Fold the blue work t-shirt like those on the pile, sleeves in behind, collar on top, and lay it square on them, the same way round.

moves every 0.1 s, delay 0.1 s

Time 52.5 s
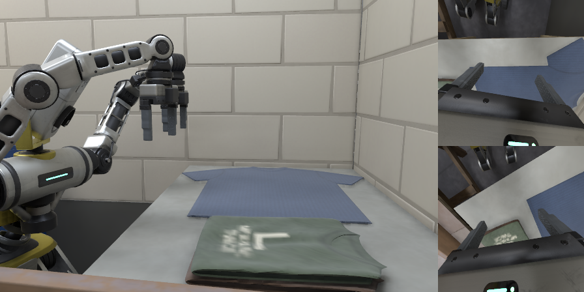C508 R463524467500600500536500593110e401493438 L464526537500600500536500593110e413496581

hold
B500500506
B500500521
R500500501 B500500538
L499500501 B500500548
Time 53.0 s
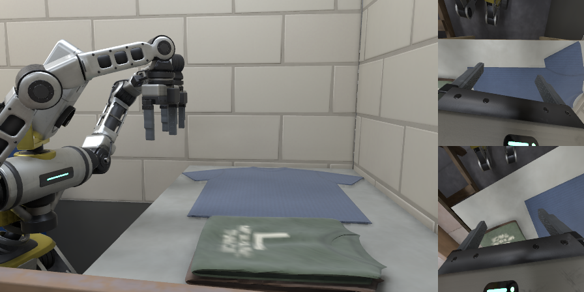C508 R464524473500600500530500595110e404493441 L461526543500600500530500595110e407496584

L499500501 B500500546
B500500532
B500500513
L501500499
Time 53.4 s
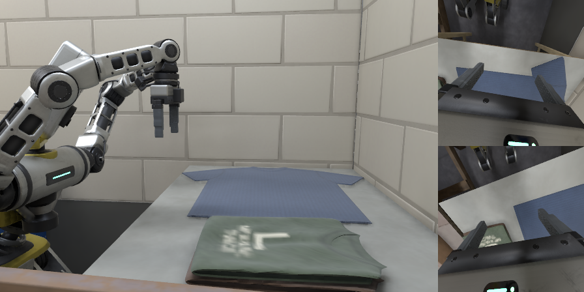C508 R465524483500600500520500598110e408493445 L454526553500600500520500598110e397497588

R500500499
hold
hold
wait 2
R500501500e499495498 L500501500e500498502
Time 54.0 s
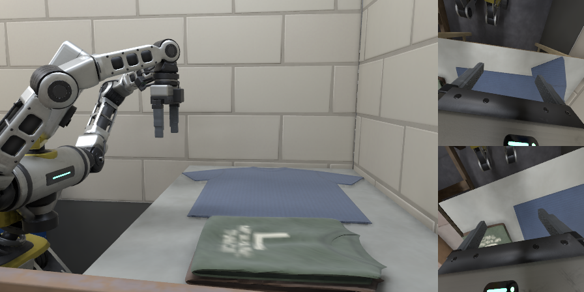C508 R465524482500600500521500598110e408493445 L455526552500600500521500598110e397496588

Re498490496 Le500495504
Re498486495 Le500493505
Re498484495 Le500492505
Re498482495 Le500490506
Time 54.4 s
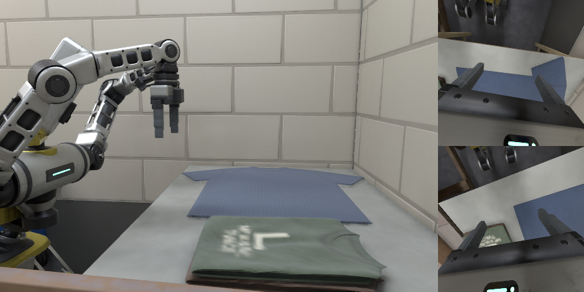C508 R465524482500600500521500598110e408487443 L455527552500600500521500598110e397494590

Re498480494 Le500489507
Re499479495 Le500488507
Re499479495 Le501488507
Re500479496 Le501488507
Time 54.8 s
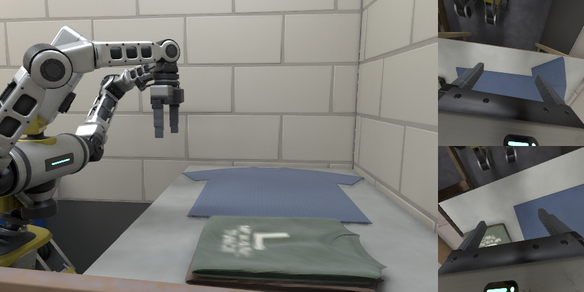C508 R465525482500600500521500598110e407481441 L455527552500600500521500598110e397490592

Re500479496 Le501487507
Re501481497 Le501488506
Re501483498 Le501489505
R500500500e501486498 Le501491504
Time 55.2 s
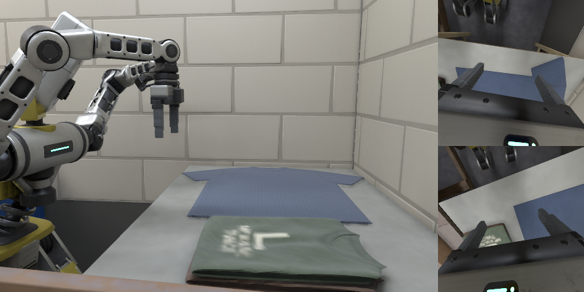C508 R465525482500600500520500598110e407470439 L455527552500600500521500598110e398483595

Re501489499 L500499500e501493503
R500499500e501492499 Le501495502
Re501495500
hold
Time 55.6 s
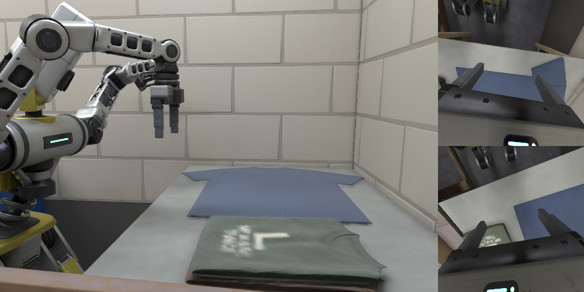C508 R465524482500600500521500598110e408467439 L455527552500600500520500598110e398481596

hold
R501503500500503500500 L501503504500497500500
R503507501500506500495e505504499 L503506508500493500495
R504510501500508500500e507505498 L504509510500491500500
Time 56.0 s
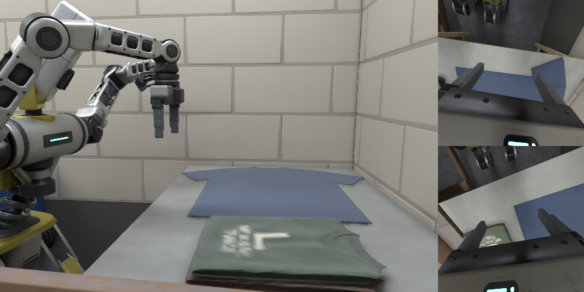C508 R465525482500600500522500597110e408466439 L455527553500600500519500598110e398481597

R505510501500509500495e507505498 L504510510500490500492
R505511501500510500500e508506497 L503511511500489500500
R505512501500511500496e509507496 L504512513500488500496
R505514501500511500500e510508496 L505513514500487500500
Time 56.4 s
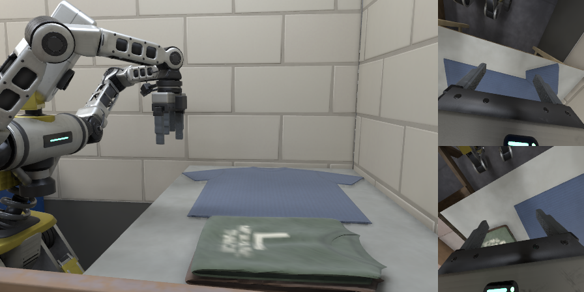C508 R467530483500600500535500594102e411469438 L456532557500600500504500600101e398483598

R506514501500512500495e510508496 L505513515500487500496
R507515501500513500500e511509496 L505514516500486500500
R507515501500513500495e511510496 L505515516500485500495
R507516501500513500500e511511497 L506515516501485500500
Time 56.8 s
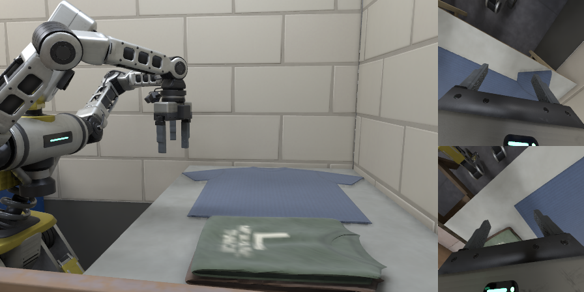C508 R470536483500600500552500585093e416473436 L459538564500600500483500599093e397486601

R507517501500514500496e510511497 L506515517501485500495
R507517501500514500500e510511498 L506516517500484500500
R507517501500514500495e511512498 L506517518500484499495
R507518502500515499500e511513498 L506517518500483499500
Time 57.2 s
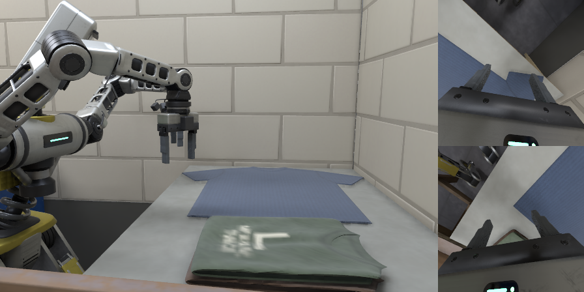C508 R473543484500600500569501573084e421478435 L461545571500600500460500592083e396488602

R508518501500515499495e511513498 L506517518500483500495
R507517501500515500500e511513498 L506517518500484500500
R507517501500515500495e510514499 L506517518501484500495
R507518502500515500500e510515499 L506516518500483500500
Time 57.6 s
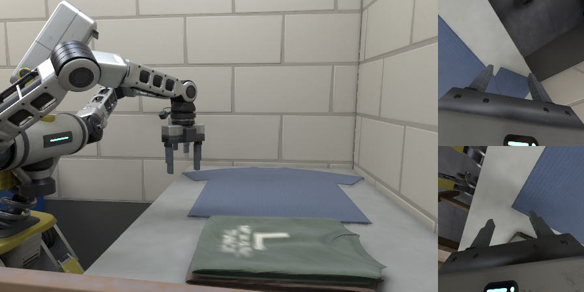C508 R476551484500600500584500555074e426483435 L464552579500600500438500579073e396489603

R508518502500514500495e510516500 L506516518500483500496
R508517501500514500500 L506517518500484500500
R507517501500514500496 L505517517500485500495
R506516502500514500500e505511502 L505515517500485500500
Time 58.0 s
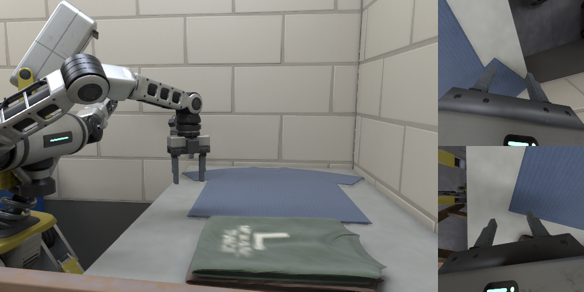C508 R480559485500600500594500535064e430490435 L467560587500600500420500561064e398491603

R506516501500513500496e507514500 L506515516501485500496
R507516500500512500500e507515498 L506514515501486500500
R507515501500512499496e507515499 L505514515500486500497
R506513502500512499500 L504513514500487499500
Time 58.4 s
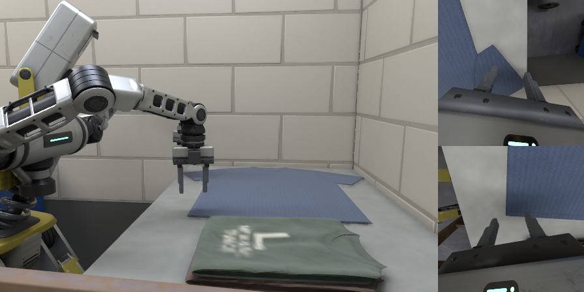C508 R483566485499600500599501515056e433496436 L469566594500600500409500541055e400493604

R505513501500511500497 L504512513500488499497
R505512500500510500500 L504511512500489500500
R504511501500509500500e504511501 L504511511500490500497
R504509501500508500500 L504509510500491500500
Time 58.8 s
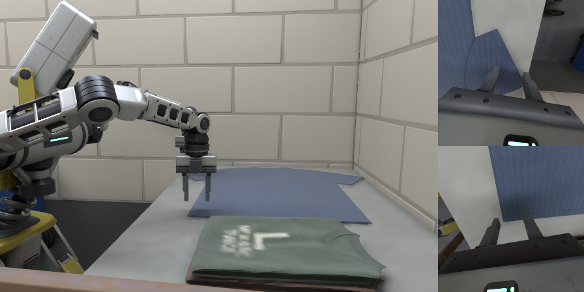C508 R485572486500600500600500498049e435500437 L471572600500600500403500523049e402495605

R504508500500507500500 L503507508500492500500
R502505501 L501505505
R500502500500501500497 L500502502
R500500500
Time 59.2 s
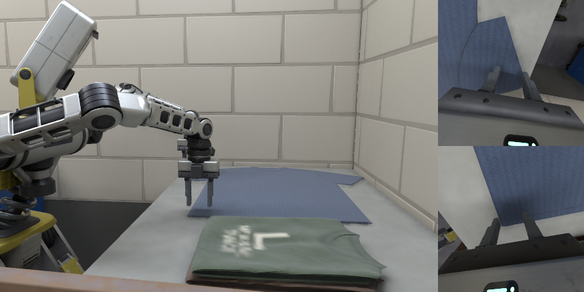C508 R486575486500600500599500488049e436504438 L472576604500600500401500512046e404497605

hold
hold
hold
R499501499 L501501500
R499503499 L501503501
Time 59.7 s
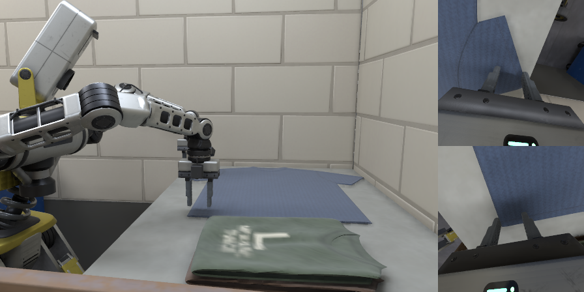C508 R486575486500600500599500488046e436504438 L472575604500600500401500512046e404497605

R499504498 L501505501
R498505498 L502505501501499500500
R498505498 L502504501
R498505498501500500500 L501505501500500500500
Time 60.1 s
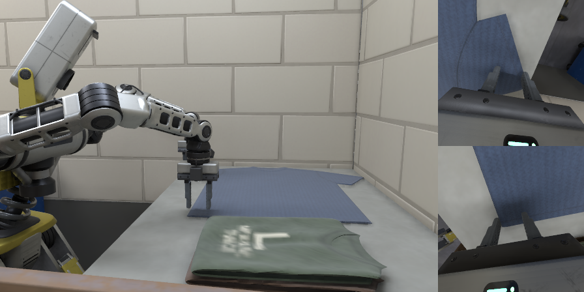C508 R486577485500600500599500488046e436504436 L473577604500600500401500512046e405498606

R498505498 L501505501
R498504498 L501505501
R498503499 L501503501
hold
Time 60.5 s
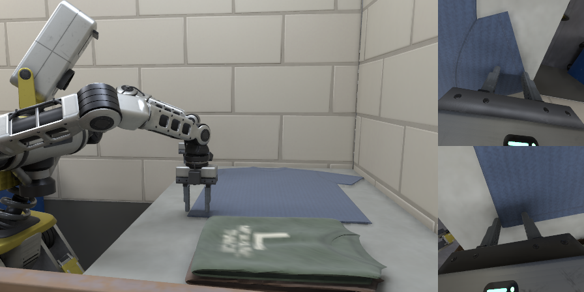C508 R485579485500600501599500488046e436504435 L473579604500600500401500512046e405500606

hold
L500500500
R500501500 L500501500
R500502500 L500503500
R500503500 L500503500
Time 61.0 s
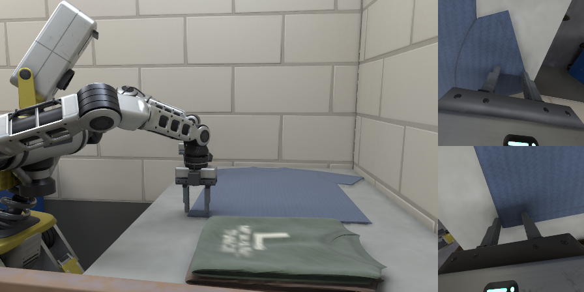C508 R485580484500600501599500488046e436504435 L474580605500600500401500512046e406500606

R500503500 L500503500
R500503500 L500503500
R500504500 L500504500
R500504500 L500504500
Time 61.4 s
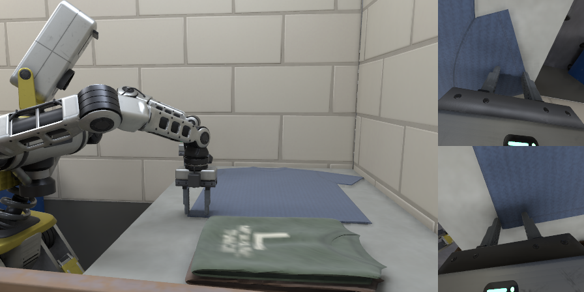C508 R485581484500600501599500488046e436505435 L474581605500600500401500512046e406501606

R500504500 L500504500
hold
R500504500500500500500
hold
hold
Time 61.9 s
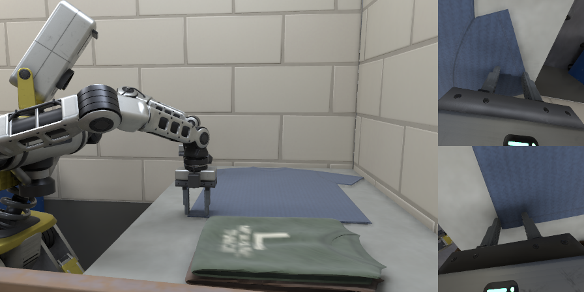C508 R485581484501600501599499488045e436505435 L474581605500600500401500512046e406501606

hold
R500504500499500501496 L500504500500500500496
hold
R500503500500500501500
L500503500500500500497
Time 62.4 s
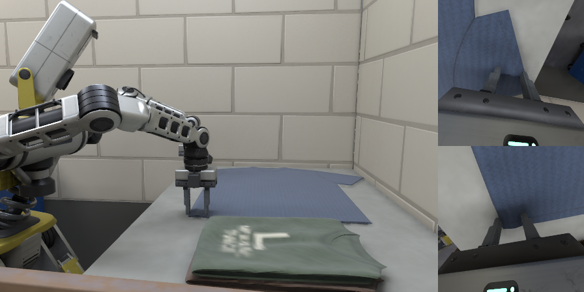C508 R485581484501600500599499488042e436505435 L473581605500600501401500512042e406501606

R499504500
hold
hold
L501504500
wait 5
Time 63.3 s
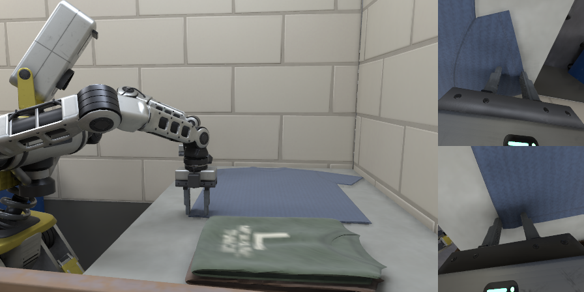C508 R485581484501600500599499488042e436505435 L473581605500600501401500512039e406501606

hold
hold
hold
R499505500
hold
R499504500
hold
hold
hold
hold
hold
hold
L500504500
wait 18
R499505500
hold
R499504500
hold
hold
hold
R499504500500500501495 L500504500499500500497
hold
L500504500500500500497
R499504500500500501497
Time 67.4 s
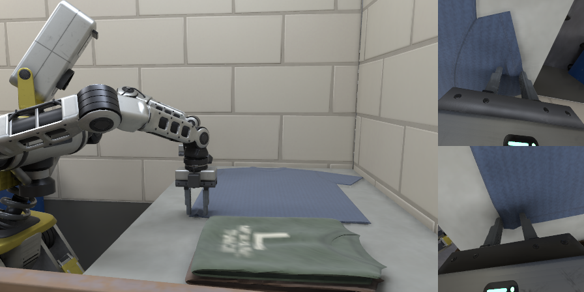C508 R485581484501600501599499488037e436505435 L473581605500600500401500512034e406501606

hold
hold
R499504500500500501497 L501504500500500500497
hold
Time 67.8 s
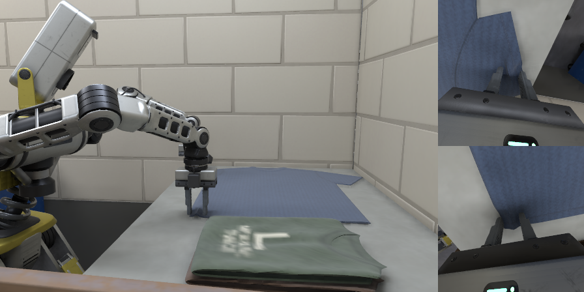C508 R485581484501600501599499487034e436505435 L473581605500600501401500512034e406501606

L500504500
R499505500
R499504500499499501495 L500504500499500500495
hold
R499504500500500501497 L500505500500500500497
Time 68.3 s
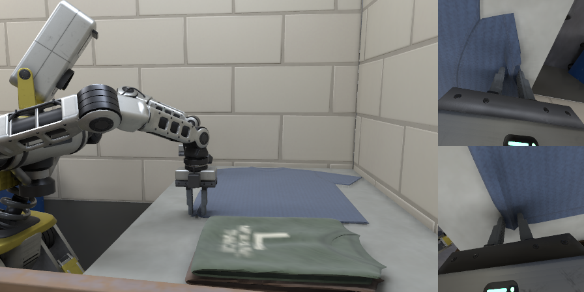C508 R485581484501600500599499488027e436505435 L473581605500600501401500512027e406501606

hold
hold
R499505500 L500504500
R499505500500500501497 L500504500499500500497
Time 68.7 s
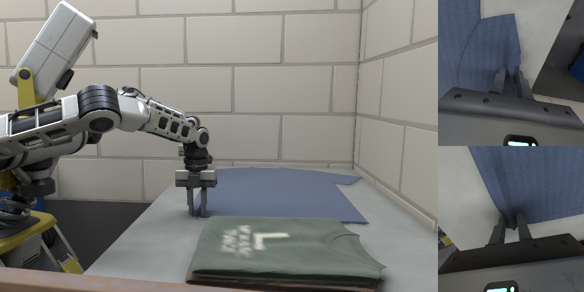C508 R485581484501600501599499488024e436505435 L473581605500600501401500512024e406501606

hold
L500505500
R499504500
R499504500499500501495 L500505500500500500495
hold
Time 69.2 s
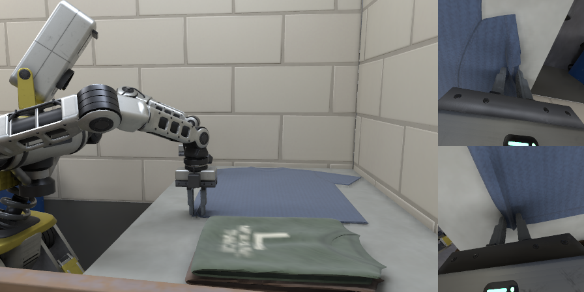C508 R485581484502600501599499487022e436505435 L473581605501600500401500512022e406501606

R498505500500499501497 L500505500500500500497
hold
R499504500500500501497 L500504500500500501497
hold
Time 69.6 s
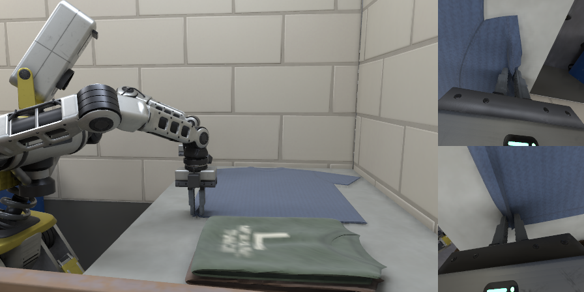C508 R485581484502600501599498488013e436505435 L473581605501600501401500512012e406501606

R499504501500500501494 L500505500500500500494
R499504501500500501494 L500505500499500500494
hold
R499505500
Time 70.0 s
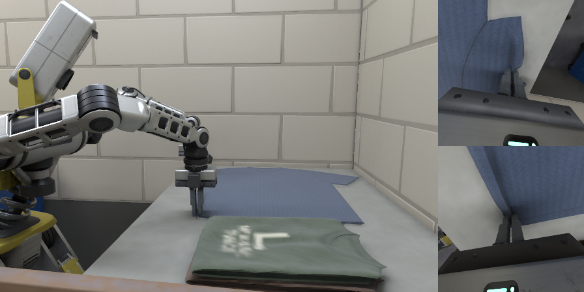C508 R485581484501600501599499488006e436505435 L474581605500600500401500512004e406501606

L500504500500500500500
R499504500500500501490
hold
L500505500
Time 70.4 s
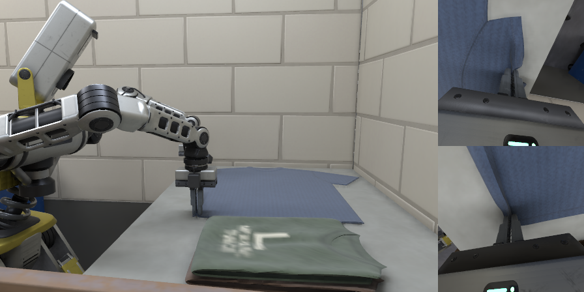C508 R485581484501600501599499488005e436505435 L474581605500600500401500512004e406501606

hold
L500504500
R499505501
hold
hold
R499504500
L500505500
hold
L500504500
hold
R499505500
hold
hold
R499504500 L500505500
hold
hold
L500504500
hold
R499505500
hold
R499504500
hold
L500505500
hold
L500504500
R499505501
hold
hold
R499504500
L500505500
hold
hold
L500504500
hold
R499505500
hold
hold
R499504500 L500505500
hold
hold
L500504500
hold
R499505500
hold
hold
R499504500
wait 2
R498502501 L499501500
R497499500499499501500 L498498500
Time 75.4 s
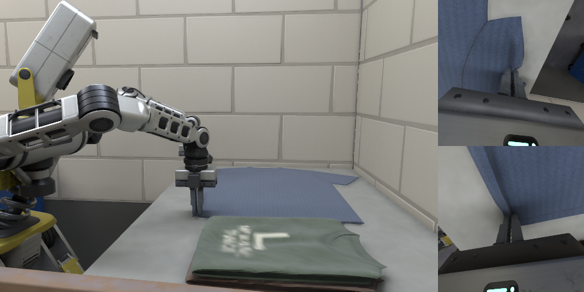C508 R485581484501600501599499487005e436505435 L474581605500600500401500512004e406501606

R496496500499499502500 L497495500
R495493500 L496492500
R494493500 L495492500
R493494499 L493493500
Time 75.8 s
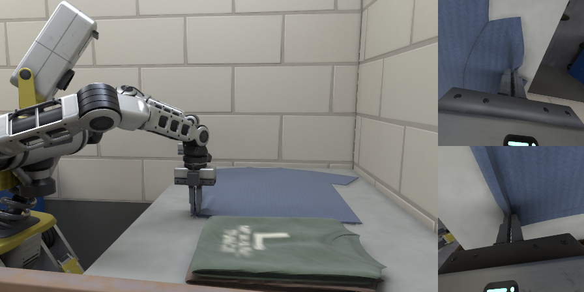C508 R484579484499600500599501488004e436504434 L472579605500600500401500512004e405499606

R492496500 L492494499
R490498500 L490496499
R488498499 L488497499500500501500
R485498498 L486496499
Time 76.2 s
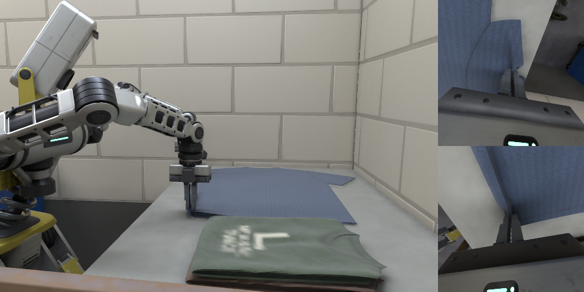C508 R480578484500600500599500488004e435501432 L469577604500600500401500512004e401496605

R483499498 L483497498
R481499498 L481497498
R479499498 L479497498
R479499498500500501500 L478498498
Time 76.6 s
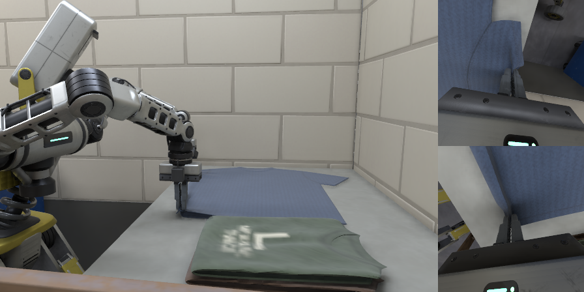C508 R471577484500600500599500488004e433495428 L461575604500600500401500512004e394490603

R478500497 L478499498
R478500498 L478499498
R478500498 L478499498
R479499498e493488498 L479499498
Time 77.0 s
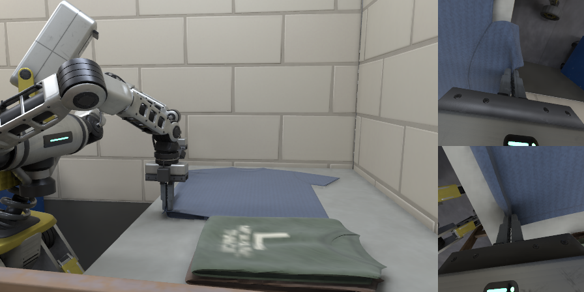C508 R463577483499600500599501488004e431492426 L452574603500600500401500512004e388486601

R481500498 L481500498
R484500498 L484500498
R491500498 L491500499
hold
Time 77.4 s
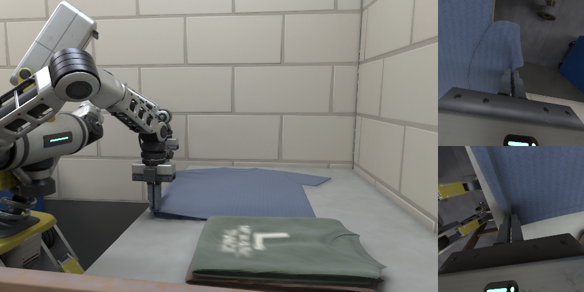C508 R455577482499600500599501489004e428488424 L444574602500600500401500512004e381483599

hold
hold
hold
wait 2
R493500500 L492500499
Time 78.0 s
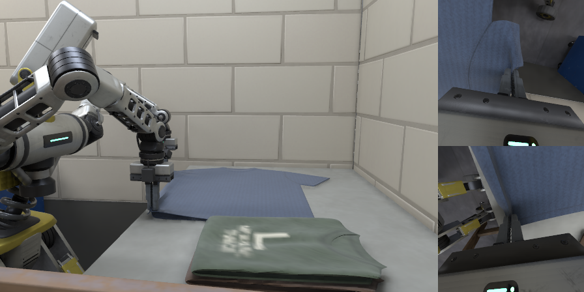C508 R454577482499600500599501488004e428487424 L443574602499600500401499512004e381483599

R487500500 L485500498
R484500500 L481499499
R484500499 L481500499
R484499499 L482500499
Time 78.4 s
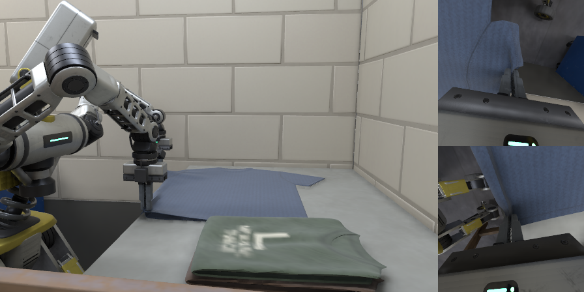C508 R449577482499600500599501489004e427486424 L437574601500600500401500512004e377481597

R484499499 L483499499
R484500499 L485499499e482503497
R485500498 L486500498e482506499
R487500498 L488500499e484505499
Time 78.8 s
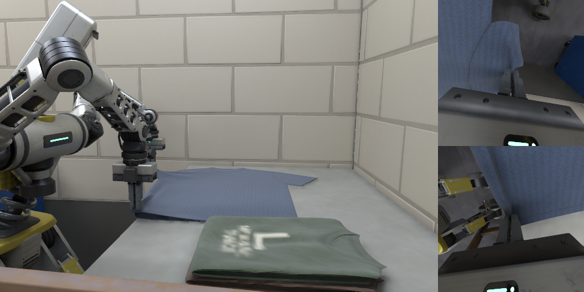C508 R441577481499600500599501489004e425483423 L430574601500600500401500512004e369481594

R489499499500501499500 L490499499e487504499
R491499499 L493499499e489505500
R493499499 L495498499e491506500
R496498499500500501500 L498495500e493506501
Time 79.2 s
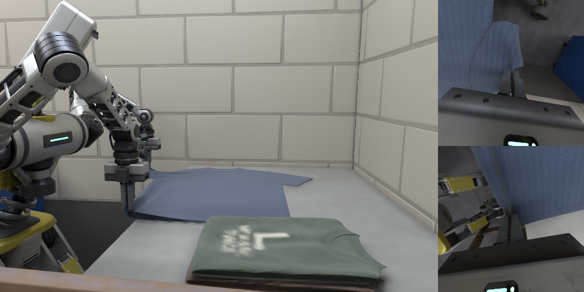C508 R437576481500600500599500488004e423480423 L426574600500600500401500512004e364483594

R499496499500500502500 L502490500500500501500e495506503
R501492499500500503500 L508479500500500502500e495513508
R504488498500500504500 L514468500500500502500e498521513
R506488498500500505500 L517466499500500502500e505519514
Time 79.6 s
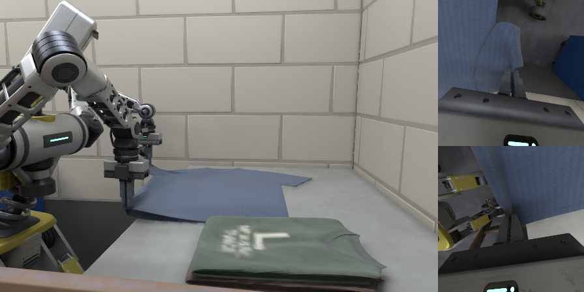C508 R437573480497600500599503488004e423480421 L428566600498600500401498512004e361487596

R507490498501500505500 L518469498500500503500e514507511
R507492499501500505500 L520473498500500503500
R508492499501500505500 L522476497500500502500
R509493499500500505500 L524479497500500502500
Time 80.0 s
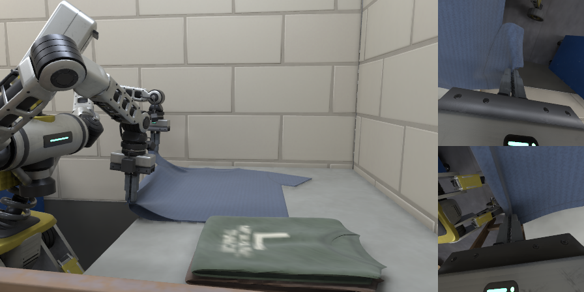C508 R440569479489599501599511488004e424482418 L436553600494600500401494512004e366491600

R509494499500500505500 L526480497500500502500
R509495499500500504500 L527483497500500502500e531493502
R509495499501500504500 L527486497501500502500e532492500
R510496499501500504500 L528489497501500502500e532497501
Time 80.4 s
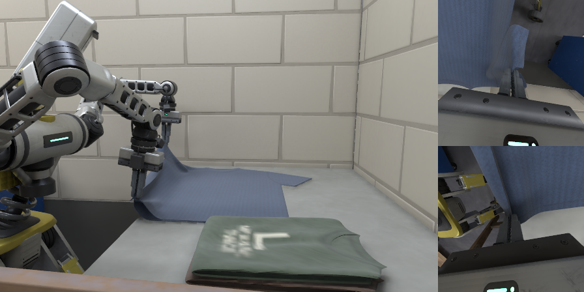C508 R444566479482598502598518488004e426486417 L449544598490600501401490512004e382489602

R510497499500500504500 L528492497500500502500e532500501
R509498499500500504500 L527494497500500502500
R509499499500500504500 L526495497
R509500499501500504500 L525498497500500501500
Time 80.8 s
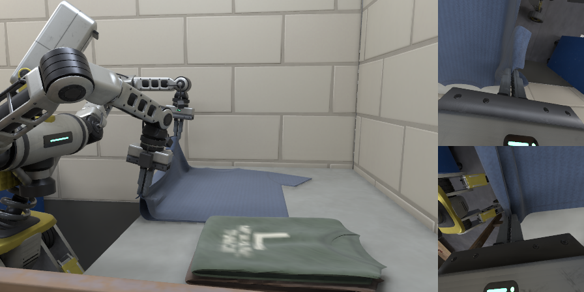C508 R448565478476597502596524488004e428489417 L459541597488599501401487512004e393488602

R508500499501500503500 L524500497500500502500
R508500499500500503500 L522501498
R507500499500500503500 L520502498
R506501499500500502500 L518503498500500501500
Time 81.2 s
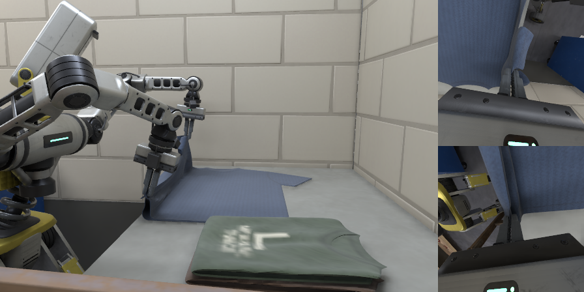C508 R452565478471596503595529488004e430493418 L471541595485599501402485512004e407488599

R505501499500500502500 L515503498
L509502499
hold
hold
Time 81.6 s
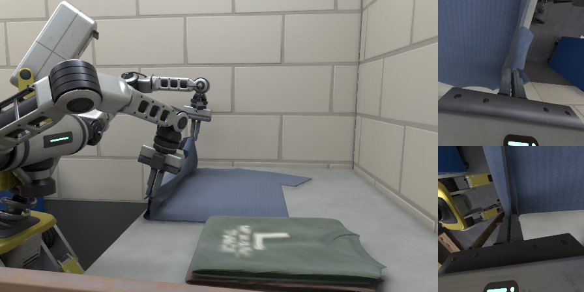C508 R453565478469595503594531488004e431494418 L475542595484599501402484512004e412487597

R500500500
hold
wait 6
R502500500500500501500 L506502499
R505501499501500503500 L513504498501500501500
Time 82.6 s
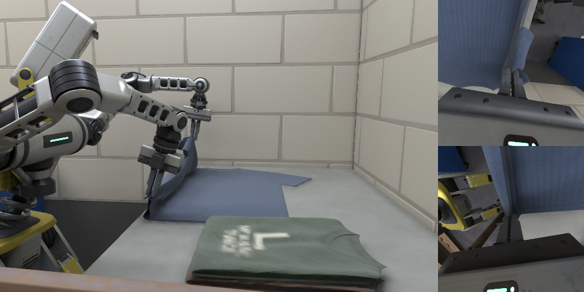C508 R453565478469595503594531488004e431494419 L475542595484599501402484512004e411487597

R507502499501500504500 L517506498501500502500
R507503499501500504500 L519508498501500502500
R507503499500500504500 L520510498501500502500
R507504498500500504500 L521512497500501502500
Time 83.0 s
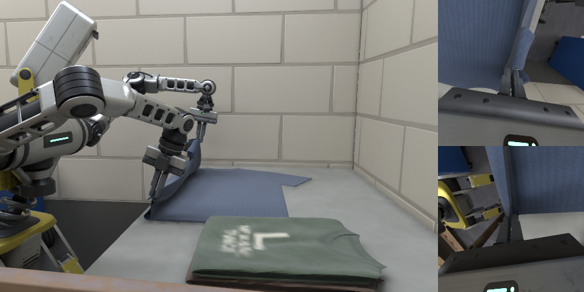C508 R456566477464593505593536489004e433498420 L483545594482598503402481511004e422487592

R508504499501500505500 L522514497500501502500
R508505499501500506500 L522517498500500502500
R508506499501500505500 L521519498501500503500
R507507499500500505500 L519521498501500503500
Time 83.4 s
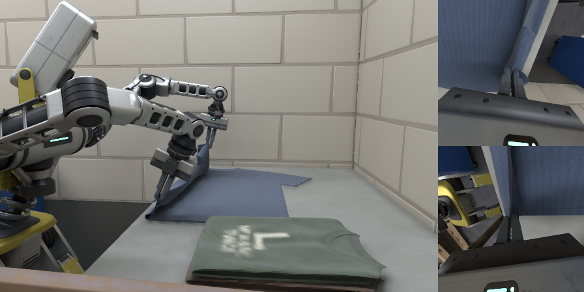C508 R459568477458590505590543489004e435502422 L491551593478598503403478512004e431490587

R507507499500500505500 L517522498500500502500
R507507499500500505500 L515523499500500502500
R505507499501500505500 L513523498500500502500
R504507500501500505500 L511523498500500502500
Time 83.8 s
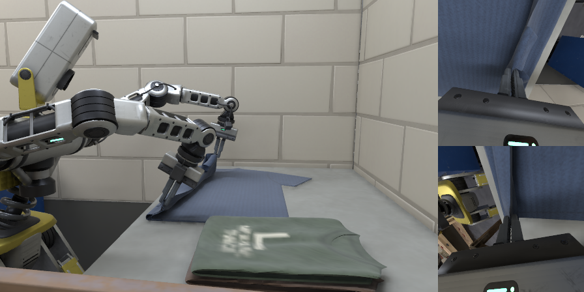C508 R463571477450587506586550489004e438509426 L500562592473596503404473512004e444499579

R504507500500500505500 L509522499501500502500
R503507500500500504500 L507520500501500502500
R502506499501500503500 L505518500
R502504500501500503500 L503514500500500501500
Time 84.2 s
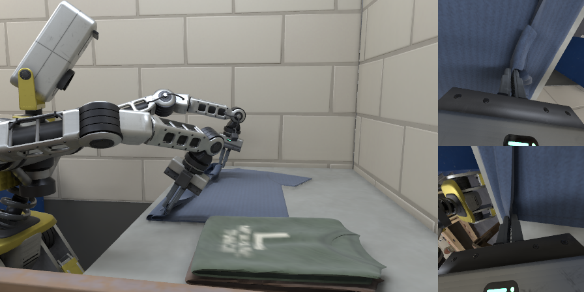C508 R464574476445583507583555490004e439514429 L503570591470595504405470512004e449506575

R501502500 L502508500e505505493
hold
hold
hold
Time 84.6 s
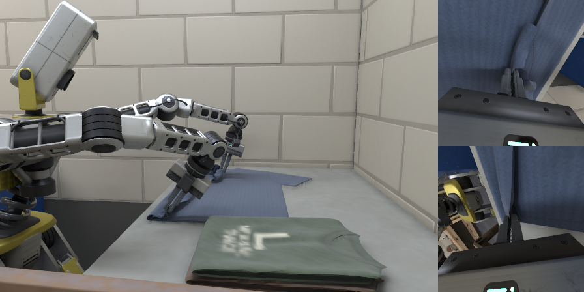C508 R465575476443582507581558490004e439516430 L504574591469595504406469512004e452508573

hold
hold
L497498501500500501500
R500500500500499501500 L494495503500500503500
R499500500 L491494504501500504500
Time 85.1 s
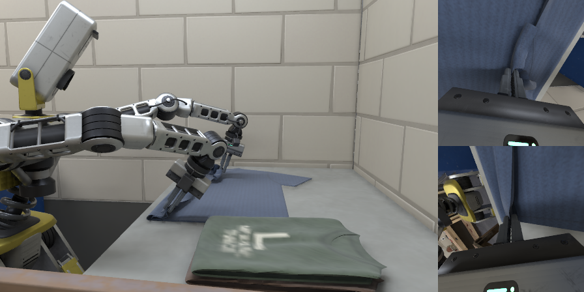C508 R465575476443582507581557490004e439516430 L503574592469595504406469512004e451508573

R498501501500500502500 L491496504501500504500
L491497504500500505500
R499500500500500502500 L492499503500500506500
R498500500 L494502501500500505500e506501489
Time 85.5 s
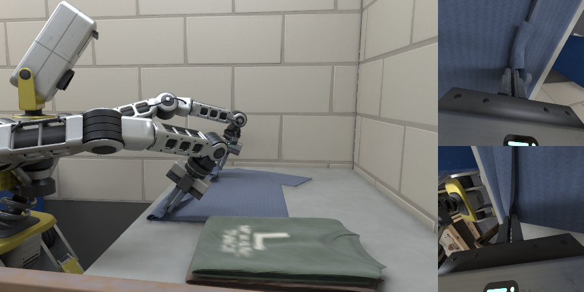C508 R464575476441581507580559490004e439517431 L499572594462592504408462511004e451508573

R498500500500500502500 L496502501501500503500e507496484
Le504497489
L500499501
hold
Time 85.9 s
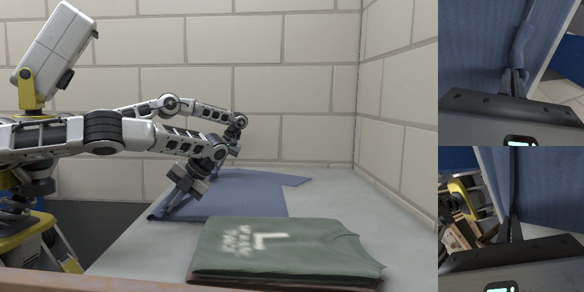C508 R464575476439579507579561490004e439517432 L498572594459591505410458511004e453508569

hold
hold
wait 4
R500501500500500497500 L502503499499500497500
R500501500500500495500 L505506498499500494500
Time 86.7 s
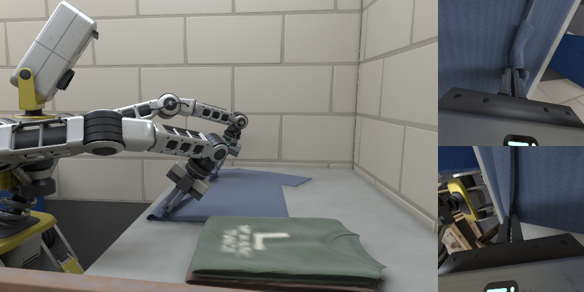C508 R464575476440580507579561490004e439517432 L498573594459591505410459511004e453508569

R500500500499500494500 L506506498499500493500
R501500500499500494500e498487495 L505505498499500493500e492491509
R501501500499500494500 L504505498499500493500e491491512
R501501500500500494522 L504503499499500493522e491492511
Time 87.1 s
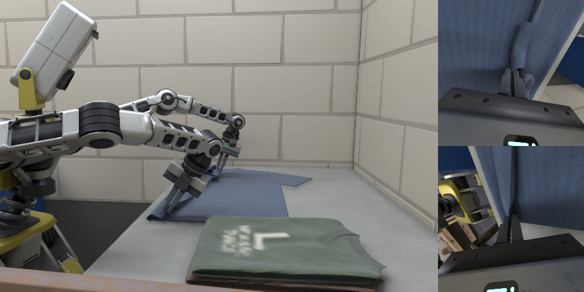C508 R464575476448585506584553490004e439513429 L500575593469595504406469512004e451504572

R501501500500500494500 L503502499500500494500e491492509
R501500500499500495500 L502501499500500495500
R501501500499500495500 L502501500499500495500
R502501500499500494500 L502501500499500495500e492497510
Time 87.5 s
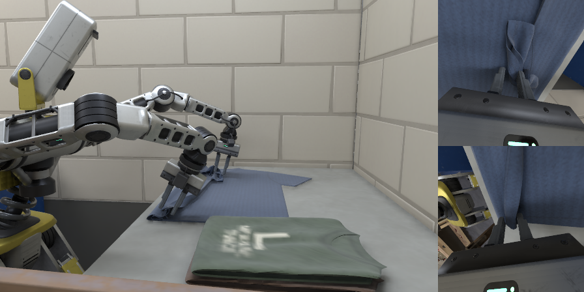C508 R464576476455589505588545489026e438509427 L501576593477597503403477512026e447501576

R502501500500500494500 L501501500499500496500
R501501500500500495500 L502500499500500497500
R501500499500500497500 L501500500500500498500
hold
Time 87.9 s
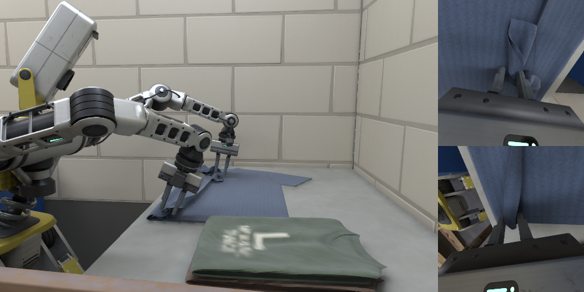C508 R465576476462592505592538489026e437506425 L502576592483598502402482512026e444499579

hold
hold
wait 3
R502501500499500497500 L503501500500500498500
R504502500499500494500 L506501500500500497500
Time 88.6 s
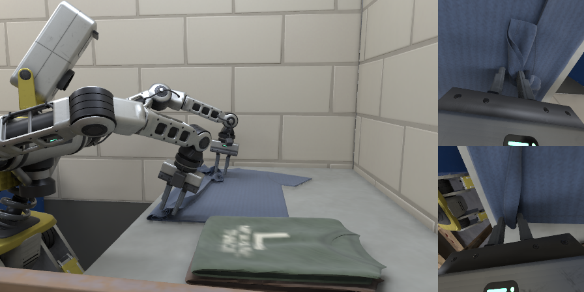C508 R465576476463593505592537489026e437506424 L502576593483599502402483512026e444499579

R505502499499500493500 L507501501500500496500
R507502499499500492500 L508501501499500494500
R508502499499500491500 L509500501499499493500
R509502499499501491500 L510500501499500493500
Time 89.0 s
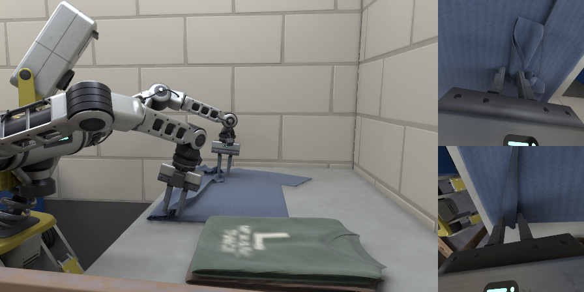C508 R468577476474596503596526489026e436503424 L506577593491600501401491512026e443499580

R510501498499501490500 L512501500499500493500
R510501499499500490500 L513501500499500492500
R511501499499500489500 L513501501499500491500
R512501499498500489500 L513501501499500491500
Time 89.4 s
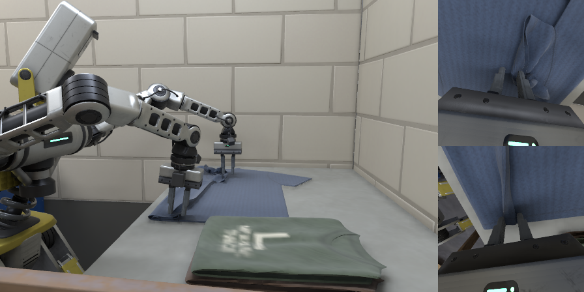C508 R473578475491600501599509488026e434499423 L512577593504600499401504512026e442499582

R513501498498500489500 L514501501499500491500
R514500499499500489500 L514500501499500490500
R514500499499500489500e495489503 L514500501499500490500
R513499498499500489500 L514499500499500490500
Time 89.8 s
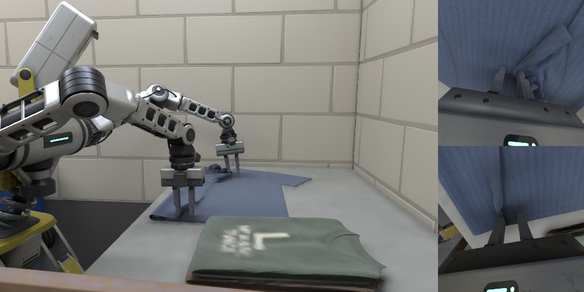C508 R478578475506600499599494487026e433497423 L517577593517599498402517512026e441499584

R512497498499500491500 L513498500499500491500
R511495498499500493500 L512495500499500492500
R509492499499500494500 L511492500499500493500
R508489500499500495500 L510491500499500493500
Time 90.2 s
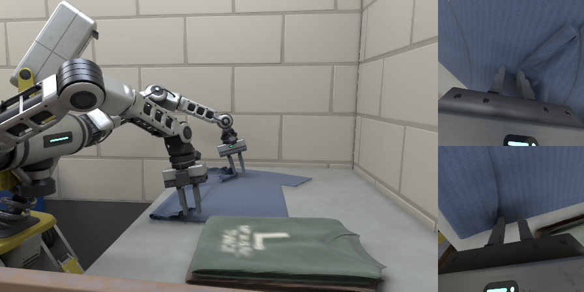C508 R483576474518598498598481488026e431493425 L522576593529596496405529511026e439500586

R508488499500500496500 L509490500500500494500
R507490499500500497500 L507491499500500496500
R504494499500500498500 L504495499500500498500
L502499500500500499500
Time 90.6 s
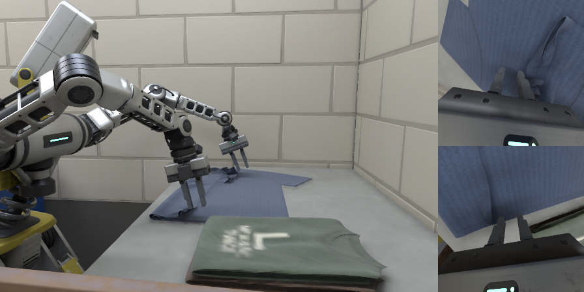C508 R486572474524597497596476488026e430490425 L526572593536593496408537511026e438499587

hold
hold
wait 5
L499494501500500501496
L497487502500500503491
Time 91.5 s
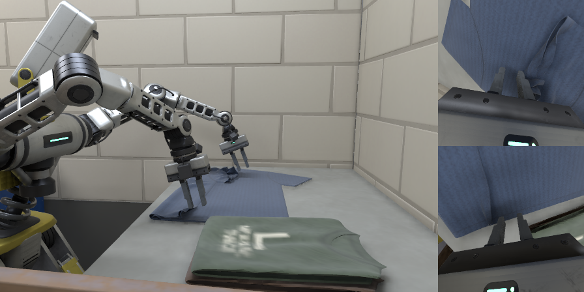C508 R486572474524597497596476488026e430490425 L526571593536593496408537511022e438498587

L495483502500500504500
L493484503500500504493
L491487504501500505500
L488491505501500505500
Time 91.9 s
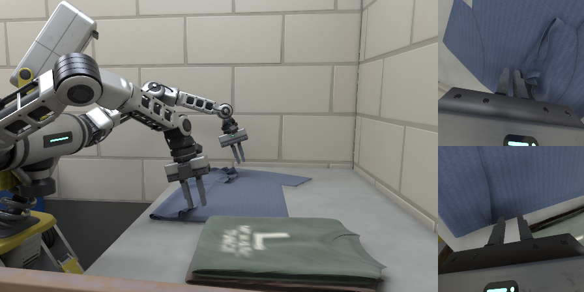C508 R486572474524597497596476488026e430490425 L524565594531595496406532511010e437497586

L481496506501500506500
L473501508501500508490
L469504510501500508500
L469506510500500508500
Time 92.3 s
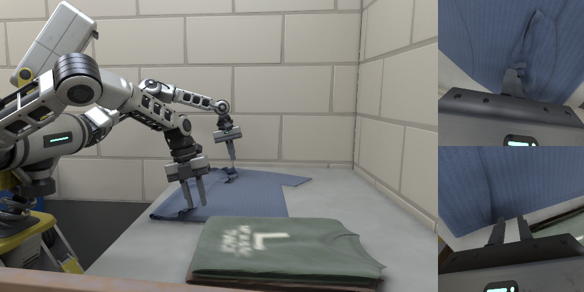C508 R486572474524597497596476488026e430490425 L514564598522598498403522512000e434494587

L477508507500500506500
L486511505501500505500
L493514502
L496518501500500502500
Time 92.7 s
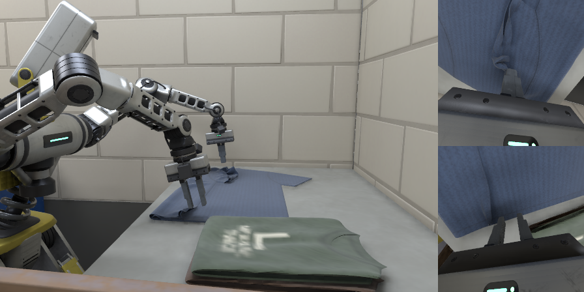C508 R486572474524597497596476488026e430490425 L505569600513599498402513512000e429493591

L497520501500500502500
L498521501
L499520501500500501500
L500517500
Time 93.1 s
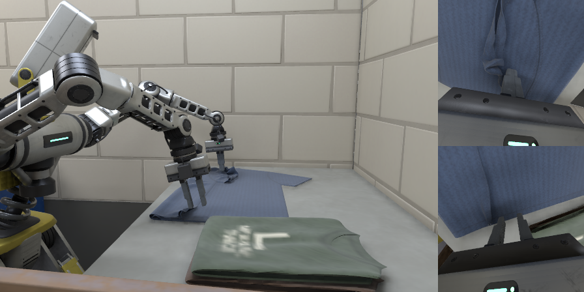C508 R486572474524597497596476488026e430490425 L504578601511599498401511512000e432497591

L500510500
hold
hold
hold
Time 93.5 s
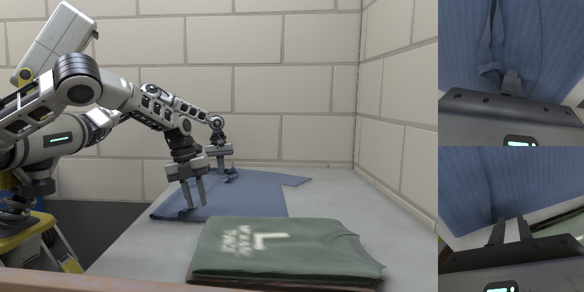C508 R486572474524597497596476488026e430490425 L504580601511599498401511512000e432498591

L503500500501501501512
L506500499501502502524
L507500498500503502500
L507500498500503501511
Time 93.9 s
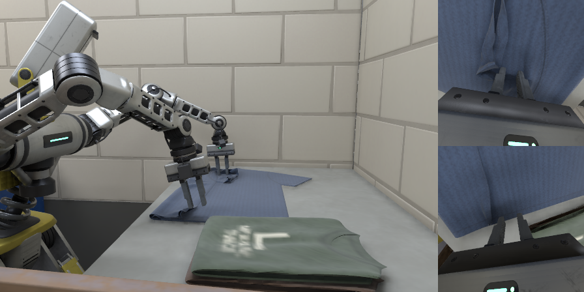C508 R486572474524597497596476488026e430490425 L506580601509600499401509515024e435499590

L506500499
L506500499500502500512
L507500499500503500500
L507500498501503500512
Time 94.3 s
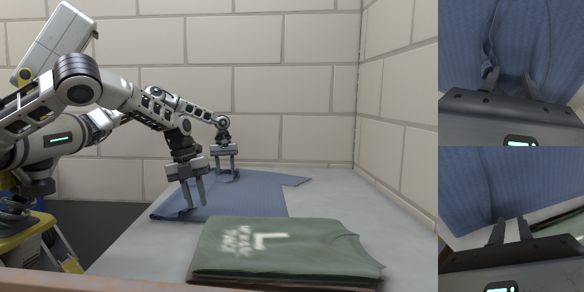C508 R486572474524597497596476488026e430490425 L508580600508600499402508518047e437500588

L507499498501503499500
L506500498500502500512
L506500498500502500500
L506500498500503500511
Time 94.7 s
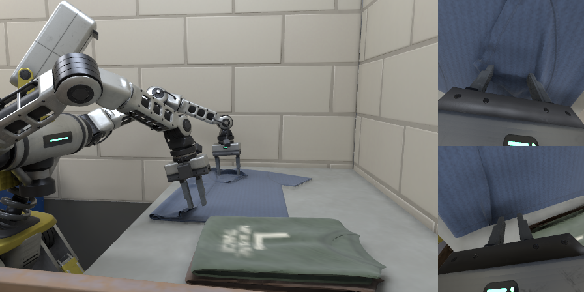C508 R486572474524597497596476488026e430490425 L511580599508600499403508521071e440502586

L507499497500503499500
L507500497500502500512
L507500498500502500500
L506500498500503500512
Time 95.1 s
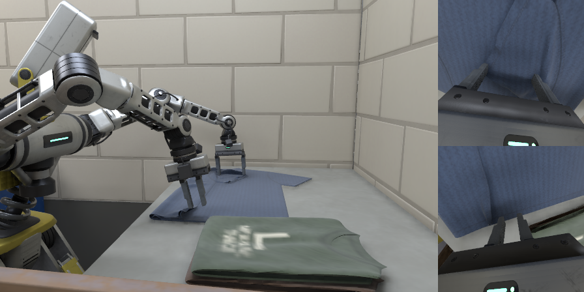C508 R486572474524597497596476488026e430490425 L514579598508600499404508526094e443504584

L506499497500503499500
L505500497501502499500
L504500498
hold
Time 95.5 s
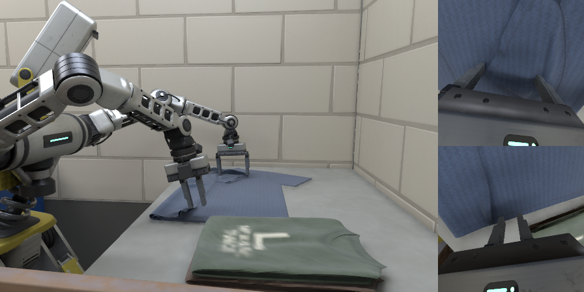C508 R486572474524597497596476488026e430490425 L516579597509600499405508529106e444504583

hold
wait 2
R500497499 L500496500
R499494498500499501500 L500492501
R499492497500499502500 L500490501
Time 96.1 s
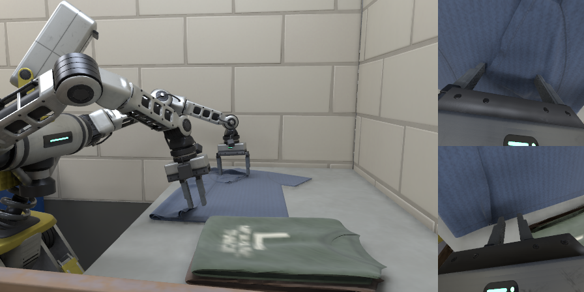C508 R486571473524597497596476488026e430490424 L517578597509600499405509529106e444504583

R500492497500499503503 L500490500
R499492496500499503500 L500489500
R498492495500499503500 L500488500
R499493494500499503500 L500488500500500501500
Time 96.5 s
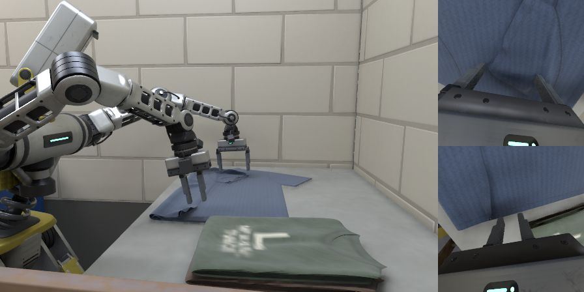C508 R486568472520598498597479489029e429490423 L517574597509600499405509529106e443502582

R499495493500500503503 L499490499500499501492
R499497492500500503500 L498491496500498501500
R498498491500499502500 L496491494500497501489
R499498489500499502500 L494491489499497501500
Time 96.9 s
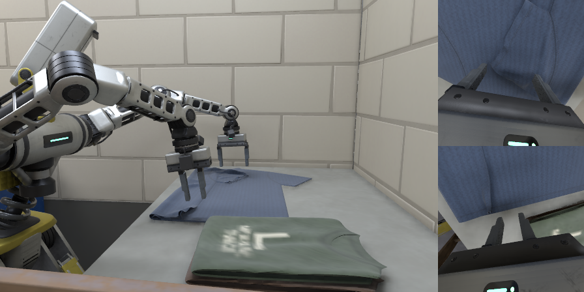C508 R485565469516599498598484490032e429490420 L516569596508600500404508527098e443500582

R499498489500499503504 L493491485499496501494
R499498488500499503500 L490491480500496501500
R500498487500499502500 L488491475500496502493
R500498486501499502500 L485491470500496502500
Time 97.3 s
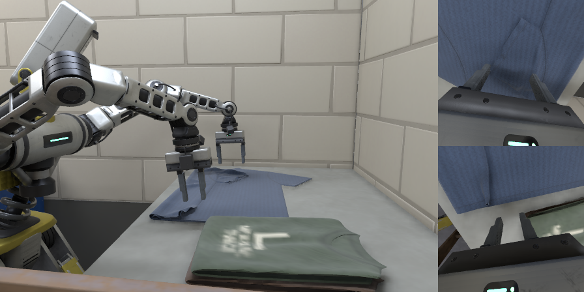C508 R485564464512599498599488492036e429490416 L513565590506600499403506522085e440494582

R499498486500499503503 L483493466500496502493e486483500
R499499485500499503500 L481493462500497501500e486487504
R500499484500499502500 L480493459499497501494e487491505
R500499483500499502500 L479494456499496502500e490494504
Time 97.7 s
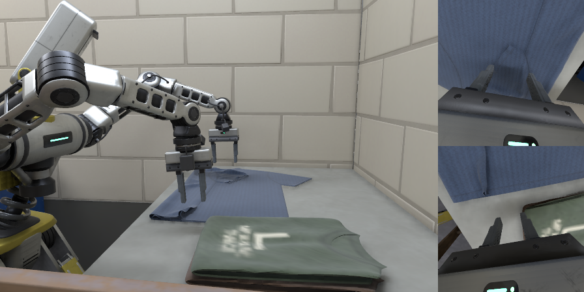C508 R484564458509600499599491493039e428491412 L506562575504600500401504516071e434487582

R500499484500499503503 L477495455500496502494e493494502
R501500484500499503500 L477495454500497501500e495495500
R501500483500499502500 L477496453499497501495e498496498
R500499484500499502500 L477497453499497502500e502499497
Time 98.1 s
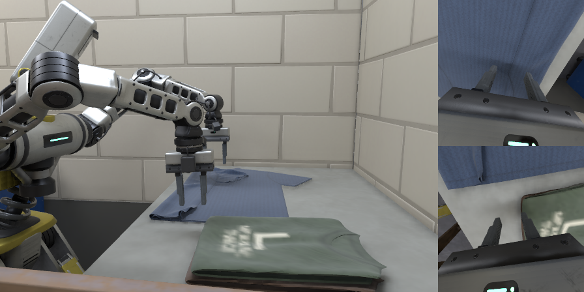C508 R485563451505600499600495495042e427492407 L496559555503600500401503511059e430484583

R500499485500499502503 L477498454500497502495e505501496
R501500485 L478499456499497501500e508503495
R501500486500500502500 L480499459499497501497e509503494
R500500488 L482500463e511505493
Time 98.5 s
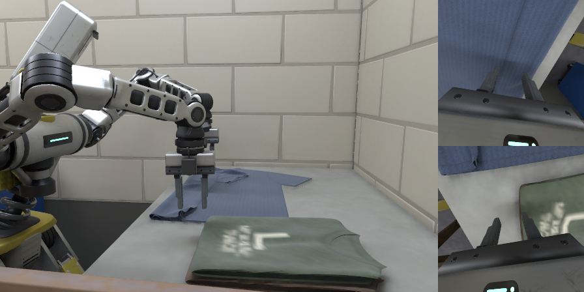C508 R485563443502600499600498496045e426493403 L484558533501600500400501506046e433484580

R500500490500499501500 L485500468500498501500e510503491
R500500493 L490500481
hold
L500500500
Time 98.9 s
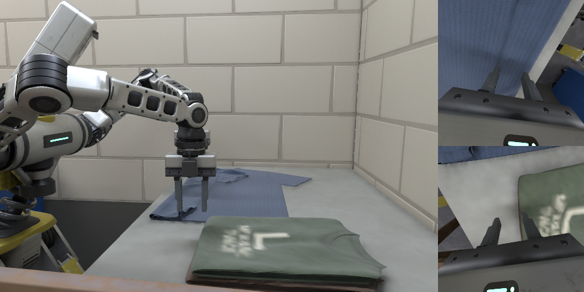C508 R485563439500600500600500497045e425493401 L479558522500600500400500504046e436485577

hold
hold
hold
B500500502
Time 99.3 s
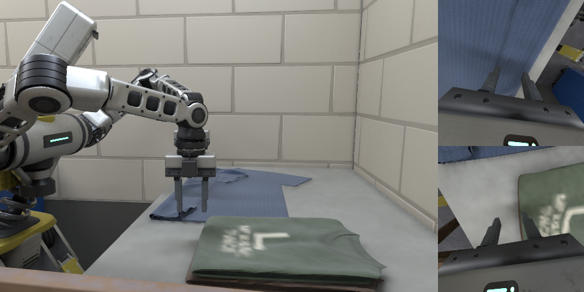C508 R485563439500600500600500497045e425493401 L479558522500600500400500504046e436485577

B500500508
B500500518
B500500528
R500500501 L500500501 B500500537
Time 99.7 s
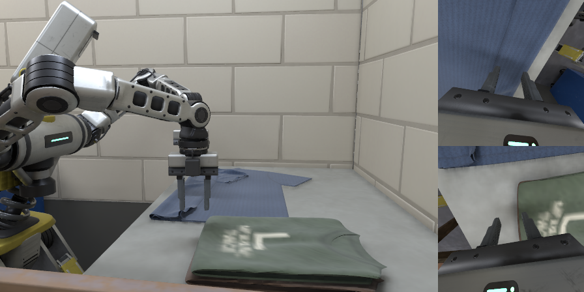C508 R486563444500600500600500501045e427493403 L478558526500600500400500500046e434485579

B500500546
R500500501 L499500501 B500500553
B500500560
R500500501 B500500566
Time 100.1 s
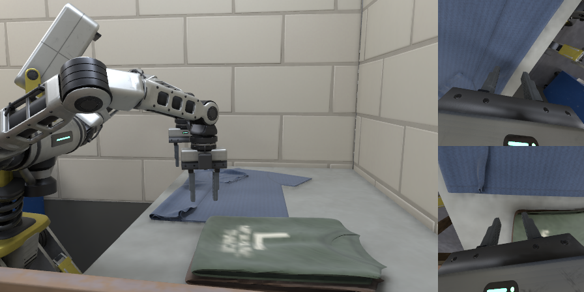C508 R491563462500600500599500516045e438493412 L470558543500600500401500485046e420485588

B500500571
B500500575
B500500578
B500500579
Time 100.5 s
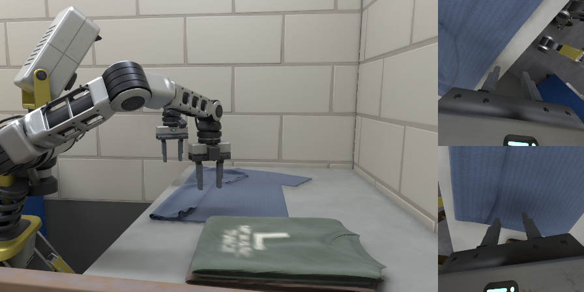C508 R494563491500600500593500537045e453493430 L455558565500600500407500464046e397485597

L500500501 B500500579
B500500579
B500500578
B500500574
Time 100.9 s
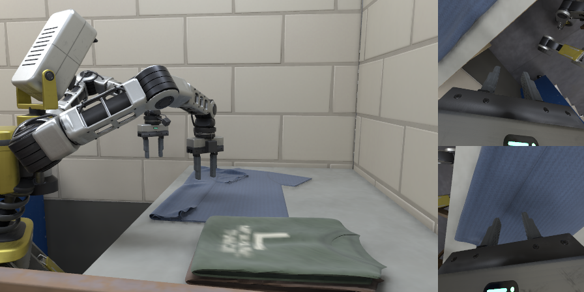C508 R489563523501600500581500558045e464493453 L434558585500600500418500442046e369485602

L500500499 B500500569
B500500564
B500500559
B500500552
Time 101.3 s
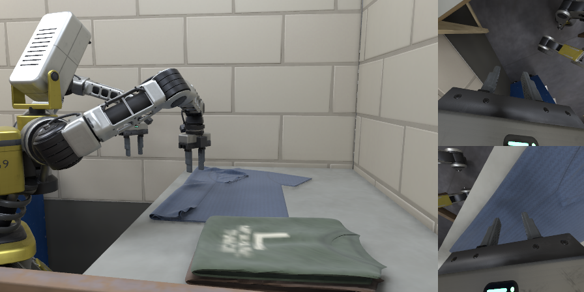C508 R479563548501600500567500574045e469493475 L412558597500600500432500426046e344485601

B500500543
L501500500 B500500535
B500500526
R501500499 B500500516
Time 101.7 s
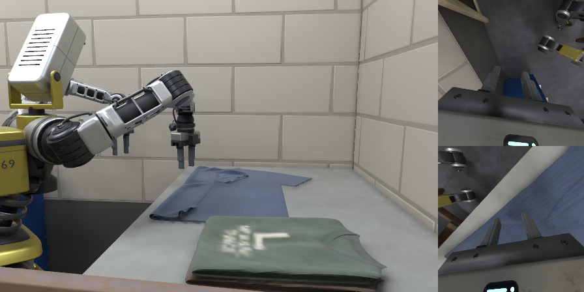C508 R470563562501600500557500582045e469493490 L398558602500600500442500418046e329485597

L501500499 B501500507
B507500501
B519500499
B533500500
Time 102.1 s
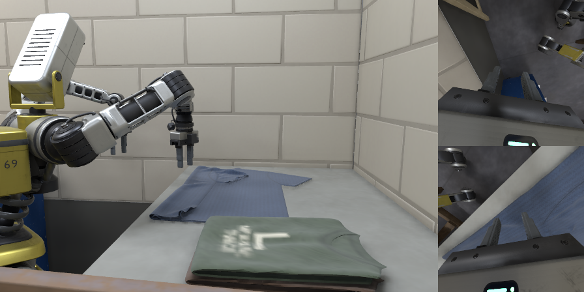C508 R470563564501600500556499583045e470493493 L397558604500600500444500417046e327485596

B546500501
B555500500
B558500500
B557500500
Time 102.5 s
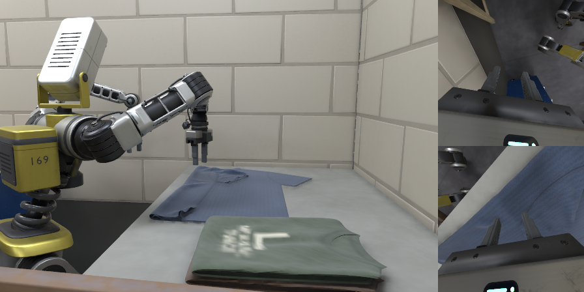C508 R487563582501600500556499583045e488493511 L414558622500600500444500417046e344485614

B553500500
B545500500
B533500500
B519500500
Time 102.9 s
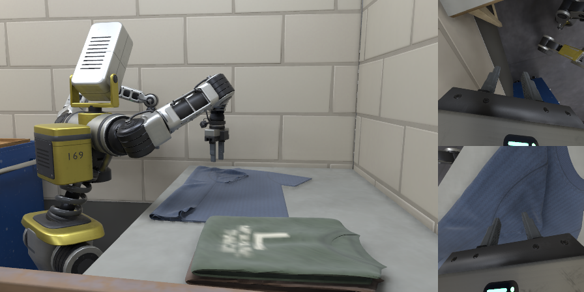C508 R500563596500600500556500583045e499493524 L427558635500600500444500417046e356485627

B506500499
B500500492
B501500480
R501500499 L501500500 B504500468
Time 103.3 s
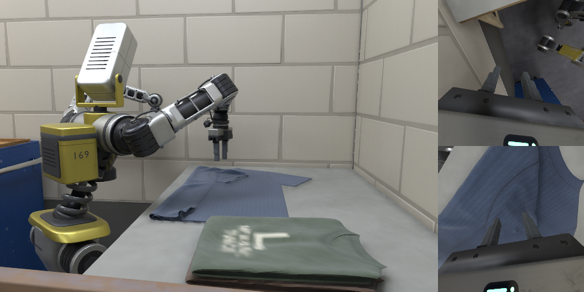C508 R503563596501600500557500582045e503493526 L431558637500600500442500418046e361485630

B507500458
R501500499 L501500500 B509500449
R501500500 L501500500 B510499440
B510499433
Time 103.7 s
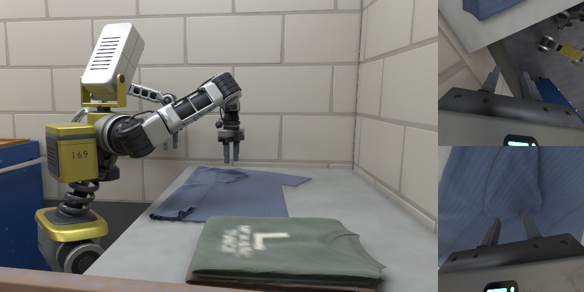C508 R515563583501600500568499573045e505493515 L449558633500600500432500427046e376485636

B510499428
R500500499 B511500425
B511500424
L501500500 B511499424
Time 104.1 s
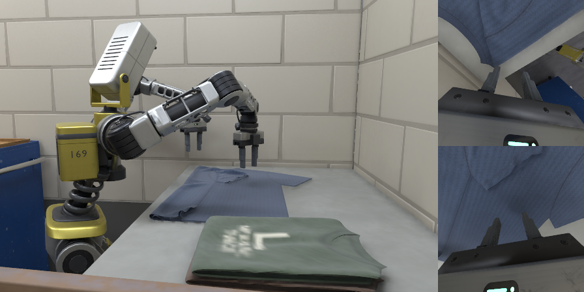C508 R530563558501600500583499556045e504493494 L476558622500600500417500444046e405485641

B511499425
B510499429
B509499435
L499500500 B508499442
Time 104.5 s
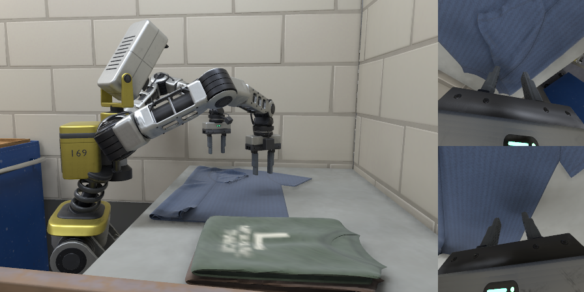C508 R538563530501600500593500537045e499493474 L501558604500600500407500464046e436485639

B507500450
R500500501 B506500459
L499500501 B505500470
R500500501 B503500481
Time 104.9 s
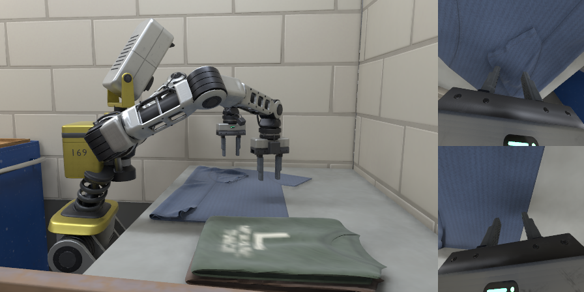C508 R540563511501600500598499522045e492493459 L514558590500600500402500479046e459485632

hold
R499499502 L499500501 B500500498
B500500499
B501500497
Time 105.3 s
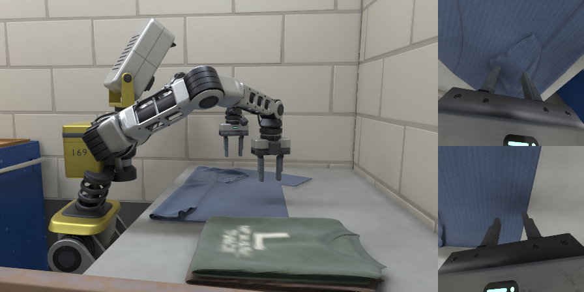C508 R540563509501600500598500520045e491493458 L515558588500600500402500480046e461485632

B501500495
B501500493
B501500491
B501500490
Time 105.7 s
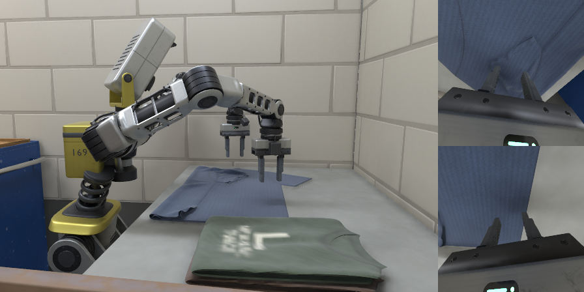C508 R540563507501600500598500518045e490493457 L517558586500600500402500482046e463485631

B502500489
B502500488
B502500487
B502500487
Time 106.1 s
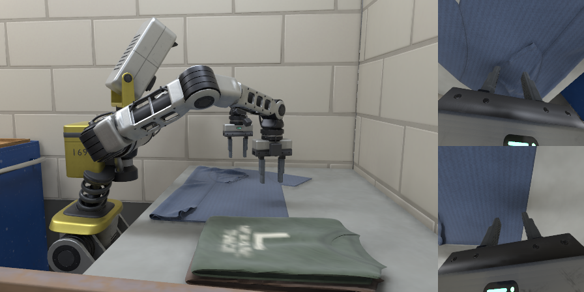C508 R540563502501600500599500515045e488493454 L520558582500600500401500486046e468485629

B502500486
B502500484
B502500483
B502500483
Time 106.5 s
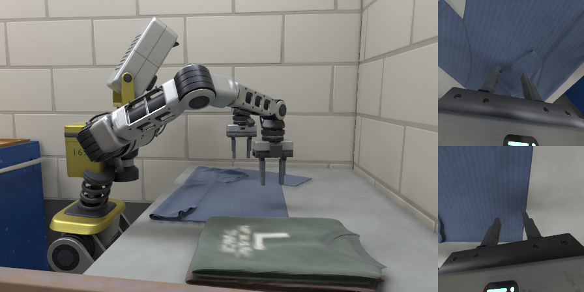C508 R540563497501600500599500511045e486493451 L523558578500600500401500490046e472485627

B503500483
B503500483
B502500483
B502500483
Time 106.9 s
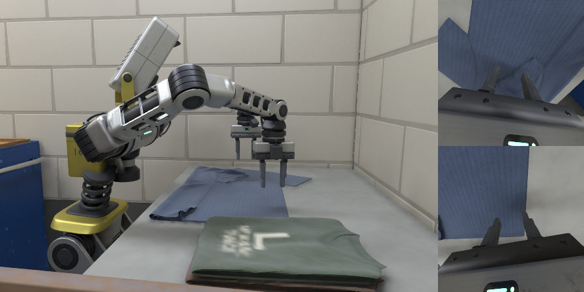C508 R539563490500600500600500505045e483493448 L527558572500600500400500495046e478485624

R500500500 B503500483
B503500483
B502500483
B502500484
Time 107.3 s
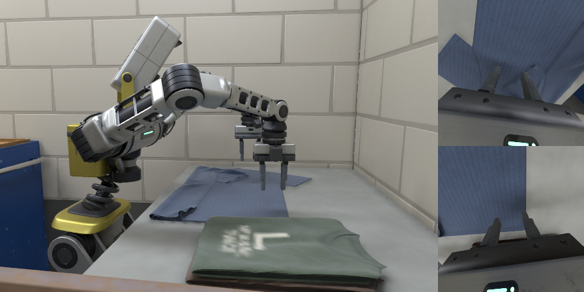C508 R538563483500600500600500500045e479493443 L530558565500600500400500501046e486485619

B502500485
B502500486
B502500486
B502500487
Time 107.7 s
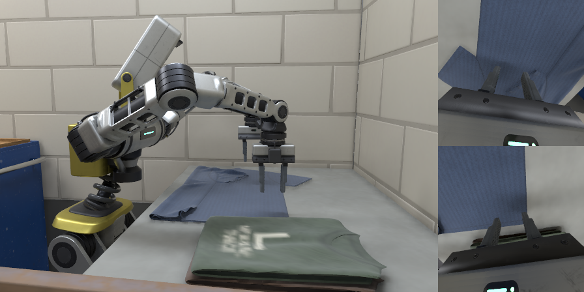C508 R537563477500600500600500495045e476493440 L532558560500600500400500506046e491485616

B502500488
B502500490
B501500491
B501500493
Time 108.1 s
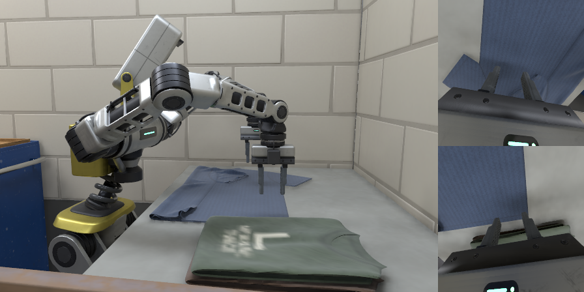C508 R536563474500600500600500492045e475493439 L534558556500600500400500509046e494485614

B501500494
B501500495
B500500496
hold
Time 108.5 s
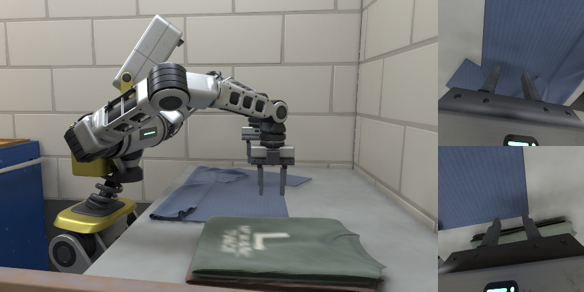C508 R535563471500600500600500490045e473493437 L535558554500600500401500510046e496485612

hold
hold
hold
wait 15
R501502500 L509502507
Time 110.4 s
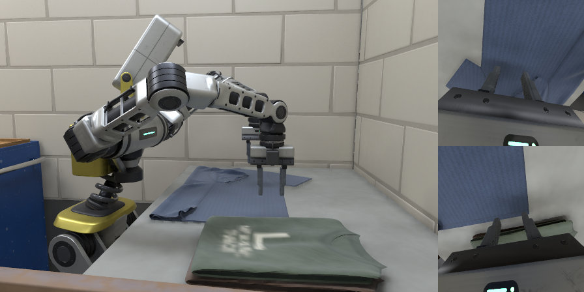C508 R535563471500600500600500490045e473493437 L535558554500600500401500510046e496485612

R502504499 L518505514
R503505499 L523507518
R502506498 L525506520
R502506498 L527507522
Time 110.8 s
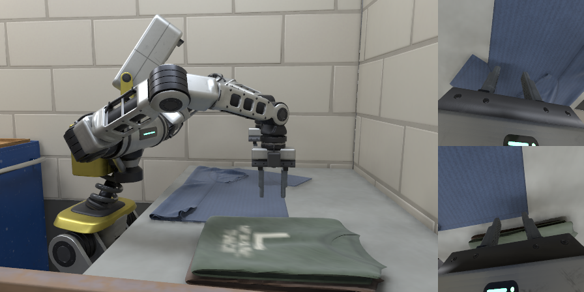C508 R536565471500600500600500490045e474494437 L543560560500600500401500510046e497487613

R503507498500501500500 L529509522
R503507499 L530509522
R503507498 L529509522500501500497
R503508498 L528510522
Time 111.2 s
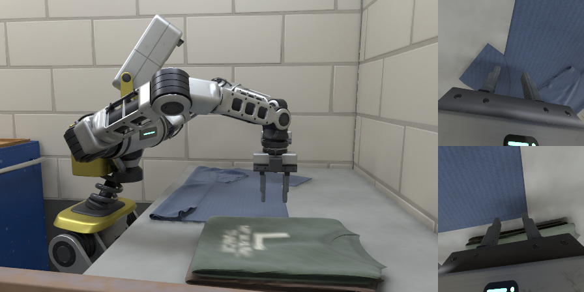C508 R537568470500600500599500489045e475497437 L557564571499600500401499511046e501493613

R503509499500501500497 L527511521
R503508499 L526510519
R502508498 L524510517
R502508498 L521511515501501499500
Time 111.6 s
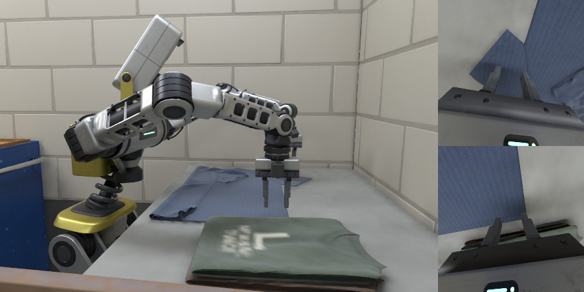C508 R538571469500600500599500488042e476498438 L567568579499600499401499511043e504497611

R502508499 L518511514
R502508499 L516510512
R502508499501501500500 L514510510
R502507499 L512510508
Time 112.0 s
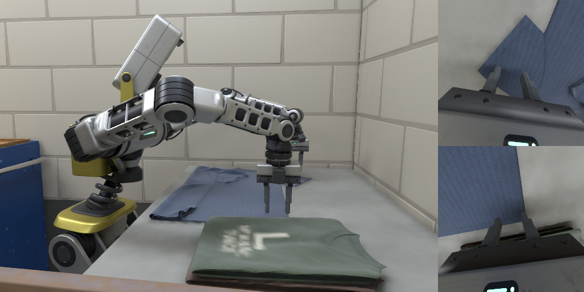C508 R539575469500600500599500488042e477500438 L575573585500600500401500512043e508502608

R501506499500500500500 L510509507
R500506499 L508508506
R500506499 L506508504
R501505499 L505507503
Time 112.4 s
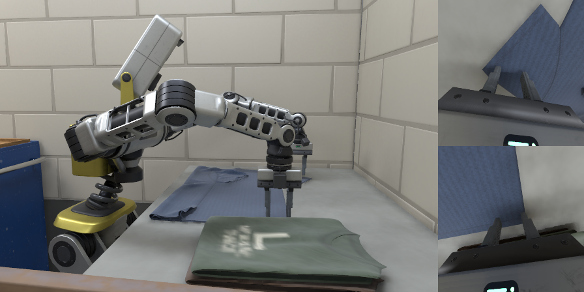C508 R540578468500600500599500488042e478502437 L579578588500600500401500512043e511507605

R501504500 L503506503e502500495
L502503501e501497495
R500501500 L501500500
hold
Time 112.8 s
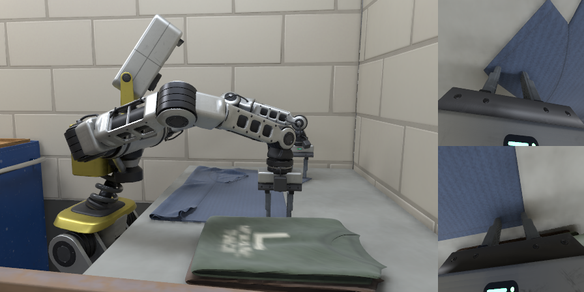C508 R540579468500600500599500488042e478503438 L580579588500600500401500512043e512507604

hold
hold
R500501500 L500501500
R500502500 L500503500
R500503500 L500504500
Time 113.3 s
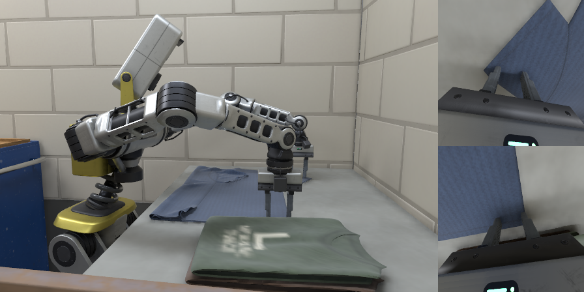C508 R540579468500600500599500488042e478503438 L580579588500600500401500512043e512507604

R500503500 L500504500
R500503500 L500503500
R500503500 L500503500500500500497
R500503500 L500503500
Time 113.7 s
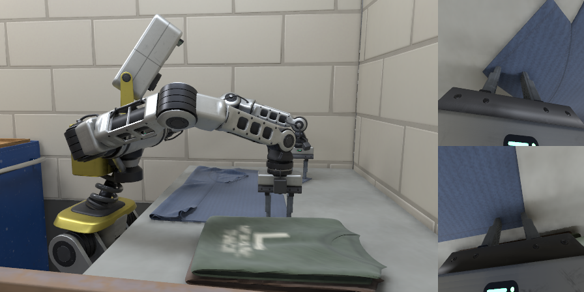C508 R540581468500600500599500488042e478504438 L580581588500600500401500512043e512507603

R500503500
L500503500
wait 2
R500504500
L500504500500500500503
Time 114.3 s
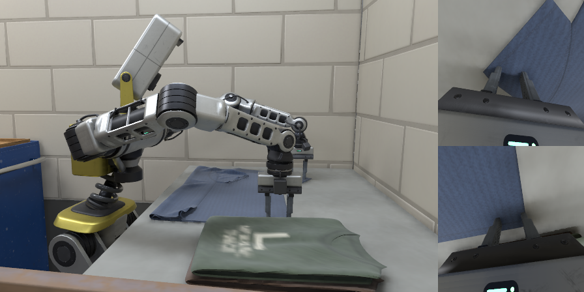C508 R540581468500600500599500488042e478504438 L580581588500600500401500512040e512507603

hold
L500503500500500501497
hold
L500504500500500500500
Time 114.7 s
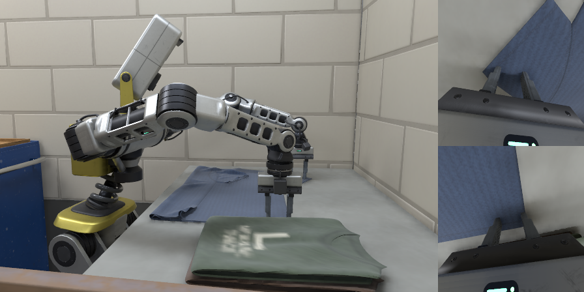C508 R540581468500600500599500488042e478504438 L580581588500600500401500512040e513507603

hold
hold
R500504500500500500493 L500503500500500500495
hold
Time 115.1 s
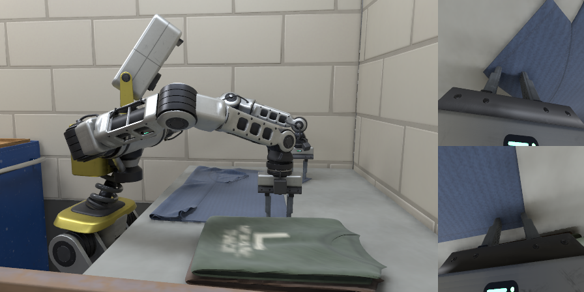C508 R540581468500600500599500488042e478504438 L580581588500600500401500512040e513507603

R500503500
hold
L500504501
hold
L500503500
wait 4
L500504501
hold
hold
hold
L500503500
hold
hold
L500504500
hold
hold
hold
R500504500 L500503501
hold
hold
R500503500 L500504500
hold
hold
hold
L500503501
hold
hold
hold
L500504500
hold
R500504500
L500503501
hold
hold
R500503500 L500504500
hold
hold
R500503500500500501493 L500503501500500501493
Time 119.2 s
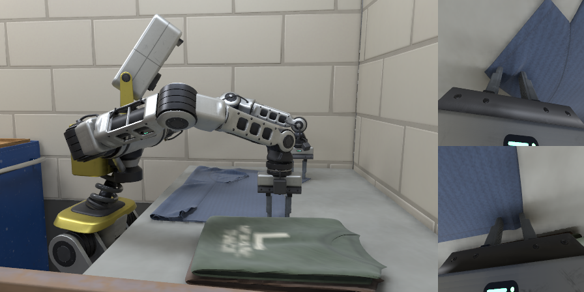C508 R540581468500600500599500488035e478504437 L580581588501600500401501512035e512507603

hold
R501504500
L500504500
hold
R501503500
R501503500500500500492 L500504500500500500492
hold
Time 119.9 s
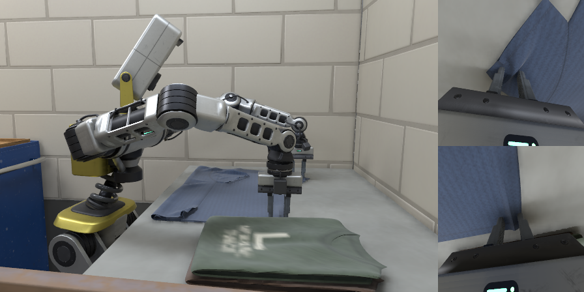C508 R540581468499600500599501488028e479504438 L580581588500600500401500512028e512507603

hold
R500504500500500500497 L500503500
hold
hold
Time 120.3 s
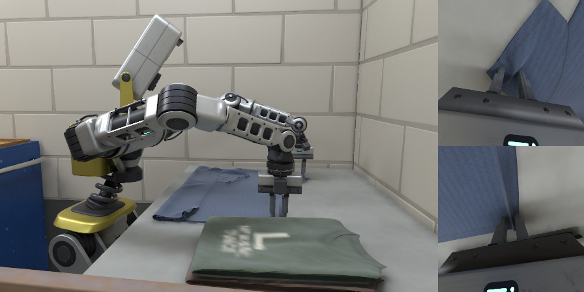C508 R540581468500600500599500488018e478504438 L580581588500600500401500512020e512507603

R500503500500500500494 L501504500500500500492
hold
L500503500500500500497
hold
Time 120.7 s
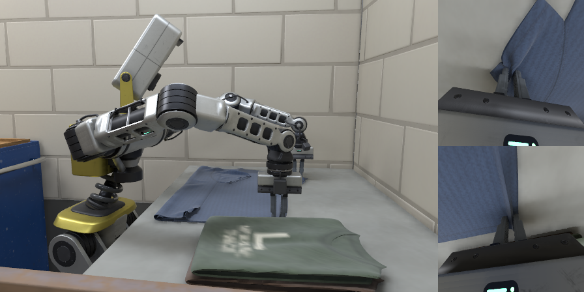C508 R540581468500600500599500488013e478504438 L580581588500600500401500512010e512507603

R500504499500500500494 L500504501500500501495
R500504499500500500494 L500504501500500501495
hold
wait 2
R500503499500500500490 L501504501500500500490
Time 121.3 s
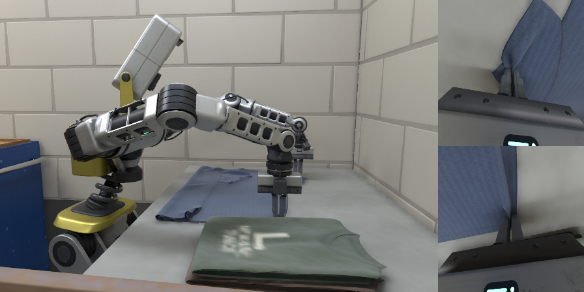C508 R540581468500600500599500488006e478504438 L580581588500600500401500512004e512507603

hold
R500504500
hold
hold
Le500497496
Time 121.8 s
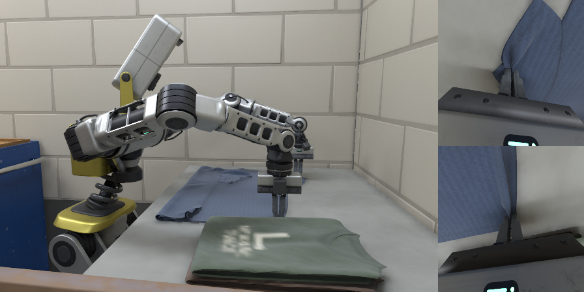C508 R540581468501600500599500488004e478504437 L580581588500600500401500512004e512507603

hold
hold
hold
hold
R500500499499500499500 L499495501
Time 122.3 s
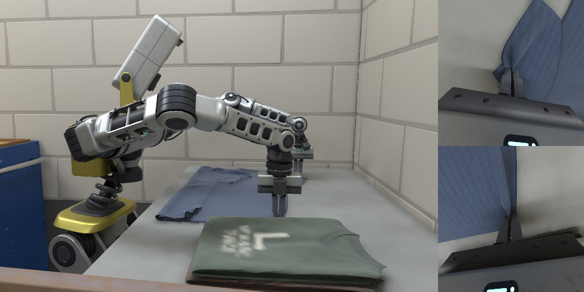C508 R540581468501600500599500488004e478504437 L580581588500600500401500512004e513506602

R500497499499500498500 L498486501501499499500
R499493499499500497500 L497478501500499498500
R498491498499500496500 L495475501500500498500
R498491499500500495500 L493474502500500498500
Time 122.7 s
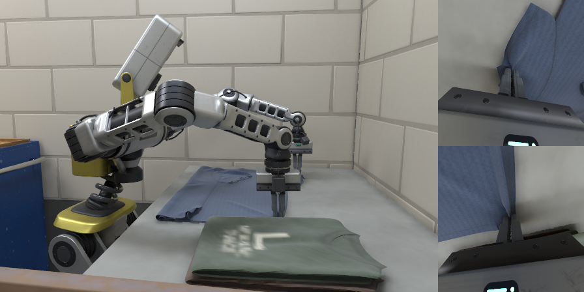C508 R539579468505600499599495488004e476501436 L579573589502600500401502512004e509500604

R498491499500500495500 L491474502500500498500
R496491500499500495500 L488474501500500498500
R495492500499500494500 L485474502500500498500
R495492501499500494500 L482474502499500497500
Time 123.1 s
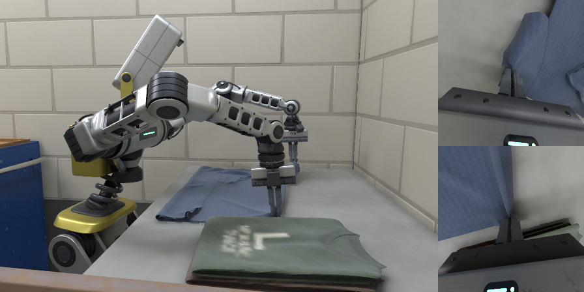C508 R538575468512599498599488488004e474498434 L575563589505600500401505512004e505494608

R494492501499500494500 L479475502499500497500
R492493501499500494500 L477478503500500498500
R492494501499500494500 L475480503500500498500
R492495501500500494500e490496490 L473483503500500497500
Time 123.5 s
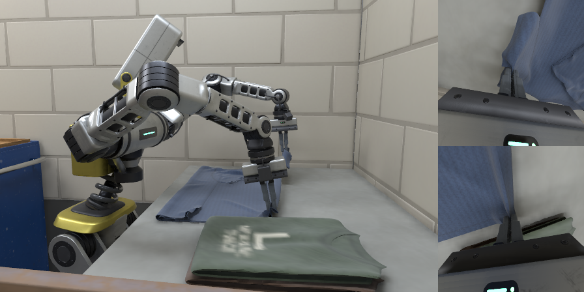C508 R535571468522597497597478488004e468492431 L564551591511599499401511512004e492486618

R491495501500500494500e490499488 L472486503e474497522
R491496501499500494500e491497491 L472489503500500498500
R492497501499500495500e492495495 L473492504500500498500
R492499501499500496500e493497495 L475495503499500498500
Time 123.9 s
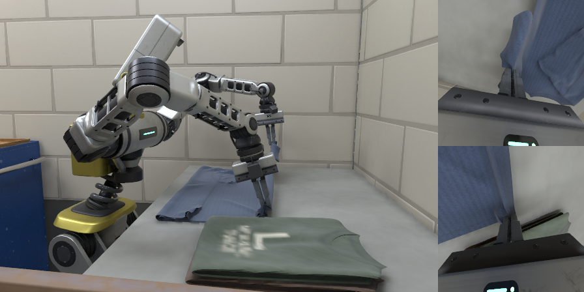C508 R531570469530595496594469489004e464491427 L551546592515599499402515512004e481485628

R493499500500500496500e493500493 L477497502
R494499501500500496500e494501492 L480498502500500499500
R494500501500500496500e496502494 L484499502
Re498502496 L490500501500499499500
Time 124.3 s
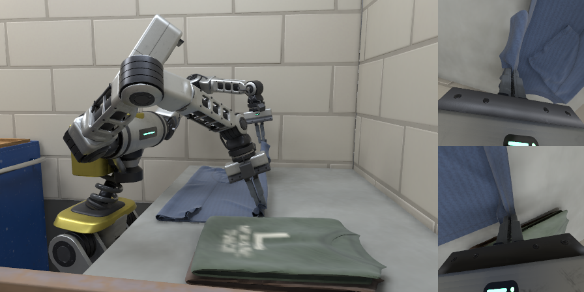C508 R528569469535593495593464489004e462491424 L543545593517599498402517512004e475487633

hold
L500500500500500500500
hold
hold
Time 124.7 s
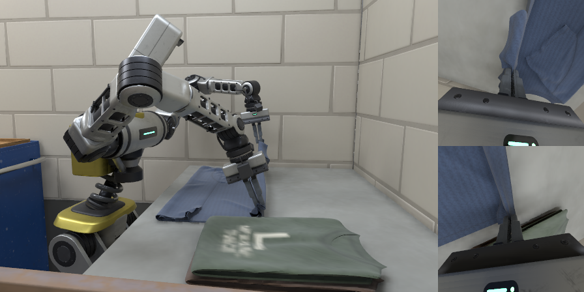C508 R528569469537593496592463489004e461491423 L542545593517598498402517511004e472488634

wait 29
Le498492495
Le495483489
Le494479486
Le494478484
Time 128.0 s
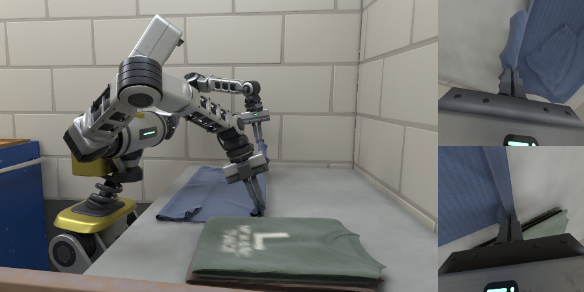C508 R528570469536593496592463489004e461492423 L542545593517599498402517511004e471482631

L500500501e496484487
Le498493494
hold
hold
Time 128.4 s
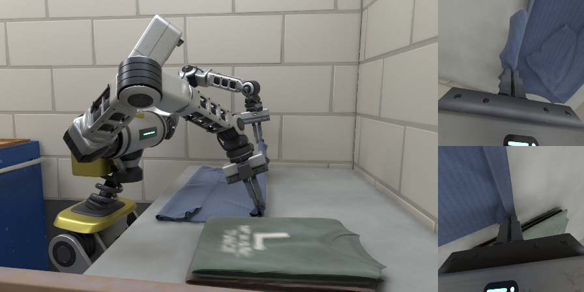C508 R528569469536593496592463489004e461492423 L542545593517599498402517511004e470477627

hold
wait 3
R499499500499500499500 L495500500
R498498500499500497500 L490500501
R497497501499500496500 L487501502500501499500
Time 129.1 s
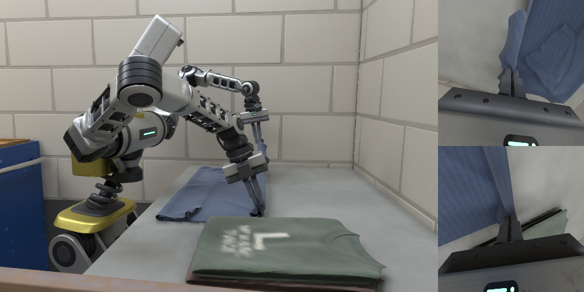C508 R527569469537593495592462489004e461491423 L540545593517599498402517511004e469477628

R496498501500500496500 L485501501
R496499500500500496500 L483503502500500499500
R496501499499500495500 L482506502500500499500
R496502500499500495500 L482510502499500499500
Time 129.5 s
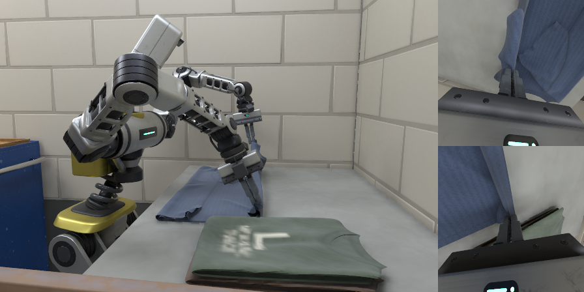C508 R526569469544589494589455489004e459490422 L532547594519598498403519512004e461479632

R496503501499500495500e498505495 L482513502499500499500
R496503500499500495500e499509493 L482516502500500499500
R496504500500500495500e499509493 L483518502500500499500
R497504500500500495500 L485519502500500499500
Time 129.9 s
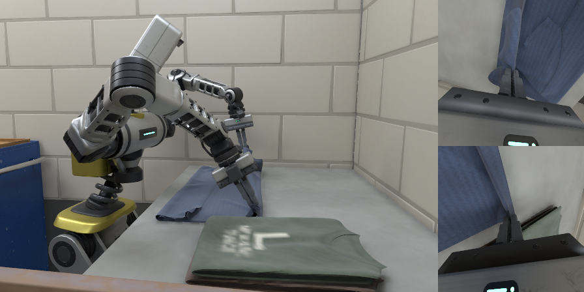C508 R524570470550586493586450490004e458492420 L525553595521598497403521512004e456481635

R497505501499500495500 L486520502500500499500
R497505500499500495500 L488521501500500499500
R497505500500500496500 L490521501500500499500
R498505500500500496500 L492520501500500499500
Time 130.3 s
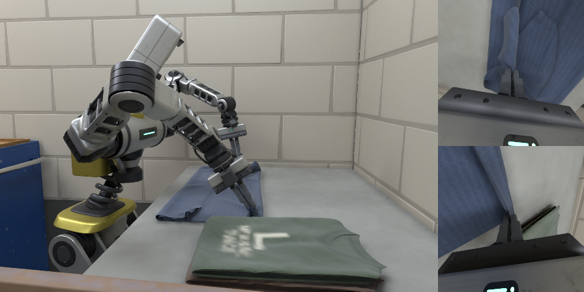C508 R523572470556582493582443490004e458494419 L520562596522597497403522512004e453482636

R498505500499500496500 L493519501500500499500
R498504500499500497500 L494517501500500499500
R499503500500500497500 L496514501e503498498
R499502500 L498508500500500499500
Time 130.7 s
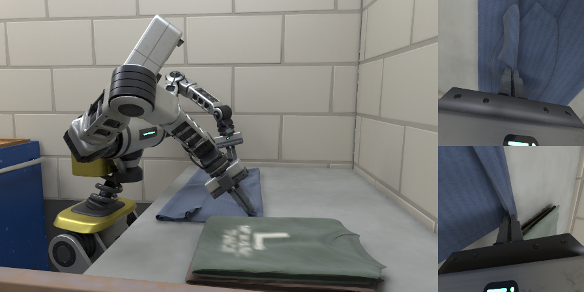C508 R522574470560579492579439491004e459496418 L517570596523597497404524512004e453483637

hold
L500500500
hold
hold
R497501500500500503500 L500503500500500501500
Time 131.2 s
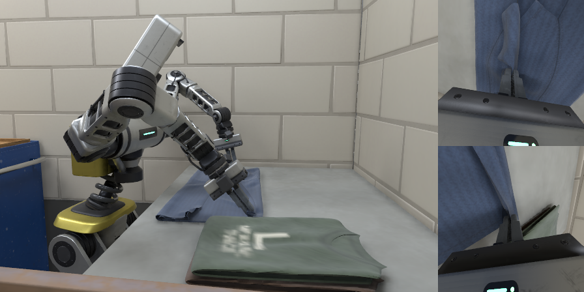C508 R522574470561579492578438491004e459497418 L517571596524597497404524512004e453483636

R494502500501500505500 L500506500500499502500
R494502500501500506500 L501506500500499502500
R494502500500500507500 L500505500501500502500
R495502500500500507500 L500503500501500503500
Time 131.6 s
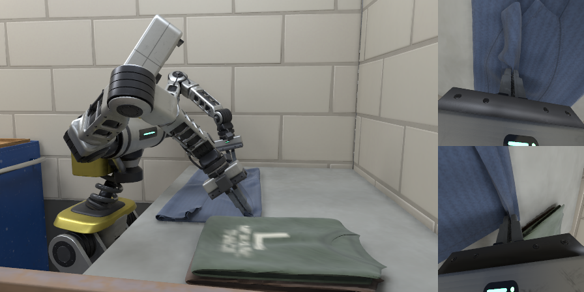C508 R520575470556582493582443490004e458496418 L517573596522598497403522511004e456483636

R497502500501500506522 L500502500500500503522
R497501500501500506500 L500502500500500502500
R498501500501500506500 L499501500500500502500
R499501500501500506500e501496504 L499501500500500502500
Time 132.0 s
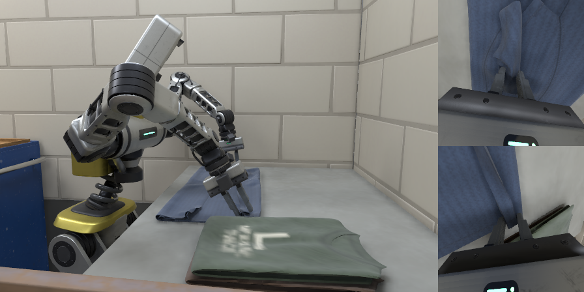C508 R518576470547588494588453490026e458495418 L517574596517598498402518512026e458484637

R498501501501500506500 L500501500500500502500
R498500500500500505500 L499501501500500502500
R498501500500500505500
L499501500500500501500
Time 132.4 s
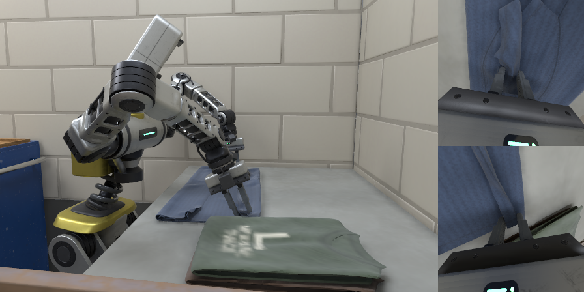C508 R517576470540592495591460489026e459494420 L516575596515599498402515512026e459485637

R500500500501500501500
R500500500
hold
R499500500500500501500
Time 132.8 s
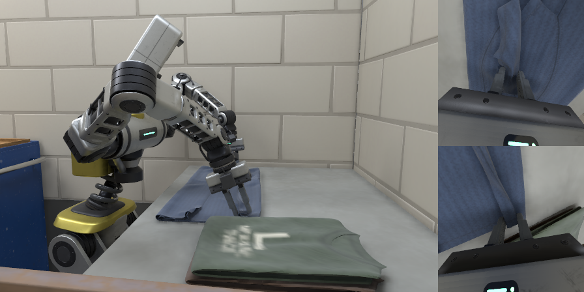C508 R517576470537593496592463489026e459494419 L516575596514599498402514512026e459485637

R497501500500500503500 L499500500501500501500
R495502500500500505500 L497500500
R494502500501500507500 L496500501500500502500
R492502500501500509500 L495501501500500503500
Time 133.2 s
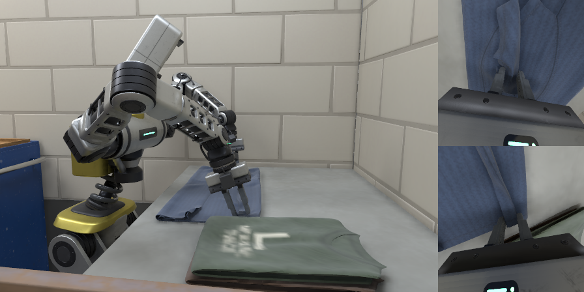C508 R516577470533594496594467489026e459494420 L515575596513599499402513512026e460485637

R490502500501500510500 L495501501500500503500
R489502500501500511500 L494500500501500503500
R488502500501500511500 L494500501501500503500
R487502500501500511500 L494501501500500504500
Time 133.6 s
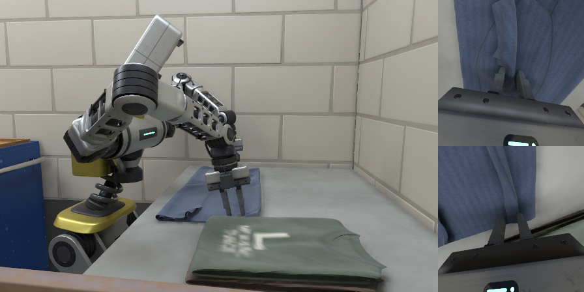C508 R511577470519598497597481488026e460495419 L513575597509600499401509512026e460485637

R486502500501500510500 L495500501500500504500
R485501501501500509500 L495500501501500503500
R485501501501500509500 L495500500501500503500
R485500501501500509500 L495500500500500504500
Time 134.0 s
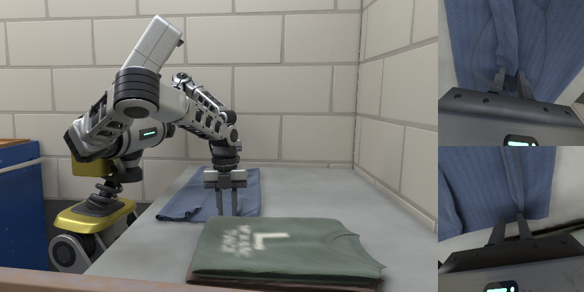C508 R505578470504600499599496488026e460497419 L511575597503600500401503512026e460485637

R487499501501500508500e500498500 L496499501500500504500
R488496501501500506500 L496498501500500503500
R490492501 L496497500500500502500
R492489501500500502500 L497496500501500502500
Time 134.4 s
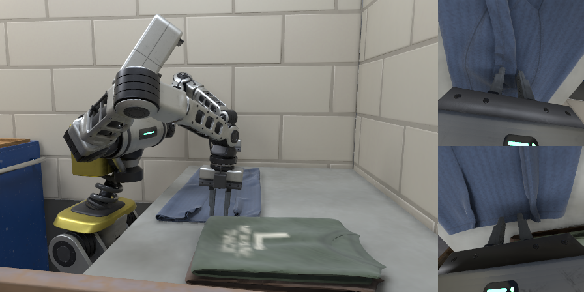C508 R499577471492600501599508488026e460497419 L509575597498600500401498512026e461485637

R493487501 L498495501501500502500
R495488501500500501500 L498496501500500502500
R496493501
R499498500500500501500
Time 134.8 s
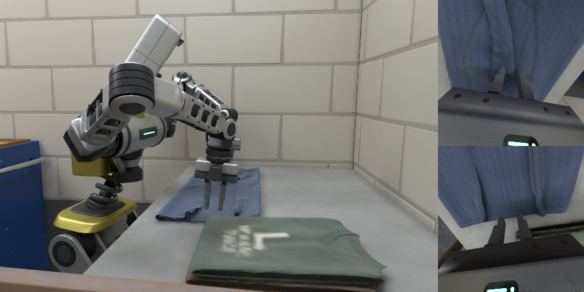C508 R496572471490600501599510488026e458495418 L508573598495600501401495512026e460484636

hold
R500501500
hold
hold
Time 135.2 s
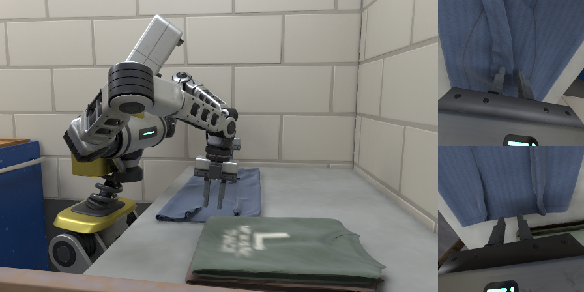C508 R496572471489599501599511488026e458495418 L507573598495600501401495512026e460484636

R502498500500500500495 L500496499500500500495
R504496500500500500487 L501492499500500500487
R506495500 L503491500
R509496500501501500496 L504492500500500500496
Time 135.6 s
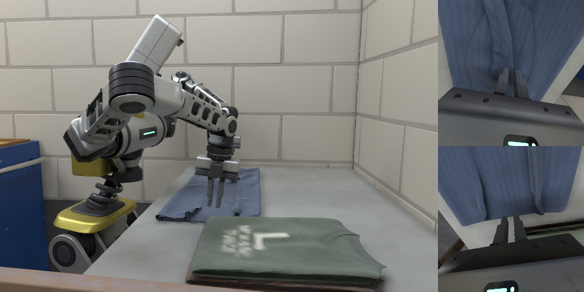C508 R497571471489599501599511488013e458494418 L508571597495600501401495512013e459484636

R514498500501501499500 L507495499
R520500499 L512498498
R528501498500500498500 L519502497500500501500
R533503497499500498492 L525503497500500501493e524504495
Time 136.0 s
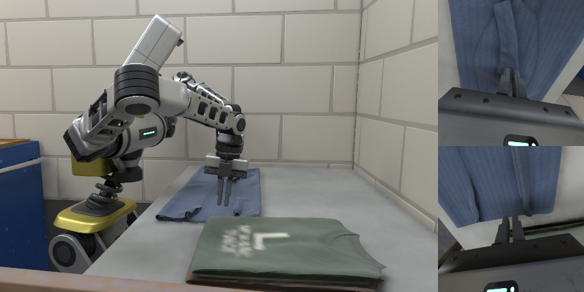C508 R504570471490600502599510487008e460495420 L512569597495600501401495512007e461484636

R531505498499500498500 L524503497500500501500e523502493
R524506499 L519504497
R515507500500500498500 L511507497
R507510501 L505510498
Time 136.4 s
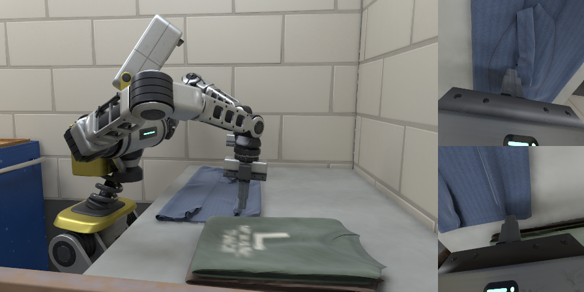C508 R517573470493600501599507487000e467499425 L522571595493600501401493512000e472486633

R503512500e503502503 L502513499
R503514500500500499500 L501516499
R502514500 L501516499
R500512500500500499500 L500513499
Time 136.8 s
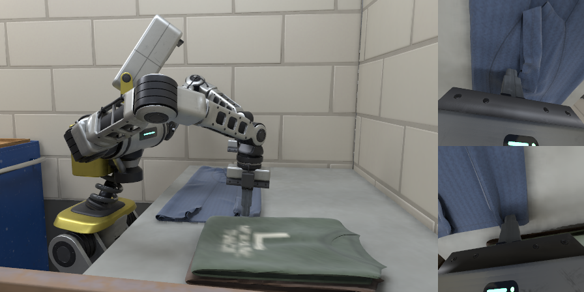C508 R518578470494600501599506488000e469500426 L522577595493600501401493512000e475487633

R500507500 L500508500
R500502500
L500500500
hold
R500501500500500500510 L499500500500500500512
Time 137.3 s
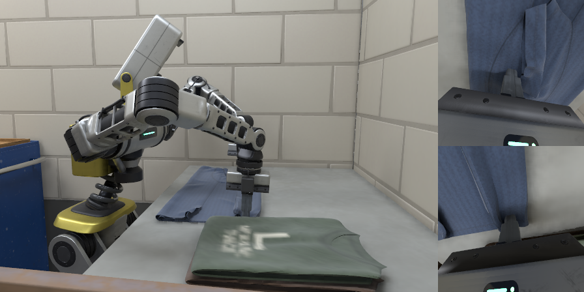C508 R518580470495600501599505487000e469501426 L522580595494600501401493512000e477489633

R498501501500500500509 L497500500
R496501501500499500505 L495500501500500500513
R496501500 L494500501500499500500
R496501500500500500514 L494500500499499500512
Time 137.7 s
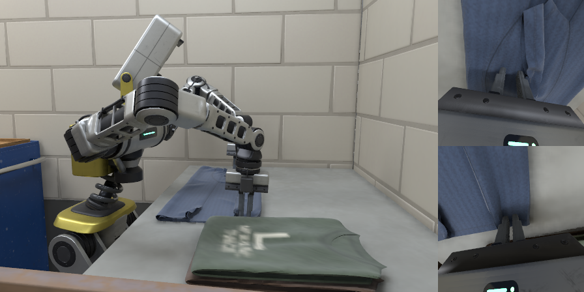C508 R517580471495600501599505488010e469501426 L521579595494600501401493512024e476489633

R495501500 L493501501
R495501500500500501508 L493500501500500500512
R495501501 L493500500
R495501501500500500508 L493500500500499500512
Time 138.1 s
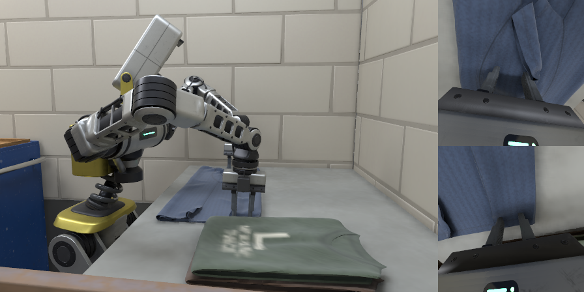C508 R516580471495600501599505488031e468501425 L518579595494600500401494511048e473488634

R495501500 L493500501
R495501500500500501507 L493499501500500500512
R495501500 L493500501
R495501501500500500508 L494500500501499501512
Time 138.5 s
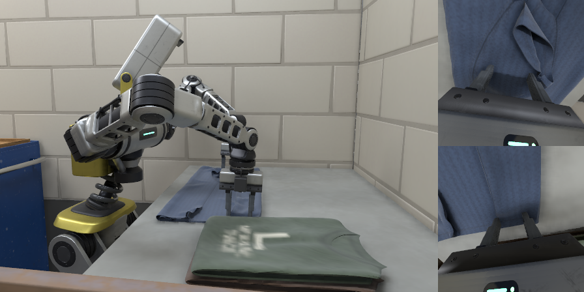C508 R514580471495600501599505488047e467500424 L515579595494600500401494510072e470488635

R495501501 L494500500
R495501500500500501508 L493500501500499500512
R495500500 L493500501
R495501501500500501507 L493500500500500500512
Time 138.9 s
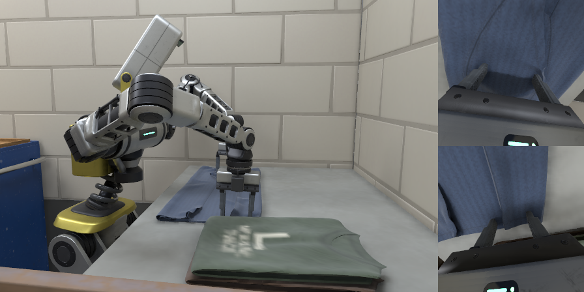C508 R511580471495600500599505488063e466500423 L512579596494600500401494509096e468487635

R495501501 L493500500
R496501500 L494499500
R497501500 L496500500
hold
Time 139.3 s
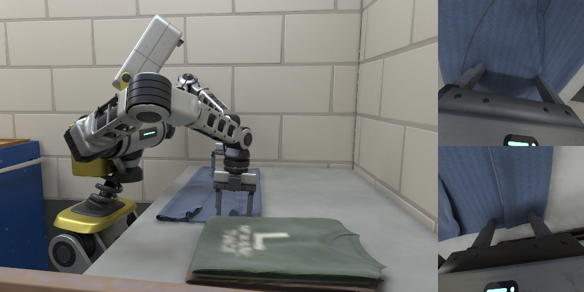C508 R510580471495600500599505488070e466499423 L509579596494600501401494509108e466486636

hold
hold
R500499500 L500498500e501496498
R500494500e500493500 L500494500e501491498
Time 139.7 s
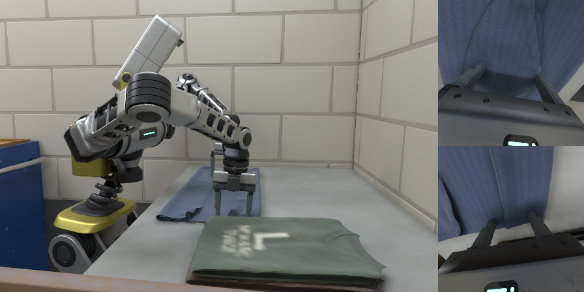C508 R510580471495600500599505488070e465499423 L509579596494600501401494509108e466486636

R499488500e500486500 L500487500e501486500
R500481500e500480500 L500481500e500481500
R500476500e499478500 L500476500e498478500
R500473500e498477500 L500474500e496478500
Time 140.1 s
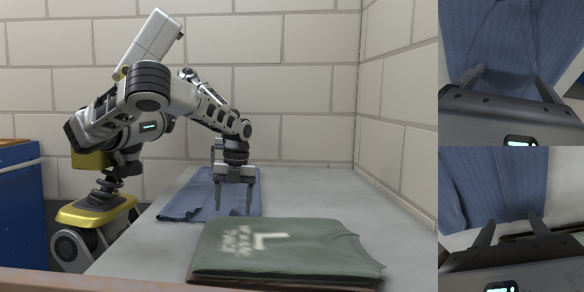C508 R509572471495600500599505488070e465491423 L509570596494600501401494509108e466477635

R500478500e499479500 L500478500e498480500
R500481500e500481500 L500481500e500481500
R500481500e500481500 L501481500e500481500
R500482500e500481500 L500482500e501482500
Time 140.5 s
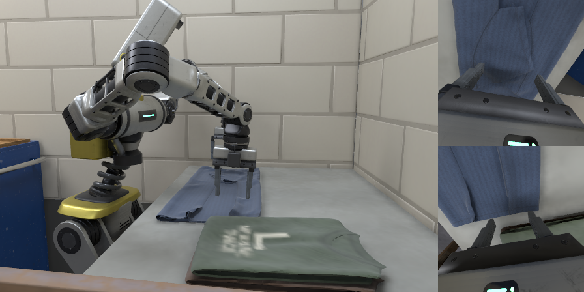C508 R509563471495600500599505489070e465484423 L509562596494600501401494509108e465471635

R500482500e500481500 L500482500e501481500
R500482501e500481500 L500482500e501481500
R500480501e500481499 L500480500e500481500
R500480500e500481499 L500481500e500481501
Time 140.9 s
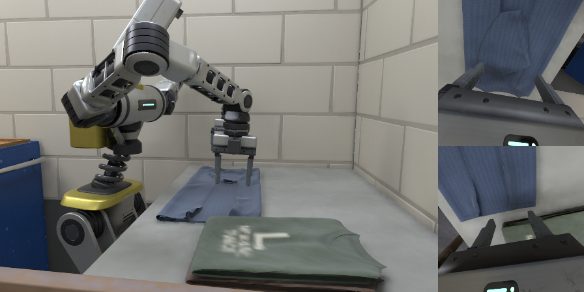C508 R509555472495600500599505488070e465476423 L509554596494600501401494509108e465462635

R500480499e500480499 L500480500e500480500
R500482500e500480500 L500481500e501480500
R500485500e501481500 L500485500e503481500
R500492500e501487500 L500492500e504487500
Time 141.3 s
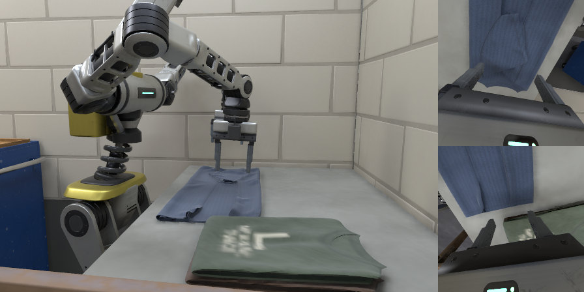C508 R509546471495600500599505488070e465467423 L509545596494600501401494509108e465453635

hold
hold
hold
hold
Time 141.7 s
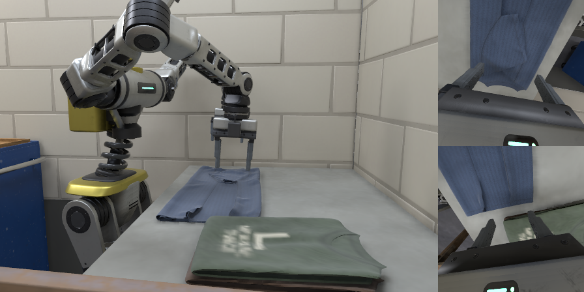C508 R509545471494600500599506488070e466464423 L509544596494600501401494509108e466450635

hold
R499499498500503499500 L505500494500496500496
R497500495500507499497 L511500487500492500491
R496501493500509500500 L516500482500490499500
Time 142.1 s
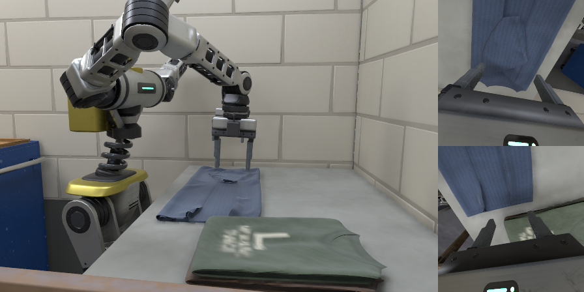C508 R509545471496600501599504485068e465464423 L510544594494600500400494505099e467450635

R495501492500510500497 L518499480500489499493
R494500492500511500500 L519499478500487499500
R493500492499511499497 L520500476500486499493
R493500490499512499500 L522500474500485499500
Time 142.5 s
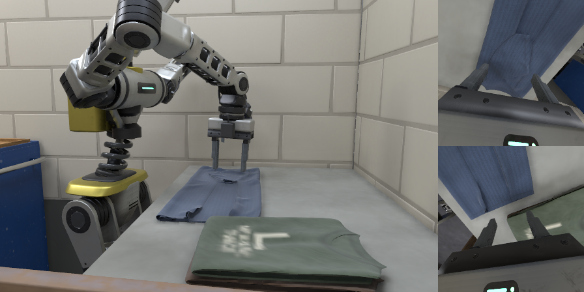C508 R507545467496600501595504470061e462463420 L518544585495600500401495487085e478450629

R493501490500513499497 L524500473500485499492e527497476
R493501490500514499500e490502490 L525500472500485499500e526505480
R493501489499514500497e490507488 L525500471500484499492e525510484
R493501489499514500500 L525500471500483498500e524512484
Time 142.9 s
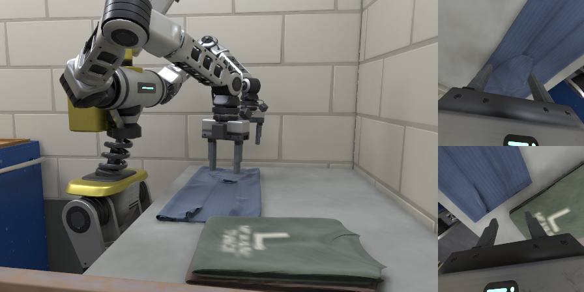C508 R503546463498600501587502451055e458463416 L529544573496600500407496464069e490449619

R493500489500514499500 L525500471500484498493e523513484
R492500490500514499500e488506489 L524500472500484499500e522514483
R493501490499514500495e489511488 L524500473500484499493e520513482
R493501490499513500500 L523500474500485499500e518511480
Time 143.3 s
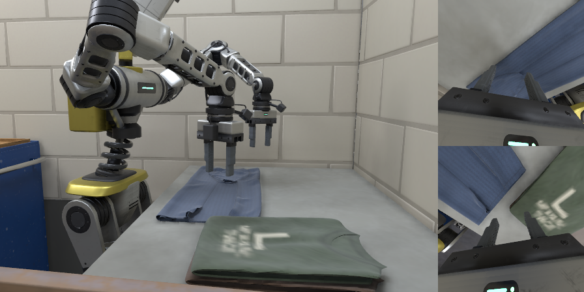C508 R500546458499600501573501431050e452467410 L541544558498600499421498439055e502456609

R494501491500512499500 L521500475500486499495e516510480
R494500492500511499500 L519500477500487498500e514508480
R495500492500510500496 L518500480500489498496e512507480
R496500493499508500500 L516500482500490499500e511511485
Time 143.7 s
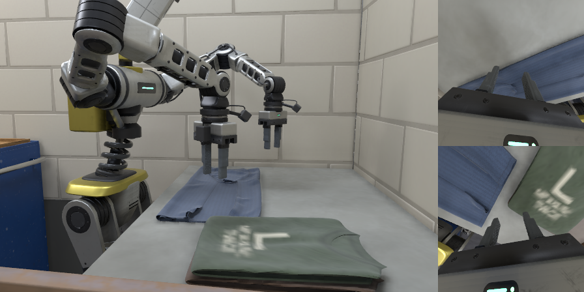C508 R497546454500600500561500421046e448467408 L549544549499600500433499426046e507459602

R496501495499507500500e494506495 L513500485500492499500e510516492
R497500497 L508500492500495499500e506512497
R499500499500501500500
L500500500500500500500
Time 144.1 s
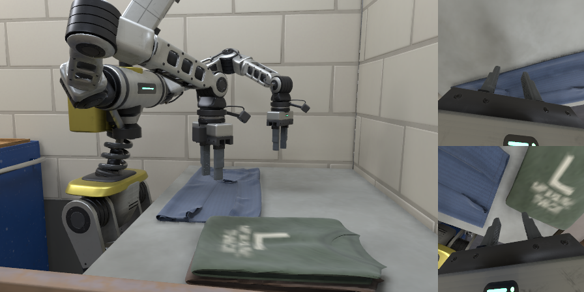C508 R496546452500600500555500416046e445469406 L553544544500600500441500420046e511464597

R500500500
B499500500
B492500500
B478500500
B462500500
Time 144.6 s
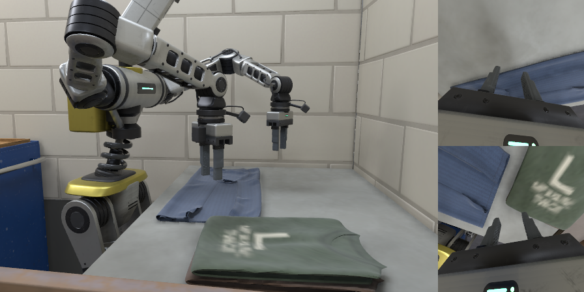C508 R495547453500600500555500416046e444469406 L552545544500600500440500420046e510464598

B450500500
B445500500
B445500500
B450500500
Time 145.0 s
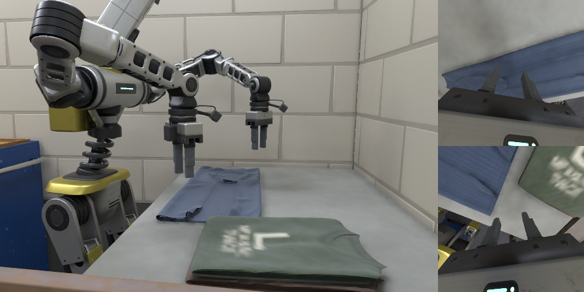C508 R476546458500600500555500416046e425469412 L533544550500600500440500420046e491464603

B459500500
B473500500
B488500500
B499500496
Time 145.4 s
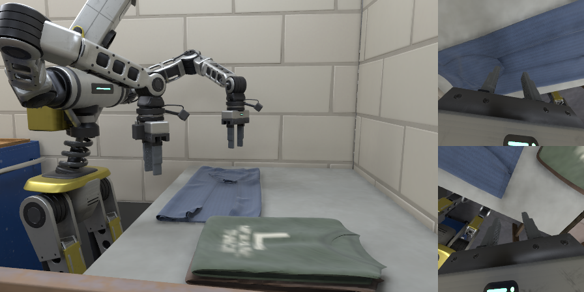C508 R457546463501600500555499416046e407469417 L514544555500600500440500420046e473464608

B502500487
B501500477
L499499499 B500500467
B500500458
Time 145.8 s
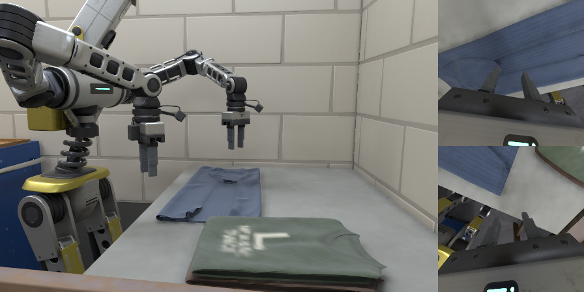C508 R455546460500600500551500414046e403469416 L516544550500600500438500422046e476464605

L500500499 B499500450
L500500499 B499500443
R499500499 B500500436
R499500499500501500500 B500500430
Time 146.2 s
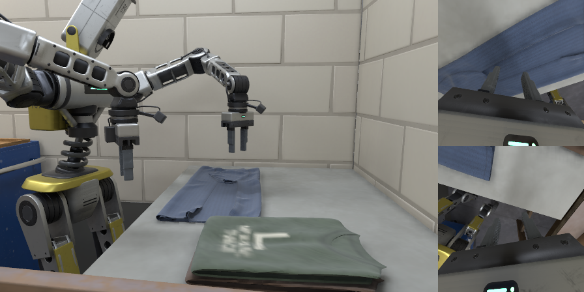C508 R440546449500600500536500407046e378469414 L515544526500600500425500434046e487464584

B500500426
B500500423
B500500422
L500500499 B500500421
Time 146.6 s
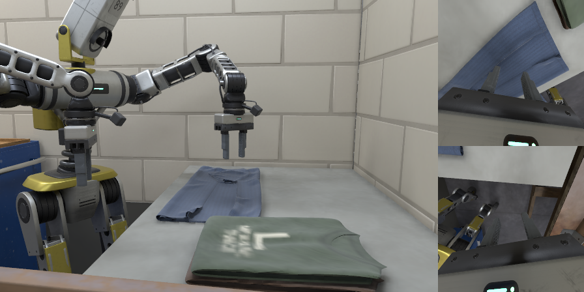C508 R421546438500600500516500401046e356469416 L510544499500600500413500450046e494464565

B500500421
B500500423
B500500427
L500500501 B500500432
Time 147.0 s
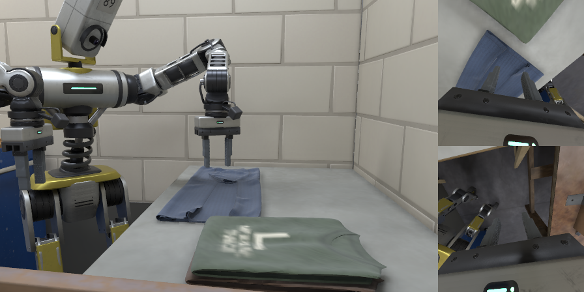C508 R393546431500600500489500401046e321469429 L495544465500600500403500475046e496464530

B500500437
B500500443
B500500451
B500500460
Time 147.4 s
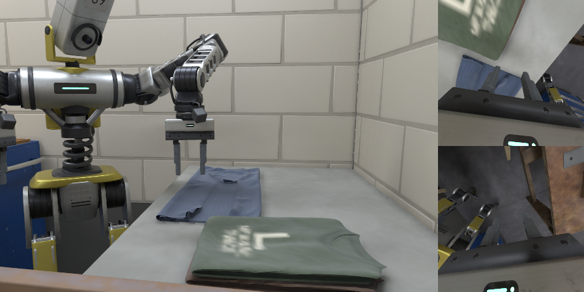C508 R375546430500600500472500404046e307469438 L481544447500600500400500492046e494464514

R501500500 L501500501 B500500469
B500500478
B500500488
R501500500500499500500 L501500501 B504500496
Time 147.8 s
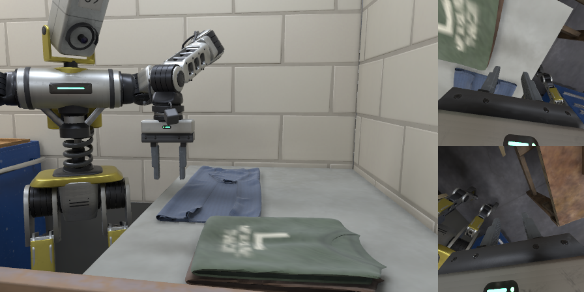C508 R364547431500600500463500407046e297469446 L472544438500600500400500502046e491464503

B515500500
B530500500
L501502497 B541500500
B541500500
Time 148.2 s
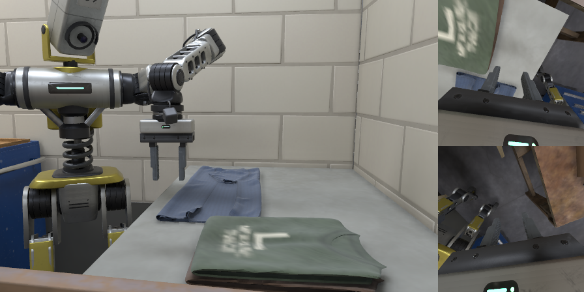C508 R366546423500600499463499407046e300469436 L474544429500600500400500503046e495464491

B530500500
B513500501
B502500505
B499500515
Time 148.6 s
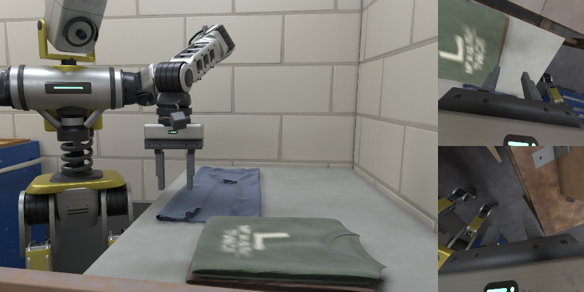C508 R370547412500600500463500407046e303469427 L478545418500600500400500503046e498464483

B502500526
R502500499 B505500536
L501500500 B506500546
L501500501 B507500555
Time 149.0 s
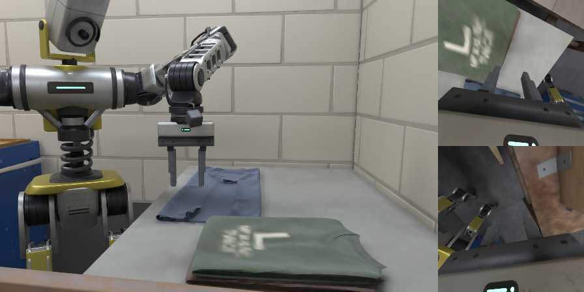C508 R380546410500600500471500404046e314469417 L487544426500600500400500494046e501464495

B508500562
B510501567
R501501500 B510501572
B510501576
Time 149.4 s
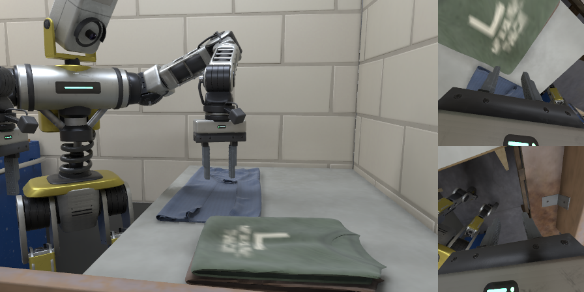C508 R400546408500600500488500401046e332469405 L503544442500600500403500477046e505464510

L500500501 B510501578
B510501578
B510500577
B510500574
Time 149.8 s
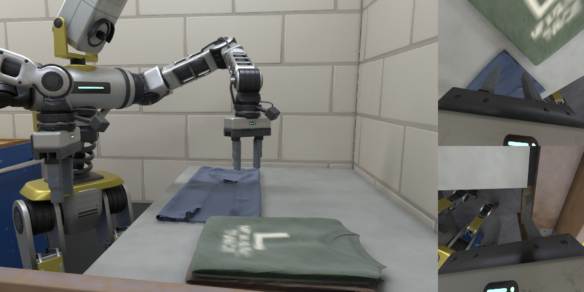C508 R428547411500600500512500401046e362469392 L520544468500600500411500455046e506464534

B509501570
B508501564
B507500557
B506500549
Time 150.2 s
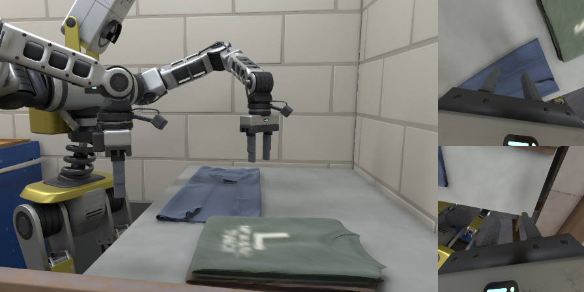C508 R453547419500600500533500405046e392469386 L530544494500600500423500436046e502464556

R499500499 B505500540
L500500499 B504500530
B503500519
B502500509
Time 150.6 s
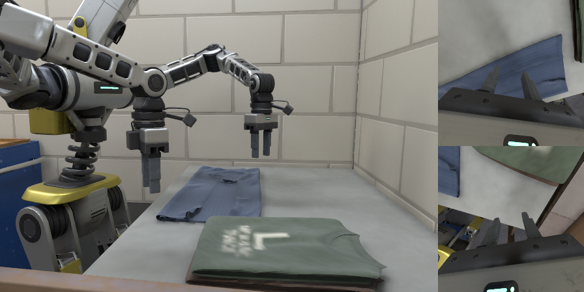C508 R466547426500600500545500411046e412469386 L533544511500600500432500427046e497464569

R499500499 L500499499
hold
hold
hold
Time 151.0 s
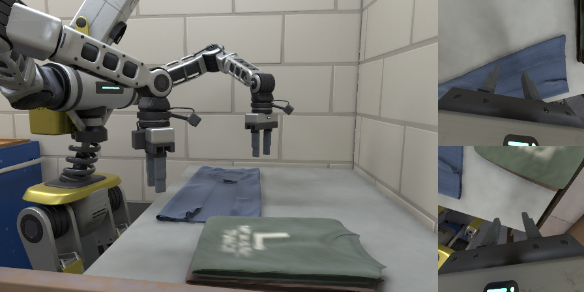C508 R467547426500600500546500411046e412469385 L533544512500600500433500426046e497464569

hold
hold
L500499502
L501498506500499500500
L501497510500498501500
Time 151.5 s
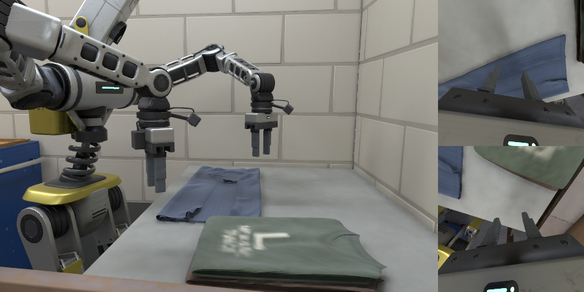C508 R467547426500600500546500411046e412469385 L533544512500600500433500426046e497464569

L502496514500497501500
L502494519500496501500e494493512
L501493523499495502500e492491515
L500492526499495502500e490493519
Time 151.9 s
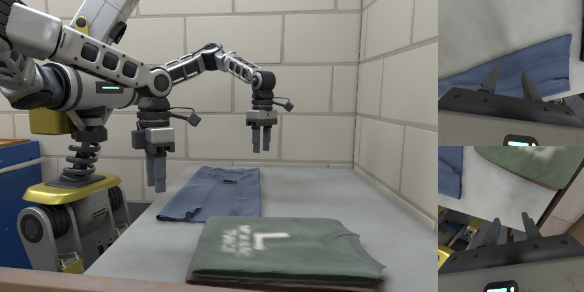C508 R467547426500600500546500411046e412469385 L534541521498600499438498422046e494462576

L498492529498494503500e489494522
L496491532497493504500e487494524
L494492533497493504500e485495526
L491493533496493505500e483498528
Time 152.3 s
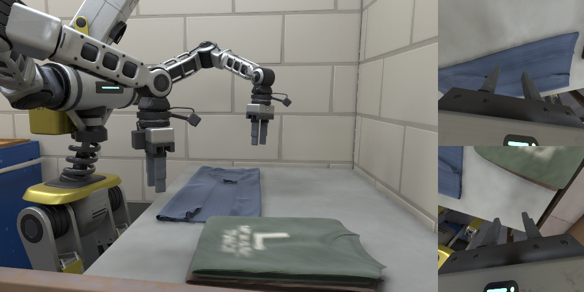C508 R467547426500600500546500411046e412469385 L533538533494600495445493417046e490460583

L487493532494492506500e481500531
L484495531492492507500e479502532
L480497527490492508500e478506532
L477499522488492508500e477510532
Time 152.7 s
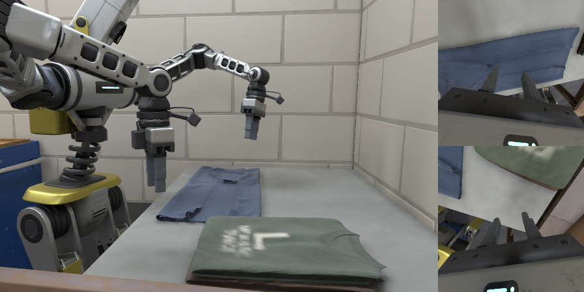C508 R467547426500600500546500411046e412469385 L525535548485597481458476412046e479461601

L474501516485493509500e476515532
L471502509483495510500e476519530
L468502502481496511500e477525528
L468502495479497511500e479530525
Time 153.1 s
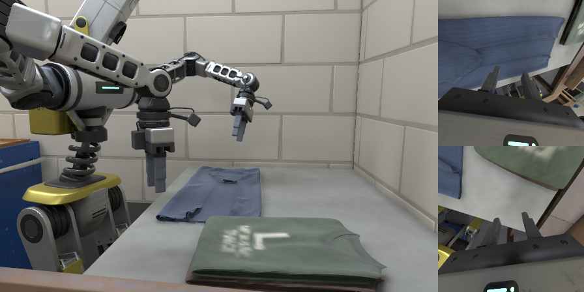C508 R467547426500600500546500411046e412469385 L515536552476588459469453417046e471466611

L472502490479497510500e482534521
L480503489482496509500
L489506490486493509500e490534511
L497510492490491509500e492534508
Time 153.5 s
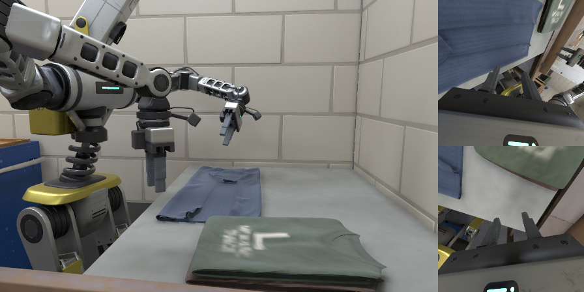C508 R467547426500600500546500411046e412469385 L504537548467566432486425435046e462484622

L502514492494491509500
L504516488496492509500e501534500
L503516482496493509500e504533496
L503513475496495509500e509531492
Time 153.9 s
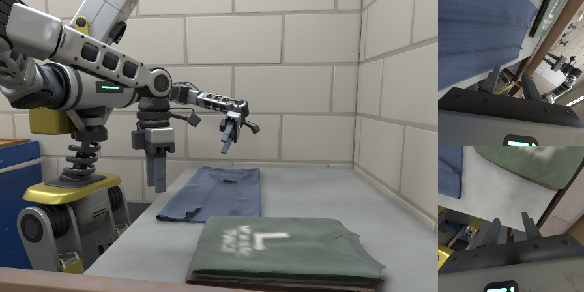C508 R467547426500600500546500411046e412469385 L505543544468556424502420440046e461496623

L502514470497497510500e514528488
L501512466498499509500e518526484
L499510462499502508500e521524480
L497507459500503507500e524520477
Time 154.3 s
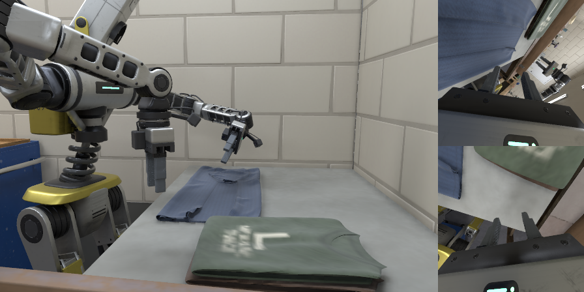C508 R467546426500600500546500411046e412469385 L505549530463548421516419444046e467509617

L496505457502504506500e525515475
L494504457504506505500e527510472
L493502458505507504500e529503470
L492501460506507502500e528498470
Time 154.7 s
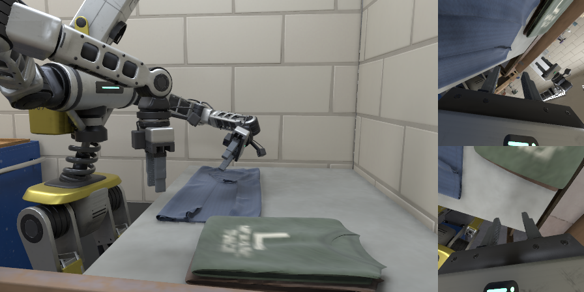C508 R467546426500600500546500411046e412469385 L503551511452547426518423439046e479516606

L492500462508507500500e527493469
L492500465510507498500e526489467
L493501469511507496500e524484468
L494501473512507495500e522480468
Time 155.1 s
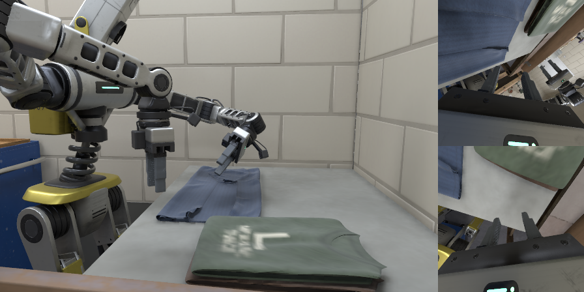C508 R467546426500600500546500411046e412469385 L499551494445557439510432428046e491514591

L496501478513506493500e520476468
L498501482513505492500e517473469
L501501485513503491500e513473472
L505501489513502490500e510471474
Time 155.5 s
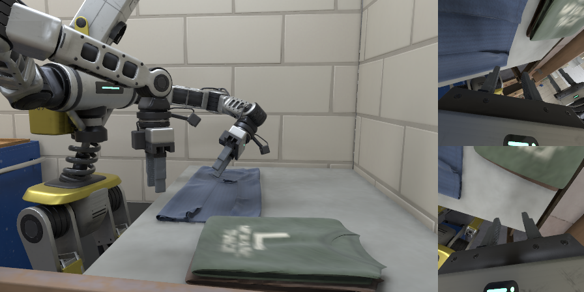C508 R467547426500600500546500411046e412469385 L498552485447573456497447415046e500504577

L508500492513502489500e508469474
L510499495513501488500e505469475
L513498497512500487500e502469479
L515497499511499487500e500470480
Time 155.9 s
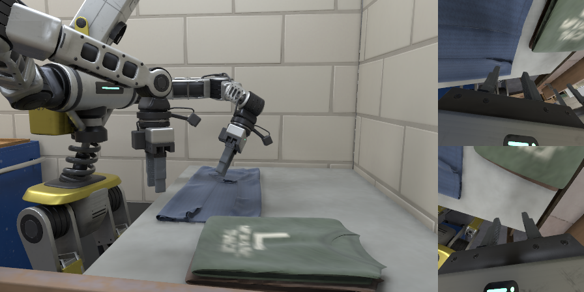C508 R467546426500600500546500411046e412469385 L501552482460588473487466407046e503491566

L516496501511499488500e498471481
L516495502510499489500e497475483
L517494503508498489500e496477486
L517493504507498489500e495477488
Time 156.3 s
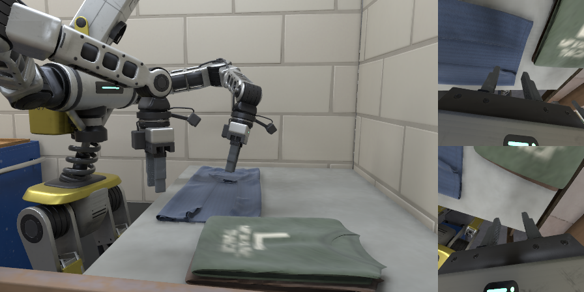C508 R467547426500600500546500411046e412469385 L508550482478597487484483403046e502478557

L515492504507498490500e494479489
L514492504506498491500e495483490
L513493504505498492500e495486492
L511494503504498493500e495487494
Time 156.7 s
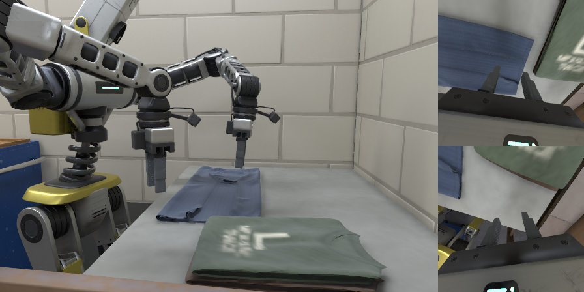C508 R467546426500600500546500411046e412469385 L515546484493600496486495401046e500470553

L508495503503498495500e496490495
L506496502502499497500
L504498501501500498500
hold
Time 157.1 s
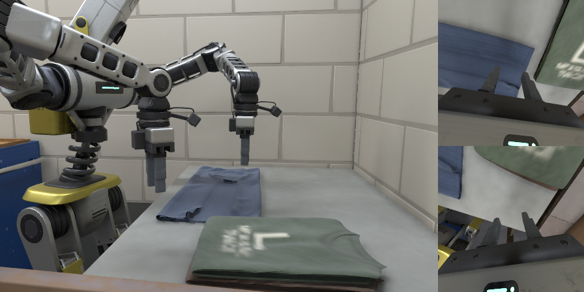C508 R467547426500600500546500411046e412469385 L519544485500600500488500401046e498465550

hold
R500503512500502500500 L499504497
R500507524500505500500 L499509495
R501509531500507500500 L499512494
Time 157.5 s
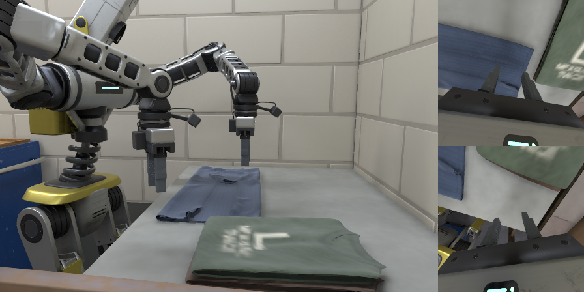C508 R467547430501600500544500410046e413469386 L519545484500600500488500401046e498465550

R501510535500508500500 L498514493
R500511537500509500500 L498515492
R500512538500509500500e531498520 L498516493
R500513538500510500500e532499524 L498516492
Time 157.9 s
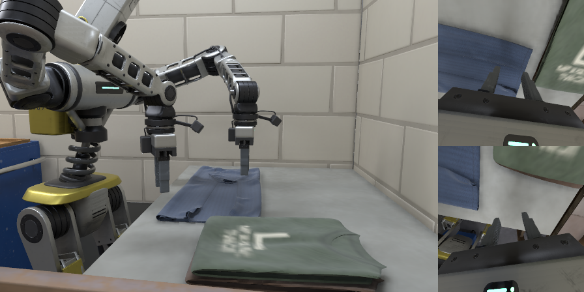C508 R467553447500600499530499405046e429468395 L518553481500600500488500401046e499470545

R500514538501511500500e531501526 L498517492
R501514537501511500500 L499517492
R501515534500511500500 L499517493
R501515531500512500500 L498517493
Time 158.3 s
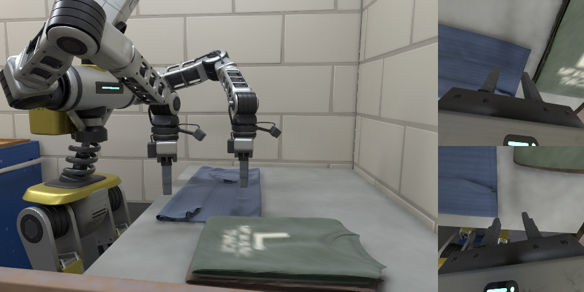C508 R468558462500600499516499401046e439468403 L517559478500600500488500401046e500473542

R501515528501512500500 L498516494
R501515523501512500500 L499516495
R500516519500511500500 L499516495
R501516514500510500500 L500515496
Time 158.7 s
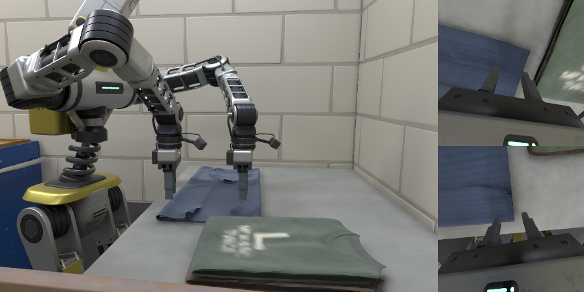C508 R468565473500600500498500400046e449472413 L517567475500600500488500401046e500478538

R501514511500508500500 L500514497
R501514508500505500500 L500513497
R500513506 L499512498
R500512504 L499510498
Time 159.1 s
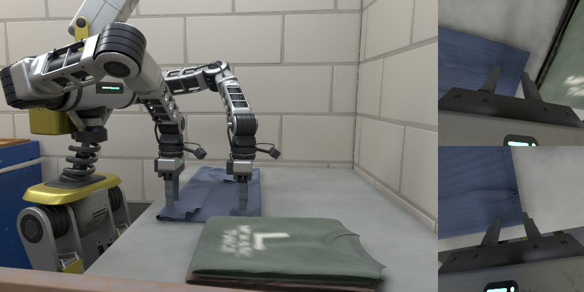C508 R468572478499600500488500401046e453477419 L516573474500600500488500401046e500482535

R501511503 L500509498
R500510503 L500508499
R500508502 L500507500
R500505500 L500504500
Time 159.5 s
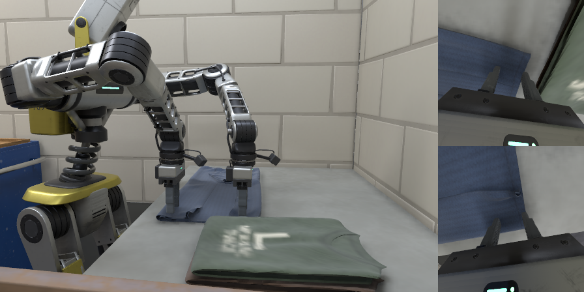C508 R469576479499600500488500401046e455481421 L516576474500600500488500401046e500485534

hold
hold
hold
R500501501 L500502500
R501503501 L500503501
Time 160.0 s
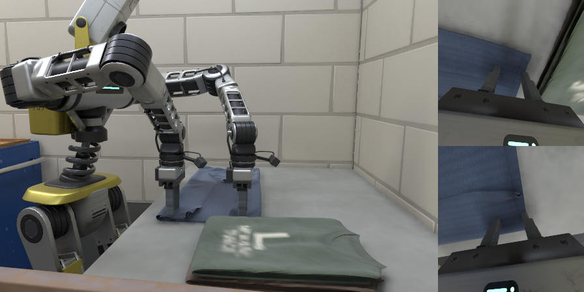C508 R469577479500600500488500401046e455481421 L516577474500600500488500401046e500486534

R501504501501500499500 L500504501e501505502
R500504501 L501504501e502509503
L501502501
L500501501500499500500
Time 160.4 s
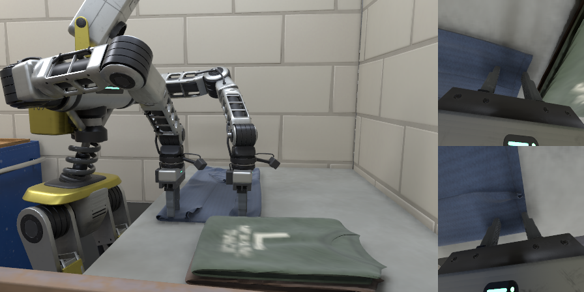C508 R469579480500600501488501401046e456482422 L516579474500600500488500401046e501488535

hold
hold
hold
R500501500 L500501500
R500502500 L500503500
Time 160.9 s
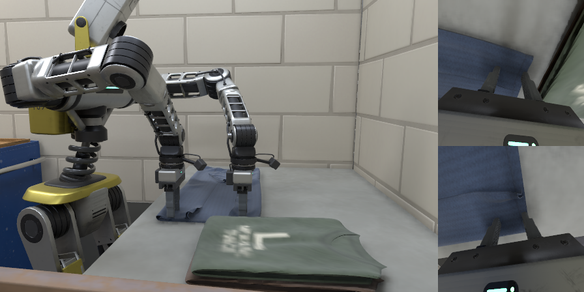C508 R469579480501600501488501401046e456483422 L516579474500600500489500401046e501488535

R500503500 L500504500
R500503500 L500504500
R500502500 L500504500
R500502500 L500504500
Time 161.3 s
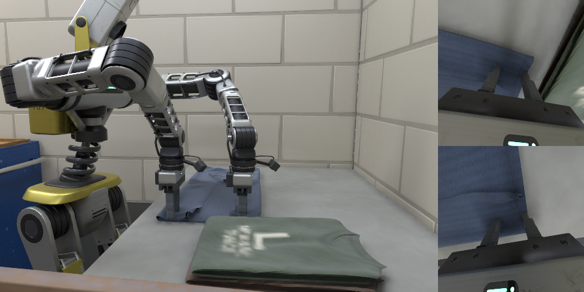C508 R469580480500600501488501401046e456483422 L516580474500600500489500401046e501489534

R501502500
R501502500
L500504500
R500502500
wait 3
R501502500500500500492 L500504500500500500492
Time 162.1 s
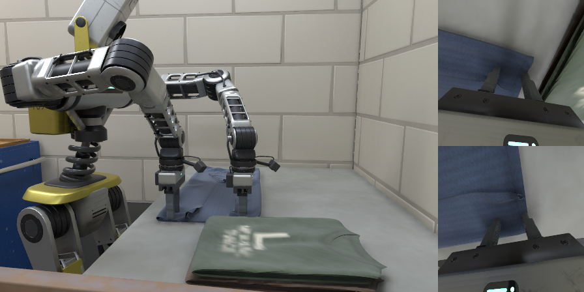C508 R469580480501600500488500401046e456484422 L516581474500600500489500401046e501489534

hold
L500503501
R500503500
R500503500500500500492 L500504501501500500492
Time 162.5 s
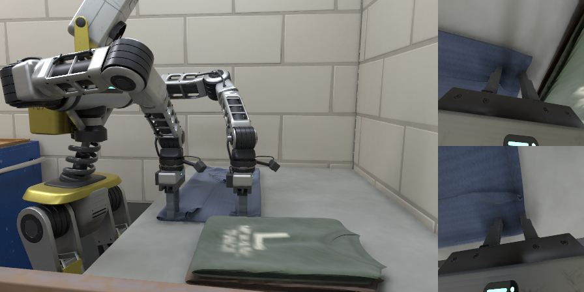C508 R469580480501600500488500401038e456484422 L516581474500600500489500401038e501489534

R500502500
L500505501500500500497
hold
R501502500501499501492 L500504501501500501493
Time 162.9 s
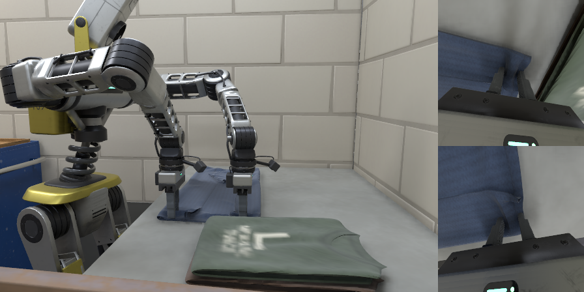C508 R469580480501600500488500401031e456484423 L517581474501600499489499401029e501489534

hold
R501503500500500500497
L500504501500500500500
R500502500501500500493 L500505501500500500492
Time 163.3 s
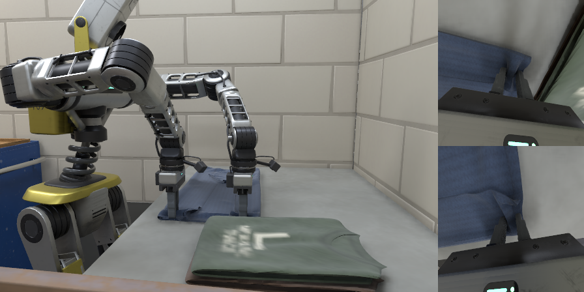C508 R469580480500600500488500401021e456484423 L517581474500600500489500401023e501489534

R500502500501500500500
hold
hold
R500503500500500500493 L499505501500500500492
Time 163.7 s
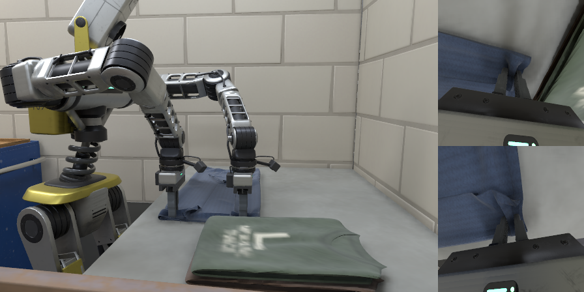C508 R469580480501600500488500401015e456484422 L517581474500600500489500401016e501489534

R500503500500500500493 L499505501500500500492
hold
hold
R500502500 L500504501
hold
R500503500
hold
L499505501
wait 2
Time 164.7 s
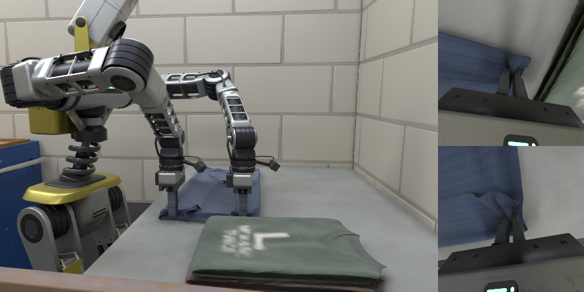C508 R469580480501600500488500401008e456484422 L517581474501600499488500401009e501489534

hold
hold
L499504501
hold
hold
R500502500
hold
hold
R500503500 L500505501
hold
L499504501
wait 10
L499505501
hold
hold
hold
hold
L500504501
hold
hold
L499505501
hold
hold
L499504501
hold
hold
hold
hold
hold
hold
hold
hold
R500499500 L499501500501500501500
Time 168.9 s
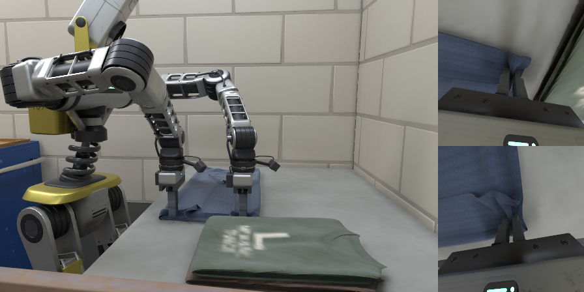C508 R469580480501600500488500401008e456484422 L517581474501600499489500401009e501489534

R500496500 L499498500
R500493499500500501500 L500494500
R500490499 L500490500
R500488499 L500487499
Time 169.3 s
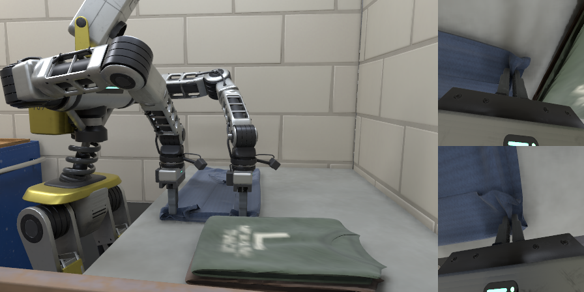C508 R469578480500600500488500401006e456483422 L517579474500600500488500401008e501488534

R500486499500500500495 L499485499
R500484498 L499483498500501501500
R500482497 L499482497
R499480494 L499481495
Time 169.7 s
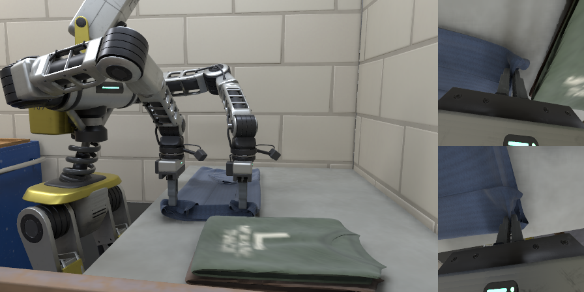C508 R469571479500600500488500401004e454479420 L516572473499600500488500401008e501485535

R499479491 L499479492
R499479489 L499478489
R499479488 L499479488
R498480487 L499479487
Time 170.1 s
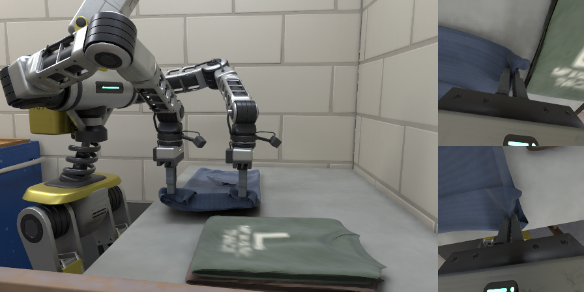C508 R468562475500600500488500401004e450473415 L516562470499600500487500401008e500480534

R498481487 L498480487
R499482489 L499482488
R499485491 L499486490
R499492494 L499492494
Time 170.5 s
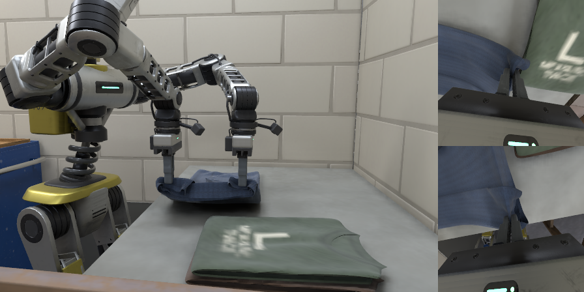C508 R468553469500600500488500401004e443467408 L515553464499600501487500401008e498477530

R500498498
hold
hold
hold
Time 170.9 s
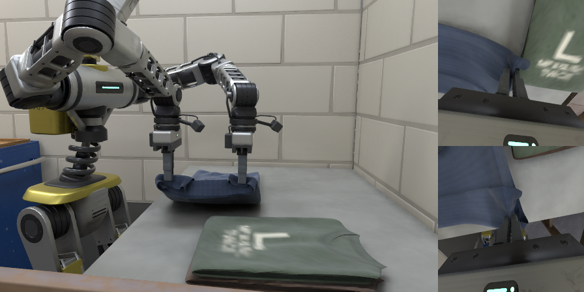C508 R468552469500600500488500401004e443467408 L515553463499600500487500401008e497477530

hold
R499493494 L500493494499500500500
R498486489 L499485488497499500500
R498481485e483488489 L498480484496499500500
R498479484 L498478483496500500500
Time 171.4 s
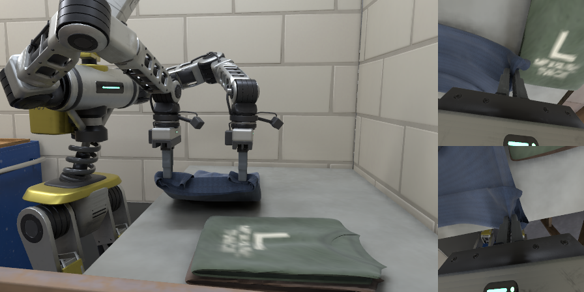C508 R467549466500600500488500401004e440466406 L515550461499600498488498401008e497476529

R498477483 L498476481496500500500
R498477482 L498476480495500500500
R497477482 L498477480495500500500
R497478483 L498478481495500500500
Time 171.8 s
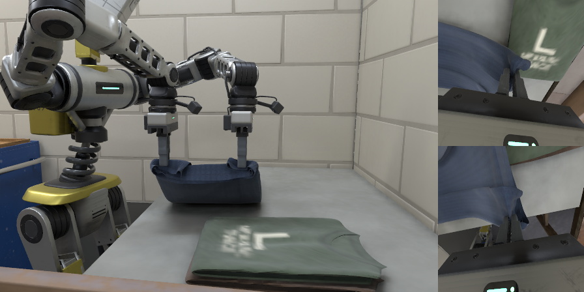C508 R466538458500600500488500401004e429461398 L514538452499600491488491401008e494472525

R498480484 L498479482495500500500
R499482485 L499481484495500500500
R499483486 L498483485496500501500
R499484486 L498484486497500501500
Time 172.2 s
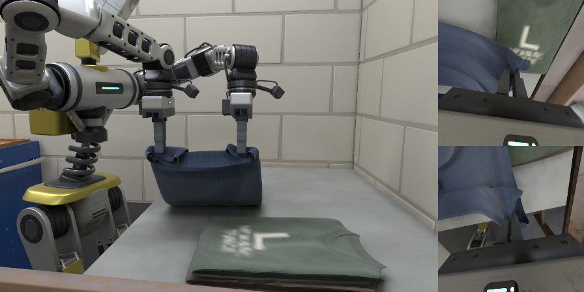C508 R465530452500600500488500401004e423460395 L513530445499599484488484402008e492471522

R499486488 L499485487497500500500
R499488490 L499487489497500500500
R499489491 L499489491497500500500
R499491492 L499491492497500500500
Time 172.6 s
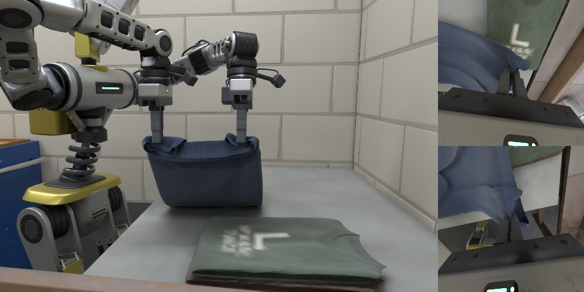C508 R465524446500600500488500401004e418459392 L512524439498598480488480403008e490470518

R499494494 L499494493497500500500
R500496496 L500496495
R500497498 L500497498499499500500
hold
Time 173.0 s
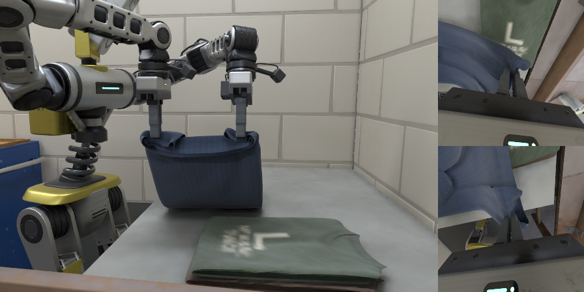C508 R464521444500600500488500401004e415459391 L512521436498597476488476404008e489470517

hold
hold
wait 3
R501497507 L501497507501501500500
R502493514e508490509 L502493515502501500500
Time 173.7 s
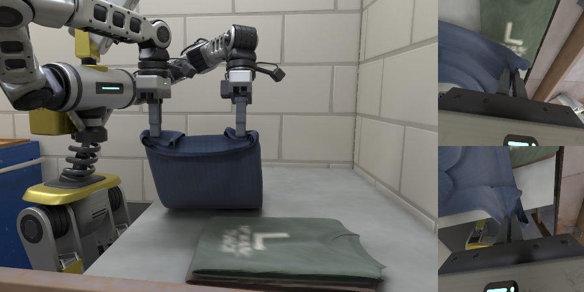C508 R464521444500600500488500401004e415459391 L512520436498597476489476404008e489469517

R502491520 L503491520502500500500
R502490523 L503491523503500500500
R503490525 L503490525503500500500
R504491526 L503490528504500500500
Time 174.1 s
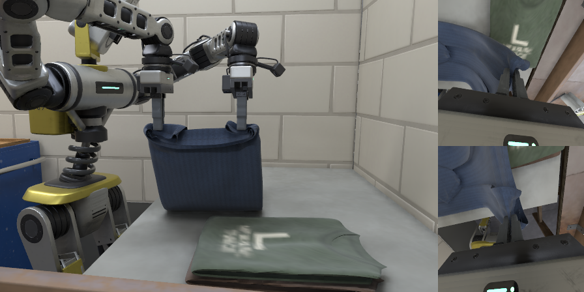C508 R465517452500600500488500401004e420454396 L513517444498598479488479403008e491466524

R504492529 L503491530504500500500
R503492531 L503493532504500500500e503488523
R503494532 L504495533504500500500
R504496533 L504496534504500500500
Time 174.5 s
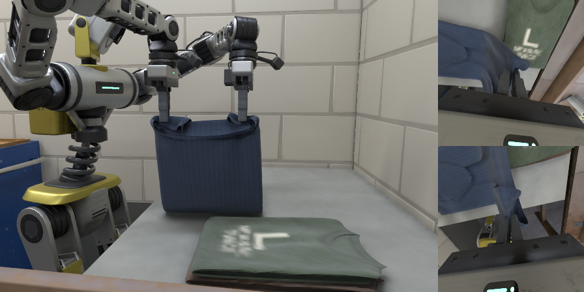C508 R467513464500600500488500401004e427450405 L514513457498599485488485402008e493461534

R504497534e516489527 L504497535504500500500
R504498534 L504498536504500500500
R504498534 L504498536504500500500
R504499534 L504499535504500500500
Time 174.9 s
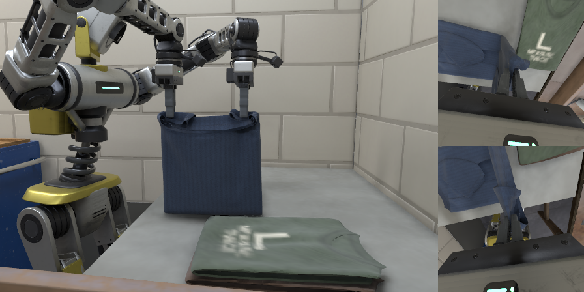C508 R469512479500600500488500401004e435446416 L516512473499600490488490401008e495458546

R504500533 L504499534504500500500
R504501533 L504501533503500500500
R503503532 L504503531503500500500
R503505530 L504505530
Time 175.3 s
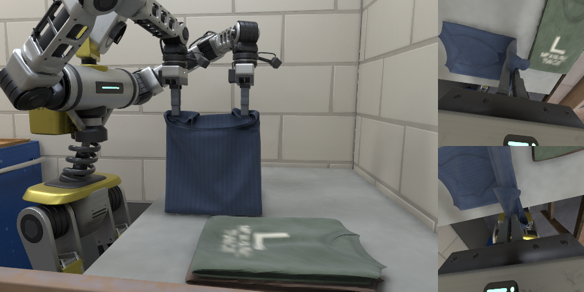C508 R471512496500600500488500401004e442445432 L518512489499600496488496401008e495457561

R503506527 L503506528502500500500
R503506525 L503506526502500500500
R503506522 L503506522502500500500
R502505518 L502505518502500500500
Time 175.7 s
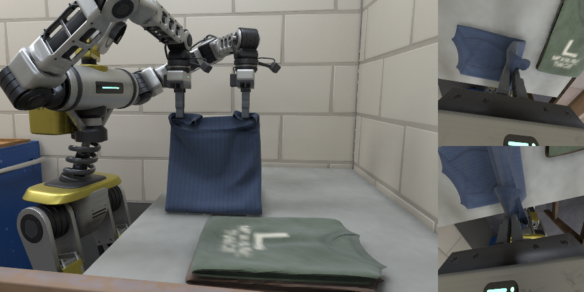C508 R472514506500600500488500401004e446446440 L520514500499600498488498401008e494458568

R501503510 L501503511
hold
hold
hold
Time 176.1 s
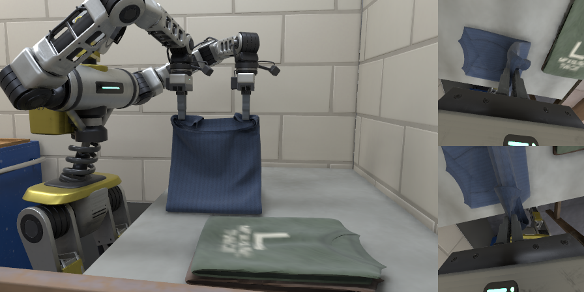C508 R473516511500600500488500401004e447447445 L520516505499600500488500401008e494459572

hold
hold
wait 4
R500500499500501500500 L500500498500501500500 B500500501
B500500503
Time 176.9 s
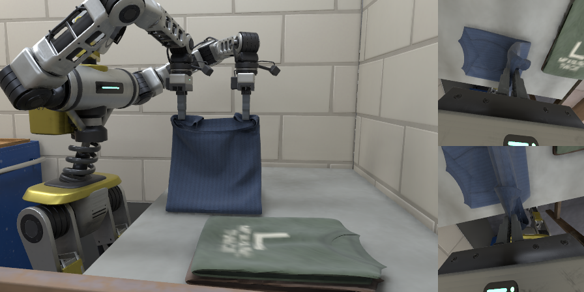C508 R473516511500600500488500401004e447447445 L520516505499600500488500401008e494459572

R500500499 L500500498 B500500505
R500500499 L500500498 B500500507
R500500498500501500500 L500500496500501500500 B500500508
R500500497 L500500495 B500500510
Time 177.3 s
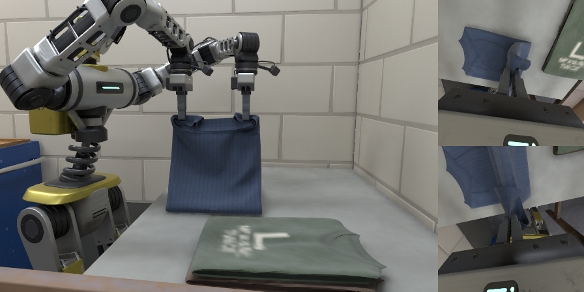C508 R473516511500600500489500401004e448447445 L520516506499600500489500401008e493459573

R500500495500502500500 L499500493500502500500e499496493 B500500511
R500500495 L499500492500502500500 B500500513
R500499494500502500500 L500499491500502500500 B500500514
R501499494500503500500 L500499490500502500500 B500500516
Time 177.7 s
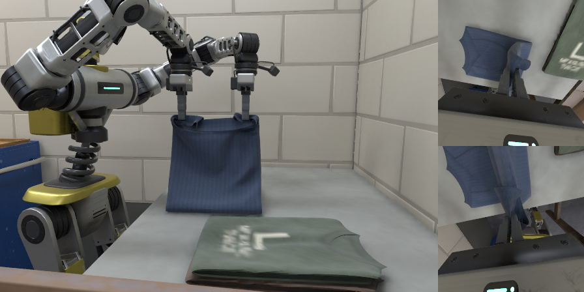C508 R472516512500600500490500401004e450447445 L520516507499600500490500401008e491458573

R501500493500503500500 L500500488500503500500 B500500517
R500500492499503500500 L500500487500503500500 B500500518
R500500491499503500500 L500500486500503500500 B500500519
R500500491500503500500 L500500485500504499500 B500500520
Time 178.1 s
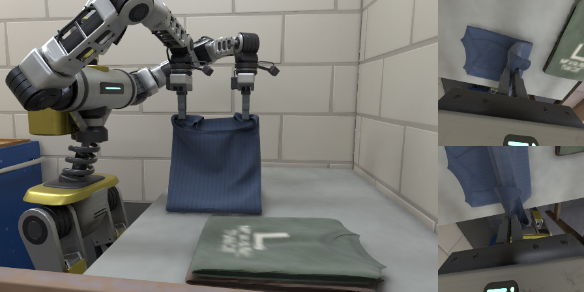C508 R472515513500600500490500400004e452446445 L520516508499600500491500400008e489458573

R500500490500504500500 L500500484500504499500 B500500521
R501500489500504500500 L499500483500504500500 B500500522
R501500490500504500500 L500500483500504500500 B500500522
R501500489500504500500 L500500482500504500500 B500500523
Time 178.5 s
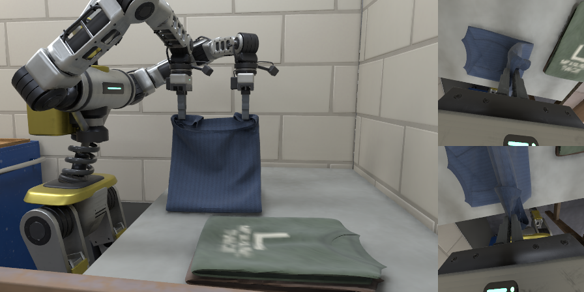C508 R472516513500600500491500400004e455445445 L520516509500600500491500400008e486458573

R500500488500504500500 L500500481500504500500 B500500524
R500500488500505500500 L500500481500504500500 B500500524
R501500488500505501500 L500500480500505500500 B500500524
R501500488500504501500 L500500480500505500500 B500500524
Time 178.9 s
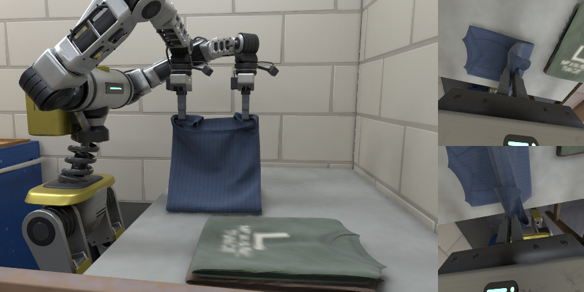C508 R472516514500600500492500400004e458445445 L520516510500600500492500400008e483459572

R500500488500504500500 L500500480500505500500 B500500524
R501499488500505500500e494494490 L500500480499505500500 B500500524
R501500488500505500500e495495490 L500500479499504500500 B500500523
R501500488500505500500 L500500480500504500500 B500500523
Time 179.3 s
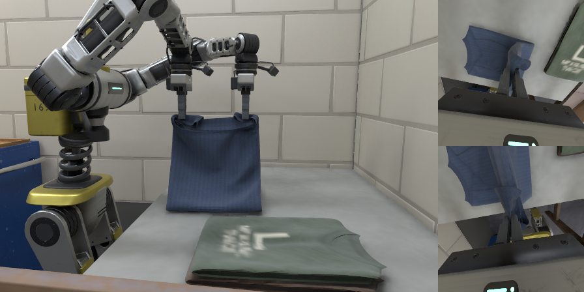C508 R472516514500600500492500400004e462443445 L520516510499600500492500400008e480460570

R501500487499505500500 L500500480501505500500 B500500523
R500500488500504500500 L500499481500505499500 B500500522
R500500489500504500500 L500500481500504499500 B500500521
R501500489500504500500 L500500481500504500500 B500500521
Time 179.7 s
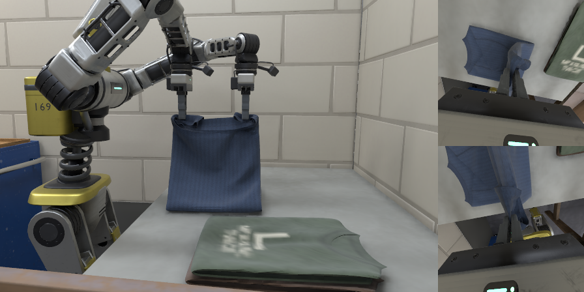C508 R472516514500600500492500400004e465443445 L520516510500600500491500400008e477461568

R501500489500504500500 L500500482500504500500 B500500520
R500500489500504500500 L500500483500504500500 B500500519
R500500490500504500500 L500500483500504500500 B500500517
R501500490500504500500 L500500484500504500500 B500500516
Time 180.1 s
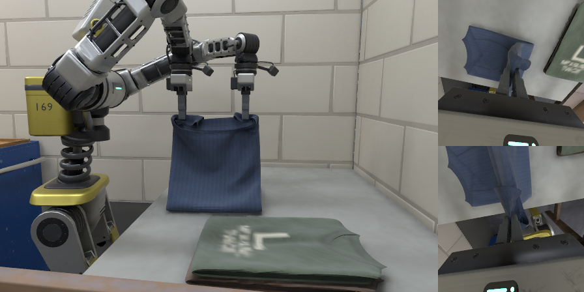C508 R472516514500600500492500400004e468442444 L520516510499600500491500400008e474463564

R501499491500504500500 L500500485500504500500 B500500515
R500499491499503500500 L500500486500503500500 B500500514
R500500492499503500500 L500500487500503500500 B500500512
R500500493500503500500 L500500489 B500500511
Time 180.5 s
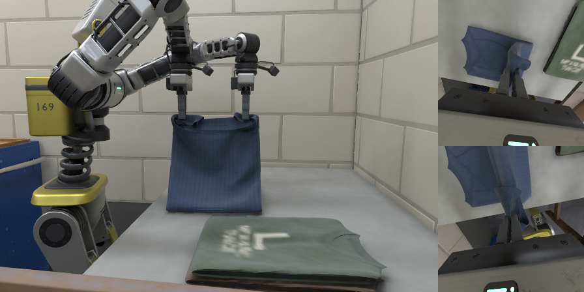C508 R472515513500600500491500400004e470442444 L520516509499600500491500400008e472464562

R500500494 L500500490500502500500 B500500509
R500500494500502500500 L500500491500502500500 B500500507
R501500495 L500500492500502500500 B500500506
R501500496500502500500 L500500493500502499500 B500500505
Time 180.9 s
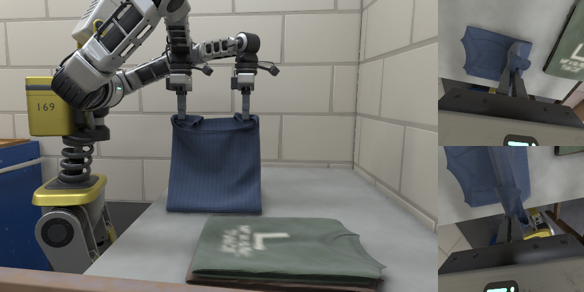C508 R472516512500600500490500401004e471442443 L520516508499600500490500401008e471465559

R500500497 L500500495
R499500498 L500499496500501500500
R500500498500501500500 L500499496
R500500498 L500500497
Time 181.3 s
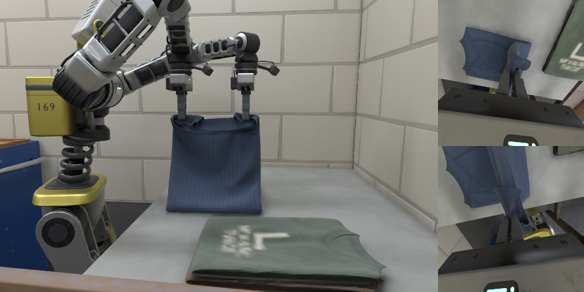C508 R472516512500600500489500401004e471442442 L520515506500600500488500401008e470465557

hold
hold
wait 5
R500501501 L500500501
R501502506 L501502506499500500500
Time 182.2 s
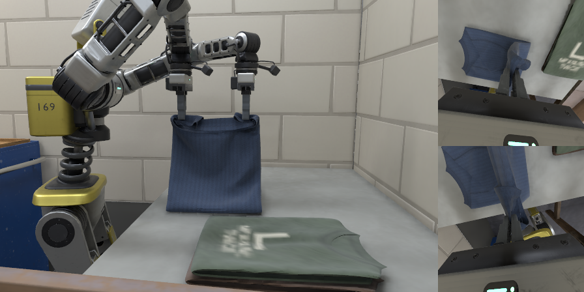C508 R472516511500600500488500401004e471442442 L520516506500600500488500401008e470465557

R502504511499500500500 L501504511
R502506516498500500500 L502506515498500500500
R502507517498500500500 L502508517497500500500
R503509518498500501500 L502509519497500500500
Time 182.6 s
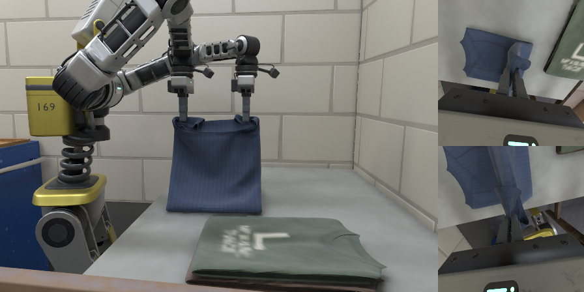C508 R473518517500600498488498401004e472442447 L521518511500600498488498401008e471465562

R503510520498500501500 L503510519497501500500
R503512521498500500500 L503512521497501501500
R503514522498500500500 L503514522497500501500
R503516522498500500500 L503516522497500500500
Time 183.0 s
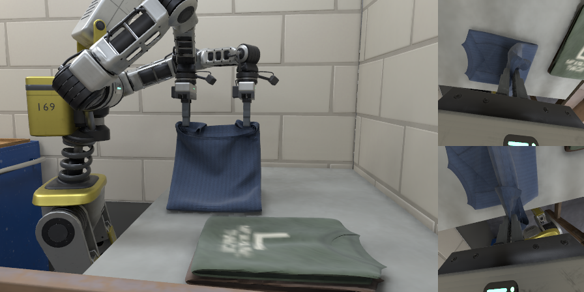C508 R475523527499600494488494401004e475445462 L522523521499600492488492401008e471468575

R504517522497500500500 L504517522497500500500
R504518521497500500500 L503518522497500500500
R503520521498500500500 L503520521497500501500
R503522520498500500500 L503522520497500501500
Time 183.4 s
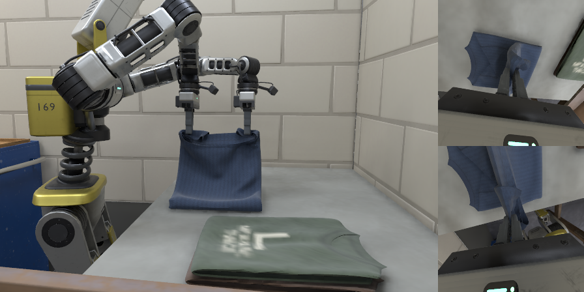C508 R476532536499599490488489401004e477451474 L524532530498599488488488402008e470473584

R503523519497500500500 L503523519496500500500
R502524518497500500500 L503524518496500500500
R502525517497500500500 L503525517497500500500
R503526515498500500500 L502526515497500500500
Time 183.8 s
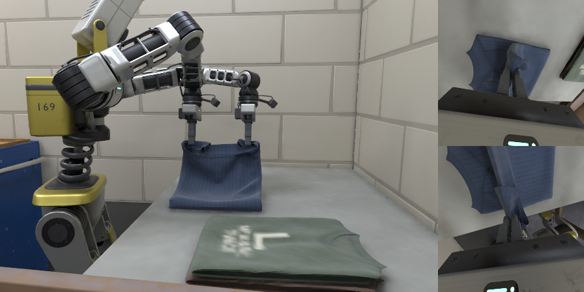C508 R477541543498599485488485402004e477457484 L525541537498598483488483402008e470477590

R503526514498500500500e504528518 L502526514496500500500
R502526512497500500500e508537514 L502527512496500501500
R501527510497500500500e506536512 L502527510497500501500
R501526508498500500500e504533510 L502526508497499500500
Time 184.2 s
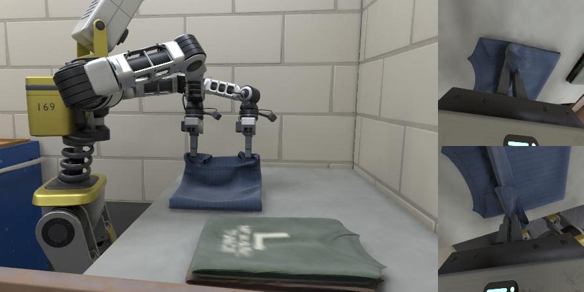C508 R479554550498598481488480403004e479474493 L526554544497597477488477404008e469487596

R501525507498500500500e502531509 L501525508497499500500
R501524506498500500500e500530510 L501524506497500500500
R501523504497500500500e498527508 L501523504497500500500
R501521503e499528506 L501521503498500500500
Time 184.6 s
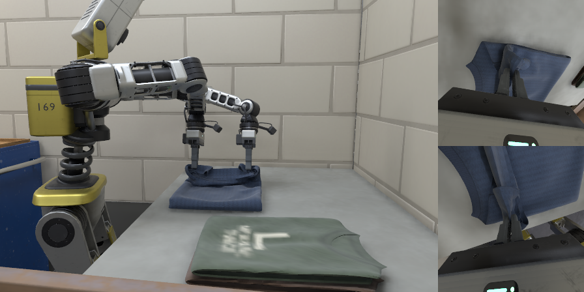C508 R479564552497597478488477403004e480484496 L527564546497596473488473405008e469492597

R501520503498500500500e498525505 L501519502498500500500
R501518502e497522504 L501517502498500500500e500507499
R500515501499500500500e497518502 L500515501498500500500e501508499
R500508500499500500500 L501508500
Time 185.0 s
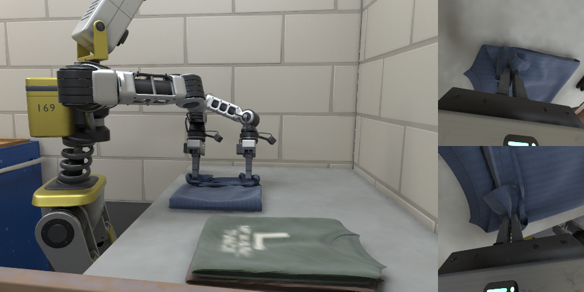C508 R479572553497597475488475404004e479495498 L527572547497595470488470405008e469497597

L500503500
hold
hold
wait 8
R500501500500500500530 L500501500500500501526
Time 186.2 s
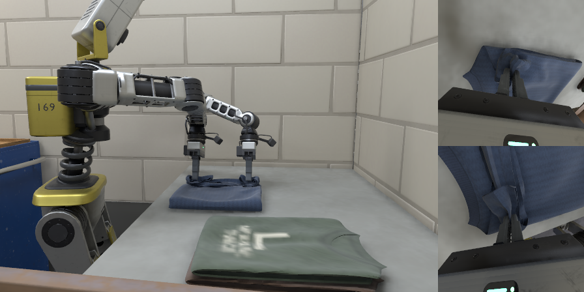C508 R479573553497597474488474404004e478497499 L527573547497595469488469406008e468498597

hold
hold
hold
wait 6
R500495500502500500500 L500495501502500499500
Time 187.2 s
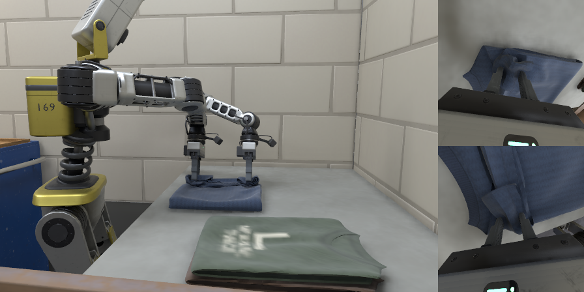C508 R479573553497597474488474404034e478497499 L527573547496595469489469406034e469499596

R500490501504500500500 L500490501504500499500
R501487501505500499500 L500487500505500499500
R500487500505500499500 L500487500506500499500
R500488500506500500500 L500488500507500499500
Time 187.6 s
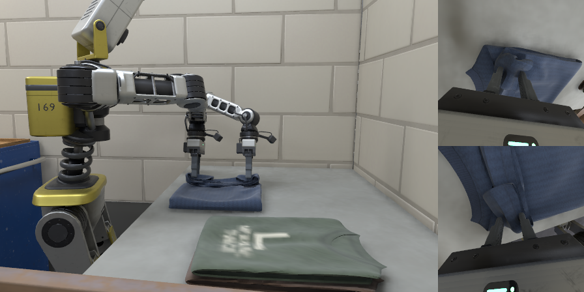C508 R479570553498598479488479403034e480494496 L527570547497597474488474404034e469495596

R500490500507500500493 L500490499508500499493
R501494497507500499500 L499494497508500500500
R500498492507500499483 L498498493508500500489
R499501484507500500500 L497501485508500499500
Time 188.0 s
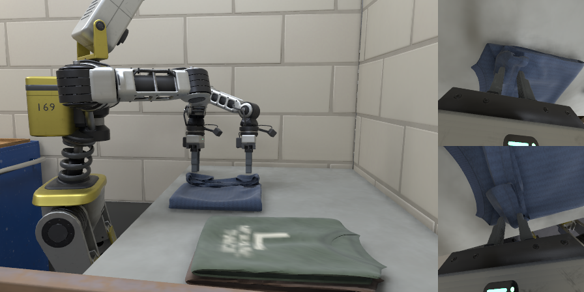C508 R480566553499599489488489401027e484491490 L527566547498599485488485402027e470490593

R498502477506500500491 L495502477508500499492
R498503474506500499500 L495503475508500499500
R499504477506500499495 L495503477507500499495
R500506483504500500500 L496505484506500499500
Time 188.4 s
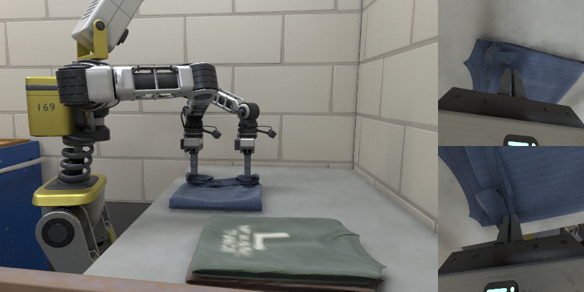C508 R479566544500600499488499401004e489489477 L525567538500600498488498401005e473488584

R500508490502500500500 L497508491504500499500
R500512495502500500500 L498512495502500500500
R500515497 L499515497
R500515498 L499516498501500500500
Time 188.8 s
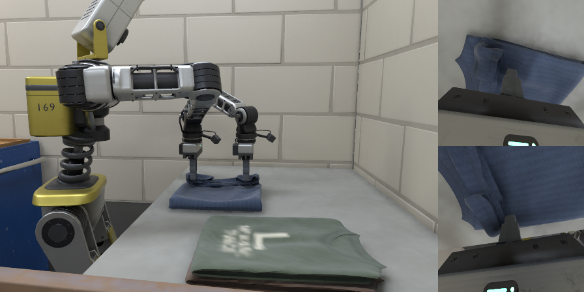C508 R479571539500600505488505401000e491491470 L523571533501600504488504401000e475491578

R501513499 L499514499
R500508500 L500508500
R500503500
hold
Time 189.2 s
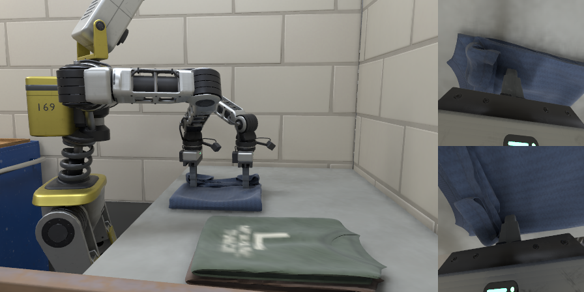C508 R479575538500600505488505401000e491493470 L523576533501600505488505401000e475493576

hold
hold
R500502501501500500500 L500501501
R500503501 L501503502
R499504501 L501505502
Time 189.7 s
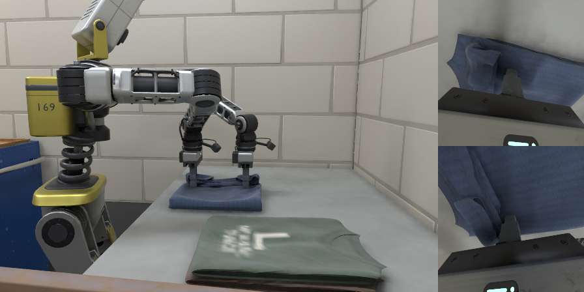C508 R479576538500600506488506401000e491494470 L523576533501600505488505401000e475493577

R499505502 L501505502
R499505502 L501505503
R499504501 L501505503
R499503501 L501504502
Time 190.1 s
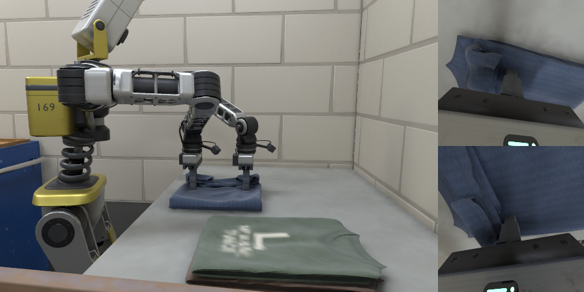C508 R478578539500600505488505401000e491495471 L524578534501600505488505401000e475494577

hold
hold
hold
R500500501500500500511 L500500500500501500511
R500500503 L500500503
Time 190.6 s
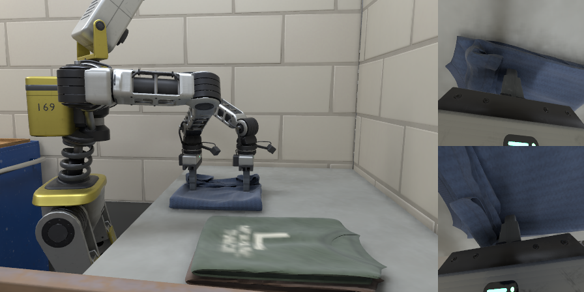C508 R478579539500600505488505401000e491495471 L524579534501600505488505401000e475495577

R500500505500500499510 L500500505500500500510
R500500506 L501500506
R501500506500500500511 L501500506501500500511
R501500506 L501500507
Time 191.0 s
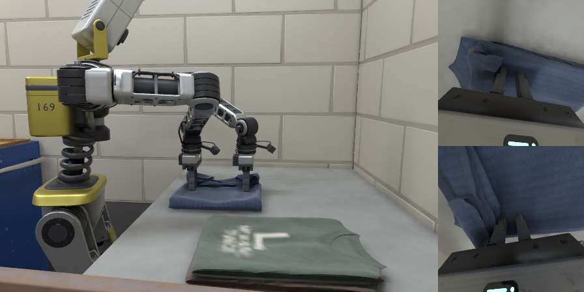C508 R478578541501600505488506401032e490495473 L524578537501600505487505401032e475494578

R501500506500500500511 L501500506500500500511
R501500506 L501500507
R501500506500500500511 L500500506500500501511
R501500506 L500500506
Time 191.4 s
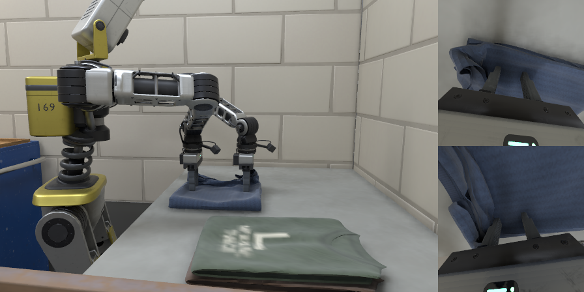C508 R479578544501600505488505401044e490496475 L524578539501600505487505401043e474494580

R501500506500500500511 L501500506500500500511
R501500507 L501500506
R501500507500500500511 L501500506500500500510
R501500506 L501500506
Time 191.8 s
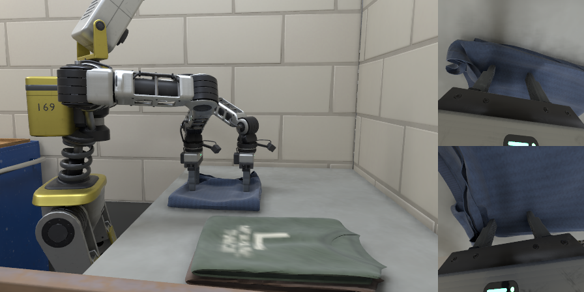C508 R479578546501600505488505401065e489496477 L525578542500600505487505401065e474494581

R500500506501500500511 L501500506500500500511
R500500506 L501500506
R501500506500500500510 L501500506500500500511
R501500506 L501500506
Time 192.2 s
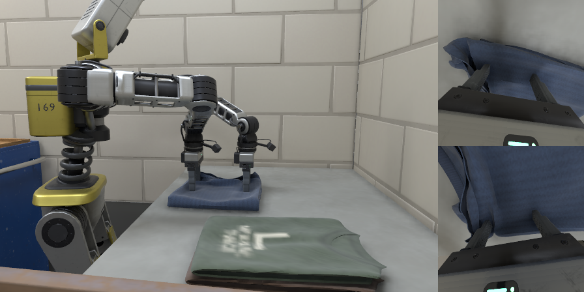C508 R479578549501600506488506401087e488497479 L525578544500600505487505401086e474494583

R501500506500500500511 L500500506500500500511
R501500507 L500500506
R501500506 L501500506
hold
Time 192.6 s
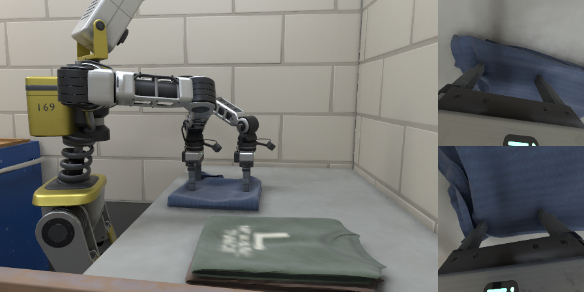C508 R480578552501600505488505401108e487497482 L525578547500600505487505401108e473494585

R500500501
hold
hold
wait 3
R500494500 L500494501
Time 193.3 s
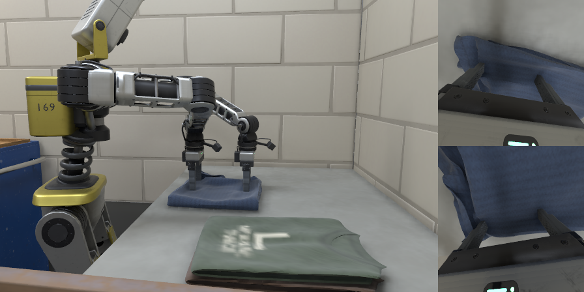C508 R480578552501600505488505401108e487498482 L526578548500600505487505401108e473494585

R500488500499500500500 L500488500499500500500
R500484500498500500500 L500484500498499500500
R499483500497500501500 L500482499498500500500
R500482499497500501500 L500482499498500500500
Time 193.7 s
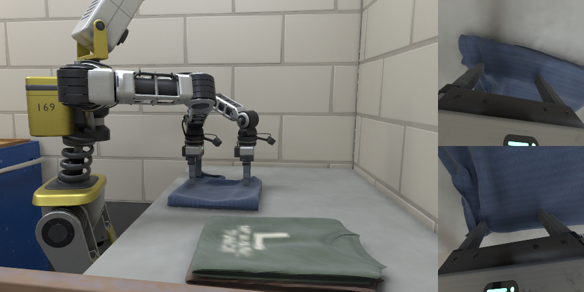C508 R480572552501600503488503401108e487495482 L525572548500600503488503401108e473491587

R500482499498500500489 L500482499497499500489
R500483497499500500500 L499484496
R499485493499500500489 L499485493500500500489e500489497
R498486486 L498486487e502490492
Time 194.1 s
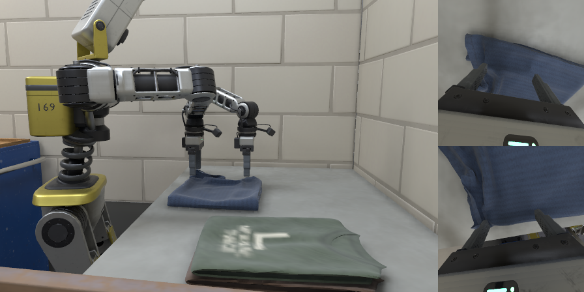C508 R480565551500600501488501401086e487491482 L525565547501600500488500401086e472487589

R497486480500500500489 L497486480500500501489e502491489
R496487475 L496487473
R495488470500500501490 L496488469500500500490
R494490466 L495489465
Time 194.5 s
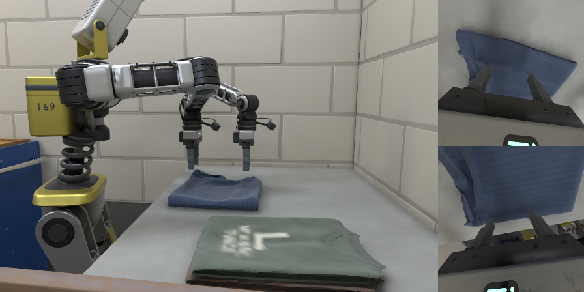C508 R478558540500600501488501401065e490484471 L524558535500600501488501401065e473483582

R494491464499500500492 L495491463500500500491
R494493464 L494494463
R495495465500500500494 L494496464500500500494
R495498468 L495497467
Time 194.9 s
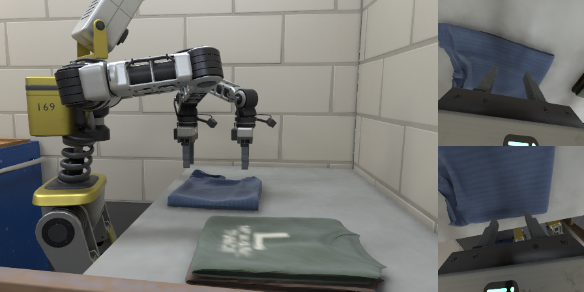C508 R475555526501600501488501401050e491481460 L521555521500600501488501401049e474482574

R495498473 L496498472
R497499485 L498499484
hold
hold
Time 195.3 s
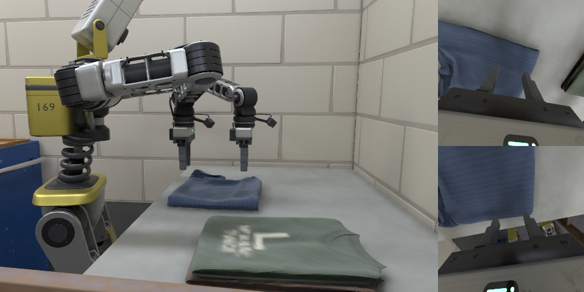C508 R474554517501600501488501401051e491480449 L520554511500600501488501401050e475482565

R500500500
R500500501500500500495
R502502510501500500500
R503505520502500500494
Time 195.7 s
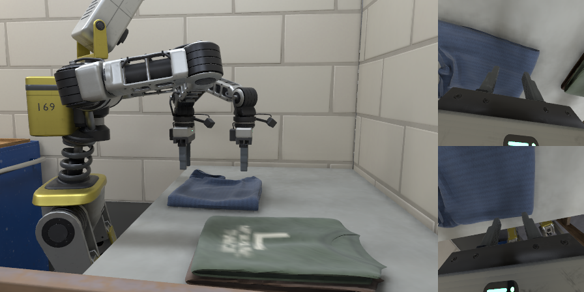C508 R474554518500600501488501401046e491480450 L520554511500600501488501401050e475483565

R504507526503500500500e501504520
R505508528504500500493
R505509529504500499500
R504510531505500499491
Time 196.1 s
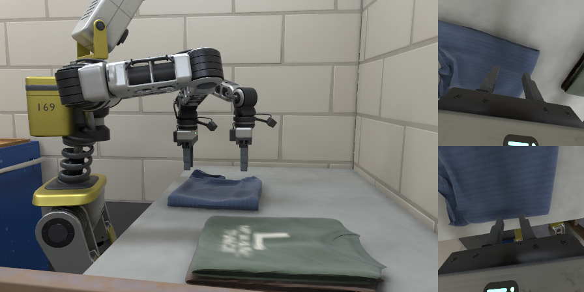C508 R476558529500600505488505401033e492482457 L520554511500600501488501401050e475483565

R504511532505500499500
R505511532505500499491
R505512531506500500500
R505513531506500500493
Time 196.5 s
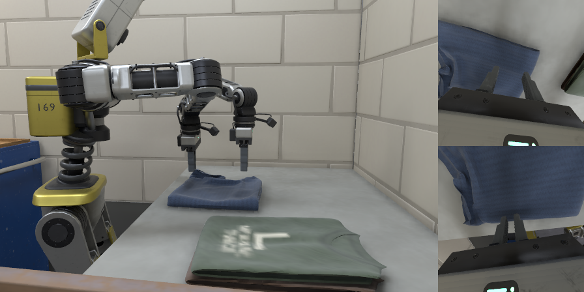C508 R478563543501599512488513402015e491487467 L520554511500600501488501401050e475483565

R505514530506500499500
R505515529506500499495
R504517526506500499500
R504518524506500499500
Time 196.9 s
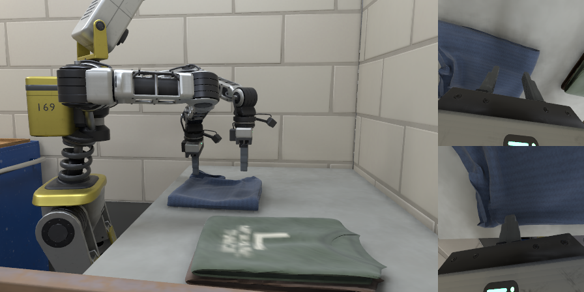C508 R480569556502598521488521403000e490494475 L520554511500600501488501401050e475483565

R504518522505500499500
R503517520504500499500
R502512519505500499500
R503506519505500499500
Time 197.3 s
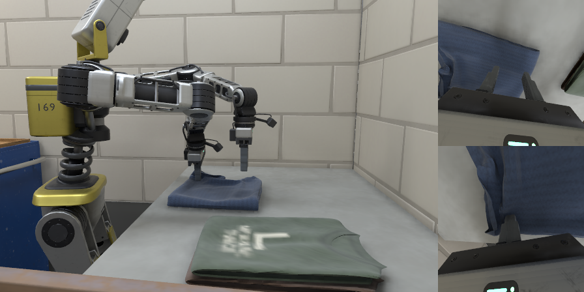C508 R482577566503596528489528405000e487501482 L520554511500600501488501401050e475483565

R503503519505500499500
R502502519505500500500
R502501519505500500500
R502500518504501499500
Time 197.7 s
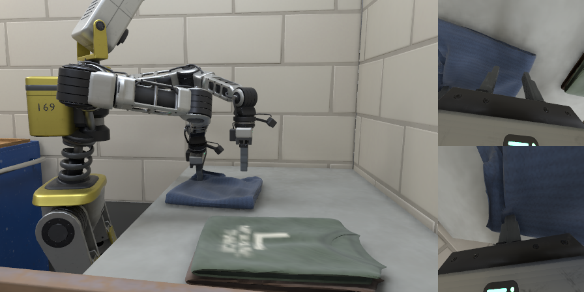C508 R483578575504593535489536407000e484505487 L520554511500600501488501401050e475483565

R501500517504500499500
R501501515504500499500
R502501513504500500500
R502500513504500500500
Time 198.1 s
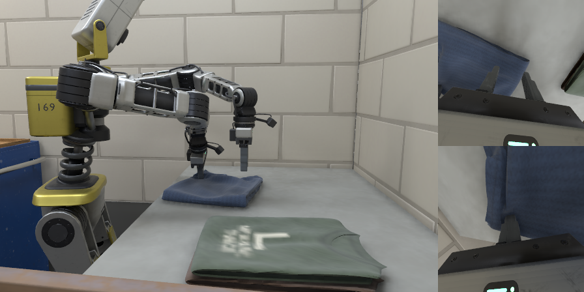C508 R484578582505591541489541409000e482507490 L520554511500600501488501401050e475483565

R501500512504500499500
R501500511503500499500
R501501509502500500500
R501501507502500500500
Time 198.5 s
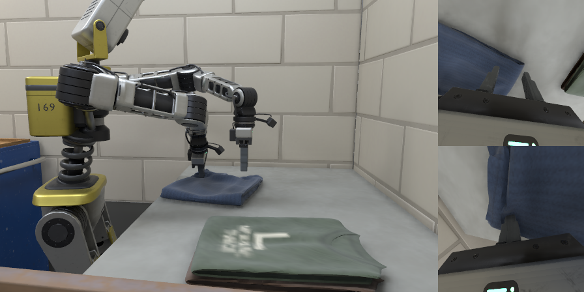C508 R484578586505589544489545411000e481508492 L520554511500600501488501401050e475483565

R500500504502500500500
R500500502
hold
hold
hold
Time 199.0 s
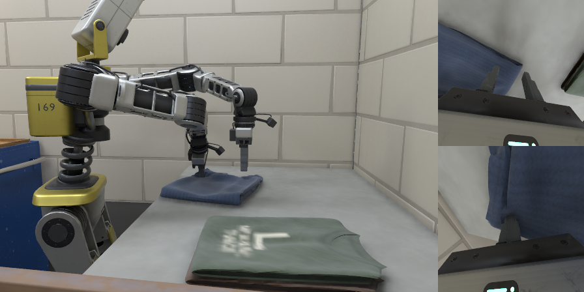C508 R484578587505589546489546412000e480509493 L520554511500600501488501401050e475483565

hold
R500495500499500500500 L499500500500501500500
R500489499498500500510 L497501499500502500500
R500485499498500500506 L496501498500502500500
R500483498498500500507 L496501498500502500500
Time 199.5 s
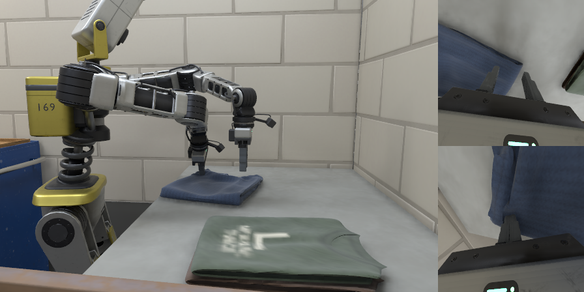C508 R484575587505589544489545411011e480508493 L519555511500600501486501401050e475482565

R500483497497500500500 L496501498500502500500
R500484496497501500508 L495502498500503500500
R499486495496502501500 L495502498499503500500
R498489492494503501506 L495502498499503500500
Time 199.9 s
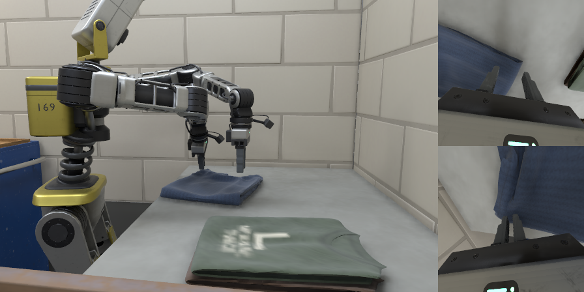C508 R484567586505591541488541410010e482503493 L517555510500600501482501402050e475482566

R496491487492503502500e501486500 L494501498500503500500
R495491481492504502507 L494501498500503500500
R493492474492504502500 L494502497500503500500
R491492469492504502507 L495502497500503500500
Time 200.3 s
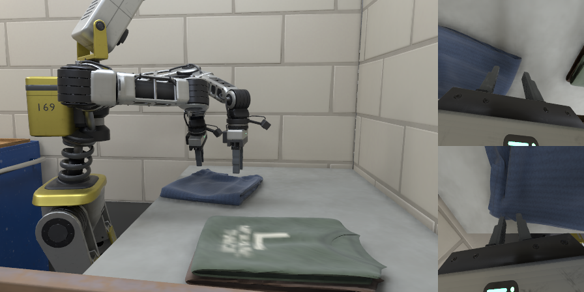C508 R482563577505596528482529406023e483496491 L514556509500600500477500403050e475482567

R489493464492505502500 L494502497500504500500
R488494460492505502506 L494502497500504500500
R486495457492504502500 L494502498500503500500
R485495454492504502506 L494502497500503500500
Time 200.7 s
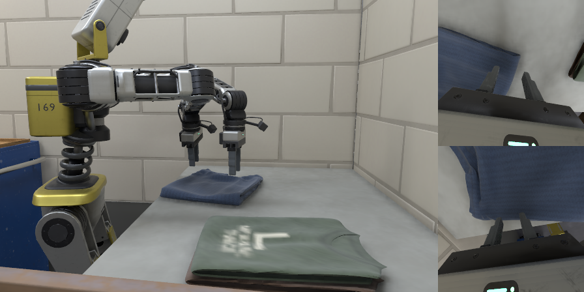C508 R477560562504598518475519405036e487491484 L512557508500600500473500404050e475482567

R485496453492504502500 L495501498500503500500
R485497453492503502505 L495501498500503500500
R485499454493503502500 L496501498500502500500
R486500456494503502503 L496501498500502500500
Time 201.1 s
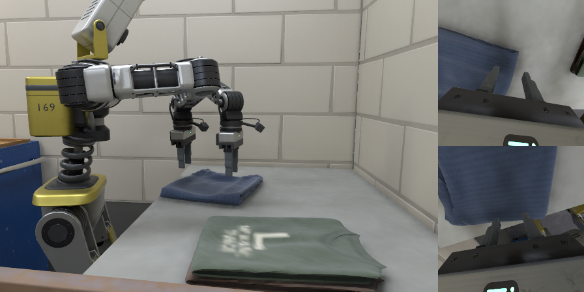C508 R470558542502600507470508405047e490486473 L510557507501600500468500405050e475482567

R487499460495503502500 L496501498500502501500
R489499466495502502500 L497501499500502501500
R493500480497501501500
R498501494
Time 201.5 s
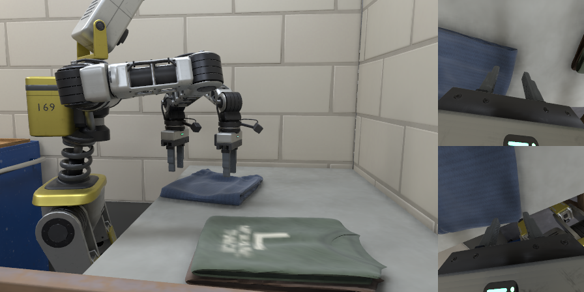C508 R465558526500600501466501406050e492484461 L508558506500600500466500406050e475482567

R500501500
hold
R500501500 L500501500
R499507501 L499507502
R498514503500500500497 L499514504500500499497
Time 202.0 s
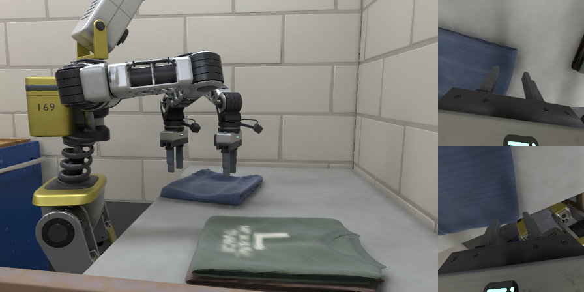C508 R465559526500600500466500406050e492485462 L508558506500600500466500406050e475483567

R498518503 L499519505
R498519503500501500500e499508510 L498520505500501500500
R498519503500501500497 L498519505
R499518504500500500495 L499518506500500500494
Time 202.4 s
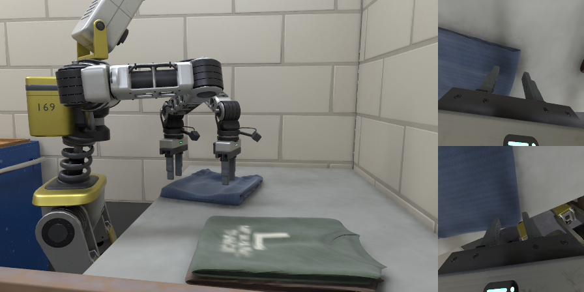C508 R464567527500600500465500406044e492488465 L507567509500600500465500406047e475486568

R499516503 L499516505500500500500
R499513502500501500500 L500514504
R500510502500501500500 L500511504
R500508502 L500508503
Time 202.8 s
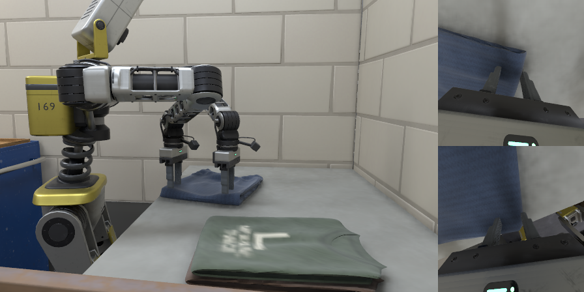C508 R464573528500600500465500406042e491492467 L507573510500600500465500406042e476489569

R500505501 L500505501
R500503501 L501503501
hold
hold
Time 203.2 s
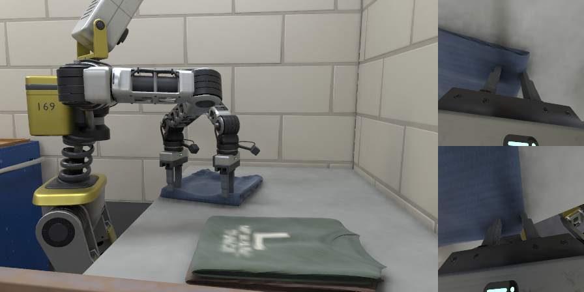C508 R464575529500600500464500407042e491494468 L507575511500600500465500406042e476491569

hold
R500501500 L500501500
R500503500 L500503501
R501505501 L500505501500501500500
R501506501 L500506501
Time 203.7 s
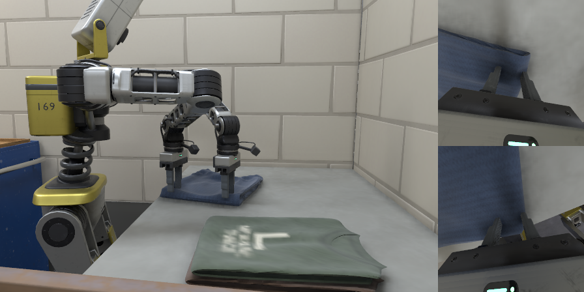C508 R464576529500600500464500407042e491494468 L507576512500600500465500406042e476491569

R500505501 L500506501
R500503500
hold
hold
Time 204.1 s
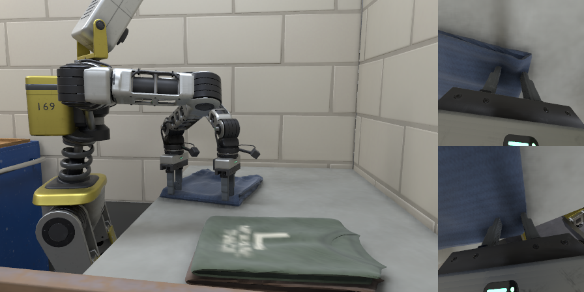C508 R464578529500600500464500407042e491495468 L507578512500600500464500407042e476492569

R500500500
hold
R500501500
R500502500 L500501500
R500502500
hold
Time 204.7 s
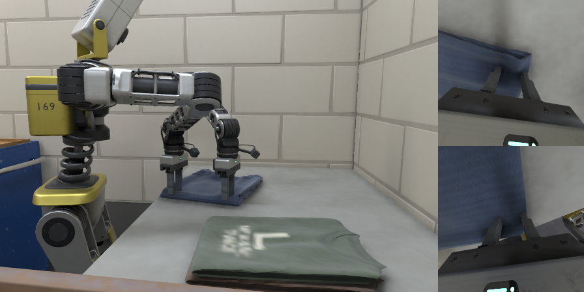C508 R464578529500600500464500407042e491496469 L507578512500600500464500407042e476492569

R500502500 L500501500
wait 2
R500501500 L500501501
R500502500
hold
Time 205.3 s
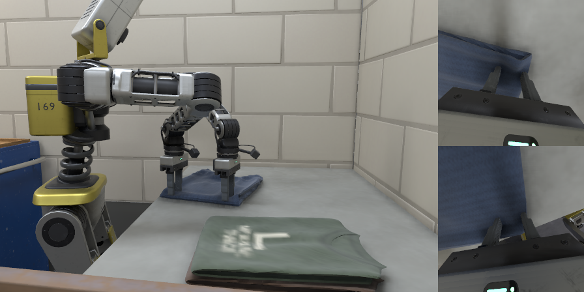C508 R464579529500600500465500407042e491496469 L507578512500600500464500407042e476493569

L500502500
hold
L501501500
hold
hold
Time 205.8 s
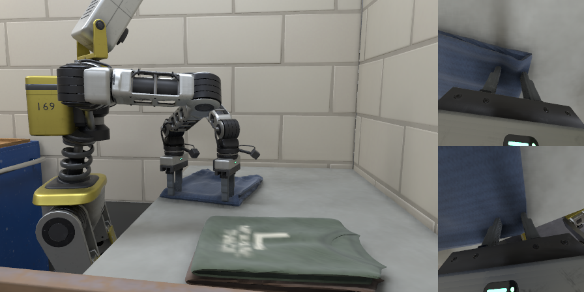C508 R464579529500600500465500407042e491496469 L507578512500600500464500407042e476493569

L500501500
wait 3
R500502500499500500500 L500501500499500500500
R500502500498500501500 L500501500498500501500
R500502500497500501500 L501502501497500501500
R500502500497500501500 L501502500497500501500
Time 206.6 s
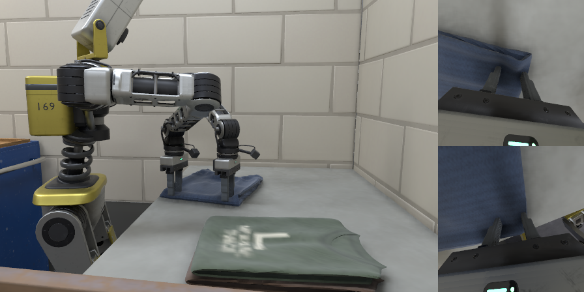C508 R464579529499600498465498407042e491496470 L507578512499600498464497407042e476493571

R500502500498500501500 L500502500498500501500
R500502500499500501500
hold
L500502500
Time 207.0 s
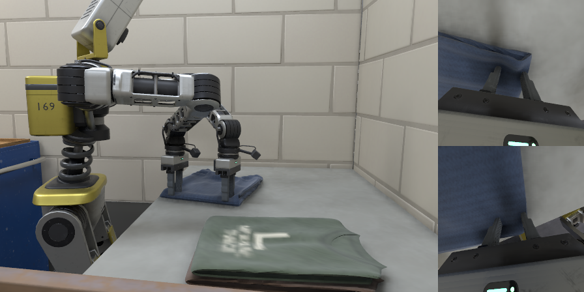C508 R464579529498600495465495407042e491496471 L507579512498600495464495407042e475494571

hold
R500503499 L500503500
hold
R500502500
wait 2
R500502499500500500494 L500502501500500500493
hold
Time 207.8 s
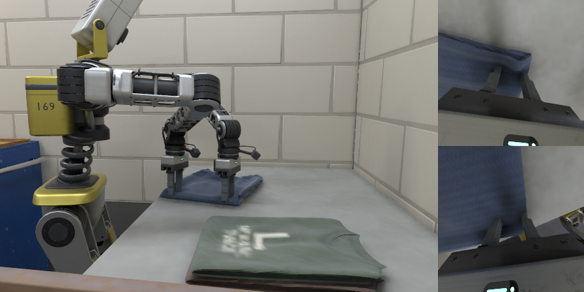C508 R464579529498600495465495407042e491496471 L507579512498600495464495407042e475494571

hold
R500502500499500500497 L500503499500500500497
hold
R500502499
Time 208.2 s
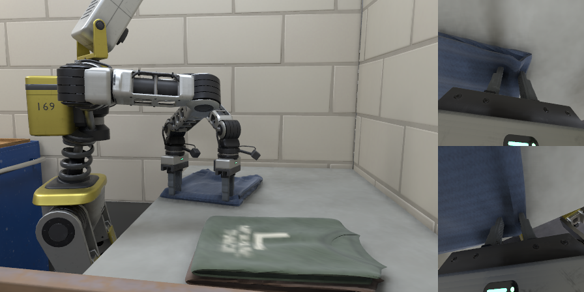C508 R464579529499600495465495407033e491496471 L507579512498600495464495407033e475494572

R500503499500500501495 L500502499500500500495
hold
R500502499500500500492 L500503499500500500492
hold
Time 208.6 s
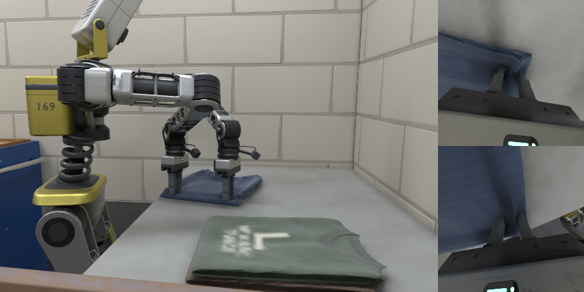C508 R464579529498600495465495407029e491496471 L507579512499600495464495407029e475494572

R500503499500500500497 L500502500500500500497
hold
R500502499499500501493 L500503499500500500493
hold
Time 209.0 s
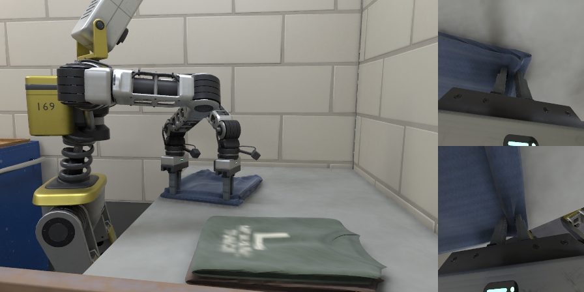C508 R464579529498600495465495407014e491496471 L508579512499600495464495407014e475494571

R500503499500500500493 L500503499500500501493
R500503499500500500493 L500503500500500501493
L500503500500500500495
L500503500500500500495
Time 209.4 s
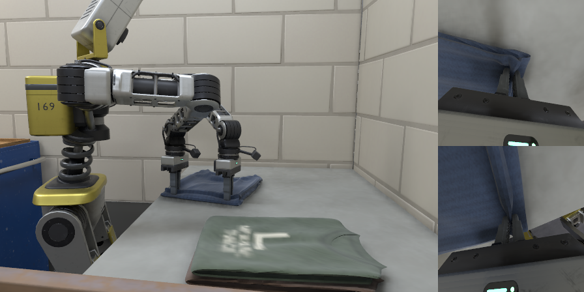C508 R464579529498600495465495407008e491496471 L508579512498600495465495407009e475494571

hold
hold
L500502500
hold
L500503500
hold
hold
hold
hold
hold
hold
R500503499
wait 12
R500502499
hold
R500503499
hold
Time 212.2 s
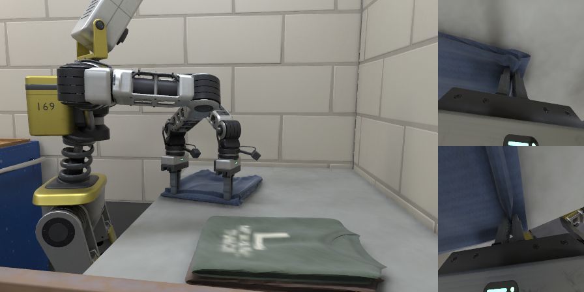C508 R464579529498600495465495407008e491496471 L507579512498600495465495407008e475494571

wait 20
R501498498 L502498500
R503492497 L503492499500501500500
R504487497 L505487499
R505484497 L506484499
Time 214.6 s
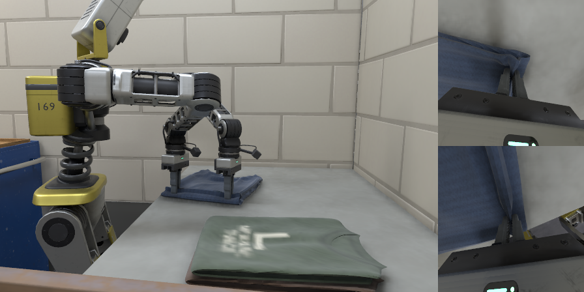C508 R465577529498600495465495407008e491494469 L508577512498600495464495407008e475493571

R505481497500499500500 L507481499500499500500
R505480496499498500500 L507479499500498500500
R506478496499497500500 L507478499499497500500
R506477495500497500500 L508477500499497500500
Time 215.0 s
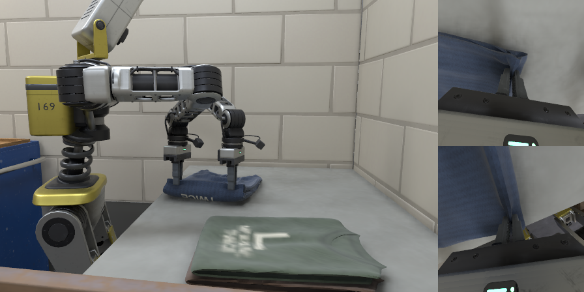C508 R467570527498600494466494406008e491490467 L511570511498600495465495406008e475490571

R507476494500496500500 L508476500499496501500
R507475494499496501500 L508475501500496501500
R506474494499496501500 L509474501500495500500
R506474494499495500500 L509474501499495500500
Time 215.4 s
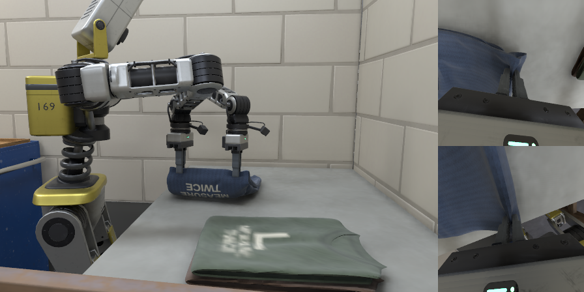C508 R470559525498600494472493404007e492484462 L514559512498600494471493405008e475485572

R507474492498494500500 L509474502499494500500
R507473492498493500500 L510473503498493500500
R507473492498492500500 L510473504498492500500
R507474492498492501500 L509473505498492501500
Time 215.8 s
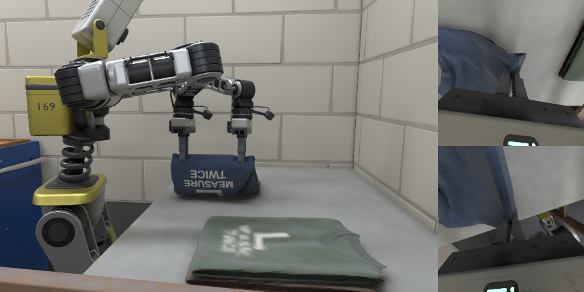C508 R472547522499600492480492402007e491478458 L519547513499600492480492402008e474480572

R508475492497491501500 L509474506498491501500
R508475492497491500500 L509475506497491500500
R507476492497491500500 L509477507497491500500
R507478492498491500500 L508478507498491500500
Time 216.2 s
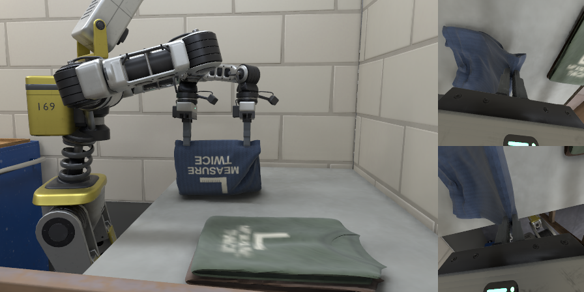C508 R476536518499599488494488401007e490472454 L523536515499599488493488401007e473475574

R508480492498492500500 L507479506498491500500
R507481493497492500500 L506481505498492500500
R506483494497493500500 L506483506498493500500
R505486495498494500500 L505486505498494500500
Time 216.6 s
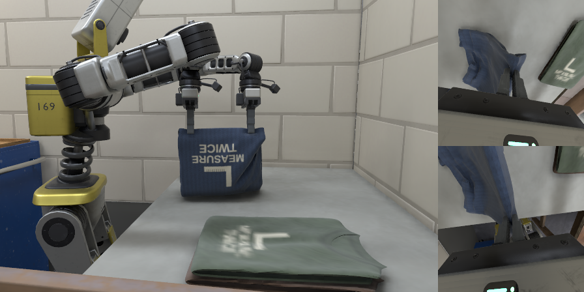C508 R479526514501599484506484401007e488468452 L526526518501599485506485401007e472472575

R503492497 L502492502
hold
L500500500
hold
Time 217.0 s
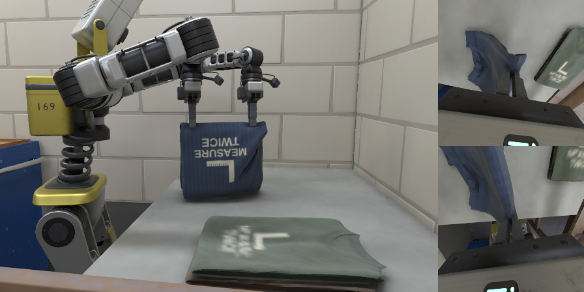C508 R480522513502598483512483402007e488467451 L527522519502599483511483402007e472470576

L500500500500499500500
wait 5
R500499500 L501499500
R501494499500498500500 L502494501499499499500
R503489498499497500500 L502489502499497499500
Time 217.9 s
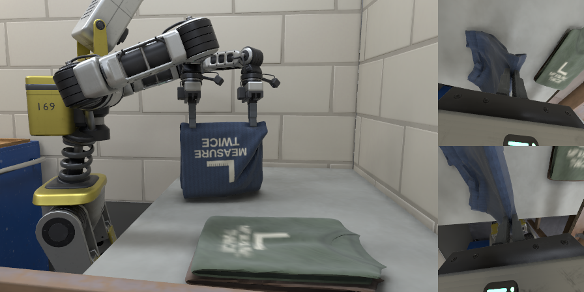C508 R480522513502598483512482402007e488467451 L527522519502599483511483402007e472470576

R504485497499496499500 L503484503499495500500
R505482497499496499500 L504482503499495500500
R506480496498496500500e492483498 L504480503498495500500
R506479496498495500500e489477498 L505478504498494500500
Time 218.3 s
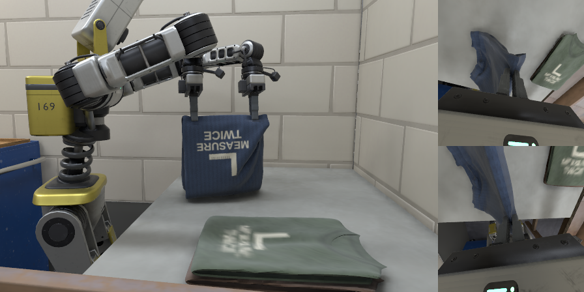C508 R482516512504598482517481403007e487464450 L528516520504598481517481403007e471468576

R506477496498494500500e488477498 L505477504498494499500
R507476495498494500500e487478498 L504476504499495499500
R507476495498495499500e487478498 L505476504499495500500
R507475496498495499500e486479499 L505476504498494500500
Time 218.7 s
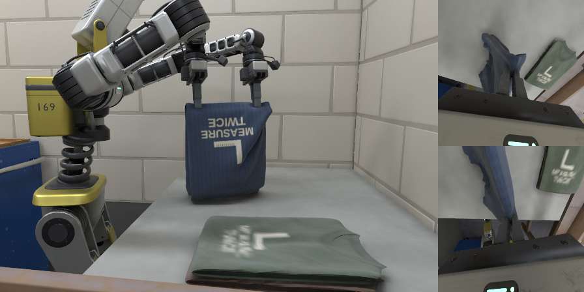C508 R485505510506598479526478406007e480452449 L531505522506598479525478406007e469463574

R508475496498494499500e486480500 L505475504498494499500
R508476496498494499500e485481500 L505476505498494499500
R507477496498495500500e485482500 L505476504498495499500
R507478496498495500500e486484501 L504478503499495499500
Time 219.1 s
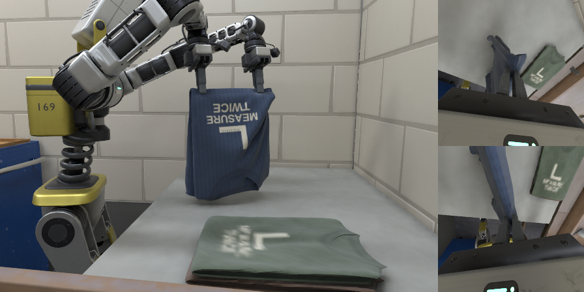C508 R488495508509597477532475409007e475445449 L533495524509597477532475409007e468461572

R507480497499495499500e486485501 L504480503499495499500
R506482497499496499500e486486502 L504482503499496500500
R505484497499497499500e488489502 L503484503499496500500
R504487498499497499500e492492502 L502487502499497499500
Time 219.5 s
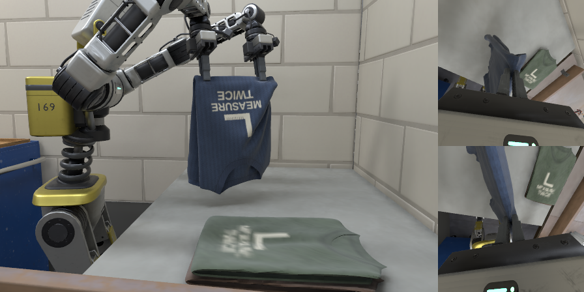C508 R492486506511596475539473412007e468438450 L535485525511596476539473412007e467458566

R502492499e496495501 L502492502499498499500
Re498498501
hold
hold
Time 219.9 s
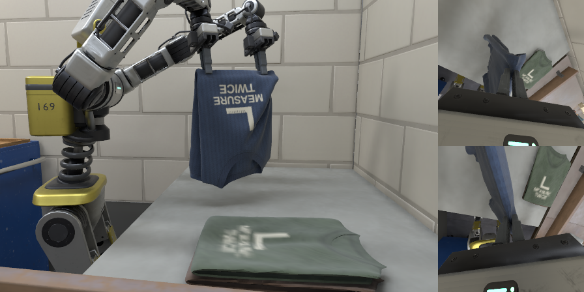C508 R492483506512596475540472413007e467436450 L535483526512596475541472413007e467457566

hold
hold
hold
hold
hold
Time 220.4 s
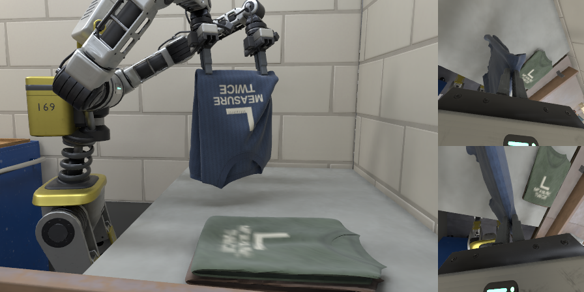C508 R492483506512596475540472413007e467436450 L535483526512596475541472413007e467457566

hold
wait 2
R504499497498497500500 L501499501499497500500
R507498495497494499500e496496501 L502499503497495499500
R509499494496493498500e492493501 L503499504496493498500
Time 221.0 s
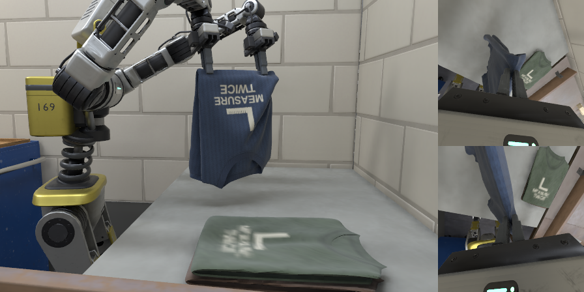C508 R494483505513596474543471415007e467436450 L536483526513596474543471414007e467457566

R509498494496493498500e494495500 L503498505496492498500
R511498493496492498500 L503498505496492498500
R513498492495491497500 L504498505495491497500
R514498492495490496500 L504498505495490497500
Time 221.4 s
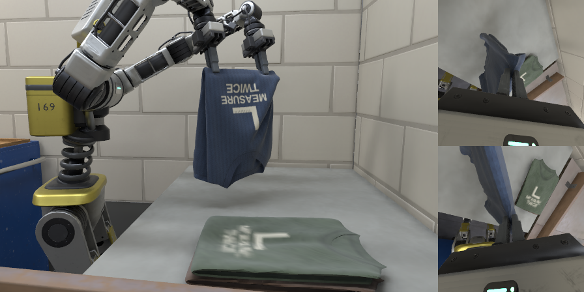C508 R498482502519593470551464422007e465435450 L537482528519593470551465422007e466456573

R514497492495489496500 L504497506495489496500
R515497492495488496500 L504497506495489496500
R517497492495488496500 L504497506495488496500
R518498492495488495500 L504497506495488495500
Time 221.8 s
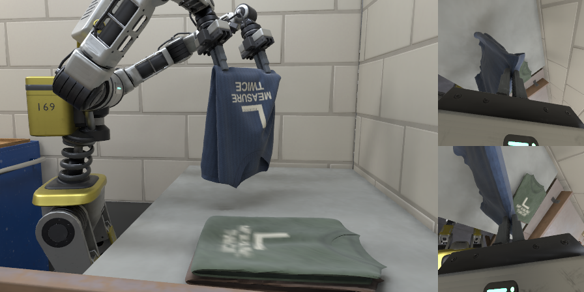C508 R505481499530589467561455435007e465435449 L539481531530590467561456434007e464455582

R519498492495488495500 L504497506495488495500
R519497493496487494500 L503497506495487495500e490493515
R520497494496487494500 L503497506496487494500
R520496493496487494500 L503496506496487494500
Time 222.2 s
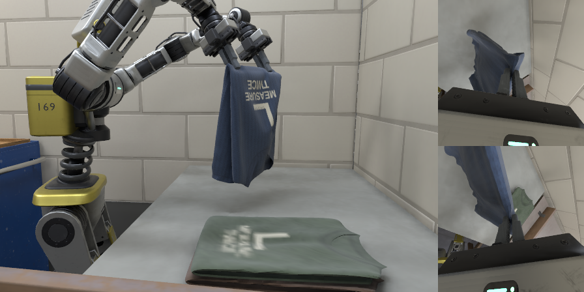C508 R513480495544584468568446451007e466436445 L540480533543584468568446451007e460453589

R520496494496487493500 L503496506496487494500
R521497495497487493500 L502497505497487493500
R521497496497487493500 L502496504497487493500
R521496497497487493500 L502497505497487494500
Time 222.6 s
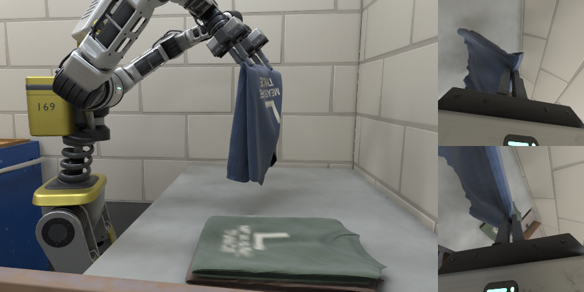C508 R523479493557578474571437468007e466438440 L542479536557578474571437467007e456450594

R520497498498487494500 L501497504498487494500
R520497498498488494500 L501497504498488493500
R519497498498489493500 L501496503498488493500
R518497499499489493500 L501496503498488494500
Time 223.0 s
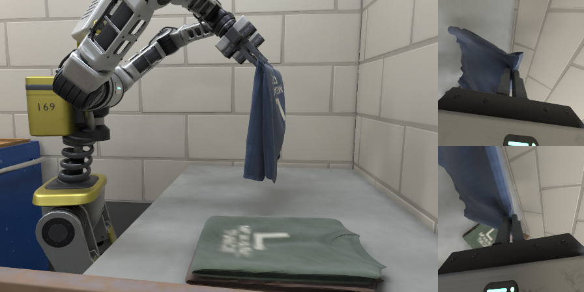C508 R533477492570570484568428485007e467441434 L542477537570570484568428485007e451445595

R518497499499489494500 L500497502499489494500
R517497500499489494500 L500498502500490494500
R516497500500490494500 L500497502500490495500
R514498501500491495500 L500497502500491495500
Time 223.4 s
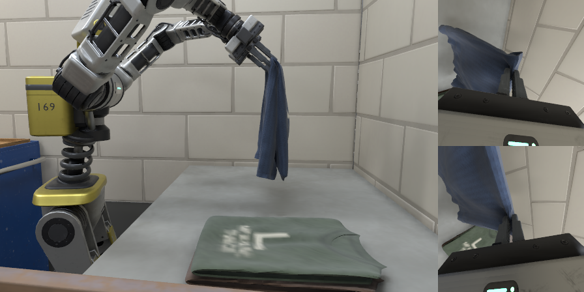C508 R540476492578563495563422497007e468444428 L543476538577563496563422496007e449441592

R513498501500492495500 L500498501500492495500e495491490
R512497501500493496500 L500498502500492496500
R510498501500494496500 L500497501500493497500
L500499500500496498500
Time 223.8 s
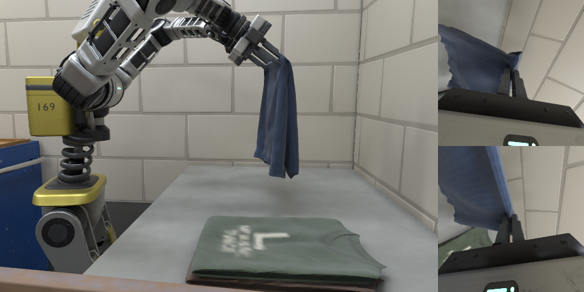C508 R545475492581559503558419503007e469446426 L543475539581559504558419502007e447438588

R501500500500499499500
hold
hold
hold
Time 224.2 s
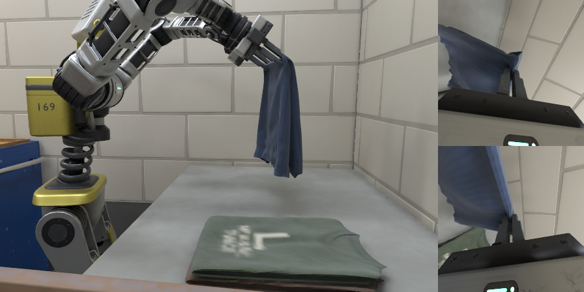C508 R546475492582557505557418504007e469447425 L543475539582558506557418504007e447438587

hold
hold
hold
hold
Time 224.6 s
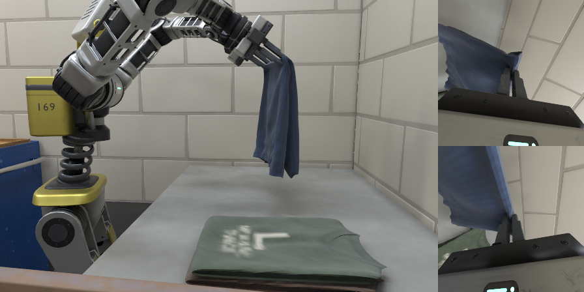C508 R546475492582557505557418504007e469447425 L543475539582558506558418504007e447438587

B500500493
B500500480
B500500464
R500500498 L500499498 B500500450
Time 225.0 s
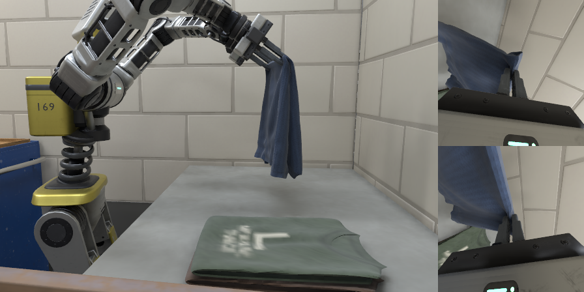C508 R545475486582557501557418502007e467447423 L544475533582558502558418501007e449438586

R500499497 B500500440
B500500433
L499500499 B500500431
B500500434
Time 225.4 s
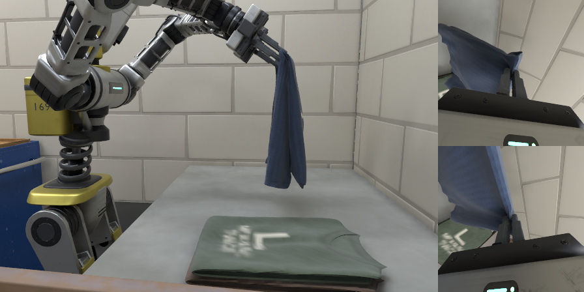C508 R537475454580557484556418489007e445447409 L546475501580558485557418489007e465438571

B500500442
L500499501499501500500 B500500452
R500500501 B500500465
L501500502 B500500481
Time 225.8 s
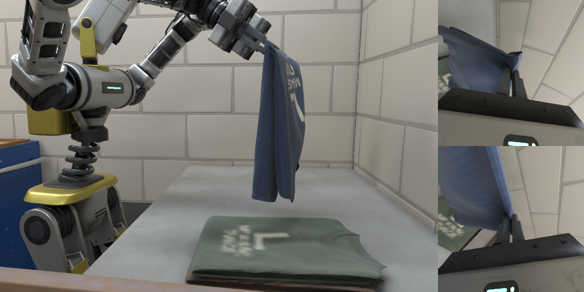C508 R527475434577557472554418481007e429447403 L543475478577558472554418481007e474438561

R501500502 L501500502500500499500 B503500490
B511500482
B520499466
R501502497 L501502497 B524499458
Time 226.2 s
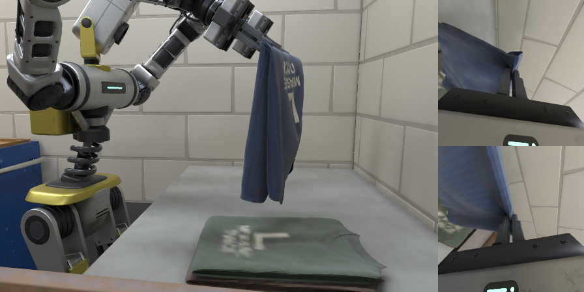C508 R526474426575557467553418478007e427447400 L545474469575557467552418478007e482438555

B520499464
R499499500 B511500481
R499497504 L498497504500500500500
hold
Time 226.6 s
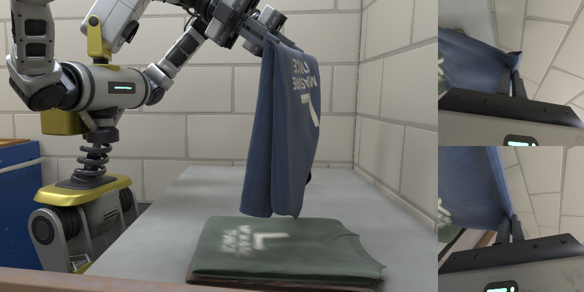C508 R526475414573557462551418474007e425447396 L547475456573557462551418474007e490438547

L500499501
hold
hold
hold
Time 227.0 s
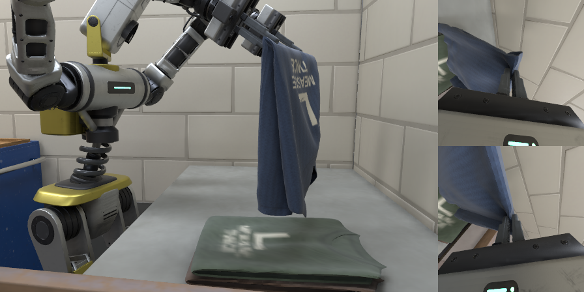C508 R526475415573557462551418474007e425447397 L547475457573558462551418474007e490438547

hold
hold
hold
hold
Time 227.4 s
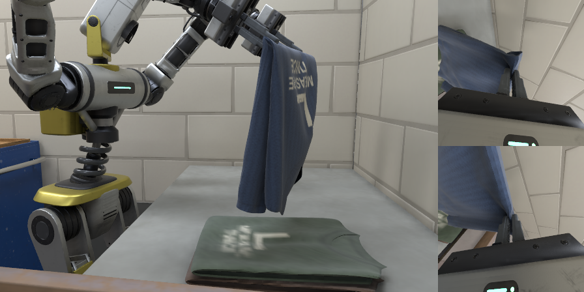C508 R526475415573557462551418474007e425447397 L547475457573558462551418474007e490438547

hold
hold
hold
hold
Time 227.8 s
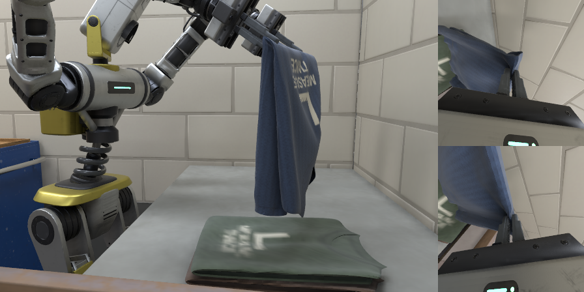C508 R526475415573557462551418474007e425447397 L547475457573558462551418474007e490438547

hold
hold
hold
hold
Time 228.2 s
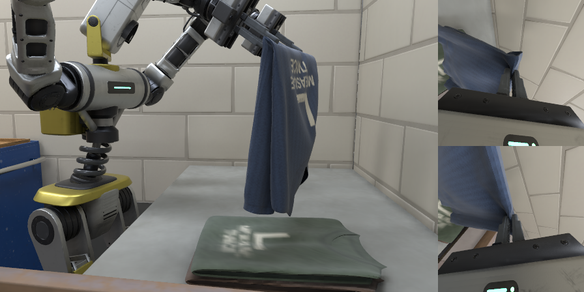C508 R526475415573557462551418474007e425447397 L547475457573558462551418474007e490438547

hold
hold
hold
hold
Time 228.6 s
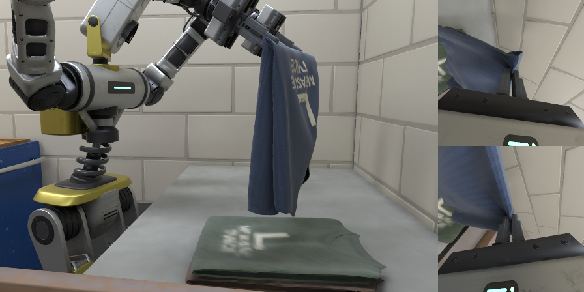C508 R526475415573557462551418474007e425447397 L547475457573558462551418474007e490438547

hold
hold
hold
hold
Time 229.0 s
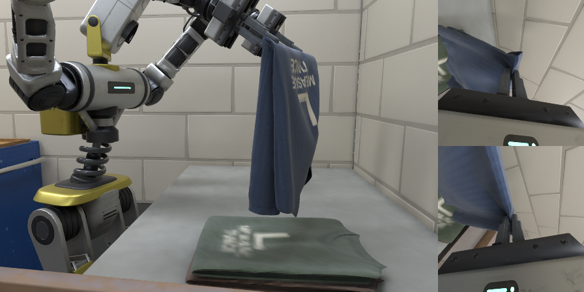C508 R526475415573557462551418474007e425447397 L547475457573558462551418474007e490438547

hold
hold
hold
hold
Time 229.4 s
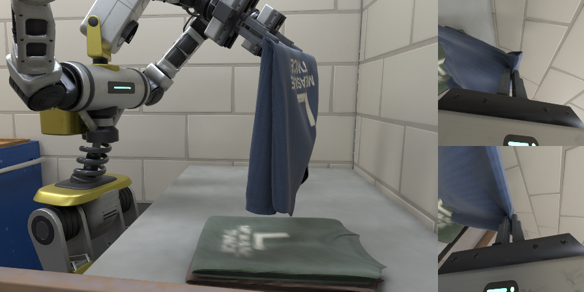C508 R526475415573557462551418474007e425447397 L547475457573558462551418474007e490438547

hold
hold
hold
hold
R504500498500499499500 L503500499500499499500
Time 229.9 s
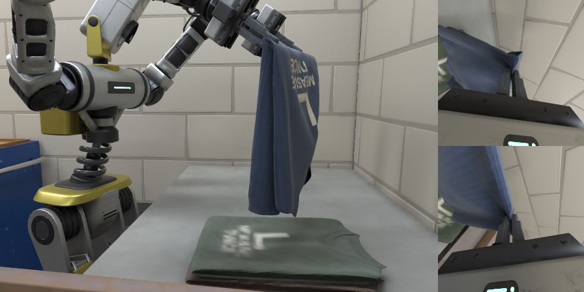C508 R526475415573557462551418474007e425447397 L547475457573558462551418474007e490438547

R509500496499498498500 L506500498499498498500
R511501494499498497500 L508501496499498497500
R513501494499497497500 L509501496499497496500
R514501494499497497500 L510501496498497496500
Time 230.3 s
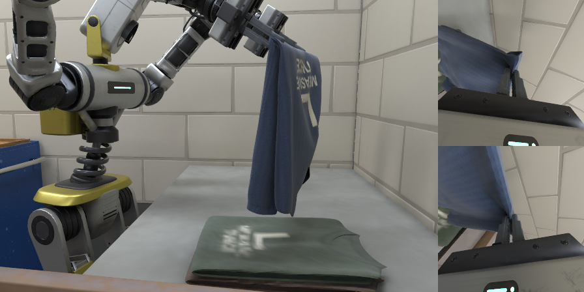C508 R529475414575555463550416476007e426449396 L549475456575555463550417476007e490438546

R515500494499497496500 L511500496498497496500
R516501493498496496500 L512501496499496496500
R517501492498496495500 L512501495499496496500e504506490
R518501492498497495500 L513500494498497495500e509511491
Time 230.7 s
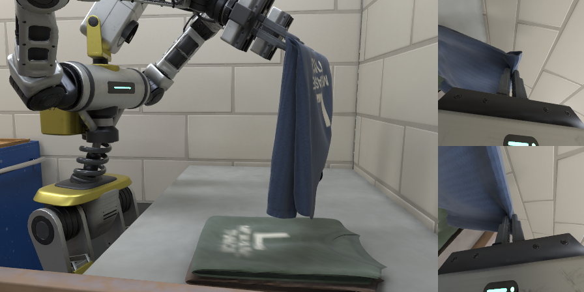C508 R536475411579550466547414481007e429451395 L554476454580550466546413480007e491439541

R519500492498497495500 L513501494498497495500e517520494
R520500492498496495500 L514501494498496495500e521526494
R520501492498496495500 L515501494498496495500e519526492
R520501492499496494500 L514500494498496494500e514523491
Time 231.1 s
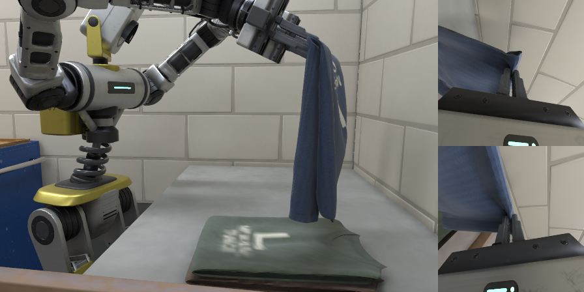C508 R545476407585543470540410486007e433455395 L561476451585543470540410486006e499450537

R520500491499496494500 L514500494498496494500e511522489
R520500491498496494500 L514501493498496494500e509521488
R520501492498495494500 L515501493498496494500e507519486
R520501492499495495500 L514501493498496494500e505517486
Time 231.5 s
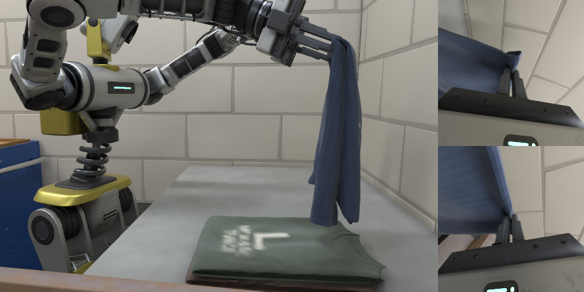C508 R553476403590536474534407490007e436459395 L566476448590536474534407490006e502457533

R520500492499496495500 L514501494499496494500e503516485
R520500492499497494500 L513500494499496494500e502516485
R520501492498496494500 L513500494499496495500e501515484
R519500492498496494500 L513501493499496495500e499514484
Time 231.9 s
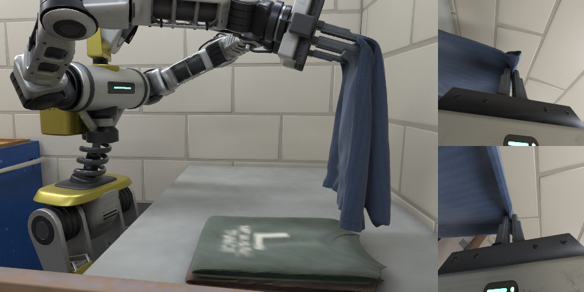C508 R562477400594528479527404493007e440463396 L573477445594528479527404494006e504465527

R519500493499496495500 L513501493499496494500e497513484
R518500493500496495500 L512500494499496494500e496513485
R517500493500497495500 L512500495499497495500e496511484
R516501493499497495500 L511500494499497496500e495513483
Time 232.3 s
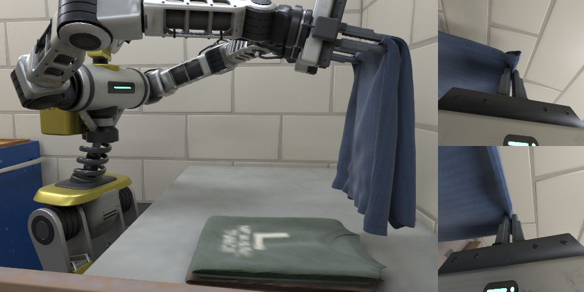C508 R572477396597520485520402496007e447468399 L579477442597520485519402497006e502472518

R515501495499497496500 L510500495499497496500
R514502495500497497500 L509501495499497496500
R513499495500497496500 L508500496499498496500
R512497495499498496500e512513509 L507500496500498496500
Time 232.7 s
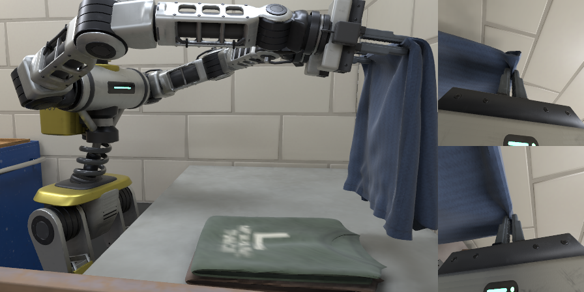C508 R578478394598515489515401498007e451470403 L583477440598515489515401499006e500475512

R510499496499499497500e511518506 L506500497500498497500
R506501496e506513504 L503500498500499498500
Re502507501
R500498500500500499500 L500499501
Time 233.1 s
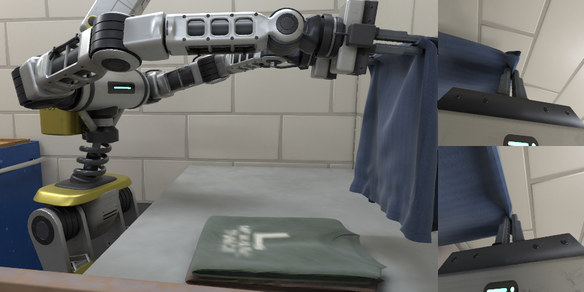C508 R582478392599511491511401499007e456475406 L586478439599511491511401499006e497478507

hold
hold
hold
hold
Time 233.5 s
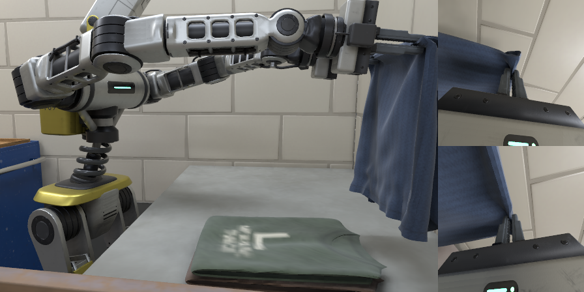C508 R582478392599510491510401499007e456476406 L586478439599510491510401499006e497478507

hold
hold
hold
hold
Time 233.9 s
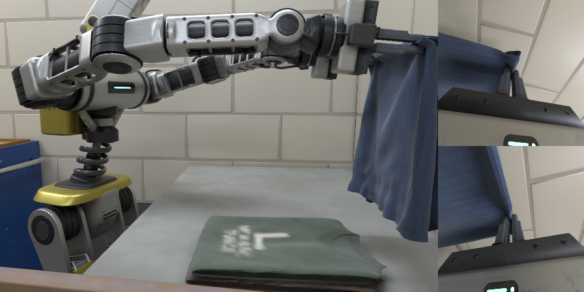C508 R582478392599510491510401499007e456476406 L586478439599510491510401499006e497478507

hold
hold
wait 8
R499505500500500501500 L500504500500500501500
R499510500500499502500 L500509500500499502500
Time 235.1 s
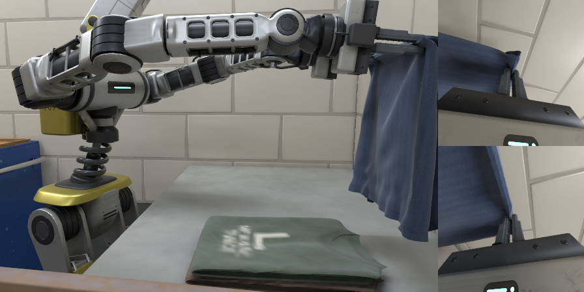C508 R582478392599510491510401499007e456476406 L586478439599510491510401499006e497478507

R499511500500499502500 L500512500500499502500
R499513499500500502500 L499513500500500502500
R499513500500500503500 L498513500500500503500
R498513501500500504500 L498513501500500504500
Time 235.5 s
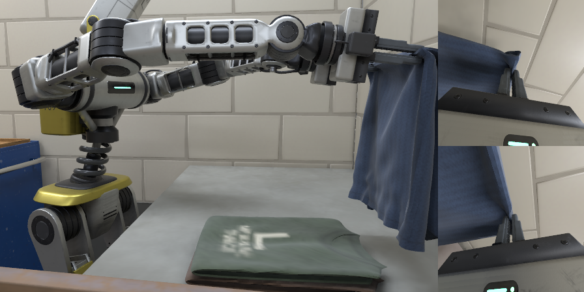C508 R581483392599514492514401499007e455478405 L585483439599514492514401499006e497480507

R497513500500500504500 L497514500500500504500
R497513500500500504500e498495500 L497513500500500504500
R496513500501500505500e498496499 L496512500500500505500
R495510501501500505500 L495511500500500505500
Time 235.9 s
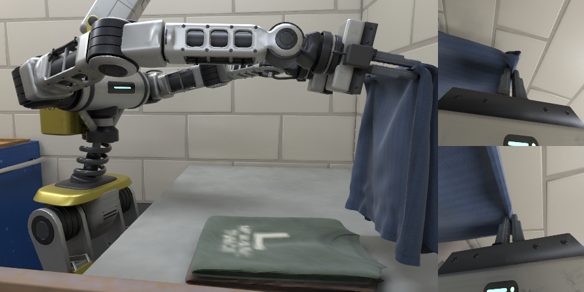C508 R580489392598520492520402499007e455477405 L585488439598520492520402499006e498481508

R493509500500500506500 L494510500501500506500
R492508500500500507500 L492509501501500507500
R488508501501500507500 L488508501500500507500
R484507502501500508500 L484507502500500508500
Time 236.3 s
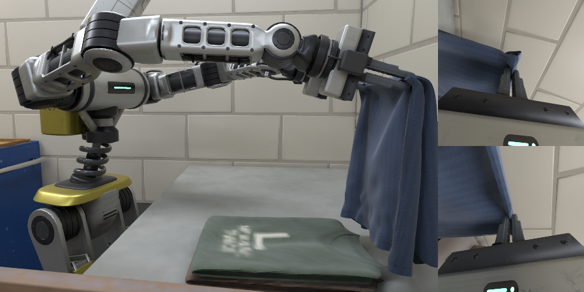C508 R578493392595529492529404498007e453475403 L582493439595529492529404498006e499481509

R480507502500500509500 L481507502501500509500
R479507502501500509500 L479507502501500509500
R479508501501500509500 L479507501501500509500
R479508502501500510500 L479507502501500510500
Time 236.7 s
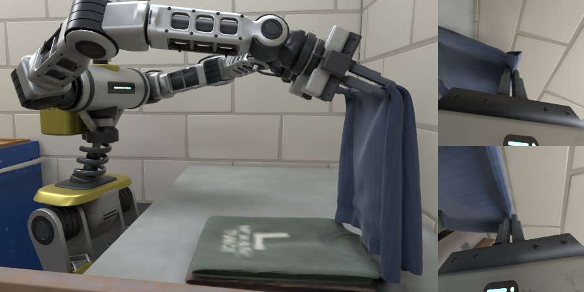C508 R570496393591540492540409496007e447469399 L574496440591541492541409497006e501479512

R479509502501500510500 L480508502501500510500
R480509502501500510500 L480509502501499510500
R480509502501500511500 L480510502501499511500
R480509502501500511500 L480511501501500511500
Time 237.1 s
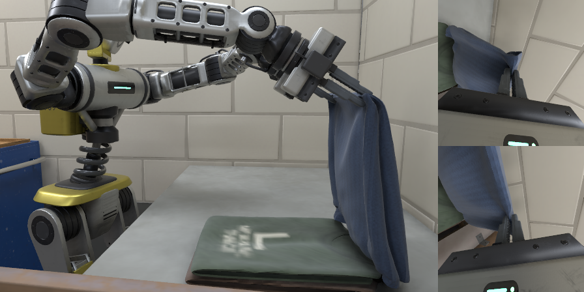C508 R560500394584554493553416495007e442466396 L565500441584554493554416496006e502478514

R480510502500500511500 L481510502501500511500
R480510502501500511500 L480510502501500511500
R480510502501500511500 L480510502501500510500
R481510501501500510500 L481511502501500510500
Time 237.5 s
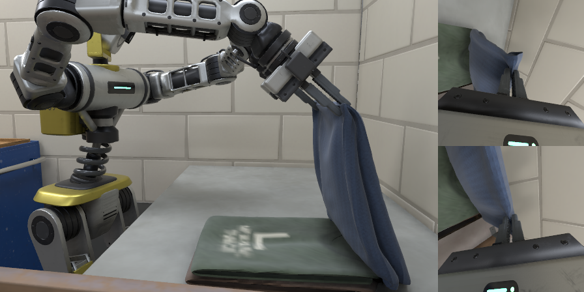C508 R552504395574567494567426494006e439464394 L556504441574567494567426494006e502478515

R481510501501500510500 L481510502500500510500
R482511502501500509500 L481510501501500510500
R482511502501500509500 L482510501501500509500
R483511501501500508500 L483511501501500508500
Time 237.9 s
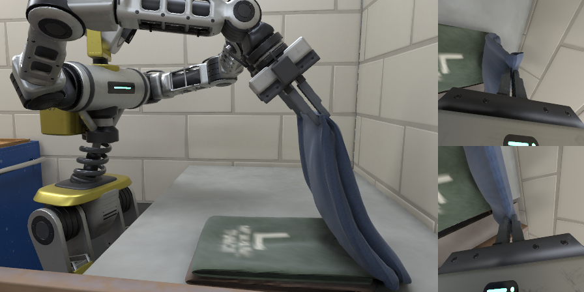C508 R543509395564577495577436493006e436463393 L547509442563577495577437493006e503480515

R484510501500500507500 L484511502500499507500
R485510502500500507500 L485510501500500507500
R485509501501500507500 L486510501501500507500
R486510501501500507500 L486511501501500507500
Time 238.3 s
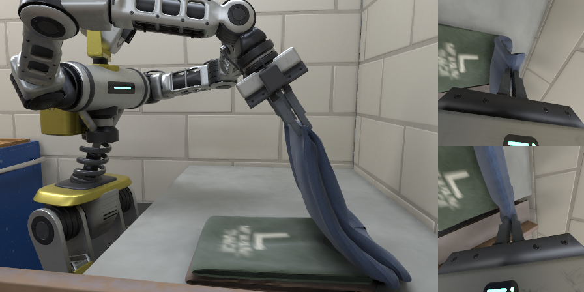C508 R535514396553584495584446493006e434463392 L540514443553585495584447493006e503482516

R487510501500500506500e498497500 L486510501501500506500
R488510501500500505500e497497500 L488509502501500505500
R489508501501500505500 L489508501500500505500
R489508500501500505500 L490508501500500505500
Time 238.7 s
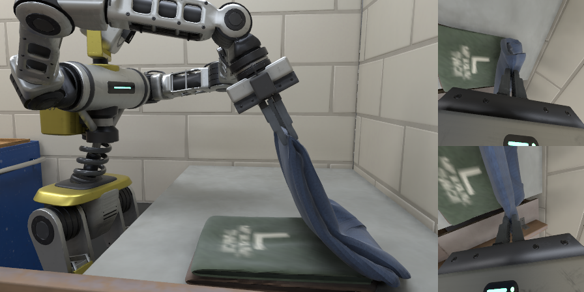C508 R530518397547588496588453492006e433462391 L535518443547588497588453493006e504484516

R491508501500500504500 L491508501500500504500
R492507501500500503500 L492507501500500503500
hold
R498501500500500501500 L498501500
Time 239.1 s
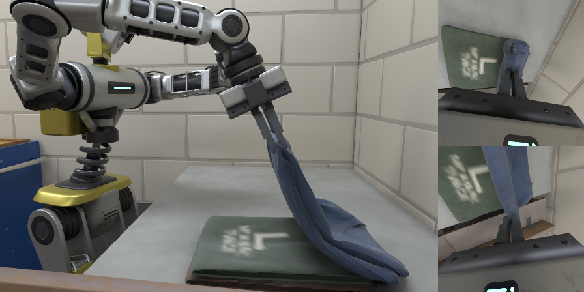C508 R526522397541591497591459492006e432462391 L530521444541591496591459492006e504486516

hold
L500500500
hold
hold
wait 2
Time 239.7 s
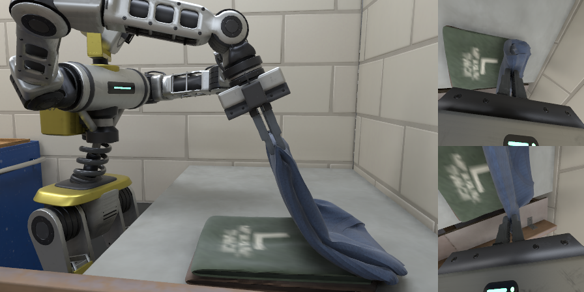C508 R526522397541591497591459492006e432462391 L530522443541591496591459492006e504486516

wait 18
R497503500500500501500 L496503501501500502500
R493506500500500502500 L493506501501500503500e500507500
R490508501500500503500 L490508500500500503500e500514498
R489509501500500504500 L489509501500500504500e500517498
R489510501501500504500e497508494 L489511501501500504500e499518498
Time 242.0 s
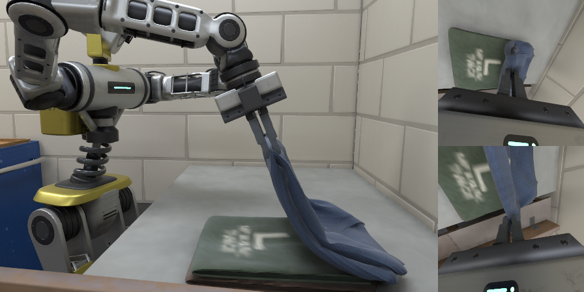C508 R523524397538592497592462492006e431463390 L527524444538593497592462492006e504489516

R489511501501500504500e496509493 L488511501501500504500e498519497
R487513500500500504500 L487512501500500504500e497523496
R487512501500500504500 L487513501500500504500e496523496
R487513502500499504500 L487514502501500504500e495522497
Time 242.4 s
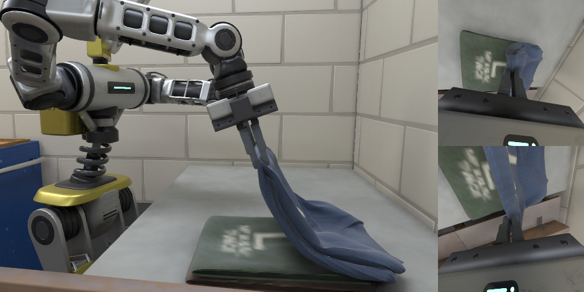C508 R518529397533594497594467492006e430465388 L522529444532595497594468492006e504498515

R486514501501499504500 L486514501501500504500e494521496
R486515501501500504500e495509494 L486514501500500503500e494521497
R486515501500500504500e495512493 L486515501500500503500e493521498
R486515501500500503490e494510494 L486515501501500503500e491521497
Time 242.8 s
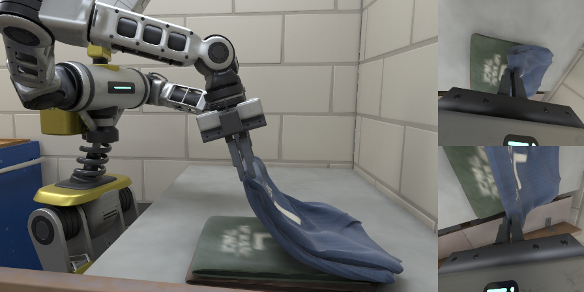C508 R512535398527596498596473492006e428468386 L516535445527596498596473492006e501508513

R486515501500500503500 L486515501501500503500e492520499
R487515501500500503500 L486516501500500503500e492520499
R487515502 L487516501e491520499
R487516502500500502500 L489516501500500502500e491518500
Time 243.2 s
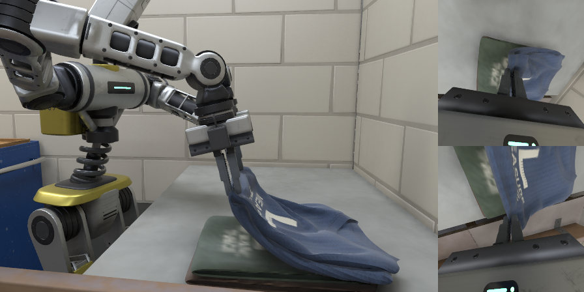C508 R506542398523597498597477492005e426471384 L510542445523597498597477492006e498517513

R488516501500500502500e495510495 L489516500500500502500e492515500
R489516501501500502500e495514494 L489517500500500502500e492515500
R490516500501500502500e495512495 L490517501501500502500e492515501
R490515500 L490515501e492514501
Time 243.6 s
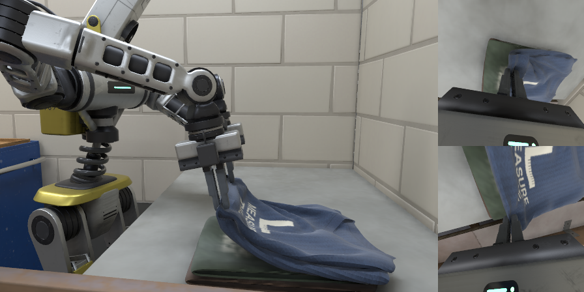C508 R501549399520598499598480492005e423475381 L505549446520598498598480492006e494524513

R491515501500500502500 L490514501500500501500e492513501
R491514501 L491514501500500501500e492513502
R492513501 L492513501500500502500e492512502
R492513501 L492512501e493510502
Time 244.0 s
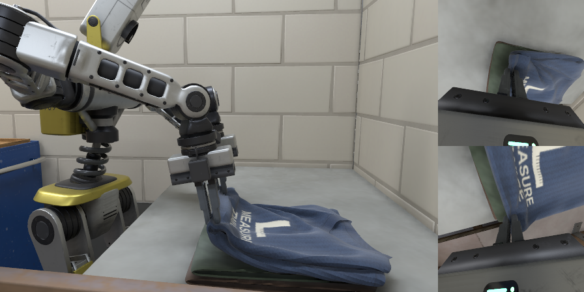C508 R497556399518598499598482492005e422478380 L501556446518598499598481492006e490530513

R493512501500500501500 L493511501e494509502
R495510500 L494511501
R496508500e498508498 L495509501
R497505500 L498505500
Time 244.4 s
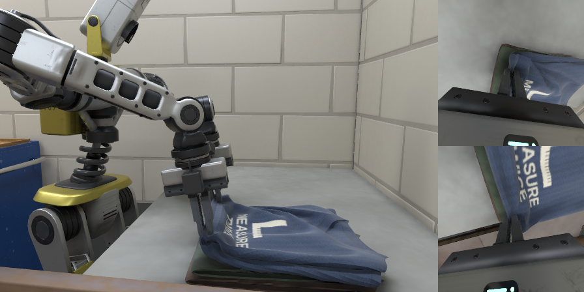C508 R494561400518598499598482492005e421479380 L498561446517598499598483492006e488534514

hold
L500500500
hold
hold
R499502500 L499502500
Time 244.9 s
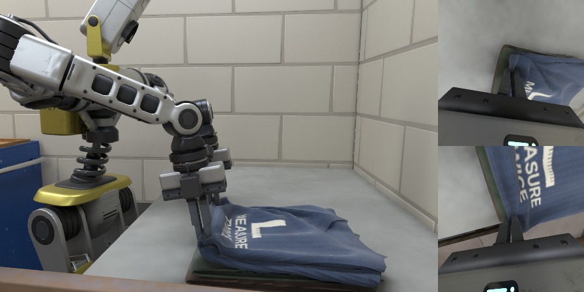C508 R494562400518598499598482492005e420481379 L498562446517598499598483492006e487535514

R498505501 L499504501
R498507501 L499506501
R498507500 L498506501
R497507500 L498507501
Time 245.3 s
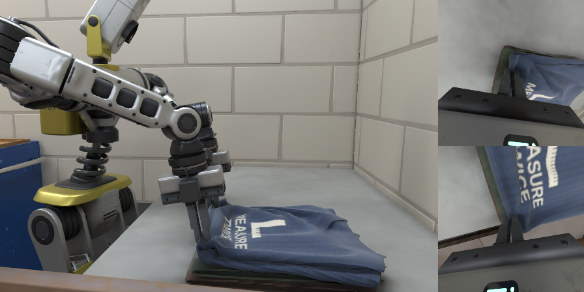C508 R493564400518598499598482492005e420482379 L497564447517598499598483492006e487536515

R496507501 L498507500
R497506501 L498507500
R498505500 L499506500
R499504500
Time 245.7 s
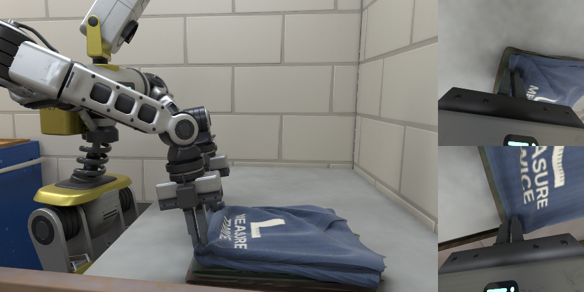C508 R492567400518598499598482492005e420483379 L496567447517598499598482492006e486537515

L500503501
hold
L500502500
hold
R500501500500500501510 Le497503499
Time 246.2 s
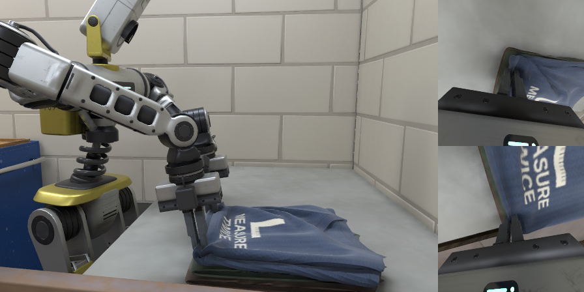C508 R492567400518598499598482492005e420483379 L496567447518598499598482492006e486537516

R499501500500500501503 L500502500
R498500500500500500503 L498502500500500501510
R497499500500500500500 L497502500500500501508
R497500500500500500509 L497502500500500500514
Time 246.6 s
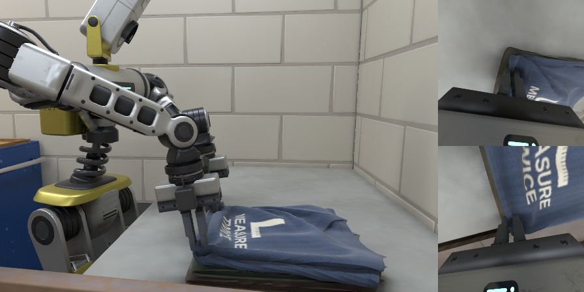C508 R491568400517598499598482492014e420483379 L496567447517598499598483492009e485538515

R497500500 L497501500500500500500
R496500500500500500508 L496500500500500500515e494504498
R496500500 L496500500
R496500500500500500506 L496500500500500500506
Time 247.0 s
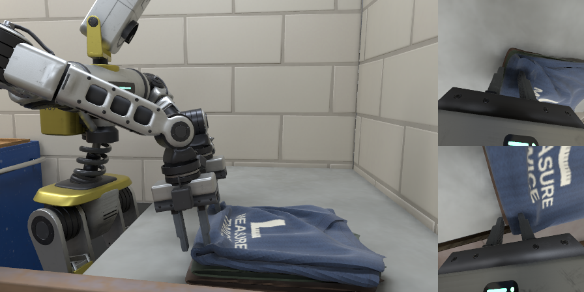C508 R490568400517598499598483492031e418483378 L494568447517599499598483492030e484539515

R497500500 L497500500
R498500500 L497500500
R498500500
hold
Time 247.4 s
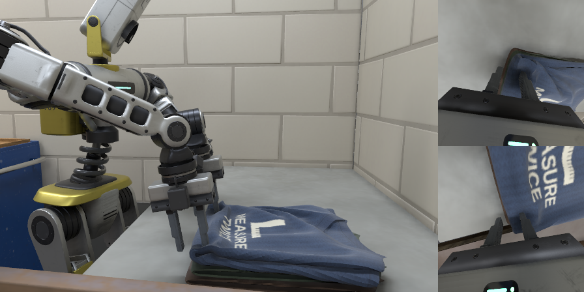C508 R488568400517598499598483492037e417483378 L493568447517599499598483492036e483540515

R500500500
hold
R500499500
R500497500 L500496500500501500500
R500493500 L500492500499502500500
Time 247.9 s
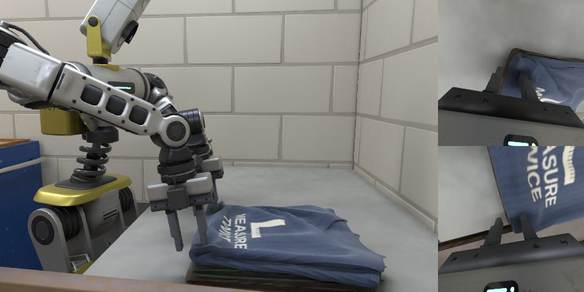C508 R488567400517598499598483492037e417483378 L493567447517599499598483491036e483540515

R501491500500501501500 L501490499498502500500
R501491501 L501490500498502499500
R501491501 L501489500498502499500
R500490501 L501489500498503499500e507495502
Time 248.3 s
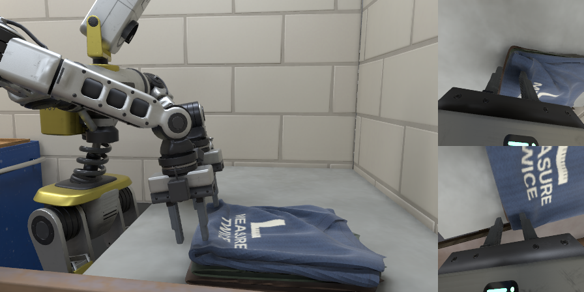C508 R488564401517599498598483491037e417482378 L493563447518598496598482489036e484539515

R500490501 L502489500498503499500e509493504
R500491501500500500495 L504490501498503500496e509493505
R500492504 L508490500497503500500e512491506
R501492507500500499490 L515491499497504499497e516489508
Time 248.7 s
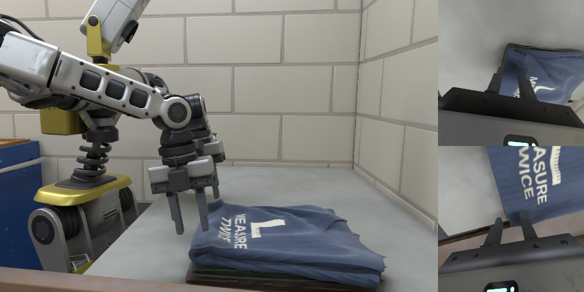C508 R488559401517599498598483491032e416480378 L495558447518598491597480484032e489535517

R502491511 L524490499497504498500e516488509
R503490514500500500495 L532490499497504499497
R503491518500500500500 L539491498496505499500
R502493520500500500495 L543492498496505498496
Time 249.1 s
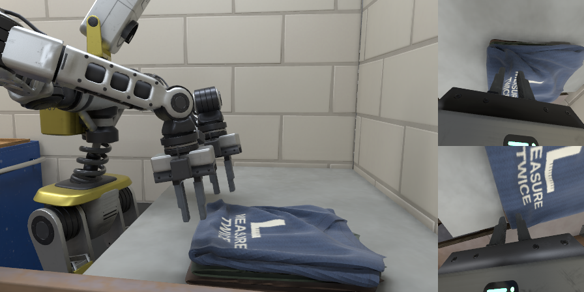C508 R489555407518598498598482491022e418478379 L508554446519597484595478479026e496530521

R502495522500500499500 L545492498496504498500
R503496524500500499496 L545493498496504499497
R504498525 L541496498496504499500
R504500527500500500497 L536498498497504498495
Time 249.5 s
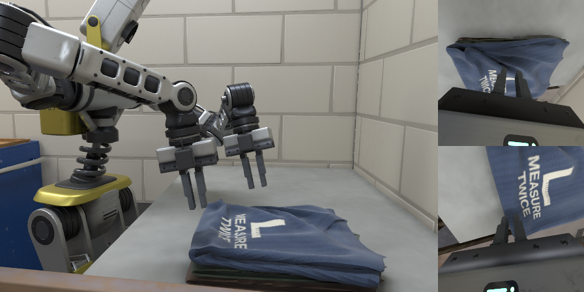C508 R490553416518598498598481491013e421477380 L526551445520596479593475475019e499525523

R504501531 L532499498497504498500
R504501535 L530501499497504498496
R505502537500500499500 L529502500497503498500
R505502537 L527503500497503498500
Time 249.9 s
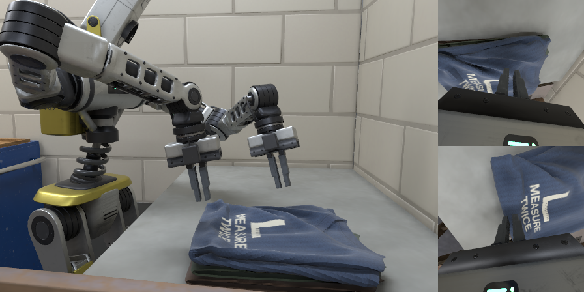C508 R493554433519598498598481491009e434476386 L541551445521594473591471470010e502520523

R504502534 L525504499497503498500
R504503531501500500491e522497517 L523504499498503498490
R504504525501500499500 L518505500498503498500
R503504519 L513505500498502498500
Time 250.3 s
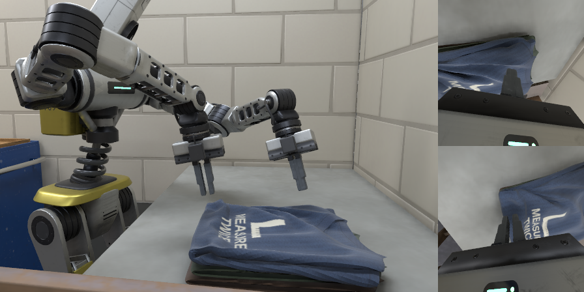C508 R494555445519598498598480491000e442475392 L550553444521593469589468467000e503518522

R502505514 L509505500498502499500
R503507510 L506506499498502499500
R502510507 L504508500
R501512505 L502509501
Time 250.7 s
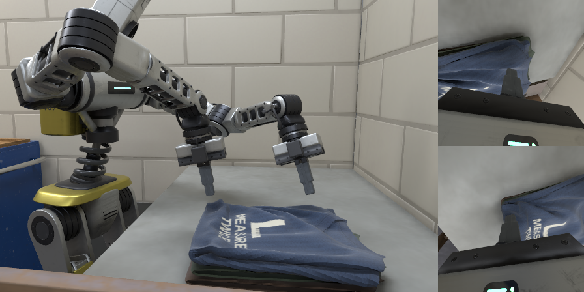C508 R496557451520598499598480491000e447476396 L554556444522591466587466465000e503518522

R501513504 L502509500499501499500
R501514504 L502510500
R501514502 L501510500
R500512501 L500508500
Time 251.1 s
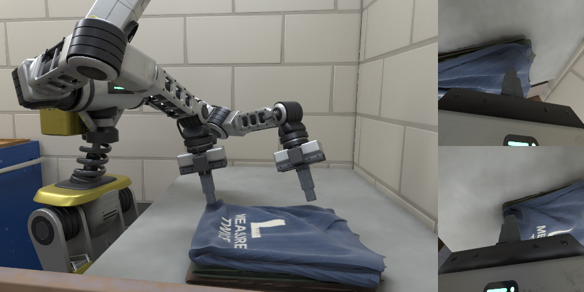C508 R496564453520598499598480491000e450480398 L555560444522591465587465465000e502520523

L500505500
R500501500
R500500500
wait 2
R500501500
R500502500
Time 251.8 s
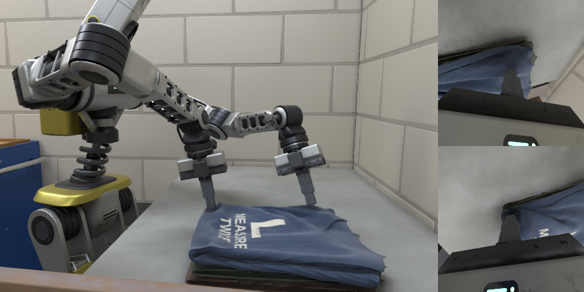C508 R496566453520598499598480491000e450481398 L555561444522591465587465465000e502520523

hold
R500501500
R500501500
R500502500
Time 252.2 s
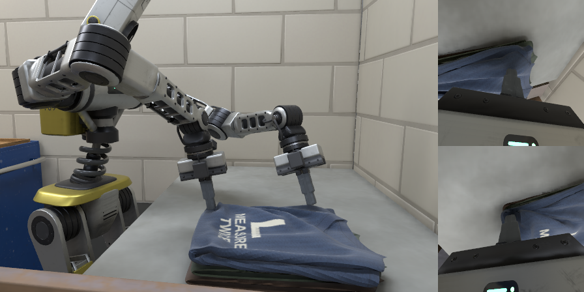C508 R496566453520598499598480491000e450481398 L555561444522591465587465465000e502520523

hold
R500501500
R500501500
R500502500
R500502500
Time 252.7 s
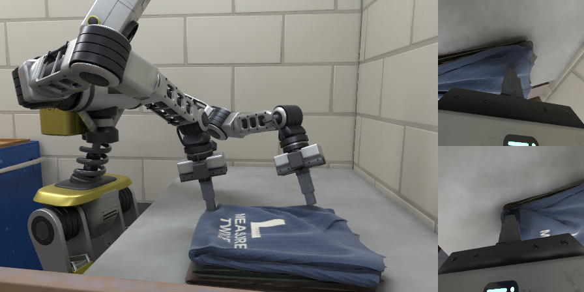C508 R496567453520598499598480491000e451482398 L555561444522591465587465465000e502520523

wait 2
R500501500
hold
R500502500
R500502500
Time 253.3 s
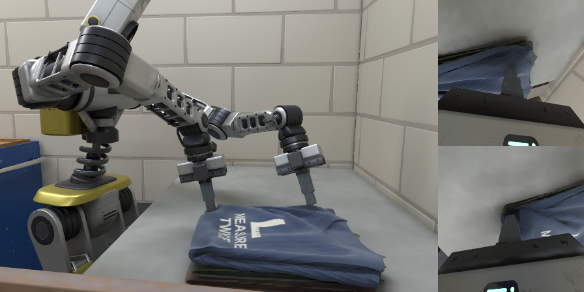C508 R496568453520598499598480491000e451482398 L555561444522591465587465465000e502520523

R500502500
R501502500
hold
R500502500
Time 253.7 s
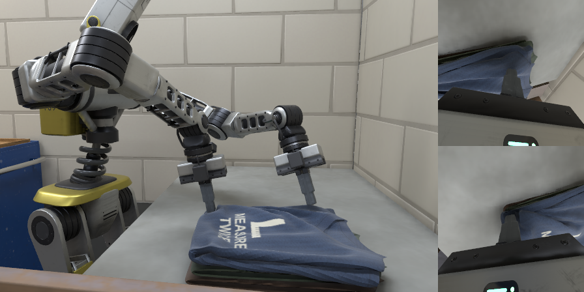C508 R496568453520598499598480491000e451483398 L555561444522591465587465465000e502520523

hold
R500502499
R500502499
R500502500
R500502500
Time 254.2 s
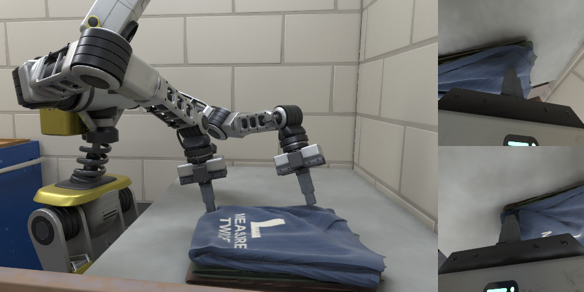C508 R496569453520598499598480491000e451483398 L555561444522591465587465465000e502520523

R500502500
R500502500
R500502500
R500503500
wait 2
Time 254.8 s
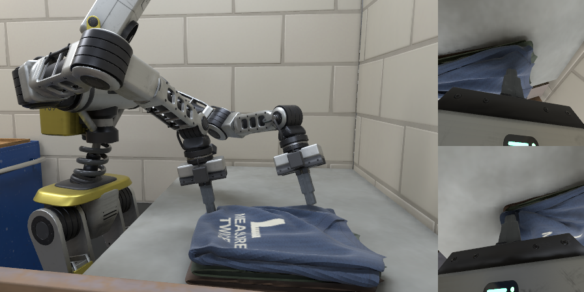C508 R496569453520598499597480491000e451483398 L555561444522591465587465465000e502520523

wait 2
L500502500
R500503500 L500504500
L500506500
L500506500500501500500
L500507500
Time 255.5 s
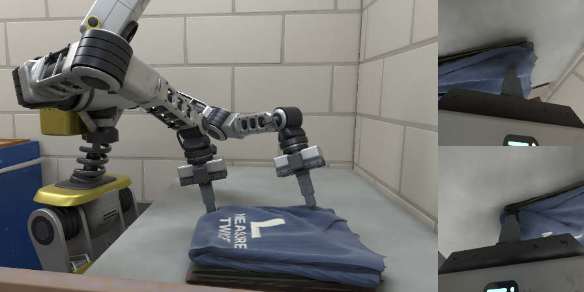C508 R496569453520598499597480491000e451483399 L555563444522591465587465465000e502521523

L501507500
L501506500
L500504500
hold
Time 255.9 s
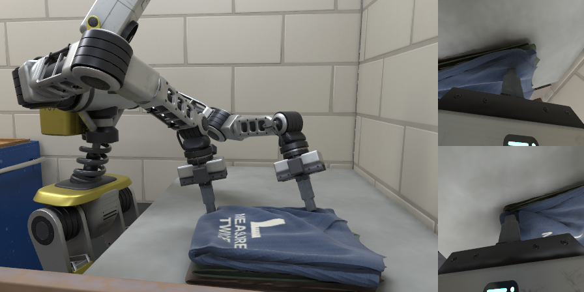C508 R496569453520598499597480491000e451483399 L555565444522591464586465464000e501521523

hold
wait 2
L501501500
hold
L500501499
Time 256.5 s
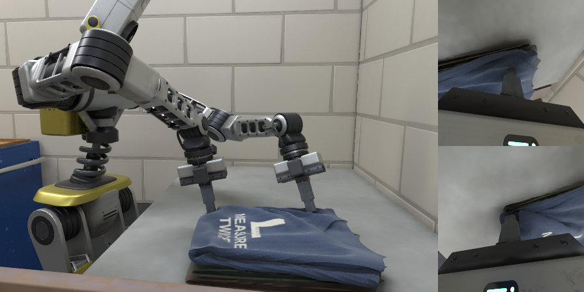C508 R496569453520598499597480491000e451483399 L555566444522591464586465464000e501522523

L500501499
L500502500
hold
L501502500
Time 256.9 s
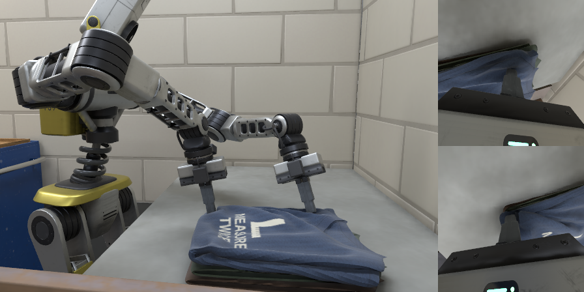C508 R496569453520598499597480491000e451483399 L555567444522591464586465464000e501522523

L503502500
L504501500
L504501500
L504502500
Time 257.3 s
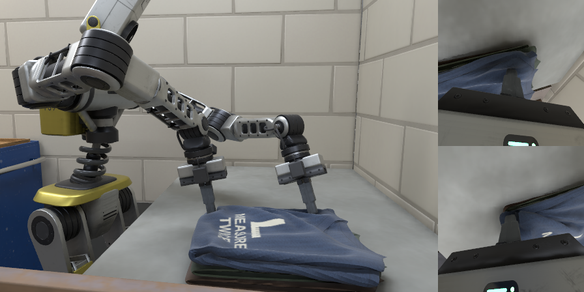C508 R496569453520598499597480491000e451483399 L556567444522591464586465464000e501521522

L504502501
L504502501
L504502500
L504502500
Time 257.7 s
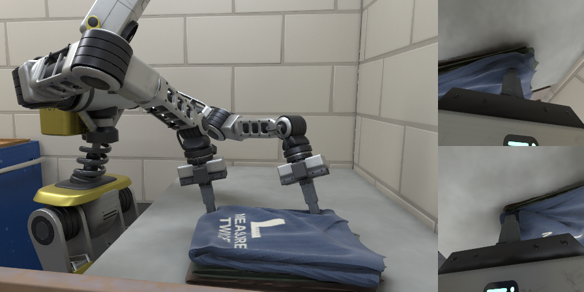C508 R496569453520598499597480491000e451483399 L558568444522591464586465464000e501520521

L504502500
L505502500
L505501500
L504501500
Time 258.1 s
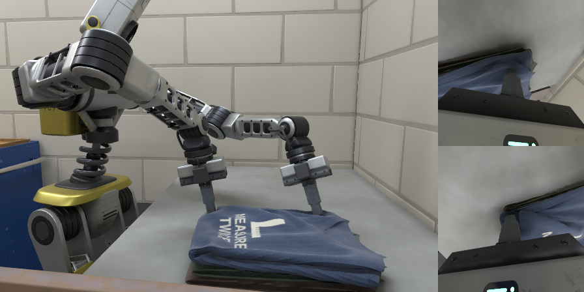C508 R496569453520598499597480491000e451483399 L559568444522591464586465464000e501519519

L504502501
L504502501
L504501500
L504501500
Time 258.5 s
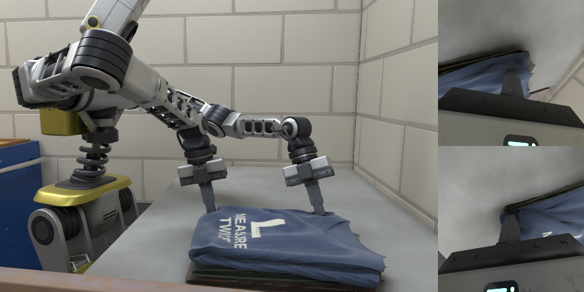C508 R496569453520598499597480491000e451483399 L561569445522591464586465464000e501518518

hold
hold
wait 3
L500502500
L500503500
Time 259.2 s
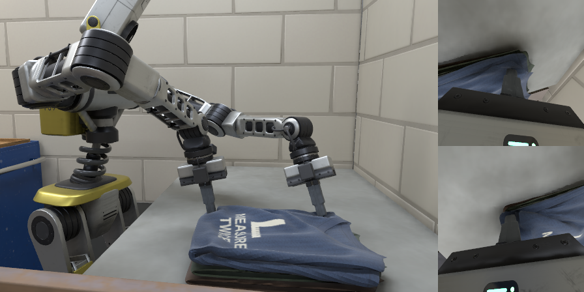C508 R496569453520598499597480491000e451483399 L561569445522591464586465464000e501517517

L501504500
L501505500
hold
R500504499 L501504500500500500500
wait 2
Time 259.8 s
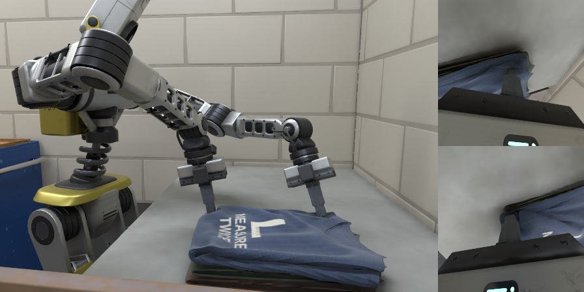C508 R496569453521598499597479491000e451483399 L561569445522591464586464464000e500517517

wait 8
L502504500
L503504500
L504504500
L505504500
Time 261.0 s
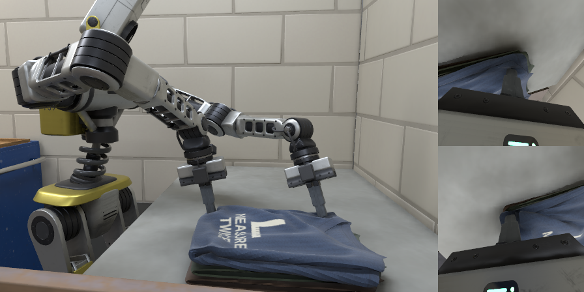C508 R496569453521598499597479491000e451483398 L562569444522591464586465464000e500516516

L505504500
L504504501
L504504501
R500503500 L505504501
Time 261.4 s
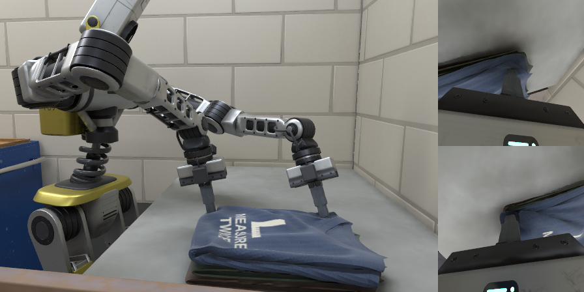C508 R496569453521598499597479491000e451483398 L563569444522591464586465464000e500514515

L505504501
L505504501
L506504501
hold
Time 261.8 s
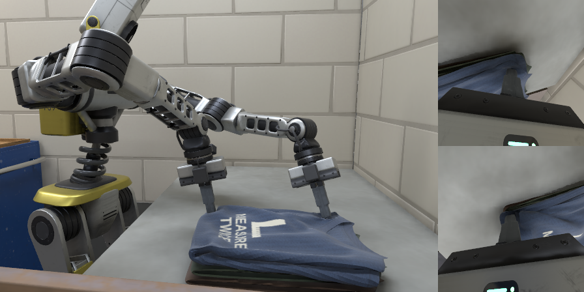C508 R496569453521598499597479491000e451483399 L564569444522591464586465464000e499512513

hold
R500504500
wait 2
L502505502
L501500500500500500500
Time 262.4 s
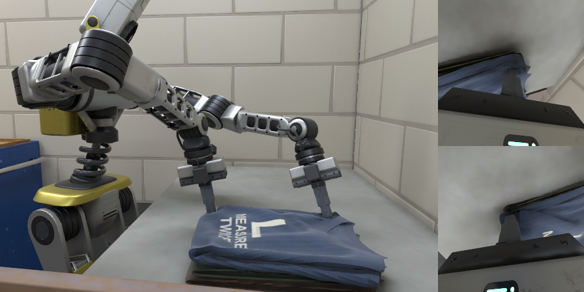C508 R496569453521598499597479491000e451484399 L565569444522591464586465464000e499511511

L502498501
L502496502
L500492502
L499490501500499500500
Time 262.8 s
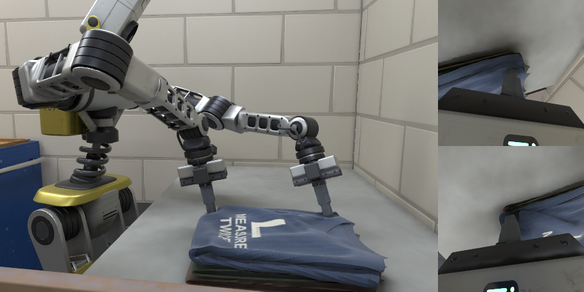C508 R496570453521598499597479491000e451484399 L565568445522591464586465464000e500511513

L498488500
L498486501500500499510
L497485502500500500506
L496483505500500500513
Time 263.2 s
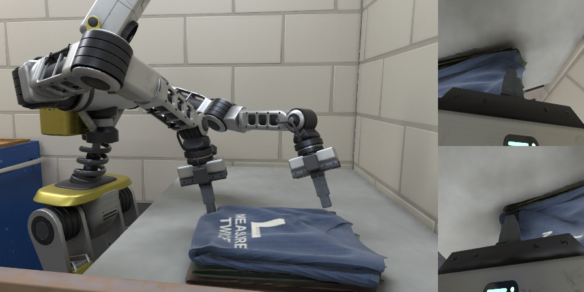C508 R496569453521598499597479491000e451484399 L564562445523590464586464465000e502513517

L494481509500500500500
L492481516500500500512
L489480521
L488480525500500501511
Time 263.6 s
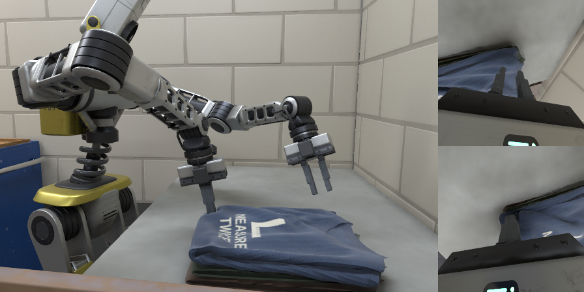C508 R496569453521598499597479491000e451484399 L562554450523590464586464465024e505516525

L487483528
L486487530501501501513
L484491531502502501500
L482492532502503502513
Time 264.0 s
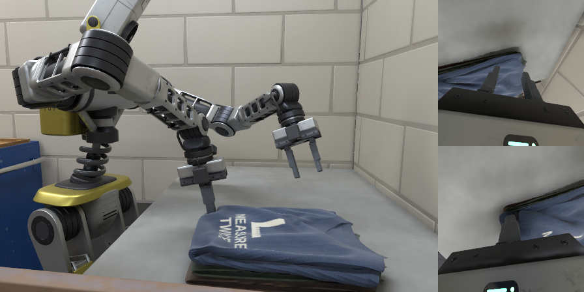C508 R496570453520598499597479491000e451484399 L555546463523591465586464464048e508521543

L481493534503503502500
L480494536503503502513
L478495538502503502500
L478496539502503502511
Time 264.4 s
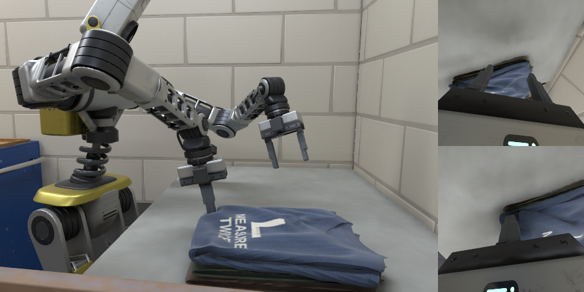C508 R496570453520598499597479491000e451484399 L547543477520592467585467460074e507523553

L478496539503503502500e492506532
L478496538503502502510e491504533
L477498538502502501500e492493540
L478499537502502501509e490491541
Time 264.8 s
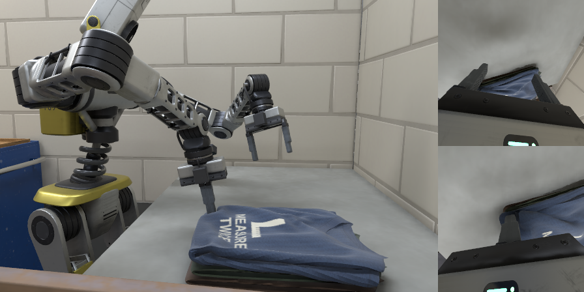C508 R496570453520598499597479491000e451483399 L537541494517594470584470456095e504525569

L479499535502502502500e488493536
R500503499 L481499532502502502506e487494532
L483500529e486495529
L488500521501501501500
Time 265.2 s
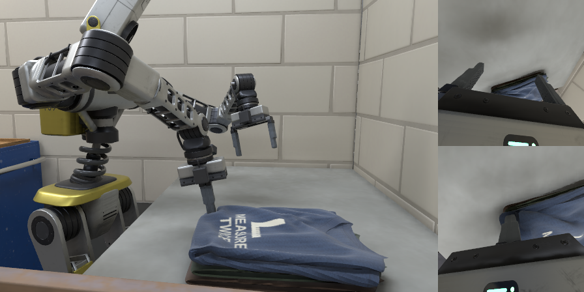C508 R496569453520598499597480491000e451484399 L527540511516595472583472452110e497521589

L495500509
L500500501500501501500
hold
hold
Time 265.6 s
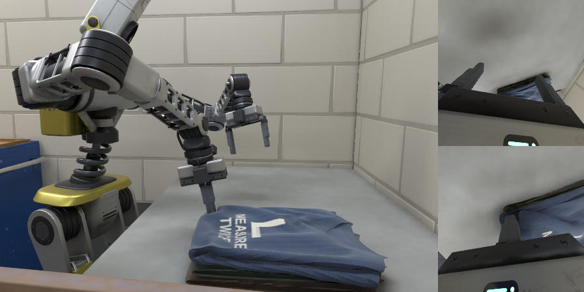C508 R496569453520598499597480491000e451484399 L525540515515595472583473451110e496521591

R500498500 L500500500
R499495500
R499492500
R500488500
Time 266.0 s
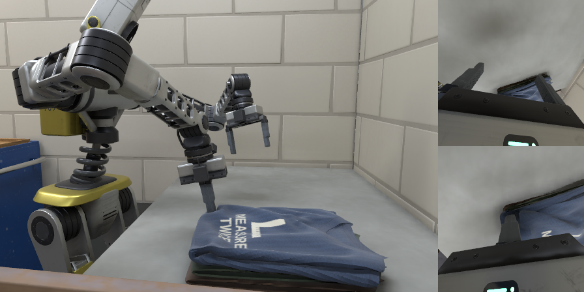C508 R496568453520598499598480491000e451482398 L525540515514595472583473451110e496521591

R500486500
R499485500
R498483499
R497482499500500500513
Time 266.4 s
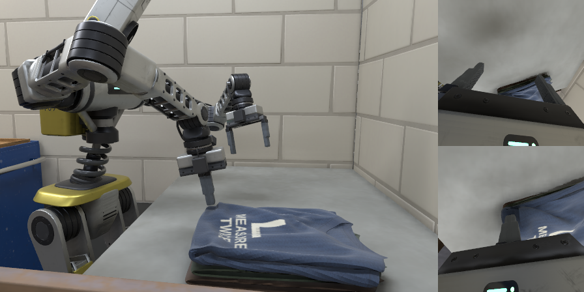C508 R496563453520598499598480491000e449480398 L525540515514595472583473451110e496521591

R494480497
R491479494500500500524
R487478492
R484478489500500500516
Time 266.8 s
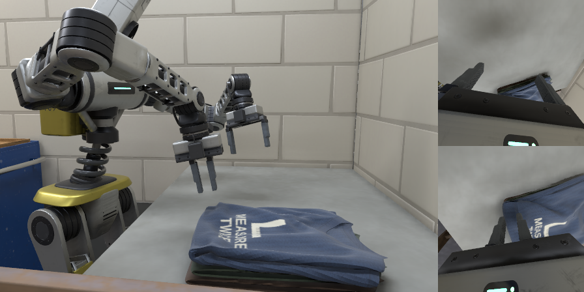C508 R493554451520598499597479491024e445475395 L525540515514595472583473451110e496521591

R483481488499500501500
R482485488499500502517e481489490
R481487488e479491489
R480488486500500502517e477495488
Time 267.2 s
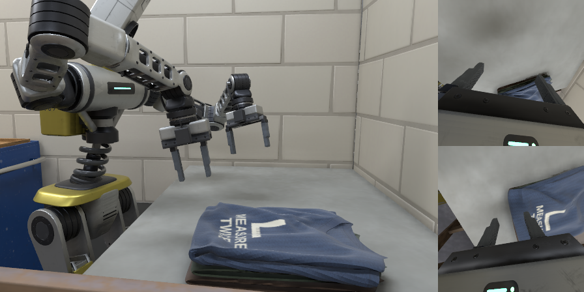C508 R485544446519598498598481491057e434470389 L525540515514595472583473451110e496521591

R479489485e476497488
R479491486500500502515
R479492486500500502500
R480493485500500502512
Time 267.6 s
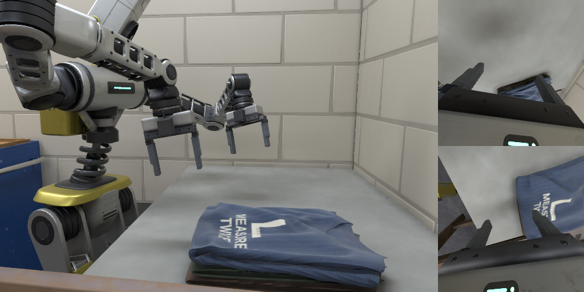C508 R476540440517598498598483491089e426469384 L525540515514595472583473451110e496520591

R480495486500500502500
R481497487500500502509
R483498488
R486499490
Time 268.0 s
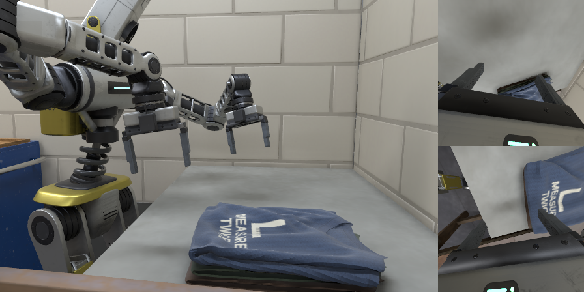C508 R467538434515599499598485491110e414471380 L525540515514595472583473451110e496520591

R492499494500500501500
hold
hold
hold
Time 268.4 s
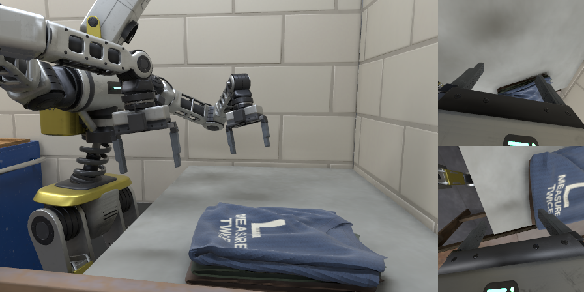C508 R464537431514599499599486492110e409472378 L525540515514595472583473451110e496520591

hold
hold
hold
hold
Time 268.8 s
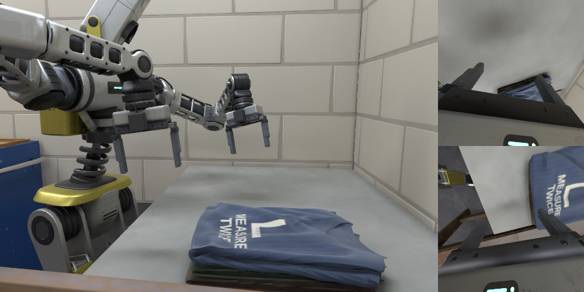C508 R464537431514599499599486491110e409472378 L525540515514595472583473451110e496520591

hold
hold
hold
hold
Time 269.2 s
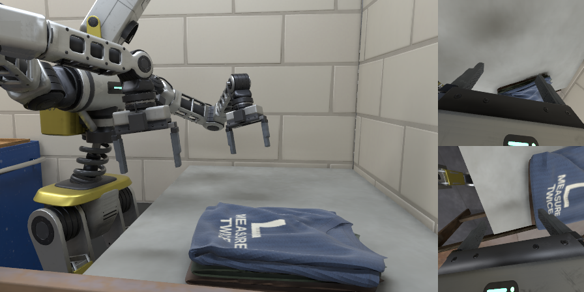C508 R464537431514599499599486491110e409472378 L525540515514595472583473451110e496520591

done
